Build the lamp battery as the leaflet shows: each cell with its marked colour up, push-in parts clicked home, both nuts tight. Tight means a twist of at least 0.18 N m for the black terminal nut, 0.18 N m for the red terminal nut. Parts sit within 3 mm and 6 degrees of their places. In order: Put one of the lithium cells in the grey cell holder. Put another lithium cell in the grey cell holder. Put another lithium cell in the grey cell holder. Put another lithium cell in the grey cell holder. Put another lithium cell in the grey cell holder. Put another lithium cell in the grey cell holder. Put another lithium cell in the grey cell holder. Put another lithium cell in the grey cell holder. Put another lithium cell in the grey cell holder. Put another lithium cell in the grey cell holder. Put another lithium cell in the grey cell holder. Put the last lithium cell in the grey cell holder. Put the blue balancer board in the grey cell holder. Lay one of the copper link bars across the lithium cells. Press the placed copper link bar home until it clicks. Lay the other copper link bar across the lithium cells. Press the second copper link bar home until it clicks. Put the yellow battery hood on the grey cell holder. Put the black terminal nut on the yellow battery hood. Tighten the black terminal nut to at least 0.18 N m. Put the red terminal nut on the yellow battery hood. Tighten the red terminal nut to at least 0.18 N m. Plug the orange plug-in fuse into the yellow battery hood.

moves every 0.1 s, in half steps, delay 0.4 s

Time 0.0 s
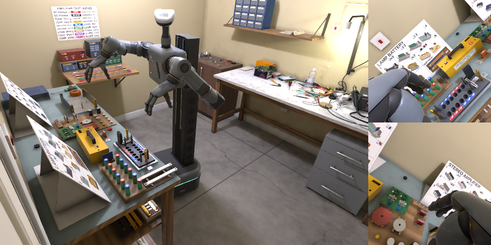C530 R379618580501600500413501450096t517487622i529606624m506607625r482607621e367587677 L477620495500600500586500550096t517513622i529394623m506393625r482393621e550631548

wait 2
Rr501490501
Rr504458495
Rr505436468
Rr504447448
Rr501474453
hold
Rr500500492
Rr500500497
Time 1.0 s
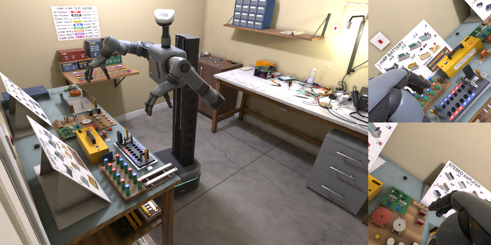C530 R379618580501600500413501450096t517487622i529606624m506607625r486566615e367587677 L477620495500600500586500550096t517513622i529394623m506393625r482393621e550631548

R500496500 L500496500
R500486500e500486500 L500486500e500486500
R500472500e500472500 L500472500e501472502
R501462502e500462500 L500462500e500462500
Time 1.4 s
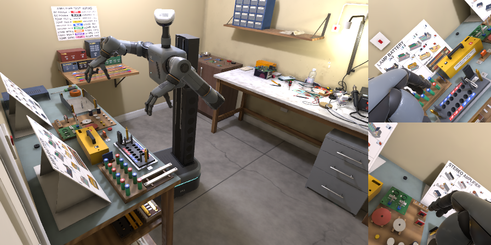C530 R379618580501600500413501450096t517487622i529606624m506607625r487540569e367587677 L477620495500600500586500550096t517513622i529394623m506393625r482393621e550631548

R501452502e500458500 L501452502e499458496
R500450500e500456500 L501450502e499456496
R500454500e500458500 L500454500e499458498
R500458500e500458500 L500458500e500458500
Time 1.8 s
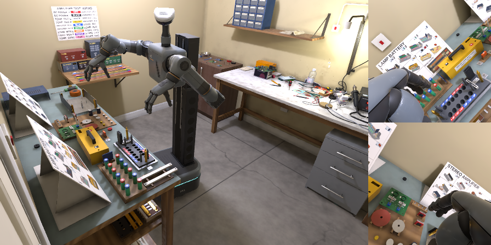C530 R379615580501600501413501450096t517487622i529606624m506607625r487540567e367584677 L477617495500600500586500550096t517513622i529394623m506393625r482393621e550628548

R500460500e500460500 L500460500e500460500
R500462500e500460500 L500462500e500460500
R500462500e500462500 L500462500e500462500
R500460500e500460500 L500460500e500460500
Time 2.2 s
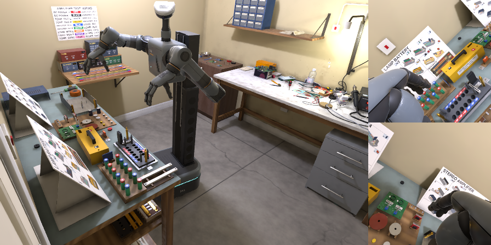C530 R379605580501600500413501450096t517487622i529606623m506607625r487540567e367574677 L477606495500600500587500550096t517513622i529394623m506393625r482393621e549619547

R500460500e500460500 L500460500e500460500
R501462502e500462500 L498462501e501462502
R501464502e500462500 L498462501e500462500
R500462500e500462500 L500462500e498462501
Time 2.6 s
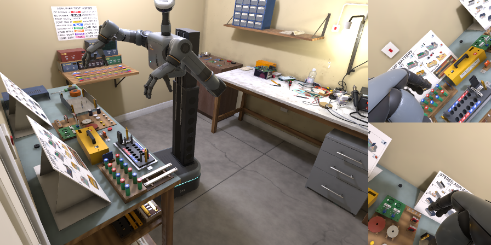C530 R379596580501600501413501450096t517487622i529606624m506607625r487540567e367566677 L477598495500600500586500550096t517513622i529394623m506393625r482393621e549610547

R500462500e500460500 L500462500e500460503
R500470500e498462501 L501470502e504464507
R498480501e500474503 L501480502e502476506
hold
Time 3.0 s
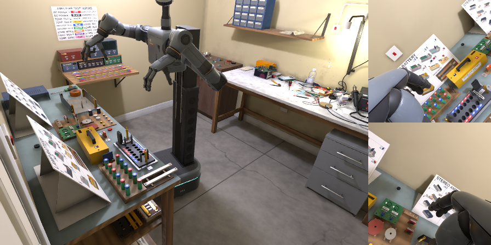C530 R379588580501600501413501450096t517487622i529606624m506607625r487540567e367557677 L477589495500600500586500550096t517513622i529394623m506393625r482393621e549602547

hold
hold
hold
hold
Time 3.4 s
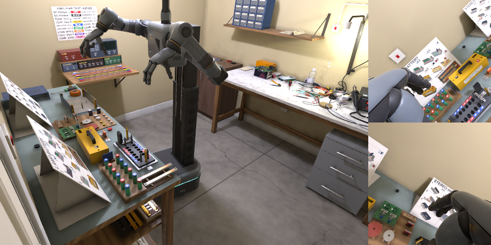C530 R379581580501600500413501450096t517487622i529606623m506607625r487540567e367550677 L477583495500600500586500550096t517513622i529394623m506393625r482393621e550594548

hold
B500500504
B500500510
B500500518
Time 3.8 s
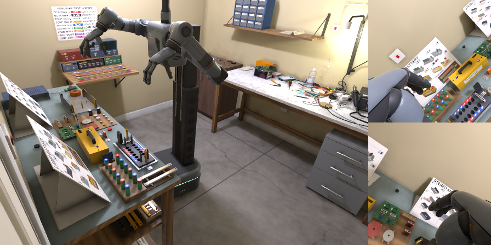C530 R379581580501600501413501450096t517487622i529606623m506607625r487540567e367550677 L477583495500600500586500550096t517513622i529394623m506393625r482393621e550594548

B500500524
R503500497 B500500530
L503500500 B500500535
L503500500 B500500541
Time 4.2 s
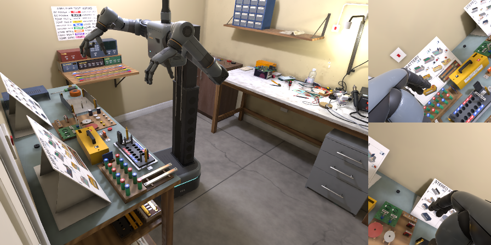C530 R380581579501600500414501449096t517487622i529606624m506607625r487540567e367550676 L480583495500600500586500552096t517513622i529394623m506393625r482393621e551594549

B500500546
B500500552
R503498500 B500500557
B500500561
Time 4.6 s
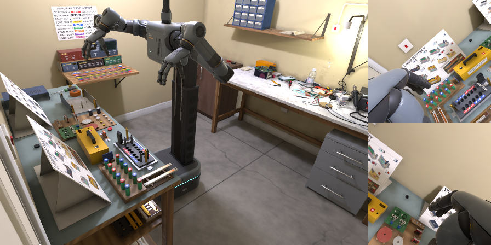C530 R387581569501600501419501441096t517487622i529606624m506607625r487540567e365550666 L494583495500600500580500560096t517513622i529394623m506393625r482393621e559594555

L503500500 B500500565
B500500569
L501498502 B500500573
B500500577
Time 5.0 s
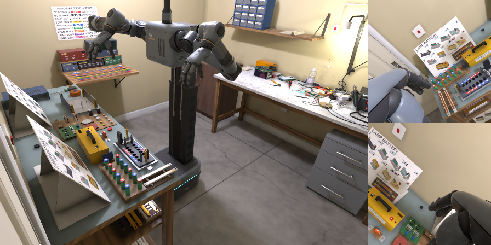C530 R398581556501600501428501430096t517487622i529606624m506607625r487540567e363550647 L515583498501600500571500570096t517513622i529394623m506393625r482393621e572594567

B500500579
R502500499 B500500582
B500500584
B500500585
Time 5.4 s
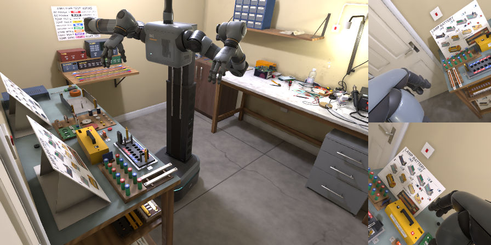C530 R422581538500600501446501416096t517487622i529606623m506607625r487540567e366550622 L549583509501600500553500585096t517513622i529394623m506393625r482393621e586594586

B500500586
B500500586
B500500587
B500500586
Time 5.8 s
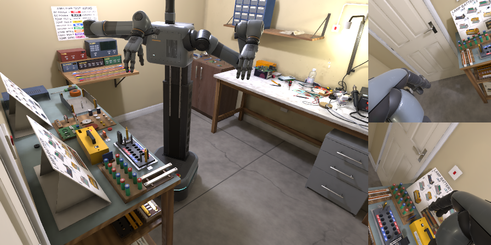C530 R450581526500600501469501405096t517487622i529606623m506607625r487540567e375550594 L581583528501600500531500595096t517513622i529394623m506393625r482393621e598594612

B500500584
B500500584
B500500582
B500500579
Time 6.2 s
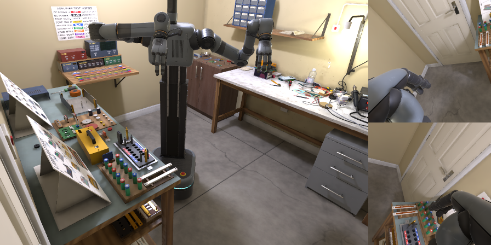C530 R483581521500600501494501400096t517487622i529606623m506607625r487540567e393550567 L608583557500600500506500600096t517513622i529394623m506393625r482393621e603594642

B500500576
B500500574
B500500570
B500500565
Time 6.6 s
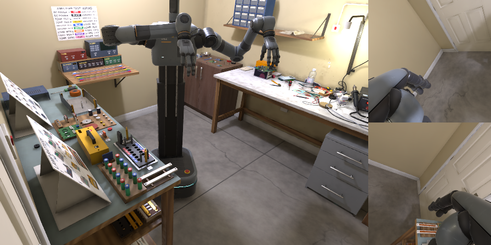C530 R510581523500600501516501401096t517487622i529606623m506607625r487540567e415550546 L625583585500600500484500599096t517513622i529394623m506393625r482393621e600594672

R497500500 B500500561
B500500556
L499500498 B500500551
B500500546
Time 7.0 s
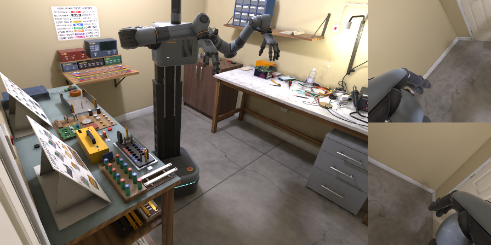C530 R539581533499600501539501408096t517487622i529606624m506607625r487540567e439550533 L635583621500600500460500592096t517513622i529394623m506393625r482393621e592594696

B500500540
B500500534
B500500528
R496500498 B500500522
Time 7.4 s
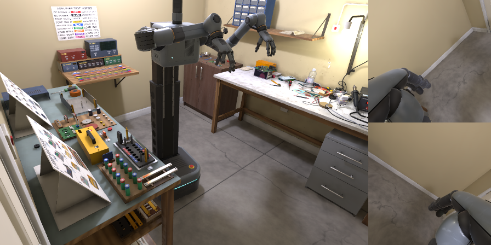C530 R557581543499600501554501416096t517487622i529606623m506607625r487540567e459550527 L637583647500600500445500584096t517513622i529394623m506393625r482393621e582594714

L500498497 B500500516
L499498496 B500500510
hold
B505500501
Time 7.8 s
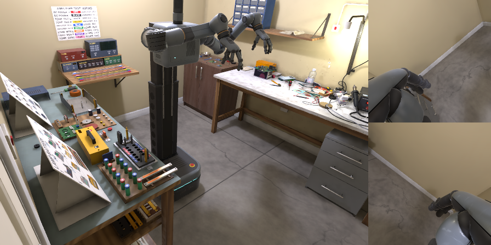C530 R567581551499600500562501422096t517487622i529606623m506607625r487540567e472550525 L637583661500600500438500578096t517513622i529394623m506393625r482393621e574594724

B513500500
B522500500
B531500499
R506504492 B540500499
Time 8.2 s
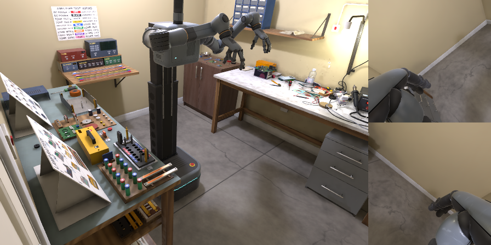C530 R569581553499600500564501423096t517487622i529606624m506607625r487540567e476550524 L636583665500600500435500576096t517513622i529394623m506393625r482393621e571594727

B548500500
R503502495 B553500500
B559500500
B564500500
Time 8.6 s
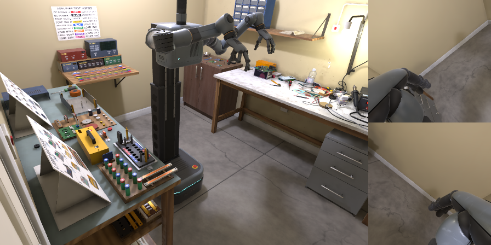C530 R576581545500600500564500423096t517487622i529606624m506607625r487540567e482550518 L643582657501600500435500576096t517513622i529394623m506393625r482393621e577594720

L503502497 B568500500
B569500500
B570500500
B570500500
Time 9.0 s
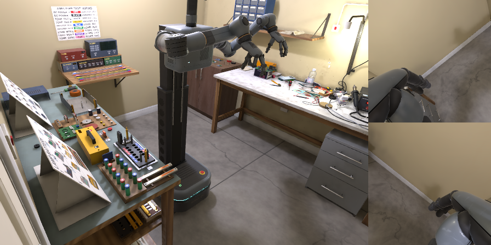C530 R589581529500600500564501423096t517487622i529606623m506607625r487540567e496550500 L656582641501600500435500576096t517513622i529394623m506393625r482393621e591594702

B568500500
B564500500
B560500500
B554500500
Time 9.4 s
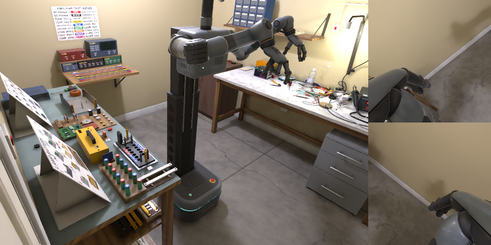C530 R611581503499600501564501423096t517487622i529606624m506607625r487540567e515550477 L678583615500600500435500576096t517513622i529394623m506393625r482393621e610594680

B547500501
B541500501
B533500500
B524500500
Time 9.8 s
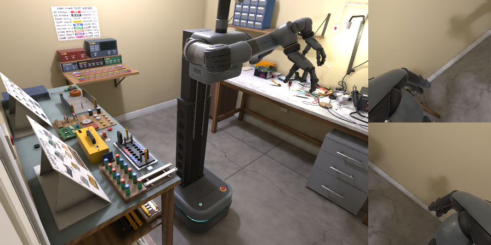C530 R628581481499600501564501423096t517487622i529606623m506607625r487540567e533550456 L696583593500600501435500576096t517513622i529394623m506393625r482393621e628594658

B514500500
hold
B500500495
B499500487
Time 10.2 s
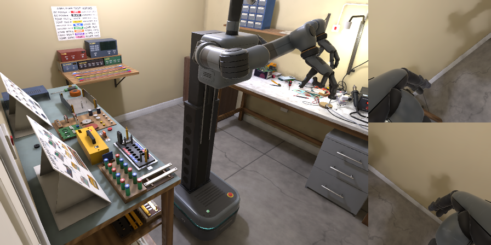C530 R638581470499600501564501423096t517487622i529606623m506607625r487540567e545550442 L705583582500600501435500576096t517513622i529394623m506393625r482393621e640594644

B500500477
R500502494 L502500493 B500500469
B500500461
B500500453
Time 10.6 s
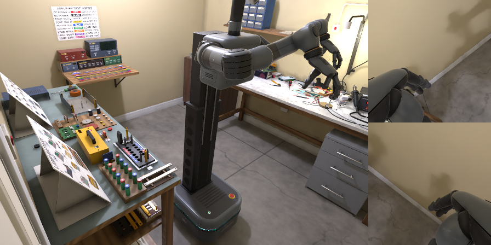C530 R640581467499600500564501423096t517487622i529606623m506607625r487540567e547550439 L707583579500600500436500577096t517513622i529394623m506393625r482393621e643594641

R496498501 B500500447
R496498501 L496498501 B500500441
B500500436
L500500497 B500500430
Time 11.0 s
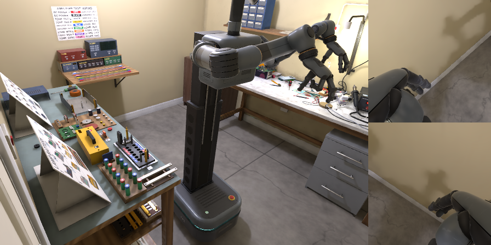C530 R630581459499600501556501417096t517487622i529606623m506607625r487540567e536550440 L709583563500600500444500583096t517513622i529394623m506393625r482393621e649594633

B500500425
L499500498 B500500421
B500500419
R496498501 B500500417
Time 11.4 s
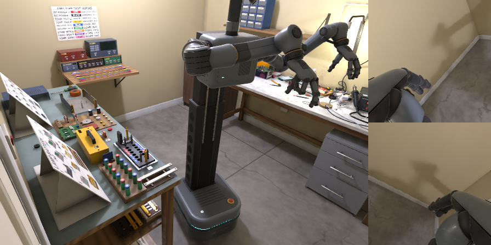C530 R610581448500600501540501408096t517487622i529606623m506607625r487540567e515550446 L706583536500600500460500592096t517513622i529394623m506393625r482393621e660594616

B500500416
B500500417
B500500418
B500500419
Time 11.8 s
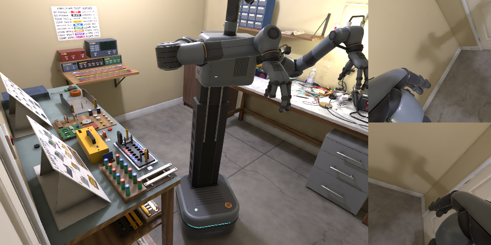C530 R582581438500600501517501401096t517487622i529606623m506607625r487540567e490550458 L696583501500600500482500598096t517513622i529394623m506393625r482393621e670594591

B500500423
B500500426
B500500431
B500500437
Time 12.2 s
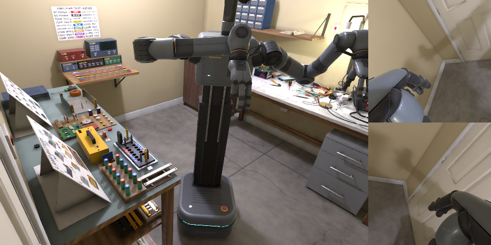C530 R554581435500600501495501400096t517487622i529606623m506607625r487540567e466550478 L679583472501600500504500600096t517513622i529394623m506393625r482393621e674594561

R503500500 B500500442
B500500449
B500500456
L501500502 B500500464
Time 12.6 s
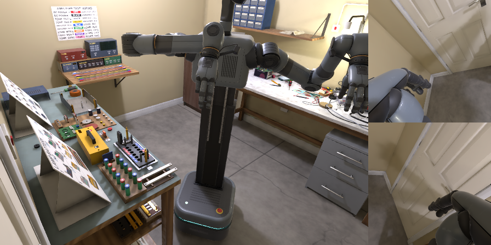C530 R523581440500600501471501404096t517487622i529606623m506607625r487540567e450550500 L654583444501600500529500596096t517513622i529394623m506393625r482393621e671594535

B500500471
L504500502 B500500480
R503500500 B500500489
R504500499
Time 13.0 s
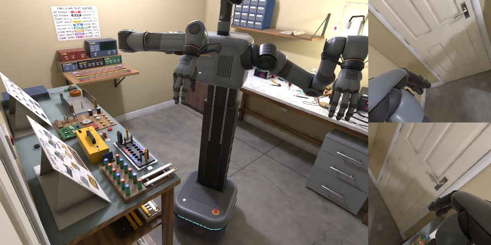C530 R506581446500600501457501410096t517487622i529606623m506607625r487540567e442550517 L635583431501600500543500591096t517513622i529394623m506393625r482393621e666594518

hold
hold
hold
hold
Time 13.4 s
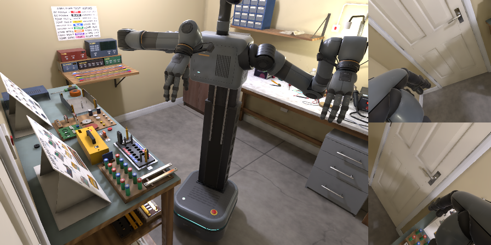C530 R500581449500600501452501412096t517487622i529606623m506607625r487540567e439550525 L629583427501600500547500588096t517513622i529394623m506393625r482393621e663594511

R478518511500504500500t500502501i500499501m500498500
R455538524500508500500t500507502i499493501m500493500
R438550533500510500500t500511502i499489501m500488500
R430554535500510500500t500510501i499486501m500488500
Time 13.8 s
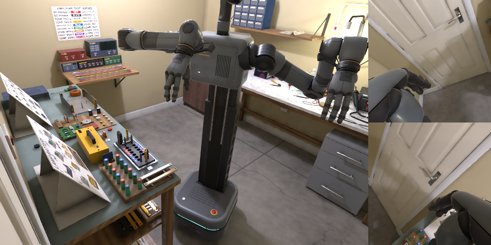C530 R501581449500600501452501412096t517487622i529606623m506607625r487540567e440550525 L629583427500600500547500588096t517513622i529394623m506393625r482393621e663594511

R428558536500510500500t500512500i499488500m500488500
R428560536500510500500t500510500i499488500m500488500
R428562536500512500500t500510500i499489500m500488500e471514576
R428560536500512500500t500512500i499488500m500488500e478506575
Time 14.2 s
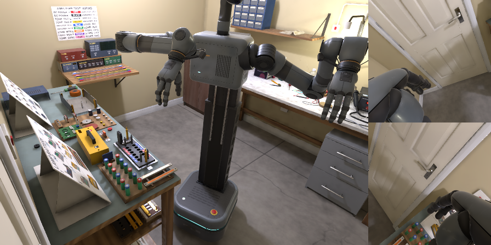C530 R491589454500600501448501415086t517495624i528597625m506598625r487540567e435553532 L629583427500600500547500588096t517513622i529394623m506393625r482393621e663594511

R428558536500512500500t500511500i499488500m500488500
R427562538501512502500t500510500i500495500m500493500
R427560538500512503500t500508500i500496500m500495500
R430560538498510501500t500503499i500496499m500497499
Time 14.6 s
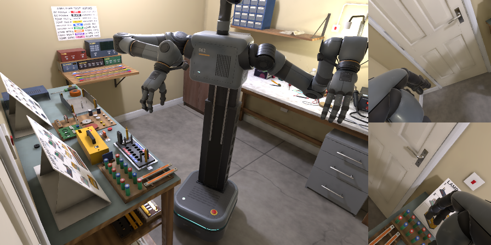C530 R475602462501600500441501420059t517508624i527582625m506584625r487540567e428558548 L629583427500600500547500588096t517513622i529394623m506393625r482393621e663594511

R430558538500510500500t501518496i499488498m500489497r500500498
R428558536500512500500t500502500i500499500m500499500r500501500
R430560535500512500500t501513497i500495499m500494499r500501499
R430558535500512500500t499493502i501506501m500504502r500500501e506492540
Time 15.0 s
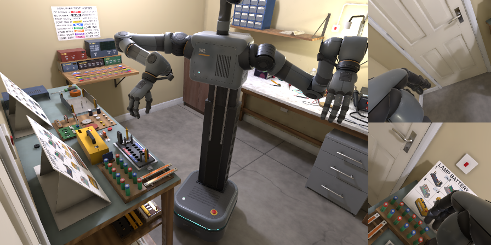C530 R459615470500600500434500425038t517519624i526573625m506574625r487540567e425560564 L629583427500600500547500588096t517513622i529394623m506393625r482393621e663594511

R436552533500510500500m500503501
R447544528498508501500
R469526516
R488508505500502500500t500499500
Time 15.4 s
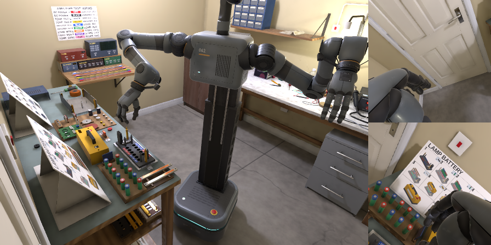C530 R444628478500600500428500431022t518529622i525567624m506568623r487541566e426560576 L629583428500600500547500588096t517513622i529394623m506393625r482393621e663594511

R500500500
hold
hold
hold
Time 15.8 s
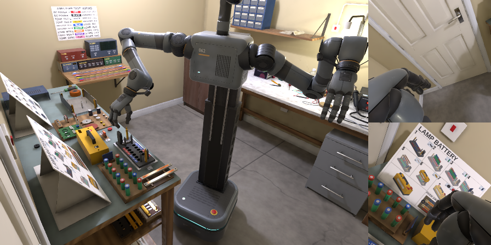C530 R435636483500600500424500434034t517522624i526572625m506572625r487540567e426559582 L629583428501600500547500588096t517513622i529394623m506393625r482393621e663594511

R496524477t500504500i500495500m500495500
R493550453500502500500t501513497i500494499m500494498r500500499
R490570437t500503500i500498500m500498500r500501500
R489576430t501506498i500497499m500497499r500500499
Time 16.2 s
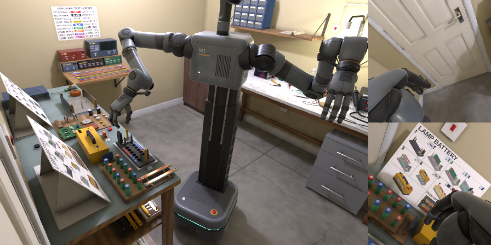C530 R435636483500600500424500435034t517522624i526572625m506572625r487540567e426559582 L629583427501600500547500588096t517513622i529394623m506393625r482393621e663594511

R490576434498502501500t502517494i499490497m500491497r500500498e509560431
R492570446t500502500i500498500m500498500r500499500
R497558466t501511497i500494499m500495498r500500498
R498548486t499487504i500506502m500505502r500500502
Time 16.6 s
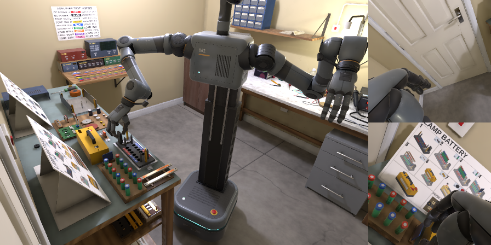C530 R433647473501600500424501435022t517529623i525568624m506568624r487540566e426568574 L629583428501600500547500588096t517513622i529394623m506393625r482393621e663594511

R497526497m500504502
Rr500500502
R500500500
hold
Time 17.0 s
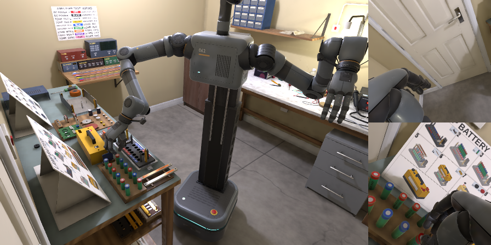C530 R432660463500600500423500436010t518537621i525563623m506563623r487540566e428579561 L629583427501600500547500588096t517513622i529394623m506393625r482393621e663594511

R500502500t500504500i500498500m500497500
R500512500t500506500i500496500m500495500
R500524500500502500500i500495500m500495500
R500524500t500505500i500495500m500495500
R500518500t500504500i500495500m500495500
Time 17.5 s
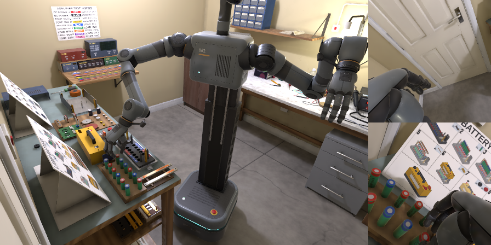C530 R432664463500600500423500436024t517527624i525567625m506567625r487540567e428581561 L629583428501600500547500588096t517513622i529394623m506393625r482393621e663594511

R500510500t500499500i500495500m500499500
Rt500504499i500499500m500498499
Rt501512496i500497498m500495497r500500497
R500500500t502520493i500494497m500492496
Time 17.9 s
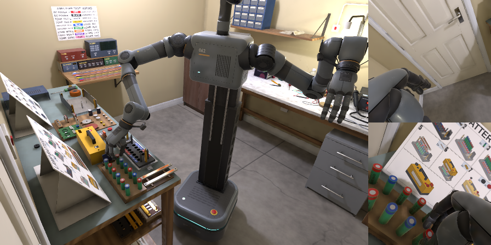C530 R432667463500600500423500437015t517532624i525563625m506562625r487540567e429584560 L629583428501600500547500588096t517513622i529394623m506393625r482393621e663594511

R500492500t502520493i499492497m500491496r500500497
R500482500i499491497r500500497
R500470500r500500497
R500462503r500500497e491474505
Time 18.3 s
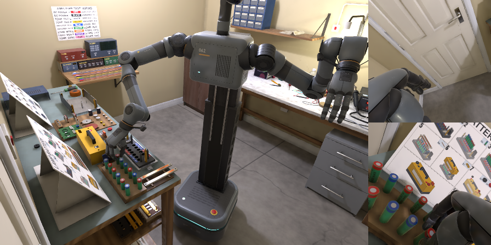C530 R432669463500600500422500437011t517533624i525560625m506560625r487540566e429584560 L629583428501600500547500588096t517513622i529394623m506393625r482393621e663594511

R504456523498500504500r500500497e489468523
R510452547494500508500e488468547
R515452577489500512500r500501497e490464573
R519456598488500516500e493458583
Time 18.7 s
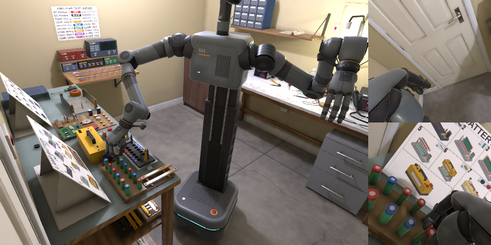C530 R432665463500600499422500437009t517535623i525560624m506560624r487540562e429583561 L629583427501600500547500588096t517513622i529394623m506393625r482393621e663594511

R522458606486500518500
R521464599486500518500r500501499
R518486580491498514500
R513514555494498508500
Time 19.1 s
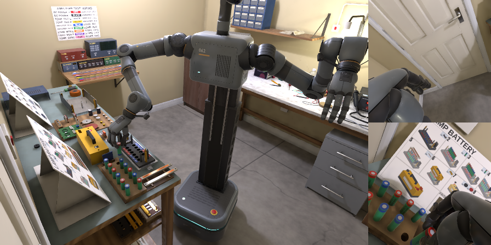C530 R434655472494600495423492437009t517535623i525560624m506560624r487540559e426576570 L629583427501600500547500588096t517513622i529394623m506393625r482393621e663594511

R507546529495500504500
R501568510
R498570501e501542483
R500556500
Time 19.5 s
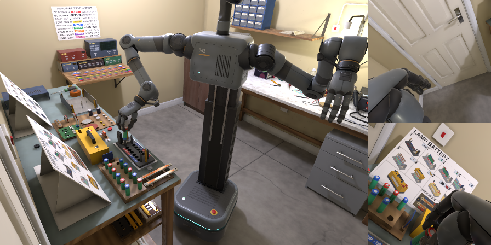C530 R438648492482597485425477438009t517535623i525560624m506560624r487542557e428567587 L629583428500600500547500588096t517513622i529394623m506393625r482393621e663594511

R500530500
R501510502
hold
hold
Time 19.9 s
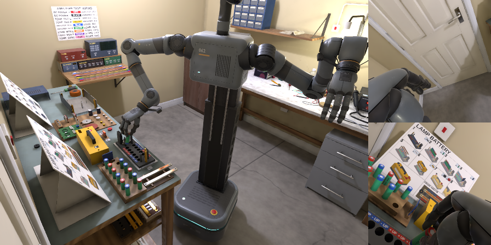C530 R438660496480597483425474439009t517535623i525560624m506560624r487542557e428574587 L629583428501600500547500588096t517513622i529394623m506393625r482393621e663594511

hold
hold
hold
R498498501
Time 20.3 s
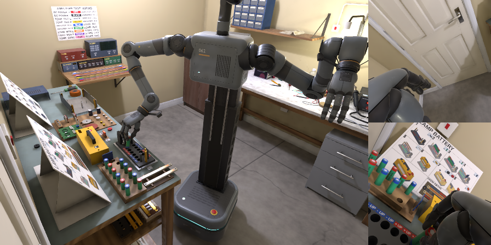C530 R439664496480597483425474439009t517535623i525560624m506560624r487542557e429577586 L629583428501600500547500588096t517513622i529394623m506393625r482393621e663594511

hold
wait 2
R500502500
R500506500497500503500
R501506502
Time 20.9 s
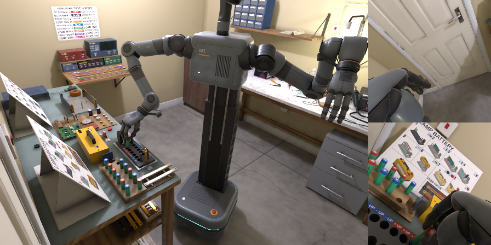C530 R438664496480597483425474439009t517535623i525560624m506560624r487542557e428576586 L629583428501600500547500588096t517513622i529394623m506393625r482393621e663594511

R503504503498500501500
R503502503502500499500
R501502502505500496500
R497500497506500492500
R493502495511500488500
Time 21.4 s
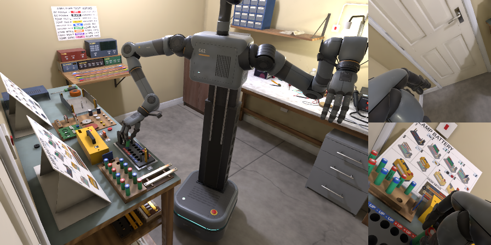C530 R438665496479596482426472439009t517535623i525560624m506560624r487542557e429577586 L629583428501600500547500588096t517513622i529394623m506393625r482393621e663594511

R489502494514500485500
R488504492514500485500
R488506492512500487500
R489504494509500486500
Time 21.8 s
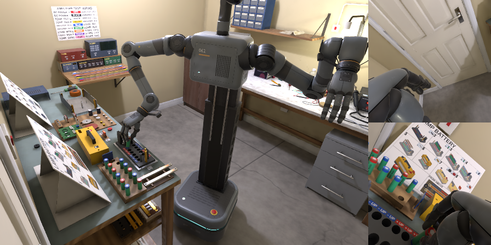C530 R438665496483597485425478438009t517535623i525560624m506560624r487542557e429577586 L629583428501600500547500588096t517513622i529394623m506393625r482393621e663594511

R492504494506500489500
R496506495505500493500
R497510497
R499510498502500499500
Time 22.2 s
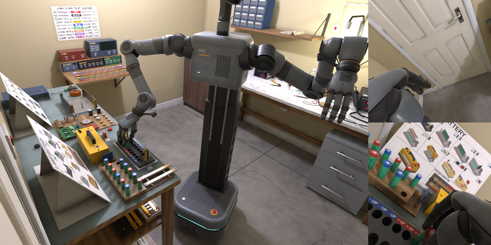C530 R436667494494600495423492437009t517535623i525560624m506560624r487542557e428574584 L629583427501600500547500588096t517513622i529394623m506393625r482393621e663594511

hold
hold
hold
hold
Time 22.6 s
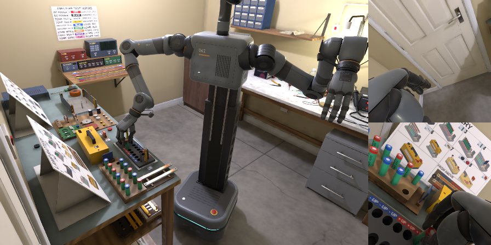C530 R436668494498600498423497437009t517535623i525560624m506560624r487542557e427573583 L629583427501600500547500588096t517513622i529394623m506393625r482393621e663594511

Rt501512496i500494498m500493497r500501499
Rt500504499i500498499m500498499r500501500
Rt500499500i500501500m500501500r500499500
Rt500499500i500501500m500501500r500499501
Rt500498500i500502500m500502500
Rt500498500i500502500m500502500
Rt500495500i501505500m500505500r500500502
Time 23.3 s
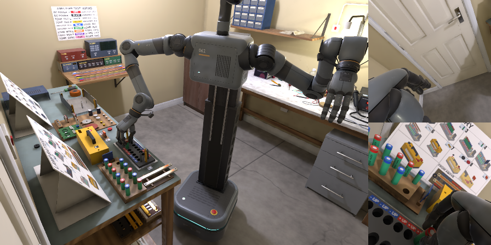C530 R436669494499600498423498436009t517534623i525560624m506560624r486542557e427574583 L629583428501600500547500588096t517513622i529394623m506393625r482393621e663594511

Rt500495500i500505500m500505500r500499505
Ri500503500m500503500r500498506
Rr500499506
R499494498r500500504
R499470498r500500503
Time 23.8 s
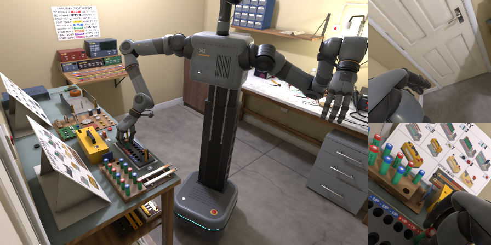C530 R436669494499600498423498436019t517530623i525565624m506565625r487542558e427574583 L629583428501600500547500588096t517513622i529394623m506393625r482393621e663594511

R499448496
R498446483e496468495
R494454463
R489474433502500499500
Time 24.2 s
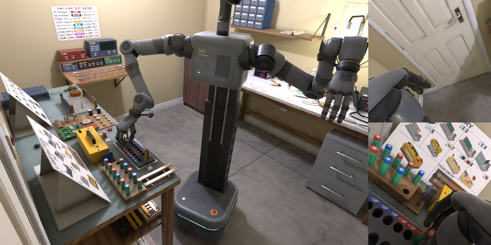C530 R436668494499600498423498436023t517527623i525567624m506567625r487540565e427574583 L629583428501600500547500588096t517513622i529394623m506393625r482393621e663594511

R485494410
R483502395502500499500
R483504393e505536415
R484502394500500500500e510528414
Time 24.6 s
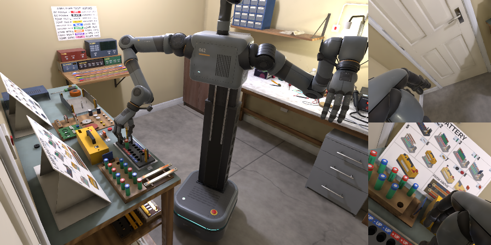C530 R435657488499600498423498436023t517527623i525567624m506567625r487540566e427568582 L629583428500600500547500588096t517513622i529394623m506393625r482393621e663594511

R485502398500500500500e515524415
R486506408
R488514423500500500500
R490526453
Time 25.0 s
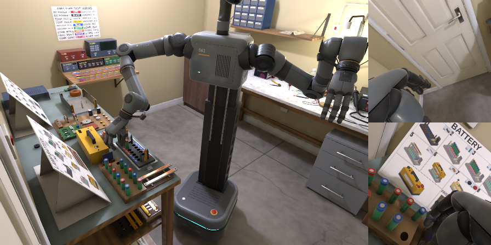C530 R431658466500600500423500436023t517527623i525567624m506567625r487540566e427576566 L629583427501600500547500588096t517513622i529394623m506393625r482393621e663594511

R496530480
R497520497
hold
hold
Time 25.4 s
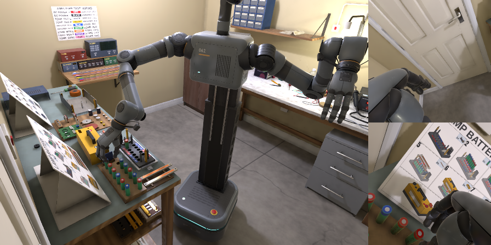C530 R428660447501600501423501436023t517527623i525567624m506567625r487540566e430581549 L629583427501600500547500588096t517513622i529394623m506393625r482393621e663594511

hold
R500514500t500503500i500498500m500497500
R500526500499500498500t500504500i500497500m500495500
R500526500t500504500i500496500m500495500
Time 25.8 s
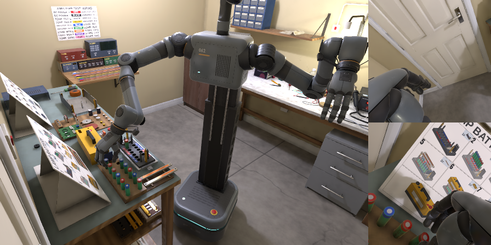C530 R427663446500600500423501436023t517527623i525567624m506567625r487540566e432584547 L629583428501600500547500588096t517513622i529394623m506393625r482393621e663594511

R500518500t500504500i500496500m500495500
R501510502t500503500i500496500m500495500
Rt500504500i500496500m500495500
Rt500499500i500496500m500500499
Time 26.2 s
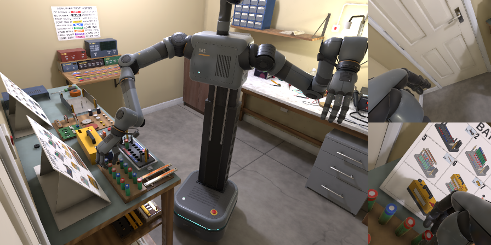C530 R427667446501600500423501436018t517530623i525565624m506564625r487540566e433585546 L629583427501600500547500588096t517513622i529394623m506393625r482393621e663594511

Rt500501500i500501500m500498499
R499494498t501509498i500498499m500495498r500500499
R499484498t501516495i500495498m500492497r500500497
R500470500t501514495e492478499
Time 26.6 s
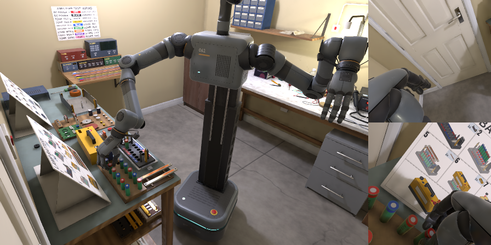C530 R428669446501600500423501436012t517531624i525561624m506560625r487540566e433587546 L629583428501600500547500588096t517513622i529394623m506393625r482393621e663594511

R500460503t501513496i499494498m500492497r500500497
R504446510498500501500r500500497
R507436520497500503500r500500497
R512434538497502505500t501513496i499493498m500491496r500500497
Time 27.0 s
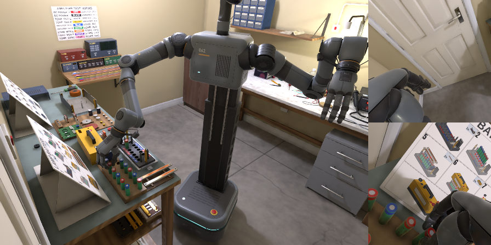C530 R427667446501600500423501436010t517533623i525560624m506560625r487540565e433586546 L629583427501600500547500588096t517513622i529394623m506393625r482393621e663594511

R518438556495502507500t501515495r500500497
R524460575494500508500t501517494i499492497m500490495
R527482588492500509500t501518493m500489495r500501498e485472574
R531496596491500511500t501518494i499492497
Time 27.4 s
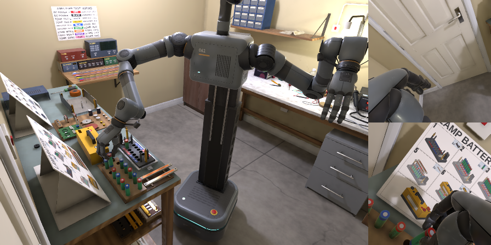C530 R428655449499600498423498437010t517533623i525560624m506559625r487540561e430580550 L629583427501600500547500588096t517513622i529394623m506393625r482393621e663594511

R532502597491500514500r500501499
R533504599491500514500
R531506596491500511500r500501499
R526520578494500508500
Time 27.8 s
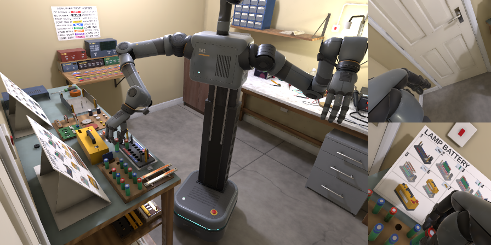C530 R433647465492599492423489437009t517534623i525559624m506559625r487541558e426573564 L629583428500600500547500588096t517513622i529394623m506393625r482393621e663594511

R519536555495500507500e504506523
R509554529
R501564507t501512497i500495499m500492497r500501499
R500562500
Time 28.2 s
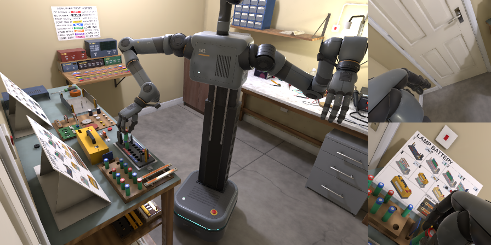C530 R439647484484598486424478439009t517534623i525559624m506559625r487541557e426570580 L629583427500600500547500588096t517513622i529394623m506393625r482393621e663594511

R500550500t501512496
R500526503t501515495i500494498m500491496
Rt501513496m500492496
hold
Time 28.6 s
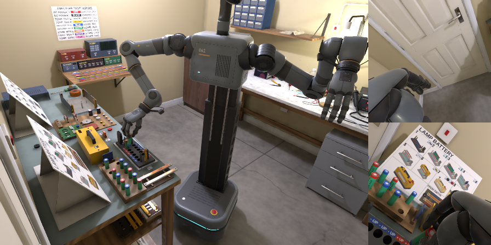C530 R442659491481597483425475439009t517533623i525560624m506559625r486543556e428575582 L629583427501600500547500588096t517513622i529394623m506393625r482393621e663594511

hold
R502500499
R500504500497500503500
R501506502495498504500
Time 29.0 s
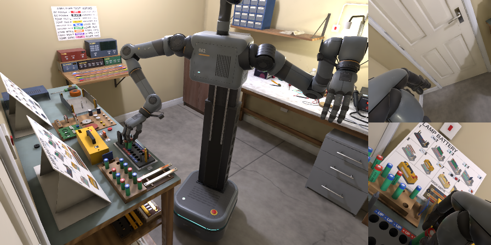C530 R442664491481597484425475439009t517533623i525559624m506559625r486543556e428579581 L629583428501600500547500588096t517513622i529394623m506393625r482393621e663594511

R504506505
hold
R501502502502502499500
R499502498506502495500
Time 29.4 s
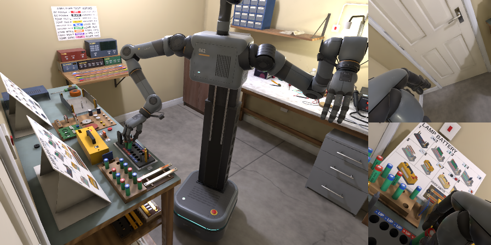C530 R442664491480597483425474439009t517533623i525559624m506559625r486543556e428580581 L629583427501600500547500588096t517513622i529394623m506393625r482393621e663594511

R493500495509500489500
R489502494512500487500
R489502491514500485500
R492502491511500485500i500495498
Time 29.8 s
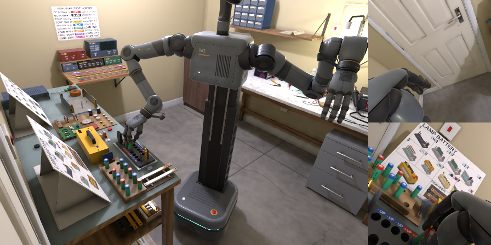C530 R443665491480596483425474439009t517533623i525559624m506559625r486543556e429581581 L629583428501600500547500588096t517513622i529394623m506393625r482393621e663594511

R491504492509500486500t501515495i500494498
R491504492511500488500t501513496i500495498
R493506495509500492500t501514495
R496508498e498494491
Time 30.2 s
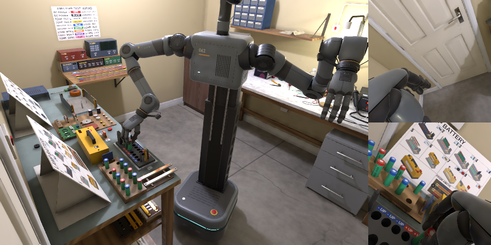C530 R441666490490599491423487437009t517533623i525559624m506559625r486543556e428578580 L629583428501600500547500588096t517513622i529394623m506393625r482393621e663594511

R499510498500500497500t501513496
R499508498m500492497
hold
hold
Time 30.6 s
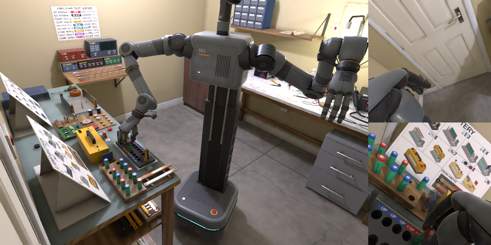C530 R440668489498600498422497437009t517533623i525559624m506559625r486543556e427576579 L629583427501600500547500588096t517513622i529394623m506393625r482393621e663594511

hold
hold
Rt500506498i500498499m500496498
Rt500499500i500501500m500501500
hold
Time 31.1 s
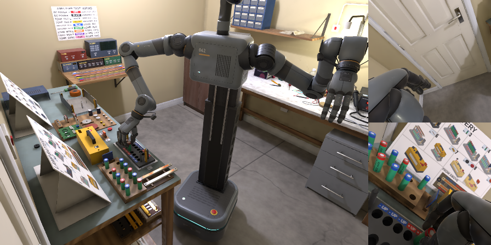C530 R439669489499600497423497437009t517533623i525559624m506559625r486543556e427576578 L629583428501600500547500588096t517513622i529394623m506393625r482393621e663594511

Rt500499500i500502500m500502500
Rt500498500i500502500m500502500
Rt500497500i500504500m500503500
Rt500494500i501506501m500507500r500498504
Rt500496500i500504501m500505500r500499505
Rt500498500r500499505
Rr500499506
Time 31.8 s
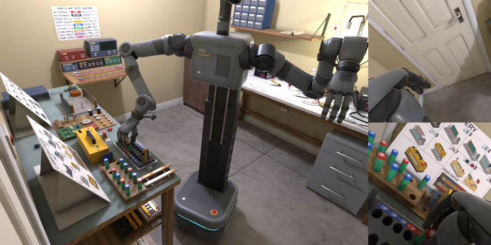C530 R439669489499600498422497437014t517531623i525562624m506561625r486543556e427576578 L629583428501600500547500588096t517513622i529394623m506393625r482393621e663594511

R502484499r500499505
R500458497r500499505
R504450483
R510458460502500499500
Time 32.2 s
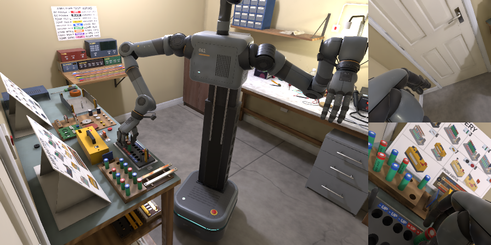C530 R439669489499600497422497437024t517526623i525567625m506567625r487542561e427576578 L629583428501600500547500588096t517513622i529394623m506393625r482393621e663594511

R516474433
R521490409
R525498398502500499500e509532410
R525500395
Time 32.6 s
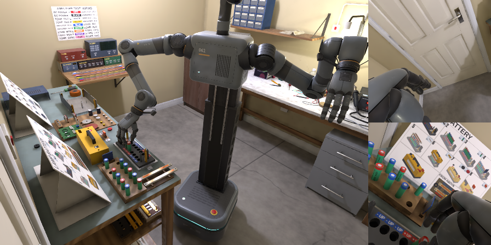C530 R440661486499600497423497437024t517526623i525567625m506567625r487540567e427573578 L629583428501600500547500588096t517513622i529394623m506393625r482393621e663594511

R526498397
R528498398502500499500
R524500407
R521506415
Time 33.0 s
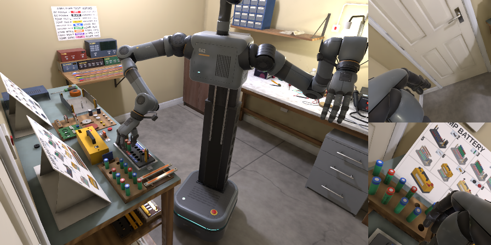C530 R444659467500600499423499437024t517526623i525567625m506567625r487540567e427578564 L629583427501600500547500588096t517513622i529394623m506393625r482393621e663594511

R514516440e529514448
R508526469e520512472
R501524492
R500514500
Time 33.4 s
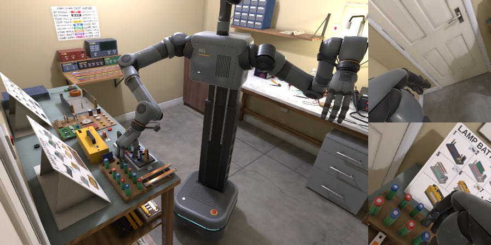C530 R449659448501600500423501437024t517526623i525567625m506567625r487540567e433584544 L629583428501600500547500588096t517513622i529394623m506393625r482393621e663594511

hold
hold
Ri500498499m500498499
R500510503t500505500i499494499m500494499
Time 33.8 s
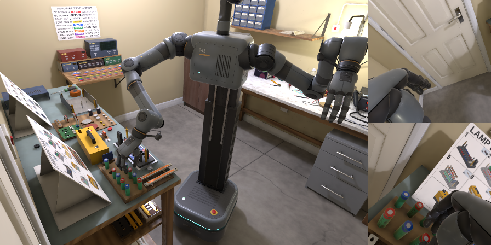C530 R451664439500600500423500437024t517526623i525567625m506567625r487540567e438587536 L629583427501600500547500588096t517513622i529394623m506393625r482393621e663594511

R498522504i499494500m500494500
R500524503i500496500
R500518500t500504500i500496500m500495500
R500508500499498498500t500504500i500496500
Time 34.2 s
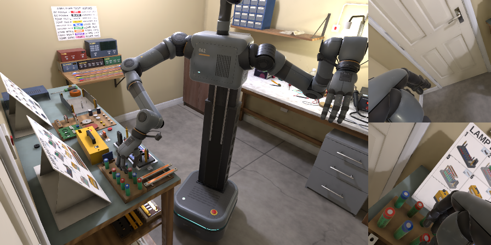C530 R451664439500600500423500437023t517527623i525566624m506566625r487540567e438588536 L629583427501600500547500588096t517513622i529394623m506393625r482393621e663594511

Rt500503499i500498500m500498499
R498500501500500500500t501511496i500496498m500496497r500500498
R500500500t502518494i499493497m500493496r500500497
R500492500t502518494i499492497m500492496
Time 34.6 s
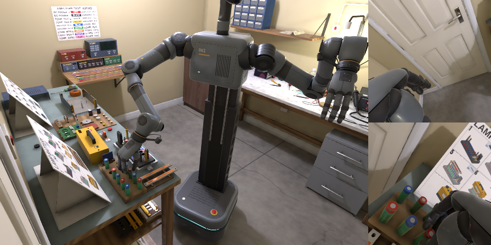C530 R451668440501600500423500437012t517531624i525560625m506560625r487540567e439590536 L629583428501600500547500588096t517513622i529394623m506393625r482393621e663594511

R500482500i499491497m500491496r500500497
R500472500r500500497
R501462502
R499446508r500500497e483470507
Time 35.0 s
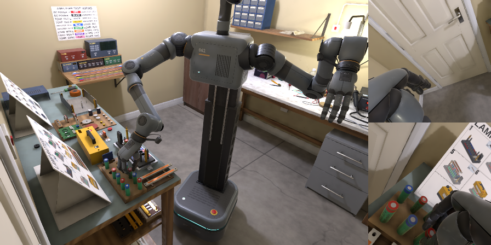C530 R451668440501600500423501436009t517534623i525559624m506560624r487540565e439590537 L629583428501600500547500588096t517513622i529394623m506393625r482393621e663594511

R497434518498500501500e475462520
R496432535497500505500e471464534
R494438556495500507500m500491497r500501497
R491462577494500508500
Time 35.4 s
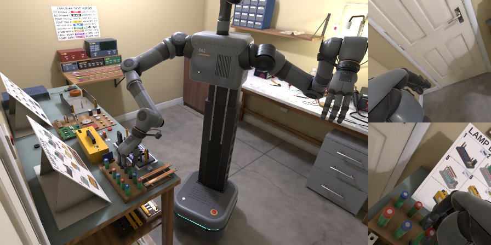C530 R451662440501600499423500436009t517534623i525559624m506560624r487540561e437588538 L629583427501600500547500588096t517513622i529394623m506393625r482393621e663594511

R490486594491502511500
R489498603489500512500
R489502603491500514500t501517494r500501499e482476585
R489504603492500512500
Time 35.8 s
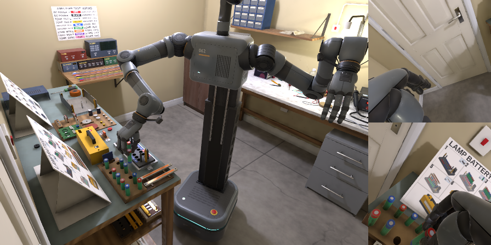C530 R450648449497600496423495436009t517534623i525559624m506559624r487541558e431580545 L629583427500600500547500588096t517513622i529394623m506393625r482393621e663594511

R489506600491500511500
R492520582492500509500
R495534558495500507500
R498552531
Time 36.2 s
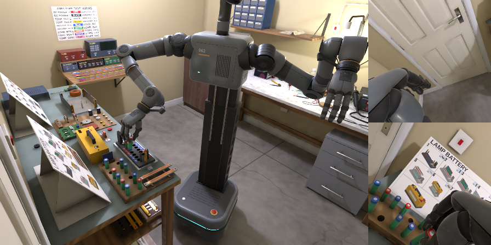C530 R447647470487598488424483437009t517534623i525559624m506559625r487542557e427576563 L629583428500600500547500588096t517513622i529394623m506393625r482393621e663594511

R498564510
R498562501e505530485
R500548500
R500528500
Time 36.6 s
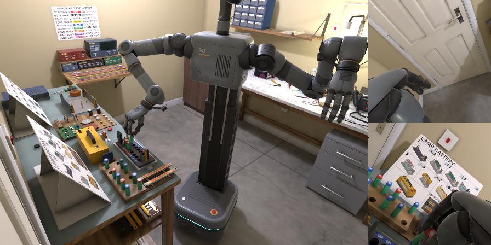C530 R446652486481597483425475439009t517534623i525559624m506559625r486542556e427574577 L629583428500600500547500588096t517513622i529394623m506393625r482393621e663594511

hold
hold
hold
R500500500498500501500
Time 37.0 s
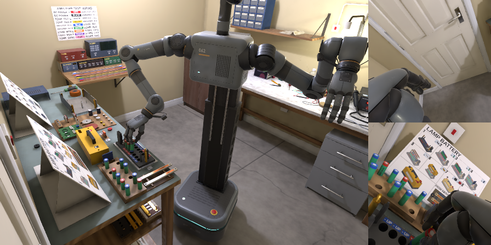C530 R446663486481597484425475438009t517534623i525559624m506559625r486542556e428580575 L629583427501600500547500588096t517513622i529394623m506393625r482393621e663594511

R501502502498502504500
R504506502498502507500
R504506502
hold
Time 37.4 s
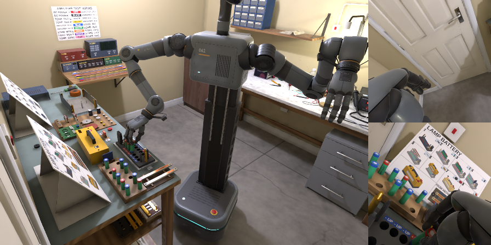C530 R446664486481597483425475439009t517534623i525559624m506559625r486542556e428581575 L629583428501600500547500588096t517513622i529394623m506393625r482393621e663594511

R501500502503500497500
R500502500505500493500
R496502495509500489500
R491502492512500487500
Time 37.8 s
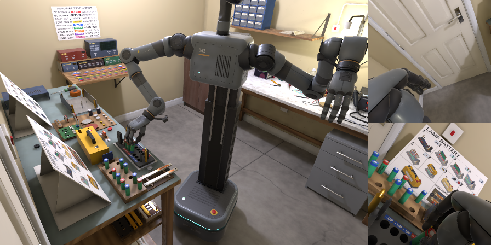C530 R446665487478596483425472440009t517534623i525559624m506559625r486542556e428583575 L629583428501600500547500588096t517513622i529394623m506393625r482393621e663594511

R489502491514500485500
R489502494511500485500
R491502492509500486500
R492506494511500488500
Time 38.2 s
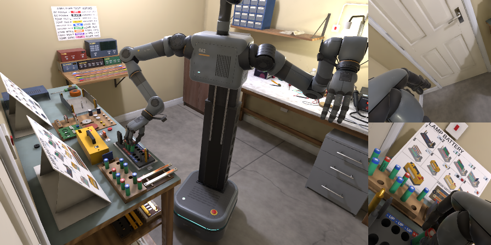C530 R446665486482597486424477439009t517534623i525559624m506559625r486542556e428582574 L629583428501600500547500588096t517513622i529394623m506393625r482393621e663594511

R493508495508500491500
R496508495
R496510498502500499500
R500508500502500499500
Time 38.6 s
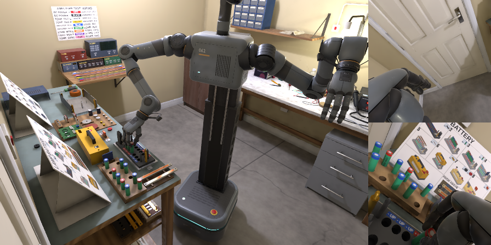C530 R444666485494600496423493437009t517534623i525559624m506559625r486542556e427579574 L629583428501600500547500588096t517513622i529394623m506393625r482393621e663594511

hold
R500502500
hold
Rt502516495m500491496r500501500
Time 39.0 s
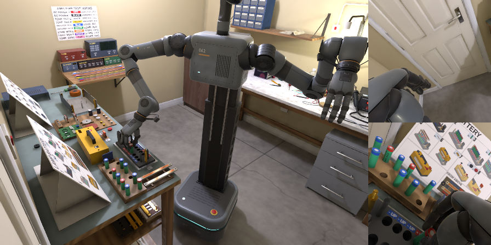C530 R443668484498600498423497437009t517534623i525559624m506559625r486542556e427578573 L629583427501600500547500588096t517513622i529394623m506393625r482393621e663594511

Rt501508498i500496499m500496498
Rt500499500i500501500m500500501r500499500
Rm500501500r500499500
Rt500499500i500502500m500502500
Rt500498500i500502500m500502499
Rt500497500i500503500m500503500
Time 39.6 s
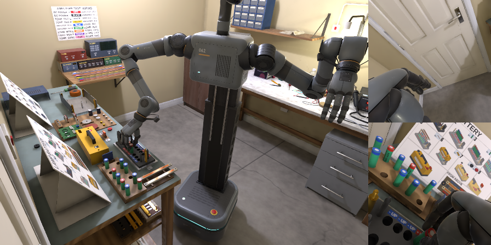C530 R443668484498600499422497437010t517533623i525559624m506560625r486543556e427579573 L629583428500600500547500588096t517513622i529394623m506393625r482393621e663594511

Rt500494500i501506500m500506500r500499504
Rt500496500m500505500r500499505
Rt500498500r500500507
Rr500499506
R499482498r500499505
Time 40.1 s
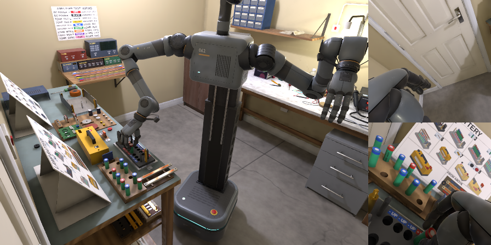C530 R443669484498600499422498437015t517530623i525562624m506562625r487542556e427579573 L629583428501600500547500588096t517513622i529394623m506393625r482393621e663594511

R500458497
R497450481e493470492
R491458457502500499500r500500501
R488474428
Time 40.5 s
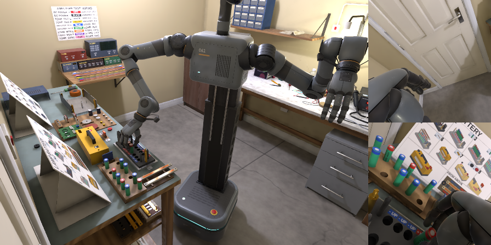C530 R443669484498600499422497437024t516527623i525567624m506567625r487541563e427579573 L629583428501600500547500588096t517513622i529394623m506393625r482393621e663594511

R485488404502500499500
R485500398500500497500
R486506408500498497500e514518429
R490514437
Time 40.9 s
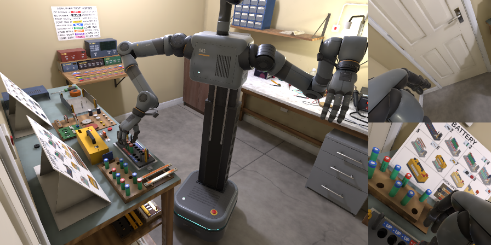C530 R442660480498600499422498437024t516527623i525567624m506567625r487540566e426574571 L629583428501600500547500588096t517513622i529394623m506393625r482393621e663594511

R494524466500500500500
R496526490
hold
R500502500
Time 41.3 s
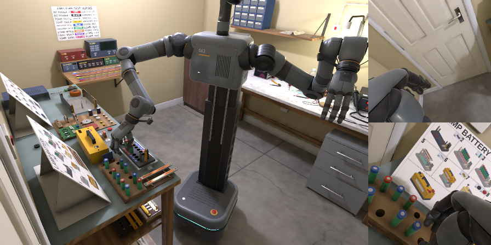C530 R439659460500600500423500437024t516527623i525567624m506567625r487540567e428578556 L629583427501600500547500588096t517513622i529394623m506393625r482393621e663594511

hold
hold
hold
R498514501t500502500i500498500m500496500
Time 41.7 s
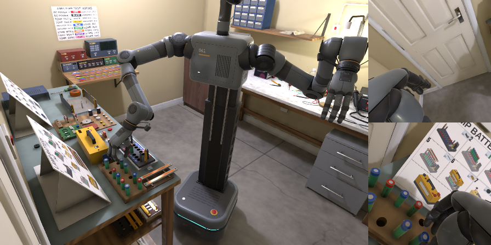C530 R438664455500600500423500437024t517527623i525567624m506567625r487540567e430581552 L629583428501600500547500588096t517513622i529394623m506393625r482393621e663594511

R498526501t500504500i500496500m500495500
R500526500m500495500
R499518498t500504500i500496500m500495500
R500510500t500503500i500496500m500495500
R500504500499500498500t500503500i500496500m500495500
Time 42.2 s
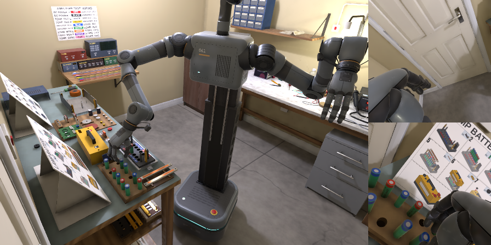C530 R438664455500600500423500437023t517527623i525567624m506567625r487540567e430582551 L629583428500600500547500588096t517513622i529394623m506393625r482393621e663594511

Rt500498500i500496500m500499499
R498498501t500503499i500499500m500498499
R500492500t501511497i500497499m500495498r500500498
R500482500t502518495i500495498m500492497r500500497
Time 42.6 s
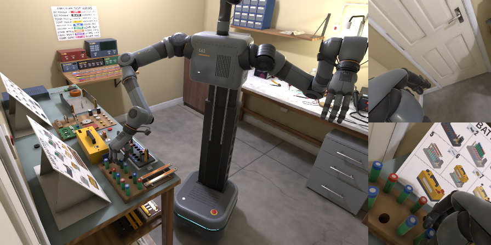C530 R438669455500600500423500437015t517531623i525563624m506561625r487540567e431584551 L629583427501600500547500588096t517513622i529394623m506393625r482393621e663594511

R500472500t502513496i500495498m500494497
R501464504t501512497i500494498m500492497r500500497
R507458517498500504500r500500497e489474515
R516454536494500508500e487474530
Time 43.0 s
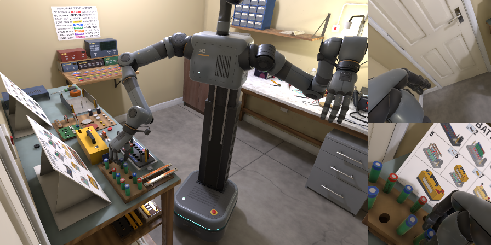C530 R438668455501600500423501437012t517531623i525560625m506559625r487540566e431584551 L629583427501600500547500588096t517513622i529394623m506393625r482393621e663594511

R526456560489500512500t501513496i499493498r500500497e485478550
R533460577488500516500t501515495m500492496e486480560
R537464585486500518500t501517494i499492497m500491496r500500497e490484562
R536468583486500518500t502518494i499491497e495490558
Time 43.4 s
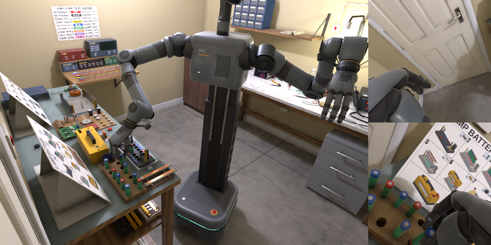C530 R439661456500600499423499436010t517533623i525560624m506559625r487540562e429580553 L629583427501600500547500588096t517513622i529394623m506393625r482393621e663594511

R530490567488500513500m500490496r500501498e499498541
R521518548492500509500m500490495e503514524
R510544523e507528505
R504560507t501515495i499493497m500491496r500501499e509534492
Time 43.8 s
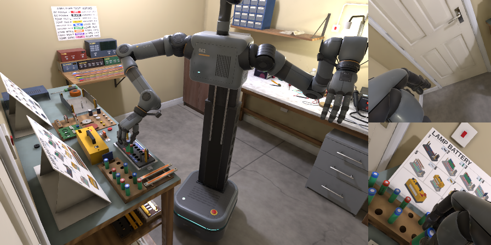C530 R444653469490599491424487437009t517533623i525560624m506559625r487540560e427576566 L629583428501600500547500588096t517513622i529394623m506393625r482393621e663594511

R501560502t501512496i500495498m500493497e508530488
R500548500r500501499
R498528501r500501499
hold
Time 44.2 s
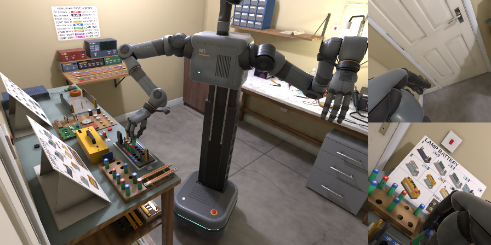C530 R449654482481597483425475439009t517533623i525559624m506558625r487541558e427578572 L629583428500600500547500588096t517513622i529394623m506393625r482393621e663594511

hold
hold
R500500500
R500504500
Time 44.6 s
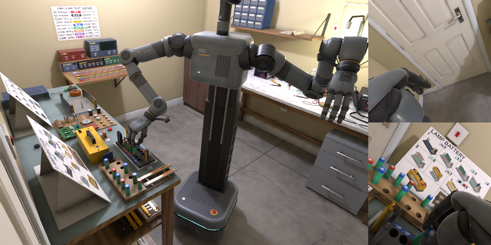C530 R450664482481597484425475439010t517533623i525560624m506558625r486542556e428583570 L629583427501600500547500588096t517513622i529394623m506393625r482393621e663594511

R498508501500502503500
R500506503
R501502502500500500500
R501500502502500496500
R500502500505500493500
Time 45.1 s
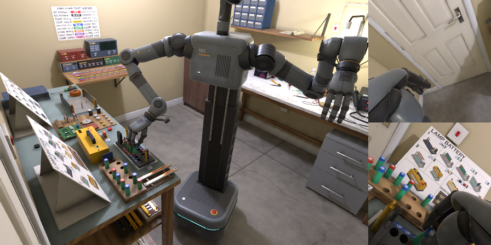C530 R449665482481597484425475439010t517533623i525560624m506558625r486543556e428584570 L629583427501600500547500588096t517513622i529394623m506393625r482393621e663594511

R495502497509500489500
R491502492512500487500
R489502491514500485500
R489504491512500487500
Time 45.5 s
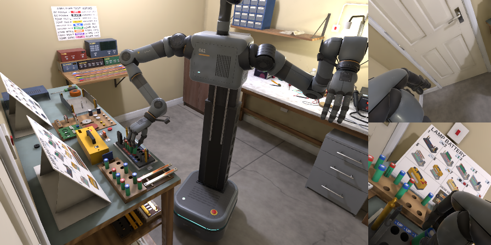C530 R450665482481597484425475439010t517533623i525560624m506558625r486543556e429584570 L629583427501600500547500588096t517513622i529394623m506393625r482393621e663594511

R491504492511500488500t501514495i500494498m500492496
R492504494511500488500t501512496m500493497
R493506495508500491500
R497508497
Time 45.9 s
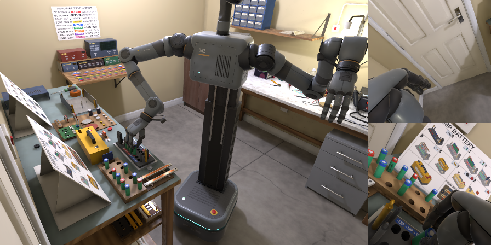C530 R448666481492599493423489437010t517533623i525560624m506558625r486543556e428581569 L629583427501600500547500588096t517513622i529394623m506393625r482393621e663594511

R499510498500500497500
R499508498
hold
R498504501t501515495m500492496
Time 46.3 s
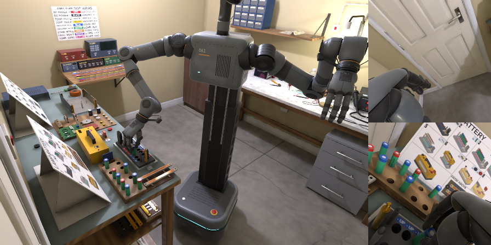C530 R447668480499600499422499437010t517533623i525559624m506558625r486543556e427580568 L629583427501600500547500588096t517513622i529394623m506393625r482393621e663594511

Rt501516495i499493498m500491496
R499500498t501518494i499492498
Rm500491496
hold
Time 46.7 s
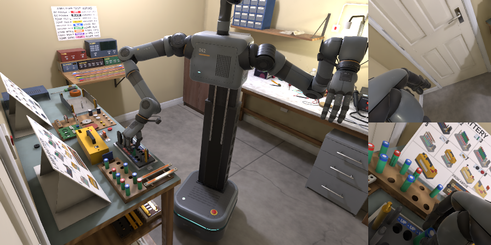C530 R447669480500600499422500437009t517533623i525559624m506558625r486543556e428580568 L629583428500600500547500588096t517513622i529394623m506393625r482393621e663594511

hold
hold
R500500500
hold
hold
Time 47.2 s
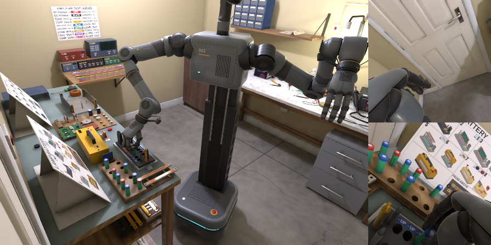C530 R447669479500600499422500437009t516533623i525559625m506558625r486543556e427580568 L629583428500600500547500588096t517513622i529394623m506393625r482393621e663594511

hold
Rt501512496i500495498m500494497
Rt500503499i500499499m500498499
Rt500499500i500501500m500501500
Rt500499500i500501500m500501500
Rt500498500i500502500m500502500
Rt500498500i500503500m500503500
Rt500495500i501507500m500508500r500499503
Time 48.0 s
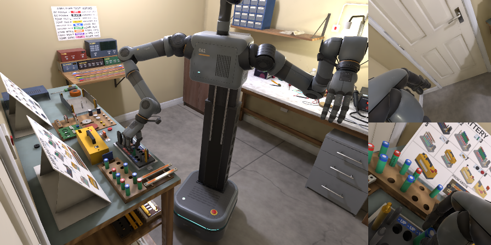C530 R447669479500600499422500437011t516532623i525560624m506559625r486543556e427580568 L629583428501600500547500588096t517513622i529394623m506393625r482393621e663594511

Rt501495500i501506500r500498506
Ri500504500m500504500r500498508
Rt500499500
R500494500t500501500r500500505
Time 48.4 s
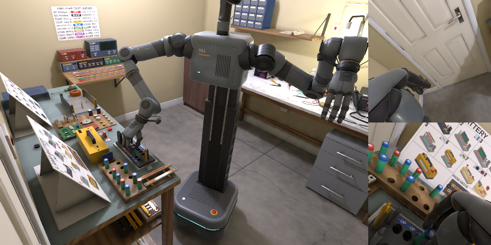C530 R447669479500600499422500437016t516530623i525562624m506562625r486543556e427580568 L629583428501600500547500588096t517513622i529394623m506393625r482393621e663594511

R500474503r500500503
R499456498
R497452481
R498462459
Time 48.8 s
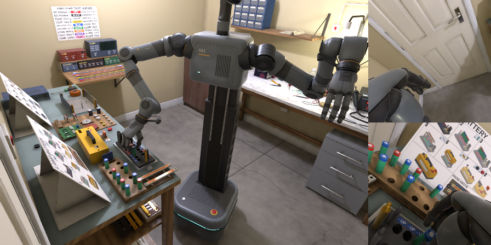C530 R447669479500600499422500437025t517525623i525567624m506567625r487540564e427580568 L629583428501600500547500588096t517513622i529394623m506393625r482393621e663594511

R499480432
R496492410502500499500e510514430
R494498402e515514423
R495500406e520516426
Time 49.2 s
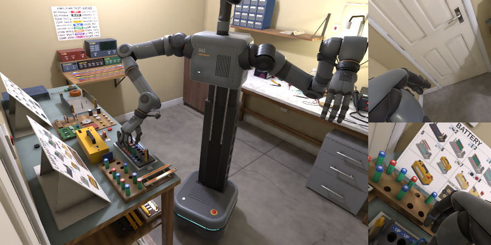C530 R446660477500600499422499437024t517527623i525567624m506567625r487540566e427577568 L629583428501600500547500588096t517513622i529394623m506393625r482393621e663594511

R497506420e522518438
R497512442
R496522469
R499528490
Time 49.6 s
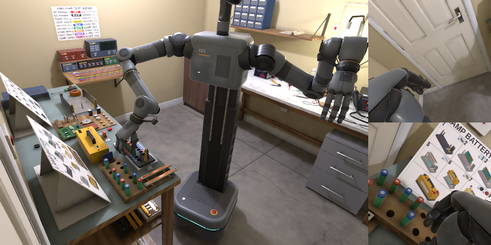C530 R445659458501600500422501437024t517527623i525567624m506567625r487540566e429579555 L629583427501600500547500588096t517513622i529394623m506393625r482393621e663594511

R500518500
hold
hold
R500500500
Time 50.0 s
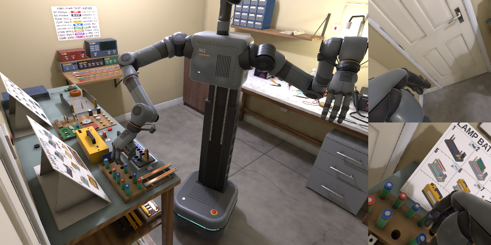C530 R444662447501600500422501437024t517527623i525567624m506567625r487540566e433583544 L629583427501600500547500588096t517513622i529394623m506393625r482393621e663594511

R500504500t500503500i500497500m500496499
R500516500t500504500i500496500m500494499
R500526500i500496500m500495500
R500524500t500503500i500496500m500496500
R500516500t500503500i500496500m500496500
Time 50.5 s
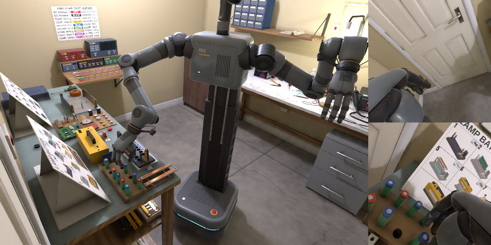C530 R444663447501600500422500437024t517527623i525567624m506567625r487540566e433584544 L629583428501600500547500588096t517513622i529394623m506393625r482393621e663594511

R501508502i500496500m500495500
Rt500498500i500495500m500501500
Rt500505499i500498499m500499499
R498498501t501513496i500496498m500496497r500500497
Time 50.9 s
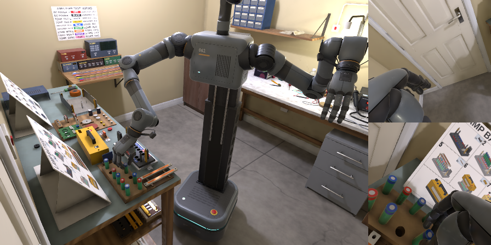C530 R444668447501600500422500437015t517530623i525563624m506562624r487540566e434586543 L629583427501600500547500588096t517513622i529394623m506393625r482393621e663594511

R500492500t502517495i500496498m500493497
R499480498t502512497m500494498r500500497
R500470500i500494498r500500497
R502462506498500501500t501510497m500493498r500500497e488476508
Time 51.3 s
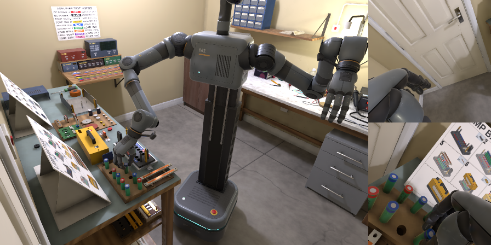C530 R445669447501600500422500437013t517530623i525559625m506560624r487540566e435587543 L629583428501600500547500588096t517513622i529394623m506393625r482393621e663594511

R507456523495500504500
R513454545494500508500r500500497
R521460569489500512500t501513496i499493498m500493497
R526462587488500516500t501515495r500501497e479482564
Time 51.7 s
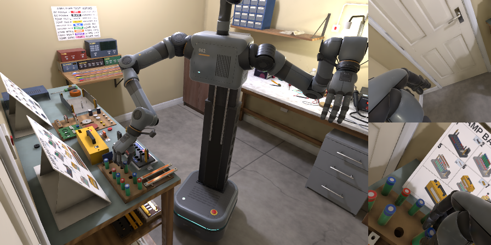C530 R444665447501600500422500437010t517533623i525560624m506560624r487540563e434585544 L629583427501600500547500588096t517513622i529394623m506393625r482393621e663594511

R528464595486500518500t501517494i499492497m500492496e483480563
R527472588488500516500m500491496
R524494570491500514500t502517494i499491497m500490495r500501499
R517518549492500509500
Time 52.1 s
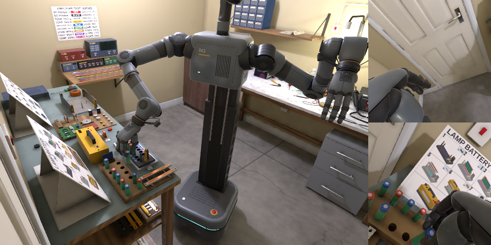C530 R447656456495600494423492437010t517533623i525560624m506559625r487541559e430581552 L629583427501600500547500588096t517513622i529394623m506393625r482393621e663594511

R506546524
R501562507t502514496i499493498m500492497r500501499
R501560502t501512496i500494498m500493497e509528486
R500544500
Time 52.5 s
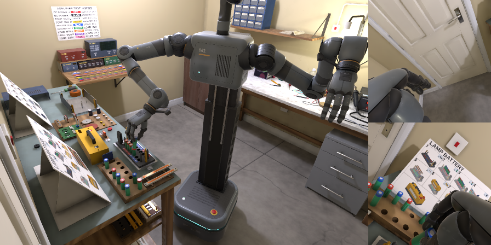C530 R453650474483597485425477439009t517534623i525559624m506559624r487542557e427579565 L629583428500600500547500588096t517513622i529394623m506393625r482393621e663594511

R500524500t501512497
hold
hold
hold
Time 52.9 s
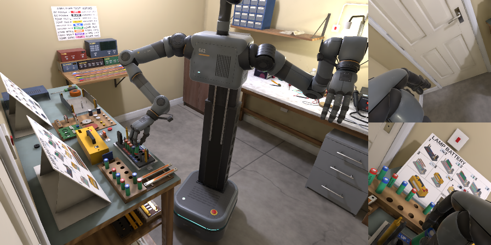C530 R453661477481597483425475439009t517533623i525559624m506559624r486543556e429584565 L629583428501600500547500588096t517513622i529394623m506393625r482393621e663594511

hold
R501502502501500502500
R503504503503500503500
R503502503
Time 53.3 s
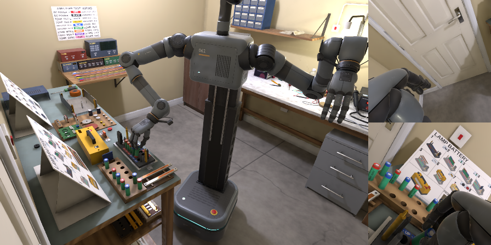C530 R453664477481597483425475439010t517533623i525559624m506559624r486543556e429586564 L629583428501600500547500588096t517513622i529394623m506393625r482393621e663594511

R503502503502502499500
R501502502505502496500
R499500498508500493500
R493500495509500489500
R491502492511500485500
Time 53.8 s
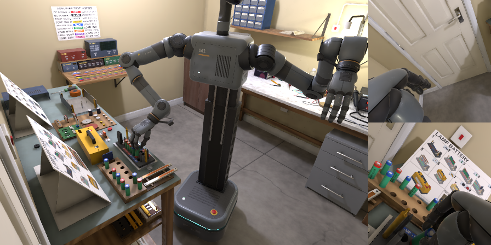C530 R454665478480597484425475439010t517533623i525559624m506559624r486543556e430586564 L629583427501600500547500588096t517513622i529394623m506393625r482393621e663594511

R489502491512500484500
R489504491512500487500t501514496
R489506494511500488500t502516495i499493498m500492497
R492506494509500489500t501513496i500495499m500493497
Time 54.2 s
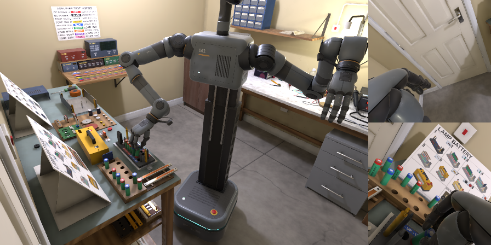C530 R454665477485598489424481438010t517533623i525559624m506559624r486543556e429585564 L629583427501600500547500588096t517513622i529394623m506393625r482393621e663594511

R493506495506500492500i500494498
R497508497t501512496
R499510498502500499500
R500506500502500499500
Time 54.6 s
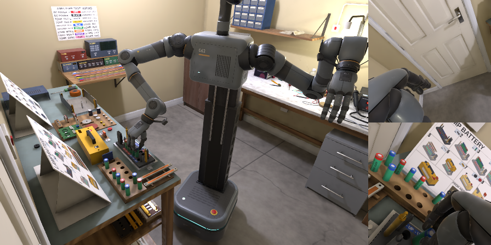C530 R452666476494600497423494437010t517533623i525559624m506559624r486543556e428583563 L629583428501600500547500588096t517513622i529394623m506393625r482393621e663594511

hold
hold
Rt501511497i500495499m500494498
Rt500504499i500498500m500497499
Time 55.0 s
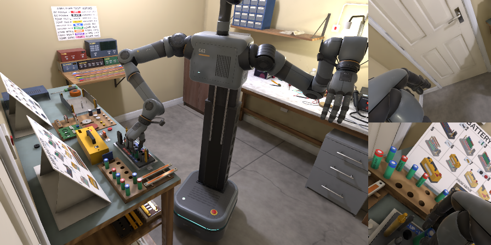C530 R451668475499600501422500437010t517533623i525559624m506559624r486543556e428583562 L629583428501600500547500588096t517513622i529394623m506393625r482393621e663594511

Rt500499500i500501500m500501500
Rt500499500
R500502500t500498500i500502500m500502500
Rt500498500i500502500m500502500
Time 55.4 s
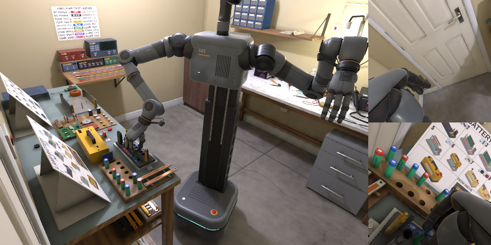C530 R451668475500600501422501437010t517533623i525560625m506559625r486543556e428583562 L629583428501600500547500588096t517513622i529394623m506393625r482393621e663594511

R500500500t500496500i500505500m500505500r500500501
Rt500496500i500505500m500506500r500499505
hold
Rr500499505
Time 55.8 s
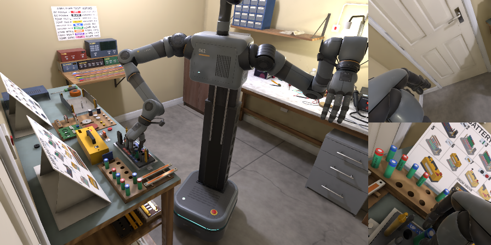C530 R451668475500600501422501437014t517531624i525561625m506561625r486543556e428583562 L629583428501600500547500588096t517513622i529394623m506393625r482393621e663594511

Ri500501500r500499505
R500480500r500499505e496484501
R497456500r500499504e493472504
R484452488e491468502
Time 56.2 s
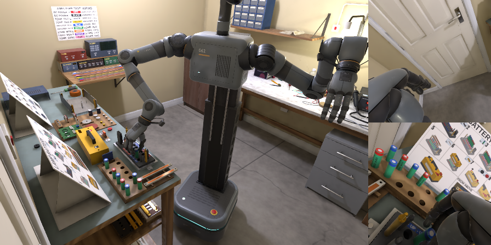C530 R451668475500600501422501437023t517527624i525566625m506567625r487542561e428583562 L629583428501600500547500588096t517513622i529394623m506393625r482393621e663594511

R466462477
R446476460499500498500
R427490447
R419498441
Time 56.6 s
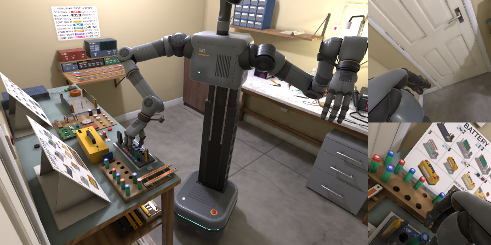C530 R450663475500600501422501437024t517526624i525567625m506567625r487541566e428580563 L629583427501600500547500588096t517513622i529394623m506393625r482393621e663594511

R419498441e503494470
R428502449e505498469
R439506455497500500500e506504473
R461518471
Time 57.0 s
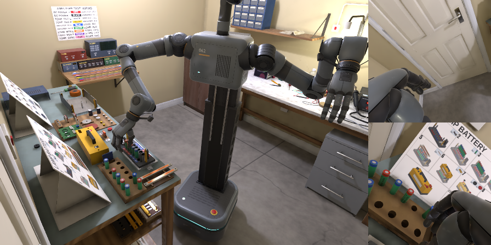C530 R437659466500600501422501437024t517526624i525567625m506567625r487541566e427576561 L629583428501600500547500588096t517513622i529394623m506393625r482393621e663594511

R481528487
R493526498
hold
hold
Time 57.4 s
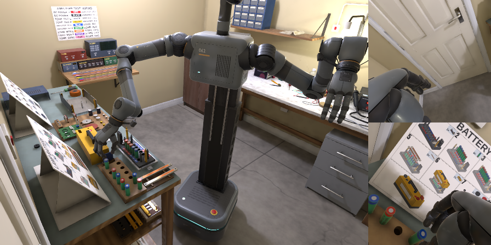C530 R422660455501600500422501437024t517526624i525567625m506567625r487541566e428576555 L629583427501600500547500588096t517513622i529394623m506393625r482393621e663594511

hold
hold
R500514500500498500500t500502500i500498500m500498500
R502526499t500505500i500495500m500494500
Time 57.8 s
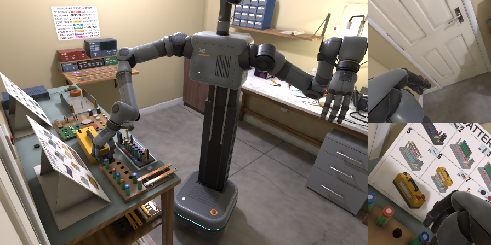C530 R421664454501600500422501437024t517526624i525567625m506567625r487541566e429578553 L629583428501600500547500588096t517513622i529394623m506393625r482393621e663594511

R502526499
R500518500t500505500i499495500m500494500
R500510500t500504500i499495500m500494500
Rt500504500i500495500
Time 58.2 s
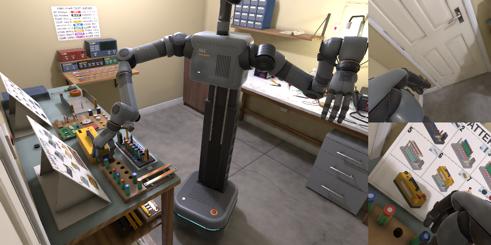C530 R421665454501600500423501436023t517527624i525566625m506566625r487541566e429579553 L629583428501600500547500588096t517513622i529394623m506393625r482393621e663594511

Rt501506498i500497499m500497498
R500498500t502514495i500495497m500495496r500500497
R500492500t502520492i499492496m500492495
R500482500t502518494r500500497
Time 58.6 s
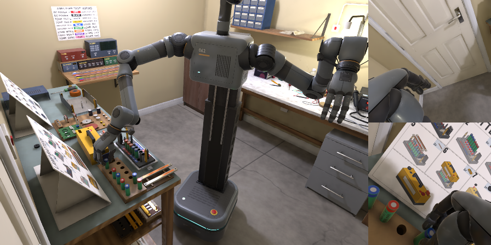C530 R421669454501600500423500436012t517531624i525560625m506560625r487541566e430581552 L629583428501600500547500588096t517513622i529394623m506393625r482393621e663594511

R500472500t501511496i499493498m500493497r500500497
R503462503t501511497r500500497
R518458511498500504500
R537456521495500507500m500494498r500500497e490476522
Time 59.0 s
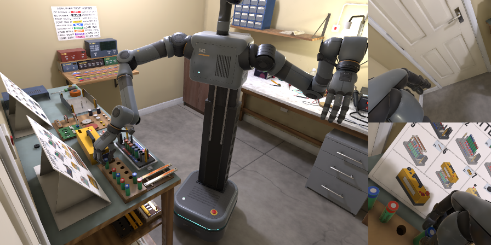C530 R421668454501600500423501436009t517534623i525560624m506559624r487541564e430581552 L629583427501600500547500588096t517513622i529394623m506393625r482393621e663594511

R562458534492500509500t501513496m500493497e491482526
R580460542489500512500t502515495i499492498r500501497e492488531
R588466548489500512500t502517494i499491497m500491496
R590466548489500512500t502518494
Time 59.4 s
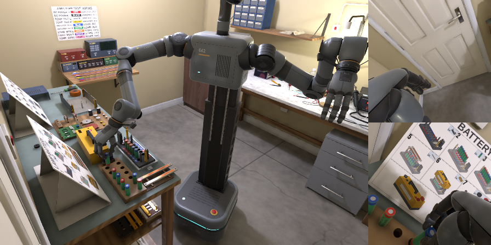C530 R424660455499600499423498436010t517533623i525560624m506559624r487541561e428578555 L629583427501600500547500588096t517513622i529394623m506393625r482393621e663594511

R589468547491502514500r500501499
R582478545491502514500
R564504534492500509500e506524492
R543530521495500507500
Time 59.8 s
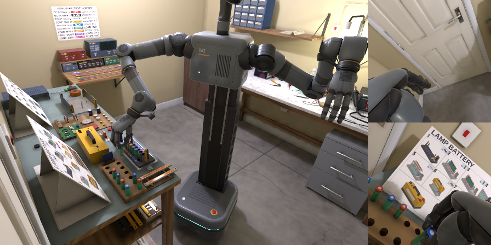C530 R438652463491599492423488437009t517534623i525560625m506559624r487541558e427575561 L629583428501600500547500588096t517513622i529394623m506393625r482393621e663594511

R519554510t501514495i499492497m500492497r500501499
R505568503t501512497i500494498m500494498
R500564500
R501552502t501513496m500493497
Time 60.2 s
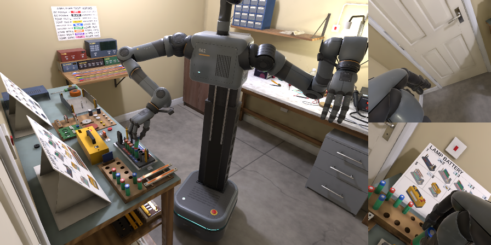C530 R456648472481597484425475439009t517534623i525560624m506559624r486542557e428579562 L629583428501600500547500588096t517513622i529394623m506393625r482393621e663594511

R501530502t501512496e503508495
hold
Rt502513496
Rt502512496
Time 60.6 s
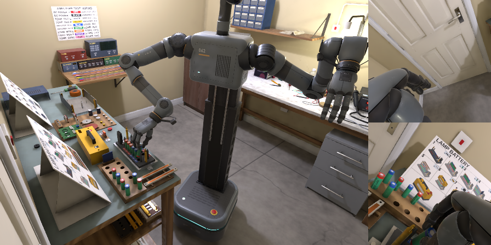C530 R457661473480597484425475439010t516533623i525560624m506559625r486543556e430587560 L629583427501600500547500588096t517513622i529394623m506393625r482393621e663594511

hold
R498504501499498498500t501512496
R500508503
R501506504
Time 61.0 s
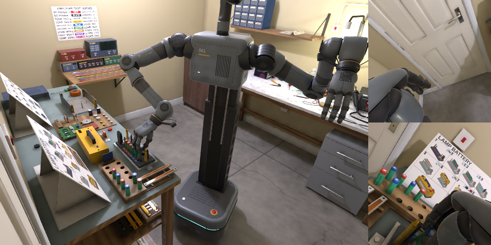C530 R457664473481597484425475439010t517533623i525560624m506559625r486543556e431588559 L629583427501600500547500588096t517513622i529394623m506393625r482393621e663594511

R503502503
R501502502500500497500
R500502500505500493500
R495502497509500489500
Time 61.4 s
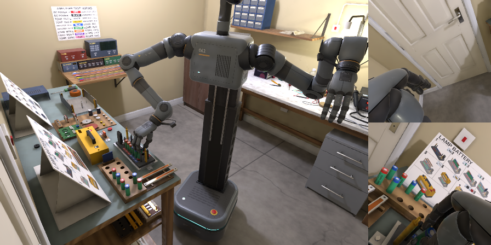C530 R457665473481597483425475438010t517533623i525560624m506559625r486543556e431588559 L629583428501600500547500588096t517513622i529394623m506393625r482393621e663594511

R491502492512500484500
R489502491514500482500
R489502491512500487500t501513496
R491504492511500488500
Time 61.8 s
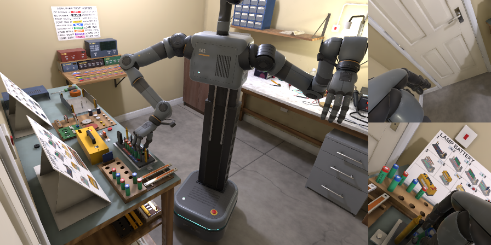C530 R457665473484598485424479438010t517533623i525560624m506559625r486543556e431588560 L629583428501600500547500588096t517513622i529394623m506393625r482393621e663594511

R492506494511500488500t501512496m500494497
R493506495506500492500
R497508497502500496500
R499510498502500499500
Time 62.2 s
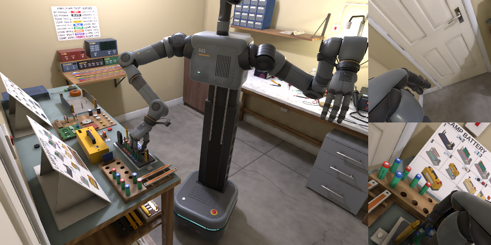C530 R456666472496600494423493437010t517533623i525560624m506559624r486543556e429585560 L629583427501600500547500588096t517513622i529394623m506393625r482393621e663594511

R499508498502500499500
hold
hold
Rt501511497i500495498m500495498
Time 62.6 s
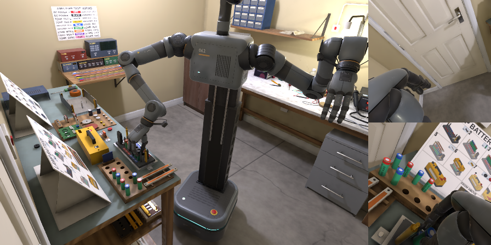C530 R455668471501600498423500436010t517533623i525560624m506559624r486543556e429584559 L629583428501600500547500588096t517513622i529394623m506393625r482393621e663594511

Rt500505499i500498499m500498499
Rt500499500i500501500m500501500
Rt500499500
Rt500498500i500502500m500502500
Rt500498500i500502500m500502500
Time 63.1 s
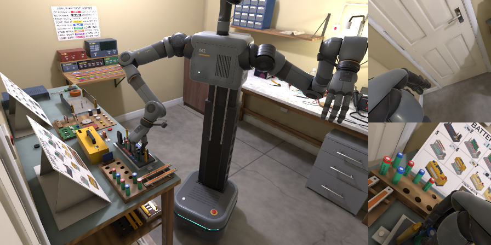C530 R455669471501600499423500436010t517533623i525560624m506559624r486543556e429584559 L629583428501600500547500588096t517513622i529394623m506393625r482393621e663594511

Rt500496500i500504500m500504500
Rt500496500i500505500m500506500r500498504
Rr500499505
Rm500503500r500497507
Rr500498507
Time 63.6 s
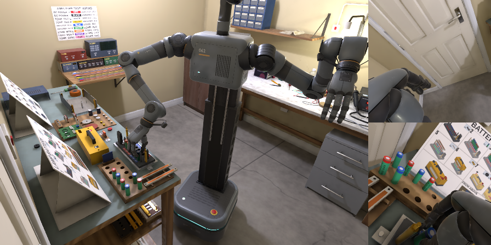C530 R455669471501600499423500437015t516530623i525562624m506561624r486543556e429584559 L629583428501600500547500588096t517513622i529394623m506393625r482393621e663594511

R500482500r500499505
R500456500r500500503e491472502
R498440491
R494438481r500500501
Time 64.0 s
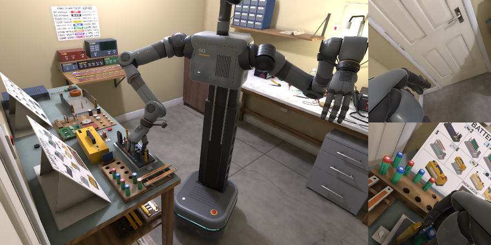C530 R455669471501600499423500436023t516527623i525567624m506567624r487542561e429584559 L629583428501600500547500588096t517513622i529394623m506393625r482393621e663594511

R486454457
R476476430
R470494412e514502440
R468506406501500502500e520506432
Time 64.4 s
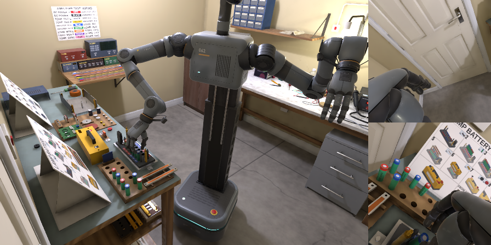C530 R454661470501600499423500437024t516527623i525567624m506567624r487540566e428580559 L629583428501600500547500588096t517513622i529394623m506393625r482393621e663594511

R468510406e527514431
R468510406e533516431
R470514414e534514438
R476518430
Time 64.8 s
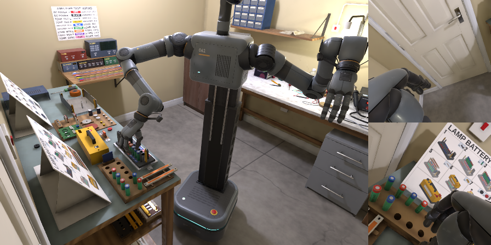C530 R451655459501600499423500436024t516527623i525567624m506567624r487540566e429578551 L629583428501600500547500588096t517513622i529394623m506393625r482393621e663594511

R484526455
R491534481
R496528495
R498512501
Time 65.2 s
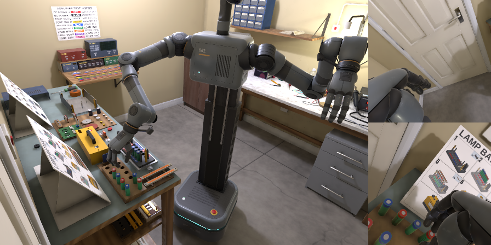C530 R443658437501600500423501436024t516527623i525567624m506567624r487540567e436581536 L629583427501600500547500588096t517513622i529394623m506393625r482393621e663594511

hold
hold
R500512500t501501500m500499500
R500524500t501504500i500496500m500495500
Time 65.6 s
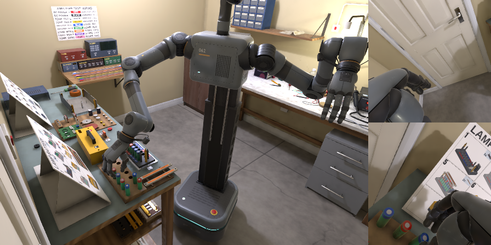C530 R440664430501600500423501436024t516527623i525567624m506567624r487540567e440585531 L629583427501600500547500588096t517513622i529394623m506393625r482393621e663594511

R498524501
R501518502t500504500i500496500m500495500
R501510502t500503500i500496500m500495500
Rt500503500i500496500m500495500
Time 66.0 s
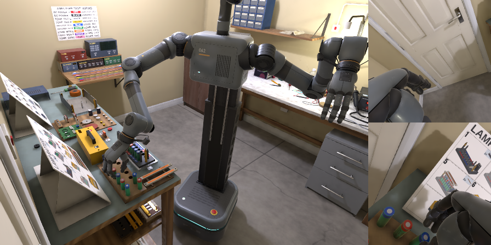C530 R440665431501600500423500436024t516527623i525567624m506567624r487540567e440585531 L629583428501600500547500588096t517513622i529394623m506393625r482393621e663594511

Rt500501500i500496500
R500498500i500501500m500499500
R500492500t500508498i500498499m500497498r500500499
R500482500t501516495i500495498m500494497r500500497
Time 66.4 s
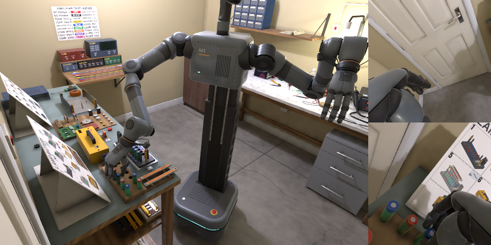C530 R440669431501600500423500436015t517531623i525563624m506562624r487540567e441588531 L629583427501600500547500588096t517513622i529394623m506393625r482393621e663594511

R500472500t502519493i499491497m500491495
R500462503t502517494r500500497e487476501
R501444510t501514496i499492498m500491496r500500497
R502430520501500502500t501511497i499493498m500492497
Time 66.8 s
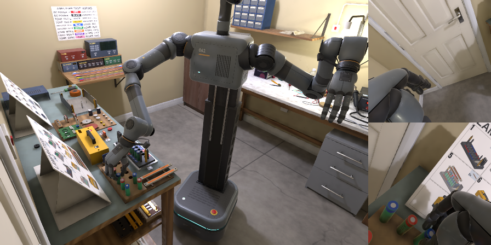C530 R440669431501600500423500436013t517531624i525561625m506560625r487540567e441587531 L629583427501600500547500588096t517513622i529394623m506393625r482393621e663594511

R503430540500500503500t501514496m500491497r500500497
R505438560497500505500t502516494i499492497m500491496r500500497
R505462584495500507500t502518494e461470574
R505484600494500508500m500490495r500501497e467478580
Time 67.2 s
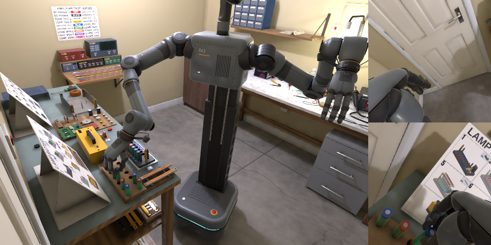C530 R440662431500600499423500436009t517534623i525560624m506559624r487540563e438583533 L629583427501600500547500588096t517513622i529394623m506393625r482393621e663594511

R507496608494500508500t502517494e472482586
R509498610494500508500e479484585
R509498610494500508500r500501499e485480585
R509500610494500508500e490478586
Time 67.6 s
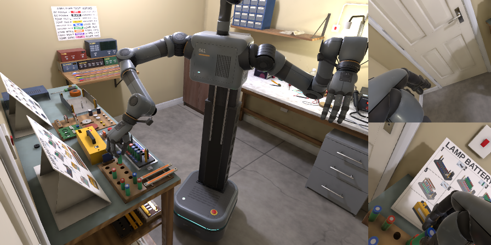C530 R441647444497600497423495436009t517534623i525559624m506559625r487540559e431576544 L629583427500600500547500588096t517513622i529394623m506393625r482393621e663594511

R507500608494500508500e496476586
R509500610494500508500e502474584
R509500610494500508500e506466580
R508504600495500507500
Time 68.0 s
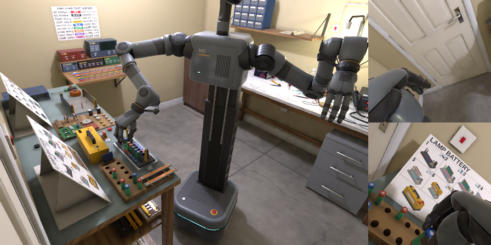C530 R443646467490599491423487437009t517534623i525559624m506559624r487542557e426572563 L629583427500600500547500588096t517513622i529394623m506393625r482393621e663594511

R506522577497500505500
R504542550498500504500
R501560526t501514496i499493498m500492497r500501500
R499568508t501511496i500495498m500493497
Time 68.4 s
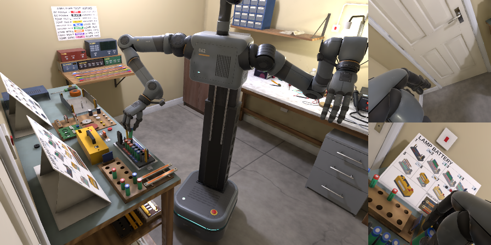C530 R445645490484598486425478438009t517534623i525559624m506559624r487542557e426566581 L629583428500600500547500588096t517513622i529394623m506393625r482393621e663594511

R500566500
R500552500
R501530502t501514496i500494498
Rt501512497i500495499
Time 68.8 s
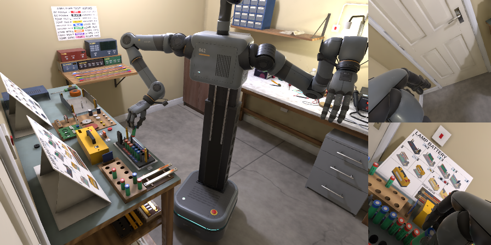C530 R446653502480597484425474439009t517534623i525559624m506559625r486542557e428567588 L629583428500600500547500588096t517513622i529394623m506393625r482393621e663594511

hold
hold
hold
R497500500496500501500
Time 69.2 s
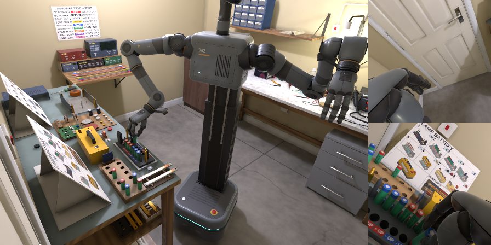C530 R446664502480597484425475439009t517533623i525559624m506559625r486543557e428574585 L629583427501600500547500588096t517513622i529394623m506393625r482393621e663594511

R496502501493500501500
R497504500494500500500
R497504500
R501502502
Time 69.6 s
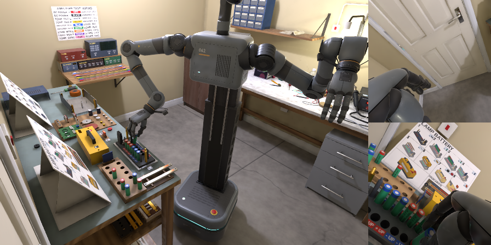C530 R446664502481597484425475439010t517533623i525559624m506559625r486543557e428575585 L629583427501600500547500588096t517513622i529394623m506393625r482393621e663594511

hold
R501502502503500497500
R500502500505500493500
R495502497509500489500e496482493
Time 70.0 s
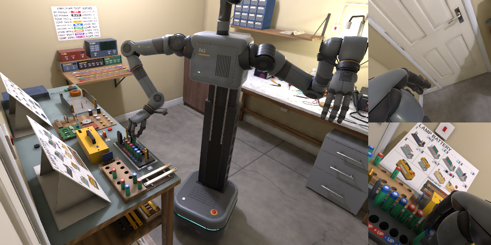C530 R445665502480596480425472440010t517533623i525559624m506559625r486543557e428575586 L629583428501600500547500588096t517513622i529394623m506393625r482393621e663594511

R489504494512500487500
R488504492514500485500
R488506492512500484500t501514496i500494498
R488506492511500485500t502516494i499493497m500492496
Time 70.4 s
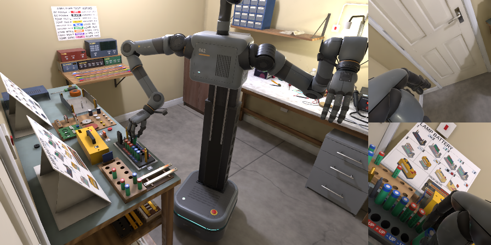C530 R446665502482597482425475439010t517533623i525559624m506559625r486543557e428574586 L629583428501600500547500588096t517513622i529394623m506393625r482393621e663594511

R489504494509500489500t502518494i499492497m500491496
R493506495506500492500
R497508497t501512496i500494498m500493497
R500510497503500497500t501511496i500495498
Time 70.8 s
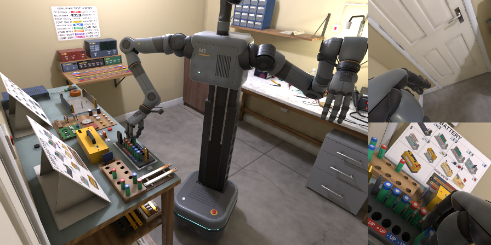C530 R444666501493599491423489437010t517533623i525559624m506559624r486543557e427570585 L629583427501600500547500588096t517513622i529394623m506393625r482393621e663594511

R499508498
hold
hold
Rt501513496
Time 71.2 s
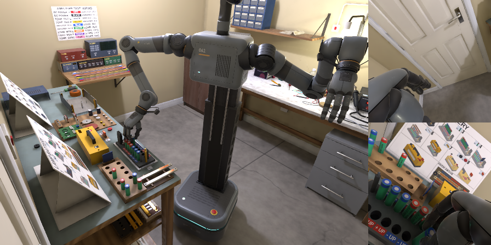C530 R443668500500600496422497437009t517533623i525559624m506559625r486543557e427569584 L629583428501600500547500588096t517513622i529394623m506393625r482393621e663594511

Rt501509498i500497499m500496498
Rt500502500i500499500m500499500
Rt500499500i500501500m500501500
Rt500499500i500501500m500502500
Rt500498500i500502500m500502500
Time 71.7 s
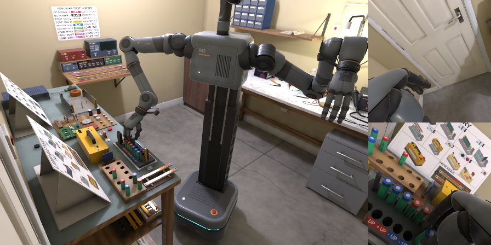C530 R443669500500600497423498437009t517533623i525559624m506559624r486543557e427570583 L629583428500600500547500588096t517513622i529394623m506393625r482393621e663594511

Rt500498500i500503500m500503500
Rt500496499i500504500m500506500
hold
Rt500499500m500507501
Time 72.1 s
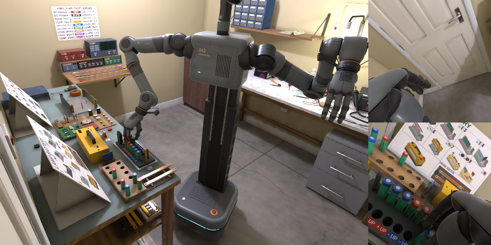C530 R443669500500600497422498437013t517531623i525560624m506559624r486543557e427570583 L629583428500600500547500588096t517513622i529394623m506393625r482393621e663594511

hold
R497494500m500506501
R496472498t500501500m500506502
R498450494
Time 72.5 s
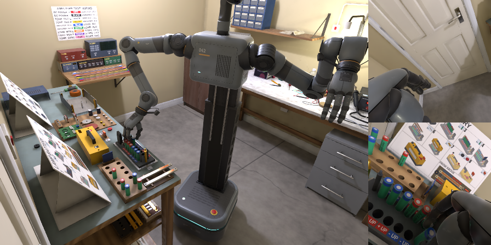C530 R443669500500600497422498437019t517527623i525564624m506561623r486543557e427570583 L629583428500600500547500588096t517513622i529394623m506393625r482393621e663594511

R504444483m500503501
R511452467t500499500i500501500r500499504
R515468436i500502500m500499499r500499505
R520484411r500499505e492526427
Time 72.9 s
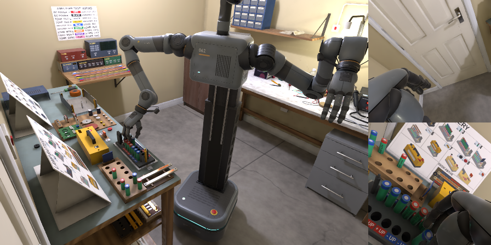C530 R442665500500600497422498437021t517528623i525565624m506567625r486543557e427568584 L629583427501600500547500588096t517513622i529394623m506393625r482393621e663594511

R522494398502500499500r500499505
R524496394r500499505
R525496398503500500500r500499504
R523496399
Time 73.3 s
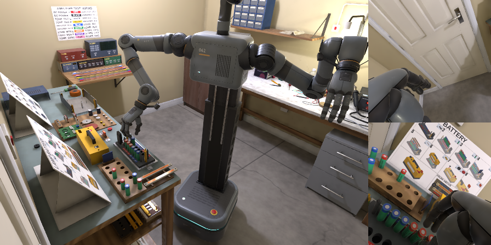C530 R445656490500600497422498437023t517527623i525566624m506568625r487542560e426566581 L629583428501600500547500588096t517513622i529394623m506393625r482393621e663594511

R525500398e523524408
R525506398
R522508398500500500500
R522510401
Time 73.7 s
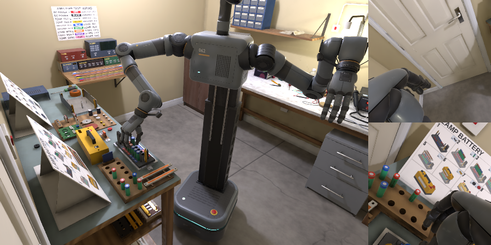C530 R449655467501600499423500437023t517527623i525567624m506567624r487541566e427574561 L629583427501600500547500588096t517513622i529394623m506393625r482393621e663594511

R520514413500500500500
R517520429
R510528460
R504530483e517512483
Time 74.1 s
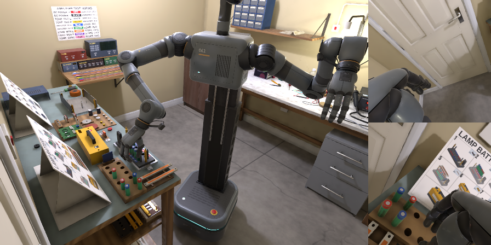C530 R454657445501600500423501437023t517527623i525567624m506567624r487541566e433580541 L629583427501600500547500588096t517513622i529394623m506393625r482393621e663594511

R497520497
R497506500
hold
hold
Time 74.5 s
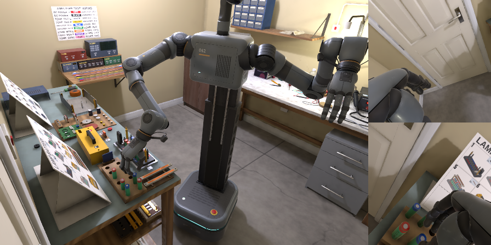C530 R457662432501600500423501437023t517527623i525567624m506567624r487541566e442585528 L629583427501600500547500588096t517513622i529394623m506393625r482393621e663594511

hold
R498502501t500499500i500501500
R500512503t500504500i500497500m500495500
R500522503
R501524502500498500500m500495500
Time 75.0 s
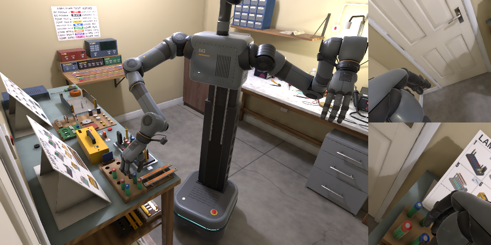C530 R457664432501600500423500437023t517527623i525567624m506567624r487541566e442585528 L629583427501600500547500588096t517513622i529394623m506393625r482393621e663594511

R501520502t500503500i500497500m500495500
Rt500503500i500497500m500495500
Ri500497500m500495500
Rt500498501i500497501m500501500
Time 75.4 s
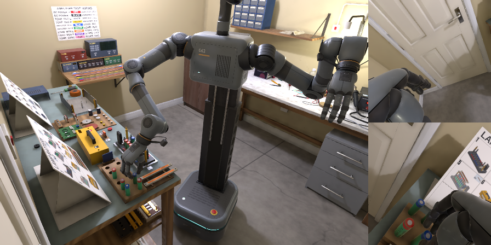C530 R457667432501600500423500437017t517530623i525564624m506563624r487541566e443586528 L629583428501600500547500588096t517513622i529394623m506393625r482393621e663594511

Ri500497500
R500492500t500501500i500498500m500499499
R500484500t500509498i500498499m500494499
R499472498t501515495i500495498m500491497r500500497
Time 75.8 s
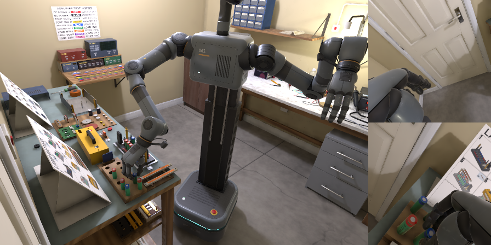C530 R457668432501600500423500436013t517531623i525561624m506560625r487541566e443588528 L629583428501600500547500588096t517513622i529394623m506393625r482393621e663594511

R498464504t501515495m500491497
R499456520500500503500t501514496i500494498m500490496
R494454542498500504500r500500497e467468532
R491456569495500504500t501515495
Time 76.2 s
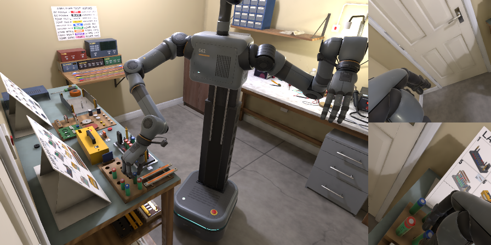C530 R457666432501600500423500436011t517532624i525559624m506559625r487541566e443587528 L629583427501600500547500588096t517513622i529394623m506393625r482393621e663594511

R489460587494500508500t501517495i499493498m500489495r500500497
R488462596494500508500t501519493m500488494r500500497
R487462597494502508500i499493497
R488466598494502508500t501518494r500501497e469466580
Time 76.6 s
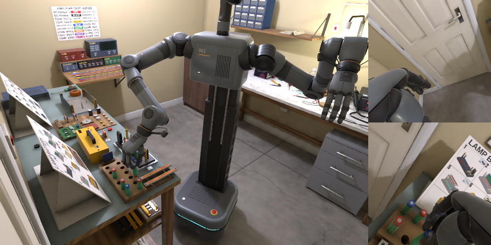C530 R456657438499600498423498436009t517533623i525558624m506559625r487541562e438582532 L629583427500600500547500588096t517513622i529394623m506393625r482393621e663594511

R488472598494500508500
R488486601495500510500
R486498605495500510500r500501499
R486506605494500508500
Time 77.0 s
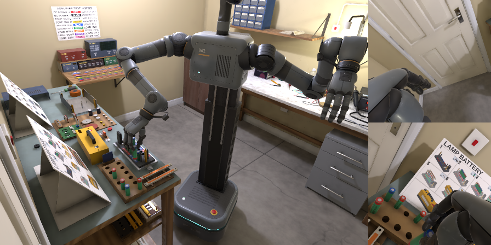C530 R454648459492599493423489437009t518533623i525558624m506559625r487541559e429577549 L629583428500600500547500588096t517513622i529394623m506393625r482393621e663594511

R488514601494500508500e499474581
R489526584494500508500e503484561
R493536562497500505500e504500541
R497554532500500503500e504522510
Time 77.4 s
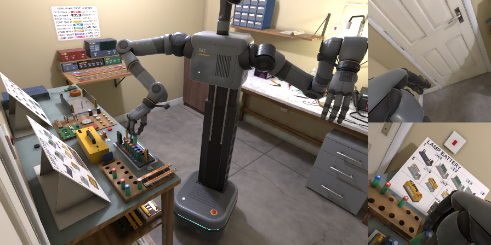C530 R451645480486598488424481438009t518533623i525558624m506559625r487542557e426571567 L629583427500600500547500588096t517513622i529394623m506393625r482393621e663594511

R498564510e502534487
R498562501
R500550500
R501528502
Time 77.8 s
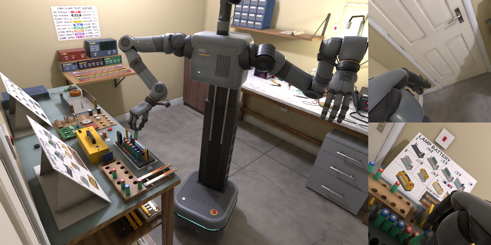C530 R449651497481597484425475439009t518533623i525558624m506559625r486542557e426568581 L629583428500600500547500588096t517513622i529394623m506393625r482393621e663594511

R501508502
hold
hold
R499502498
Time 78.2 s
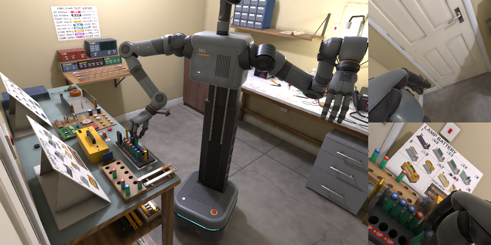C530 R449663497481597484425475438009t518533623i525558624m506559625r486542557e427575579 L629583427501600500547500588096t517513622i529394623m506393625r482393621e663594511

R497504500501502502500
R497504500503502503500
R500504500
R501504502503500500500
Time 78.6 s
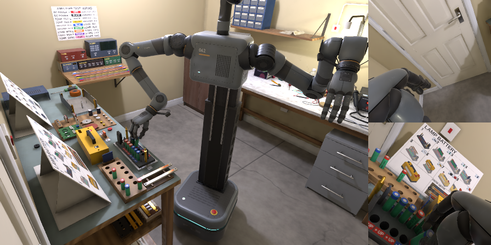C530 R449664497480597484425475439009t518533623i524558624m506559625r486542557e427576578 L629583428501600500547500588096t517513622i529394623m506393625r482393621e663594511

R500502500503500497500
R499502498506500495500t500518494m500487494
R495502497509500489500
R491500492511500488500
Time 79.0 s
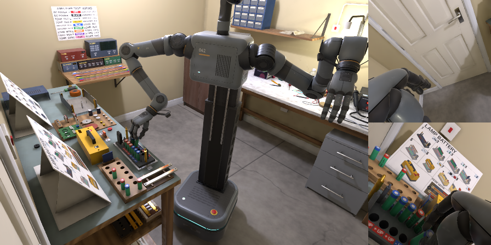C530 R449664497479597485425475439009t518533623i524558623m506559625r486542557e427577578 L629583428500600500547500588096t517513622i529394623m506393625r482393621e663594511

R489500491512500487500
R489502491511500485500
R491504492509500486500
R491504492511500488500
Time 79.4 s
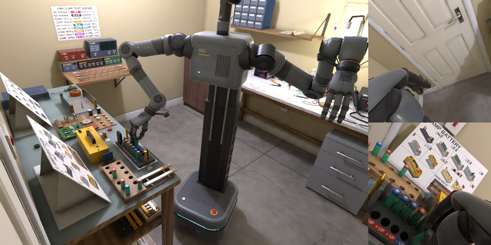C530 R448665497485598491424482438009t517533623i524558623m506559625r486542557e427575578 L629583428501600500547500588096t517513622i529394623m506393625r482393621e663594511

R492506494508500491500i500494498m500487493
R496508495505500496500
R499510498503500497500
R499510498
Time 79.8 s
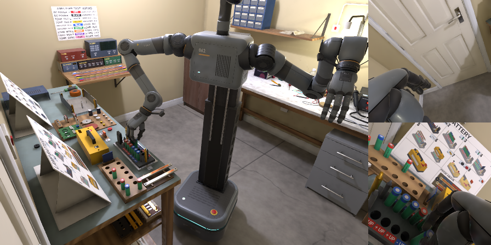C530 R447666495495600498423495437009t517533623i524558623m506559625r486542557e426572577 L629583427501600500547500588096t517513622i529394623m506393625r482393621e663594511

hold
hold
hold
R498504501t500516495i500496499m500489495
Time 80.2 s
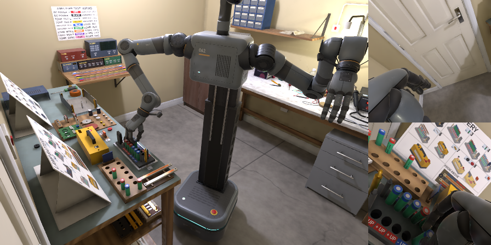C530 R446667495499600502423500437009t517533623i524558623m506558624r486542557e426572576 L629583428500600500547500588096t517513622i529394623m506393625r482393621e663594511

R498500501t500507498i500498499m500495498
Rt500499500i500501500m500501500
R499498498t500499500
R499476496t500498500i500502500m500502500e497480500
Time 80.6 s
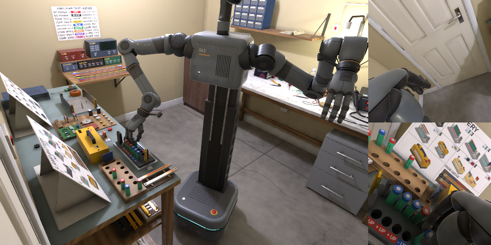C530 R446667495499600502423500437009t517533623i524557623m506558624r486542557e426572576 L629583428500600500547500588096t517513622i529394623m506393625r482393621e663594511

R501454489t500498500i500502500m500502500
R504454462t500496499i500505500m500505499
R507468432t500496500i501506501m500506500r500499505
R510480409499500498500t500497500m500505500
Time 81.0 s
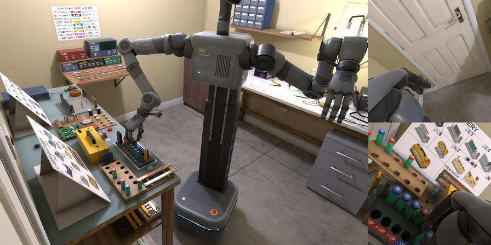C530 R446667495499600502423501437012t517531624i525559624m506560625r486542557e426571576 L629583428501600500547500588096t517513622i529394623m506393625r482393621e663594511

R511488394t500499500r500499505e505520418
R510492390i500502500r500499505
R513494390r500499505
R513498393499500498500
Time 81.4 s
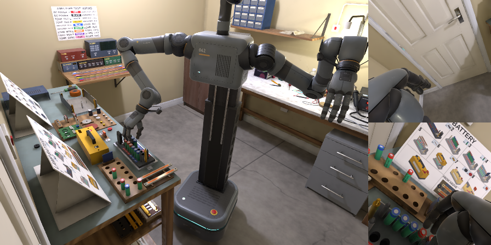C530 R447658484499600502423500437022t517527623i525564624m506565624r487542559e426569572 L629583428501600500547500588096t517513622i529394623m506393625r482393621e663594511

R513500393e531522417
R511502392497500500500e538520413
R510504390e545520415
R511504392497500500500e550518421
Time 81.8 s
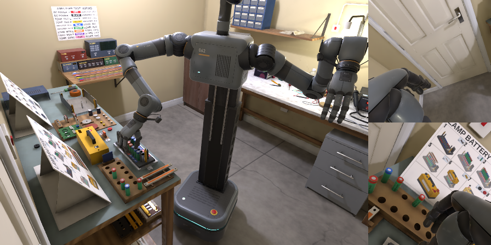C530 R449657460500600502423501436024t517527623i525567624m506567625r487540565e428574553 L629583427501600500547500588096t517513622i529394623m506393625r482393621e663594511

R510504396e557514423
R508506403497500500500
R507512420
R505524448
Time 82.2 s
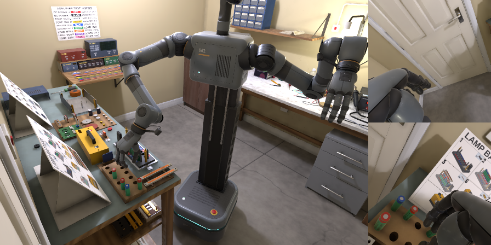C530 R451658437501600501423501437024t517527623i525567624m506567625r487540566e436579534 L629583427501600500547500588096t517513622i529394623m506393625r482393621e663594511

R501530477
R498522494
R497508500
hold
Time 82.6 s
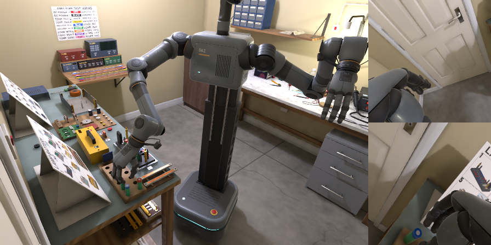C530 R453660417501600501423502437024t517527623i525567624m506567625r487540566e449582519 L629583427501600500547500588096t517513622i529394623m506393625r482393621e663594511

hold
R500512500t500502500i500498500m500497500
R501524502t500504500i500496500m500495500
R501524502m500495500
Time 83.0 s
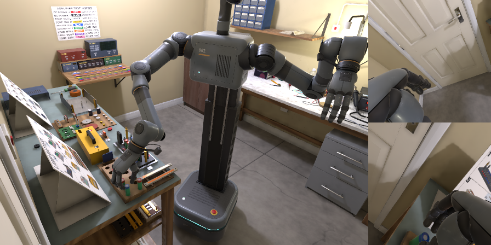C530 R453664415501600500423501437024t517527623i525567624m506567625r487540566e453585516 L629583428501600500547500588096t517513622i529394623m506393625r482393621e663594511

R500518500t500503500i500496500m500495500
Rt500503500i500496500m500495500
R498502501t500503500i500496500m500495500
Rt500498500i500496500m500499499
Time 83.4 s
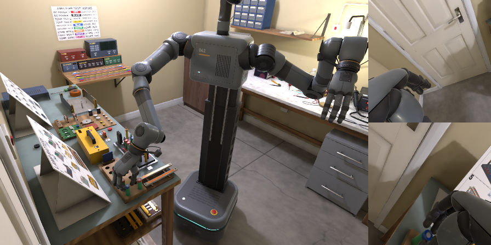C530 R453667416501600500423501437019t517529623i525564624m506564625r487540566e454587516 L629583427501600500547500588096t517513622i529394623m506393625r482393621e663594511

Rt500503499i500499499m500498498
R500492500t501511497i500497498m500495497r500500498
R500484500t501518495i500495498m500493497r500500497
R500470500t501513496i500496499m500494498
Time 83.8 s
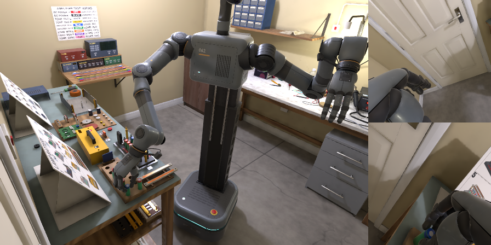C530 R453669416501600500423501437013t517531624i525560625m506559625r487540566e455588516 L629583427501600500547500588096t517513622i529394623m506393625r482393621e663594511

R501460502i500495499r500500497e481474503
R499444508498500501500t501510497m500493497r500500497e470464511
R499430523e459462520
R499428541497500503500t501511497i500494498m500492497r500500497e448462538
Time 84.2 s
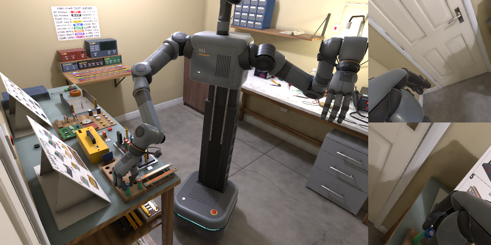C530 R453666416501600500423501437010t517533623i525560624m506559624r487540564e454587516 L629583427501600500547500588096t517513622i529394623m506393625r482393621e663594511

R500440564495500504500t501513496i499493498e441466554
R499460586495500507500t501515495i499492497m500491496r500501497
R499482602495500507500t501516494
R499494610495500507500t501517494i499491497m500490496r500501498
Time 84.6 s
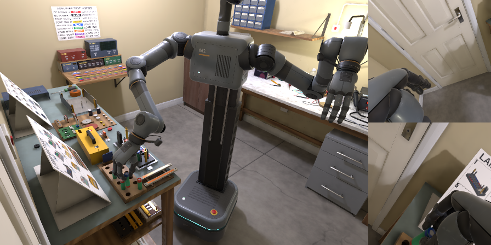C530 R453653419500600499423499437010t518533623i525560624m506559624r487540561e448580519 L629583427500600500547500588096t517513622i529394623m506393625r482393621e663594511

R498496613495500507500r500501498e458486582
R498498613494500508500e465484581
R500498612494500508500e472486580
R500500612495500507500e478486581
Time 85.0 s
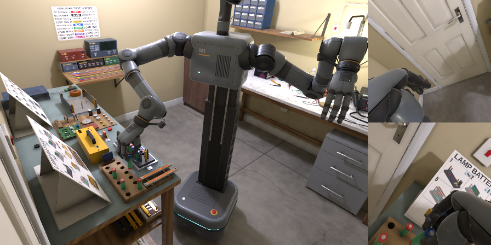C530 R453646438495600494423492437009t517533623i525559624m506559624r487541558e436575533 L629583428500600500547500588096t517513622i529394623m506393625r482393621e663594511

R498502613495500510500e483486581
R500508612495500510500e489488579
R500514609495500507500
R500524594495500507500
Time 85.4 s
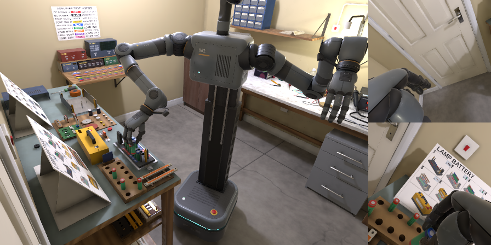C530 R453645462489599489424484437009t517533623i525559624m506558625r486542556e428572551 L629583427500600500547500588096t517513622i529394623m506393625r482393621e663594511

R500536572497500505500
R499554544
R499566517500500500500t501511497i500495498m500493497r500501500
R500566503e505534482
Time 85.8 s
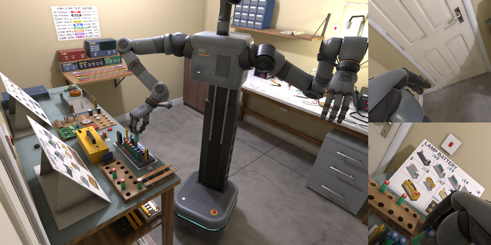C530 R453647485483597484425477438009t517533623i525559624m506558625r486542556e426569569 L629583428500600500547500588096t517513622i529394623m506393625r482393621e663594511

R500554500e506528479
R500530500t501514495i500494498m500492496
R500510503t501512496i500495498m500493497
hold
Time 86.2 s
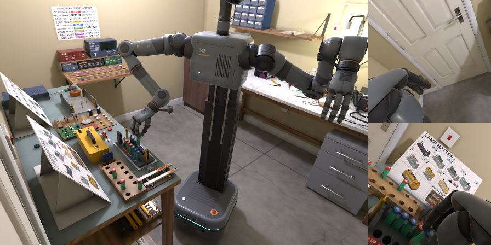C530 R453658493481597483425475439009t517533623i525559624m506558625r486543556e426574575 L629583428501600500547500588096t517513622i529394623m506393625r482393621e663594511

Ri500495499
hold
R500502497500502503500
R500504497502502506500
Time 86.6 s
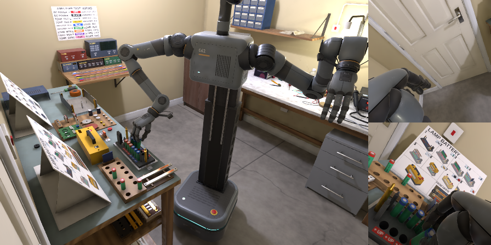C530 R453664493481597483425475439009t517533623i525559624m506558625r486543556e427578572 L629583428501600500547500588096t517513622i529394623m506393625r482393621e663594511

R501504502
R501502502
R501502502503500497500
R500502500505500493500
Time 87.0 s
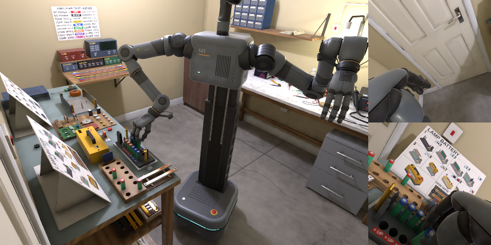C530 R453664492480597484425474439009t517533623i525559624m506558625r486543556e427578572 L629583428501600500547500588096t517513622i529394623m506393625r482393621e663594511

R495502497509500489500
R491502492512500487500
R489502491512500484500
R491502492511500485500t500513497i500494498
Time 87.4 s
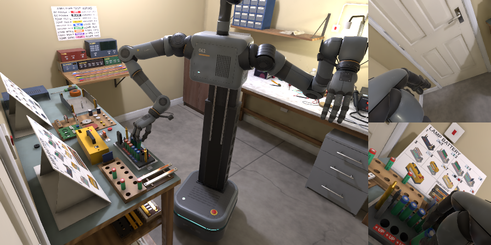C530 R453665493480597486425475439010t517533623i525559624m506558625r486543556e427579571 L629583428501600500547500588096t517513622i529394623m506393625r482393621e663594511

R489504494512500487500t501515495i499493497m500492496
R491506492511500488500t500512497i500494498m500493497
R495506494506500492500t501513496
R496508498505500496500t501512496i500495498
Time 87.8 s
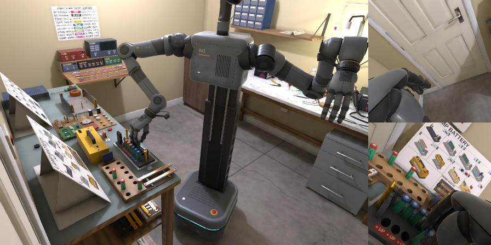C530 R451666492489599493423487437010t517533623i525559624m506558625r486543556e426576571 L629583427501600500547500588096t517513622i529394623m506393625r482393621e663594511

R496510498
R499508498
hold
Rt501513496
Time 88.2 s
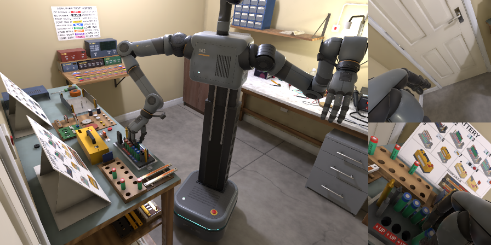C530 R450667491497600500423498437009t517533623i525559624m506558625r486543556e426573571 L629583427501600500547500588096t517513622i529394623m506393625r482393621e663594511

Rt501515495i500493498m500492496
Rt501516495m500491496
Rt500508498i500497499m500496498
Rt500499500i500501500m500500501
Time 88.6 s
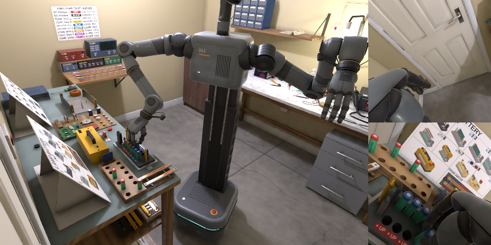C530 R450668490498600501423499437009t517533623i525559624m506558625r486543556e426574570 L629583428500600500547500588096t517513622i529394623m506393625r482393621e663594511

Rt500499500m500501500
Rt500498500i500502500m500502500
Rt500498500i500502500m500503500
Rt500497500i500504500m500504500
Rt500495500i500505500m500508500r500498504
Rt500496500r500499505
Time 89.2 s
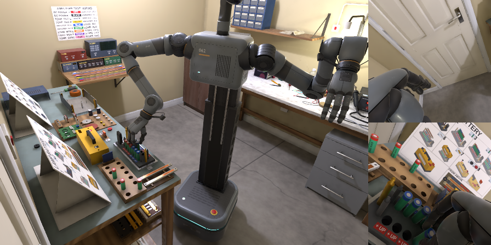C530 R450668490498600501423499437012t517531623i525560624m506559625r486543556e426574570 L629583428500600500547500588096t517513622i529394623m506393625r482393621e663594511

Rt500498501i500505501r500499505
Rt500501500m500504500r500499506
R497484497t500501500i500504501r500499505
R496458495i500504501m500503500r500499504e495470507
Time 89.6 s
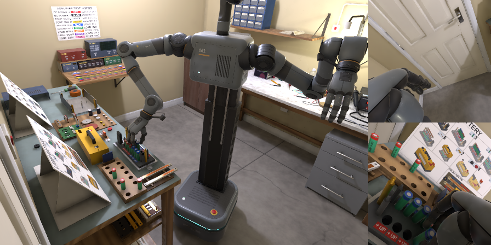C530 R450669491498600501423499437020t517527623i525564624m506564625r487542558e426574570 L629583428501600500547500588096t517513622i529394623m506393625r482393621e663594511

R493448480499500498500e496466498
R487458455i500500499m500499500r500500501
R482474428i500498499m500498500r500500501
R473488406502500499500
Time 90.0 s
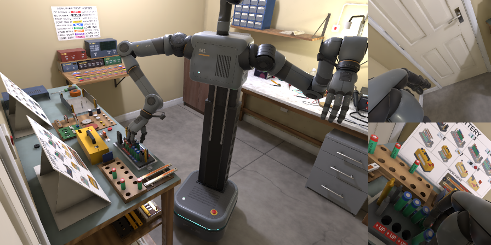C530 R450666490498600501423499437025t517527623i525567625m506569624r487541565e426573571 L629583428501600500547500588096t517513622i529394623m506393625r482393621e663594511

R470496396500502497500e507510432
R469498395e512510428
R470496393e516512430
R471498395e521516431
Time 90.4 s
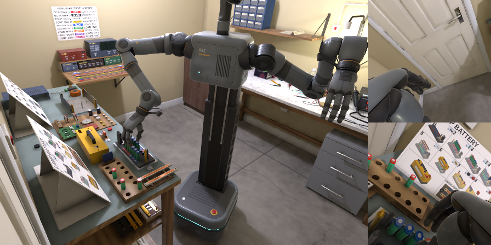C530 R446659479499600501423499436025t517527623i525568624m506568624r487541566e426569567 L629583428500600500547500588096t517513622i529394623m506393625r482393621e663594511

R472500402497500500500e524516434
R473504412e527516439
R480514435
R490526464
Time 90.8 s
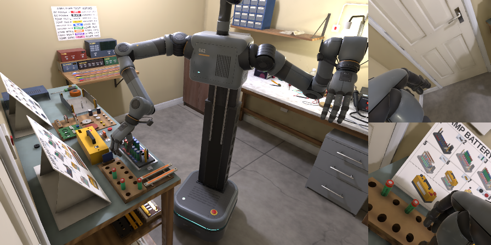C530 R439659456500600501422501437024t517527623i525567624m506568624r487541567e428572551 L629583427501600500547500588096t517513622i529394623m506393625r482393621e663594511

R496526490
R497512500
R498502501
hold
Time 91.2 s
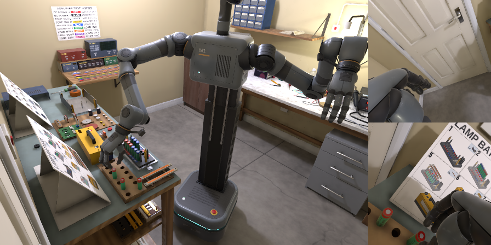C530 R434661439501600500422501437024t517527623i525567624m506568624r487541567e433576538 L629583427501600500547500588096t517513622i529394623m506393625r482393621e663594511

hold
hold
hold
R501500502
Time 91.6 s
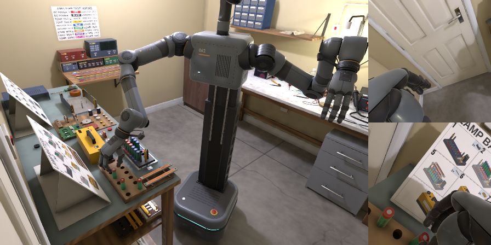C530 R434663438500600500422500437024t517527623i525567624m506568624r487541567e435578536 L629583428501600500547500588096t517513622i529394623m506393625r482393621e663594511

hold
hold
R500502500i500501500
R499514498500498497500t500504500i500496500m500495500
R499526498
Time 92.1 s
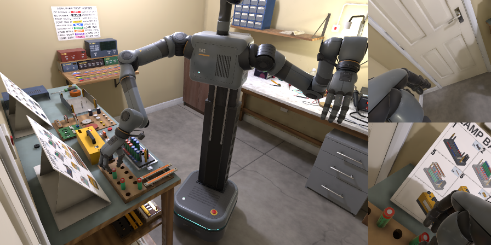C530 R434663438500600500422500437024t517527623i525567624m506568624r487541567e435578536 L629583427501600500547500588096t517513622i529394623m506393625r482393621e663594511

R498526501t500504500m500495500
R498518501t500504500i500496500m500495500
R500508500i500496500m500495500
Rt500504500m500495500
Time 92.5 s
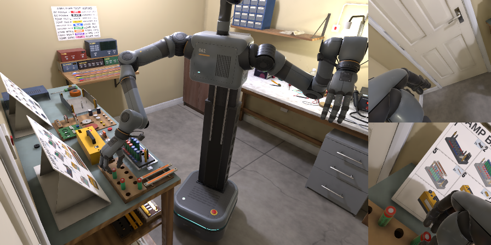C530 R434665438501600500423501436021t517528623i525566624m506565625r487541567e435579536 L629583428501600500547500588096t517513622i529394623m506393625r482393621e663594511

Rt500499500i500496500m500501500
Rt500505499i500499500m500498499
R500494500t501512496i500496498m500494497r500500497
R500484500t501518494i500494497m500491496
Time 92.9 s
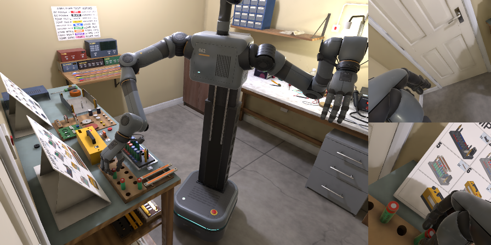C530 R434669438501600500423501436013t517531624i525561624m506560625r487541567e436581536 L629583428501600500547500588096t517513622i529394623m506393625r482393621e663594511

R500470500t501513496i500495498m500493497r500500497
R503462503m500492497r500500497e490474506
R509458519498500501500r500500497e483470517
R517458538497500505500r500500497
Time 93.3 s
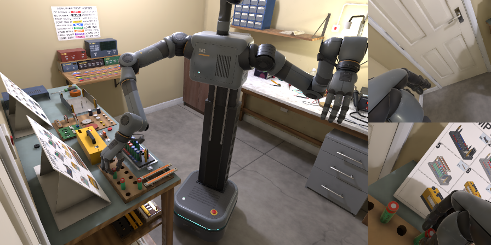C530 R434668438501600500423501436010t517533623i525559624m506560625r487541565e436581536 L629583427501600500547500588096t517513622i529394623m506393625r482393621e663594511

R526460563494500508500t501513496i500494498m500491496r500500497
R536466583492500509500t501515495i499493498m500490496
R541468592492500509500t501517494m500489495r500501497e476478564
R541470592492500509500t502518494i499492498e480478563
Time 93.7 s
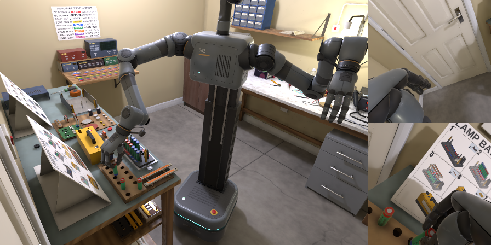C530 R435660441500600499423499436010t517534623i525559624m506560625r487541562e433576538 L629583427501600500547500588096t517513622i529394623m506393625r482393621e663594511

R542472591492500509500e486486560
R544476592492500509500r500501499e491490556
R542486593494500511500e492492552
R541498592494500511500e497504545
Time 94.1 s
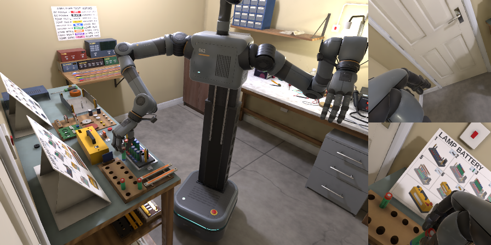C530 R443652458493599493423490437009t517534623i525559624m506560625r487541558e428572551 L629583428501600500547500588096t517513622i529394623m506393625r482393621e663594511

R535514579494500508500e501514534
R525532558495500507500
R514554531
R506566510t501515496i500494498m500491496r500501499
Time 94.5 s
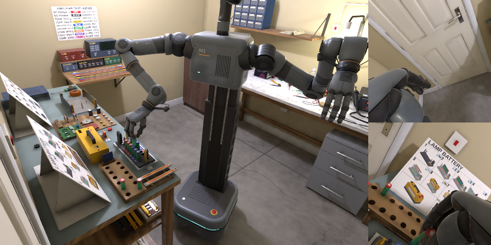C530 R452647478485598486424480438009t517534623i525559624m506560625r487542557e426569564 L629583427500600500547500588096t517513622i529394623m506393625r482393621e663594511

R501562502t501512496i500495498m500492496
R500550500
R498528501e505512488
hold
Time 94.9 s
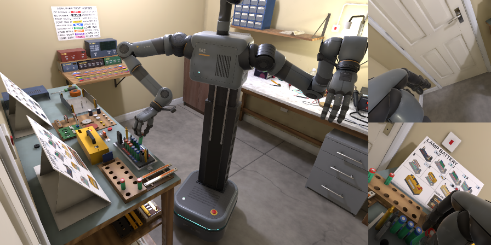C530 R456653488481597483425475438009t517534623i525559624m506560625r486542557e426574568 L629583428500600500547500588096t517513622i529394623m506393625r482393621e663594511

R500500500
Rm500492497
hold
R500502500496500501500
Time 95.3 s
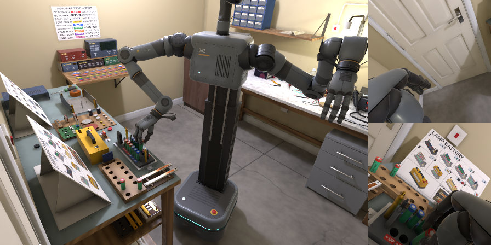C530 R457664488481597484425475438009t517533623i525559624m506560625r486543556e427580566 L629583428501600500547500588096t517513622i529394623m506393625r482393621e663594511

R501504502494500502500
R503504503
R503502503
R501502502502500496500
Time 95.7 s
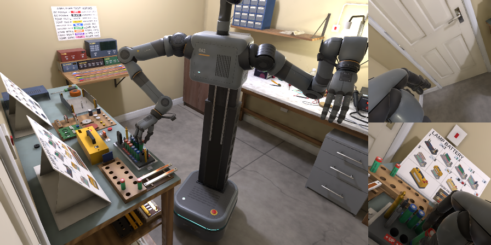C530 R457664488481597483425475439009t517533623i525559624m506560625r486543556e427580566 L629583427501600500547500588096t517513622i529394623m506393625r482393621e663594511

R500502500505500493500
R496502495509500489500
R491502492512500487500
R489502491512500484500
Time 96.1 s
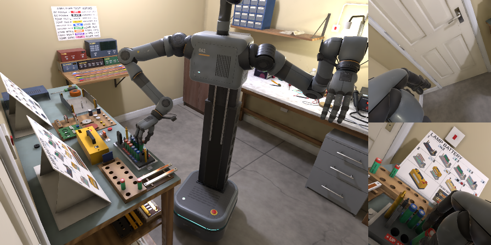C530 R457665488480596481425473439009t517533623i525559624m506560625r486543556e428581566 L629583428501600500547500588096t517513622i529394623m506393625r482393621e663594511

R489504491511500485500
R491504492511500488500t500514496m500491496
R491504492511500488500t500512496m500492496
R493506495508500491500t500513496m500491496
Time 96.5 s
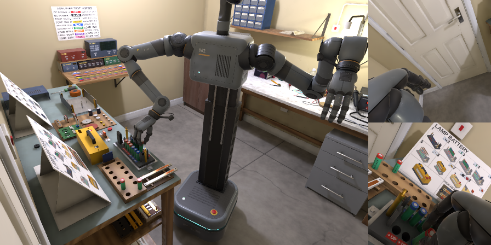C530 R456666487489599488424484438009t517533623i525559624m506560625r486543556e427578566 L629583428501600500547500588096t517513622i529394623m506393625r482393621e663594511

R497508497t501512496m500492496
R499510498502500499500
R499508498
hold
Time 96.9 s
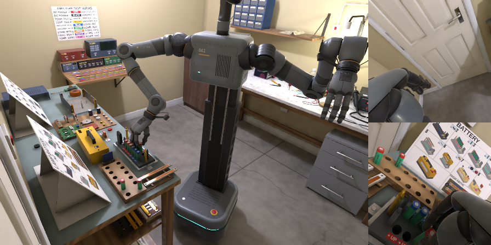C530 R454667486497600495423495437009t517533623i525559624m506560625r486543556e426575566 L629583428501600500547500588096t517513622i529394623m506393625r482393621e663594511

hold
Ri500496499
Rt500509498i500497499m500495498
Rt500503500i500499500m500498500
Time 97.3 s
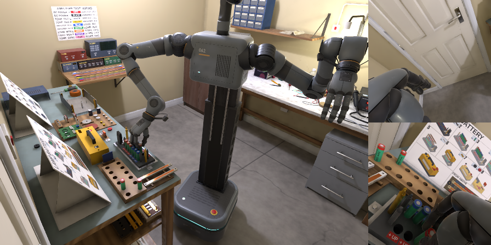C530 R454668486500600497423498437009t517533623i525559624m506559624r486543556e427575566 L629583428501600500547500588096t517513622i529394623m506393625r482393621e663594511

Rt500499500i500501500m500501500
Rt500499500m500501500
Rt500498500i500502500m500502500
Rt500498500i500503500m500503500
Rt500495500i501506500m500506500r500499502
Rm500507499r500499505
R500500500t500497500m500507500r500499506
Ri500502500r500499505
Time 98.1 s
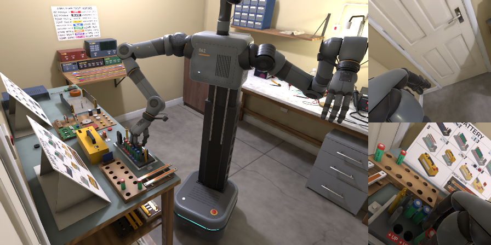C530 R454668486500600497423498437013t517531624i525560624m506561625r486543556e427575566 L629583428501600500547500588096t517513622i529394623m506393625r482393621e663594511

R499494498r500499505
R499470496i500502501r500499504
R501448489m500502500r500499504e493466504
R506440471502500499500r500499502e495468486
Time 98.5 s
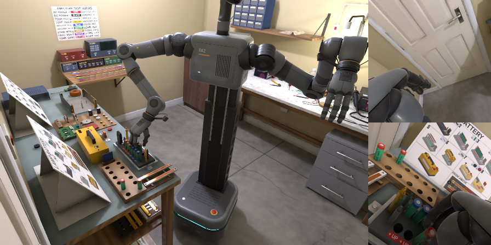C530 R454669486500600497422498437023t517526624i525566624m506566624r487542560e427576566 L629583428500600500547500588096t517513622i529394623m506393625r482393621e663594511

R510446448m500498500e501484465
R514454422e505494442
R515466405m500497500e512504426
R518482396e520514416
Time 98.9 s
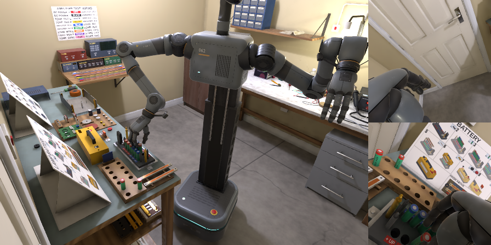C530 R454663485500600497423498437026t517526624i525568625m506570625r487541566e426572567 L629583428501600500547500588096t517513622i529394623m506393625r482393621e663594511

R518496393502500499500e527518412
R519508395e536522410
R518514396
R517518395500500500500
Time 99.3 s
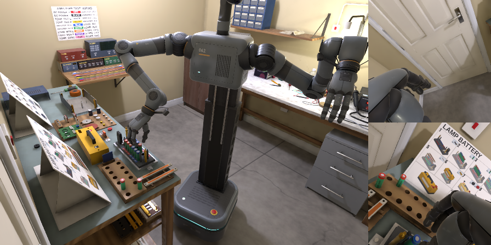C530 R456653470500600498423499437025t517526624i525568625m506568624r487540567e427570555 L629583428501600500547500588096t517513622i529394623m506393625r482393621e663594511

R516520398
R516522409
R512526426e552518444
R507530457498498501500
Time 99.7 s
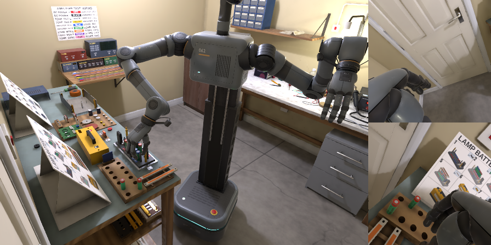C530 R460654446501600499422500437025t517526624i525568625m506567624r487540567e434575536 L629583428501600500547500588096t517513622i529394623m506393625r482393621e663594511

R503532482
R497522497
hold
hold
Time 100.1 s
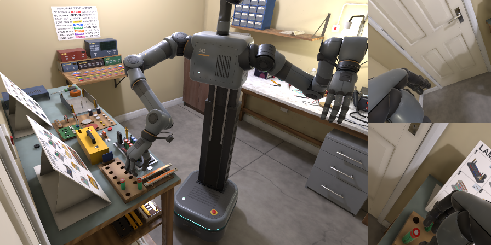C530 R463659427501600500422501437025t517526624i525568625m506567624r487540567e445580521 L629583427501600500547500588096t517513622i529394623m506393625r482393621e663594511

hold
R500512500t500503500i500495499m500497500
R501522502t500505500i499493499m500496500
R500524503502502499500m500495500
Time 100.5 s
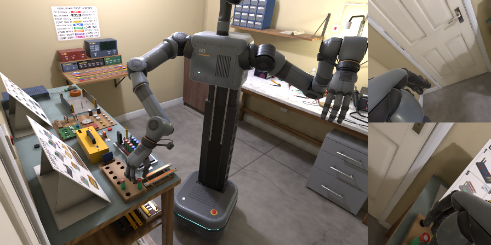C530 R464664424501600500423500436025t517526624i525568625m506567624r487540567e449582519 L629583428501600500547500588096t517513622i529394623m506393625r482393621e663594511

R500518500t500505500i500496500m500495500
R500510500500500500500t500504500i500496500m500495500
Rt500502500m500495500
Rt500506498i500498499m500498499r500500499
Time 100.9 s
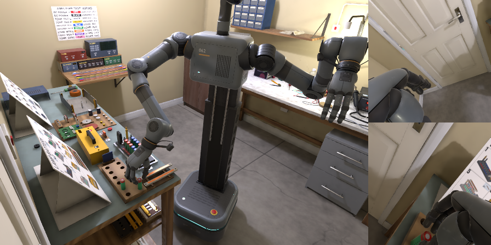C530 R464666424501600500423500436019t517528624i525564624m506565624r487540567e449584519 L629583427500600500547500588096t517513622i529394623m506393625r482393621e663594511

Rt501514495i500496498m500495497r500500497
R498494501t502520493i500493497m500493496
R500482500m500492496r500500497
R500470500i499492497m500490496r500500497
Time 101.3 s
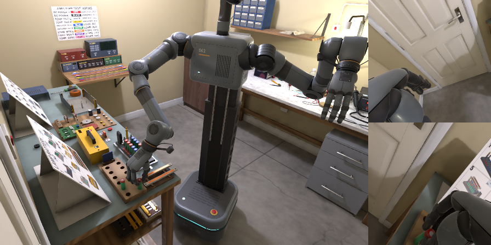C530 R464668424501600500423501437012t517531624i525560625m506560625r487540567e450585519 L629583427501600500547500588096t517513622i529394623m506393625r482393621e663594511

R500464503r500500497
R499456520498500501500r500500497e474472515
R497452540497500505500r500500497e463470527
R496454565495500507500e452470545
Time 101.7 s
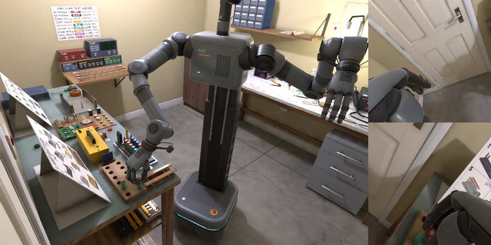C530 R464667424501600500423501437009t517534623i525560624m506561624r487540564e449584519 L629583427501600500547500588096t517513622i529394623m506393625r482393621e663594511

R495456585494500508500r500501498e447472560
R494456593494500508500e450474565
R495456595494500508500e456472565
R496458592494502508500r500501499e462472566
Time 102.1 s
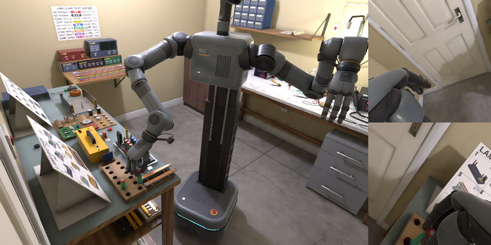C530 R463659427500600499423499437009t517534623i525559624m506560624r487540560e444579523 L629583427500600500547500588096t517513622i529394623m506393625r482393621e663594511

R496460592494502508500e467474566
R495468595495500510500e472476568
R494480596494500511500
R494506593494500508500
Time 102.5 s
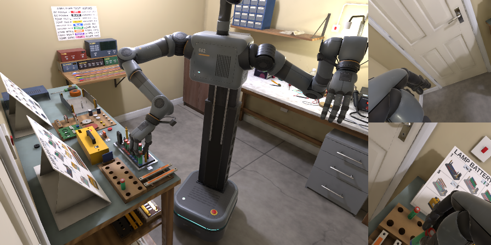C530 R462649445494600494423491437009t517534623i525559624m506560624r487541558e433573536 L629583428500600500547500588096t517513622i529394623m506393625r482393621e663594511

R496530589494500508500
R495550571495500507500
R497562548497500505500e502526517
R498568525e507530496
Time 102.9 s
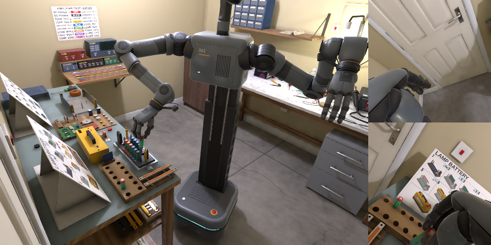C530 R461641467486598488424481438009t517534623i525559624m506560624r487542557e427569551 L629583427500600500547500588096t517513622i529394623m506393625r482393621e663594511

R501568507e508534488
R500562500
R498548501
R498526501
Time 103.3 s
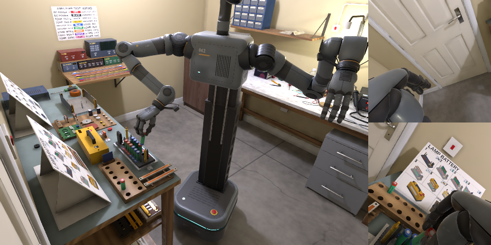C530 R460650482481597483425475439009t517534623i525559624m506560624r487542557e426573560 L629583428500600500547500588096t517513622i529394623m506393625r482393621e663594511

R501508502
hold
hold
hold
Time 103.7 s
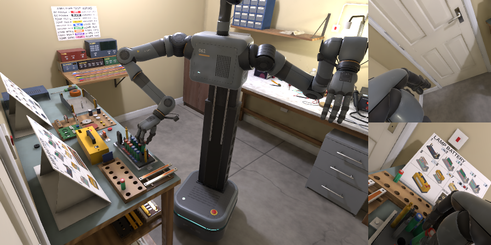C530 R460663483481597484425475439009t517534623i525559624m506560624r487542557e428580558 L629583427501600500547500588096t517513622i529394623m506393625r482393621e663594511

R501500502498500504500
R504500502497500505500
R504502502498500504500
R501504502
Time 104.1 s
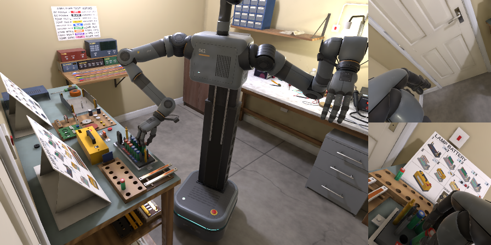C530 R460664483481597484425475439009t517534623i525559624m506560624r487542557e428580558 L629583427501600500547500588096t517513622i529394623m506393625r482393621e663594511

R501504502
R503502503
R503502503503500497500
R500502500505500493500
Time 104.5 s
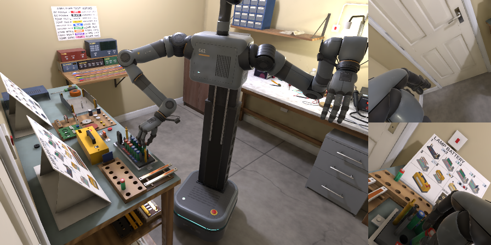C530 R461664483478596482426472439009t517534623i525559624m506560624r487542557e429582557 L629583428501600500547500588096t517513622i529394623m506393625r482393621e663594511

R493502495509500489500t501516494m500490495r500501499
R491502492512500487500
R489502491512500484500
R489502491512500484500e496476498
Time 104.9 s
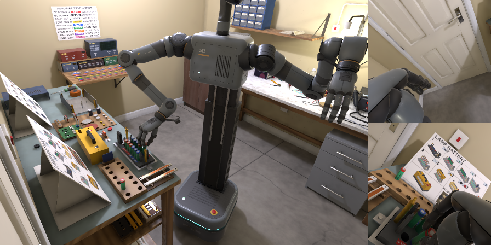C530 R461665484479596484425474439009t517534623i525559624m506560624r487542557e429582557 L629583428501600500547500588096t517513622i529394623m506393625r482393621e663594511

R491502492512500487500
R492504494511500488500
R493506495506500492500
R495508497
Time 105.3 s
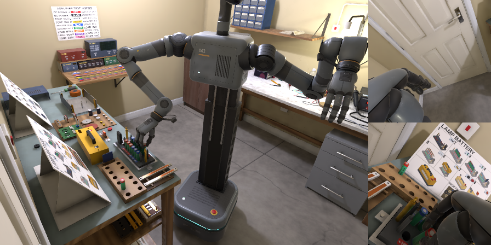C530 R460666482490599492423487437009t517534623i525559624m506560624r486543556e428579559 L629583427501600500547500588096t517513622i529394623m506393625r482393621e663594511

R496510498502500499500
R500508500
hold
hold
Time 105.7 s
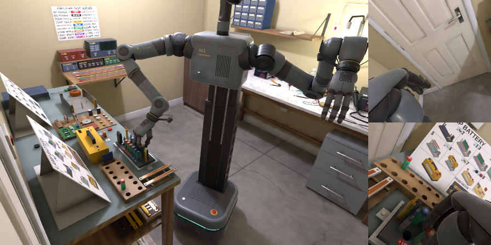C530 R458667481497600498423497437009t517534623i525559624m506560624r486543556e427575558 L629583427501600500547500588096t517513622i529394623m506393625r482393621e663594511

R500500500t501516495i500493498
Rt500508498i500497499m500495498
Rt500499500i500501500m500500501
Rm500501500
Rt500499500i500502500m500502500
Rt500499500i500502500m500502499
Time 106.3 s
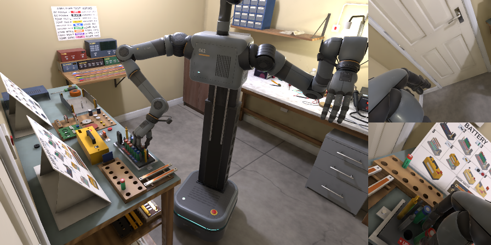C530 R458668481498600499423497437009t517534623i525559624m506560624r486543556e427576558 L629583427501600500547500588096t517513622i529394623m506393625r482393621e663594511

Rt500497500i500503500m500503500
Rt500496500i500504500m500504500
Ri500502500
Rt500499500
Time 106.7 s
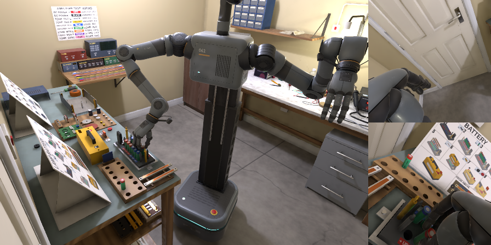C530 R458668481497600499423497437013t517532623i525561624m506562624r486543556e427576558 L629583428501600500547500588096t517513622i529394623m506393625r482393621e663594511

Rm500502500
R499484498
R500460497
R498442486m500499500
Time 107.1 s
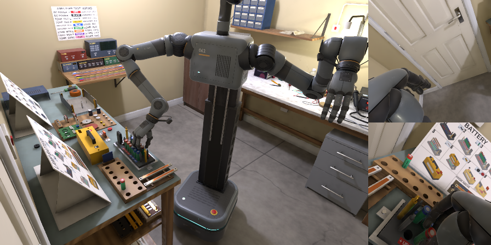C530 R458668481498600499423497437020t517528623i525564624m506565624r486543556e427576558 L629583428501600500547500588096t517513622i529394623m506393625r482393621e663594511

R494438466502500499500t500499500i500501500m500499500r500498504e498466486
R488446441i500502500m500500501r500497506e502472469
R484458418t500498500m500501500r500498508e507484454
R482478407502500499500i500502501m500501500e512496444
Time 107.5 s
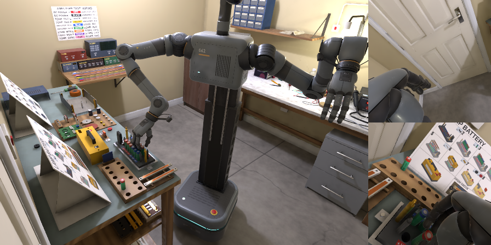C530 R458664481498600499423497437020t517529623i525564624m506567624r486543556e427574559 L629583427501600500547500588096t517513622i529394623m506393625r482393621e663594511

R481496400r500500504e518506436
R482510401499500498500e524514434
R481514400499500498500r500500502
R482516401
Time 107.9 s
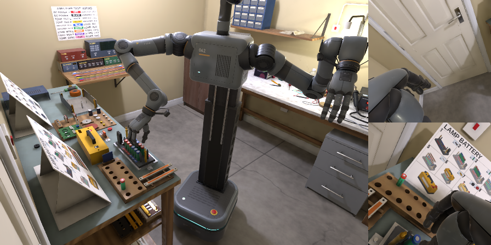C530 R456653470498600499423498437022t517528623i525566624m506567625r487540562e427569554 L629583428501600500547500588096t517513622i529394623m506393625r482393621e663594511

R481516400499500498500
R482518407e544520435
R484522418500500500500e546518441
R488526441e541522456
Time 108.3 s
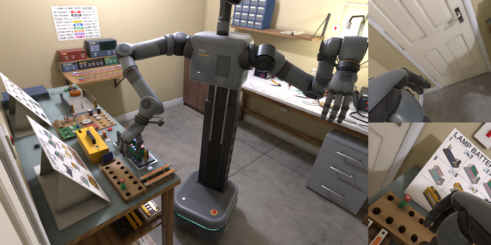C530 R451654448500600500423500437024t517527623i525567625m506567624r487540566e432571539 L629583427501600500547500588096t517513622i529394623m506393625r482393621e663594511

R494532468e529524475
R496528490
hold
hold
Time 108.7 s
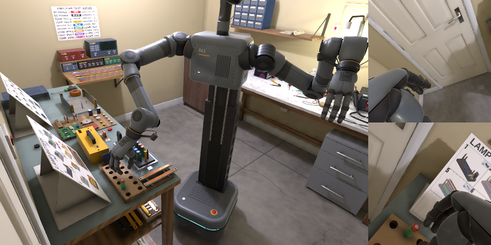C530 R448658428501600501423501437024t517527623i525567625m506567624r487540567e441576525 L629583427501600500547500588096t517513622i529394623m506393625r482393621e663594511

hold
R500502500i500499500
R500514500t500504500i499494500m500495500
R498526501
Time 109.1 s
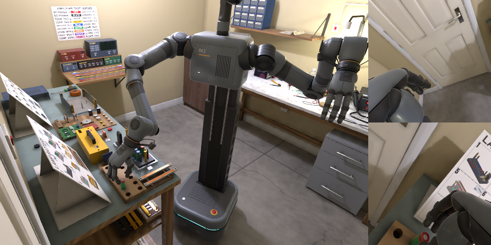C530 R447663423501600501423501437024t517527623i525567625m506567624r487540567e445579521 L629583428501600500547500588096t517513622i529394623m506393625r482393621e663594511

R498526501499500498500i499494500m500495500
R500520500t500503500i499494499m500495500
Rt500503500m500495500
Rt500501500i500497500
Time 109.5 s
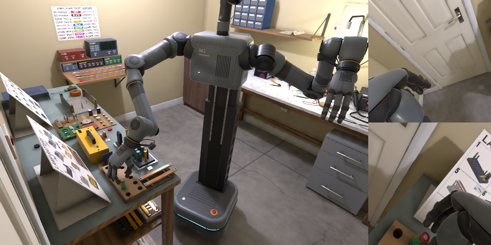C530 R447665423500600500423501437022t517527623i525566625m506566624r487540567e446580521 L629583427501600500547500588096t517513622i529394623m506393625r482393621e663594511

R500500500t501506498i500498499m500498498r500500499
R500500500t501514496i500494498m500496497r500500497
R500492500t502516495i499493497m500494497
R500482500r500500497
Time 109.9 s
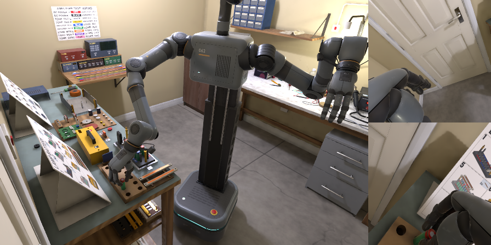C530 R446669423501600500423501437012t517530623i525558625m506560625r487540567e447583521 L629583427501600500547500588096t517513622i529394623m506393625r482393621e663594511

R500470500t501515495i499492497m500492497r500500497
R501462504i499491497r500500497
R506458519498500501500r500500497e476470515
R512456538498500504500t502516495m500491496r500500497
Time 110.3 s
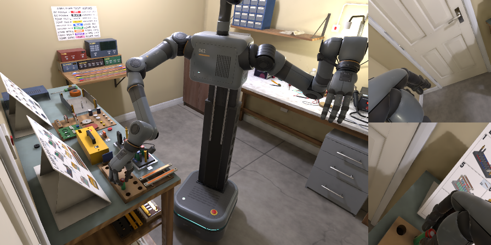C530 R447668423501600500423501437010t517533623i524558624m506560624r487540564e447582521 L629583427501600500547500588096t517513622i529394623m506393625r482393621e663594511

R519456561495500507500t502517494
R523458581494500508500r500501497
R528460592492500509500e456470562
R531460593492500509500
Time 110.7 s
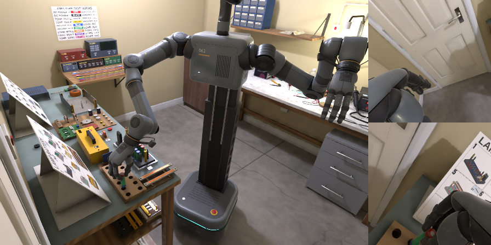C530 R447661425500600499423500437009t517533623i524557624m506560624r487540561e443578523 L629583427500600500547500588096t517513622i529394623m506393625r482393621e663594511

R531460593494500508500r500501499
R530462591494500508500
R529464594494500508500e480482553
R529472594492502509500e483482547
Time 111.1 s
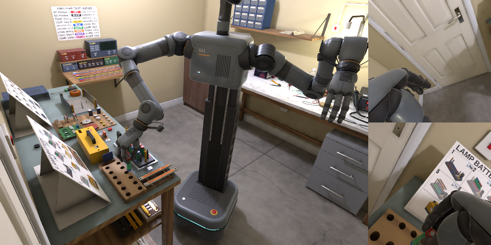C530 R452651441494600494423492437009t517533623i524557624m506560624r487541558e434572535 L629583428500600500547500588096t517513622i529394623m506393625r482393621e663594511

R527494591494502511500
R526520581495500510500
R519546561497500505500
R511564533
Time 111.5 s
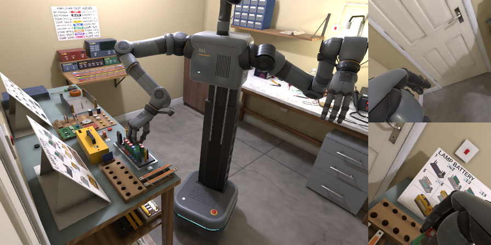C530 R458643460488599488424483437009t517533623i524557624m506560624r487542557e428568547 L629583427500600500547500588096t517513622i529394623m506393625r482393621e663594511

R505572514e509536489
R502572506e511534485
R500562500e511532488
R500550500e511528491
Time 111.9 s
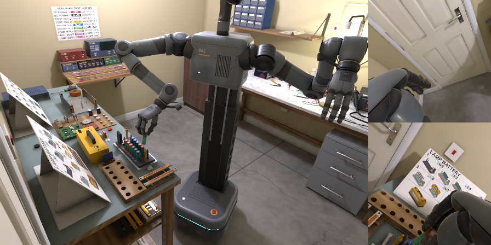C530 R464645477481597483425475439009t517533623i524557624m506560624r487542557e427571554 L629583428500600500547500588096t517513622i529394623m506393625r482393621e663594511

R500526503e506514495
R500508503
R500500500
hold
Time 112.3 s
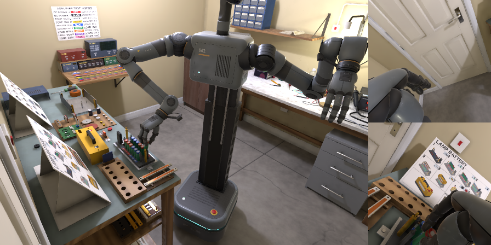C530 R464660479481597484425475439009t517533623i524557624m506560624r487542557e429579552 L629583427501600500547500588096t517513622i529394623m506393625r482393621e663594511

R500500500498500501500
hold
R500502500498500501500
R502504499495498504500
R503506500
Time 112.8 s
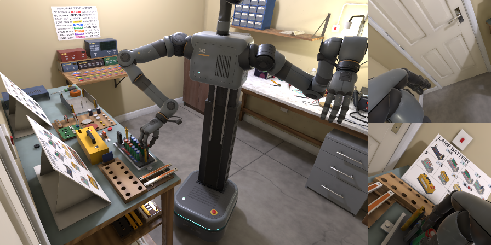C530 R464664479481597484425475439009t517533623i524557624m506560624r487542557e430580551 L629583428501600500547500588096t517513622i529394623m506393625r482393621e663594511

R504504502498500501500
hold
R501502502502500496500
R497502497508500491500t501510497i500494498m500493497r500501500
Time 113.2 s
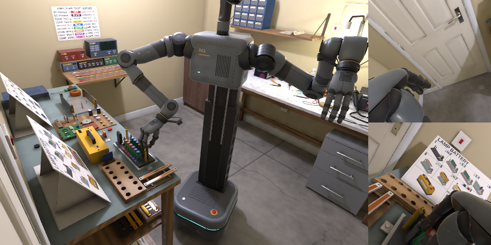C530 R464664479480596482426473439009t517533623i524557624m506560624r487542557e430581551 L629583428501600500547500588096t517513622i529394623m506393625r482393621e663594511

R492502494512500487500
R489502491514500485500t502512496
R488506489514500485500t502515495i500494498m500493497
R489506488511500485500t502514496i500495498m500494497
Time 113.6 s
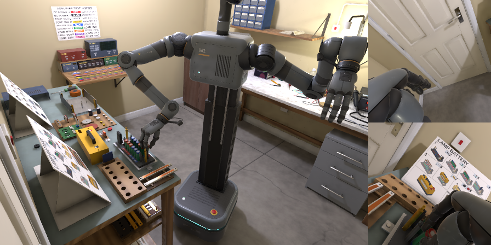C530 R465665479480596482425473439009t517533623i524557624m506560624r487542557e430582551 L629583428501600500547500588096t517513622i529394623m506393625r482393621e663594511

R491506489509500486500t501512497
R493504492508500491500
R496506498506500495500
R497510500503500497500e500496494
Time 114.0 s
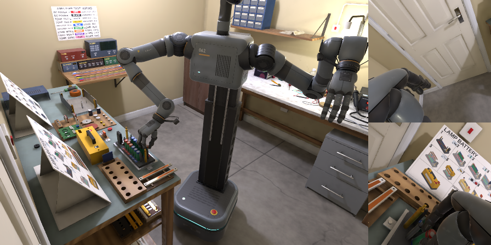C530 R463666478490599491423487437009t517532623i524557624m506559624r486543557e429578553 L629583428501600500547500588096t517513622i529394623m506393625r482393621e663594511

R497510497t502513496
R497506497
hold
Rt501514496i500493498m500493497
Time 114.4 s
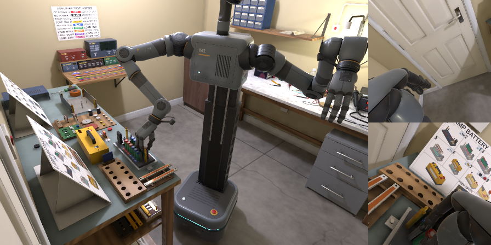C530 R462667477498600497423496437009t517532623i524557624m506559624r486543557e428577553 L629583428500600500547500588096t517513622i529394623m506393625r482393621e663594511

Rt501515495m500492497
Rt501516495
R498500501502500499500t502515495
R498502501t501507498i500496499m500496498
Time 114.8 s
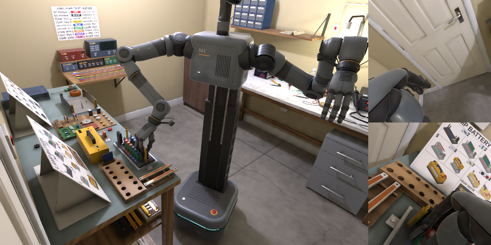C530 R462669476498600497423497437009t517533623i524557624m506559624r486543557e429576552 L629583428501600500547500588096t517513622i529394623m506393625r482393621e663594511

R500502500t500499500i500500499m500500499
Rt500499500i500501500m500501500
Rt500499500i500502500m500502500
Rt500498500i500503500m500502500
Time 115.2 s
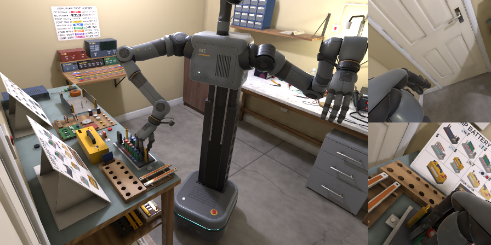C530 R462669476499600497423497437009t517533623i524557625m506559624r486543557e428576552 L629583428501600500547500588096t517513622i529394623m506393625r482393621e663594511

Rt500497500i500504500m500504500
Rt500496500i500504500m500504500
Rt500498500i500502500m500504500
Rt500501500m500504500
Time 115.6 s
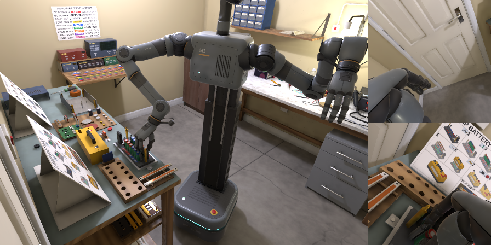C530 R462669476499600497422498437012t517531623i525559625m506561624r486543557e428576552 L629583428501600500547500588096t517513622i529394623m506393625r482393621e663594511

hold
R499484498
R499460498m500502501
R496444498500494500500
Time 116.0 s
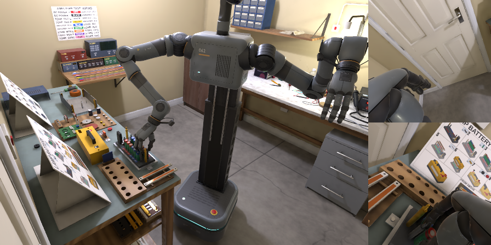C530 R462669477499600498422498437020t517527623i525563624m506564624r486543557e428576552 L629583428501600500547500588096t517513622i529394623m506393625r482393621e663594511

R489444499500486500500t500499500i500503500m500500501r500499503
R466458495501464502500m500499500r500499505e487446540
R440482489501438502500r500499505e488440556
R419500486503418500500r500499505
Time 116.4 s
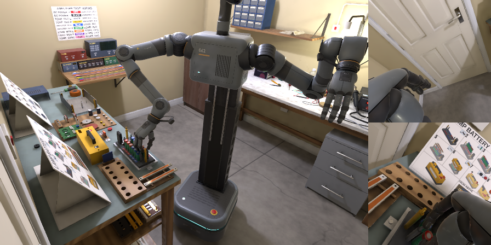C530 R461665476499600497422498437019t517529623i525563624m506567624r486543557e428574553 L629583427501600500547500588096t517513622i529394623m506393625r482393621e663594511

R409508487503408500500r500499505
R407510486503404500500r500499504
R409512484502402499500r500499503
R411508480499406498500e511452416
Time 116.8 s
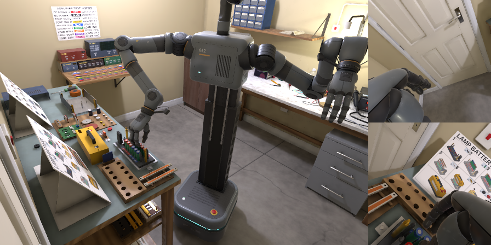C530 R457656475499600498436497423021t517528623i525565624m506567625r487542560e425564562 L629583428500600500547500588096t517513622i529394623m506393625r482393621e663594511

R408504480498410501500e515482405
R422512486503422500500e514526422
R442520495504442499500e509552447
R466522501503466500500e506546468
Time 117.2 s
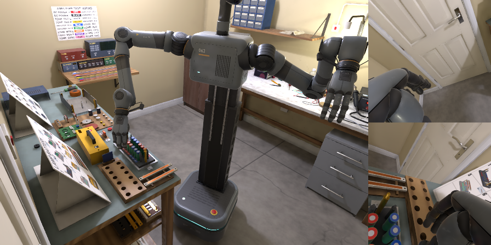C530 R438658473500600499499499400021t517528623i525566624m506566625r487541566e425554564 L629582428501600500547500588096t517513622i529394623m506393625r482393621e663594511

R487512501500486500500e502522485
R499502498e503508495
hold
hold
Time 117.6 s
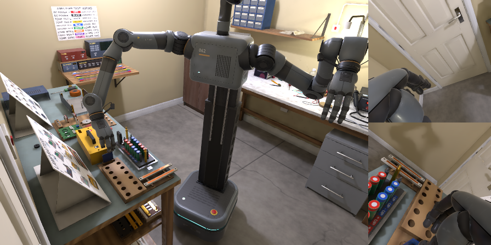C530 R420661469501600499561499420021t517528623i525566624m506566625r487540567e428557548 L629583427500600500547500588096t517513622i529394623m506393625r482393621e663594511

R500502500501502502500t500503500i500496500m500495500
R500506497
R502508493501504502500t500503500
R503508492t500504499m500498499r500500499e501514502
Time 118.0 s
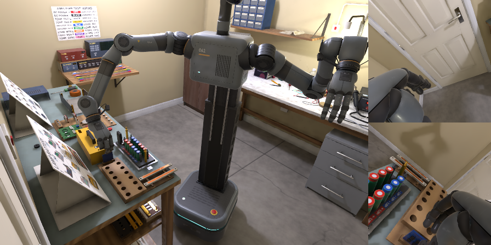C530 R418663469501600499566499425021t517528623i525566624m506566625r487540567e428560546 L629583428500600500547500588096t517513622i529394623m506393625r482393621e663594511

R502508496500502500500t500500501m500499500r500500501
R500510500t500503499i500498499m500498499r500500499
R500510500t501510497i500494498m500495498r500500497
R501512502t500500501i500500501m500501500r500500499
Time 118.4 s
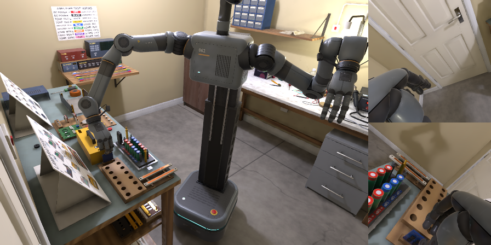C530 R418664468501600500564500423015t517531623i525562624m506562625r487540567e428560545 L629583428501600500547500588096t517513622i529394623m506393625r482393621e663594511

R500512500t500497501i500502501m500502501r500500501
R500512500
R500512500
R500508500
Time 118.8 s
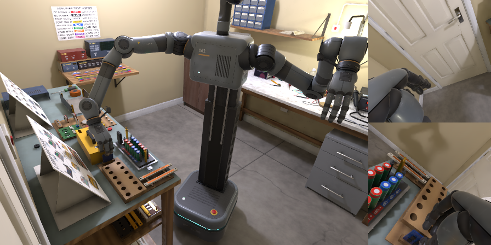C530 R418666468501600500563500423008t517535622i525560624m506559623r487540566e428563546 L629583428501600500547500588096t517513622i529394623m506393625r482393621e663594511

hold
hold
Rt500502500i500498500m500498500
Rt500504500i500495500m500495500
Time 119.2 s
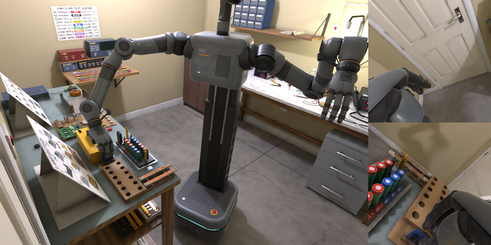C530 R418669468501600500564500423013t517532623i525562625m506561624r487540566e429565545 L629583427501600500547500588096t517513622i529394623m506393625r482393621e663594511

Rt500504500
Rt500504500i500495500m500495500
Rt500504500i500495500m500495500
Ri500495500m500495500
Rt499500500m500498500
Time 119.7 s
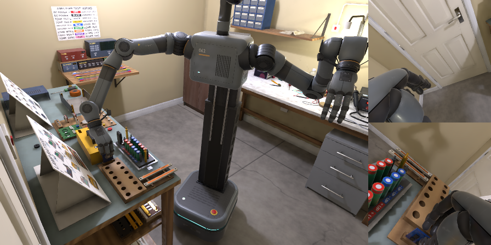C530 R418669468501600500564500423010t517533623i525560625m506559624r487540567e429565545 L629583427501600500547500588096t517513622i529394623m506393625r482393621e663594511

Rt501509497i500496498m500497498r500500499
Rt502519492i499493496m500493495r500500497
Rt503526489i499490495m500490494
R500498500t503523490i499489495r500500497
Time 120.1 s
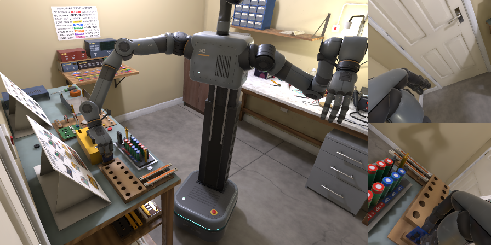C530 R418669468501600500564500423001t517537624i524554625m506554625r487540567e429565545 L629583428501600500547500588096t517513622i529394623m506393625r482393621e663594511

R500482500i499488495m500489494r500500497
R501464502
R504450510r500500497
R509442522498500501500r500500497e487458546
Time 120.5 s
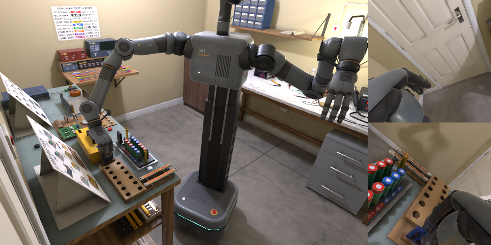C530 R418669468501600500564500423000t517539623i524553624m506553624r487540564e429565545 L629583427501600500547500588096t517513622i529394623m506393625r482393621e663594511

R517436541497500503500e486454571
R523436562496500501500r500501497e490444589
R532444579494500502500e496448599
R537456587494500502500e503462606
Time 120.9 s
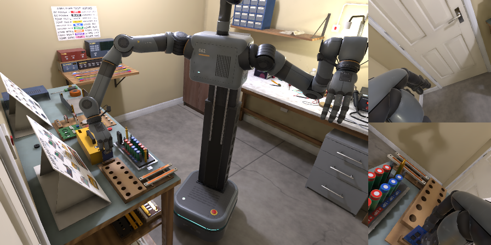C530 R419662468500600500564500423000t517540623i524554624m506553624r487540561e428560548 L629583427501600500547500588096t517513622i529394623m506393625r482393621e663594511

R541470595494500502500r500501499
R539484596494500502500
R534502584497500503500
R526520565498500501500
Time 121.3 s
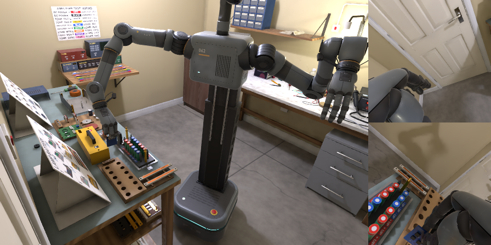C530 R423649480498600497563499423000t517540623i524554624m506553624r487541558e426549566 L629583427501600500547500588096t517513622i529394623m506393625r482393621e663594511

R516544539
R506560516
R500562503
R500552500
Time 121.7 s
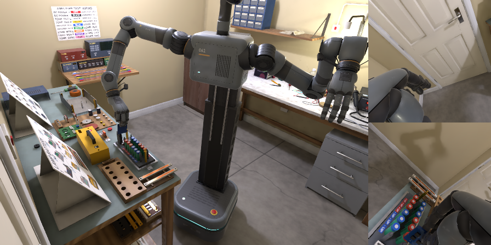C530 R432645500494600492563497422000t517540623i524554624m506553624r487542557e430544588 L629583428500600500547500588096t517513622i529394623m506393625r482393621e663594511

R500530500498500501500
R501508502
hold
hold
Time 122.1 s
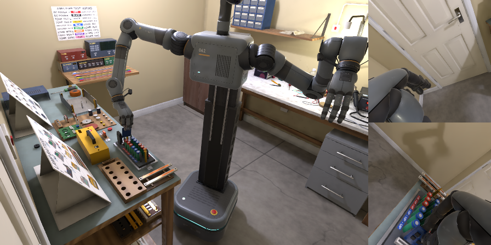C530 R434656505495600492563497422000t517540623i524554624m506553624r487542557e429548587 L629583427501600500547500588096t517513622i529394623m506393625r482393621e663594511

hold
R497500500499496498500
R494500500496492498500
R496502498
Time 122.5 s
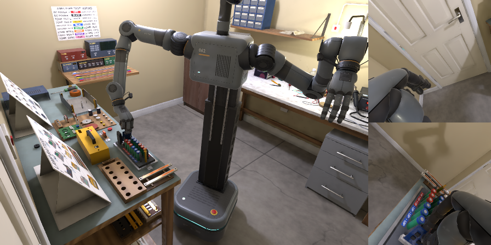C530 R434660505494599491563497423000t517540623i524554624m506553624r487542557e428550586 L629583428501600500547500588096t517513622i529394623m506393625r482393621e663594511

R500504497
R500506497
R500506497
R500504497
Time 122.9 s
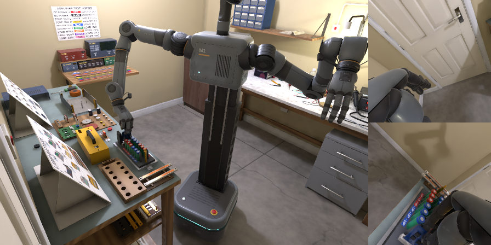C530 R434660505495599490565495424000t517540623i524554624m506553624r487542557e428550586 L629583427501600500547500588096t517513622i529394623m506393625r482393621e663594511

R500504497
R504504502502500499500t504522490r500501500
R505504506
R504506505505500496500
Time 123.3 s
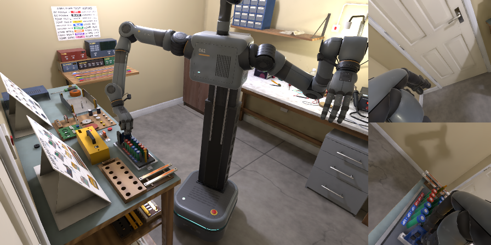C530 R434661504495599489566495425000t517540623i524554624m506553624r487542557e428551585 L629583427501600500547500588096t517513622i529394623m506393625r482393621e663594511

R500508503506500492500
R500500500497500503500
hold
hold
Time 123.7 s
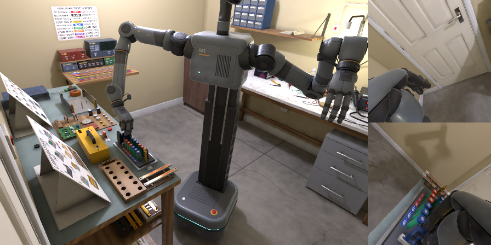C530 R434661504496599490566495425000t517540622i524554624m506553624r486543557e428551585 L629583428501600500547500588096t517513622i529394623m506393625r482393621e663594511

hold
hold
hold
R497502500500498497500
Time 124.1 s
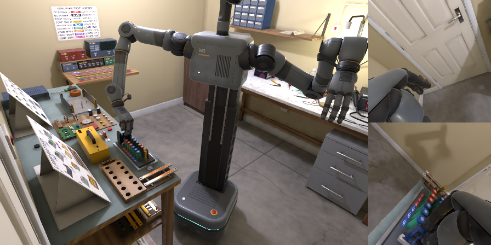C530 R434661504495599489566495425000t517540622i524554624m506553624r486543557e428551585 L629583427501600500547500588096t517513622i529394623m506393625r482393621e663594511

R496502501500494494500
R498504501500492494500
R503506503502496496500
R504506505503500495500
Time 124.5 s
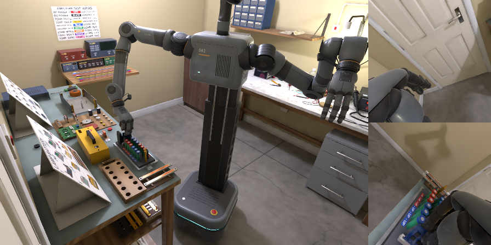C530 R434661504495599489566495425000t517540622i524554624m506553624r486543557e428551585 L629583427501600500547500588096t517513622i529394623m506393625r482393621e663594511

R500508503505500493500
R497510500508500493500
R497512500508500493500
R498500501498500501500
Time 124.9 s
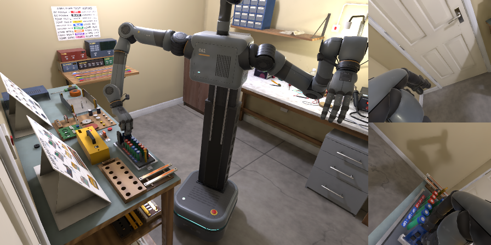C530 R434661504499599489568493427000t517540622i524554624m506553624r486543557e427552584 L629583428501600500547500588096t517513622i529394623m506393625r482393621e663594511

R503498503
hold
hold
hold
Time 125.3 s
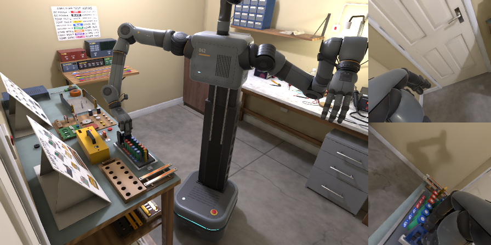C530 R433662504504600493568492427000t517540622i524554624m506553624r486543557e427553581 L629583428500600500547500588096t517513622i529394623m506393625r482393621e663594511

hold
R500492503497500503500t504521491i499486494
R501486507495500507500
hold
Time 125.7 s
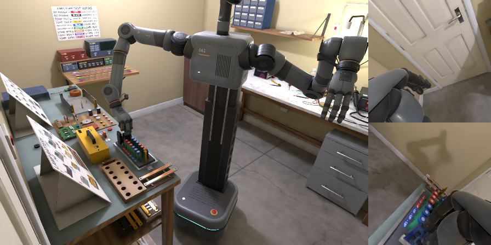C530 R434662504502600491568492427000t517540622i524554624m506553624r486543557e427552582 L629583428500600500547500588096t517513622i529394623m506393625r482393621e663594511

R501496502
hold
hold
R500500500498500501500
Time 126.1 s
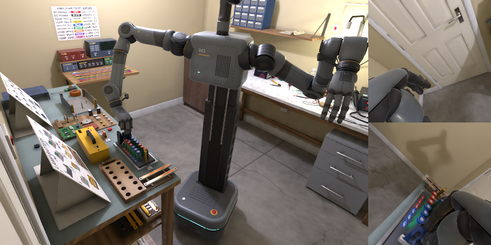C530 R433661504501600490568492427000t517540622i524554624m506553624r486543557e428551584 L629583427501600500547500588096t517513622i529394623m506393625r482393621e663594511

hold
R500500503
R498502504497502500500
R497504503
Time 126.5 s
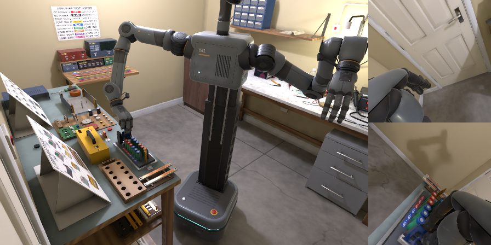C530 R434660505499599489568493427000t517540622i524554624m506553624r486543557e428551585 L629583427501600500547500588096t517513622i529394623m506393625r482393621e663594511

R499506498
R500506497
R502506496
R502504496
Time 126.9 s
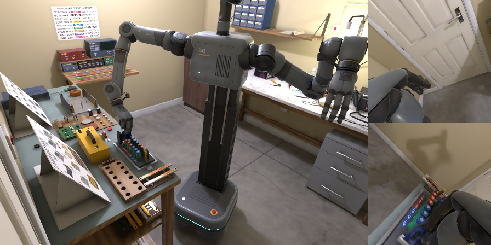C530 R434660505498599488568492427000t517540622i524554624m506553624r486543557e428551586 L629583428501600500547500588096t517513622i529394623m506393625r482393621e663594511

R500504497
R501504502499500498500
R505504506
R505504506503500497500
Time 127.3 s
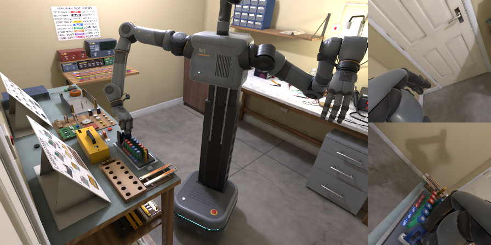C530 R433661504498599487568492427000t517540622i524554624m506553624r486543557e428552585 L629583428501600500547500588096t517513622i529394623m506393625r482393621e663594511

R499500498500500500500
hold
hold
hold
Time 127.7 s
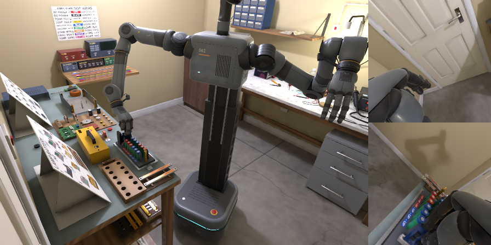C530 R434661504499599487568491427000t517540622i524554624m506553624r486543557e428552585 L629583428501600500547500588096t517513622i529394623m506393625r482393621e663594511

hold
hold
hold
R500502500498500501500
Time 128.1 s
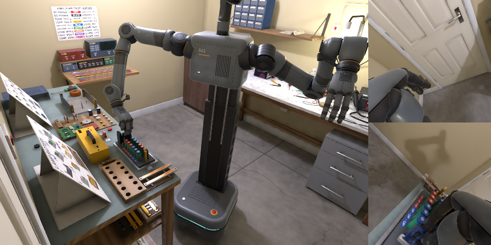C530 R434661504499599487568491427000t517540622i524554624m506553624r486543557e428552585 L629583427501600500547500588096t517513622i529394623m506393625r482393621e663594511

R501504502
R504504505500500500500
R504504505503500497500
R500506503505500493500
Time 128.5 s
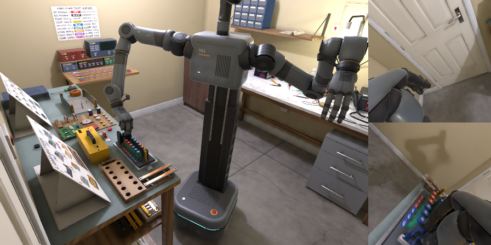C530 R434661504499599487568491427000t517540622i524554624m506553624r486543557e428552585 L629583428501600500547500588096t517513622i529394623m506393625r482393621e663594511

R497508500506500492500
R496510498506500492500
R497512497506500492500
R499514498506498495500
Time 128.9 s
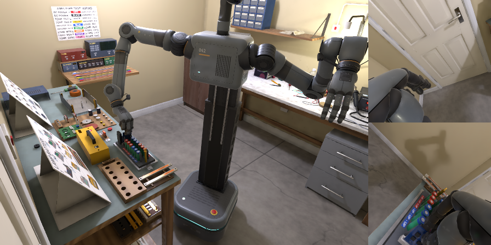C530 R434661504500599487568491427000t517540622i524554624m506553624r486543557e428552585 L629583428500600500547500588096t517513622i529394623m506393625r482393621e663594511

R499494498497500503500
hold
hold
hold
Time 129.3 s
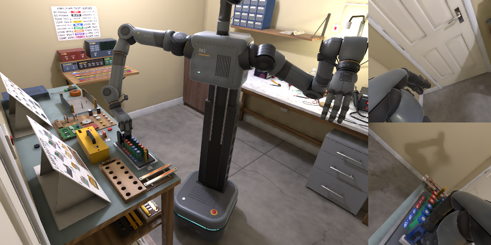C530 R433663504505599491567490427000t517540622i524554624m506553624r486543557e427553582 L629583428501600500547500588096t517513622i529394623m506393625r482393621e663594511

hold
hold
R500494506497500505500
R502486511494500511500
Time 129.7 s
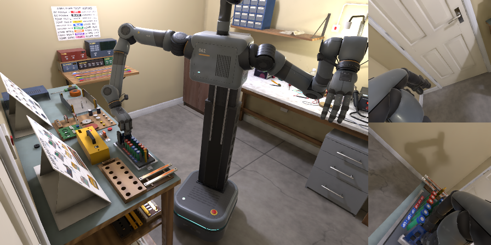C530 R433662504503599489567490427000t517540622i524554624m506553624r486543557e427553583 L629583428500600500547500588096t517513622i529394623m506393625r482393621e663594511

R504488510
R503494503
R499500498498500501500
hold
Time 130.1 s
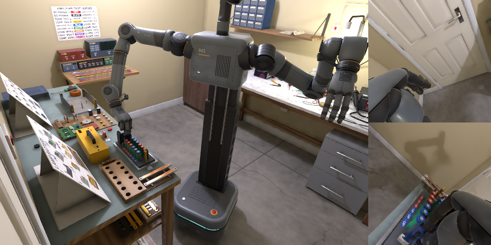C530 R433661504501599488568491427000t517540622i524554624m506553624r486543557e427552584 L629583427501600500547500588096t517513622i529394623m506393625r482393621e663594511

hold
R500498500502500499500
R502500499503498497500
R500504497505498496500
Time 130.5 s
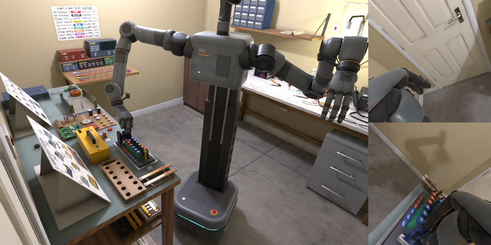C530 R433660505498599486568491427000t517540622i524554624m506553624r486543557e428551587 L629583427501600500547500588096t517513622i529394623m506393625r482393621e663594511

R500506497
R502506496
R500504497
R500504497
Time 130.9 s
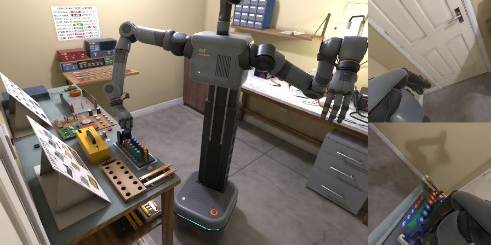C530 R433660505499599487568491427000t517540622i524554624m506553624r486543557e428551586 L629583428500600500547500588096t517513622i529394623m506393625r482393621e663594511

R500504497
R500504497
R504504502502500499500
R507502505503498497500
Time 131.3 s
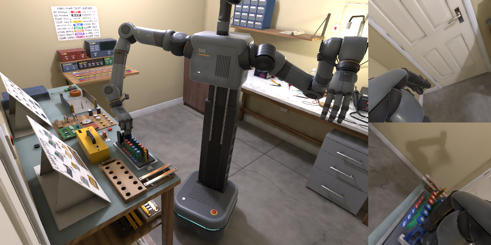C530 R433661504500599489568491427000t517540622i524554624m506553624r486543557e427552584 L629583427501600500547500588096t517513622i529394623m506393625r482393621e663594511

R505502503505498496500
R499502498506500495500
R496504495506500492500
R495506497506500492500
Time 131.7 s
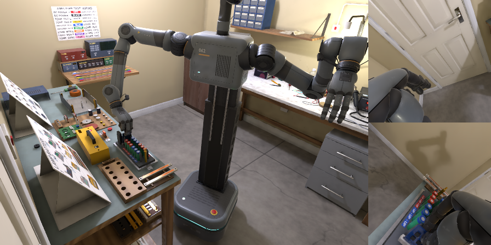C530 R434662504501599489568491427000t517540622i524554624m506553624r486543557e427553584 L629583427501600500547500588096t517513622i529394623m506393625r482393621e663594511

R495506497505500493500
R496506498505500496500
R499506498
R499504498
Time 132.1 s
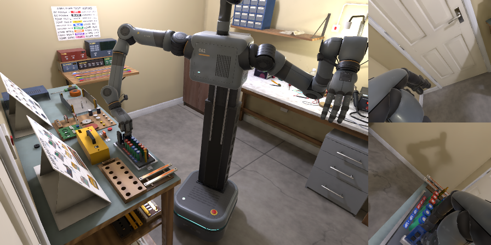C530 R434663504506600493568491427000t517540622i524554624m506553624r486543557e427553581 L629583427501600500547500588096t517513622i529394623m506393625r482393621e663594511

R499502498
hold
hold
Rt504525488i499483492m500488494
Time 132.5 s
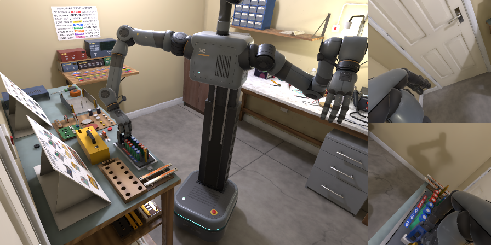C530 R433664503508600496568491427000t517540622i524554624m506553624r486543557e426555579 L629583428501600500547500588096t517513622i529394623m506393625r482393621e663594511

R500504500t505531484i498480490m500485492
R500510500
R500512500t505532483i498479490m500484491
R498514501
R498518501
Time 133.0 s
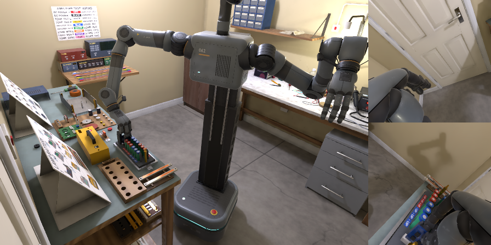C530 R433664503508600496568491427000t517540622i524554624m506553624r486543557e426555578 L629583428501600500547500588096t517513622i529394623m506393625r482393621e663594511

R498522501
R498526501t505533482i499482491m500484491
R498530501
hold
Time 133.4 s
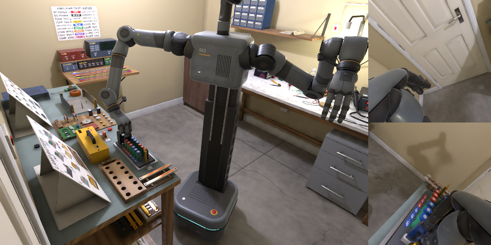C530 R433665503508600495568491427000t517540622i524553624m506552624r486543557e426556578 L630583428500600500547500588096t517513622i529394623m506393625r482393621e663594511

R496504498502500499500
hold
hold
hold
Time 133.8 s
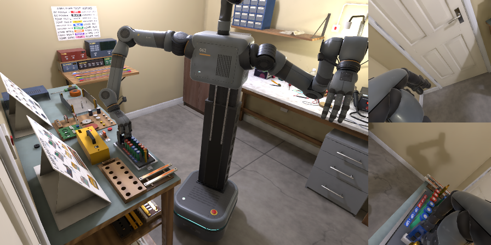C530 R433665503508600494568490427000t517540622i524553624m506552623r486543557e426556578 L630583428500600500547500588096t517513622i529394623m506393625r482393621e663594511

hold
hold
R499502498
hold
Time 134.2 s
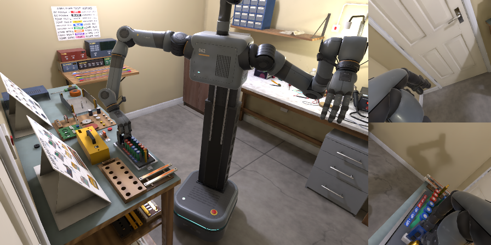C530 R433665503509599495568490427000t517540622i524553624m506552624r486543557e426556578 L629583428501600500547500588096t517513622i529394623m506393625r482393621e663594511

hold
hold
R500500500
hold
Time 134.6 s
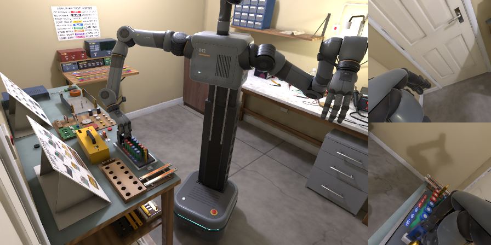C530 R433665503508600495568490427000t517540622i524553624m506552624r486543557e426556578 L629583428500600500547500588096t517513622i529394623m506393625r482393621e663594511

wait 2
Rt505532483
R499504498t502516494i499491497m500492496
R499502498t500499500i500501500m500499500
R500482500m500501500
R502458496t500499500i500502500m500502500
R511446485t500499499i500502499m500502499
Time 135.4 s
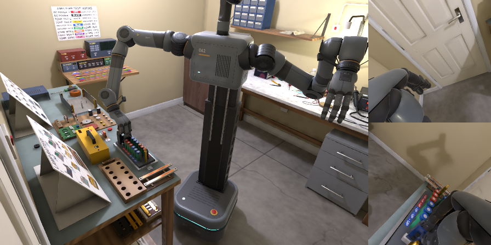C530 R433665503508600495568490427000t517540622i524553624m506552624r486543557e426556578 L629583428501600500547500588096t517513622i529394623m506393625r482393621e663594511

R527454473503500500500t500495500i501506500m500507500r500499502
R543470452504502502500t500489500i501511500m500512500r500498506
R557486431t500489501i501512501m500513501r500497507
R565492422501502502500r500498507
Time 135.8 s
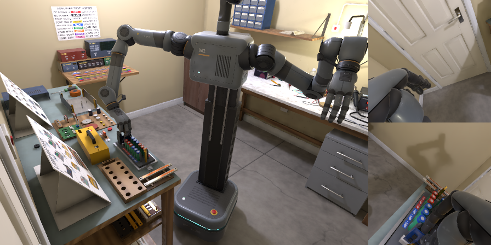C530 R433661503508600495568491427000t517538623i524555624m506553624r486543557e426553580 L629583427501600500547500588096t517513622i529394623m506393625r482393621e663594511

R566494421500502503500t500496501
R566492423500502503500i500501500r500500503
R566492423500502503500
R566494423501502504500
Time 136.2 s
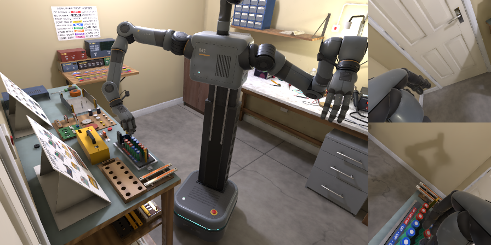C530 R441654493507600497567493427019t517529623i525565624m506564624r487541562e426551576 L629583428501600500547500588096t517513622i529394623m506393625r482393621e663594511

R566498423
R563510423501502502500
R560522429501504502500
R558538433500504503500
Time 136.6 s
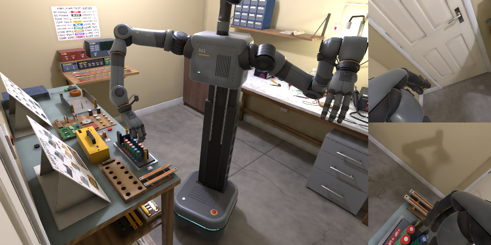C530 R455652476505600498566495425027t517525624i525568625m506568625r487540566e426551561 L629583428501600500547500588096t517513622i529394623m506393625r482393621e663594511

R553552440500502503500
R552562441
R548562442500502503500
R540558454
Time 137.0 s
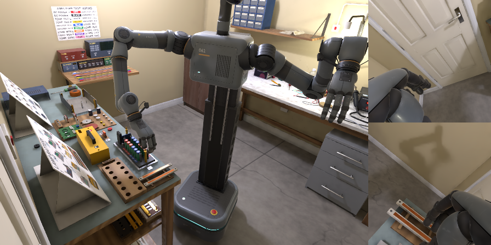C530 R467654461504600499566497425027t517525624i525568625m506569625r487540566e430553543 L629583427501600500547500588096t517513622i529394623m506393625r482393621e663594511

R528548468
R512528487
R503510497
hold
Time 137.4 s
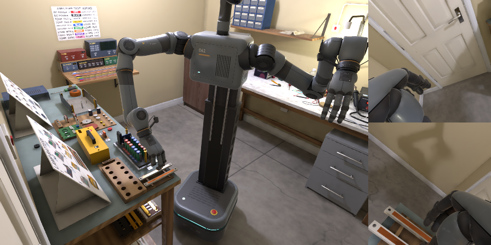C530 R480667446502600501564499423027t517525624i525568625m506569625r487540566e438563527 L629583428501600500547500588096t517513622i529394623m506393625r482393621e663594511

hold
hold
R501504504
R502506509500502500500
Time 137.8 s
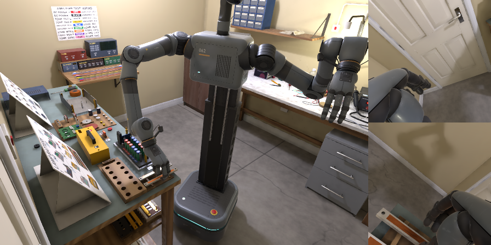C530 R484674442501600500564500423027t517525624i525568625m506569625r487540566e442569522 L629583427501600500547500588096t517513622i529394623m506393625r482393621e663594511

R501506510
R499506508498502501500
R501510504
R501512502
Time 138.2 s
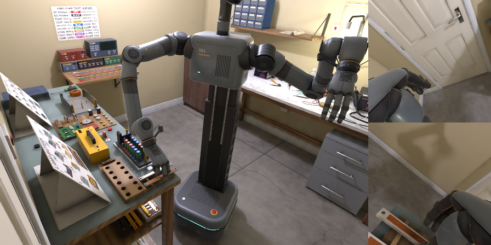C530 R484674442501600500564499423027t517525624i525568625m506569625r487540566e442570522 L629583427501600500547500588096t517513622i529394623m506393625r482393621e663594511

R500512500
R500510500
R498510501
R498512501
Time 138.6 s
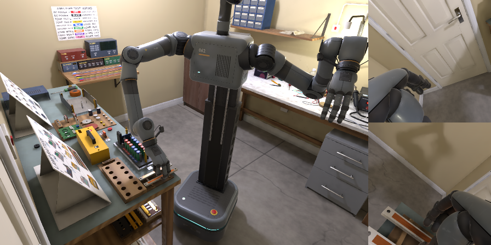C530 R484676444501600500563499422027t517525624i525568625m506569625r487540566e441571523 L629583428501600500547500588096t517513622i529394623m506393625r482393621e663594511

R500510500
hold
hold
hold
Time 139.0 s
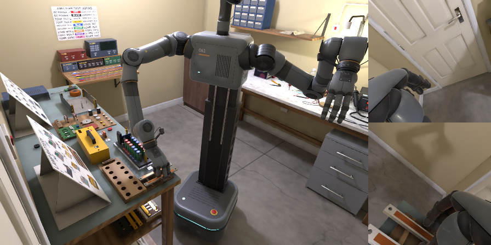C530 R484678444501600500563499422027t517525624i525568625m506569625r487540566e441573523 L629583427501600500547500588096t517513622i529394623m506393625r482393621e663594511

Rt500506500i499494500m500494500
hold
Rt500506500i499494500m500494500
Rt500505500i499494500m500494500
Rt500505500
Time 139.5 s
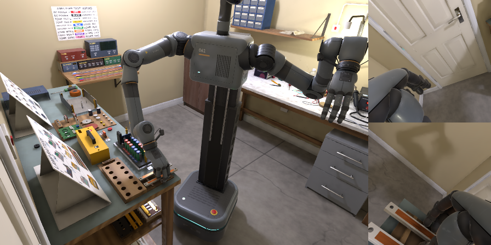C530 R484679444501600500563499422027t517525624i525568625m506569625r487540566e442574523 L629583427501600500547500588096t517513622i529394623m506393625r482393621e663594511

Rt501508497i500496498m500496498r500500499
Rt502518493i499492496m500493495r500500497
Rt503522491i499490496m500491495
R498488501t503523491i499488496m500490495r500500497
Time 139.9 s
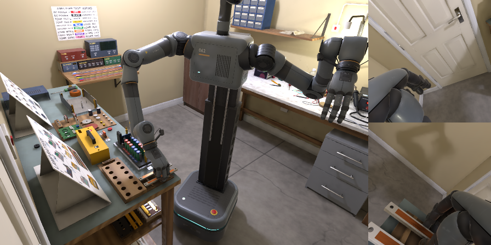C530 R484679444501600500563499422014t517531624i525562625m506562625r487540566e442574523 L629583427501600500547500588096t517513622i529394623m506393625r482393621e663594511

R498464504500502500500t503523491m500489495r500500497
R492442512500512500500i499487495r500500497
R480432528500530500500r500500497
R467432545502546499500
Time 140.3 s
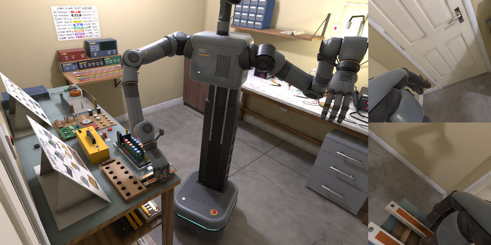C530 R484679444501600500563499422011t517534623i525561624m506561624r487540564e442574523 L629583427501600500547500588096t517513622i529394623m506393625r482393621e663594511

R457432557502558499500r500501497
R452436564500566500500
R452442566500570500500e477436565
R449456572502574499500r500501498e471472582
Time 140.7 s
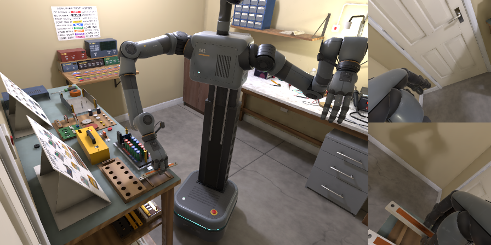C530 R482669447500600499554499416010t517534623i525561624m506561624r487540561e438563526 L629583427500600500547500588096t517513622i529394623m506393625r482393621e663594511

R441476578502580499500e466514594
R437492582503584500500e470538590
R434502585503586500500
R441512578501578502500
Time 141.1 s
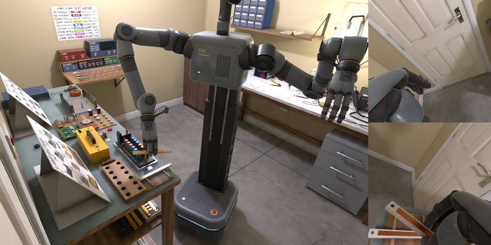C530 R472655460501600499509499400010t517534623i525561624m506561624r487541558e432546539 L629583428500600500547500588096t517513622i529394623m506393625r482393621e663594511

R453524562501566502500
R468536542501546502500
R483544520501522502500
R492542507501508502500
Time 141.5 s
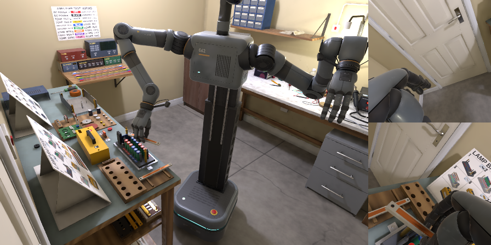C530 R459651478502600500449500414010t517534623i525561624m506561624r487542556e426550558 L629583428501600500547500588096t517513622i529394623m506393625r482393621e663594511

Re503508482
R500506500
hold
R501500502
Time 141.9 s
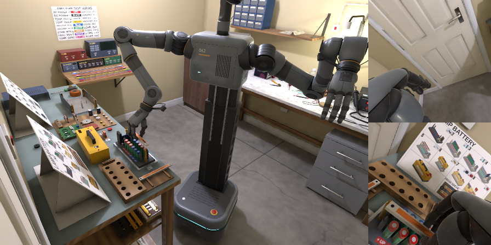C530 R452658488501600499423500437010t517534623i525561624m506561624r487542556e426555561 L629583427500600500547500588096t517513622i529394623m506393625r482393621e663594511

R501500502
R500506503500498503500
R501510504498496504500
R504510505
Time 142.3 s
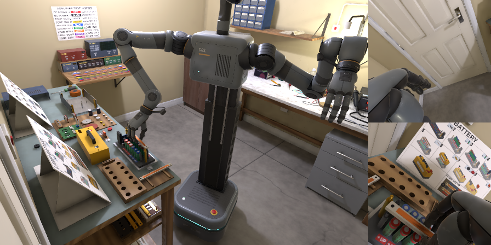C530 R452661488500600500422500437010t517534623i525561624m506561624r487542556e426556559 L629583427501600500547500588096t517513622i529394623m506393625r482393621e663594511

R503508503498498501500
R500508500
R497506500
hold
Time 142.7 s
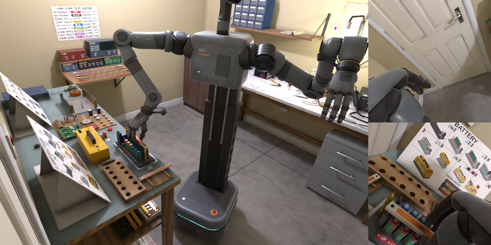C530 R452662488499600499423499436010t517534623i525561624m506561624r487542556e426557558 L629583427501600500547500588096t517513622i529394623m506393625r482393621e663594511

R499500498
hold
R503502500
R503502503
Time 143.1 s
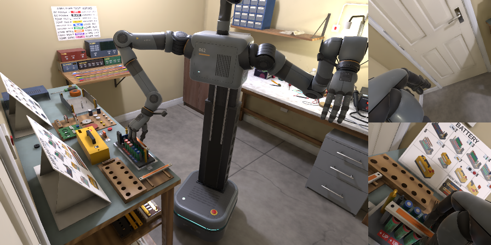C530 R452663488498600499424498435010t517534623i525561624m506561624r487542556e426558558 L629583428501600500547500588096t517513622i529394623m506393625r482393621e663594511

hold
R500502503
R500504503
R500504500
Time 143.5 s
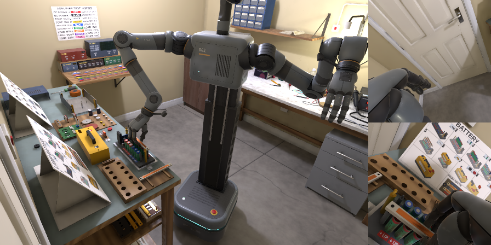C530 R452664488498600499424498435010t517534623i525561624m506561624r487542556e426559558 L629583428501600500547500588096t517513622i529394623m506393625r482393621e663594511

R502506499
R500506500
hold
hold
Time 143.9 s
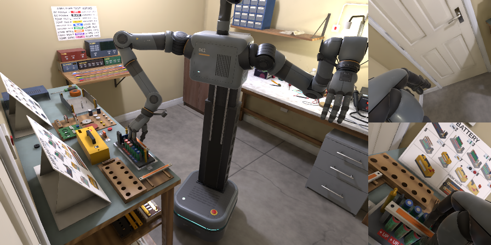C530 R452664489498600499424498435010t517534623i525561624m506561624r487542556e426559558 L629583427501600500547500588096t517513622i529394623m506393625r482393621e663594511

Rt502520492i499489496m500490496r500501500
Rt501509497i500495498m500496498
Rt500499500i500501500m500501500r500499500
Rt500499500r500499500
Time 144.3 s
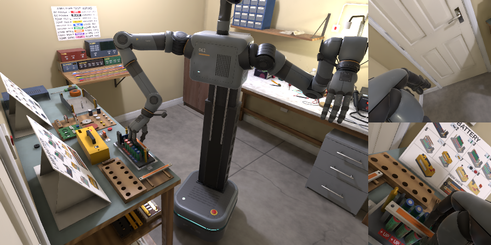C530 R452665488498600499424498435010t517534623i525561624m506561624r487542556e426559558 L629583427501600500547500588096t517513622i529394623m506393625r482393621e663594511

Rt500498500i500501500m500502500
Rt500498500i500502500m500502500
Rt500498500i500502500m500502500
Ri500502500
hold
R498488501502502499500t500499500r500500501
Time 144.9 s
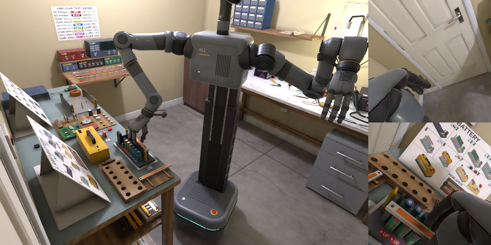C530 R452665488498600499424498435014t516532623i525562624m506563624r487542556e426559558 L629583428501600500547500588096t517513622i529394623m506393625r482393621e663594511

R498470504503504495500r500499505
R498470504503502495500t500498500m500501500r500499507
Rr500499507
Ri500501500r500500505
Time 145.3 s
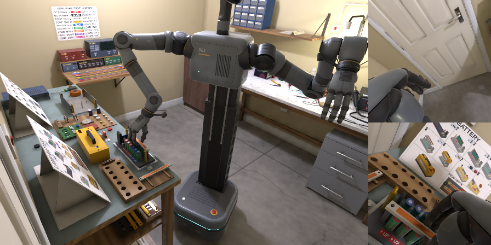C530 R452665488498600499424498435018t516530623i525565624m506564624r487542556e426560558 L629583428501600500547500588096t517513622i529394623m506393625r482393621e663594511

Rr500500503
Rr500500502
hold
Rt501502500i500497500m500497500r500500501
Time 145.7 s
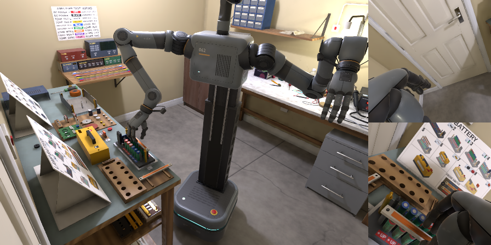C530 R452660489501600500423501437019t516529623i525565624m506565624r487541562e425556561 L629583428501600500547500588096t517513622i529394623m506393625r482393621e663594511

Rt500503500i500496500m500496500
Ri500496500m500495500
Rt500503501i500496500m500495500
Ri500496500m500495500
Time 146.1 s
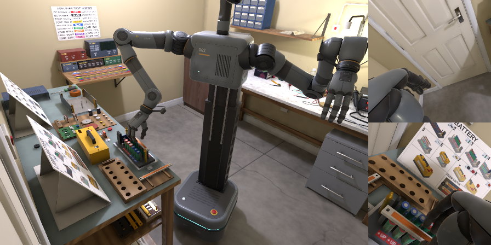C530 R452660489501600500423501437021t516528623i525566624m506565624r487540566e426556560 L629583427501600500547500588096t517513622i529394623m506393625r482393621e663594511

Rt500503500i500495500m500495500
Rt500505500i500495500m500495500
Rt500505500i500495500m500495500
Rt500504500i500495500m500495500
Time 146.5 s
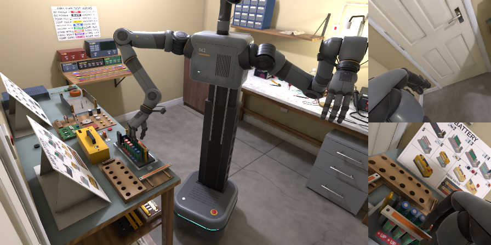C530 R452660489501600500423501437013t516531623i525562625m506560624r487540567e425556560 L629583427501600500547500588096t517513622i529394623m506393625r482393621e663594511

Rt500505500i500495500
Rt500505500
R500504500t500505500
R500508500t501508497i500495498m500496498r500500499
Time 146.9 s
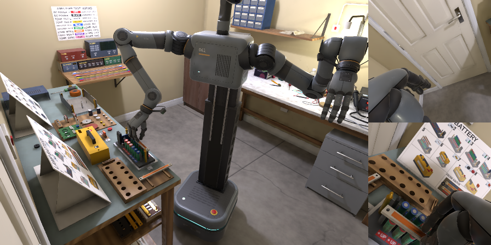C530 R452660489501600500423501437002t517536624i524555625m506554625r487540567e426556560 L629583428501600500547500588096t517513622i529394623m506393625r482393621e663594511

R500510500t502518493i499490496m500492496r500500497
R500514500t501510496i500494498m500495498
R501518502t501504498i500497499m500499499r500500497
R503522503i500497499m500497499r500500497
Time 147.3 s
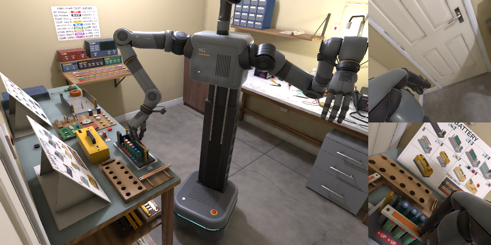C530 R452661489501600500423501437000t516540624i524552625m506551625r487540566e426556560 L629583428501600500547500588096t517513622i529394623m506393625r482393621e663594511

R503526503t502507498i500498499m500499499r500500497
R501530504i500497499m500497499r500501499
R502532506r500500501e502512487
R497502497500500500500
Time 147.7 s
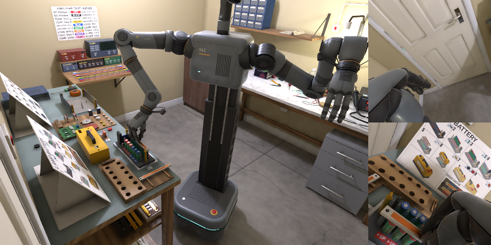C530 R451661489500600499423500437000t516540623i524550624m506549624r487540563e426557560 L629583428500600500547500588096t517513622i529394623m506393625r482393621e663594511

Rt502510497i500497499m500497499
Rt502510497i500497499m500499499
hold
Rt502511496i500496498m500498498
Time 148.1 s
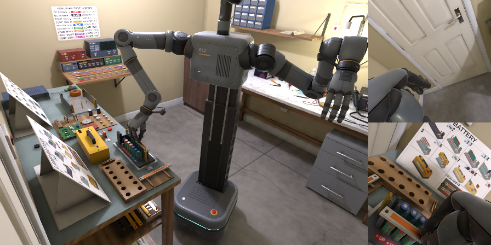C530 R451662488500600498423499437000t516539624i524549624m506548623r487541562e426557560 L630583428500600500547500588096t517513622i529394623m506393625r482393621e663594511

Rt502512496i500495498m500497498
Rt502513495i499493497m500496497
R497500500t502509496i500496498m500498498
R497492500t501498499i501506500m500508501r500500502
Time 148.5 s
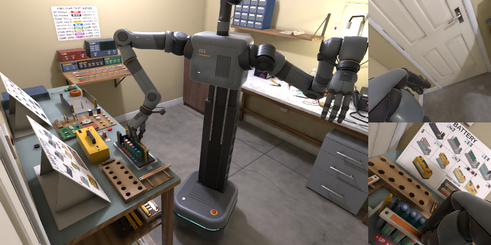C530 R451661488500600498423499436000t516541623i524551625m506549624r487541562e426557560 L629583428500600500547500588096t517513622i529394623m506393625r482393621e663594511

R506480489500488500500t501486501i501515501m500517502r500500504 L497500500
R519466473500466500500t500483501i502517501m500518501
R534462451500442500500i501513500m500513501
R547468432500420500500t500493500e504476486
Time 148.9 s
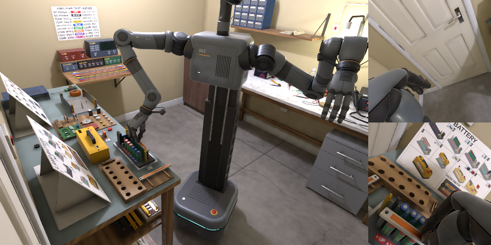C530 R451661488500600498423499437000t516542623i524551625m506549623r487541562e426557560 L629583428500600500547500588096t517513622i529394623m506393625r482393621e663594511

R553480418500404500500e506476465
R556490416500400500500e512480444 L500502497
R553508418499404498500e516496430
R549528425499412498500e521516421
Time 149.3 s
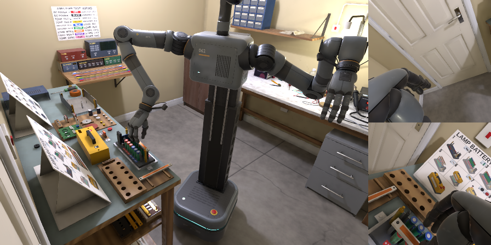C530 R456655480501600499446499416025t516526623i525568625m506568625r487541566e426554561 L629583428501600500547500588096t517513622i529394623m506393625r482393621e663594510

R544552435499422498500e525538417
R537572446499434498500
R528578459499450498500
R519574473499466498500
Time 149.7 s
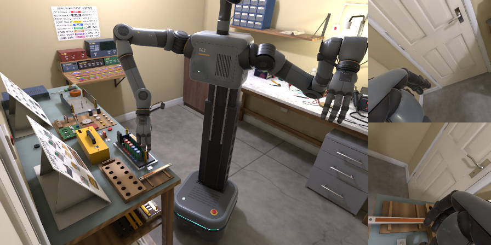C530 R467654462501600499515499401027t517525623i526569625m506569625r487541566e428550550 L629583427501600500547500588096t517513622i529394623m506393625r482393621e663594511

R511550485500480500500
hold
R503502500
hold
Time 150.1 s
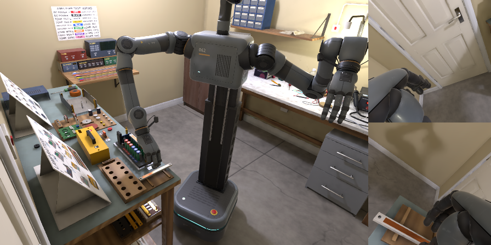C530 R475669451502600499557498418027t517525623i526569625m506569625r487541566e434561533 L629583427501600500547500588096t517513622i529394623m506393625r482393621e663594511

hold
R500502500
R504506502498498501500
R508506503
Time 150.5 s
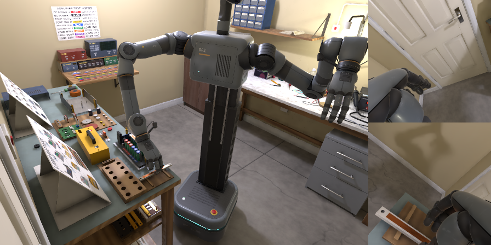C530 R476674450502600500562498421027t517525623i526569625m506569625r487541566e436567530 L629583427501600500547500588096t517513622i529394623m506393625r482393621e663594511

R511506506500498503500
R508506506
R503510503
R500512500
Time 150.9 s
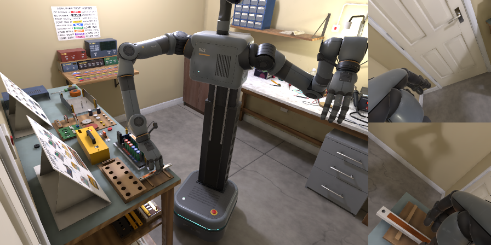C530 R476674451502600499562498422027t517525623i526569625m506569625r487541566e436567530 L629583427501600500547500588096t517513622i529394623m506393625r482393621e663594511

R500512500
R498512501
R498510501
R500510500500498500500
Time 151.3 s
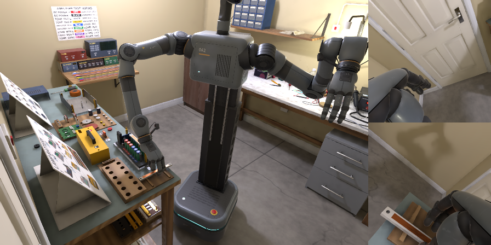C530 R478676451501600499563499422027t517525623i526569625m506569625r487541566e436568530 L629583427501600500547500588096t517513622i529394623m506393625r482393621e663594511

R500510500
hold
hold
R500500500
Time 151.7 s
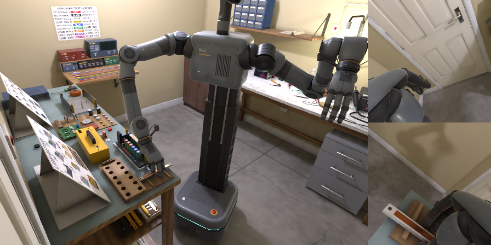C530 R477679451501600499563499422027t517525623i526569625m506569625r487541566e437571530 L629583427501600500547500588096t517513622i529394623m506393625r482393621e663594511

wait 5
Rt500505500i500495500m500494500
Rt500510500i499489500m500489500
Rt500506499i500497500m500497499
Rt501515496i499493498m500493497r500500498
Rt503523492i499490496m500490495r500500497
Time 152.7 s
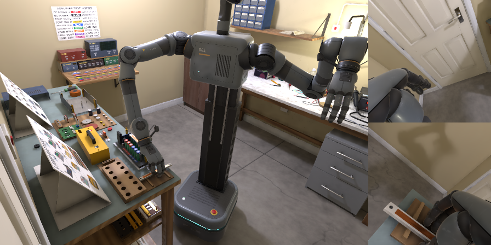C530 R477679451501600499563499423027t517525623i526569625m506569625r487541566e437572529 L629583427501600500547500588096t517513622i529394623m506393625r482393621e663594511

Rt503523492i499488496m500487495
R500486503500502500500i499488496r500500497
R498460504500504500500t502521492r500500497
R492436507500510500500
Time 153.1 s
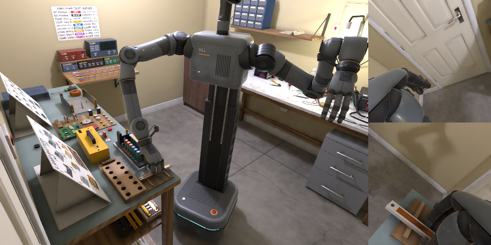C530 R477680451501600499563499423012t517534622i525562624m506562624r487541565e437572529 L629583427501600500547500588096t517513622i529394623m506393625r482393621e663594511

R483422515500522500500r500500497
R474416522500534500500
R467416532502544499500
R458430540502558499500r500501498
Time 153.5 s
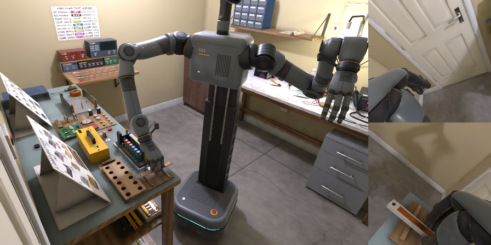C530 R477674452501600499561499421010t517534623i525562624m506561624r487541562e436568530 L629583427501600500547500588096t517513622i529394623m506393625r482393621e663594511

R447454549502572499500
R438476557500582500500
R434492561500590500500r500501498
R429502565502594499500
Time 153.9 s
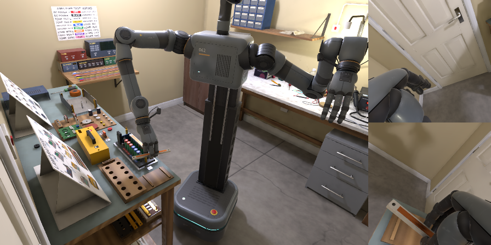C530 R471656457501600499537499407010t517534623i525562624m506561624r487541559e432552538 L629583427500600500547500588096t517513622i529394623m506393625r482393621e663594511

R428506563502594499500
R435514557501586502500
R449526548501570502500
R465536530503546500500e499518487
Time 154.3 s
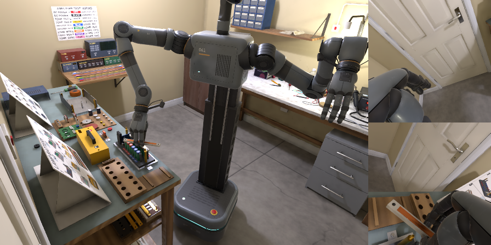C530 R458651470501600499474499403010t517534623i525562624m506561624r487542557e427547554 L629583427500600500547500588096t517513622i529394623m506393625r482393621e663594511

R484544512503522500500
R496536501
R500518500
hold
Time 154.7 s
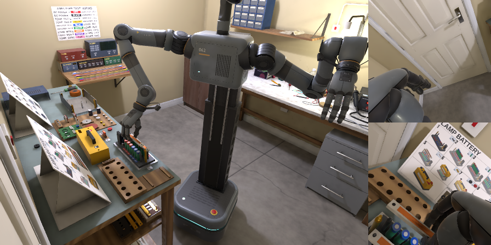C530 R445655482501600499426500433010t517534623i525562624m506561624r486542556e426551561 L629583427500600500547500588096t517513622i529394623m506393625r482393621e663594511

R501500502
hold
R501504502500498503500
R501508502498494504500
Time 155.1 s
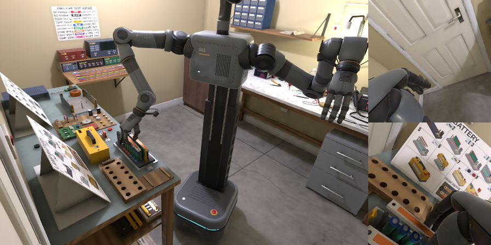C530 R444661482501600500422501437010t517534623i525562624m506561624r486542556e426555558 L629583427501600500547500588096t517513622i529394623m506393625r482393621e663594511

R504510502497492505500
R504510502497494505500
R501508502
R499506498
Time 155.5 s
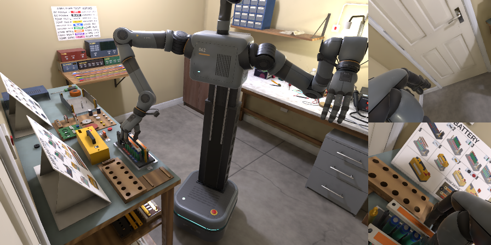C530 R444661482500600500423500436010t517534623i525562624m506561624r486542556e426555557 L629583427501600500547500588096t517513622i529394623m506393625r482393621e663594511

R497504500
R497502500
R499502498
R502500499
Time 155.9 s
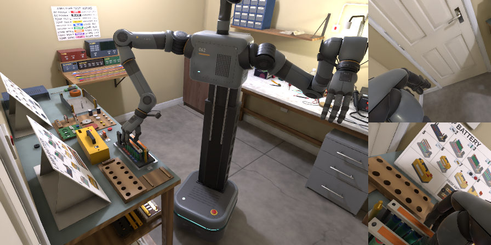C530 R445663483497600498425496434010t517534623i525562624m506561624r486542556e426557557 L629583427501600500547500588096t517513622i529394623m506393625r482393621e663594511

R504500502
hold
R503502503
R500502503
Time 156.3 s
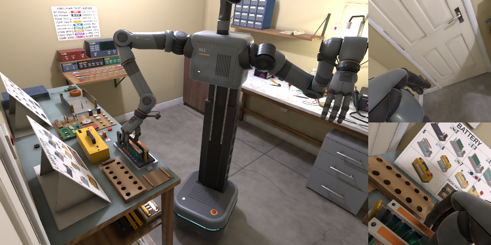C530 R445664482497600498425496434010t517534623i525561624m506561624r486542556e426557557 L629583427501600500547500588096t517513622i529394623m506393625r482393621e663594511

R500504500
R500506500
R500506500
hold
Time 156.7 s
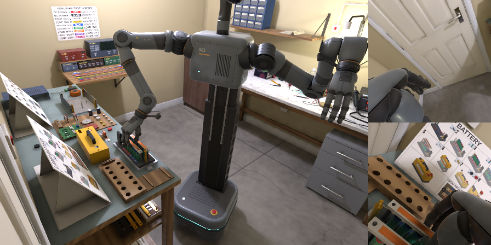C530 R445664483497600498425496434010t517535623i525562624m506561624r486542556e426558557 L629583427501600500547500588096t517513622i529394623m506393625r482393621e663594511

R500502500
hold
hold
Rt502516494i499491497m500492496
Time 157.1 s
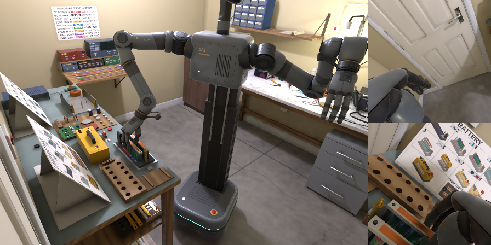C530 R445665482497600498425496434010t517535623i525562624m506561624r486542556e426558556 L629583427501600500547500588096t517513622i529394623m506393625r482393621e663594511

Rt501506498i500497499m500497499
Rt500499500i500501500m500501500
Rt500499500i500501500m500501500
Rt500498500i500502500m500502500
Rt500498500i500502500m500502500
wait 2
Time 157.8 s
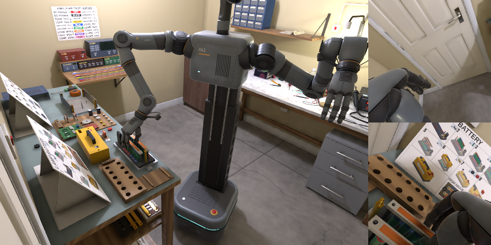C530 R445665482497600498425497434012t517533623i525562624m506562624r486542556e426558556 L629583427501600500547500588096t517513622i529394623m506393625r482393621e663594511

R500498500502500499500i500499500
R497484503502504496500
R495470504502508493500t500499500r500500501e499472511
R497476503t500498500i500501500m500501500r500499505e499478508
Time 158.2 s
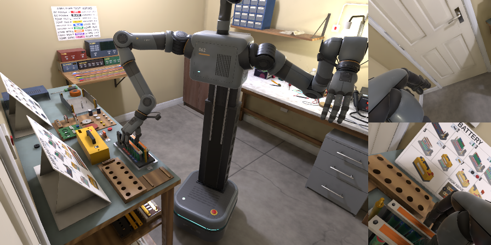C530 R445665482497600498425496434017t517531623i525565624m506564625r486542556e426558556 L629583427501600500547500588096t517513622i529394623m506393625r482393621e663594511

R500490500502502499500
Rt500498501r500499505
R499500498r500499505
Rr500499505
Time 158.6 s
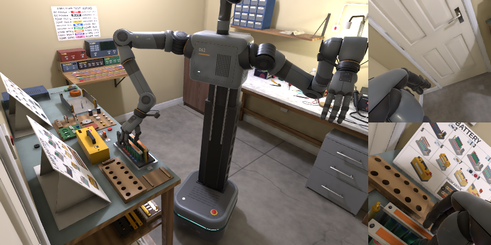C530 R444663483499600499424499435017t517531623i525564624m506565625r486542556e426556558 L629583427501600500547500588096t517513622i529394623m506393625r482393621e663594511

hold
Rt500506500i500496500m500495500r500500502
Rr500500501
Rt500506500i500496500m500495500
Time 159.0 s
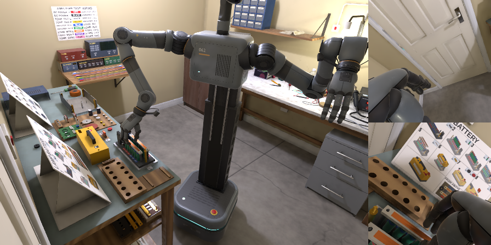C530 R444661483500600500423500437020t516529623i525565624m506565625r487541562e426555558 L629583427501600500547500588096t517513622i529394623m506393625r482393621e663594511

Rt500505500i500496500m500495500
Rt500505500i500496500m500495500
Rt500505500i500496500m500495500
Rt500505500i500496500m500494500
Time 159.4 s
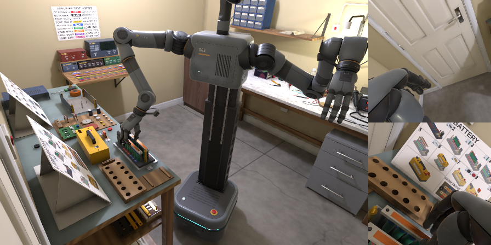C530 R444661483500600500423500437016t516531624i525564624m506563625r487540566e426555558 L629583427501600500547500588096t517513622i529394623m506393625r482393621e663594511

Rt500505500i500496500m500495500
R500502500i500495500
R500506500t500501499
R500508500t502513496i500494498m500494497r500500499
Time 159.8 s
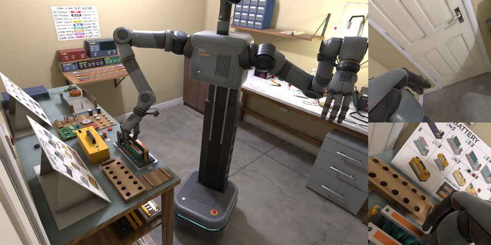C530 R444661483500600500423500437003t516538624i525558624m506556625r487540566e426555558 L629583427501600500547500588096t517513622i529394623m506393625r482393621e663594511

R501512502t502518493i499492497m500491496r500500497
R501516502t501511496i500496498m500495498
R498520501t501507498i500497499m500498499r500500497
R498524501m500498499r500501498
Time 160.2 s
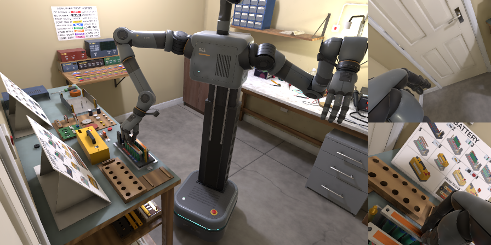C530 R444661483500600500423500437000t516541624i524554625m506552625r487540566e426555558 L629583427501600500547500588096t517513622i529394623m506393625r482393621e663594511

R498528501r500500499
R498532501
R497536503
R496504498502500499500
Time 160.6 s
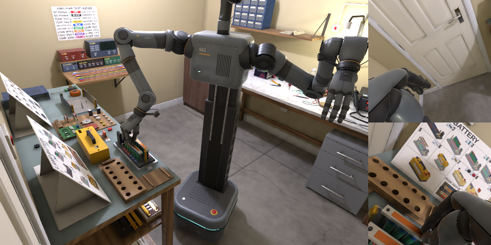C530 R444661483500600499423499437000t516542623i524555625m506550624r487540564e426556557 L630583428500600500547500588096t517513622i529394623m506393625r482393621e663594511

hold
Rt501507498i500495498r500500501
hold
hold
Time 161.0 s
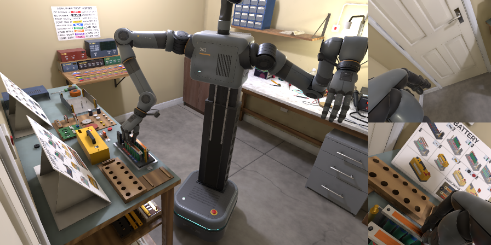C530 R444662483499600499423499437000t516543624i524555625m506550624r487540563e426556557 L630583428500600499547500588096t517513622i529394623m506393625r482393621e663594511

R498506501
R498502501t501506498i500497499
R500496503502502499500t501502498i500499499m500501499r500500501
R500490503t501496500i500502500m500505500r500500503
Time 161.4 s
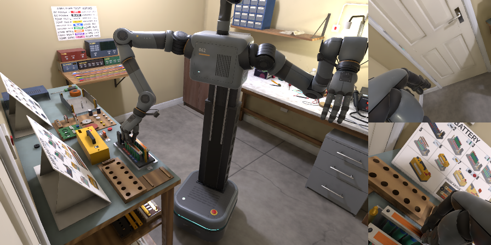C530 R444661482500600500423500436000t516543624i524554625m506550624r487540563e426556558 L629583428500600500547500588096t517513622i529394623m506393625r482393621e663594511

R500486500t500494500i500503500m500506500
R500488500
Rr500500501
Rt500498500
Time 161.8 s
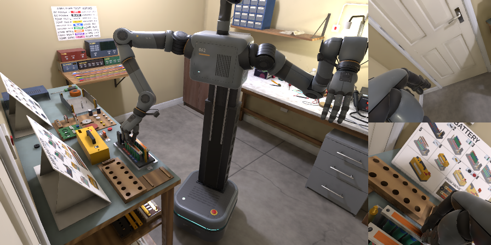C530 R444661483500600500422500437000t517543624i524554624m506551624r487540564e426556558 L629583427501600500547500588096t517513622i529394623m506393625r482393621e663594511

hold
hold
Rt500499500i500502500
Rt500491502i501511503m500506502r500499503
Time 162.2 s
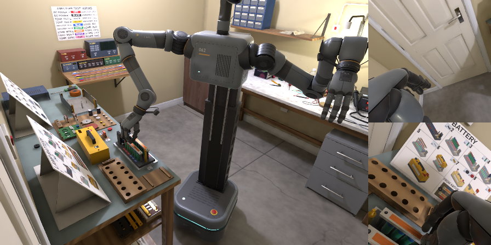C530 R444659483500600500422500437002t517538624i524557624m506556624r487540566e426554559 L629583427501600500547500588096t517513622i529394623m506393625r482393621e663594511

Rt500475503i503529504m500521504r501498519
Rt500460500i504540500m500537503r499519545
Rt500460497i504537496m500538500r496552551
Rt500472495m500526498r495566534
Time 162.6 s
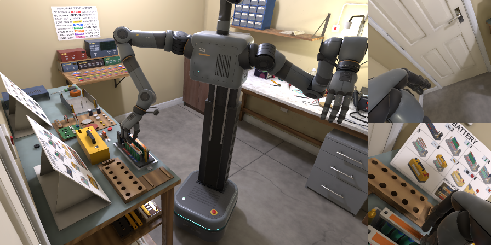C530 R444659483500600500422500437005t517536624i524558625m506557624r487540567e426554559 L629583427501600500547500588096t517513622i529394623m506393625r482393621e663594511

Rm500517496r496550511
Rr498521499
Rr499508498
hold
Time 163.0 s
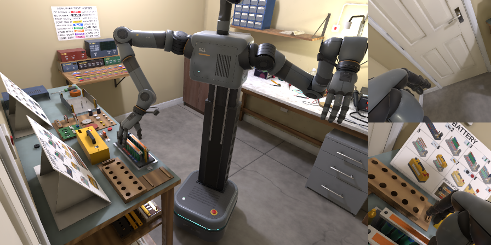C530 R444659483500600500422501437074t517501625i528594627m506590628r486555611e426554559 L629583427501600500547500588096t517513622i529394623m506393625r482393621e663594511

hold
R496498501t500502501i500499500m500499500r500499500
R477482507t500513502i499494501m500493500r501493500
R452464513t500518502i499489501m500488500r501487500
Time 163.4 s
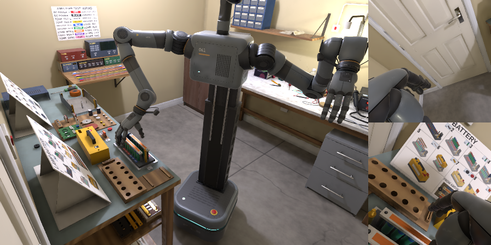C530 R444659483500600500422500437096t516487622i529605624m506606624r482605621e426554559 L629583427501600500547500588096t517513622i529394623m506393625r482393621e663594511

R428466518499502498500i499490499m500487500r501488500e501466552
R411480523t500510499m500487500r501488500
R401492523500502500500t500511500i499494499m500488501r501487500
R398498523500504500500t500514500i499491500m500488500r501488500
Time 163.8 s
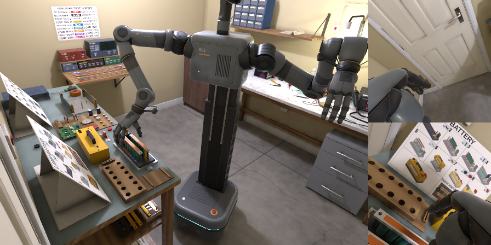C530 R441656484500600500422501437090t516494623i528598626m506603624r482602621e426553561 L629583427501600500547500588096t517513622i529394623m506393625r482393621e663594511

R398498523t500514500i499487500m500488500r501488500
R401498523500502500500t500510500i499488500m500488500r501488500
R404500524500504503500t500502500i499489500m500493500r500495500
R408504522t500501500i500495500m500495500r500495500
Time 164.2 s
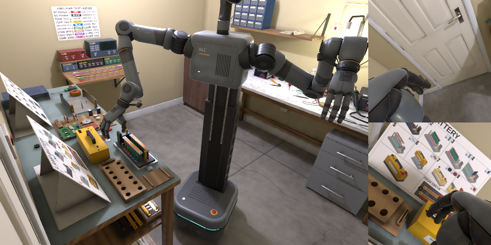C530 R422653488501600500421501438061t517510624i527589625m506587625r484586621e426548572 L629583428500600500547500588096t517513622i529394623m506393625r482393621e663594511

R424508519500502500500t500498500m500499500r500497500
R441510515t501511498i500495499m500496499
R468506506t500501500i500498500m500498500
Rt501510498i500494499m500496499
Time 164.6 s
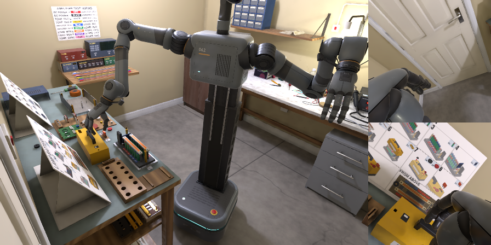C530 R400653494501600500420500440037t517520624i526574625m506574625r485574621e427547578 L629583427500600500547500588096t517513622i529394623m506393625r482393621e663594511

Rt500497501i500501501m500500501
R501500502i500501500
Rm500501500
R499504498i500501500
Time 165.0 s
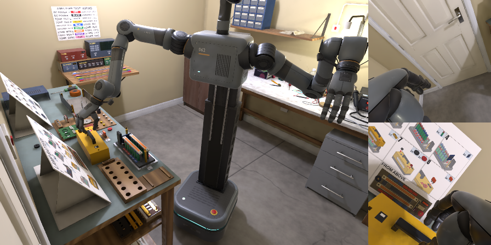C530 R390654496501600500420501440029t517525623i526570624m506571624r485571621e427548579 L629583427501600500547500588096t517513622i529394623m506393625r482393621e663594511

R500508494500502500500
R502510493
R499510496
R499510498
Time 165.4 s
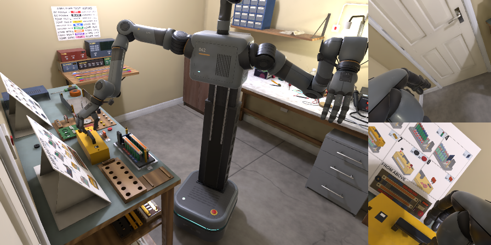C530 R390654496501600500420501441031t517523624i526571624m506571625r485571621e427548579 L629583427501600500547500588096t517513622i529394623m506393625r482393621e663594511

R500512500
R501512502
R501512502
R500512500
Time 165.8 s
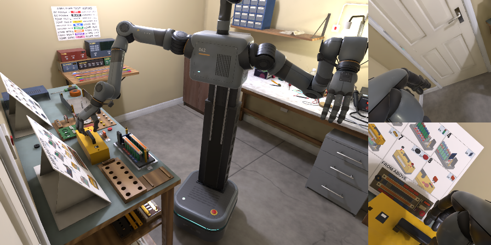C530 R390657495501600500419501441032t517523624i526571625m506571624r485571621e426550577 L629583427501600500547500588096t517513622i529394623m506393625r482393621e663594511

R499510498
R500510500
R500512500
R500510500
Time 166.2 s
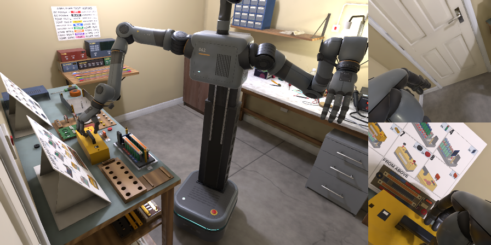C530 R390659495501600500419501441032t517523624i526571625m506571624r485571621e426551576 L629583427501600500547500588096t517513622i529394623m506393625r482393621e663594511

hold
hold
Rt500502500i500499500r500499500
Rt500506500i500495500m500496500r500495500
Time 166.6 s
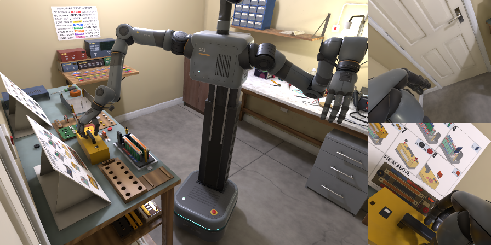C530 R390662495501600500419501441032t517523624i526571625m506571624r485571621e426553575 L629583427501600500547500588096t517513622i529394623m506393625r482393621e663594511

hold
Rt500505500i500495500m500496501r500495500
Rt500505500i500495500m500496500r500495500
Rt500505500i500495500m500495500r500495500
Rt500505500i499495500m500495500r500495500
Rt500505500i499494500m500495500r500499500
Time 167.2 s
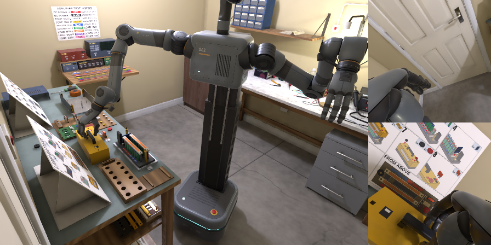C530 R390662495501600500419501441024t517527624i525568625m506568624r486568621e426553575 L629583427501600500547500588096t517513622i529394623m506393625r482393621e663594511

Rt500500499i500499500m500495500r500501500
Rt501510497i500494498m500498499r500498499
Rt503525490i499487495m500494497r500497499
Rt505537482i498480491m500491495r500495498
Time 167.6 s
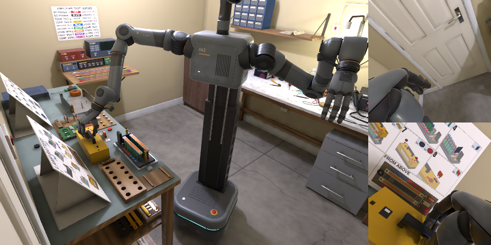C530 R390662495501600500419501441014t517532624i525563625m506563625r486563621e426553575 L629583427501600500547500588096t517513622i529394623m506393625r482393621e663594511

R500500500t505538481i498479491m500490495
Rr500495499
Rt505536482r500496499
hold
Rt506536482r500495498
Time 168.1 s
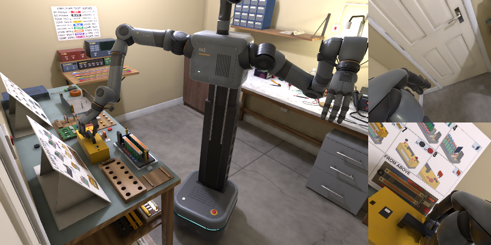C530 R390662495501600500419501441010t517534623i525560625m506561624r486562620e426553575 L629583427501600500547500588096t517513622i529394623m506393625r482393621e663594511

R503480500
R506454500
R513426497
R524410494
R534406494500498500500
R542410493
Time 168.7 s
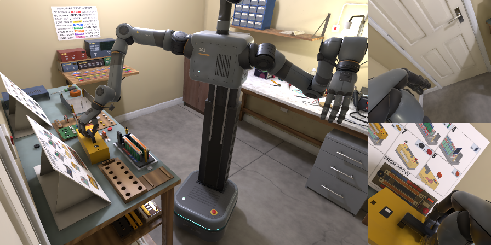C530 R390659495501600500419501441010t517535623i525561625m506561624r486561620e426552575 L629583427501600500547500588096t517513622i529394623m506393625r482393621e663594511

R557430490
R576458486500498500500
R592480480500496500500e502488496
R601490478
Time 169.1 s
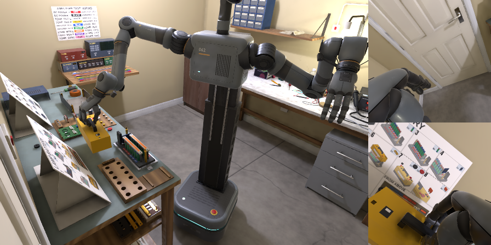C530 R396641494501600499419500441010t517535623i525561625m506561624r486561620e428544583 L629583427501600500547500588096t517513622i529394623m506393625r482393621e663594511

R605494477500496500500
R603498481502496499500
R600498481502496499500
R596500482
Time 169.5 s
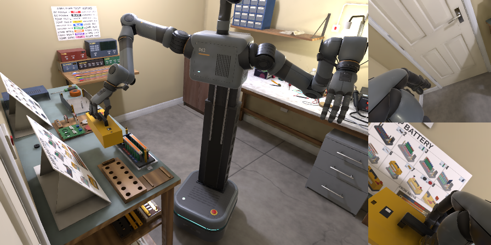C530 R413633491500600499421500439010t517535623i525561625m506561624r486561620e430541587 L629583428501600500547500588096t517513622i529394623m506393625r482393621e663594511

R566502487500498500500
hold
hold
R498498501
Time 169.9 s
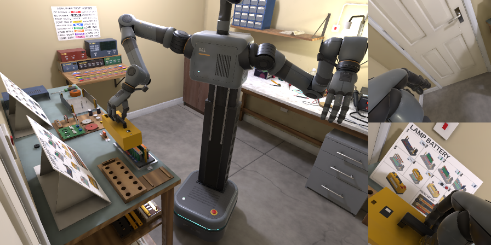C530 R435632486500600500422500437010t517535623i525561625m506561624r486561620e428541580 L629583427501600500547500588096t517513622i529394623m506393625r482393621e663594511

hold
R509498508499498498500
R521500518497496497500
R524506521499496498500
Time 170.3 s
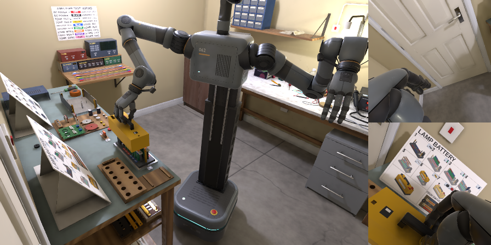C530 R441633485500600500422500437010t517535623i525561625m506561624r486561620e428542575 L629583427501600500547500588096t517513622i529394623m506393625r482393621e663594511

R517512517497496500500
R508522509e499502493
R503532503
R502536499
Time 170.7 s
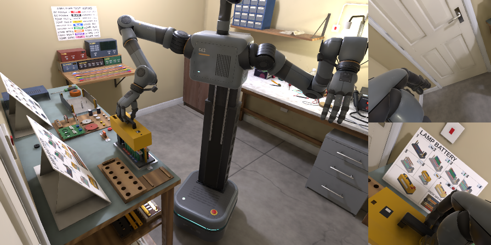C530 R443633487502600499424500436010t517535623i525561625m506561624r486561620e428542578 L629583427501600500547500588096t517513622i529394623m506393625r482393621e663594511

R502538499
R500538500
R500538503
R500538503
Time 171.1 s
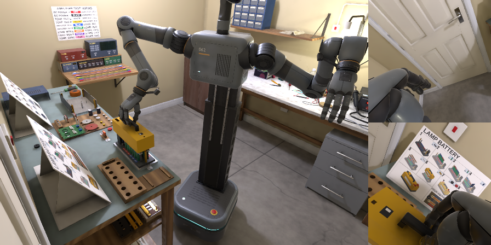C530 R445639489502600498424500435010t517535623i525561625m506561624r486561620e427543577 L629583427501600500547500588096t517513622i529394623m506393625r482393621e663594511

R500538500
R502526499
hold
hold
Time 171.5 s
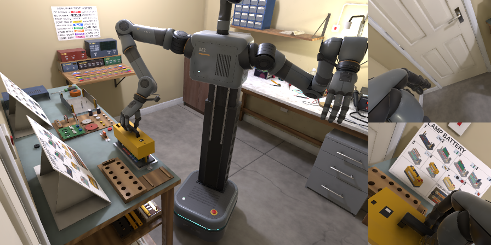C530 R445647489502600498424500435010t517535623i525561625m506561624r486561620e426547572 L629583427501600500547500588096t517513622i529394623m506393625r482393621e663594511

R500498503
hold
R500502500
R499504498
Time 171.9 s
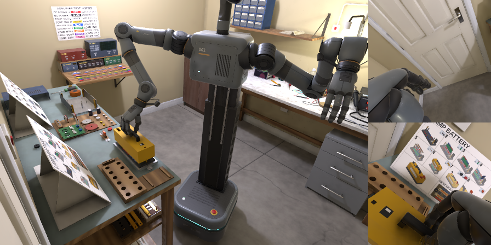C530 R445652489502600498424500435010t517535623i525561625m506561624r486561620e426551570 L629583427501600500547500588096t517513622i529394623m506393625r482393621e663594511

R500506500501500502500
R500504500
R498502501
R496500501
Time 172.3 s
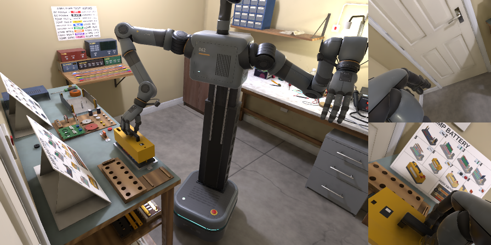C530 R445652489502600498424500435010t517535623i525561625m506561624r486561620e426551570 L629583427501600500547500588096t517513622i529394623m506393625r482393621e663594511

R497500500
R500502497
R502502499
R503500500
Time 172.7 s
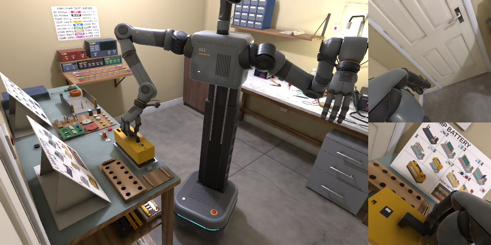C530 R445653489501600498424500435010t517535623i525561625m506561624r486561620e426551569 L629583427501600500547500588096t517513622i529394623m506393625r482393621e663594511

R503500503i498478490
R501500504
R498502504
R498504501
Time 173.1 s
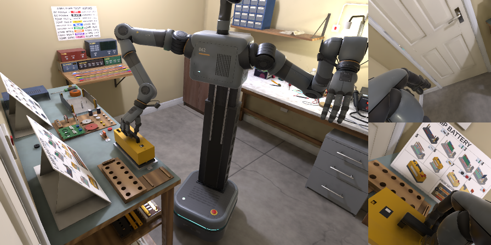C530 R445654489501600498424500435010t517535623i525561625m506561624r486561620e425552568 L629583427501600500547500588096t517513622i529394623m506393625r482393621e663594511

R499506498
R499508498e501498489
R500508500
R500508500
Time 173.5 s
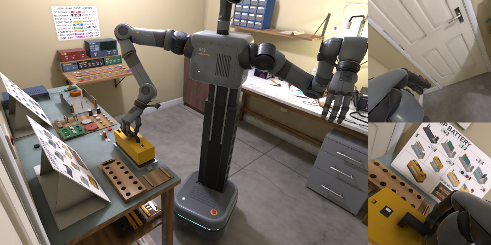C530 R445654489501600498424500435010t517535623i525561625m506561624r486561620e425552568 L629583427501600500547500588096t517513622i529394623m506393625r482393621e663594511

hold
hold
hold
R500504500t505532485i498480491m500491496r500497499
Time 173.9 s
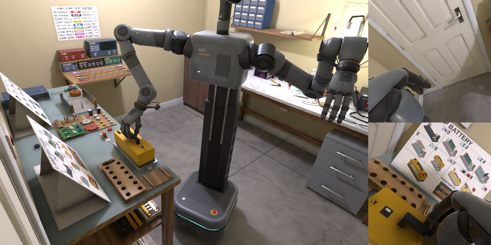C530 R445656489501600498424500435010t517535623i525561625m506561624r486561620e425552567 L629583427501600500547500588096t517513622i529394623m506393625r482393621e663594511

Rt502515495i499491497m500496498r500498500
Rt500499500i500501500m500501500r500501500
Ri500501500r500501500
Rt500499500i500502500m500502500r500502500
Rt500499500i500502500m500502500r500502500
Rt500497500i500504500m500504500r500504500
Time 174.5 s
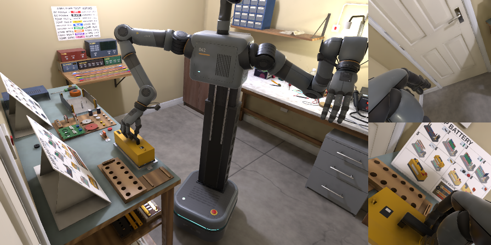C530 R445656489501600498424499435011t517534623i525561625m506561624r486561621e425553566 L629583428500600500547500588096t517513622i529394623m506393625r482393621e663594511

Rt500491500i501507500m500507500r499507500
Rt500492500i500505500m500505500r500505500
Rt500495500
hold
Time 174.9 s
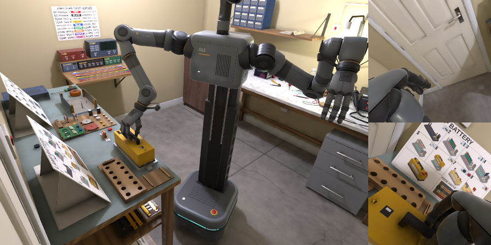C530 R445657489501600498424500435015t517532624i525564625m506564624r486563620e425553566 L629583427501600500547500588096t517513622i529394623m506393625r482393621e663594511

Re498510513
Re497528527
R500500503e496536535
R497500503500500500500e499536533
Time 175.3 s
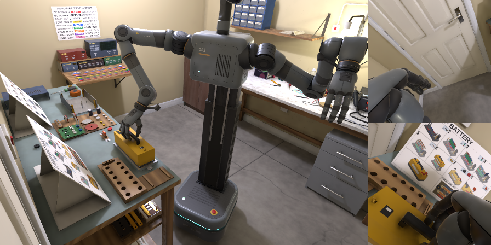C530 R445657489501600498424500435028t517524624i526569625m506569624r485569621e425553566 L629583427501600500547500588096t517513622i529394623m506393625r482393621e663594511

Re501534528 Le500502500
R500500500e503534527
Re504536526
Re505538527
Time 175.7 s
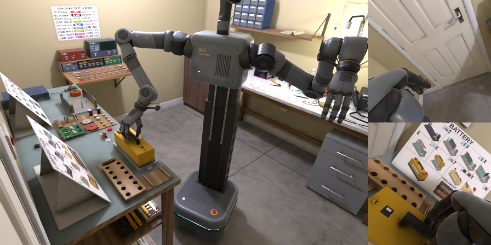C530 R445657489501600498424500435029t517524624i526569625m506569624r485569621e425558571 L629583427501600500547500588096t517513622i529394623m506393625r482393621e663594511

Re506540532
Re508542527
Re511544528
R500500500e512544526
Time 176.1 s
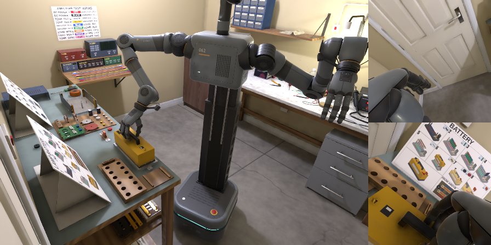C530 R445657489501600498425500434029t517524624i526569625m506569624r485569621e426565577 L629583427500600500547500588096t517513622i529394623m506393625r482393621e663594511

Re517550528
Re519552528
Re524556527
R501502502e528560526
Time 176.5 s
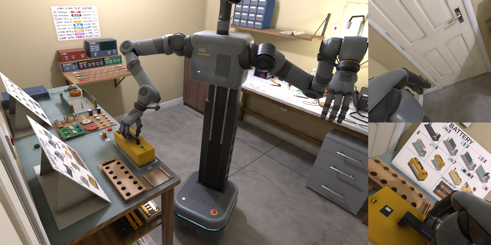C530 R445657489501600498425500434029t517524624i526569625m506569624r485569621e428574583 L629583427501600500547500588096t517513622i529394623m506393625r482393621e663594511

Re534562526
Re541568525
Re547570523
Re553572520
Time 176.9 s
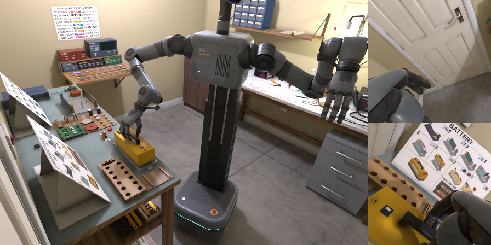C530 R445657489502600498425500434029t517524624i526569625m506569624r485569621e432585589 L629583427501600500547500588096t517513622i529394623m506393625r482393621e663594511

Re559572515
R501494502e556562509
R501472502e530530503
R500450500501500502500
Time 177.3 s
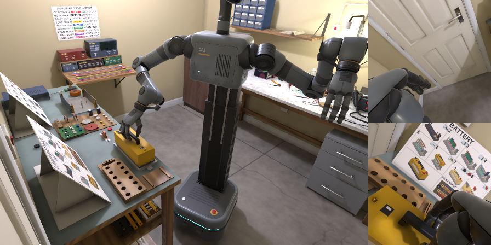C530 R445657489502600498425500434029t517524624i526569625m506569624r485569621e440599594 L629583427501600500547500588096t517513622i529394623m506393625r482393621e663594511

R500436500
R500432500
R500430500
R502430499
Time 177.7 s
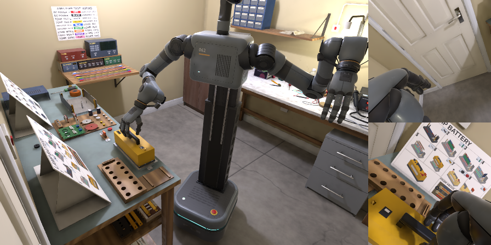C530 R445653489501600498425500434029t517524624i526569625m506569624r485569621e450611596 L629583427500600500547500588096t517513622i529394623m506393625r482393621e663594511

R502430499
R499432498e482486479
R500432500e482484479
R500430500e483488475
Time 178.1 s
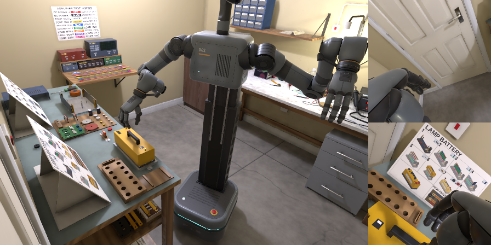C530 R445638489501600498425500434029t517524624i526569625m506569624r485569621e448609594 L629583427501600500547500588096t517513622i529394623m506393625r482393621e663594511

R500430500e483490472
R500434500e484490469
R500436500e493502461
R500446500e506518458
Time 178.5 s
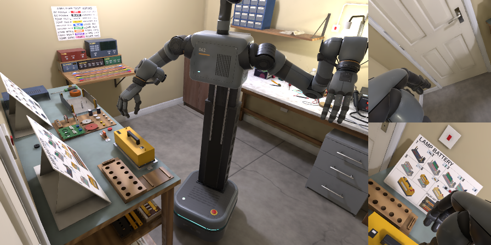C530 R445625489501600498425500434029t517524624i526569625m506569624r485569621e444606590 L629583427501600500547500588096t517513622i529394623m506393625r482393621e663594511

R500470500500500497500e507516472
R500490500e504506489
hold
hold
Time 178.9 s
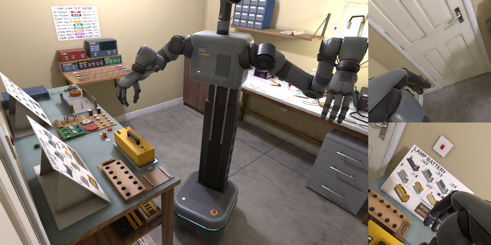C530 R445609489501600498425499434029t517524624i526569625m506569624r485569621e441605584 L629583427501600500547500588096t517513622i529394623m506393625r482393621e663594511

R500502500 L500502500
R500510500e500508500 L500510500e500508500
R500522500e500520500 L500520500e500520500
R500532500e499532498 L500532500e500534500
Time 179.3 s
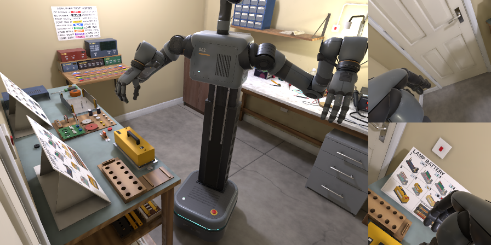C530 R445606489502600498425500434029t517524624i526569625m506569624r485569620e442607580 L629583427501600500547500588096t517513622i529394623m506393625r482393621e663594511

R500542500e500540500 L500542500e498542501
R500552500e502544506 L500552500e498548504
R500550500e502544506 L500550500e498546504
R500544500e501542502 L500542500e500542503
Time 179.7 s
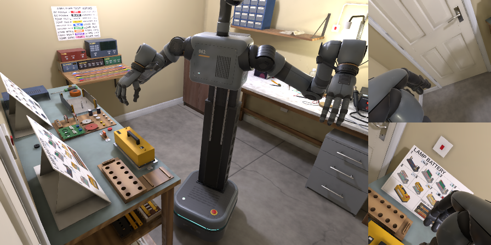C530 R445610489502600499425500434029t517524624i526569625m506569624r485569620e442609580 L629586427501600500547500588096t517513622i529394623m506393625r482393621e663596511

R500542500e500542500 L500540500e500540500
R500540500e500540500 L500540500e500540500
R500538500e499540498 L500538500e500540500
R500538500e499540498 L500538500e502540499
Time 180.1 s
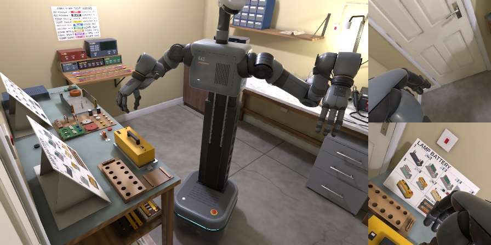C530 R445619489502600499425500434029t517524624i526569625m506569624r485569621e443618581 L629595427501600500547500588096t517513622i529394623m506393625r482393621e662606512

R500538500e499542498 L500540500e502540499
R500542500e500542500 L500542500e500542500
R500540500e500542500 L500540500e500542500
R500542500e500542500 L500542500e500542500
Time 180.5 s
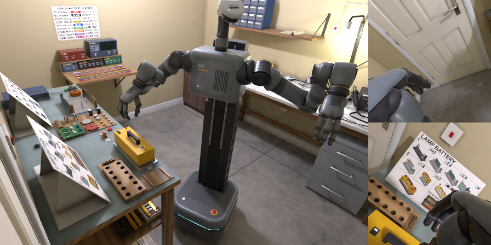C530 R445629489502600499425500434029t517524624i526569625m506569624r485569620e443627581 L629605427501600500547500588096t517513622i529394623m506393625r482393621e662614512

R500540500e500542500 L500540500e500542500
R500542500e500542500 L500540500e500542500
R500536500e497540497 L500534500e500538497
R500524500e496534493 L498524501e502532493
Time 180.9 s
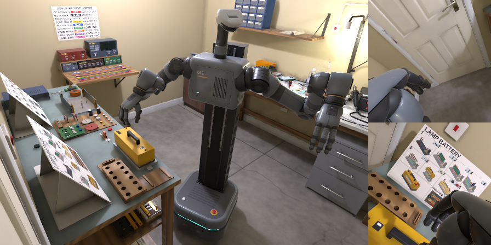C530 R445638489502600498425500434029t517524624i526569625m506569624r485569621e442636581 L629614427501600500547500588096t517513622i529394623m506393625r482393621e662623512

R498510501e498518494 L500510500
hold
hold
hold
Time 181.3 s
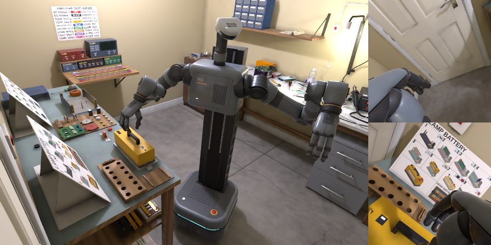C530 R445646489502600499425500434029t517524624i526569625m506569624r485569621e442645581 L629622427501600500547500588096t517513622i529394623m506393625r482393621e662632512

L498502501
hold
B507500496
B521500489
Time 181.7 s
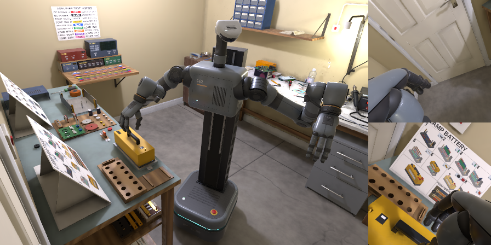C530 R445647489502600498425500434029t517524624i526569625m506569624r485569620e442648580 L629623427501600500547500588096t517513622i529394623m506393625r482393621e663634511

B537499481
B547499476
B552499475
B548499478
B536499482
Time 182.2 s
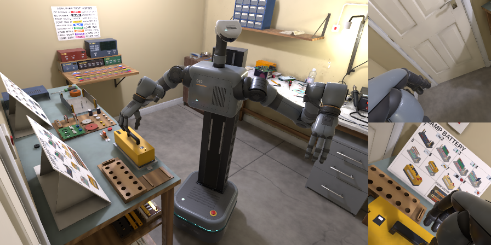C530 R444646489502600498424500435029t517524624i526569625m506569624r485569621e440648578 L628623426500600499548501588096t517513622i529394623m506393625r482393621e660634506

B521500490
hold
hold
hold
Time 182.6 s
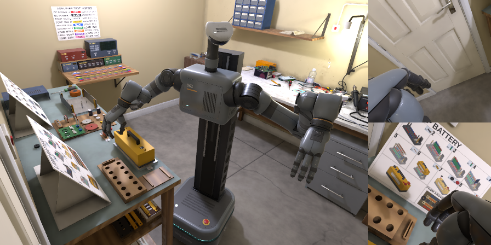C530 R426648477502600499419501441029t517524624i526569625m506569624r485569621e431648569 L604624400501600500555499584096t517513622i529394623m506393625r482393621e645634481

hold
hold
hold
hold
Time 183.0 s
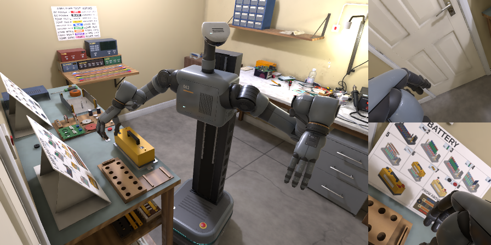C530 R423647476502600498418501442029t517524624i526569625m506569624r485569620e429648566 L599623395501600500556500583096t517513622i529394623m506393625r482393621e641634475

hold
hold
hold
Rt500499500i500502500
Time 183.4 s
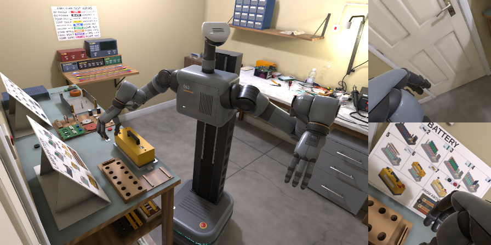C530 R422647475502600498418501442029t517524624i526569625m506569624r485569621e429648566 L599623395501600500556500583096t517513622i529394623m506393625r482393621e641634475

Rt500492502i501511502m500506502r500495498
Rt500478502i502523502m500518503r502480486
Rt500469499i503531499m500530501r502473468
Rt500471496m500531498r501477455
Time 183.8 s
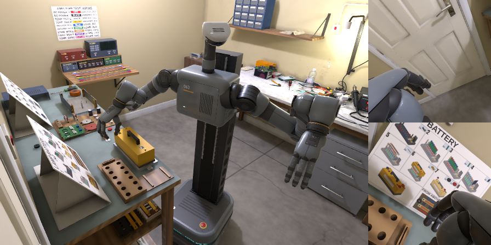C530 R422647476502600498418500442029t517524624i526569625m506569624r485569620e429648567 L599623395501600500556500583096t517513622i529394623m506393625r482393621e641634475

Ri502515496r500492463
Rr500498480
Rr500499493
Rr500499496
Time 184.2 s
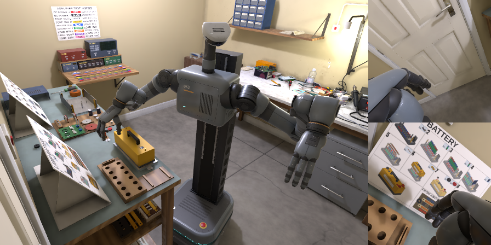C530 R423647476502600498418500442066t517505626i528591627m506586627r487550606e429648567 L599623395500600500556500583096t517513622i529394623m506393625r482393621e641634475

Rm500501500
Rr500501498
Rt500503501i500499501m500499500
R481502506t500513502i499489502m500493500
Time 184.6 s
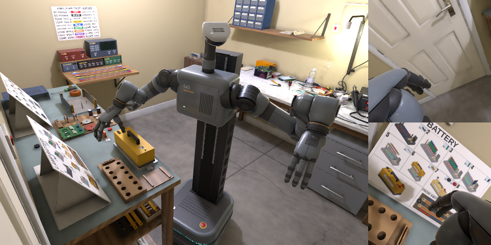C530 R423647476502600498418500442096t516487622i529606623m506606624r487540570e429648567 L599623395500600500556500583096t517513622i529394623m506393625r482393621e641634475

R450504512500502500500t500519502i498483501m500487500
R424504519500504500500m500487500
R409506524500506500500t500512500i499490499m500487500
R402508525500506500500t500512500i499490500m500488500
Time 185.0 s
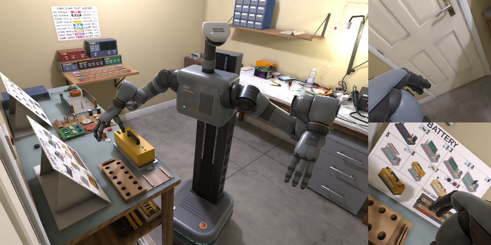C530 R422647476502600498418500442096t516487622i529606623m506607624r487540567e429648567 L599623395501600500556500583096t517513622i529394623m506393625r482393621e641634475

R399506525501504502500i499486500m500488500
R398506526501504502500t500507500i499488500m500488500
R401506526501506502500t500504500i500495500m500490500
R402506525500506503500i500497500m500495500
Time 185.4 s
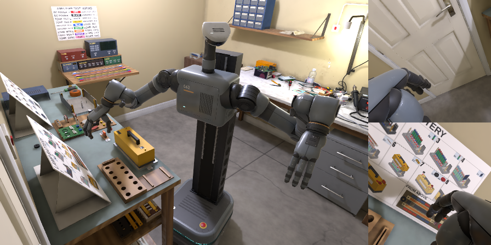C530 R405648480502600499417501445065t516507624i527587624m506590624r487540567e430647572 L599623395500600500556500583096t517513622i529394623m506393625r482393621e641634475

R399506525500506503500t500503500m500497500
R399508525500506500500t500503500
R401506523500506500500t501509499i500496500m500495499r500500499
R402506525500506503500t500502500i500500501m500499500r500501500
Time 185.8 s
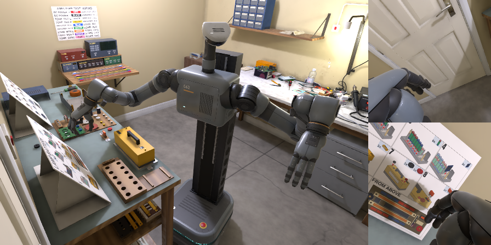C530 R384650486502600500415501448043t517516624i526575624m506576624r487540567e430645574 L599623395500600500556500583096t517513622i529394623m506393625r482393621e641634475

R401506526500506503500t501510498i500495499m500495499r500500499e479474489
R401508526t500497500i500502500m500502501r500500501
R399506525500504503500
R401506523500506503500
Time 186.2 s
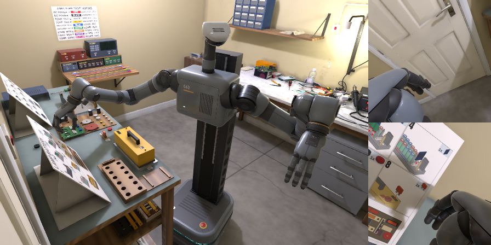C530 R362651492502600500413502451035t517521623i526572624m506573624r487540566e427642573 L599623395500600500556500583096t517513622i529394623m506393625r482393621e641634475

R402508522501506502500m500501500
R407520521501506502500
R418536519
R432550517500504503500
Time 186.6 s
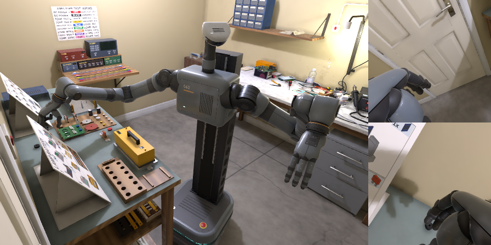C530 R340653497502600500411501454036t517521623i526573624m506574625r487540567e422636569 L599623395500600500556500583096t517513622i529394623m506393625r482393621e641634475

R450560512
R468548506500502503500
R487522501
hold
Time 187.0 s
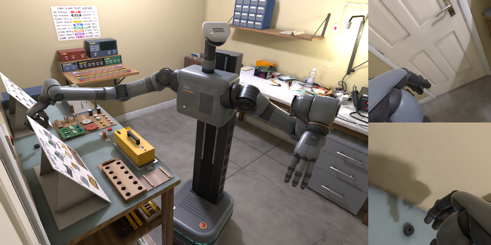C530 R321659502502600500410502457038t517520623i526574625m506574625r487540567e417630559 L599623395500600500556500583096t517513622i529394623m506393625r482393621e641634475

hold
hold
hold
hold
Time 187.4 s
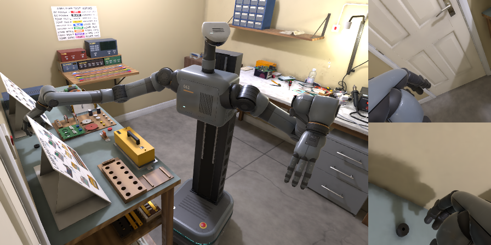C530 R315667504501600500409501459038t517520623i526574625m506574625r487540567e416629554 L599623395501600500556500583096t517513622i529394623m506393625r482393621e641634475

R500500497
R500500497
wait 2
R500516479
R503534460
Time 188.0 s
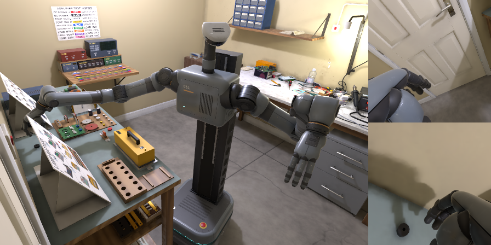C530 R315667504501600500409501459038t517520623i526574625m506574625r487540567e416629554 L599623395501600500556500583096t517513622i529394623m506393625r482393621e641634475

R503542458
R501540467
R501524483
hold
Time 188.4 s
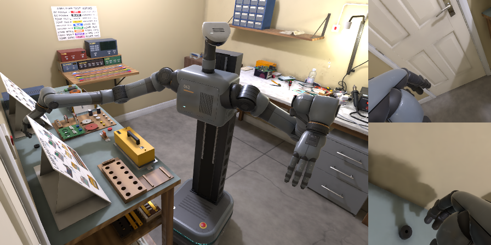C530 R315669500501600500409501459038t517520623i526574625m506574625r487540567e416629552 L599623395500600500556500583096t517513622i529394623m506393625r482393621e641634475

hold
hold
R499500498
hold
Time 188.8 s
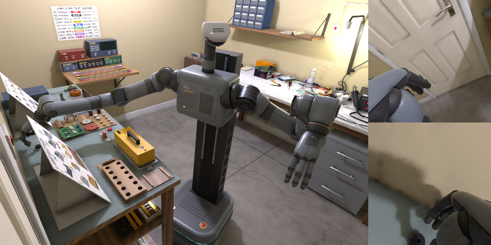C530 R315676495501600500409501459038t517520623i526574625m506574625r487540567e417631545 L599623395501600500556500583096t517513622i529394623m506393625r482393621e641634475

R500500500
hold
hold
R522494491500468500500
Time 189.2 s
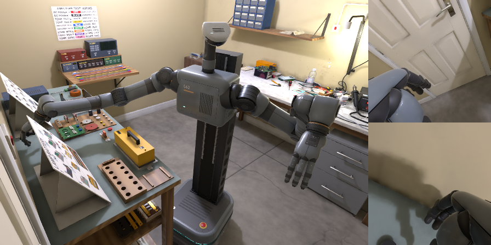C530 R315676495501600500409501459038t517520623i526574625m506574625r487540567e417631545 L599623395501600500556500583096t517513622i529394623m506393625r482393621e641634475

R546492483500434500500
R558490481500416500500
R558492481499414498500
R546500483499430498500
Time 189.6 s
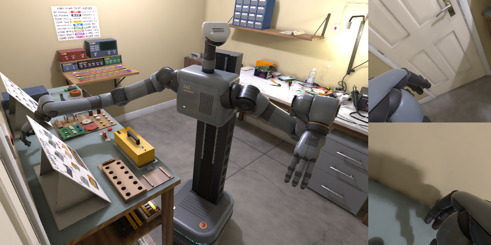C530 R316676494501600500410501456038t517520623i526574625m506574625r487540567e417631545 L599623395501600500556500583096t517513622i529394623m506393625r482393621e641634475

R533512487499452498500
R519510491499474498500
hold
R501500502
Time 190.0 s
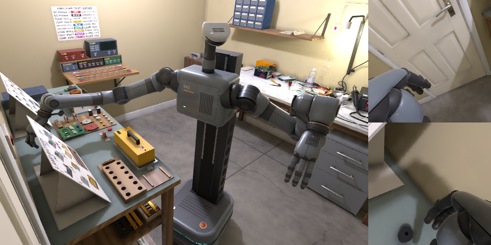C530 R327674490500600500450500414038t517519623i526574625m506574625r487540567e417631551 L599623395500600500556500583096t517513622i529394623m506393625r482393621e641634475

R501500502502500499500
hold
R500500500500500500500
hold
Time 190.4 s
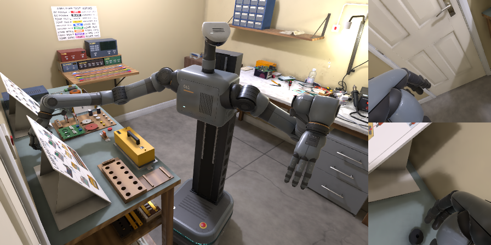C530 R331675489500600500464500407038t517519623i526574625m506574625r487540567e416630550 L599623395501600500556500583096t517513622i529394623m506393625r482393621e641634475

R504502499
R507504496
R507506496
R507506496
R509508498
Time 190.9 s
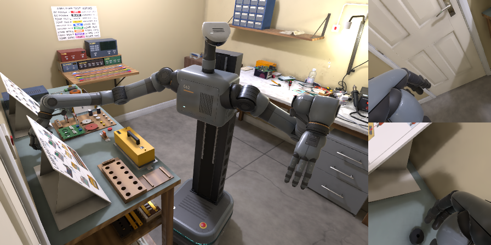C530 R331676489501600500465500406038t517519623i526574625m506574625r487540567e416630550 L599623395501600500556500583096t517513622i529394623m506393625r482393621e641634475

R504510499
R500510500
R500510500
R500512500
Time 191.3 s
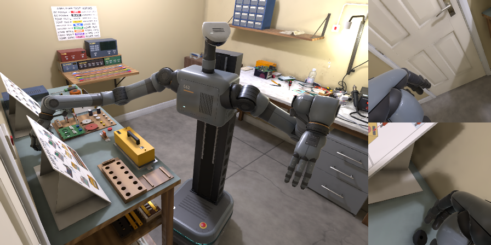C530 R332677488501600500465500406038t517519623i526574625m506574625r487540567e417632551 L599623395501600500556500583096t517513622i529394623m506393625r482393621e641634475

R500512500
R500510500
R500508500
hold
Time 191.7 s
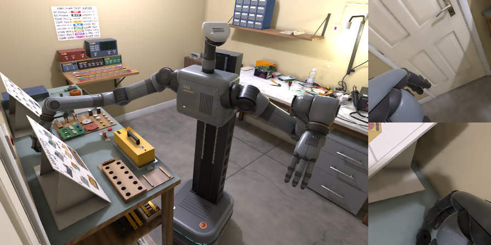C530 R333679488501600500465500407038t517519623i526574625m506574625r487540567e418633551 L599623395501600500556500583096t517513622i529394623m506393625r482393621e641634475

hold
Rt500505500i500495500m500495500
Rt500511500i499489500m500489500
Rt500511500i499488500m500488500
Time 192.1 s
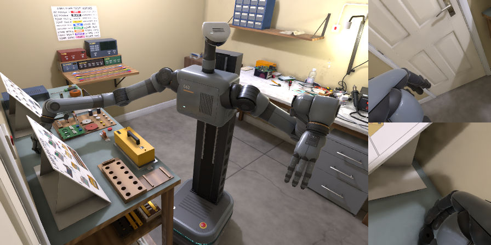C530 R333681488501600500465500406038t517519623i526574625m506574624r487540567e418633551 L599623395501600500556500583096t517513622i529394623m506393625r482393621e641634475

Rt500501500i500499500m500499500r500500499
Rt500505499i500498499m500498499r500500498
Rt501512497i500496498m500496497r500500497
Rt501515496i499493498m500493497r500500497
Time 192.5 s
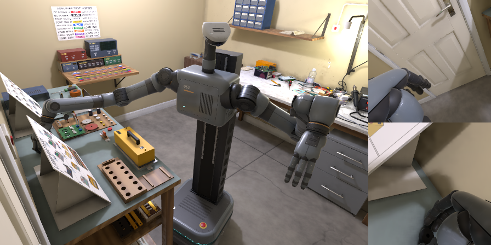C530 R333681488501600500465500407025t517526623i525568625m506567625r487540567e418633551 L599623395500600500556500583096t517513622i529394623m506393625r482393621e641634475

Rt501513497r500500497
R503488500i499493498m500493498r500500497
R506462500r500500497
R511434504r500500497
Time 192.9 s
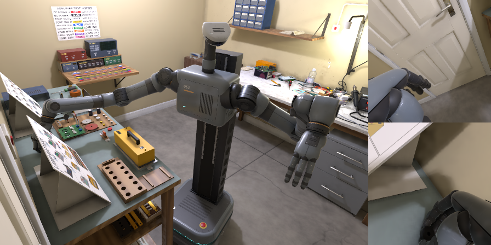C530 R333681488501600500465500406019t517529623i525565624m506565624r487540565e418633551 L599623395500600500556500583096t517513622i529394623m506393625r482393621e641634475

R521414506t501513496r500500497
R532410509
R540412510r500501498e500486548
R554432513
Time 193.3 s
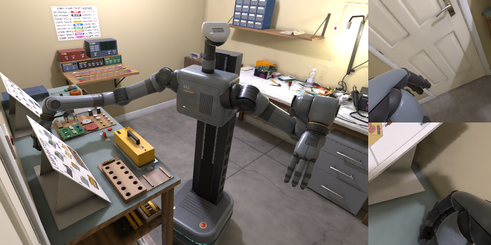C530 R334676488501600500465500407018t517530623i525565624m506565624r487540561e418633552 L599623395501600500556500583096t517513622i529394623m506393625r482393621e641634475

R574454517
R589474520r500501499
R598486523
R602490525
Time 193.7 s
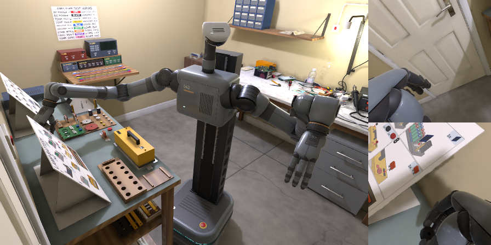C530 R341657490500600500464500407018t517530623i525565624m506565624r487541558e418631561 L599623395501600500556500583096t517513622i529394623m506393625r482393621e641634475

R602492525
R601492523
R601492523
R602492525
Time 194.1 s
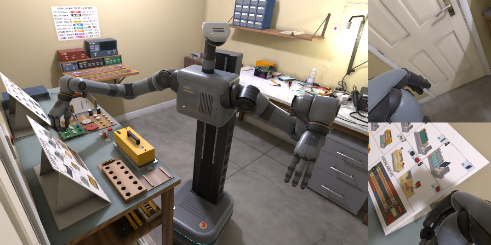C530 R361652494500600500464500407018t517530623i525565624m506565624r487542557e423634576 L599623395501600500556500583096t517513622i529394623m506393625r482393621e641634475

R601490523
R595492523
R585494521
R563496514
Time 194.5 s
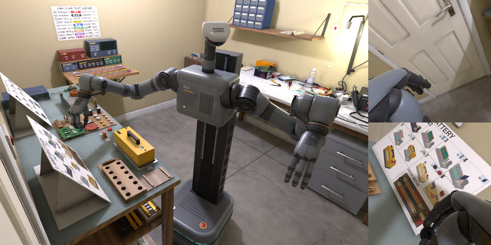C530 R383650499500600500464500407018t517530623i525565624m506565624r487542557e433639588 L599623395501600500556500583096t517513622i529394623m506393625r482393621e641634475

R529498506
hold
hold
hold
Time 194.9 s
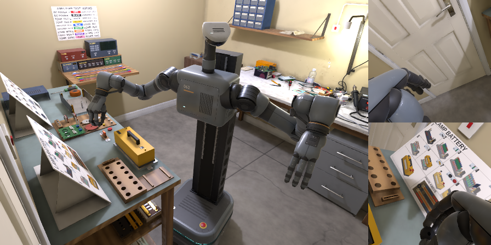C530 R402648504500600500464500407018t517530623i525565624m506565624r487542557e443643596 L599623395501600500556500583096t517513622i529394623m506393625r482393621e641634475

R500496500 L500498500
R501488502e502492499 L500490500e500490500
R500478500e503480500 L500478500e500478500
R500470500e501468502 L500468500e500466503
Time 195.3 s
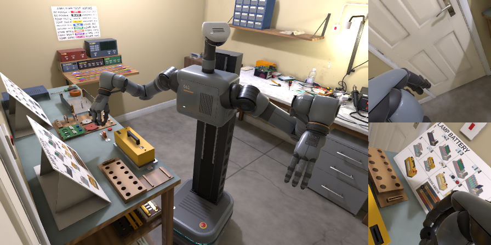C530 R404648504501600500464500407018t517530623i525565624m506565624r487542557e444644597 L599623395501600500556500583096t517513622i529394623m506393625r482393621e641634475

R500460500e500460500 L501458502e500460500
R500450500e497456500 L501450502e500454497
R500448500e496454498 L500448500e500452494
R500452500e497456500 L499452498e502456496
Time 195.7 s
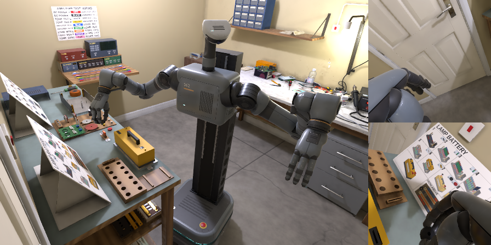C530 R404644504501600500465500406018t517530623i525565624m506565624r487542557e444642597 L599620395501600500556500583096t517513622i529394623m506393625r482393621e641632475

R500454500e500458500 L500456500e500458497
R500458500e500458500 L500458500e500458500
R500458500e501460502 L500458500e500458500
R500462500e501460502 L500460500e500460503
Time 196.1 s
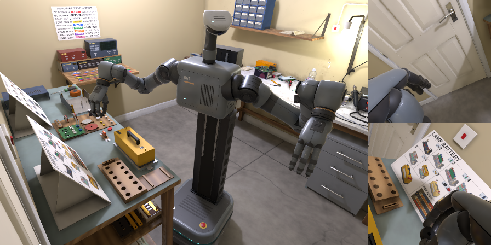C530 R404634504501600500464501407018t517530623i525565624m506565624r487542557e444632597 L599609395501600500556500583096t517513622i529394623m506393625r482393621e641623474

R500460500e501460502 L500460500e500460500
R500462500e501460502 L500462500e498462501
R500456500t503513497i500494499r500501499e500458500 L500458500e500458500
R500456500e500458500 L500456500e500456500
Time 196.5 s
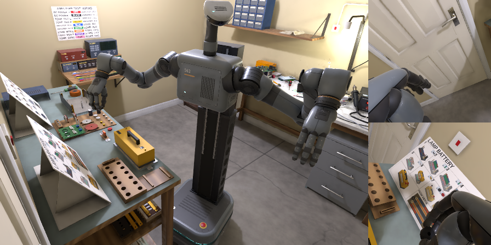C530 R404625504501600500465501407018t517530623i525565624m506565624r487542557e443623597 L599601395501600500556500583096t517513622i529394623m506393625r482393621e641613474

R500458500e501458502 L500458500e500458500
R500458500e501458502 L500458500e500458500
R500458500e501458502 L500458500e501458502
R500458500t500512496e501460502 L500458500e501458502
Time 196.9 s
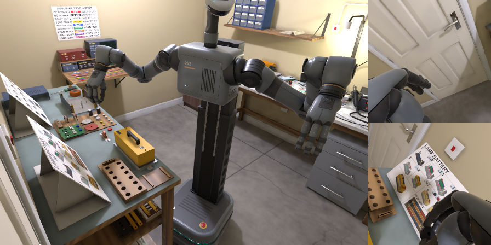C530 R404615504501600500465500407018t517530623i525565624m506565624r486543557e443614597 L599591395501600500556500583096t517513622i529394623m506393625r482393621e641604474

R500460500t500508498i500495499m500495499e501460502 L500458500e500458500
R500460500e501460502 L500460500e500460503
R500468500e505462503 L500468500e500464506
R500478500m500495498e507468505 L500478500e498472507
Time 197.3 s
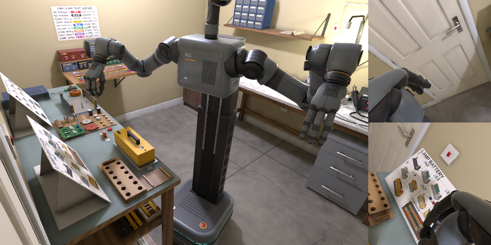C530 R404606504501600500465500407018t518530623i525565624m506565624r486543556e443605597 L599581395500600500556500583096t517513622i529394623m506393625r482393621e641595474

R500490500 L500490500e498486504
hold
R500498500
L500498500
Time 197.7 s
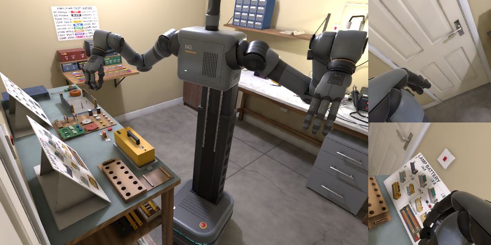C530 R404598504501600500465500406019t518530623i525565625m506565625r486543556e444596597 L599574395500600500556500583096t517513622i529394623m506393625r482393621e641586474

hold
hold
B496500493
B488500478
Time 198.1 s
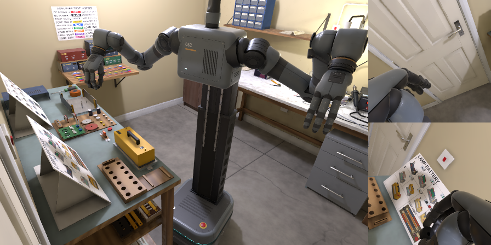C530 R404598504501600500465501407019t518530623i525565625m506565625r486543556e444594597 L599573395501600500556500583096t517513622i529394623m506393625r482393621e641584475

R501498504 L500498503 B480501460
R502498511 B476501453
B478501459
B485500475
hold
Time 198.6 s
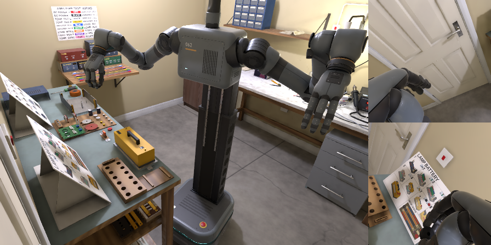C530 R405598509501600501462501408019t518530623i525565625m506565625r486543556e447594602 L596574394501600500558500581096t517513622i529394623m506393625r482393621e641584474

R497500484 L498506486
R495502486t500509497i500496499m500496498
hold
hold
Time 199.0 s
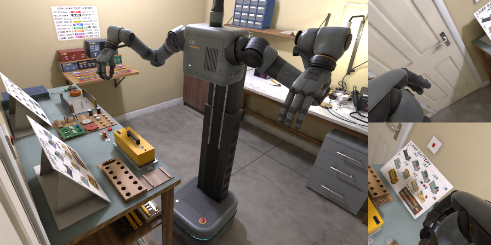C530 R409597536501600499451500413019t518530623i525565625m506565624r486543556e463594620 L584572398500600499568500573096t517513622i529394623m506393625r482393621e637584469

hold
hold
hold
hold
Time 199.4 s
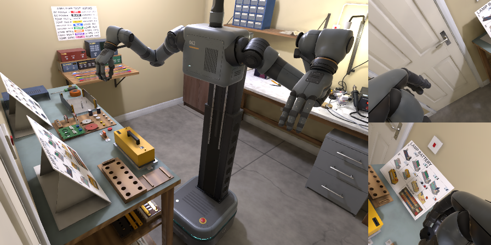C530 R408598532501600500451501413019t517530623i525565625m506565624r486543556e462594619 L584574396501600500568500574096t517513622i529394623m506393625r482393621e638584469

hold
R518514481500464500500
R538530459500428500500
R546540443500410500500
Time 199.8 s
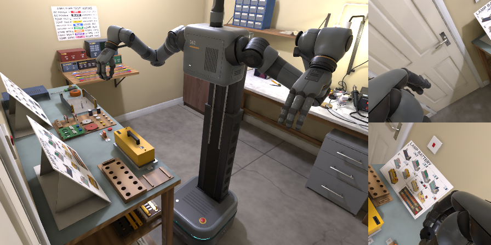C530 R408597534501600500451500413019t517530623i525565625m506565624r486543556e462594620 L584573397500600500568500573096t517513622i529394623m506393625r482393621e638584469

R550544435499402498500t501511497i500495498m500494498
R551544434499398498500t501512497i500494498m500493498e444498448
R551542437499398498500t501513496e439500434
R552542435497398500500t501514496i500493498e438498421
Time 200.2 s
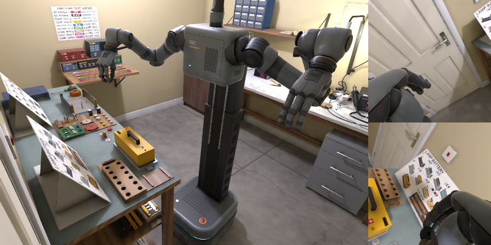C530 R412601530501600501475501403019t517530623i525565625m506565624r486543556e460593619 L584573397500600500568500573096t517513622i529394623m506393625r482393621e638584469

R552542435497400500500m500493497e444500409
R554544437499398498500e446498399
R554544434499398498500e443478396
R554542434498398501500e439454394
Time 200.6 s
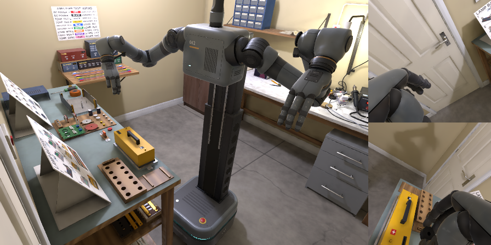C530 R423610516501600501547500412018t517530623i525565624m506565624r486543556e448592608 L584573396501600500568500573096t517513622i529394623m506393625r482393621e638584469

R552542435498398501500e443438387
R552542438500400500500e458438377
R552540438499400498500e476438369
R554542437497400500500e492436363
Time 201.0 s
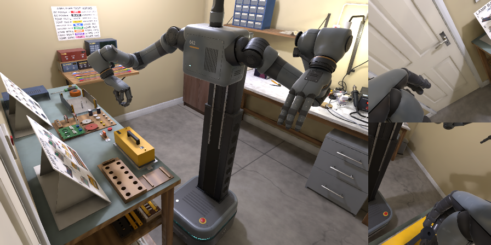C530 R433619504501600500592499461018t516530623i525565624m506565624r486543556e435590587 L584573397501600500568500573096t517513622i529394623m506393625r482393621e638584469

R552542438498400501500e510436360
R554542437498398501500e529434357
R554542437498398501500e548442364
R548540442498406501500e560470389
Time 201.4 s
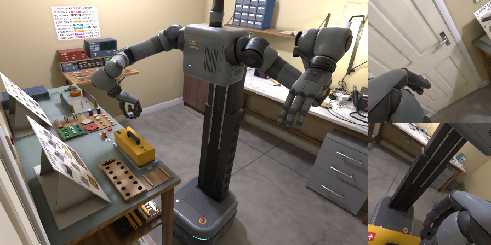C530 R446629488501600500590499545018t516530623i525565624m506565624r486543556e426577560 L584573397501600500568500573096t517513622i529394623m506393625r482393621e638584469

R544534450498416501500e559494416
R527520471497448500500
hold
hold
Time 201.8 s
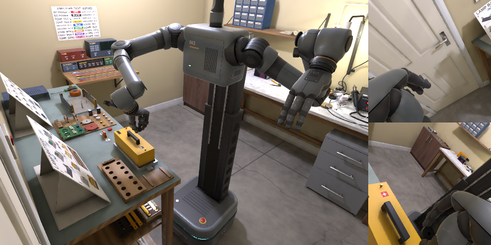C530 R455638476501600501543499590018t516530623i525565624m506565624r486543556e431564530 L584573396501600500568500573096t517513622i529394623m506393625r482393621e638584469

hold
hold
Rt503514496
R503500500
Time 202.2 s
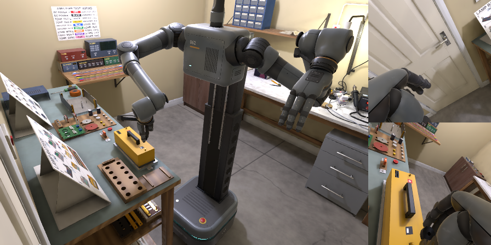C530 R463644467501600500495500600018t516530623i525565624m506565624r486543556e439564518 L584573396500600500568500573096t517513622i529394623m506393625r482393621e638584469

R504500502
hold
hold
Rt501509498i500496500m500495499
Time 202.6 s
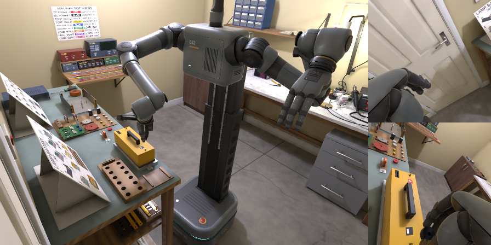C530 R462644467501600500495500600018t516530623i525565624m506565624r486543556e439564519 L584573396500600500568500573096t517513622i529394623m506393625r482393621e638584469

hold
R500512500i500496499
R500534500i500495498
R498548501
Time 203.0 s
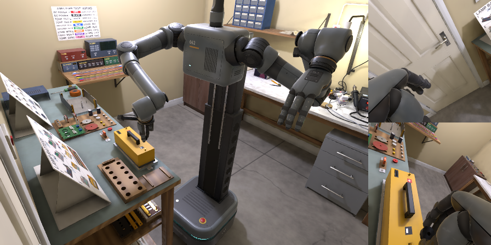C530 R463644467501600500495500600018t518530623i525565624m506565624r486543556e439564519 L584573397500600500568500573096t517513622i529394623m506393625r482393621e638584469

R498548501
R500534500
hold
R500502500
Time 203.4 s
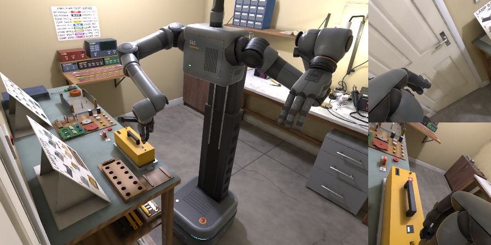C530 R463647467501600500495500600019t517530623i525565624m506565625r486543556e440566518 L584573397500600500568500573096t517513622i529394623m506393625r482393621e638584469

hold
hold
hold
hold
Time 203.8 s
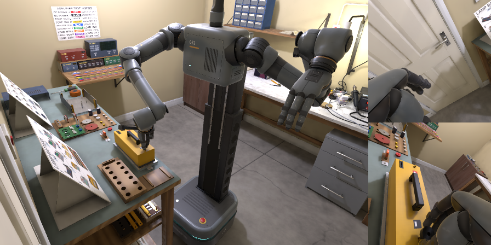C530 R463654467501600500495500600019t517530623i525565624m506565625r486543556e442570518 L584573396500600500568500573096t517513622i529394623m506393625r482393621e638584469

R498500501
hold
R498500501
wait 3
R500502497501498502500
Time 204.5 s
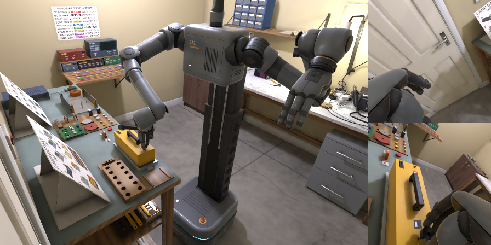C530 R463654467501600500495500600019t517530623i525565624m506565625r486543556e442570518 L584573397500600500568500573096t517513622i529394623m506393625r482393621e638584469

R500506497503498500500
R500508500
R498506501
R497502500
R499502498t500509498m500495498
R502502499
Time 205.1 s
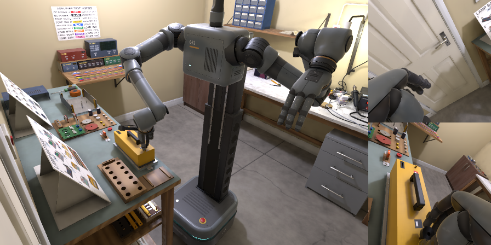C530 R463655467501600501494499600019t517530623i525565624m506565625r486543556e443570517 L584573397500600500568500573096t517513622i529394623m506393625r482393621e638584469

R504500499
R504502502
R503502503
R498502504
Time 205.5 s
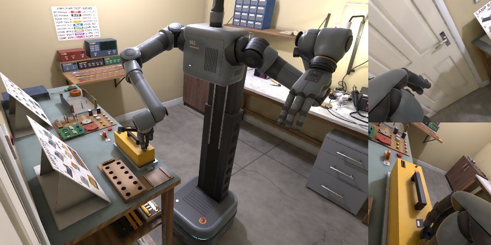C530 R462656467501600501495499600019t517530623i525565624m506565625r486543556e443571517 L584573396500600500568500573096t517513622i529394623m506393625r482393621e638584469

R496502501
hold
R499502498t501511497i500497500m500495498
R499502498t501512497i500496500m500494498
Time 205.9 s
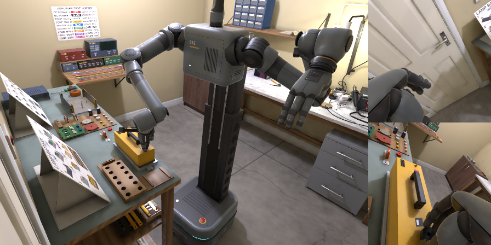C530 R463656467501600501494499600019t517529623i525565624m506564624r486543556e443571517 L584573396500600500568500573096t517513622i529394623m506393625r482393621e638584469

R500504500t502513496i500495499m500493497
R498506501
R498506501t502513496
hold
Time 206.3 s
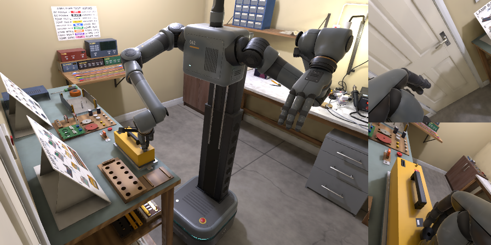C530 R463657467501600501494499600019t516529623i525564624m506565624r486543556e443571517 L584573397500600500568500573096t517513622i529394623m506393625r482393621e638584469

Rt502514496
hold
hold
R498500501498546501500t503519494i500493498m500490496e492500507
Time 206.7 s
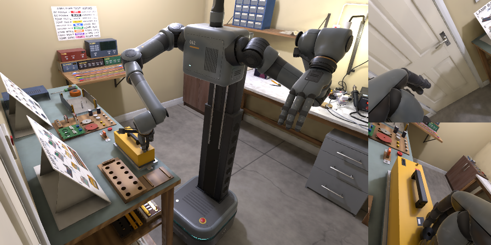C530 R463658467501600501494499600018t516530623i525564624m506564624r486543556e444572517 L584573396500600500568500573096t517513622i529394623m506393625r482393621e638584469

R497502503498592501500t503520494i500492498
R497502503499608498500
R497500503499610498500e461512553
R497500503499612498500
R497502503499610498500e453504573
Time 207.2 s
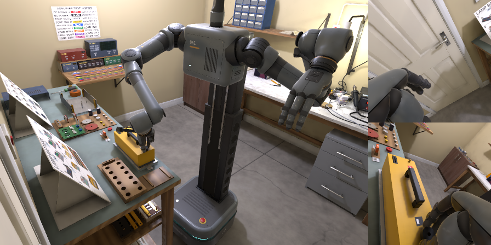C530 R463658467500600500517500599018t516530623i525564624m506564624r486543556e443572517 L584573396500600500568500573096t517513622i529394623m506393625r482393621e638584469

R497502503500612497500
R497502503500610497500
R497502503499610498500e460490594
R497502503500608500500
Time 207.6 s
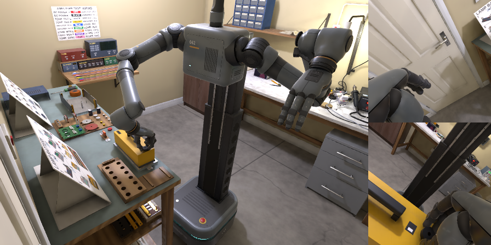C530 R463658467500600500584500555017t516531623i525564624m506565624r486543556e436574528 L584573396500600500568500573096t517513622i529394623m506393625r482393621e638584469

R496502501500598500500
R496502501497586500500i499490497m500488496
R496502501497570500500
R497500500499540498500
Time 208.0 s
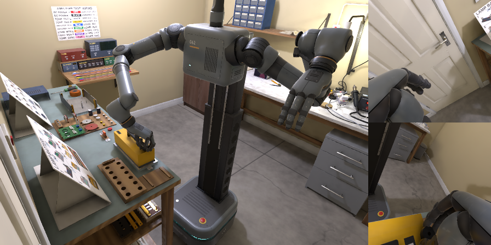C530 R463658467500600500597500477017t517531623i525565625m506565624r486543556e427574547 L584573397500600500568500573096t517513622i529394623m506393625r482393621e638584469

R497502500499514498500
hold
hold
R497502500501530502500e504520526
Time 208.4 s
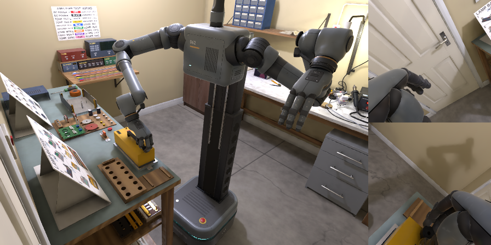C530 R463658468501600500569500428017t517531623i525565625m506565625r486543556e423570560 L584573397500600500568500573096t517513622i529394623m506393625r482393621e638584469

R500502500501560502500
R501502502498572501500
R501504502497586500500
R501504502499598498500
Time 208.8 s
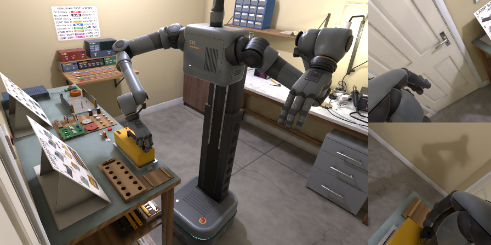C530 R463658468501600500565500424017t517531623i525565625m506565625r486543556e423571561 L584573397500600500568500573096t517513622i529394623m506393625r482393621e638584469

R500502500500604500500
R500502500500606503500
R500502500500604503500
R500502500498604501500e583576461
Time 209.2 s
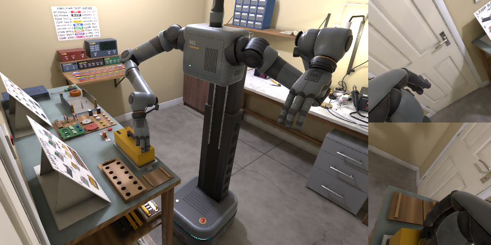C530 R463658467501600500513500401017t517531623i525565625m506565625r486543556e429585573 L584573397500600500568500573096t517513622i529394623m506393625r482393621e638584469

R500502500500604500500
R500502500501604502500
R500502500501604502500e586542425
R498502501501602502500
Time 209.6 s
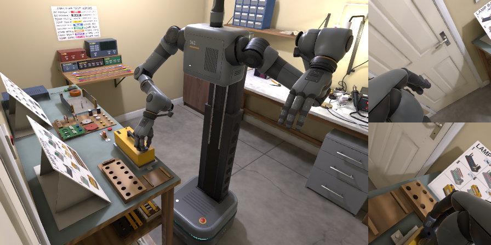C530 R464658467501600500440501420017t517531623i525565625m506565625r486543556e446606574 L584573397500600500568500573096t517513622i529394623m506393625r482393621e638584469

R498502501501590502500
R500500500500582500500e591512436
R500502503500564500500e604510451
R501502504503532500500
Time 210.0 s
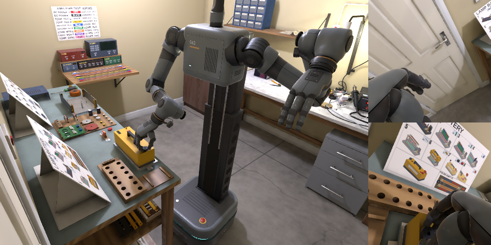C530 R463658467501600499401501484017t517531623i525564625m506564625r486543556e464618561 L584573396500600500568500573096t517513622i529394623m506393625r482393621e638584469

hold
hold
hold
R497502503500496500500t501511497i500495499m500494498
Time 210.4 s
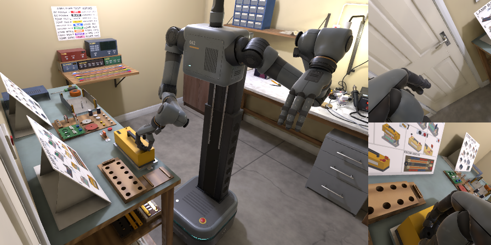C530 R463658466501600499406501534017t517530623i525564624m506564625r486543556e483621548 L584573396501600500568500573096t517513622i529394623m506393625r482393621e638584469

R496502501500490500500t500501500i500499500m500499500
R496500501500484500500t500499500i500501500m500501500
R497498500500474500500t500499500i500502500m500502500
R497498500500444500500t500499500i500503500m500503500
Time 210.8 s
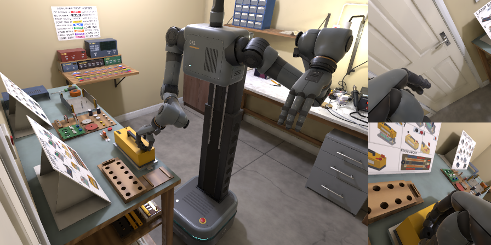C530 R463658467501600500407501537017t517530623i525564624m506564625r486543556e485621546 L584573396500600500568500573096t517513622i529394623m506393625r482393621e638584469

R497500503499414498500t500499500i500503500m500503500
R498500504499398498500t499494500i501507500m500507500r500499503
R500498503498394501500t499494499i501505500r500499505e414480587
R501498502498394501500t499494499r500499505
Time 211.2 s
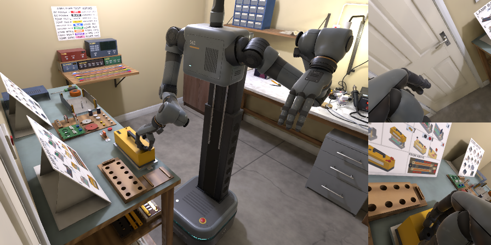C530 R463657466501600500402501522022t518527624i525566625m506565625r486543556e483622549 L584573396500600500568500573096t517513622i529394623m506393625r482393621e638584469

R501500502499394498500t499498500i500501500r500499505
R500498500500394497500r500499505e406442559
R500496500499394498500t500501500r500499504
R500498500499394498500r500499503
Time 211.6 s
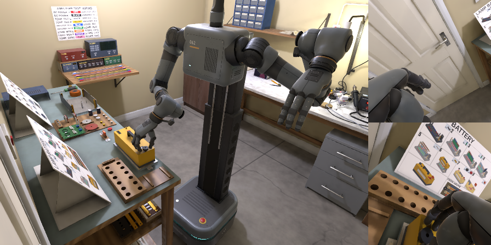C530 R463657467500600500413500451034t517521624i526572625m506572625r487542560e469620566 L584573397500600500568500573096t517513622i529394623m506393625r482393621e638584469

R501498502499394498500
R498496501499400498500
R497494500500404497500
R497496497500406497500
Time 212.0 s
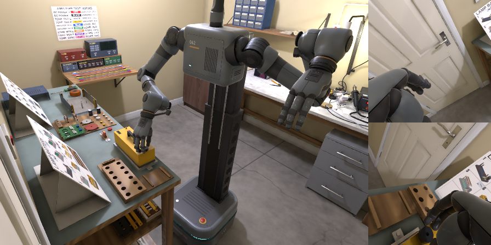C530 R463658467500600501473501404036t517520624i526572625m506573625r487541565e450609578 L584573396500600500568500573096t517513622i529394623m506393625r482393621e638584469

R496496498500410497500
R497496500500406497500
R502496499500400497500
R503494497500396497500
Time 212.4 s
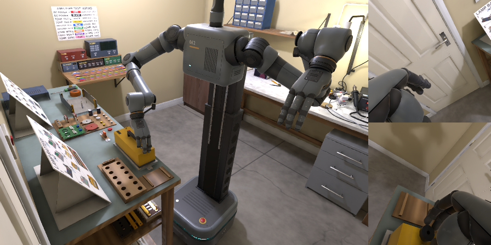C530 R463658468500600501545501411035t517521623i526572625m506573625r487540566e432589574 L584573397500600500568500573096t517513622i529394623m506393625r482393621e638584469

R502494499502394499500
R502496499500394500500
R503498497500394500500
R503498500502396499500
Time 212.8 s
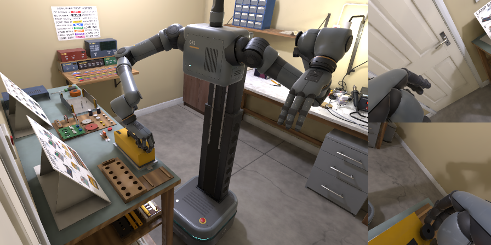C530 R462658467500600500592500461035t517521623i526572625m506573625r487540566e426579558 L584573397501600500568500573096t517513622i529394623m506393625r482393621e638584469

R502498499501394502500e541486416
R502498499501396502500
R502498499501396502500
R500498500501396502500e531482454
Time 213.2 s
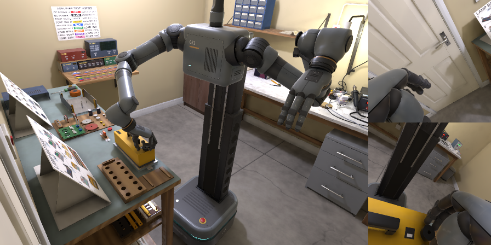C530 R462658467501600499593500538035t517521623i526572625m506573625r487540566e432580539 L584573396501600500568500573096t517513622i529394623m506393625r482393621e638584469

R500498500498396501500
R500498500500416500500
R501498502501458502500
hold
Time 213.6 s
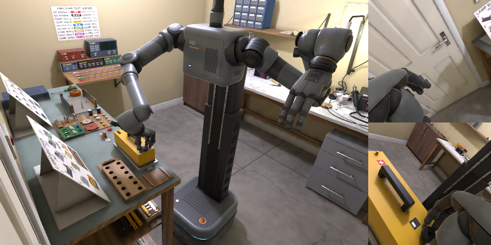C530 R463657467501600500549500587035t517521623i526572625m506573625r487540566e440578524 L584573396501600500568500573096t517513622i529394623m506393625r482393621e638584469

R500500500
hold
hold
R503502500
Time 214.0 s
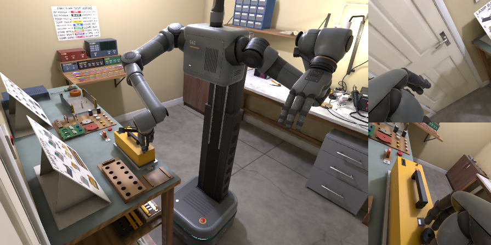C530 R463657467501600500494500600035t517521623i526572625m506573625r487540566e443575519 L584573397500600500568500573096t517513622i529394623m506393625r482393621e638584469

R504506502499502498500
R501508502
R498506501500500500500
R500506500
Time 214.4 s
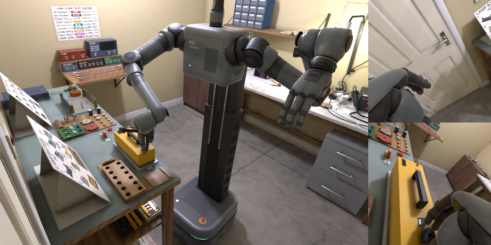C530 R463657467500600500494500600035t517521623i526572625m506573625r487540566e443575519 L584573396500600500568500573096t517513622i529394623m506393625r482393621e638584469

R500506500
R500500500
hold
R500500500
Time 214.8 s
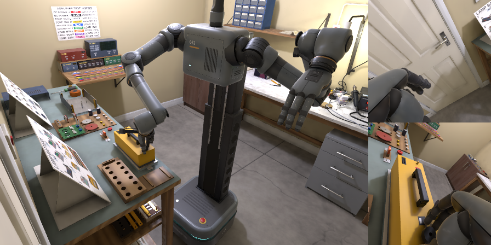C530 R463659467501600500495500600035t517521623i526572625m506573625r487540566e444575519 L584573397500600500568500573096t517513622i529394623m506393625r482393621e638584469

hold
hold
hold
R500498500500502500500t500504500i500496500m500495500
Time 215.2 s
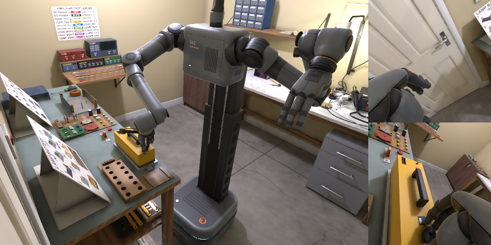C530 R463659467501600500495500600035t517521623i526572625m506573625r487540566e444576519 L584573396500600500568500573096t517513622i529394623m506393625r482393621e638584469

R500496500500504500500t500509500i499490500m500490500
R500496500500506500500t500502500i500499500m500499500
R501498502500508500500t501509498i500496499m500496498r500500499
R501500502500514500500t500502501i500499500m500496500r500500501
R498500501500526500500t500502500i500501500m500495500
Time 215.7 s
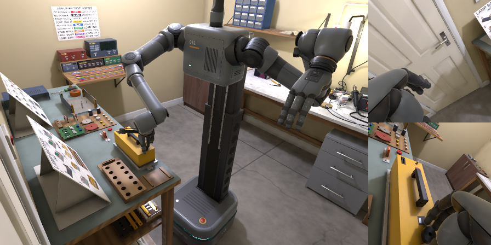C530 R463658467501600500496500600032t517522623i526570625m506571625r487540566e444575519 L584573396500600500568500573096t517513622i529394623m506393625r482393621e638584469

R498500501499558498500t500496501m500496501r500500501
R498500501499590498500t501506498i500497499m500499499r500500499
R496500501502604499500t501514496i499492498m500495497r500500497e473514542
R496500501502606499500t502521493i499489497m500491495
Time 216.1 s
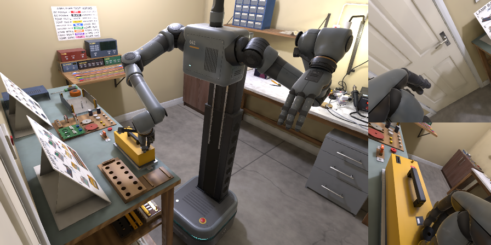C530 R463658467500600500505500600022t517528623i525566625m506565624r487540566e443576519 L584573396500600500568500573096t517513622i529394623m506393625r482393621e638584469

R498500501499606498500t502519494r500500497e457508570
R498500501499608498500i499490497m500490496r500500497
R498500501499608498500r500500497
R498500501499606498500r500500497
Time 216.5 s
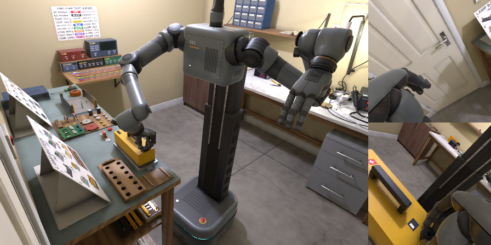C530 R463658467500600500557500582019t517529623i525565624m506564624r487540566e440579525 L584573396500600500568500573096t517513622i529394623m506393625r482393621e638584469

R498500501500606500500r500500497e470498596
R498500501500608500500
R498500501497602500500r500501497
R501502502497594500500e506524583
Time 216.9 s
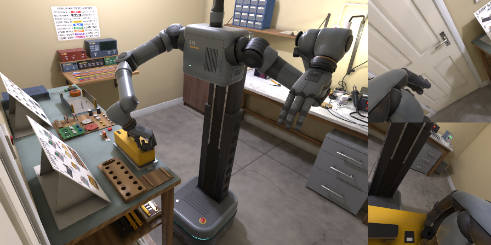C530 R463658467500600500600500507017t516531622i525565624m506564624r487540562e431581542 L584573397500600500568500573096t517513622i529394623m506393625r482393621e638584469

R501500502497592500500
R501500502497592500500t503518495m500491497r500501499e539566572
R503500500497594500500
R503502500498602501500
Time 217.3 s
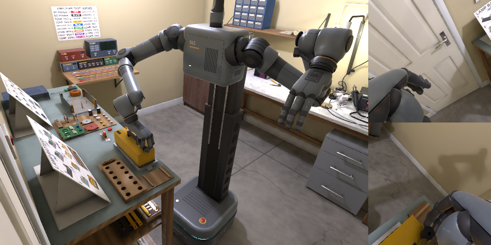C530 R463658468500600501576501435017t516531622i525565624m506564624r487541558e427581561 L584573396500600500568500573096t517513622i529394623m506393625r482393621e638584469

R503502500498606501500
R501502502498608501500
R500502500498608501500
R500502500501606502500e598566457
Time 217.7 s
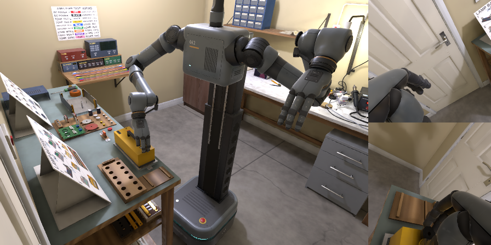C530 R463658467501600501517500401017t517531623i525565624m506564624r487542557e435594576 L584573397500600500568500573096t517513622i529394623m506393625r482393621e638584469

R500502500501608502500
R500502500500610503500
R500500500501608502500e578522416
R500500500501606502500
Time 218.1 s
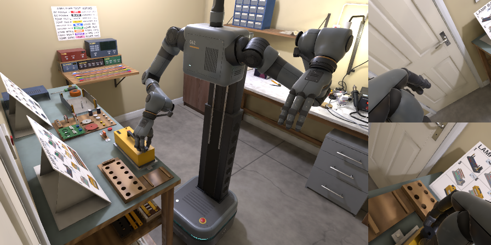C530 R463658467502600500442501419017t517531623i525565624m506564624r487542557e456614577 L584573397500600500568500573096t517513622i529394623m506393625r482393621e638584469

R501500502501588502500e557500423
R501500502501544502500
R501500502501512502500
R500500503
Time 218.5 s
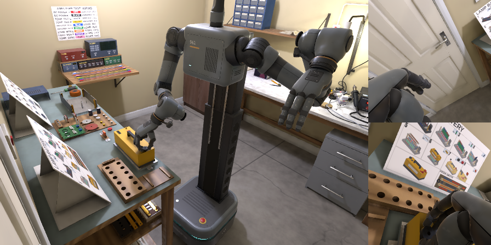C530 R463658467502600499403502476017t517531623i525565624m506563624r487542557e475622562 L584573397500600500568500573096t517513622i529394623m506393625r482393621e638584469

hold
Rt501510497i500494499m500495498
R497500500500496500500t500501500i500499500m500499500
R496500501500490500500t500499500i500501500m500501500
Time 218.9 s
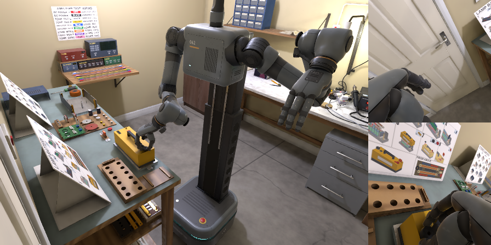C530 R463658467501600500401501516017t517531623i525565624m506563624r487542557e482622552 L584573396500600500568500573096t517513622i529394623m506393625r482393621e638584469

R497498500500484500500t500499500i500502500m500502500
R497496500500464500500t500499500i500503500m500503500
R497498500500430500500t500499500i500503500m500503500
R498500501500404500500t499494500i501506500m500507500r500499503e421488580
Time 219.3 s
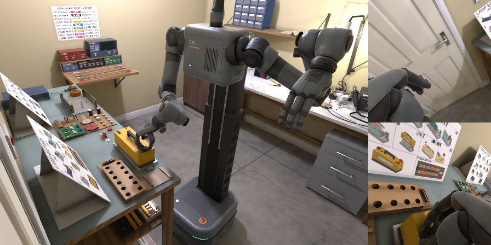C530 R463658467501600500401501514019t517529623i525565624m506564624r487542557e482622552 L584573396500600500568500573096t517513622i529394623m506393625r482393621e638584469

R498500504500394500500t499493499i500504500r500499505
R498498504500390500500t499493499r500499505
R501498502499390498500t499497500r500499506e404446566
R500498500499390498500t500500501r500499505
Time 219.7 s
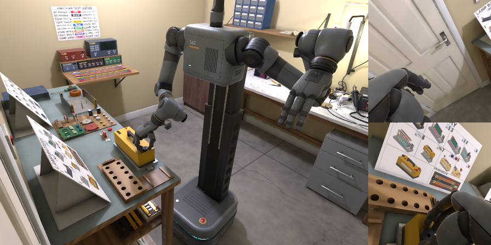C530 R463658466501600500403501477025t518526624i526569624m506567624r487542557e476622559 L584573396500600500568500573096t517513622i529394623m506393625r482393621e638584469

R500498500500392497500
R500498500500394497500r500500502
R500496500499398498500t500501500
R497496500497402497500
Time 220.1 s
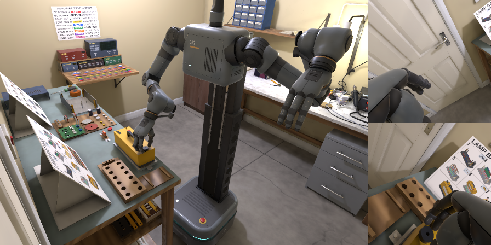C530 R463658467500600500450500414036t517519623i526572624m506573624r487540564e457614575 L584573397500600500568500573096t517513622i529394623m506393625r482393621e638584469

R496496498500406497500
R496498498502410499500
R497498497502410499500
R500496497500406497500
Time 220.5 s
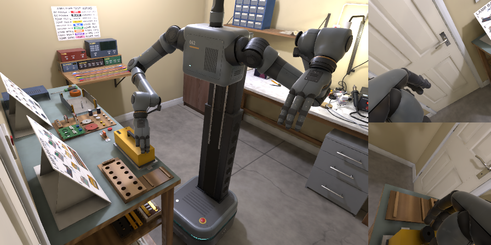C530 R463658468499600500525501403035t517521624i526572624m506573624r487540566e437597577 L584573397500600500568500573096t517513622i529394623m506393625r482393621e638584469

R502494499500402497500
R502496499500396497500
R503498497502392499500
R503498497503392500500
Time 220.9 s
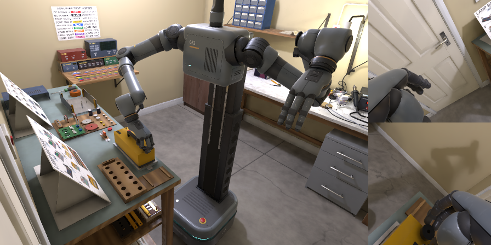C530 R462658468499600500580501441035t517521624i526572624m506573624r487540566e426580564 L584573396500600500568500573096t517513622i529394623m506393625r482393621e638584469

R503496497503392500500
R503496497501392502500e541486411
R502498499501392502500
R502498499501390502500
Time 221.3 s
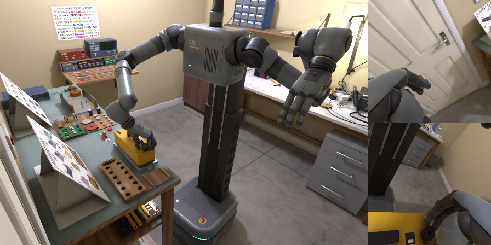C530 R462658468500600499599500513035t517521624i526572624m506573624r487540566e430580546 L584573397501600500568500573096t517513622i529394623m506393625r482393621e638584469

R503498500501392502500e534484448
R502498499500394503500
R502498499501416502500
R503500500501458502500
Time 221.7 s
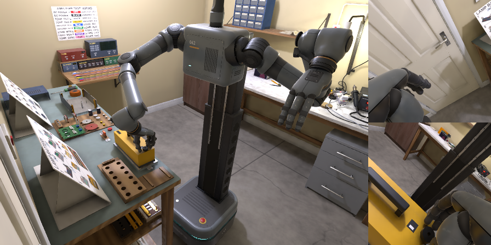C530 R462658467501600499559500581035t517521624i526572624m506573624r487540566e438578528 L584573396501600500568500573096t517513622i529394623m506393625r482393621e638584469

R500500500
hold
hold
R500502500500502500500t500506500i500496500m500495500
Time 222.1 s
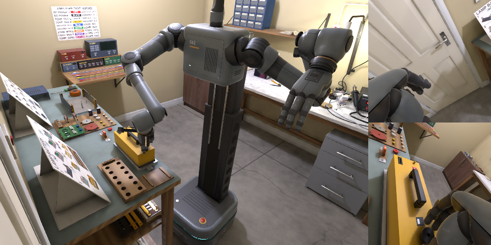C530 R463657467501600500496500600035t517521624i526572624m506573624r487540566e443575519 L584573396500600500568500573096t517513622i529394623m506393625r482393621e638584469

R500504500500504500500i499490500m500490500
R501504502500506500500m500493500
R501500502500508500500t500505500i500496500m500495500
R500500500500514500500t500504500m500501500
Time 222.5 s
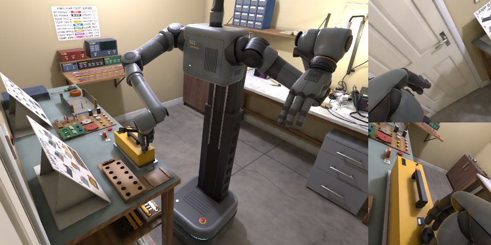C530 R463657467501600500495500600035t517521624i526572624m506573624r487540566e443575519 L584573396501600500568500573096t517513622i529394623m506393625r482393621e638584469

R499500498500528500500t500505500i500501500m500501500
R500500500500558500500t501507498i500496499m500495498r500500499
R498500501499590498500t502514495i499491497m500490496r500500497e478508527
R498502501499604498500t502520493i499487496m500487495
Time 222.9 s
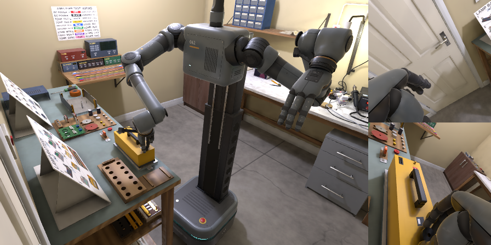C530 R463658467500600500500500600021t517527624i525564625m506565625r487540566e443576519 L584573397500600500568500573096t517513622i529394623m506393625r482393621e638584469

R498500501499606498500r500500497
R498500501499604498500r500500497
R500500500499606498500e458508577
R499500498499606498500t503519494r500500497
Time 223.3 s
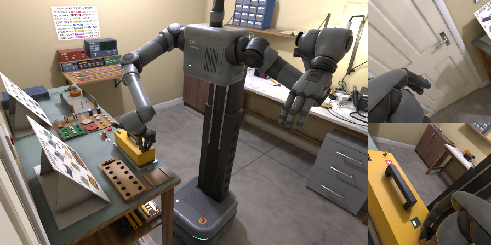C530 R463658467500600500549500587018t517530623i525564624m506565624r487540565e441577523 L584573396500600500568500573096t517513622i529394623m506393625r482393621e638584469

R499500498499606498500r500500497
R497500500499606498500e470500596
R497500500500606500500r500501498
R497500500498602501500
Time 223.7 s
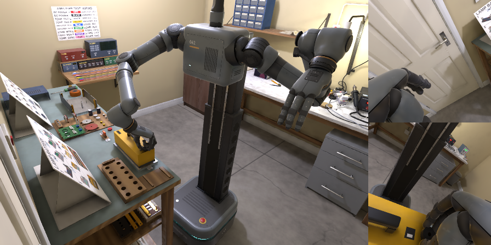C530 R463658467500600500596500527017t516530623i525563624m506564624r487540561e433580537 L584573397500600500568500573096t517513622i529394623m506393625r482393621e638584469

R497502500497594500500e503522582
R497502500497592500500r500501499e520548581
R498500501498592501500
R498500501498594501500
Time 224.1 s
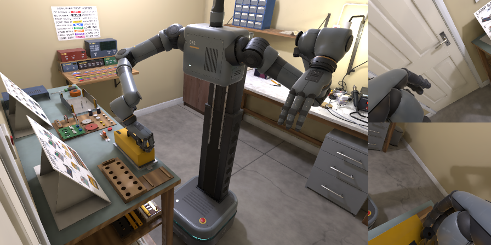C530 R463658468500600501587501450017t516531623i525564624m506564624r487541558e427580556 L584573397500600500568500573096t517513622i529394623m506393625r482393621e638584469

R500502500498600501500
R500502500497604503500
R498500501498606504500
R497502500500608503500
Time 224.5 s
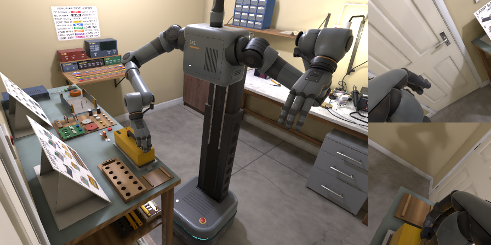C530 R463658467501600501535501406017t517530623i525563624m506564624r487542557e431588572 L584573397500600500568500573096t517513622i529394623m506393625r482393621e638584469

R497502500500606503500
R497500500503606503500
R497500500503606503500e591540425
R498500501501608502500e575522416
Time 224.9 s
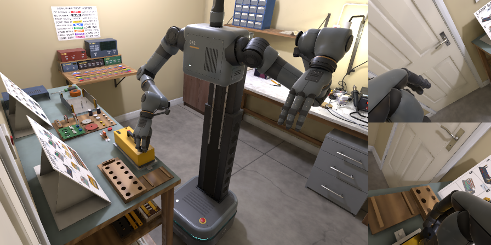C530 R463658467502600500468501405017t517530623i525563624m506564624r487542557e449608578 L584573397500600500568500573096t517513622i529394623m506393625r482393621e638584469

R498500501501606502500
R498500501501586502500
R500500503501544502500
Rt502518494i499490497m500492497r500501499
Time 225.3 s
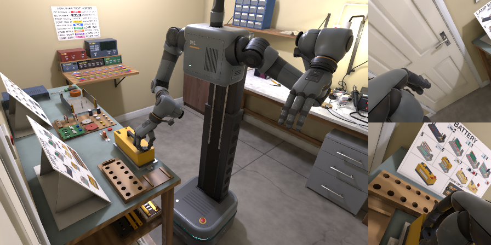C530 R463658467502600500406501466017t517530623i525563624m506564624r487542557e470621566 L584573396500600500568500573096t517513622i529394623m506393625r482393621e638584469

Rt503519494m500491497
Rt503520493i499489497
Rt501512497i499494498m500495498e490498504
R498500501500496500500t499501500i500499500m500500499r500499501
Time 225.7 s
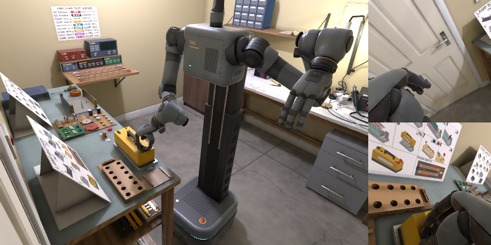C530 R463658466501600500401501516017t517530623i525563624m506563624r487542557e482622552 L584573396500600500568500573096t517513622i529394623m506393625r482393621e638584469

R497498503500490500500t499499500i500501500m500501500
R498496501500482500500t499499500i500502500m500502500
R500498503500464500500t500499500i500502500m500502500
R498498501499428498500t500499500i500503500m500503500
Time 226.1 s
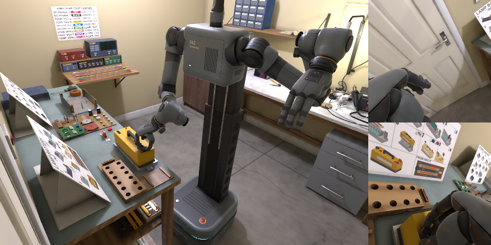C530 R463658467501600500401501516018t518529624i525563624m506564624r486543556e482622552 L584573396500600500568500573096t517513622i529394623m506393625r482393621e638584469

R498498501499402498500t500494499i501507500m500507500r500499503e420486581
R500498503500392500500t499494499r500499505
R500500503500390500500t499495499r500498506
R503500500499388498500t500498500i500502500r500499506e404444566
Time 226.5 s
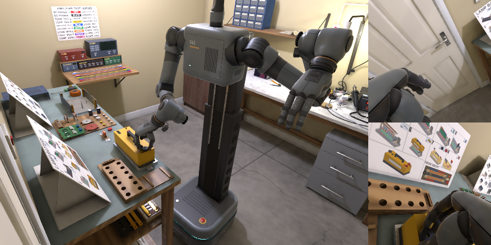C530 R463658467501600500400501495023t517526624i525565624m506566624r487542557e478622555 L584573396500600500568500573096t517513622i529394623m506393625r482393621e638584469

R503498500499390498500
R503496500499390498500t500501500r500500503
R503496500500390497500t500501500
R500496500500394497500
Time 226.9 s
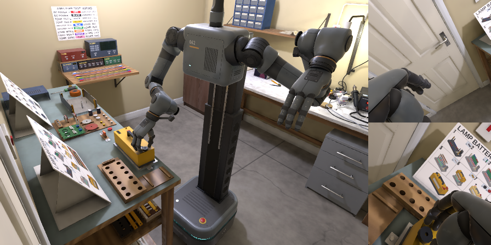C530 R462658467500600501433501426035t517520623i526572624m506572624r487540563e461617572 L584573397500600500568500573096t517513622i529394623m506393625r482393621e638584469

R500496500499398496500
R499496498499404496500
R497496500499408498500
R499496498499408498500
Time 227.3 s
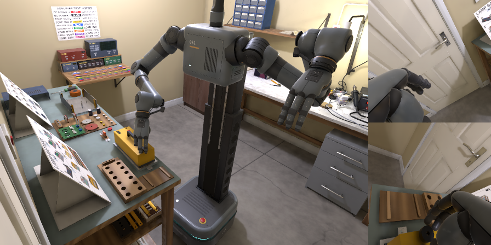C530 R463658467499600501507501400035t517521623i526572624m506572624r487540566e441601578 L584573397500600500568500573096t517513622i529394623m506393625r482393621e638584469

R502496499500406497500
R503496500500400497500
R504496499500396497500
R503496497502392499500
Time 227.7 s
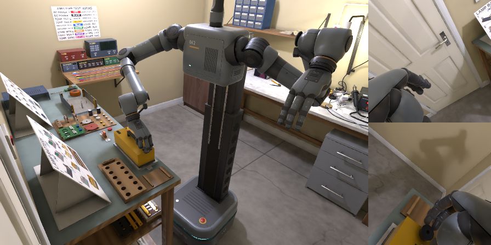C530 R462658468499600501564501423035t517521623i526572624m506572624r487540566e427581567 L584573397500600500568500573096t517513622i529394623m506393625r482393621e638584469

R503496497502390499500
R503498497500392500500e539490408
R502498499500392500500
R503498500500392500500
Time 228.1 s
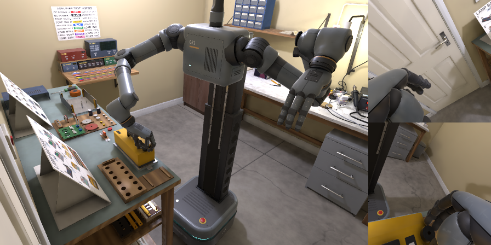C530 R462658468500600500600500495035t517521623i526572624m506572624r487540566e428579550 L584573397501600500568500573096t517513622i529394623m506393625r482393621e638584469

R503500500501390502500
R502500499500390503500e532482448
R502498499498392501500
R503498500500420500500
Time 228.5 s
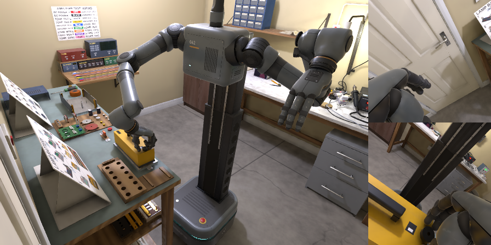C530 R462657467501600499573500568035t517521623i526572624m506572624r487540566e436578531 L584573396501600500568500573096t517513622i529394623m506393625r482393621e638584469

R503500500501462502500
hold
hold
hold
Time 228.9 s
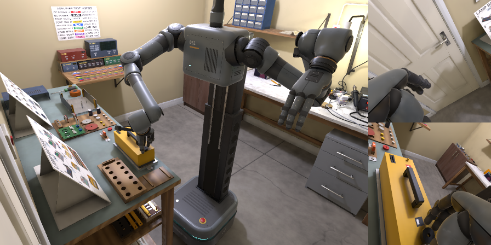C530 R462657467501600499504501600035t517521623i526572624m506572624r487540566e442575520 L584573396500600500568500573096t517513622i529394623m506393625r482393621e638584469

R500502500502502499500t500506500i499495500m500494500
R500504500502504499500t500511500i499490500m500490500
R501502502499506498500t500505500i500498500m500498500
R501500502499508498500t500499500i500499500m500499500
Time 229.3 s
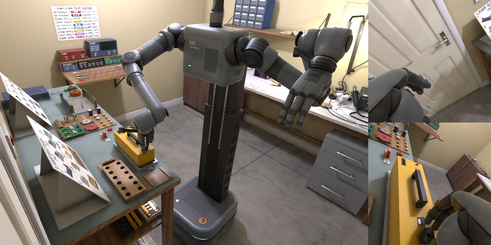C530 R462658467500600500495500600035t517521623i526572624m506572624r487540566e443575519 L584573397500600500568500573096t517513622i529394623m506393625r482393621e638584469

R498500501500514500500t500498500i500497500
R498502501500528500500t500506499i500495499m500495499r500500499
R498502501500558500500t501516496i499492498m500492497r500500497e491506514
R498500501500590500500t502522493i499490497m500489496
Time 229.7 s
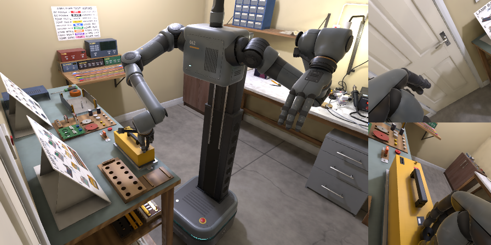C530 R463658467501600500498500600023t517528623i525566625m506567625r487540566e443575519 L584573396500600500568500573096t517513622i529394623m506393625r482393621e638584469

R500500500500604500500r500500497
R498500501499606498500i499490497m500489496r500500497e464510556
R498500501499604498500r500500497
R500500500499606498500r500500497
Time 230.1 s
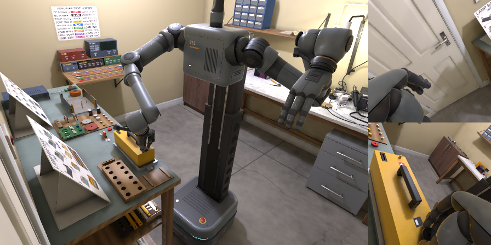C530 R462658467500600500531500595018t516530623i525563624m506565624r487540565e442576521 L584573396500600500568500573096t517513622i529394623m506393625r482393621e638584469

R500500500499606498500r500500497e459506589
R499500498499606498500
R499500498499606498500
R497500500498604501500t502517494r500501498
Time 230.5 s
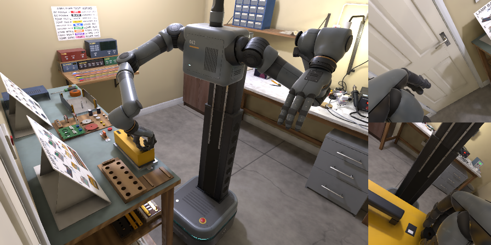C530 R462658467500600500590500544017t517531622i525563624m506565624r487540561e435579532 L584573397500600500568500573096t517513622i529394623m506393625r482393621e638584469

R497500500498598501500
R497502500497590500500e499516575
R497502500497588500500r500502499e517540573
R497500500498588501500
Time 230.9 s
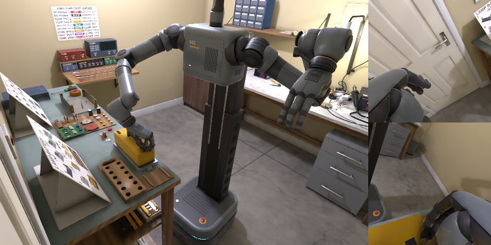C530 R463658468501600501594500467017t517531622i525564624m506565624r487540559e428580552 L584573397500600500568500573096t517513622i529394623m506393625r482393621e638584469

R499500498498590501500
R499502498498598501500
R497502500500604503500
R497500500500606503500
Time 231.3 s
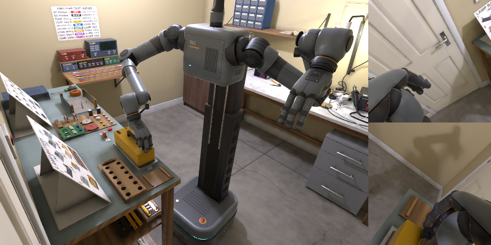C530 R463658468501600501552500415017t517531622i525564624m506565624r487542557e428583569 L584573397500600500568500573096t517513622i529394623m506393625r482393621e638584469

R497502500500608503500
R497502500500608503500
R496500501500606503500e591558444
R496500501501604502500
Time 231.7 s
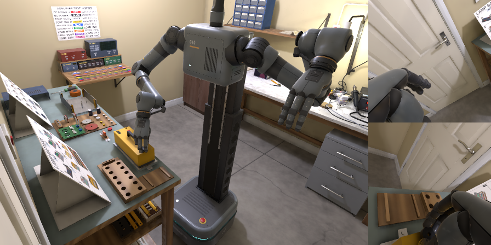C530 R463658467502600500481501402017t518530622i525563624m506564624r486543556e442602578 L584573397500600500568500573096t517513622i529394623m506393625r482393621e638584469

R496500501501606502500e577526419
R496500501501606502500e569512412
R497500503501592502500
R500500503501552502500t500520494i499492498m500492497
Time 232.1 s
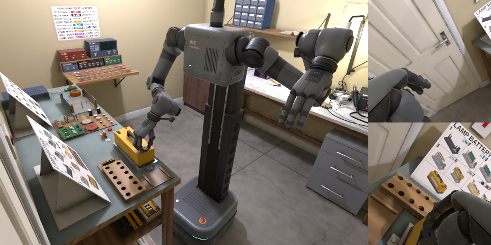C530 R463658467501600499416501446017t518530623i525563624m506564624r486543556e463618571 L585573396500600500568500573096t517513622i529394623m506393625r482393621e638584469

hold
hold
hold
R500500503500500500500
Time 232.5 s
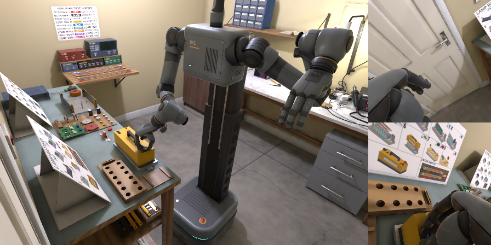C530 R463658466501600500401501514017t518529623i525562624m506563624r486543556e479622554 L584573396500600500568500573096t517513622i529394623m506393625r482393621e638584469

hold
hold
hold
R498500504500496500500t501515496i500494498m500493497
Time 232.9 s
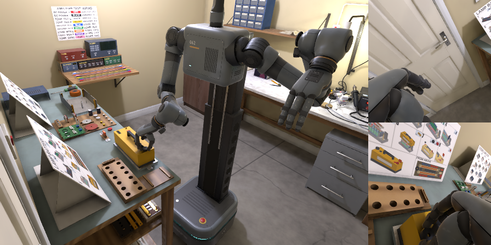C530 R463658466500600500401500516017t517529623i525562624m506563624r486543556e481622552 L584573396500600500568500573096t517513622i529394623m506393625r482393621e638584469

R498500504502492499500t500505499i500498499m500498499
R498498504500486497500t500499500i500501500m500501500
R500496503499474498500t500499500i500501500m500502500
R500496503500442500500t499499500i500502500m500502500
R500498503500408500500t499499500i500502500m500503500e426490573
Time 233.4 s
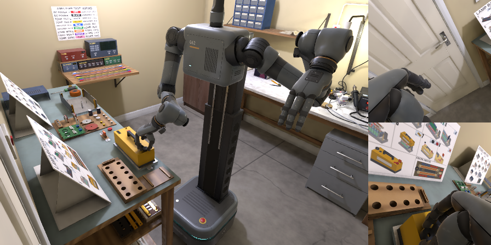C530 R463658466500600500401500516018t517529623i525562624m506564624r486543556e481622552 L584573396500600500568500573096t517513622i529394623m506393625r482393621e638584469

R500500503500394500500t499495499i501507500m500506500r500499502
R500500503499390498500t500494499i501507500m500506500r500499505e407462582
R503500500500390497500t500494500r500497506
R503498500500388497500t500498500i500503500r500498506
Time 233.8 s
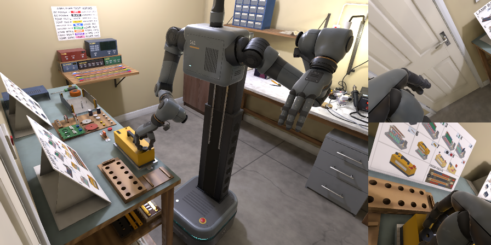C530 R463657467500600500401500485023t517526623i525565624m506566624r486543556e476622557 L584573396500600500568500573096t517513622i529394623m506393625r482393621e638584469

R506498500499390498500t500500501r500499505e402424541
R504496502497390497500r500500504
R501496502499392496500
R500496500500396497500t500501500
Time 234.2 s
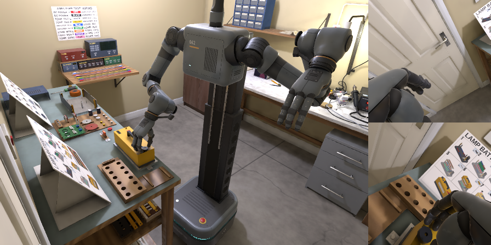C530 R462658467500600501442501419035t517520623i526571624m506572624r487540562e458615574 L584573397500600500568500573096t517513622i529394623m506393625r482393621e638584469

R500496500499400498500
R500496500497406497500
R500496500500408497500e472440432
R502496499500406497500
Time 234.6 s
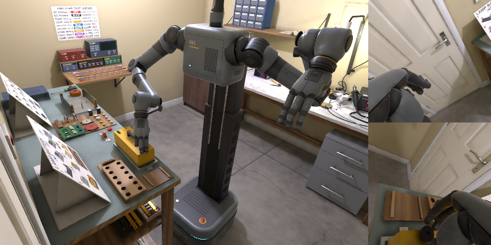C530 R463658468500600501517501402035t517520624i526572624m506572624r487540566e438597577 L584573397500600500568500573096t517513622i529394623m506393625r482393621e638584469

R504496499500404497500
R504496499500398497500
R504496499500392497500
R504498499502392499500
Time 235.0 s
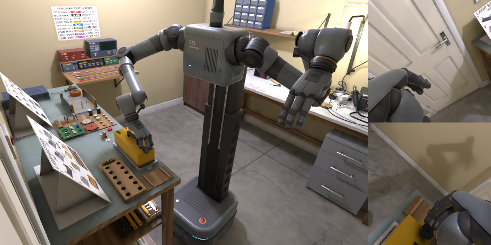C530 R462658467499600500577501436035t517521623i526572624m506572624r487540566e426579565 L584573396500600500568500573096t517513622i529394623m506393625r482393621e638584469

R503498500500392500500e536490405
R503498500500390500500
R502498499500392500500
R504498499500390500500
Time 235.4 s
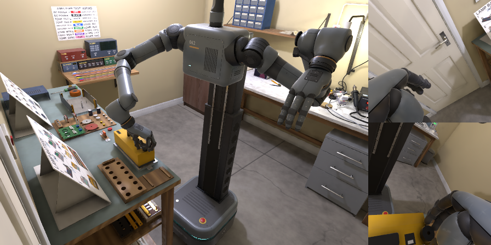C530 R462658467500600499600500506035t517521623i526572624m506572624r487540566e429579547 L584573397501600500568500573096t517513622i529394623m506393625r482393621e638584469

R503498500501392502500e535482443
R503500500501390502500
R503500500500404500500
R503500500500444500500
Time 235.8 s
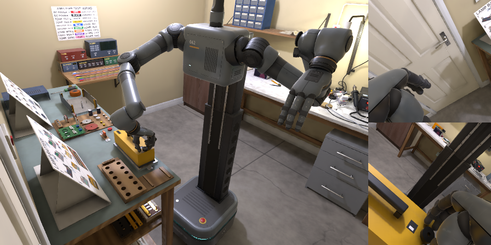C530 R462658467501600499565500576035t517521623i526572624m506572624r487540566e437578529 L584573396501600500568500573096t517513622i529394623m506393625r482393621e638584469

R501500502500482500500
hold
hold
R500504500500502500500t500504500i500497500m500497500
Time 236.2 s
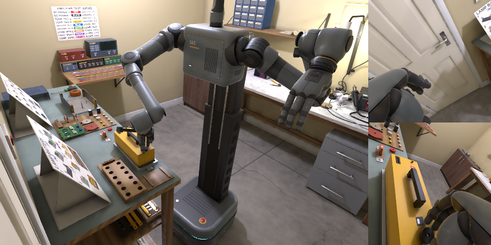C530 R463657467501600500499500600035t517521623i526572624m506572624r487540566e443575519 L584573396500600500568500573096t517513622i529394623m506393625r482393621e638584469

R500506500t500509500i499491500m500491500
R501504502500504500500t500503500i500499500m500499500
R501500502500508500500t501509498i500496499m500496499r500500499
R498500501500516500500t500502500i500497500m500497500r500500501
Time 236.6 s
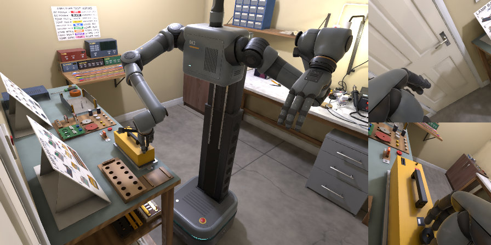C530 R462658467501600500496500600035t517521623i526572624m506572624r487540566e443575519 L584573397501600500568500573096t517513622i529394623m506393625r482393621e638584469

R498502501500528500500t500503500i500496500
R498502501500558500500t500497501m500501501r500500501e491506514
R498500501500588500500t500503499m500499499
R498500501499602498500t501512497i500496499m500495498r500500497
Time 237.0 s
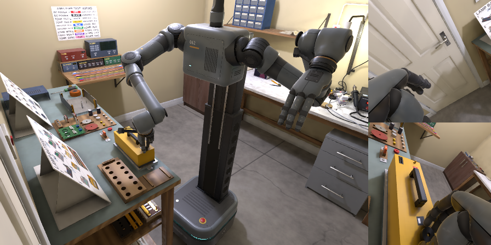C530 R463658467501600500501500600023t517528623i525567624m506567624r487540566e443575519 L584573396500600500568500573096t517513622i529394623m506393625r482393621e638584469

R500500500499606498500t502520494i499492497m500490496e462510557
R498500501500606497500t503520494i499490497m500490497r500500497
R500500503500608497500t503520494i499489497m500490497r500500497
R500500503499606498500r500500497e459504589
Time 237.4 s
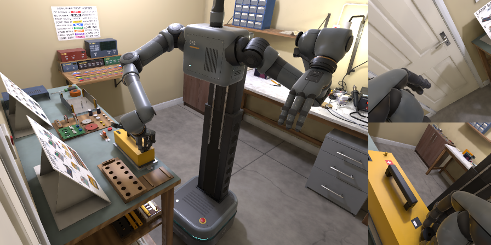C530 R462658467500600500549500587021t517528623i525565625m506566624r487540567e441577522 L584573396500600500568500573096t517513622i529394623m506393625r482393621e638584469

R500500500499606498500m500490496r500500497
R500500500499604498500r500500497
R498500501498606501500
R498500501498600501500i499488496r500501497
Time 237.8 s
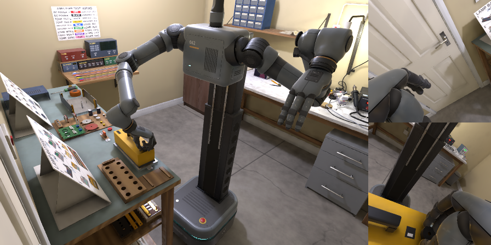C530 R462658467500600500597499525018t516530623i525565624m506564624r487540563e433580537 L584573396500600500568500573096t517513622i529394623m506393625r482393621e638584469

R500502500497590500500e499516575
R500502500497588500500e515540572
R500500500497588500500r500501499
R500502500498588501500
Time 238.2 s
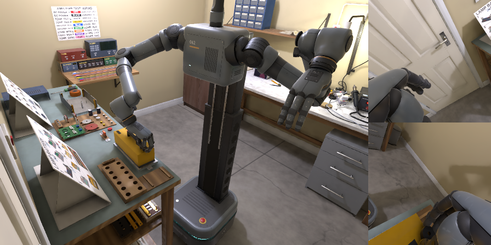C530 R463658468500600501586500449018t517531623i525566625m506564624r487540560e427579557 L584573397500600500568500573096t517513622i529394623m506393625r482393621e638584469

R500502500498596501500
R500502500498604501500m500491497r500501499
R499502498500608503500
R499502498500606503500
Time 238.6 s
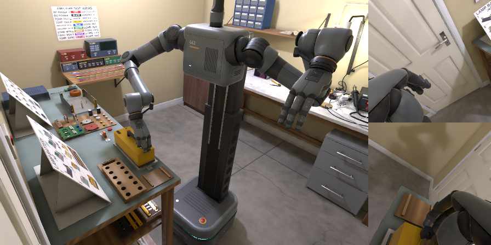C530 R463658468501600501536500407017t517530623i525565624m506564624r487541558e430586572 L584573397500600500568500573096t517513622i529394623m506393625r482393621e638584469

R499502498500606503500
R497502500500606503500
R497500500501606502500e590544429
R497500500501608502500
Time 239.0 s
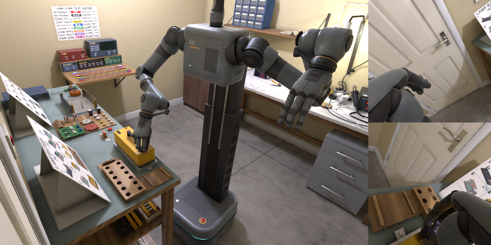C530 R463658467502600500461501408017t517530623i525565624m506564624r486543557e447607578 L584573397500600500568500573096t517513622i529394623m506393625r482393621e638584469

R496500498503606503500e571512411
R497500500503594503500
R498500501501554502500
hold
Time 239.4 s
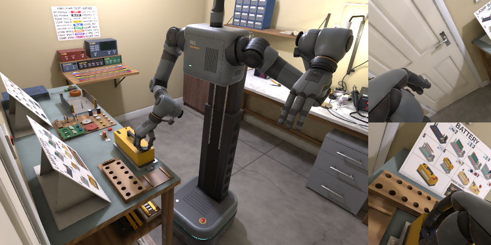C530 R463658467502600499407501463017t517530623i525565624m506563624r486543556e468620568 L584573396500600500568500573096t517513622i529394623m506393625r482393621e638584469

Rt503518494i499491497m500494497
Rt503521493i499490497
R498500501500500500500m500493497
hold
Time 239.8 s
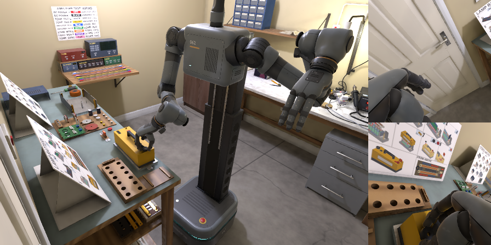C530 R463658467501600500401501516017t517529623i525564624m506563624r486543556e481622552 L584573396500600500568500573096t517513622i529394623m506393625r482393621e638584469

hold
hold
R498500501500496500500t502516495i499492498m500495498
R497500500500492500500t501505498i500497499m500498499
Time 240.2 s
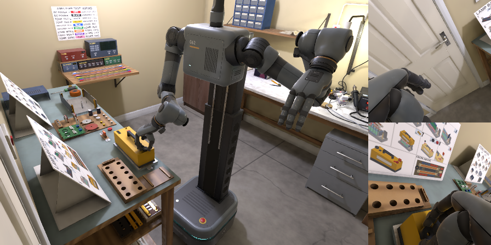C530 R463658467501600500401501517018t517529623i525564624m506563624r486543556e481622552 L584573396500600500568500573096t517513622i529394623m506393625r482393621e638584469

R496498501500486500500t500499500i500501500m500501500
R498496501500476500500t500499500
R498496501500444500500t499499500i500502500m500503500
R498498501500410500500t500499500i500503500m500503500e426490573
R500500503500394500500t500495500i501506500m500507500r500499502
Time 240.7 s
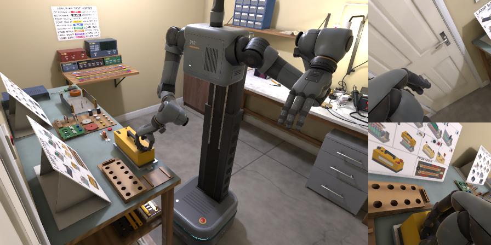C530 R463658467501600500401501513019t517528623i525565624m506563624r486543556e481622553 L584573396500600500568500573096t517513622i529394623m506393625r482393621e638584469

R500500503500390500500t500494500m500507501r500499505
R501500502499390498500t499495500r500499505e405448570
R503498500499390498500t500498500r500499505
R503498500500390497500i500501500m500501500r500499505
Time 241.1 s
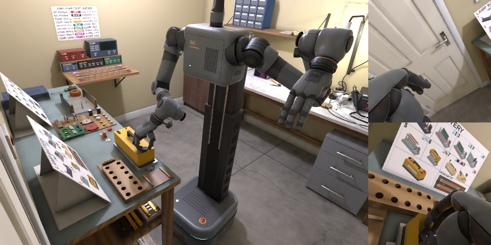C530 R462658467500600500406500466025t517525624i525567624m506566624r486543556e472621562 L584573396500600500568500573096t517513622i529394623m506393625r482393621e638584469

R502498499500392497500t500501500r500499505
R500498500499394498500e404398488
R500496500499396498500
R497496500500404497500
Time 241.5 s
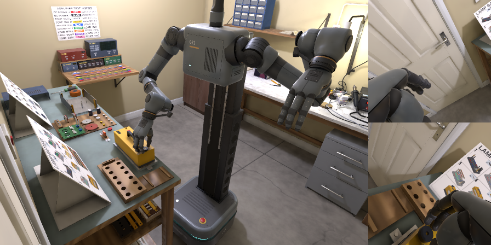C530 R462658467500600500451500413035t517520624i526572624m506572625r487541562e452611577 L584573397500600500568500573096t517513622i529394623m506393625r482393621e638584469

R497496500500410497500e452414436
R499498498500414497500
R502498499500412497500
R502496499500408497500
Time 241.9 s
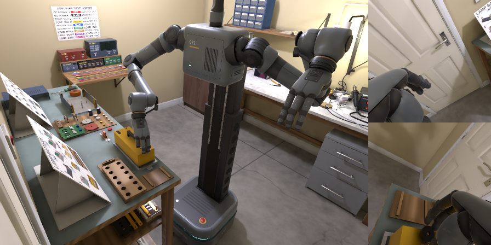C530 R463658468499600500536501407035t517521624i526572624m506572625r487540567e433591575 L584573397500600500568500573096t517513622i529394623m506393625r482393621e638584469

R502496499500402497500
R503496497500394497500
R503496497502390499500
R504498499500390500500
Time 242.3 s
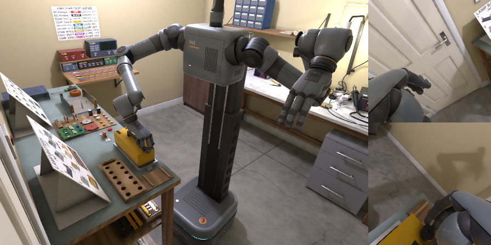C530 R462658468500600500585500447035t517521624i526572624m506572625r487540567e426578561 L584573397500600500568500573096t517513622i529394623m506393625r482393621e638584469

R504498499501392502500e541490408
R504498499501392502500
R502498499501390502500
R502498499501390502500e538484440
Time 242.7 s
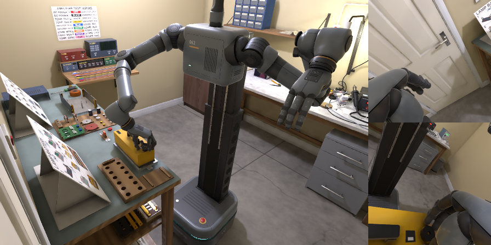C530 R462658467501600499597499523035t517521624i526572624m506572625r487540567e430579543 L584573396501600500568500573096t517513622i529394623m506393625r482393621e638584469

R502498499501392502500
R503500500501398502500
R503500500500436500500
R501500502500476500500
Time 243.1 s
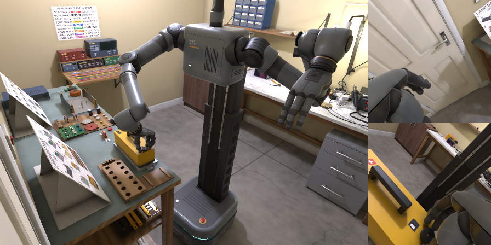C530 R462658467501600499560500580035t517521624i526572624m506572625r487540567e439577526 L584573396501600500568500573096t517513622i529394623m506393625r482393621e638584469

hold
R500500500
Rt500503500i500498500m500497500
R503502500500502500500t500509500i499493500m500491500
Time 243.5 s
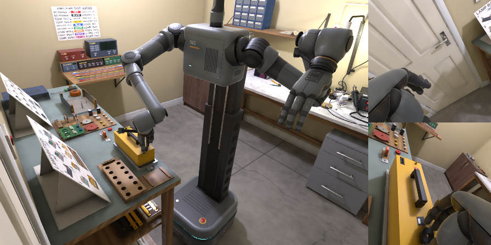C530 R462658467501600500496500600035t517521624i526572624m506572625r487540567e443575519 L584573396500600500568500573096t517513622i529394623m506393625r482393621e638584469

R503504500500504500500t500511500i499489500m500489500
R502502499500506500500t500504499i500499500m500498499
R500500500500508500500t501512497i500496499m500496498r500500498
R500502500500514500500t502521492i499492497m500491495r500500497
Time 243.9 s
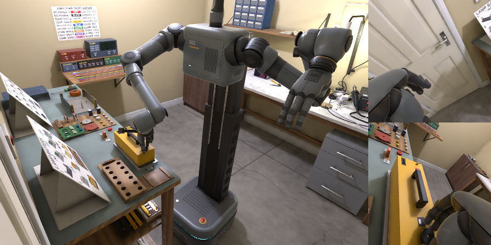C530 R462658467501600500496500600032t517522624i526571624m506571625r487540567e443575519 L584573396500600500568500573096t517513622i529394623m506393625r482393621e638584469

R498500501500526500500t503525491i499488496m500488495e497498503
R498500501500558500500r500500497
R500500503500590500500t503523492i499488497m500488496r500500497
R500500503499602498500
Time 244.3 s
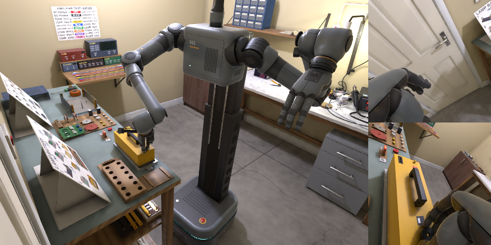C530 R463658467501600500501500600020t517529623i525566624m506565624r487540566e443575519 L584573396500600500568500573096t517513622i529394623m506393625r482393621e638584469

R500500503499606498500m500489496r500500497e461510556
R498500501500606500500
R500502500500604500500
R500500500499590498500i499488496r500501498e464506574
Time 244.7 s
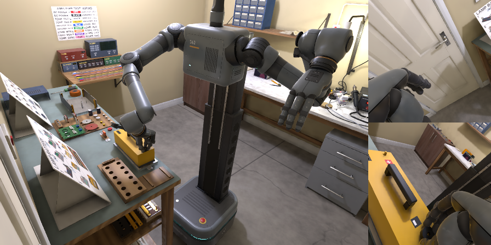C530 R463658467500600500549500587017t517531623i525565624m506563624r487540562e441577522 L584573396500600500568500573096t517513622i529394623m506393625r482393621e638584469

R500500500499576498500
R500502500499570498500
R500500500499568498500t503521493i499489497m500491496r500501498
R500500500500568500500t502517494i499491497m500492497e482492558
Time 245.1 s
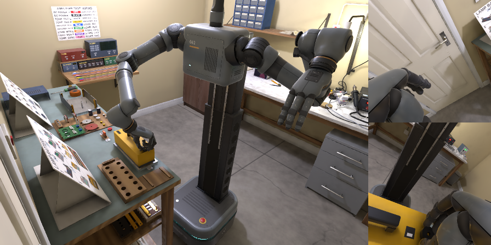C530 R463658467500600500596500528017t517531623i525565624m506564624r487540559e433579536 L584573397500600500568500573096t517513622i529394623m506393625r482393621e638584469

R499502498500568500500t502516495i499492497m500493497
R499502498498568501500t502517494i499491497m500492497r500501499
R499502498498568501500t502520494i499489497m500491497r500501500
R499502498499568498500t502522492i499488497m500490496
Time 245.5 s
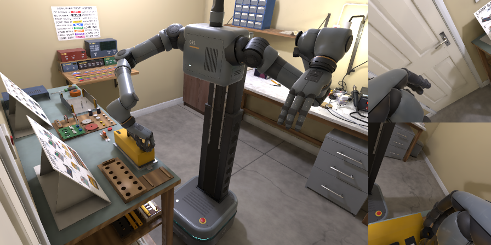C530 R463658467501600500597499475017t517531623i525565624m506564624r487542557e428580550 L584573397500600500568500573096t517513622i529394623m506393625r482393621e638584469

R499500498499566498500t503523491i499487496
R499500498500568500500m500490496
R499502498500568500500
R499502498498568501500t503521493i499489497m500491496
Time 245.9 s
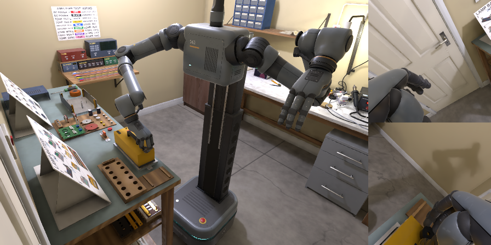C530 R463658468500600500572500431017t517531623i525566624m506563624r486543556e426578562 L584573397500600500568500573096t517513622i529394623m506393625r482393621e638584469

R499502498498570501500t504524491i499488496m500490495
R499502498498570501500
R499502498500568500500m500490496
R499502498500570500500
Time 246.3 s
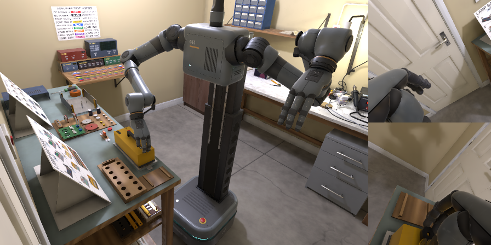C530 R463658468501600500530500405017t516531623i525565624m506563624r486543556e429585572 L584573397500600500568500573096t517513622i529394623m506393625r482393621e638584469

R499502498501568502500
R499500498500550503500t509524492m500489496
R500500500500482500500
hold
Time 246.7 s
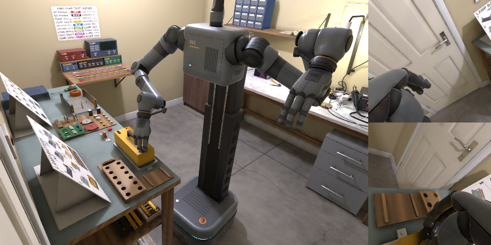C530 R463658467502600500480500402017t513531622i525564624m506564624r486543556e441601578 L584573397500600500568500573096t517513622i529394623m506393625r482393621e638584469

hold
Rt507523491i499486496m500493497
hold
R502502499500498500500t504514496i499491498m500496498
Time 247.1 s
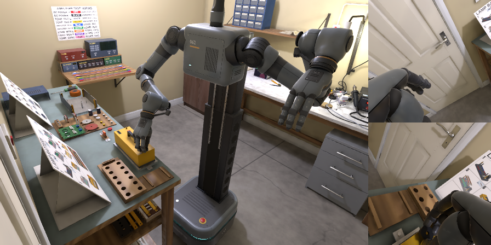C530 R463658467501600499468500405015t515532623i525566624m506561623r486543556e448607578 L584573396500600500568500573096t517513622i529394623m506393625r482393621e638584469

R500502500500496500500t501502500i500498500m500499500
R501502502501496502500t500499500i500501500m500501500
R501500502501496502500t500499500i500501500m500501500
R501498502501492502500t500498500i500502500m500502500
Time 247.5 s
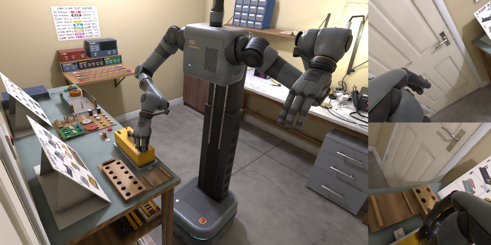C530 R463658467502600500469500405016t516532623i525566624m506561623r486543556e446606578 L584573397500600500568500573096t517513622i529394623m506393625r482393621e638584469

R500498500500484500500t500498500i500502500m500502500
R502498499500466500500t500492500i501507500m500508500r500499503
R502500499500438500500t501492500m500509500r500498506e443438489
R500500500500418500500i500504500m500508500r500497507
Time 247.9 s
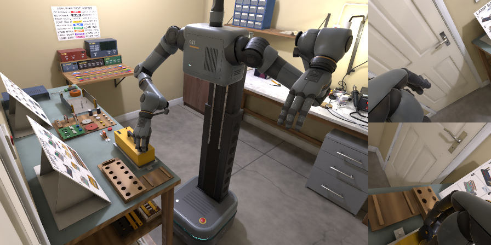C530 R463658468501600500473500404020t515530623i525568625m506563624r486543556e445605578 L584573396501600500568500573096t517513622i529394623m506393625r482393621e638584469

R497498500500412500500i500499500m500503500r500498506
R497498497500412497500r500499504
R496498498502416499500r500500503
R496496498500418500500i500499500m500499501e479444431
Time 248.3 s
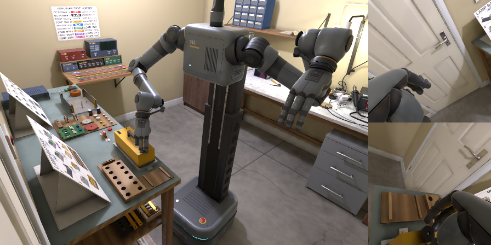C530 R463658468500600500507500400034t516522623i526575625m506571624r487541560e438598577 L584573397500600500568500573096t517513622i529394623m506393625r482393621e638584469

R499498498502414499500
R502496499502410499500
R502496499500408497500
R502498499502414499500
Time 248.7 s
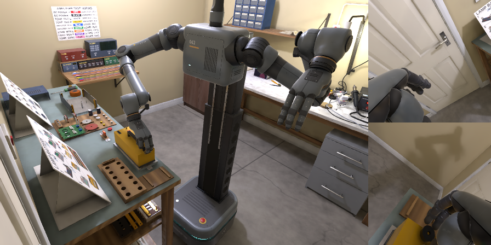C530 R463659468499600500565500424036t516521623i526573625m506573624r487540566e426578566 L584573396501600500568500573096t517513622i529394623m506393625r482393621e638584469

R502498499502444499500
hold
hold
hold
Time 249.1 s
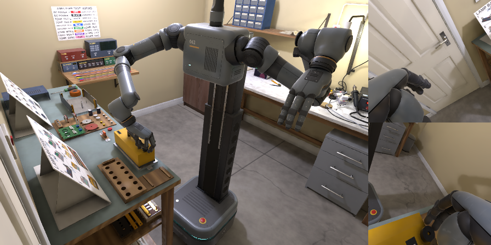C530 R463658467501600499598499480035t516521623i526573625m506572625r487540566e427576552 L584573397501600500568500573096t517513622i529394623m506393625r482393621e638584469

hold
hold
R500502497t500505501i499495500m500494500
R500504497501502502500t500510501i499489500m500488500
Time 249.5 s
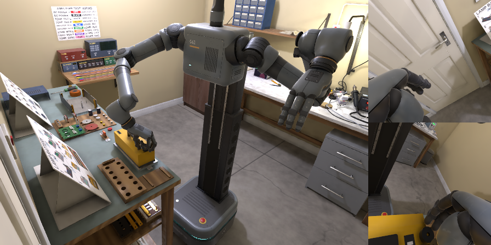C530 R463658467501600500600499496035t516521623i526573625m506572625r487540566e429577546 L584573396500600500568500573096t517513622i529394623m506393625r482393621e638584469

R500502500501506502500t500511500i499488500m500488499
R500500503500506500500t500505500i500498500m500494500
R497502503500506500500i500499499m500498499
R497502500500510500500t502514496i499492497m500493497r500500499
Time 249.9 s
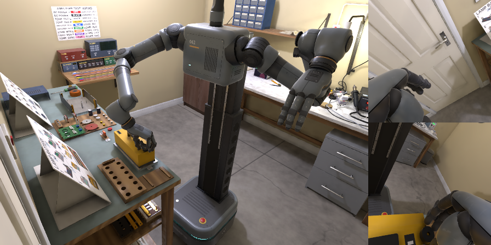C530 R463658467501600500600499496031t516523624i526570625m506570625r487540566e429577546 L584573396500600500568500573096t517513622i529394623m506393625r482393621e638584469

R497502500500518500500t504527490i499484495m500486493r500500497
R497500503500524500500t505535484i498480493m500482491
R498500501500534500500m500482491r500500497e488492529
R498500501499540498500t507533485i498480493m500481491r500500497
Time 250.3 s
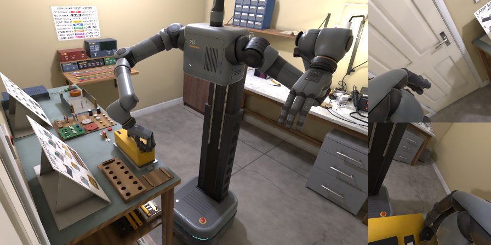C530 R463658467500600500600500491020t516528624i525566625m506563625r487540566e429577546 L584573396500600500568500573096t517513622i529394623m506393625r482393621e638584469

R498500501497542500500r500500497
R497500500498542501500t511533486i499482494r500500497
R496500498500534500500
R496500498500522500500t514534485r500501497
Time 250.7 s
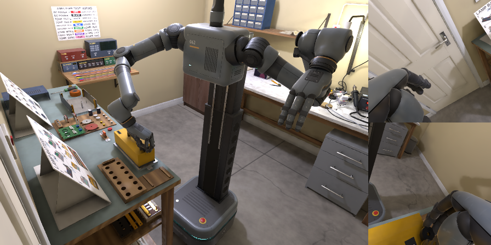C530 R463659467501600501596500471016t512531623i525563624m506563625r487540563e427577551 L584573396500600500568500573096t517513622i529394623m506393625r482393621e638584469

R499500498500498500500
R500500500500492500500
Rr500501499
hold
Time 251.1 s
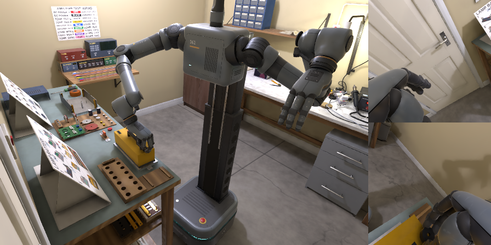C530 R463659467501600500585499447016t510531623i525562624m506563625r487540560e426576557 L584573397500600500568500573096t517513622i529394623m506393625r482393621e638584469

hold
Rt512531487i499484494m500484492r500501499
Rt506515496i499493498m500492497
Rt500499500i500501500m500500501r500499500
Rm500501500r500499501
Rt500499500i500502500m500502500
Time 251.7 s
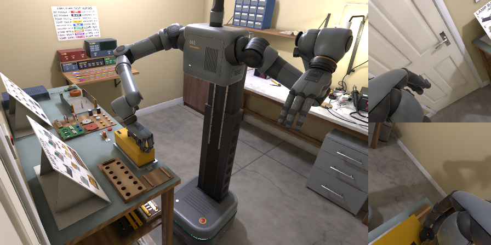C530 R463659467501600500587499450016t512530623i525563625m506562625r486542557e426576557 L584573396500600500568500573096t517513622i529394623m506393625r482393621e638584469

Rt501499500i500502500m500502499
Rt501497500i500504500m500503500
Rt504491500i501510500m500509499r500499504
Rt505489500r500499505
Rt506490500i501505500r500499506
Rt504495500r500500505
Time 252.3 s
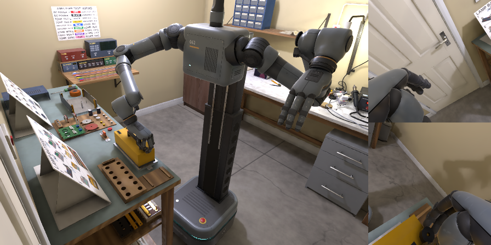C530 R463658467501600500586499449022t511527623i525566625m506565625r487542558e426576557 L584573396500600500568500573096t517513622i529394623m506393625r482393621e638584469

Rt501501500r500500504
Rt499503500
R498482501
R495458504t499503500r500500501
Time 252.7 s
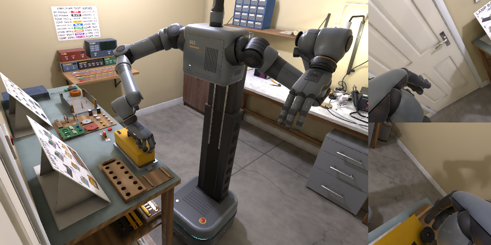C530 R463659467501600500586499449041t517517623i526575625m506574624r487540563e426576557 L584573397500600500568500573096t517513622i529394623m506393625r482393621e638584469

R483450517500498500500t500501500
R466454538500494500500
R448464556500490500500
R438482568500488500500
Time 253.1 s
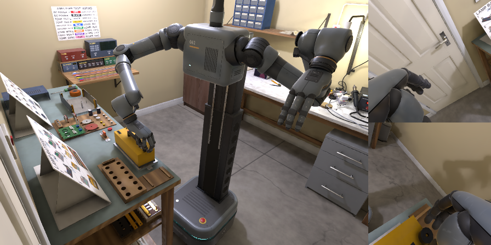C530 R463656467501600500586499449039t517519623i526574625m506574624r487540566e425575557 L584573396500600500568500573096t517513622i529394623m506393625r482393621e638584469

R432494574502488499500e495472555
R430498575502486499500e498474552
R432500574502486499500e501476550
R432500574500488500500e503478546
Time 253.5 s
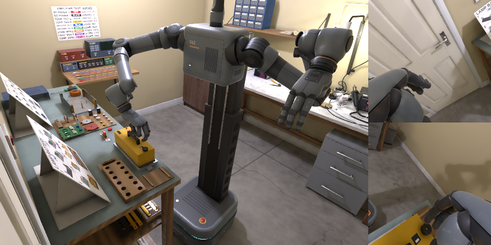C530 R455647476500600500589500454038t517520623i526574625m506574624r487540567e423569566 L584573396500600500568500573096t517513622i529394623m506393625r482393621e638584469

R431502576501488502500e504480541
R431506576503488500500e505482536
R430510575502486499500
R430514575500486500500
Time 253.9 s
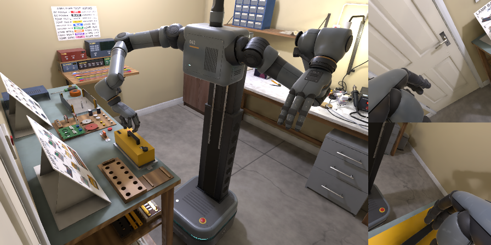C530 R440646493501600499593499463038t517520623i526574625m506574624r487540567e422563578 L584573396500600500568500573096t517513622i529394623m506393625r482393621e638584469

R433516572501488502500
R432518574501488502500
R432518574500488500500
R433518572502488499500
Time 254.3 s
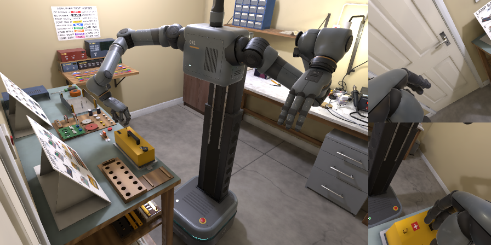C530 R425648509501600499596499472038t517520623i526574625m506574624r487540567e424560586 L584573397500600500568500573096t517513622i529394623m506393625r482393621e638584469

R439530567503488500500e499508493
R445546559501490502500
R456556547501492502500
R468562536501494502500
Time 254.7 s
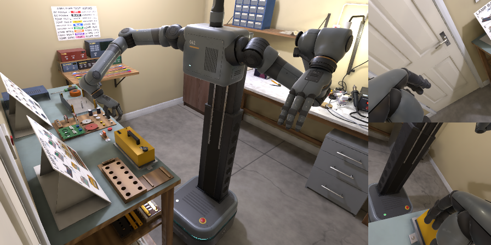C530 R411652525501600499598499481038t517520623i526574625m506574624r487540567e425559591 L584573397500600500568500573096t517513622i529394623m506393625r482393621e638584469

R480546523501496502500
hold
hold
hold
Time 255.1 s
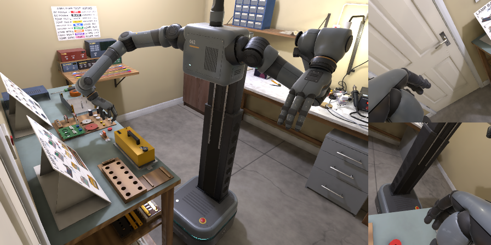C530 R400662537501600499599499488038t517520623i526574625m506574624r487540567e425564588 L584573397500600500568500573096t517513622i529394623m506393625r482393621e638584469

R501518510
R500538518498498501500
R502544517
R501538513
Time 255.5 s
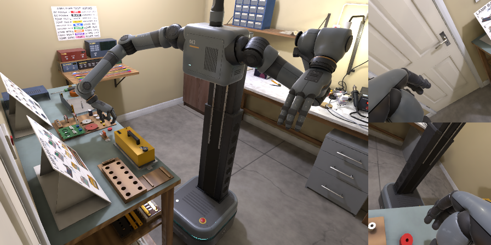C530 R398666539501600500599499489038t517520623i526574625m506574624r487540567e425568586 L584573397500600500568500573096t517513622i529394623m506393625r482393621e638584469

R502524506
hold
hold
hold
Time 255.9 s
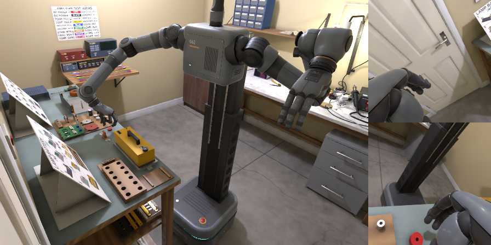C530 R398673542501600499599499490038t517520623i526574625m506574624r487540567e426571586 L584573397500600500568500573096t517513622i529394623m506393625r482393621e638584469

R498500501
R498504501
R500510500502500499500
R500512500
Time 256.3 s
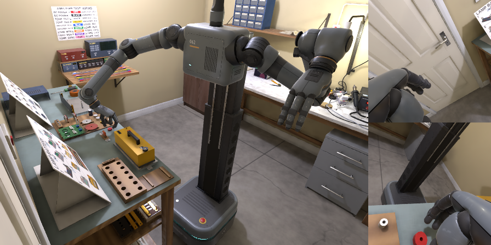C530 R399675543500600499599500490038t517520623i526574625m506574624r487540567e426573585 L584573396500600500568500573096t517513622i529394623m506393625r482393621e638584469

R499510498
R500510500
R500512500
R500512500
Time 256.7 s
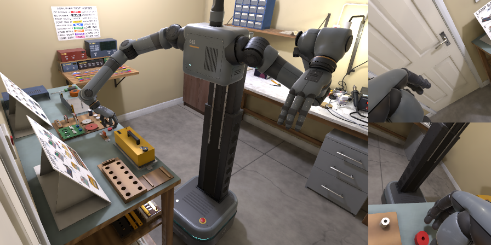C530 R399677543501600500599499490038t517520623i526574625m506574624r487540567e427574584 L584573397500600500568500573096t517513622i529394623m506393625r482393621e638584469

R500512500
R500510500
R500506500
hold
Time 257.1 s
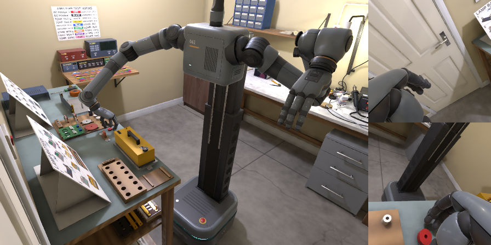C530 R398679543501600500599499490038t517520623i526574625m506574624r487540567e427576583 L584573397500600500568500573096t517513622i529394623m506393625r482393621e638584469

R500502500
hold
Ri500499499
Rt500505500i499493500m500494500
Rt500511500i499488500m500489500
Rm500489500
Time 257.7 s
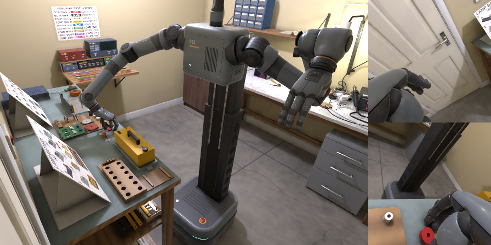C530 R398681543501600500599499490038t517520623i526574625m506574624r487540567e427577581 L584573397500600500568500573096t517513622i529394623m506393625r482393621e638584469

Rt500509500i499494500m500495500
Rt500498500m500501500
Rt501504499i500496499m500498499r500500499
Rt501510497i499493498m500494498r500500497
Rt501515496i499491497m500493497
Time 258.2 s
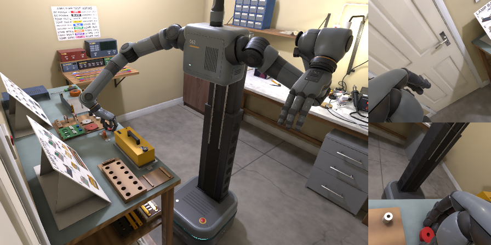C530 R398681543501600500599499490021t517527623i525565625m506565625r487540567e427577581 L584573397500600500568500573096t517513622i529394623m506393625r482393621e638584469

R500484500r500500497
R503456497501502502500t501514496i499491497m500493497r500500497e491460526
R509430492501508502500m500493498r500500497e489442539
R518412487500514500500i499492498r500500497e494434545
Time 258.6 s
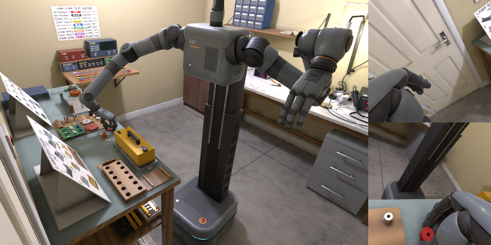C530 R398681543501600500599499490020t517528623i525564625m506564624r487540566e427577581 L584573397500600500568500573096t517513622i529394623m506393625r482393621e638584469

R527410479499520498500t502514496r500500497
R533414471499524498500
R545434460499534498500r500501497
R560458447499546498500
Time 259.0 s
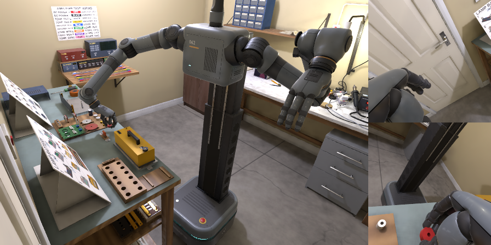C530 R399673542500600501599500487018t516529623i525563624m506564624r487541562e426570586 L584573396501600500568500573096t517513622i529394623m506393625r482393621e638584469

R572478439499554498500
R578486434499558498500r500501499
R578494434499558498500
R575500437500554500500e502482506 Le502500499
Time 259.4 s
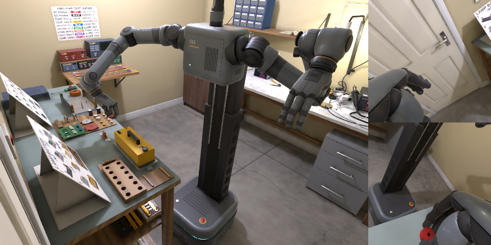C530 R407655536500600500595500468018t516529623i525563625m506564624r487541559e427557596 L584573397500600500568500573096t517513622i529394623m506393625r482393621e638584469

R559510448497544500500
R536520465497528500500
R518520484499514498500
R506512495
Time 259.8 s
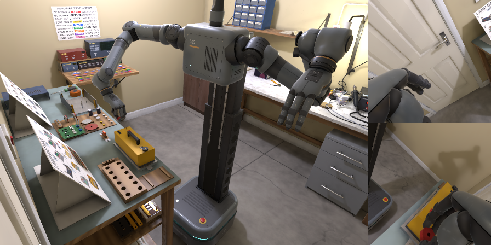C530 R423651522500600501574500433018t516529623i525563625m506564624r487542557e429551601 L584573397501600500568500573096t517513622i529394623m506393625r482393621e638584469

hold
R500500500498500501500
hold
R500500500
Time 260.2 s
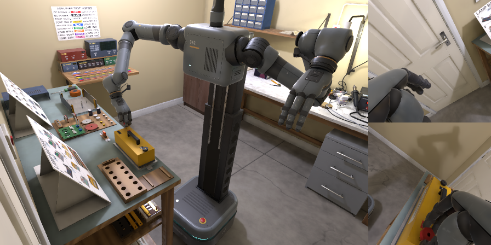C530 R432654514501600501556500417018t516529623i525563625m506564624r487542557e429551601 L584573396500600500568500573096t517513622i529394623m506393625r482393621e638584469

R500502500
R499506498
R497506500
R498504501
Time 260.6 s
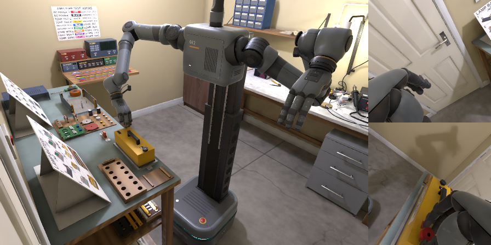C530 R432654514501600500556500417018t516529623i525563625m506564624r487542557e429552601 L584573397500600500568500573096t517513622i529394623m506393625r482393621e638584469

R498502501
R499502498
R500502497
R503502497
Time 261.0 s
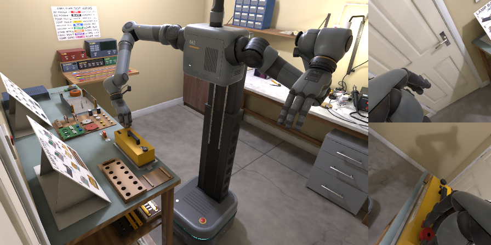C530 R431655514501600500556499417018t516529623i525563625m506564624r487542557e429552601 L584573397500600500568500573096t517513622i529394623m506393625r482393621e638584469

R503502500
hold
R500500503
R497502503
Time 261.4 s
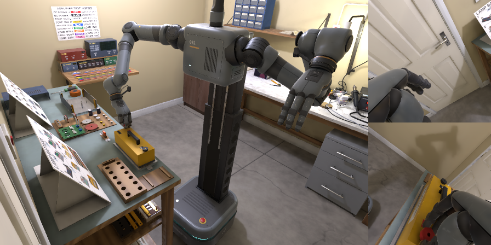C530 R431656514501600500556500417018t516529623i525563625m506564624r487542557e429553600 L584573397500600500568500573096t517513622i529394623m506393625r482393621e638584469

hold
R497502500
R499504498
R500506500
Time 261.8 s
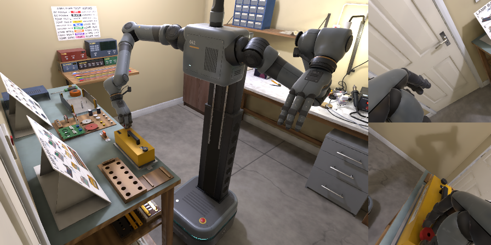C530 R432656514501600500556500417018t516529623i525563625m506564624r487542557e429553600 L584573397500600500568500573096t517513622i529394623m506393625r482393621e638584469

hold
R500504500
R500504500
hold
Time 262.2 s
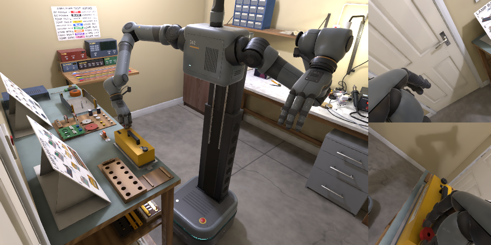C530 R431656514501600500556499417018t516529623i525563625m506564624r487542557e429553600 L584573396500600500568500573096t517513622i529394623m506393625r482393621e638584469

hold
R498500501500504500500
R498500501500518500500t503519494i499489496m500490496r500501500
R498500501501534502500t504520494
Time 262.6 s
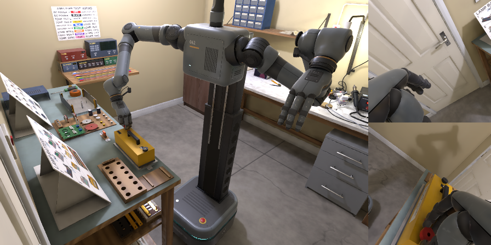C530 R432657514501600500556500417018t516529623i525563625m506564624r487542557e429554600 L584573396500600500568500573096t517513622i529394623m506393625r482393621e638584469

R498502501501542502500
R498502501500542500500i499488497m500490496
R501502502500542500500e518514532 Le500498500
R501502502500546500500
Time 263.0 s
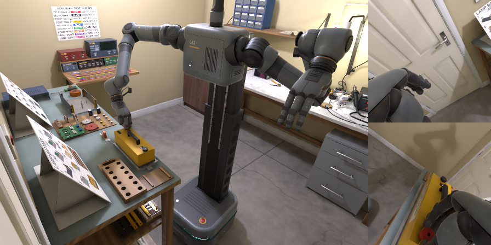C530 R432658514501600500551499414018t516529623i525563625m506564624r486542557e429553601 L584573396500600500568500573096t517513622i529394623m506393625r482393621e638584469

R503502503497548500500
R504502502497548500500
R503502500500550500500
R504502499500566500500e555586545
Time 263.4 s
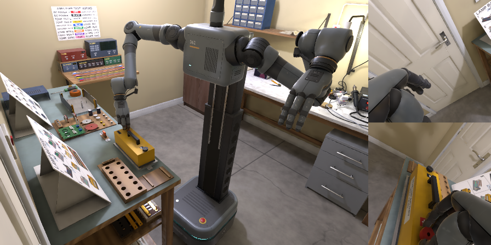C530 R431658513501600501523501403017t518529623i525563625m506563624r486543557e431553605 L584573396500600500568500573096t517513622i529394623m506393625r482393621e638584469

R504502499500590500500
R501502502500604500500
R501502502500606503500
R500502500501606502500
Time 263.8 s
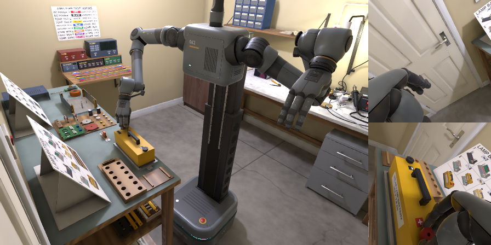C530 R432658513501600500487501401017t517529623i525563625m506563624r486543557e438563613 L584573397500600500568500573096t517513622i529394623m506393625r482393621e638584469

R500502500500604500500
R500502500500606500500t502520493i499490496e559604422
R500502500503606500500
R500502500503606500500
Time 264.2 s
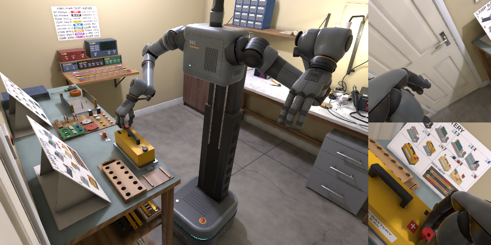C530 R432657513501600500425501433017t517529623i525563625m506563624r486543557e454589618 L584573397500600500568500573096t517513622i529394623m506393625r482393621e638584469

R500502500503602500500e548564391
R502500499503588500500e552548398
R502500499500570500500e593544397
R502500499500560500500e624536386
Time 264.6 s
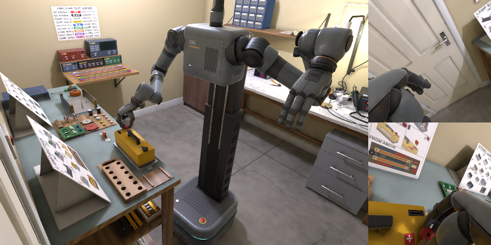C530 R431658513501600499400501505017t517529623i525563625m506563624r486543557e468611602 L584573397500600500568500573096t517513622i529394623m506393625r482393621e638584469

R504500502502552499500e609516391
R506502500504530499500
R504502502503510500500e520498477
hold
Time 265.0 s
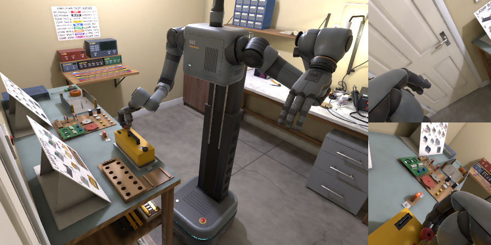C530 R431658513500600499424501564017t516529623i525562624m506563624r486543557e482623580 L584573396501600500568500573096t517513622i529394623m506393625r482393621e638584469

hold
R501500502500498500500t502514496i499492498m500493498
R498500501502494499500t500504499i500498499m500498499
R498498501500488497500t500499500i500501500m500501500
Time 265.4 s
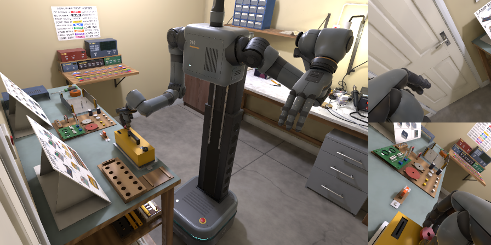C530 R431658513500600500441500581017t516529623i525563625m506563624r486543557e496625565 L584573396500600500568500573096t517513622i529394623m506393625r482393621e638584469

R500498500499478498500t500499500i500502500m500501500
R500498500498446501500t500499500i500502500m500502500
R500498503500414500500t500498500i500502500m500502500
R503500503500398500500t499494500i501507500m500507500r500499502e472484623
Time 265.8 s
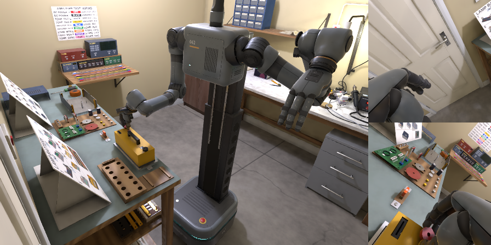C530 R431658513501600500440500580018t517529623i525563625m506563624r486543557e496625566 L584573396500600500568500573096t517513622i529394623m506393625r482393621e638584469

R503500503499396498500t500493500r500498505
R500500503499396498500t500496500r500497507
R498500501499396498500m500502500r500498507e449444617
R500500500497396500500i500501500
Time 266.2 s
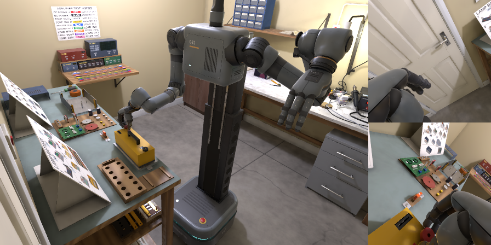C530 R431657513501600500414501551023t517526623i525566625m506566624r486543557e495625578 L584573396500600500568500573096t517513622i529394623m506393625r482393621e638584469

R500498500497394500500r500500503
R500498500499396498500
R498498501499398498500e386386555
R497498500499398498500
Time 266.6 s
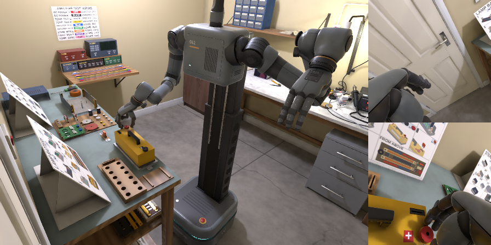C530 R431657513501600501403501477035t517521623i526572625m506572625r487540563e486616603 L584573397500600500568500573096t517513622i529394623m506393625r482393621e638584469

R496496498497398497500
R496496498497410497500
R493496501499422498500e409396455
R493498504500426500500
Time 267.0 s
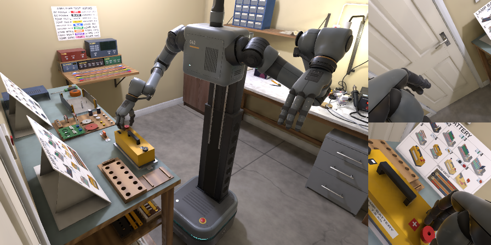C530 R432657513501600501439501420035t517521623i526573625m506572625r487540566e467597620 L584573397500600500568500573096t517513622i529394623m506393625r482393621e638584469

R496496501500424500500
R499494498499424498500
R500496497500416497500
R499498496500404497500
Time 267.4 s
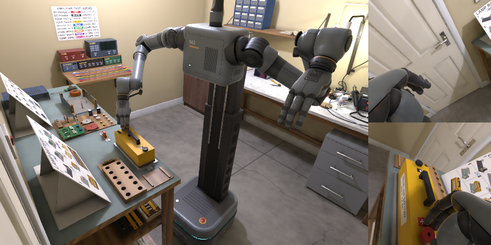C530 R432658514500600501513501401035t517521623i526573625m506572625r487540566e442570616 L584573397501600500568500573096t517513622i529394623m506393625r482393621e638584469

R499498496500396497500
R499496496502396499500
R500496497502396499500
R500498497503396500500
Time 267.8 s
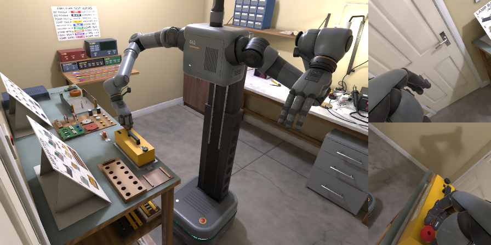C530 R431657514499600500566501424035t517521623i526573625m506572625r487540566e435570606 L584573397500600500568500573096t517513622i529394623m506393625r482393621e638584469

R500498497501396502500
R499498496501398502500
R499498496501396502500
R500498494501394502500e485484441
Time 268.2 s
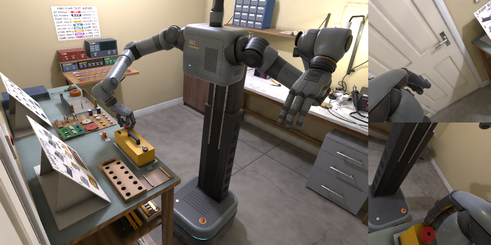C530 R431657514500600499600499491035t517521623i526573625m506572625r487540566e430578591 L584573396501600500568500573096t517513622i529394623m506393625r482393621e638584469

R502496496503416500500
R499496498503462500500e493484480
hold
hold
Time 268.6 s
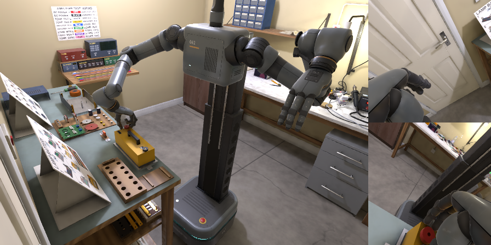C530 R431657513501600499577500563035t517521623i526573625m506572625r487540566e428582577 L584573396501600500568500573096t517513622i529394623m506393625r482393621e638584469

R501500502500500500500
R500500500
R500502500t500505500i499494500m500494500
R501504502500502500500t500511500i499490500m500490500
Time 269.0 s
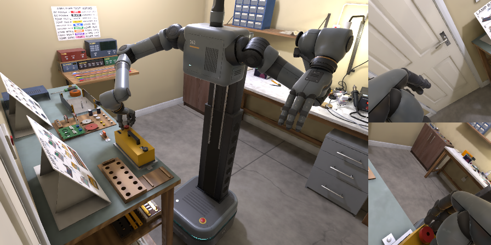C530 R431657513501600500548500587035t517521623i526573625m506572625r487540566e426578571 L584573396500600500568500573096t517513622i529394623m506393625r482393621e638584469

R501504504500504500500t500505499i500498499m500498499
R500500503500506500500t500499500i500498500m500499500
R498500501500510500500t500499500i500499500m500499500
R500500500501518502500t501509498i499493499m500493499r500500499
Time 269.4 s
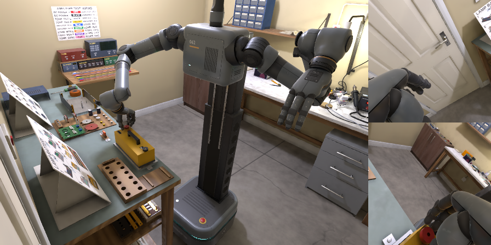C530 R431657513501600500548500587035t517521623i526573625m506572625r487540566e426578571 L584573397501600500568500573096t517513622i529394623m506393625r482393621e638584469

R500500500500542500500t502518496i499490498m500490497r500500497
R500500500498574501500t502522494i499489497m500490496
R498500501500596500500t502520494r500500497
R498500501499602498500t502520494i499489497m500489496r500500497
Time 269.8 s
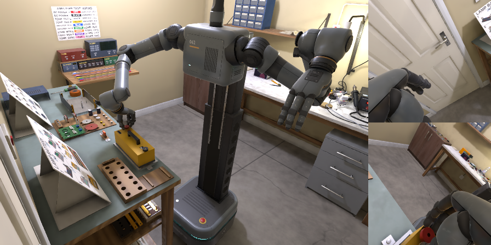C530 R431658514501600500552500586025t516525623i525567624m506567624r487540566e426578572 L584573396500600500568500573096t517513622i529394623m506393625r482393621e638584469

R500500500499604498500e506482564
R500500500500604500500r500500497
R499500498498604501500r500500497
R499500498498604501500
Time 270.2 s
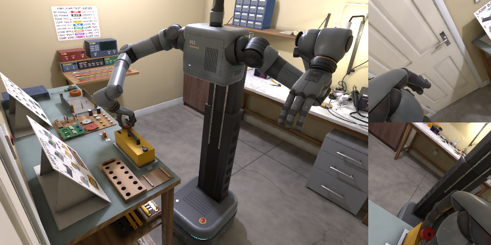C530 R431658514500600500587500550018t516529623i525563624m506564624r487540563e427579578 L584573396500600500568500573096t517513622i529394623m506393625r482393621e638584469

R497500500497602500500t504520494r500501498
R498500501498604501500
R498500501498596501500
R497500503498580501500r500501499
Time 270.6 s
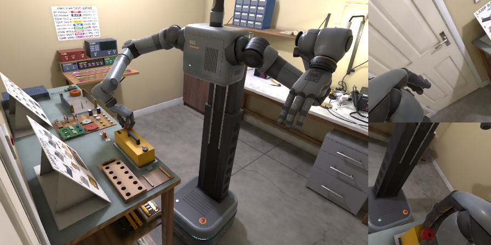C530 R432658514500600501597500474018t516529623i525562624m506564624r487540560e429574593 L584573397500600500568500573096t517513622i529394623m506393625r482393621e638584469

R498502501498570501500e522486537
R500502500498566501500e538524546
R503500500498568501500e560566553
R503502500498570501500
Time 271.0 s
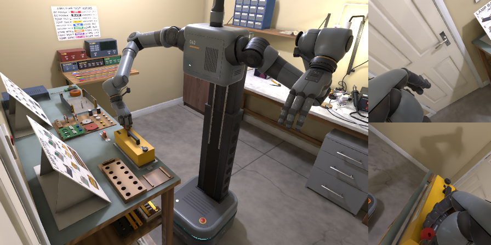C530 R432658513501600501553501415017t517530623i525563625m506564625r487541558e434566607 L584573397500600500568500573096t517513622i529394623m506393625r482393621e638584469

R501502502498578501500
R501502502501592502500
R501502502501604502500
R500502503503606503500
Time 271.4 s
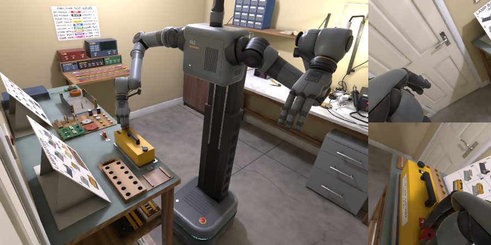C530 R432658513502600501504501400017t517530623i525562625m506564625r487542557e442570616 L584573396500600500568500573096t517513622i529394623m506393625r482393621e638584469

R500502503503604503500t501519494r500501499
R501502502501606502500
R501502502501604502500e569576402
R501502502503604500500
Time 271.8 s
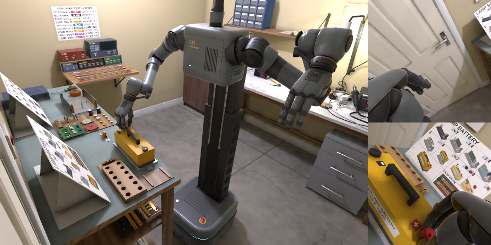C530 R431658513502600499441501419017t517530623i525562625m506564625r487542557e465596620 L584573396500600500568500573096t517513622i529394623m506393625r482393621e638584469

R500500503503604500500
R501500502503604500500e525534383
R501500502503600500500
R501500502503594500500
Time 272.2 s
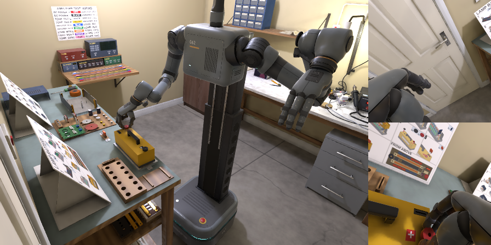C530 R431658513501600498401501484017t517530623i525563625m506564625r486543556e485616603 L584573396500600500568500573096t517513622i529394623m506393625r482393621e638584469

R501500502502580499500e543504385
R503500500502546499500
hold
hold
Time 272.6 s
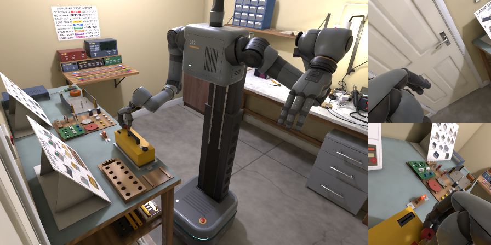C530 R431658513500600499413501550017t517529623i525562625m506564625r486543556e491624578 L584573396500600500568500573096t517513622i529394623m506393625r482393621e638584469

hold
R503500503500496500500t501514496i500493498m500492497
R501500504500492500500t500504499i500498499m500498499
R500498503500486500500t500499500i500501500m500501500e487502525
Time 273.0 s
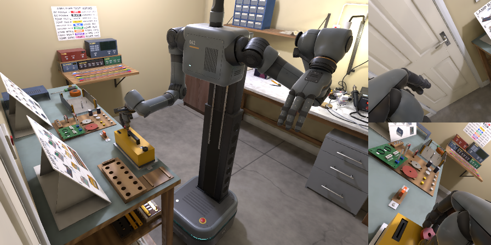C530 R430658513501600499446501584017t517530623i525562625m506564625r486543556e497625563 L584573396501600500568500573096t517513622i529394623m506393625r482393621e638584469

R501496502500474500500t500499500i500502500m500502500
R500496503499442498500t500499500i500502500m500502500
R500498503499412498500t499498500i500502500m500503500e481494605
R503498503500396500500t499495500i501507500m500506500r500499502e481484621
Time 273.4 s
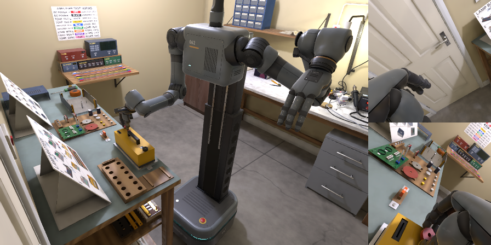C530 R430658513500600499444501583018t517529623i525563625m506564625r486543556e497625564 L584573396501600500568500573096t517513622i529394623m506393625r482393621e638584469

R503498500500392500500t499493500i501507500m500506500r500498506
R502498499499392498500r500497507
R502500499499392498500t500498500r500498506
R502500499497392500500r500500505e440432611
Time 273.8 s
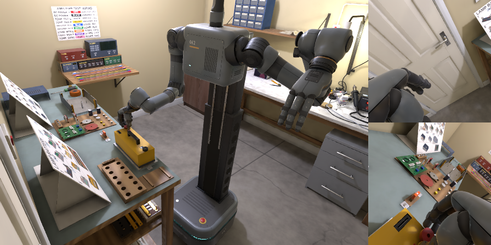C530 R430657513501600500417501555024t517526624i525565625m506566625r486543556e493625578 L584573396500600500568500573096t517513622i529394623m506393625r482393621e638584469

R503498500497392500500r500500503
R503496500497392500500r500500502
R502496499497392500500t500501500r500500501
R503496497499394498500
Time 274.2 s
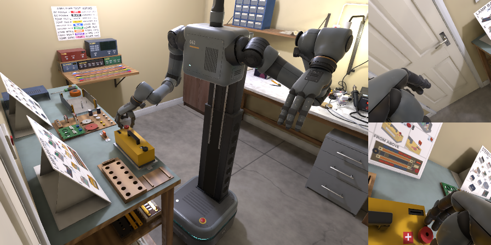C530 R431657514501600501402502481036t516520624i526572625m506572625r487540563e487617602 L584573397500600500568500573096t517513622i529394623m506393625r482393621e638584469

R502496496499396498500
R500496497499406498500
R497496500499420498500
R495496504499424498500
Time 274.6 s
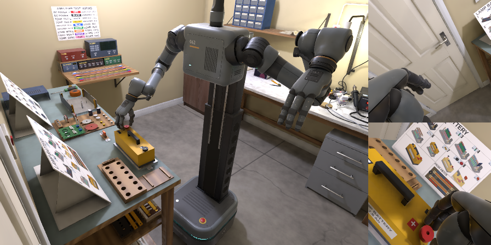C530 R431658514501600501444501417035t516520624i526572625m506572625r487540566e469598620 L584573397500600500568500573096t517513622i529394623m506393625r482393621e638584469

R497496503499422498500
R500496500499420498500
R504496499499414498500
R503498500499404498500
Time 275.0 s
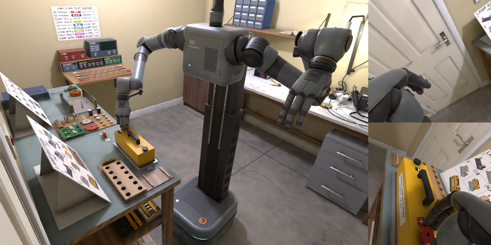C530 R431658514500600502510502401035t516521624i526572625m506572625r487540566e443572616 L584573396501600500568500573096t517513622i529394623m506393625r482393621e638584469

R502498499500396497500
R500498497500392497500
R500498497500392500500
R503498497500392500500
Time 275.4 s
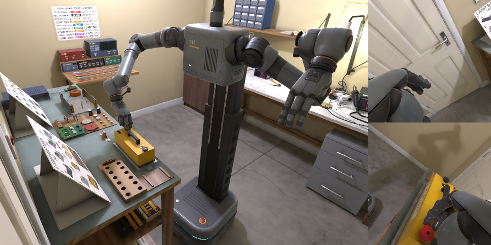C530 R431657514500600501564501423035t516521624i526572625m506572625r487540566e435570607 L584573397500600500568500573096t517513622i529394623m506393625r482393621e638584469

R502498499500394500500e481506424
R502498499500392500500
R500498500501394502500
R502500499501394502500e489490445
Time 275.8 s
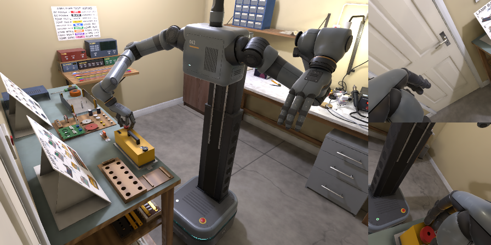C530 R431657514500600500598500480035t516521624i526572625m506572625r487540566e431579591 L584573397501600500568500573096t517513622i529394623m506393625r482393621e638584469

R502500499500416500500e486476459
R503498500500458500500
R501500502
hold
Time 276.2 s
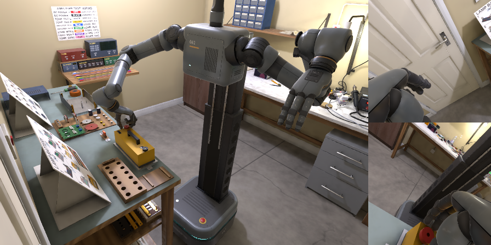C530 R431657514500600499578500563035t516521624i526572625m506572625r487540566e428580577 L584573396501600500568500573096t517513622i529394623m506393625r482393621e638584469

hold
hold
R502502499502502499500t500503500i500497500m500497500
R503504500502504499500t500509500i499492500m500495500
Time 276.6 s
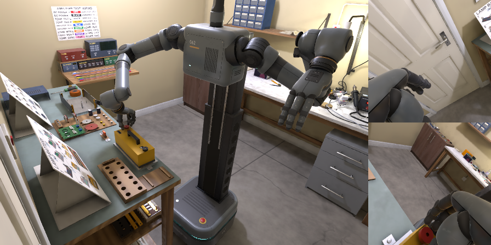C530 R431657514500600499549500587035t516521624i526572625m506572625r487540566e426577572 L584573396500600500568500573096t517513622i529394623m506393625r482393621e638584469

R501502502500506500500t500507500i500495500m500495500
R498500501500508500500i499495500m500495500
R498500501500514500500t500499500i500495500m500495500
R500502500500526500500t501503499i500498499m500498499
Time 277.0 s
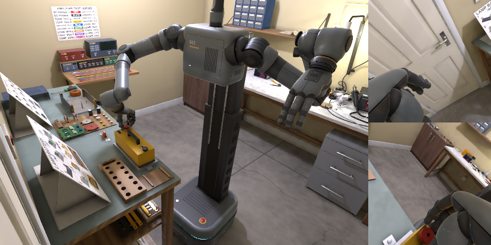C530 R431657514501600500549500587034t517521624i526572625m506572625r487540566e426578571 L584573396500600500568500573096t517513622i529394623m506393625r482393621e638584469

R500500500500558500500t501511497i500495498m500496498r500500498
R500500500500586500500t502519495i499493498m500494497r500500497
R500500503499600498500t503520494i499491497m500493497e502488551
R500500503499604498500t503520494i499490497m500493497r500500497
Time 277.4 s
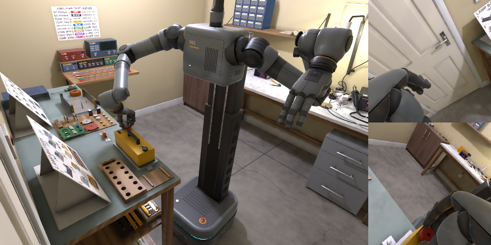C530 R431658514501600500555500583022t516527624i525566625m506565625r487540566e426578572 L584573397500600500568500573096t517513622i529394623m506393625r482393621e638584469

R500500503499606498500m500493497r500500497
R500500503500604500500t504520494i499488497m500492497
R501500502500604500500r500500497
R501500502497604500500t504520493e519458576
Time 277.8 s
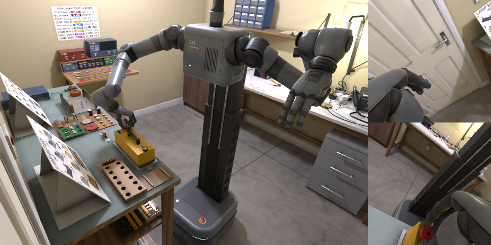C530 R431658514500600500591500541018t516530623i525565624m506564624r487540564e427577579 L584573396500600500568500573096t517513622i529394623m506393625r482393621e638584469

R501500502497604500500
R500500503498600501500r500501498
R498500501498588501500
R500500500498574501500
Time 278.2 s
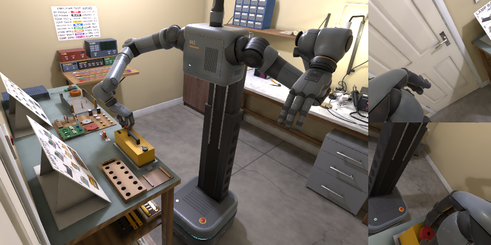C530 R431658514501600501593500464017t516530623i525565625m506563623r487540561e430573595 L584573397500600500568500573096t517513622i529394623m506393625r482393621e638584469

R502500499499566498500i499487496r500501498e529506542
R504500499497564500500e552556553
R504500499497566500500t503518494i499489496m500493497r500501499e577592560
R503500500498568501500t504521493i499489496m500492497
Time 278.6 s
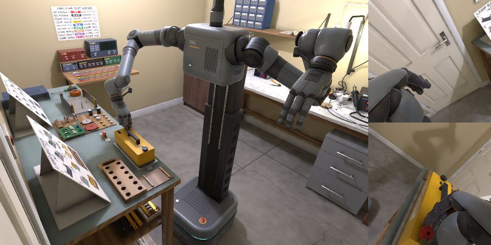C530 R431658514500600501546500411017t516531623i525565625m506563624r487541558e434563607 L584573397500600500568500573096t517513622i529394623m506393625r482393621e638584469

R503502500501582502500
R503502500501596502500
R502500499501604502500
R500500500501606502500
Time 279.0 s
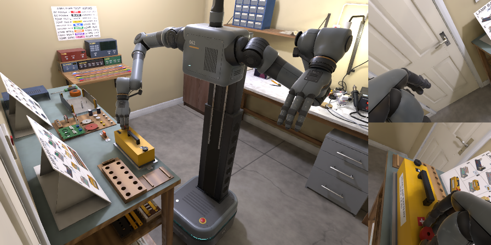C530 R431658514502600500498500400017t515530623i525564624m506563623r486542556e444572617 L584573397501600500568500573096t517513622i529394623m506393625r482393621e638584469

R500500500501606502500
R502500499501606502500
R500500497501604502500e562570395
R499500498501602502500
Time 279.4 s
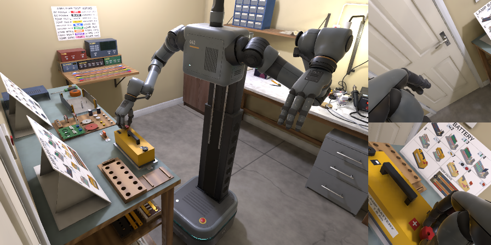C530 R431658514502600500436501423017t516530623i525565624m506563624r486542557e469599619 L584573397500600500568500573096t517513622i529394623m506393625r482393621e638584469

R499500498503604500500e529542381
R497500500503604500500e515530380
R496500498503598500500
R496498498502594499500e525510380
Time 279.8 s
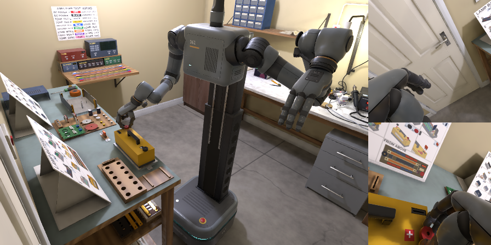C530 R431658514501600499400501491017t516530623i525565624m506562623r486542557e488618601 L584573396500600500568500573096t517513622i529394623m506393625r482393621e638584469

R497498500502570499500e533500399
R500500500502534499500
hold
Rt504518495i499490498m500495498
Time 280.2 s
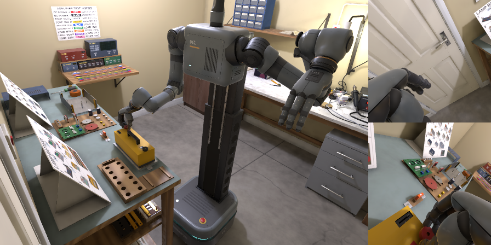C530 R431658513500600499417501555017t516530623i525564624m506562623r486542557e493625576 L584573396500600500568500573096t517513622i529394623m506393625r482393621e638584469

Rt504516495i499492498m500496498
R498500501500498500500t502508498i500496499m500498499
R496500501500494500500t499500500i500500499m500499500
R496498501500490500500t499499500i500501500m500501500e483502520
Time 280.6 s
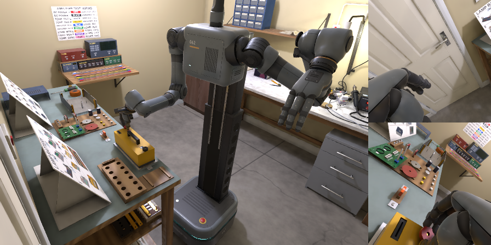C530 R431658513501600500446501584017t516530623i525564624m506562623r486542557e497625563 L584573396500600500568500573096t517513622i529394623m506393625r482393621e638584469

R498496501500484500500t499499500i500502500m500502500e478502530
R500496500500460500500t500499500i500502500m500503500
R500498500500426500500i500503500m500503500
R501500502500404497500t501494499i501506500m500507500r500499504
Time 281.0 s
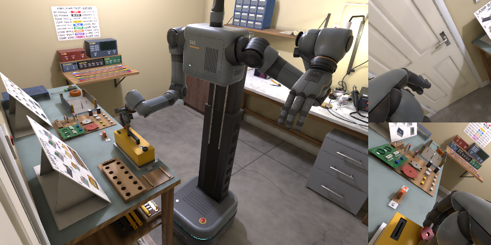C530 R431658513500600500444500583019t516528623i525565624m506562624r486542557e497625563 L584573396500600500568500573096t517513622i529394623m506393625r482393621e638584469

R503500503500396497500r500498506
R503500503499394498500t501494500m500506501r500498507
R503500500499394498500t500498500r500499506
R503500500499394498500t500500501
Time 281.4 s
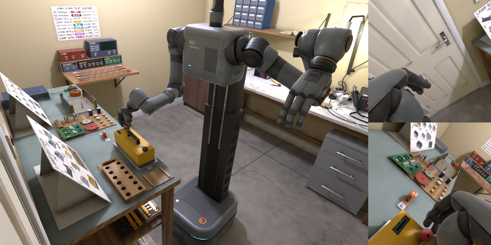C530 R430657513500600500422500562024t516526624i525567624m506565624r486542557e494625575 L584573396501600500568500573096t517513622i529394623m506393625r482393621e638584469

R502500499497396500500r500500503e434426603
R502500499497394500500
R500498500499394498500t500501500
R501498502499394498500
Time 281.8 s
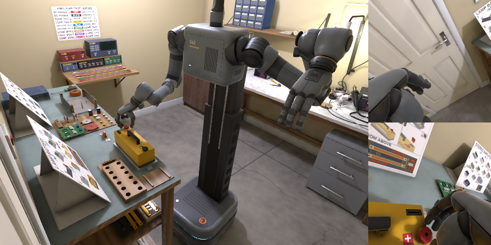C530 R431657514501600501401501489036t517519623i526572624m506572624r487540564e488618600 L584573397500600500568500573096t517513622i529394623m506393625r482393621e638584469

R500498500497396497500
R499498498497404497500
R496496498499418498500
R494496500499426498500
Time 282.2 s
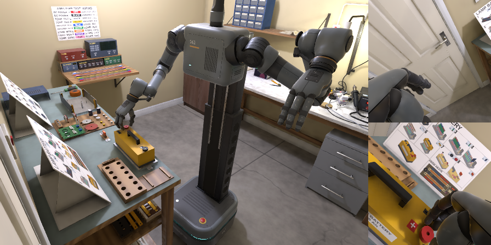C530 R431657514500600501437501422035t517520624i526572624m506572625r487540567e471601618 L584573397500600500568500573096t517513622i529394623m506393625r482393621e638584469

R493498504500428500500
R496498501500426500500e466490458
R500496500500422497500
R503496497499412496500
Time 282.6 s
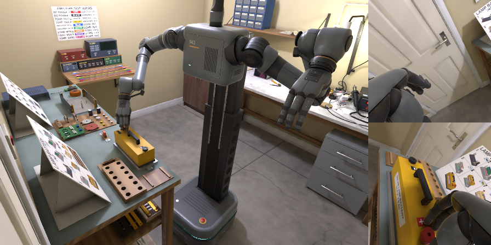C530 R432658514500600500502500400035t517521624i526572624m506572625r487540567e445574618 L584573397500600500568500573096t517513622i529394623m506393625r482393621e638584469

R500498497500402497500
R500498497502396499500
R502498496502394499500
R502498496502394499500
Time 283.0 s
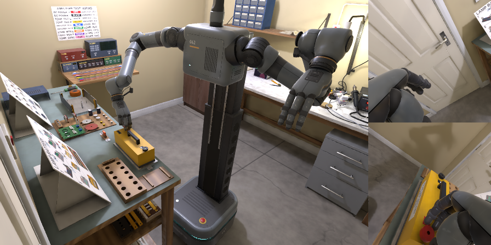C530 R431658514500600500555501417035t517521624i526572624m506572625r487540567e436569609 L584573397500600500568500573096t517513622i529394623m506393625r482393621e638584469

R500498497502394499500e477514414
R502498499500394500500
R502496499500394500500
R502498499503394500500e491502438
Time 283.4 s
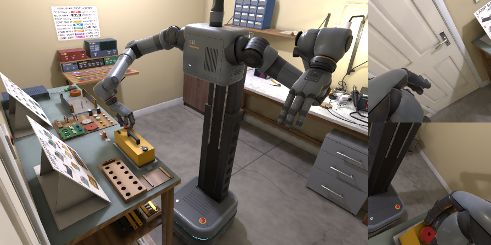C530 R431657514500600499597500476035t517521624i526572624m506572625r487540567e431578595 L584573396501600500568500573096t517513622i529394623m506393625r482393621e638584469

R502498496501398502500e485482444
R502498496501430502500
R500498500501470502500
Re498494494
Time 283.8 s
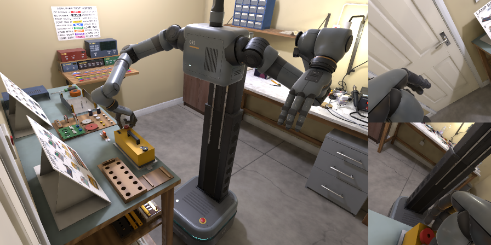C530 R431657514501600499586500551035t517521624i526572624m506572625r487540567e428580579 L584573396501600500568500573096t517513622i529394623m506393625r482393621e638584469

hold
hold
R500502497500502500500t500502500i500499500m500498500
R500504497499504498500t500508500i499494500m500493500
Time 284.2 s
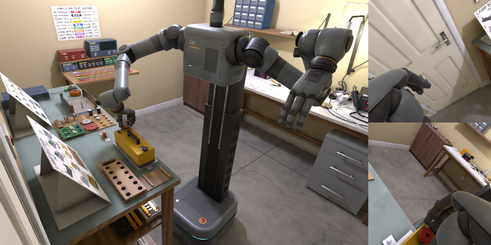C530 R431657514500600500550500587035t517521624i526572624m506572625r487540567e426578572 L584573396500600500568500573096t517513622i529394623m506393625r482393621e638584469

R500504500500506497500t500505500i500495501m500495500
R498502501502508499500t500507499i500498500m500497499r500500499
R500500500500514500500t500501500i500499500m500498500r500500501
R500500500500526500500t500504500i499494500m500495500r500500501
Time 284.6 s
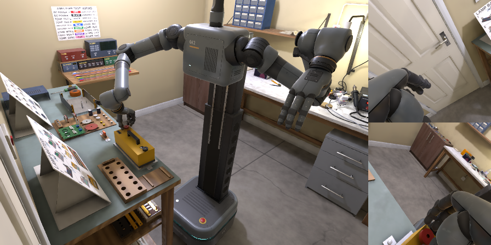C530 R431657514500600500550500587035t517521624i526572624m506572625r487540567e426577571 L584573397500600500568500573096t517513622i529394623m506393625r482393621e638584469

R501500502500558500500t500498500i500495500m500496500r500500501
R500500503500588500500i500495500m500501500
R498500501500600500500t501509498i500498499m500498499r500500498
R498500501499604498500t502518495i500493497m500493497r500500497e505484560
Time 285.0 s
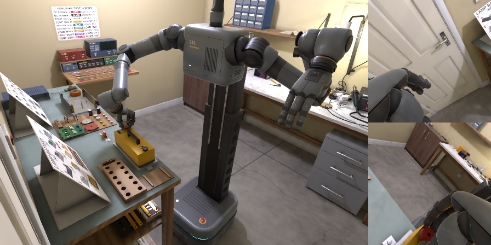C530 R431658514501600500556499583023t517528623i525568625m506567624r487540566e426578572 L584573396500600500568500573096t517513622i529394623m506393625r482393621e638584469

R500500500497604500500t502523493i499491496m500490496
R500498500498602501500i499490497m500490496r500500497
R502498499500602500500i499490497m500489496r500500497
R502498499499602498500r500500497
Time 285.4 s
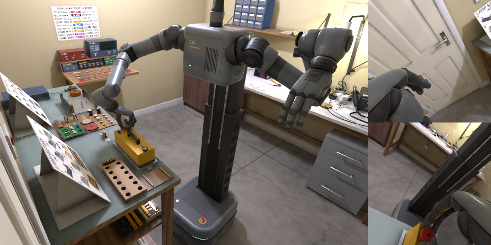C530 R431658514501600500592499539022t517527623i525564625m506565624r487540567e427577580 L584573396500600500568500573096t517513622i529394623m506393625r482393621e638584469

R500498500497604500500r500500497e520450568
R498500501498600501500r500500497
R497500500498586501500
R497498500498570501500r500501497
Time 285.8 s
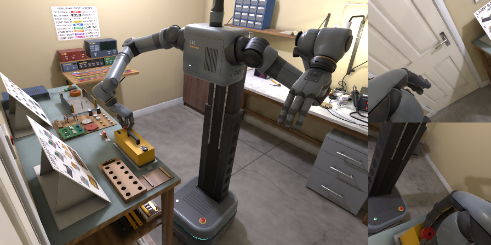C530 R431658514500600501593500464017t516530623i525564624m506565624r487540563e430572595 L584573397500600500568500573096t517513622i529394623m506393625r482393621e638584469

R497500500498562501500e527506540
R499500498498562501500e548550551
R502500499498566501500r500501499
R500500500498570501500
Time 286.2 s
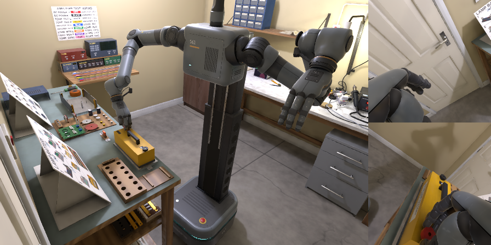C530 R431658514501600500545500411017t516530623i525564624m506565624r487540560e434562607 L584573397500600500568500573096t517513622i529394623m506393625r482393621e638584469

R500500500500580500500
R500500500501594502500
R498500501501602502500
R498500501501606502500
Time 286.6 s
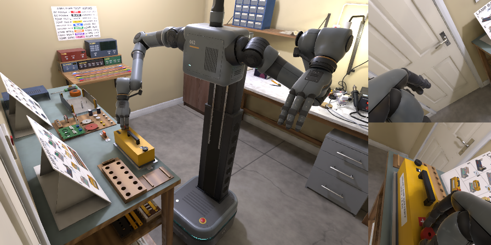C530 R431658514501600500499500400017t516530623i525563624m506565624r487541557e443570617 L584573397500600500568500573096t517513622i529394623m506393625r482393621e638584469

R498500501501606502500
R498500501501604502500
R497500503501604502500e562574401
R497500503503602500500
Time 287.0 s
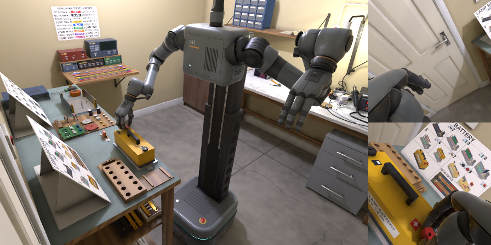C530 R431658513501600499437500422017t517530623i525564624m506565624r487542557e466596620 L584573396500600500568500573096t517513622i529394623m506393625r482393621e638584469

R498500504503602500500
R498500504503602500500e522534385
R498498504503598500500
R497498503501592502500e530512383
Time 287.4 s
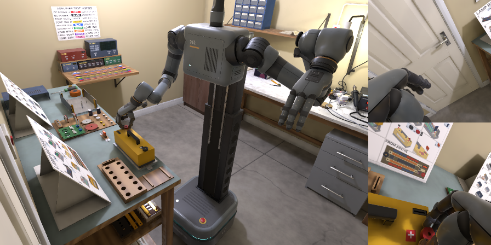C530 R431658513501600499400501490017t517530623i525564624m506564624r487542557e484617602 L584573396500600500568500573096t517513622i529394623m506393625r482393621e638584469

R497498503501574502500e553500387
R500498503502540499500
Rt502521493i499493498r500501499
R500498503
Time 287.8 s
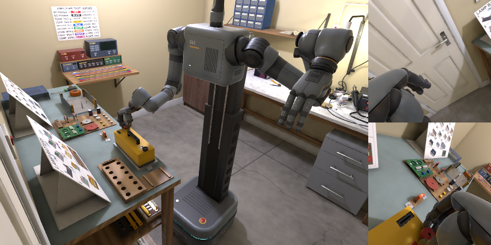C530 R430658513501600499421501561017t517530623i525563624m506564624r487542557e490625577 L584573396500600500568500573096t517513622i529394623m506393625r482393621e638584469

hold
Rt501513497i500495499m500494498
R501498504500494500500t500502500i500499500m500499500
R501498504500490500500t500499500i500501500m500501500r500499501e493502519
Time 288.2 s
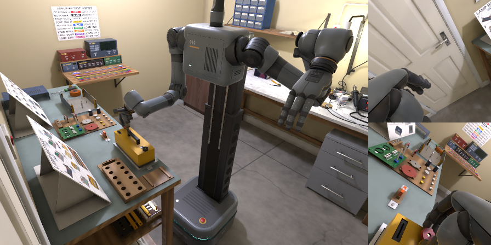C530 R430658513501600500447501585017t516529623i525563624m506564624r487542557e497625562 L584573396500600500568500573096t517513622i529394623m506393625r482393621e638584469

R503496503500484500500t500499500i500502500m500502500e485504529
R501496502500466500500t500499499m500502499
R500498500500432500500t499499500i500503500m500503500
R501498502499404498500t500495499i501506500m500507500r500499503e483492614
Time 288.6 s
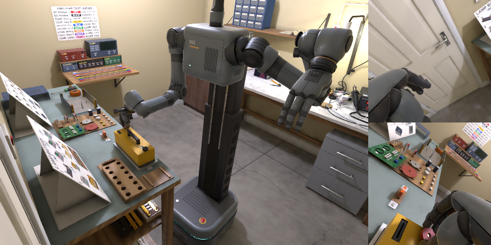C530 R430658513501600500446500584019t516528624i525563624m506564625r486543556e497625562 L584573396500600500568500573096t517513622i529394623m506393625r482393621e638584469

R503500503499394498500t500494500i501506500r500499505e485482622
R503502500499392498500t500496500i500505500r500498506
R502500499497394500500r500499506
R503500497497394500500e450444619
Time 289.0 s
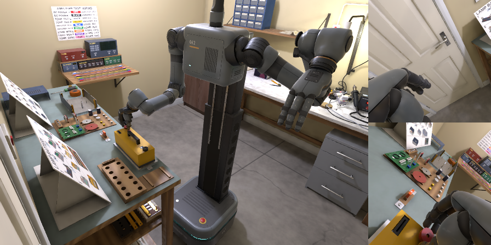C530 R430657513500600501425500566024t517525623i525565624m506566624r487542557e495625572 L584573396500600500568500573096t517513622i529394623m506393625r482393621e638584469

R504500499499392498500i500501500r500500503
R504500499499392498500
R503498500499392498500e400400580
R503498500497394497500r500500501
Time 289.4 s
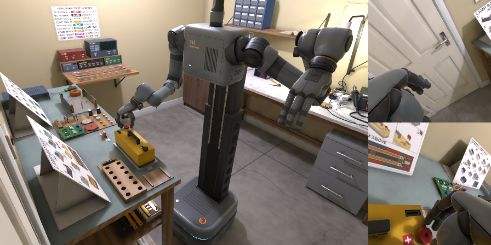C530 R430657514500600501400500495035t517520623i526572624m506572624r487540563e490620597 L584573397500600500568500573096t517513622i529394623m506393625r482393621e638584469

R503498497497394497500
R503498497497398497500
R500496500499412498500
R496496501499424498500
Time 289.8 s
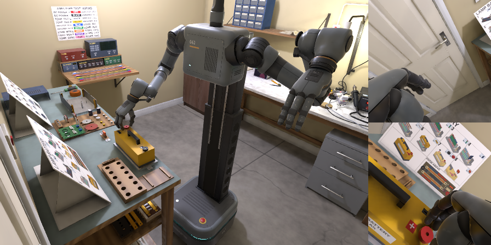C530 R431658514500600501433501425035t517520623i526572624m506572624r487540566e473603618 L584573397500600500568500573096t517513622i529394623m506393625r482393621e638584469

R495498504499428498500e439434455
R498498504499426498500
R504498502500422497500
R502496499500414497500
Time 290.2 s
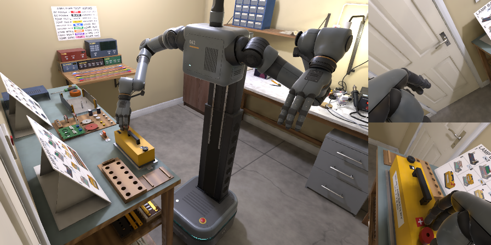C530 R431658513500600500501500400035t517520623i526573624m506572624r487540567e446575618 L584573397500600500568500573096t517513622i529394623m506393625r482393621e638584469

R502498499500402497500
R503498497500394497500
R503498497502394499500
R502498499502394499500
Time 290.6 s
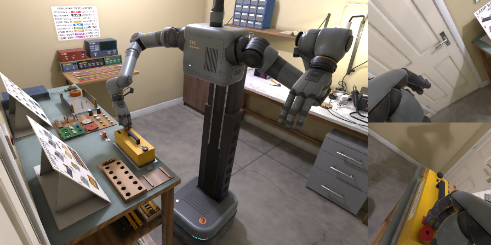C530 R431658514499600500553500415035t517520623i526572624m506572624r487540567e436568609 L584573397500600500568500573096t517513622i529394623m506393625r482393621e638584469

R503500500502394499500e480518417
R503500500502394499500e479502422
R503498500501394502500
R503498500501396502500
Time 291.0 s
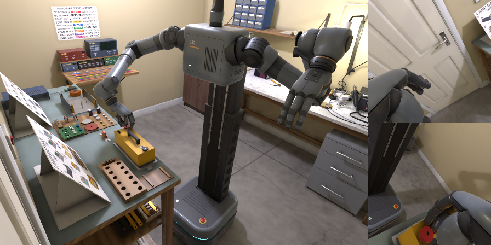C530 R431657514500600499596500474035t517520623i526573624m506572624r487540567e432578595 L584573396501600500568500573096t517513622i529394623m506393625r482393621e638584469

R502500499500396500500e489488445
R502500499502426499500e488478460
R501498502503466500500
hold
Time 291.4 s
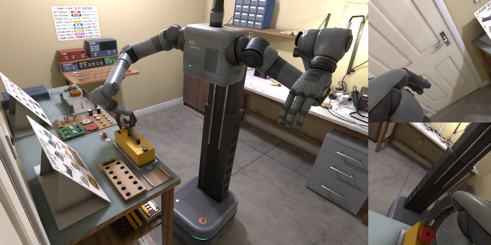C530 R431657514501600499587500550035t517520623i526573624m506572624r487540567e427580579 L584573396501600500568500573096t517513622i529394623m506393625r482393621e638584469

hold
hold
hold
R501504502500504500500t500504500i500497500m500496500
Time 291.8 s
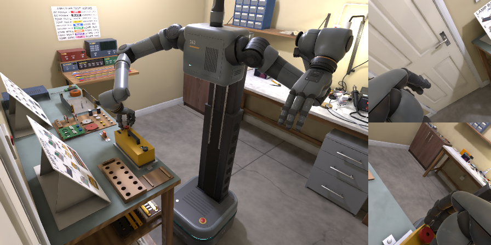C530 R431657513501600500550499587035t517520623i526573624m506572624r487540567e426577571 L584573396500600500568500573096t517513622i529394623m506393625r482393621e638584469

R501506502498506501500t500510500i499491500m500491500
R501504502498506501500t500503500i500499500m500499500
R500502500499508498500t501509498i500496499m500496499r500500498
R500500500499514498500t500502500i500497500m500497500r500501500
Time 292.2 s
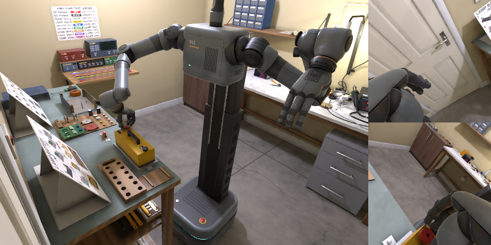C530 R431657514501600500550499587035t517520623i526573624m506572624r487540567e426577571 L584573397500600500568500573096t517513622i529394623m506393625r482393621e638584469

R500500500500526500500t500503500r500500501
R500500503500558500500t500497501i500502501m500496501r500500501
R500500503500588500500t501506498i500499499m500499499r500500499
R500500503500600500500t502515496i500495498m500495497r500500497
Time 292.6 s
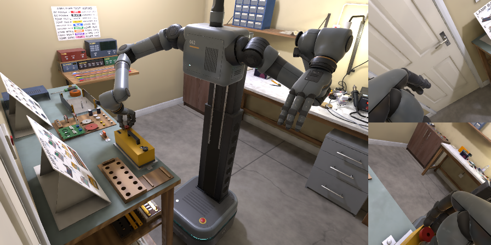C530 R431658514501600499554500584025t517527623i525568624m506568624r487540567e426578572 L584573397500600500568500573096t517513622i529394623m506393625r482393621e638584469

R497500503499602498500t503523493i499490497m500492496e504480563
R498500501499604498500t503520494m500491496r500500497
R501498502499604498500t503519494i499490498m500490497r500500497
R501498502499606498500i499490497m500490496r500500497
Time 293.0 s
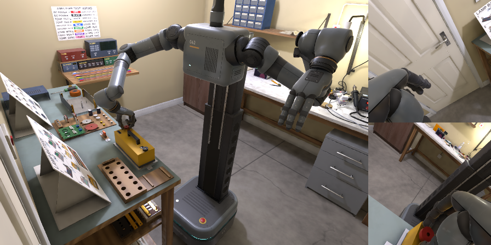C530 R431658514500600500583500556022t516527624i525567625m506564625r487540567e426578577 L584573396500600500568500573096t517513622i529394623m506393625r482393621e638584469

R501500502499604498500r500500497
R500500500498604501500r500500497
R498500501498600501500e518444556
R498500501498588501500r500501497
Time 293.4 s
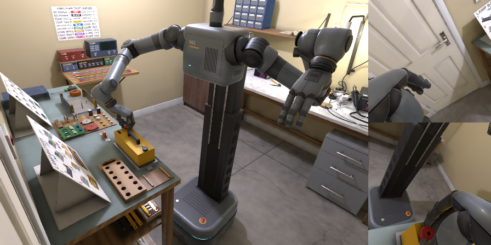C530 R431658514500600500598500482017t516531623i525565624m506564624r487540563e429574591 L584573396500600500568500573096t517513622i529394623m506393625r482393621e638584469

R498500501498572501500e518474535
R502500499497566500500e533516543
R502500499497566500500r500501499e552556553
R504500499497568500500
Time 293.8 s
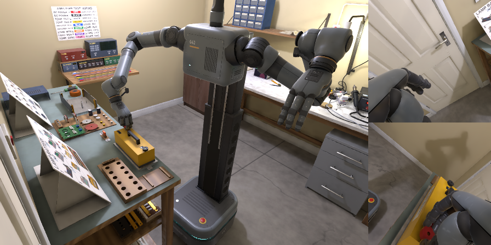C530 R431658514500600501557500418017t516531623i525565624m506564624r487540559e433564605 L584573397500600500568500573096t517513622i529394623m506393625r482393621e638584469

R504500499498572501500
R504500499500584500500
R503500500501596502500
R501500502500604503500
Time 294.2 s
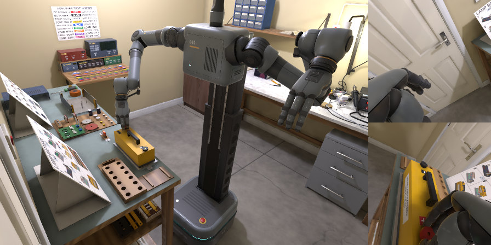C530 R431658514501600501509501400017t516531623i525565624m506564624r487542557e440567614 L584573396500600500568500573096t517513622i529394623m506393625r482393621e638584469

R500500500500606503500
R500500500501606502500
R500500500501604502500e574588408
R499500498501604502500
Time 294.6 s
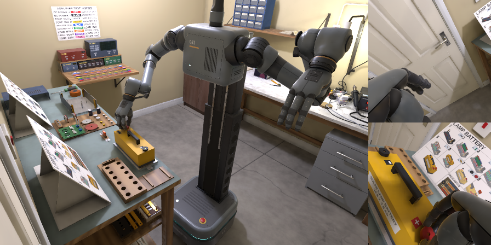C530 R431658514502600500450501414017t516531623i525565624m506564624r487542557e460591621 L584573397501600500568500573096t517513622i529394623m506393625r482393621e638584469

R499500498503604500500
R497500500502604499500t503520493m500492497r500501499e539544381
R498500501500602500500e517528386
R498500501501596502500
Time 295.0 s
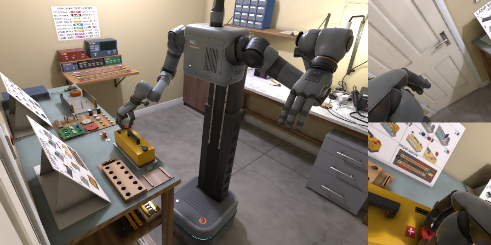C530 R431658514501600499403501475017t517531623i525565624m506563624r487542557e482614607 L584573396500600500568500573096t517513622i529394623m506393625r482393621e638584469

R496498501501590502500e539510378
R497498503502566499500e552500393
R500500503502532499500
hold
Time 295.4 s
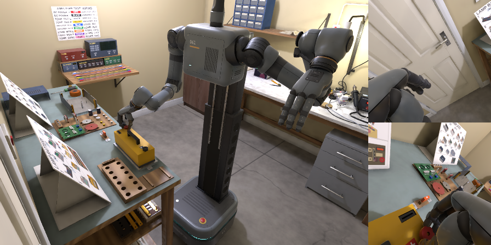C530 R431658513501600499413501550017t517530623i525565624m506563624r486543556e490624582 L584573396500600500568500573096t517513622i529394623m506393625r482393621e638584469

hold
R498498501500496500500t502515495i499493498m500494498
R498498501500492500500t501505499i500498500m500498500e491502514
R497498503500486500500t500499500i500501500m500501500e481502527
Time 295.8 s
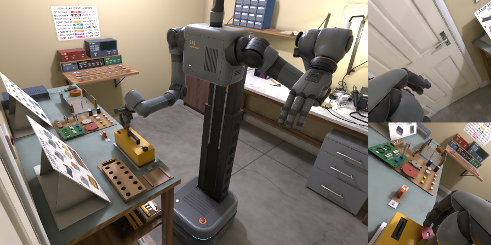C530 R431658513501600499446501584017t517530623i525564624m506563624r486543556e498625562 L584573396500600500568500573096t517513622i529394623m506393625r482393621e638584469

R497496503500474500500t500499500i500501500m500501500
R498496501500442500500t500499500i500502500m500502500
R500498500499412498500t500499500i500503500m500503500e483496605
R503500503499396498500t499496499i501506500m500507499r500499502e484486621
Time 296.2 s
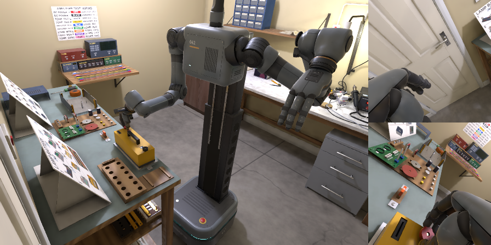C530 R431658513501600500445501584018t517529623i525565624m506563624r486543556e497625563 L584573396500600500568500573096t517513622i529394623m506393625r482393621e638584469

R503500503499392498500t499495500m500507500r500499505
R503500500499394498500t499495500r500499506
R504500499499394498500r500499505
R504500499497394500500t500499500r500499505e442434612
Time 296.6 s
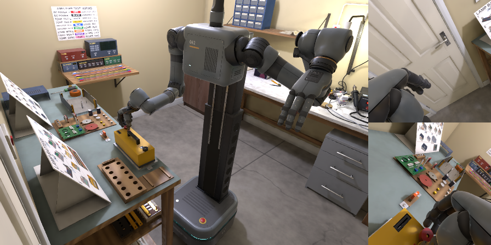C530 R430657513501600500418500557024t517526624i525567624m506565624r486543556e494625577 L584573396500600500568500573096t517513622i529394623m506393625r482393621e638584469

R503500500497392500500i500501500r500499504
R503500500499392498500r500499504
R503498500497392497500
R503498500497392497500
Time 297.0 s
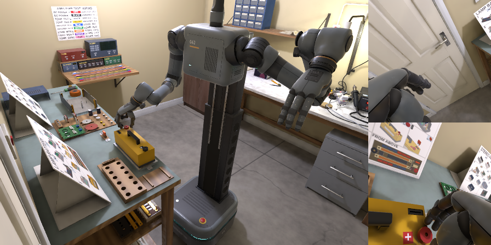C530 R430658514501600501402501482035t516521623i526572624m506572624r487542562e488618601 L584573397500600500568500573096t517513622i529394623m506393625r482393621e638584469

R503498497497396497500
R500498497499408498500
R497496500499418498500
R495498504500424497500
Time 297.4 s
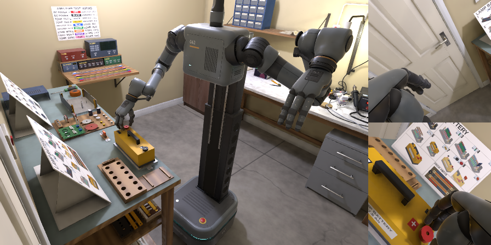C530 R431658514500600501444501417035t516521623i526572624m506572624r487540566e469599619 L584573397500600500568500573096t517513622i529394623m506393625r482393621e638584469

R497498505500426497500e455468455
R501496502499424498500
R504496499499414498500
R503498500500406497500
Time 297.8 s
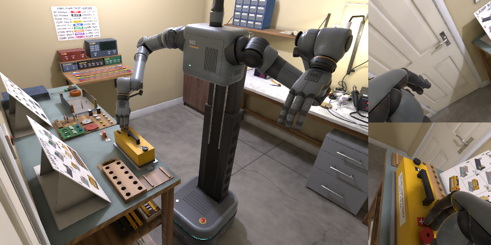C530 R431658513499600501503501400035t516521623i526572624m506572624r487540567e443572616 L584573397500600500568500573096t517513622i529394623m506393625r482393621e638584469

R503500500502396496500
R503498497500396497500
R503498497502394499500
R502500499502394499500e478518418
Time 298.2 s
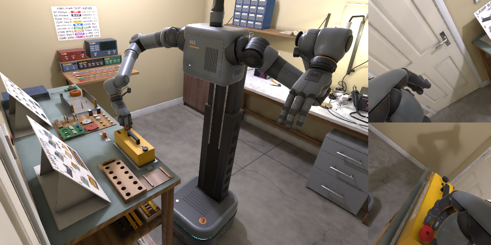C530 R431658514499600500563501423035t516521623i526572624m506572624r487540567e436571607 L584573397500600500568500573096t517513622i529394623m506393625r482393621e638584469

R503498500502394499500e478504421
R503498500500394500500
R502500499501396502500
R503500500501394502500e491492447
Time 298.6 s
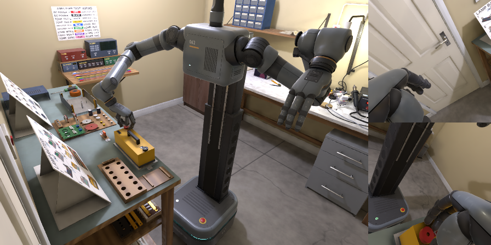C530 R431658514500600499599500489035t516521623i526572624m506572624r487540567e431579592 L584573396501600500568500573096t517513622i529394623m506393625r482393621e638584469

R503498500502416499500e487476458
R501500502502460499500
hold
hold
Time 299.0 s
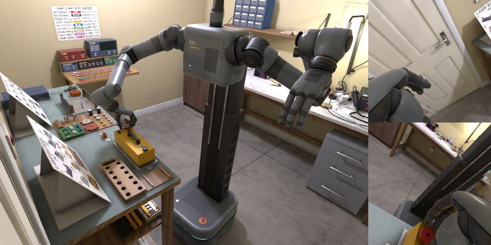C530 R431658514500600499579500562035t516521623i526572624m506572624r487540567e428581577 L584573396501600500568500573096t517513622i529394623m506393625r482393621e638584469

hold
hold
R500502500500502500500t500503500i500499500m500498500
R500504500500504500500t500508500i499493500m500492500
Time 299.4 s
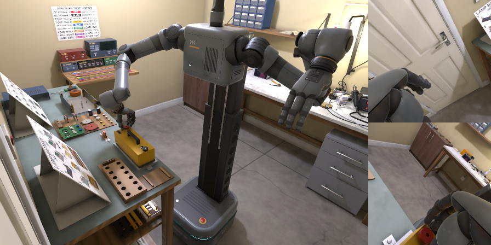C530 R431658514501600500550500587035t516521623i526572624m506572624r487540567e426578572 L584573396500600500568500573096t517513622i529394623m506393625r482393621e638584469

R500502500500506500500t500512500i499490500m500489500
R500500500500508500500i499490500m500495500
R500500500500514500500t500498500i500497500m500495500
R500500500500526500500t501504499m500497499
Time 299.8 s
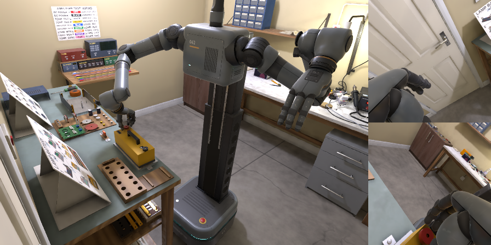C530 R431658514501600500550500586035t516521623i526572624m506572624r487540567e426578572 L584573396500600500568500573096t517513622i529394623m506393625r482393621e638584469

R500502500500552500500t502515495i500495498m500492497r500500497
R498500501500580500500t504526491i499490497m500490495
R500500503500592500500t504526490i499489496m500488494r500500497e503490548
R498500504500596500500t504526491i499487496m500488495r500500497
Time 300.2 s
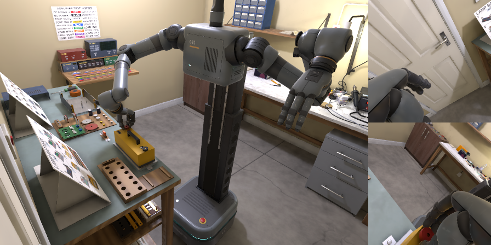C530 R431658514501600500556500583021t516528624i525565625m506564625r487540567e426578572 L584573396500600500568500573096t517513622i529394623m506393625r482393621e638584469

R498500504500594500500m500488495r500500497
R500500503499594498500r500500497
R500500503499596498500r500500497e512470572
R500500503500594500500
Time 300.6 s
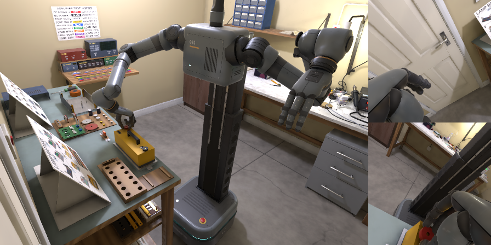C530 R431658513500600500590500543017t516530623i525565624m506562624r487540564e427577579 L584573396500600500568500573096t517513622i529394623m506393625r482393621e638584469

R500500503500594500500r500501497
R501500502498594501500
R500500503498588501500
R500500503498580501500t504524491r500501499
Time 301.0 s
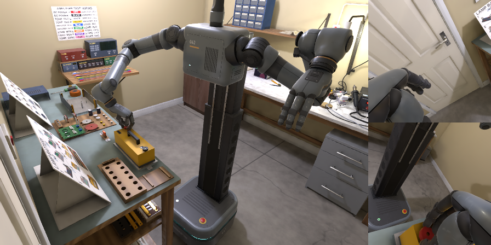C530 R431658514501600500597499474017t516530623i525565624m506562624r487540560e429573593 L584573396500600500568500573096t517513622i529394623m506393625r482393621e638584469

R500500503498574501500
R501500502497566500500e526500539
R504500499497562500500e545546548
R504500499498562501500e563576554
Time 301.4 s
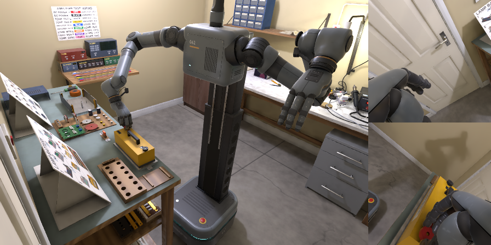C530 R431658514501600501558500419017t516531623i525565624m506562624r487541558e433565605 L584573397500600500568500573096t517513622i529394623m506393625r482393621e638584469

R503500500498564501500
R503500500500566500500
R503500500500568500500
R503500500500568503500
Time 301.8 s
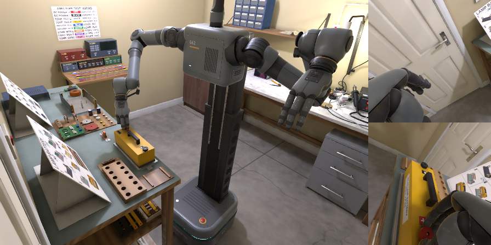C530 R431658514501600501511500401017t516530623i525565624m506562624r487542557e439566614 L584573396500600500568500573096t517513622i529394623m506393625r482393621e638584469

R502500499500566503500
R502500499501566502500
R502500499501564502500
R502500499501566502500
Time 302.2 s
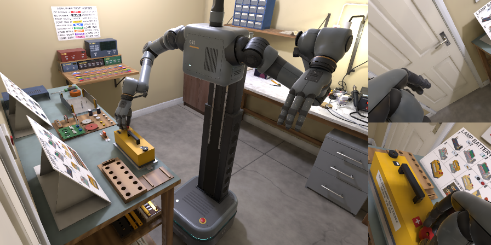C530 R431658514502600500463501407017t516530623i525565624m506562624r487542557e455585621 L584573396500600500568500573096t517513622i529394623m506393625r482393621e638584469

R502500499500566500500
R502500499500564500500e543552443
R499500498501566502500
R499500498501566502500
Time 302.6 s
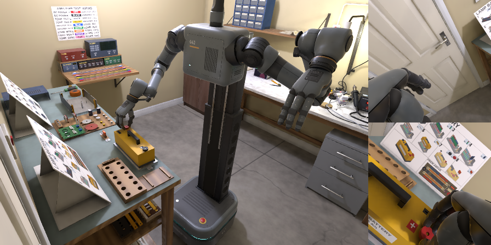C530 R431658514501600500428501431017t516530623i525565624m506562624r487542557e472603617 L584573397500600500568500573096t517513622i529394623m506393625r482393621e638584469

R499500498503564500500
R499500498503566500500e525534425
R499500498500566500500
R499500498500566500500
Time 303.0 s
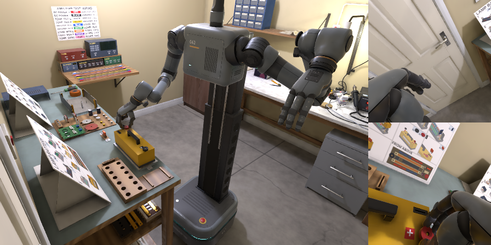C530 R431658514501600499402501479017t516530623i525564624m506562624r487542557e483615605 L584573397500600500568500573096t517513622i529394623m506393625r482393621e638584469

R497500500502564499500e505516427
R497500500503566500500
R498500501501558502500t508526491r500501499
R500500500500540500500
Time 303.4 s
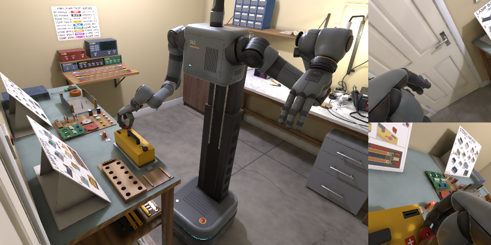C530 R431658513501600499404501528017t515530623i525564624m506562624r487542557e489622590 L584573396500600500568500573096t517513622i529394623m506393625r482393621e638584469

R500500500500484500500
Rt511526491
R500500503500488500500
hold
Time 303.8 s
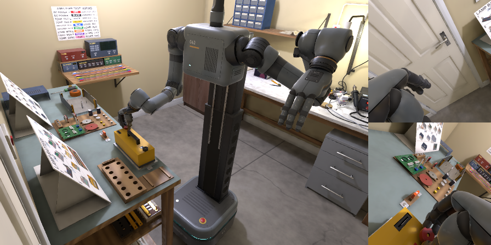C530 R431658513500600499426501568017t512529623i525563624m506563624r486542557e491625574 L584573396500600500568500573096t517513622i529394623m506393625r482393621e638584469

hold
R497500500500510500500t509531488i499486495m500487494
R498500501500520500500t509534486i499484494m500485493
R498500501500526500500t509534485
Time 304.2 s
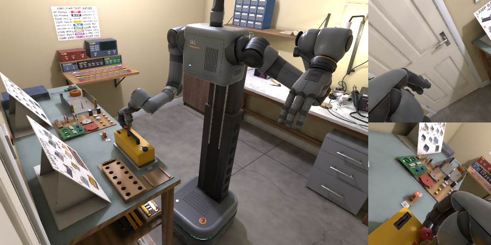C530 R431658513500600499421501562017t514529623i525563624m506562624r486543556e491625577 L584573397500600500568500573096t517513622i529394623m506393625r482393621e638584469

R498500501500528500500
R498500501500530500500t509534485
R498500501500530500500e526500451
R500500503500530500500e541496440
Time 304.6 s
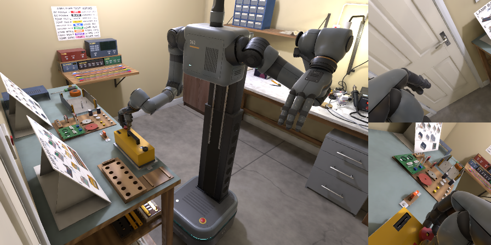C530 R431658513500600500424501565017t515529623i525563624m506562624r486543556e492625574 L584573396500600500568500573096t517513622i529394623m506393625r482393621e638584469

R501500502500498500500e497500503
hold
hold
R498500501
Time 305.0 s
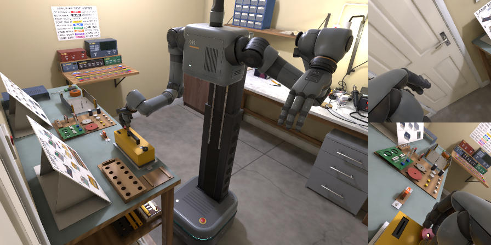C530 R430658513500600499441501581016t516530623i525562624m506562624r486543556e495625566 L584573396501600500568500573096t517513622i529394623m506393625r482393621e638584469

hold
Rt506530487i499487495m500485493
Rt503514496i499494498m500493497
Rt500499500i500501500m500499500
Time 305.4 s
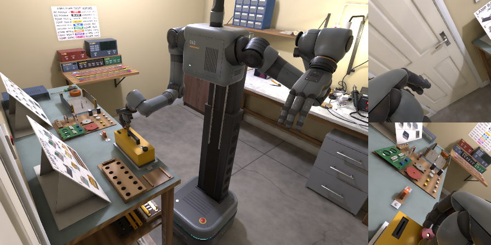C530 R430658513500600499440501580016t517530623i525562624m506562624r486543556e494625567 L584573397500600500568500573096t517513622i529394623m506393625r482393621e638584469

Rt500499500m500501500
Rt500499500i500502500m500502500
Rt501499500i500502500m500503500
Rt501498500i500504500m500504500
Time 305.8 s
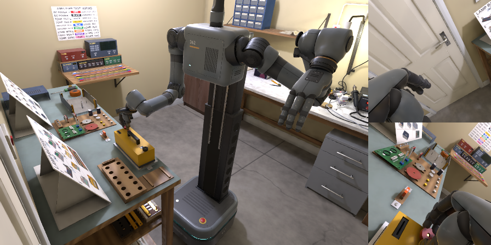C530 R430658513500600499440501580016t517530623i525562624m506562624r486543556e494625567 L584573396500600500568500573096t517513622i529394623m506393625r482393621e638584469

Rt501495500i501508501m500507500r500498504
Ri501506501r500497506
Rt500497500i500503500r500498507
Rm500501500r500499506
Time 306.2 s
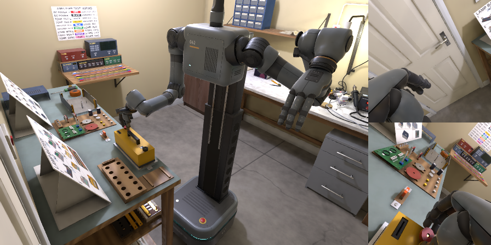C530 R430658513500600499441501580022t516526623i525565624m506565624r486543556e494625567 L584573396500600500568500573096t517513622i529394623m506393625r482393621e638584469

R497484500500496500500r500500505e505500496
R493462504500490500500t500501500e509500492
R475460508500470500500t500501500e497500518
R457476514500442500500e475500559
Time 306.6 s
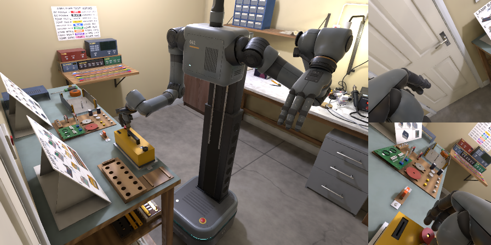C530 R430658513500600499441501580033t517522623i526571625m506571624r487540562e494625567 L584573396500600500568500573096t517513622i529394623m506393625r482393621e638584469

R439498522500420500500e464494595
R430516527500406500500e460482615
R426530528500400500500e457470623
R426540525498398501500e451456620
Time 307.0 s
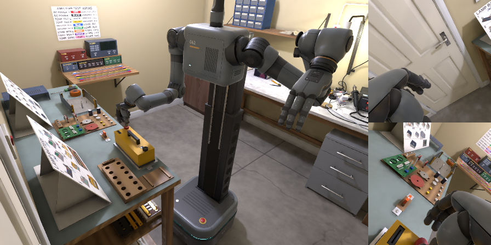C530 R426652514500600499428501569032t517522623i526571624m506571624r487540566e495625567 L584573396500600500568500573096t517513622i529394623m506393625r482393621e638584469

R428544524497400500500e443444608
R429548525499402498500e430434593
R438548523497416500500e429436568
R449546518496436501500
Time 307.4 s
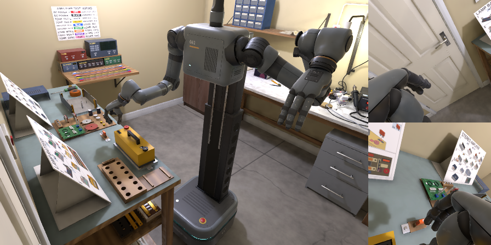C530 R412656520501600501400501506032t517523623i526571624m506571624r487540566e486622590 L584573397500600500568500573096t517513622i529394623m506393625r482393621e638584469

R468532512497462500500
hold
hold
hold
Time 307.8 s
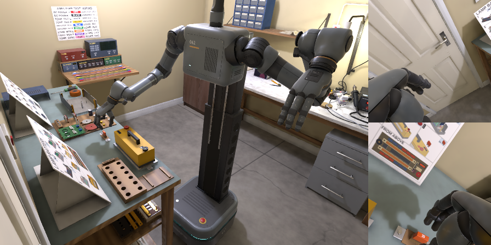C530 R398666524501600501418501443032t517523623i526571624m506571624r487540566e472609609 L584573397500600500568500573096t517513622i529394623m506393625r482393621e638584469

Rm500499500
R499504498498502501500t500504500i500497500m500495500
R499508496498504501500
R502508493500504500500t500504500i500497500
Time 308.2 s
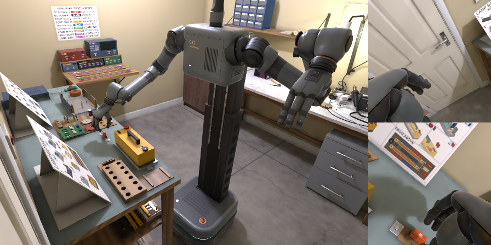C530 R396669525501600500425501434032t517523623i526571624m506571624r487540566e467605612 L584573396500600500568500573096t517513622i529394623m506393625r482393621e638584469

R501506492500504500500t500499500i500501500m500499500
R500510494t500509498i500497499m500496498r500500499
R502512499t500501500i500499500m500499500r500500501
R501512502t500507499i500497500m500496499r500500499
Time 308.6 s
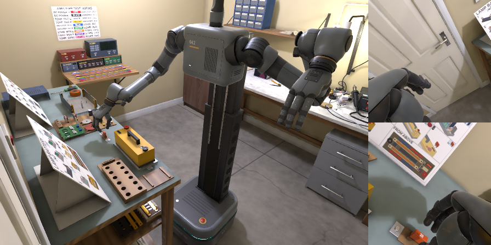C530 R396670525500600499423500436025t517526623i525568624m506567624r487540566e468606611 L584573397501600500568500573096t517513622i529394623m506393625r482393621e638584469

R498512501t502517494i499492498m500491497r500500498
R498512501t500499500i500501500m500500501r500500501
R500510500t499493502i500501501m500504502r500500501
R502512499t499488504m500507503
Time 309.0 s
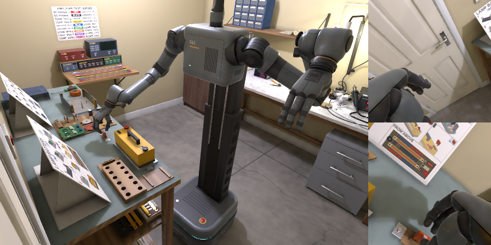C530 R396672524500600499422500437019t517530623i525567624m506565624r487540566e468607609 L584573396500600500568500573096t517513622i529394623m506393625r482393621e638584469

R500512500i500501501m500504501
Rt500498500m500501500
R500502500
hold
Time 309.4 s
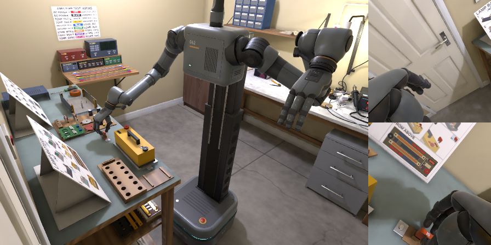C530 R396675524500600500423500437018t517531623i525566624m506564625r487540567e469608609 L584573396500600500568500573096t517513622i529394623m506393625r482393621e638584469

R500500500
Rt500501500i500499500m500498500
Rt500505500i500495500m500494500
hold
Ri500495500m500494500
Rt500504500i499495500m500494500
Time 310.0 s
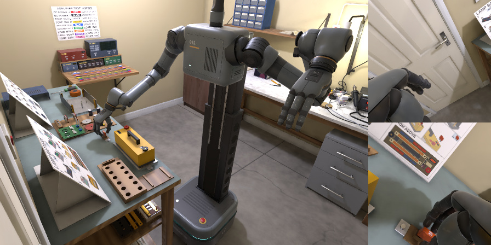C530 R396676524500600499422500437023t517527623i525566625m506566625r487540567e469608608 L584573396500600500568500573096t517513622i529394623m506393625r482393621e638584469

Ri500495500m500494500
Rt500504500i499494500m500494499
Rt500504500i499494500m500499499
Rt500501500i500496500m500497499
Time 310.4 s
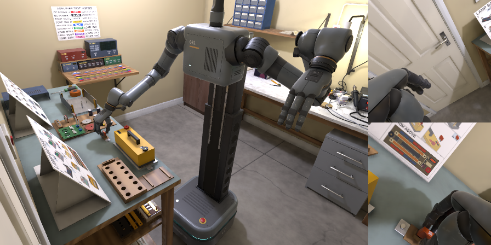C530 R396676524500600499422500437012t517532623i525561625m506560625r487540567e469608608 L584573397500600500568500573096t517513622i529394623m506393625r482393621e638584469

Rt502516494i499492496m500491495r500500498
Rt504529487i499486493m500484492r500500497
Rt505537481i499482491m500481489
Rt505535482r500500497
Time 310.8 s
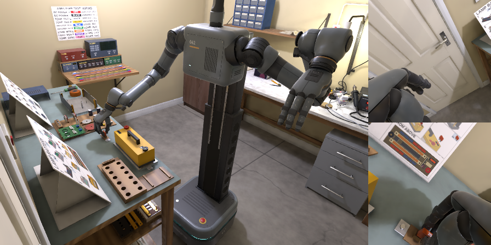C530 R396676524500600499423500437006t517534624i524556626m506557625r487540567e469608608 L584573396500600500568500573096t517513622i529394623m506393625r482393621e638584469

R500486500i498481491m500481489r500500497
R500470500
R506456498r500500497
R512448492
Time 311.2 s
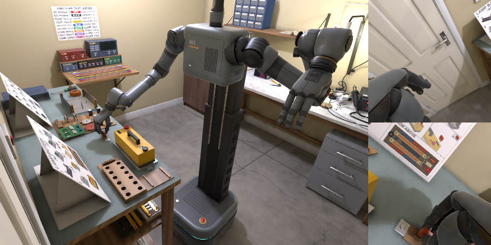C530 R396676524500600499423500437003t517536623i524556625m506555625r487540564e469608608 L584573396500600500568500573096t517513622i529394623m506393625r482393621e638584469

R525440483501500502500
R540434473505500503500i498480491r500501497
R553438464505500503500
R562446456507500505500
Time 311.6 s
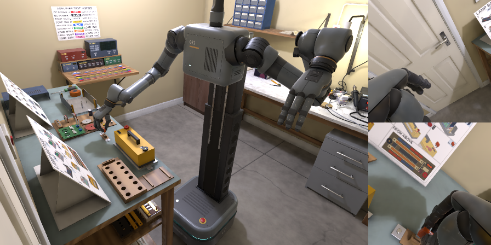C530 R396669523500600499422500437002t517537623i524556625m506555625r487540560e468607610 L584573396500600500568500573096t517513622i529394623m506393625r482393621e638584469

R570458449507500505500
R576468447507500505500r500502499
R570486452507500505500e502520469
R558502460505500503500e503518470
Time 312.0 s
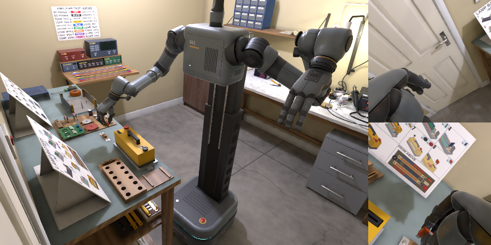C530 R406656517498600502422500437002t517537623i524556625m506555625r487541557e469607611 L584573397501600500568500573096t517513622i529394623m506393625r482393621e638584469

R537506473503500503500e506512479
R516504488e502506490
hold
hold
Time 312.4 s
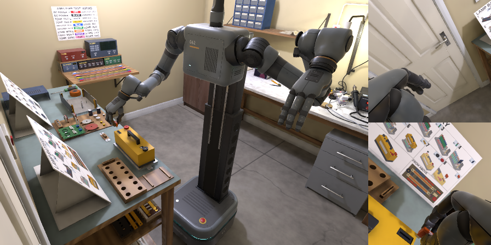C530 R421650507494600508422500437002t517537623i524556625m506555625r486543556e470611605 L584573396500600500568500573096t517513622i529394623m506393625r482393621e638584469

hold
R499504498500498503500
R499508498501498510500
R499510498499496514500
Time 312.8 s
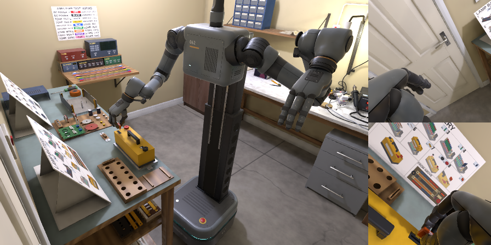C530 R424651504493599508422500437002t517537623i524556625m506555625r486543556e471613602 L584573396500600500568500573096t517513622i529394623m506393625r482393621e638584469

R499512498499496514500
R498512501499498508500
R500510500
R500510500
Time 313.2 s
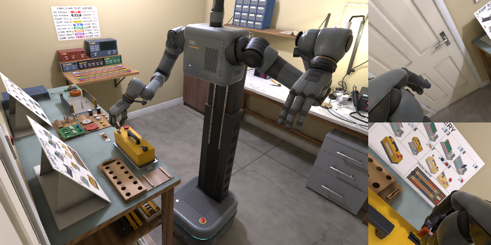C530 R424652504489599508423497437002t517537623i524556625m506555625r486543556e471613602 L584573396500600500568500573096t517513622i529394623m506393625r482393621e638584469

R500510500
R503506503
R507504505500500500500
R507506505
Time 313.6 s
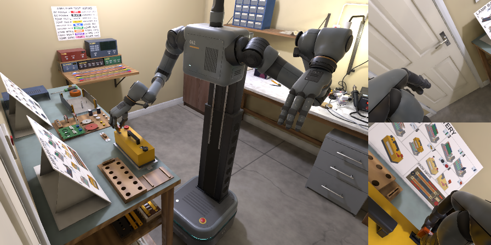C530 R423654504483598508424492435002t517537623i524556625m506555625r486543556e472613603 L584573397500600500568500573096t517513622i529394623m506393625r482393621e638584469

R505504503
R504504502
R504502499500498500500
R502502496499492498500t506533483i498479490m500481490
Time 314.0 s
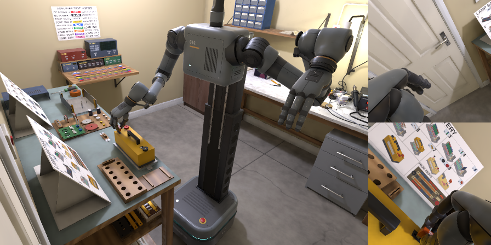C530 R424655504483598507424491435002t517537623i524556625m506555625r486543556e473613604 L584573397500600500568500573096t517513622i529394623m506393625r482393621e638584469

R499502496496490495500
R497504497493500492500
R496504501492510491500
R495504504489514491500
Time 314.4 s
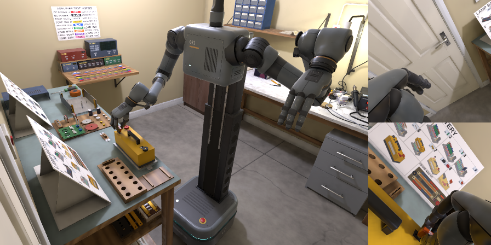C530 R424655504482598507425491435002t517537623i524556625m506555625r486543556e474613604 L584573396500600500568500573096t517513622i529394623m506393625r482393621e638584469

R495506504489514491500
R494510505488502489500
R494512508488492489500
R494514508492492494500
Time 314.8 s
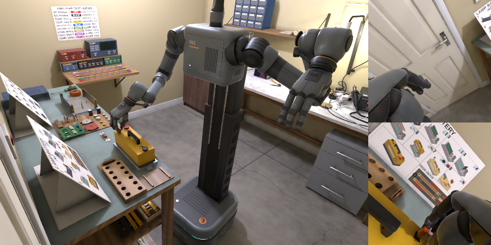C530 R424656504487599502424491436002t517537623i524556625m506555625r486543556e474613605 L584573397500600500568500573096t517513622i529394623m506393625r482393621e638584469

R495514504497498497500
hold
R497508503
hold
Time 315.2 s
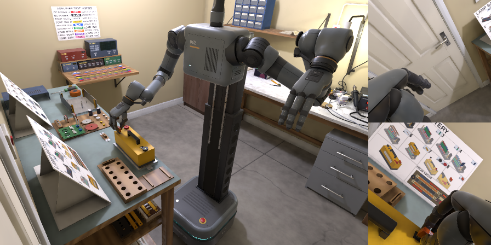C530 R423656504494600493423491436002t517537623i524555625m506555625r486543556e476612607 L584573397500600500568500573096t517513622i529394623m506393625r482393621e638584469

hold
R497510503
R497512503
R497516503
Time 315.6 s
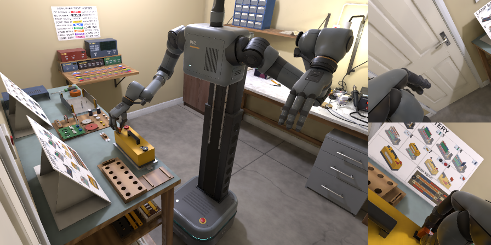C530 R423657504494600492424491436002t517537623i524555625m506555625r486543556e476611608 L585573396500600500568500573096t517513622i529394623m506393625r482393621e638584469

R497520503
R497524503
R497528503
R498528501
R497528503t505534483i498481491m500481489
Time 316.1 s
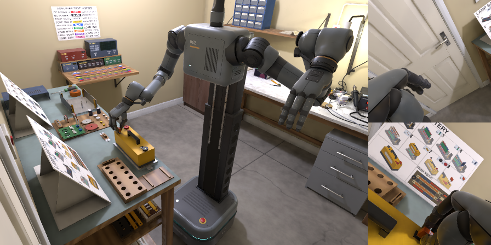C530 R423657504494600492424491436002t517537623i524555625m506555625r486543556e476611608 L585573397500600500568500573096t517513622i529394623m506393625r482393621e638584469

R497530503
hold
hold
hold
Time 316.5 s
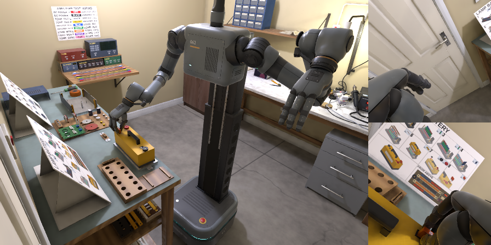C530 R423658504494599492424490436002t517537623i524555625m506555625r486543556e476611608 L585573397500600500568500573096t517513622i529394623m506393625r482393621e638584469

Re530516489
Re558530475
R497532503e570534468
Re570530462
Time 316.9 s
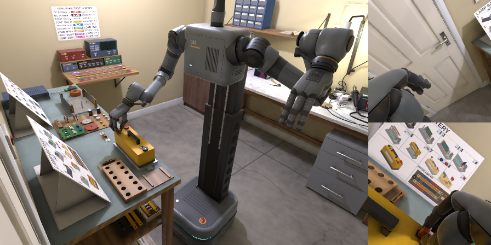C530 R423658504494599492424490436002t516537622i524556625m506555625r486543556e476612608 L585573397500600500568500573096t517513622i529394623m506393625r482393621e638584469

Re571526459
Re568524456
R498532504e567520452
R498526504t503522491i499488495m500488494e552512462
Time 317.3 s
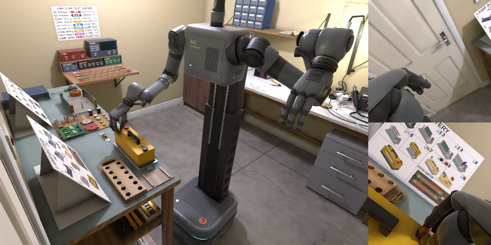C530 R423658504494599492424490436002t516537622i524556625m506555625r486543556e485616603 L585573397500600500568500573096t517513622i529394623m506393625r482393621e638584469

R498512504t500504499i500498499m500498499e515502490
R497502503t500499500i500501500m500501500e486496512
R497500503t500498500i500501500
R500492503t500498500i500501500m500501500
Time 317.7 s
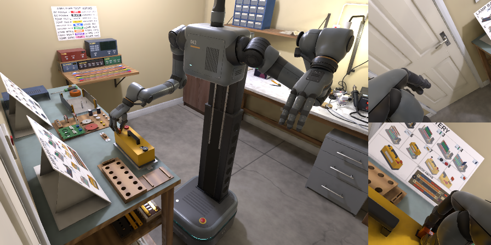C530 R423658504493599492424490436002t516537622i524556625m506555625r486543556e498621594 L585573397500600500568500573096t517513622i529394623m506393625r482393621e638584469

R501468504t500498500i500502500m500502500
R504446510502500499500t500493500i501508499m500509499r500499503
R508438527503500497500t500488500i501513499m500514498r500499505e505498509
R515440548505500496500t500491500i501511499m500511499r500499505e516494518
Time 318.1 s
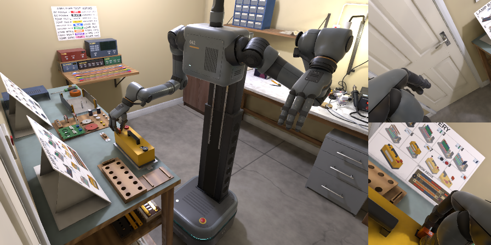C530 R423658504495600493423491436006t517535623i524558625m506557626r486543556e498621594 L584573396501600500568500573096t517513622i529394623m506393625r482393621e638584469

R521442567506500495500t500495501i501506500m500505500r500499505e519486534
R523450568508500493500r500499505e516482536
R515468548r500499504
R508482530505500496500r500499503
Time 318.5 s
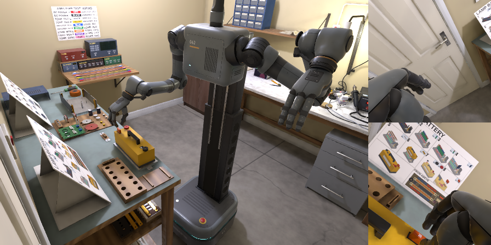C530 R424648507495600494423492436020t516528623i525565624m506565625r487542559e498621595 L584573396500600500568500573096t517513622i529394623m506393625r482393621e638584469

R504486520r500499502
R503484519e522506483
R503484519502500499500e572524415
R509490516503500497500e590524378
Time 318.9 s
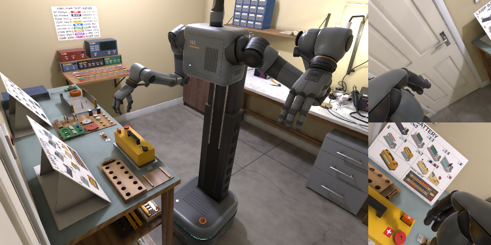C530 R428638520498600497423497436031t516523624i526571624m506570625r487541565e502618602 L584573397500600500568500573096t517513622i529394623m506393625r482393621e638584469

R509496508e555510420
Re514502474
hold
hold
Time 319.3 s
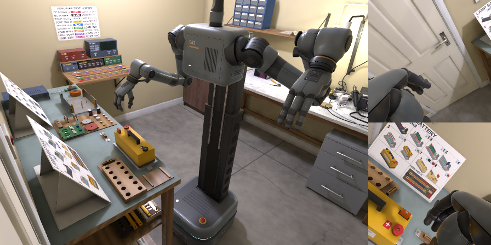C530 R429635525500600498423499436031t516523624i526571624m506570625r487540567e509620595 L584573397501600500568500573096t517513622i529394623m506393625r482393621e638584469

hold
hold
hold
hold
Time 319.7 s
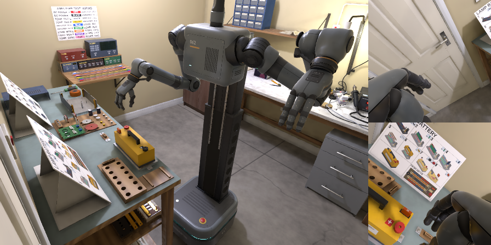C530 R430634526501600500423500436030t516523624i526571624m506570625r487540567e516621585 L584573396500600500568500573096t517513622i529394623m506393625r482393621e638584469

hold
hold
hold
hold
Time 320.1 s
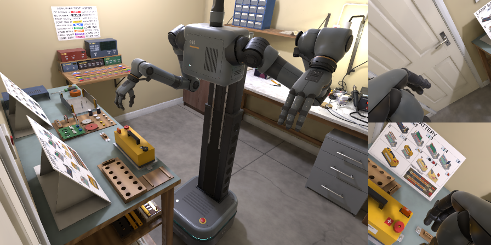C530 R430634526501600500423500436030t516523624i526571624m506570625r487540567e516621585 L584573396500600500568500573096t517513622i529394623m506393625r482393621e638584469

hold
hold
hold
hold
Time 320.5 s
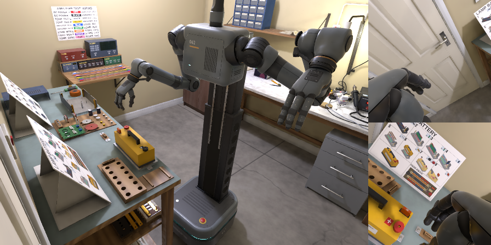C530 R430634526501600500423500436030t516523624i526571624m506570625r487540567e516621585 L584573397500600500568500573096t517513622i529394623m506393625r482393621e638584469

hold
hold
hold
hold
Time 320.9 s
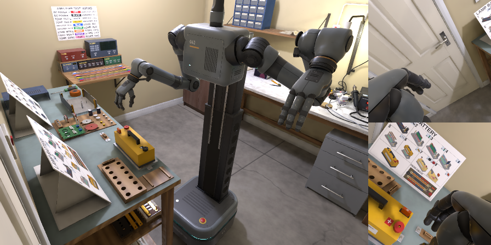C530 R430634526501600500423500436030t516523624i526571624m506570625r487540567e516621585 L584573396500600500568500573096t517513622i529394623m506393625r482393621e638584469

hold
hold
hold
hold
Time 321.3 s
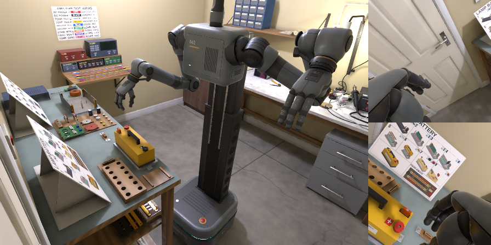C530 R430634526501600500423500436030t516523624i526571624m506570625r487540567e516621585 L584573397500600500568500573096t517513622i529394623m506393625r482393621e638584469

done
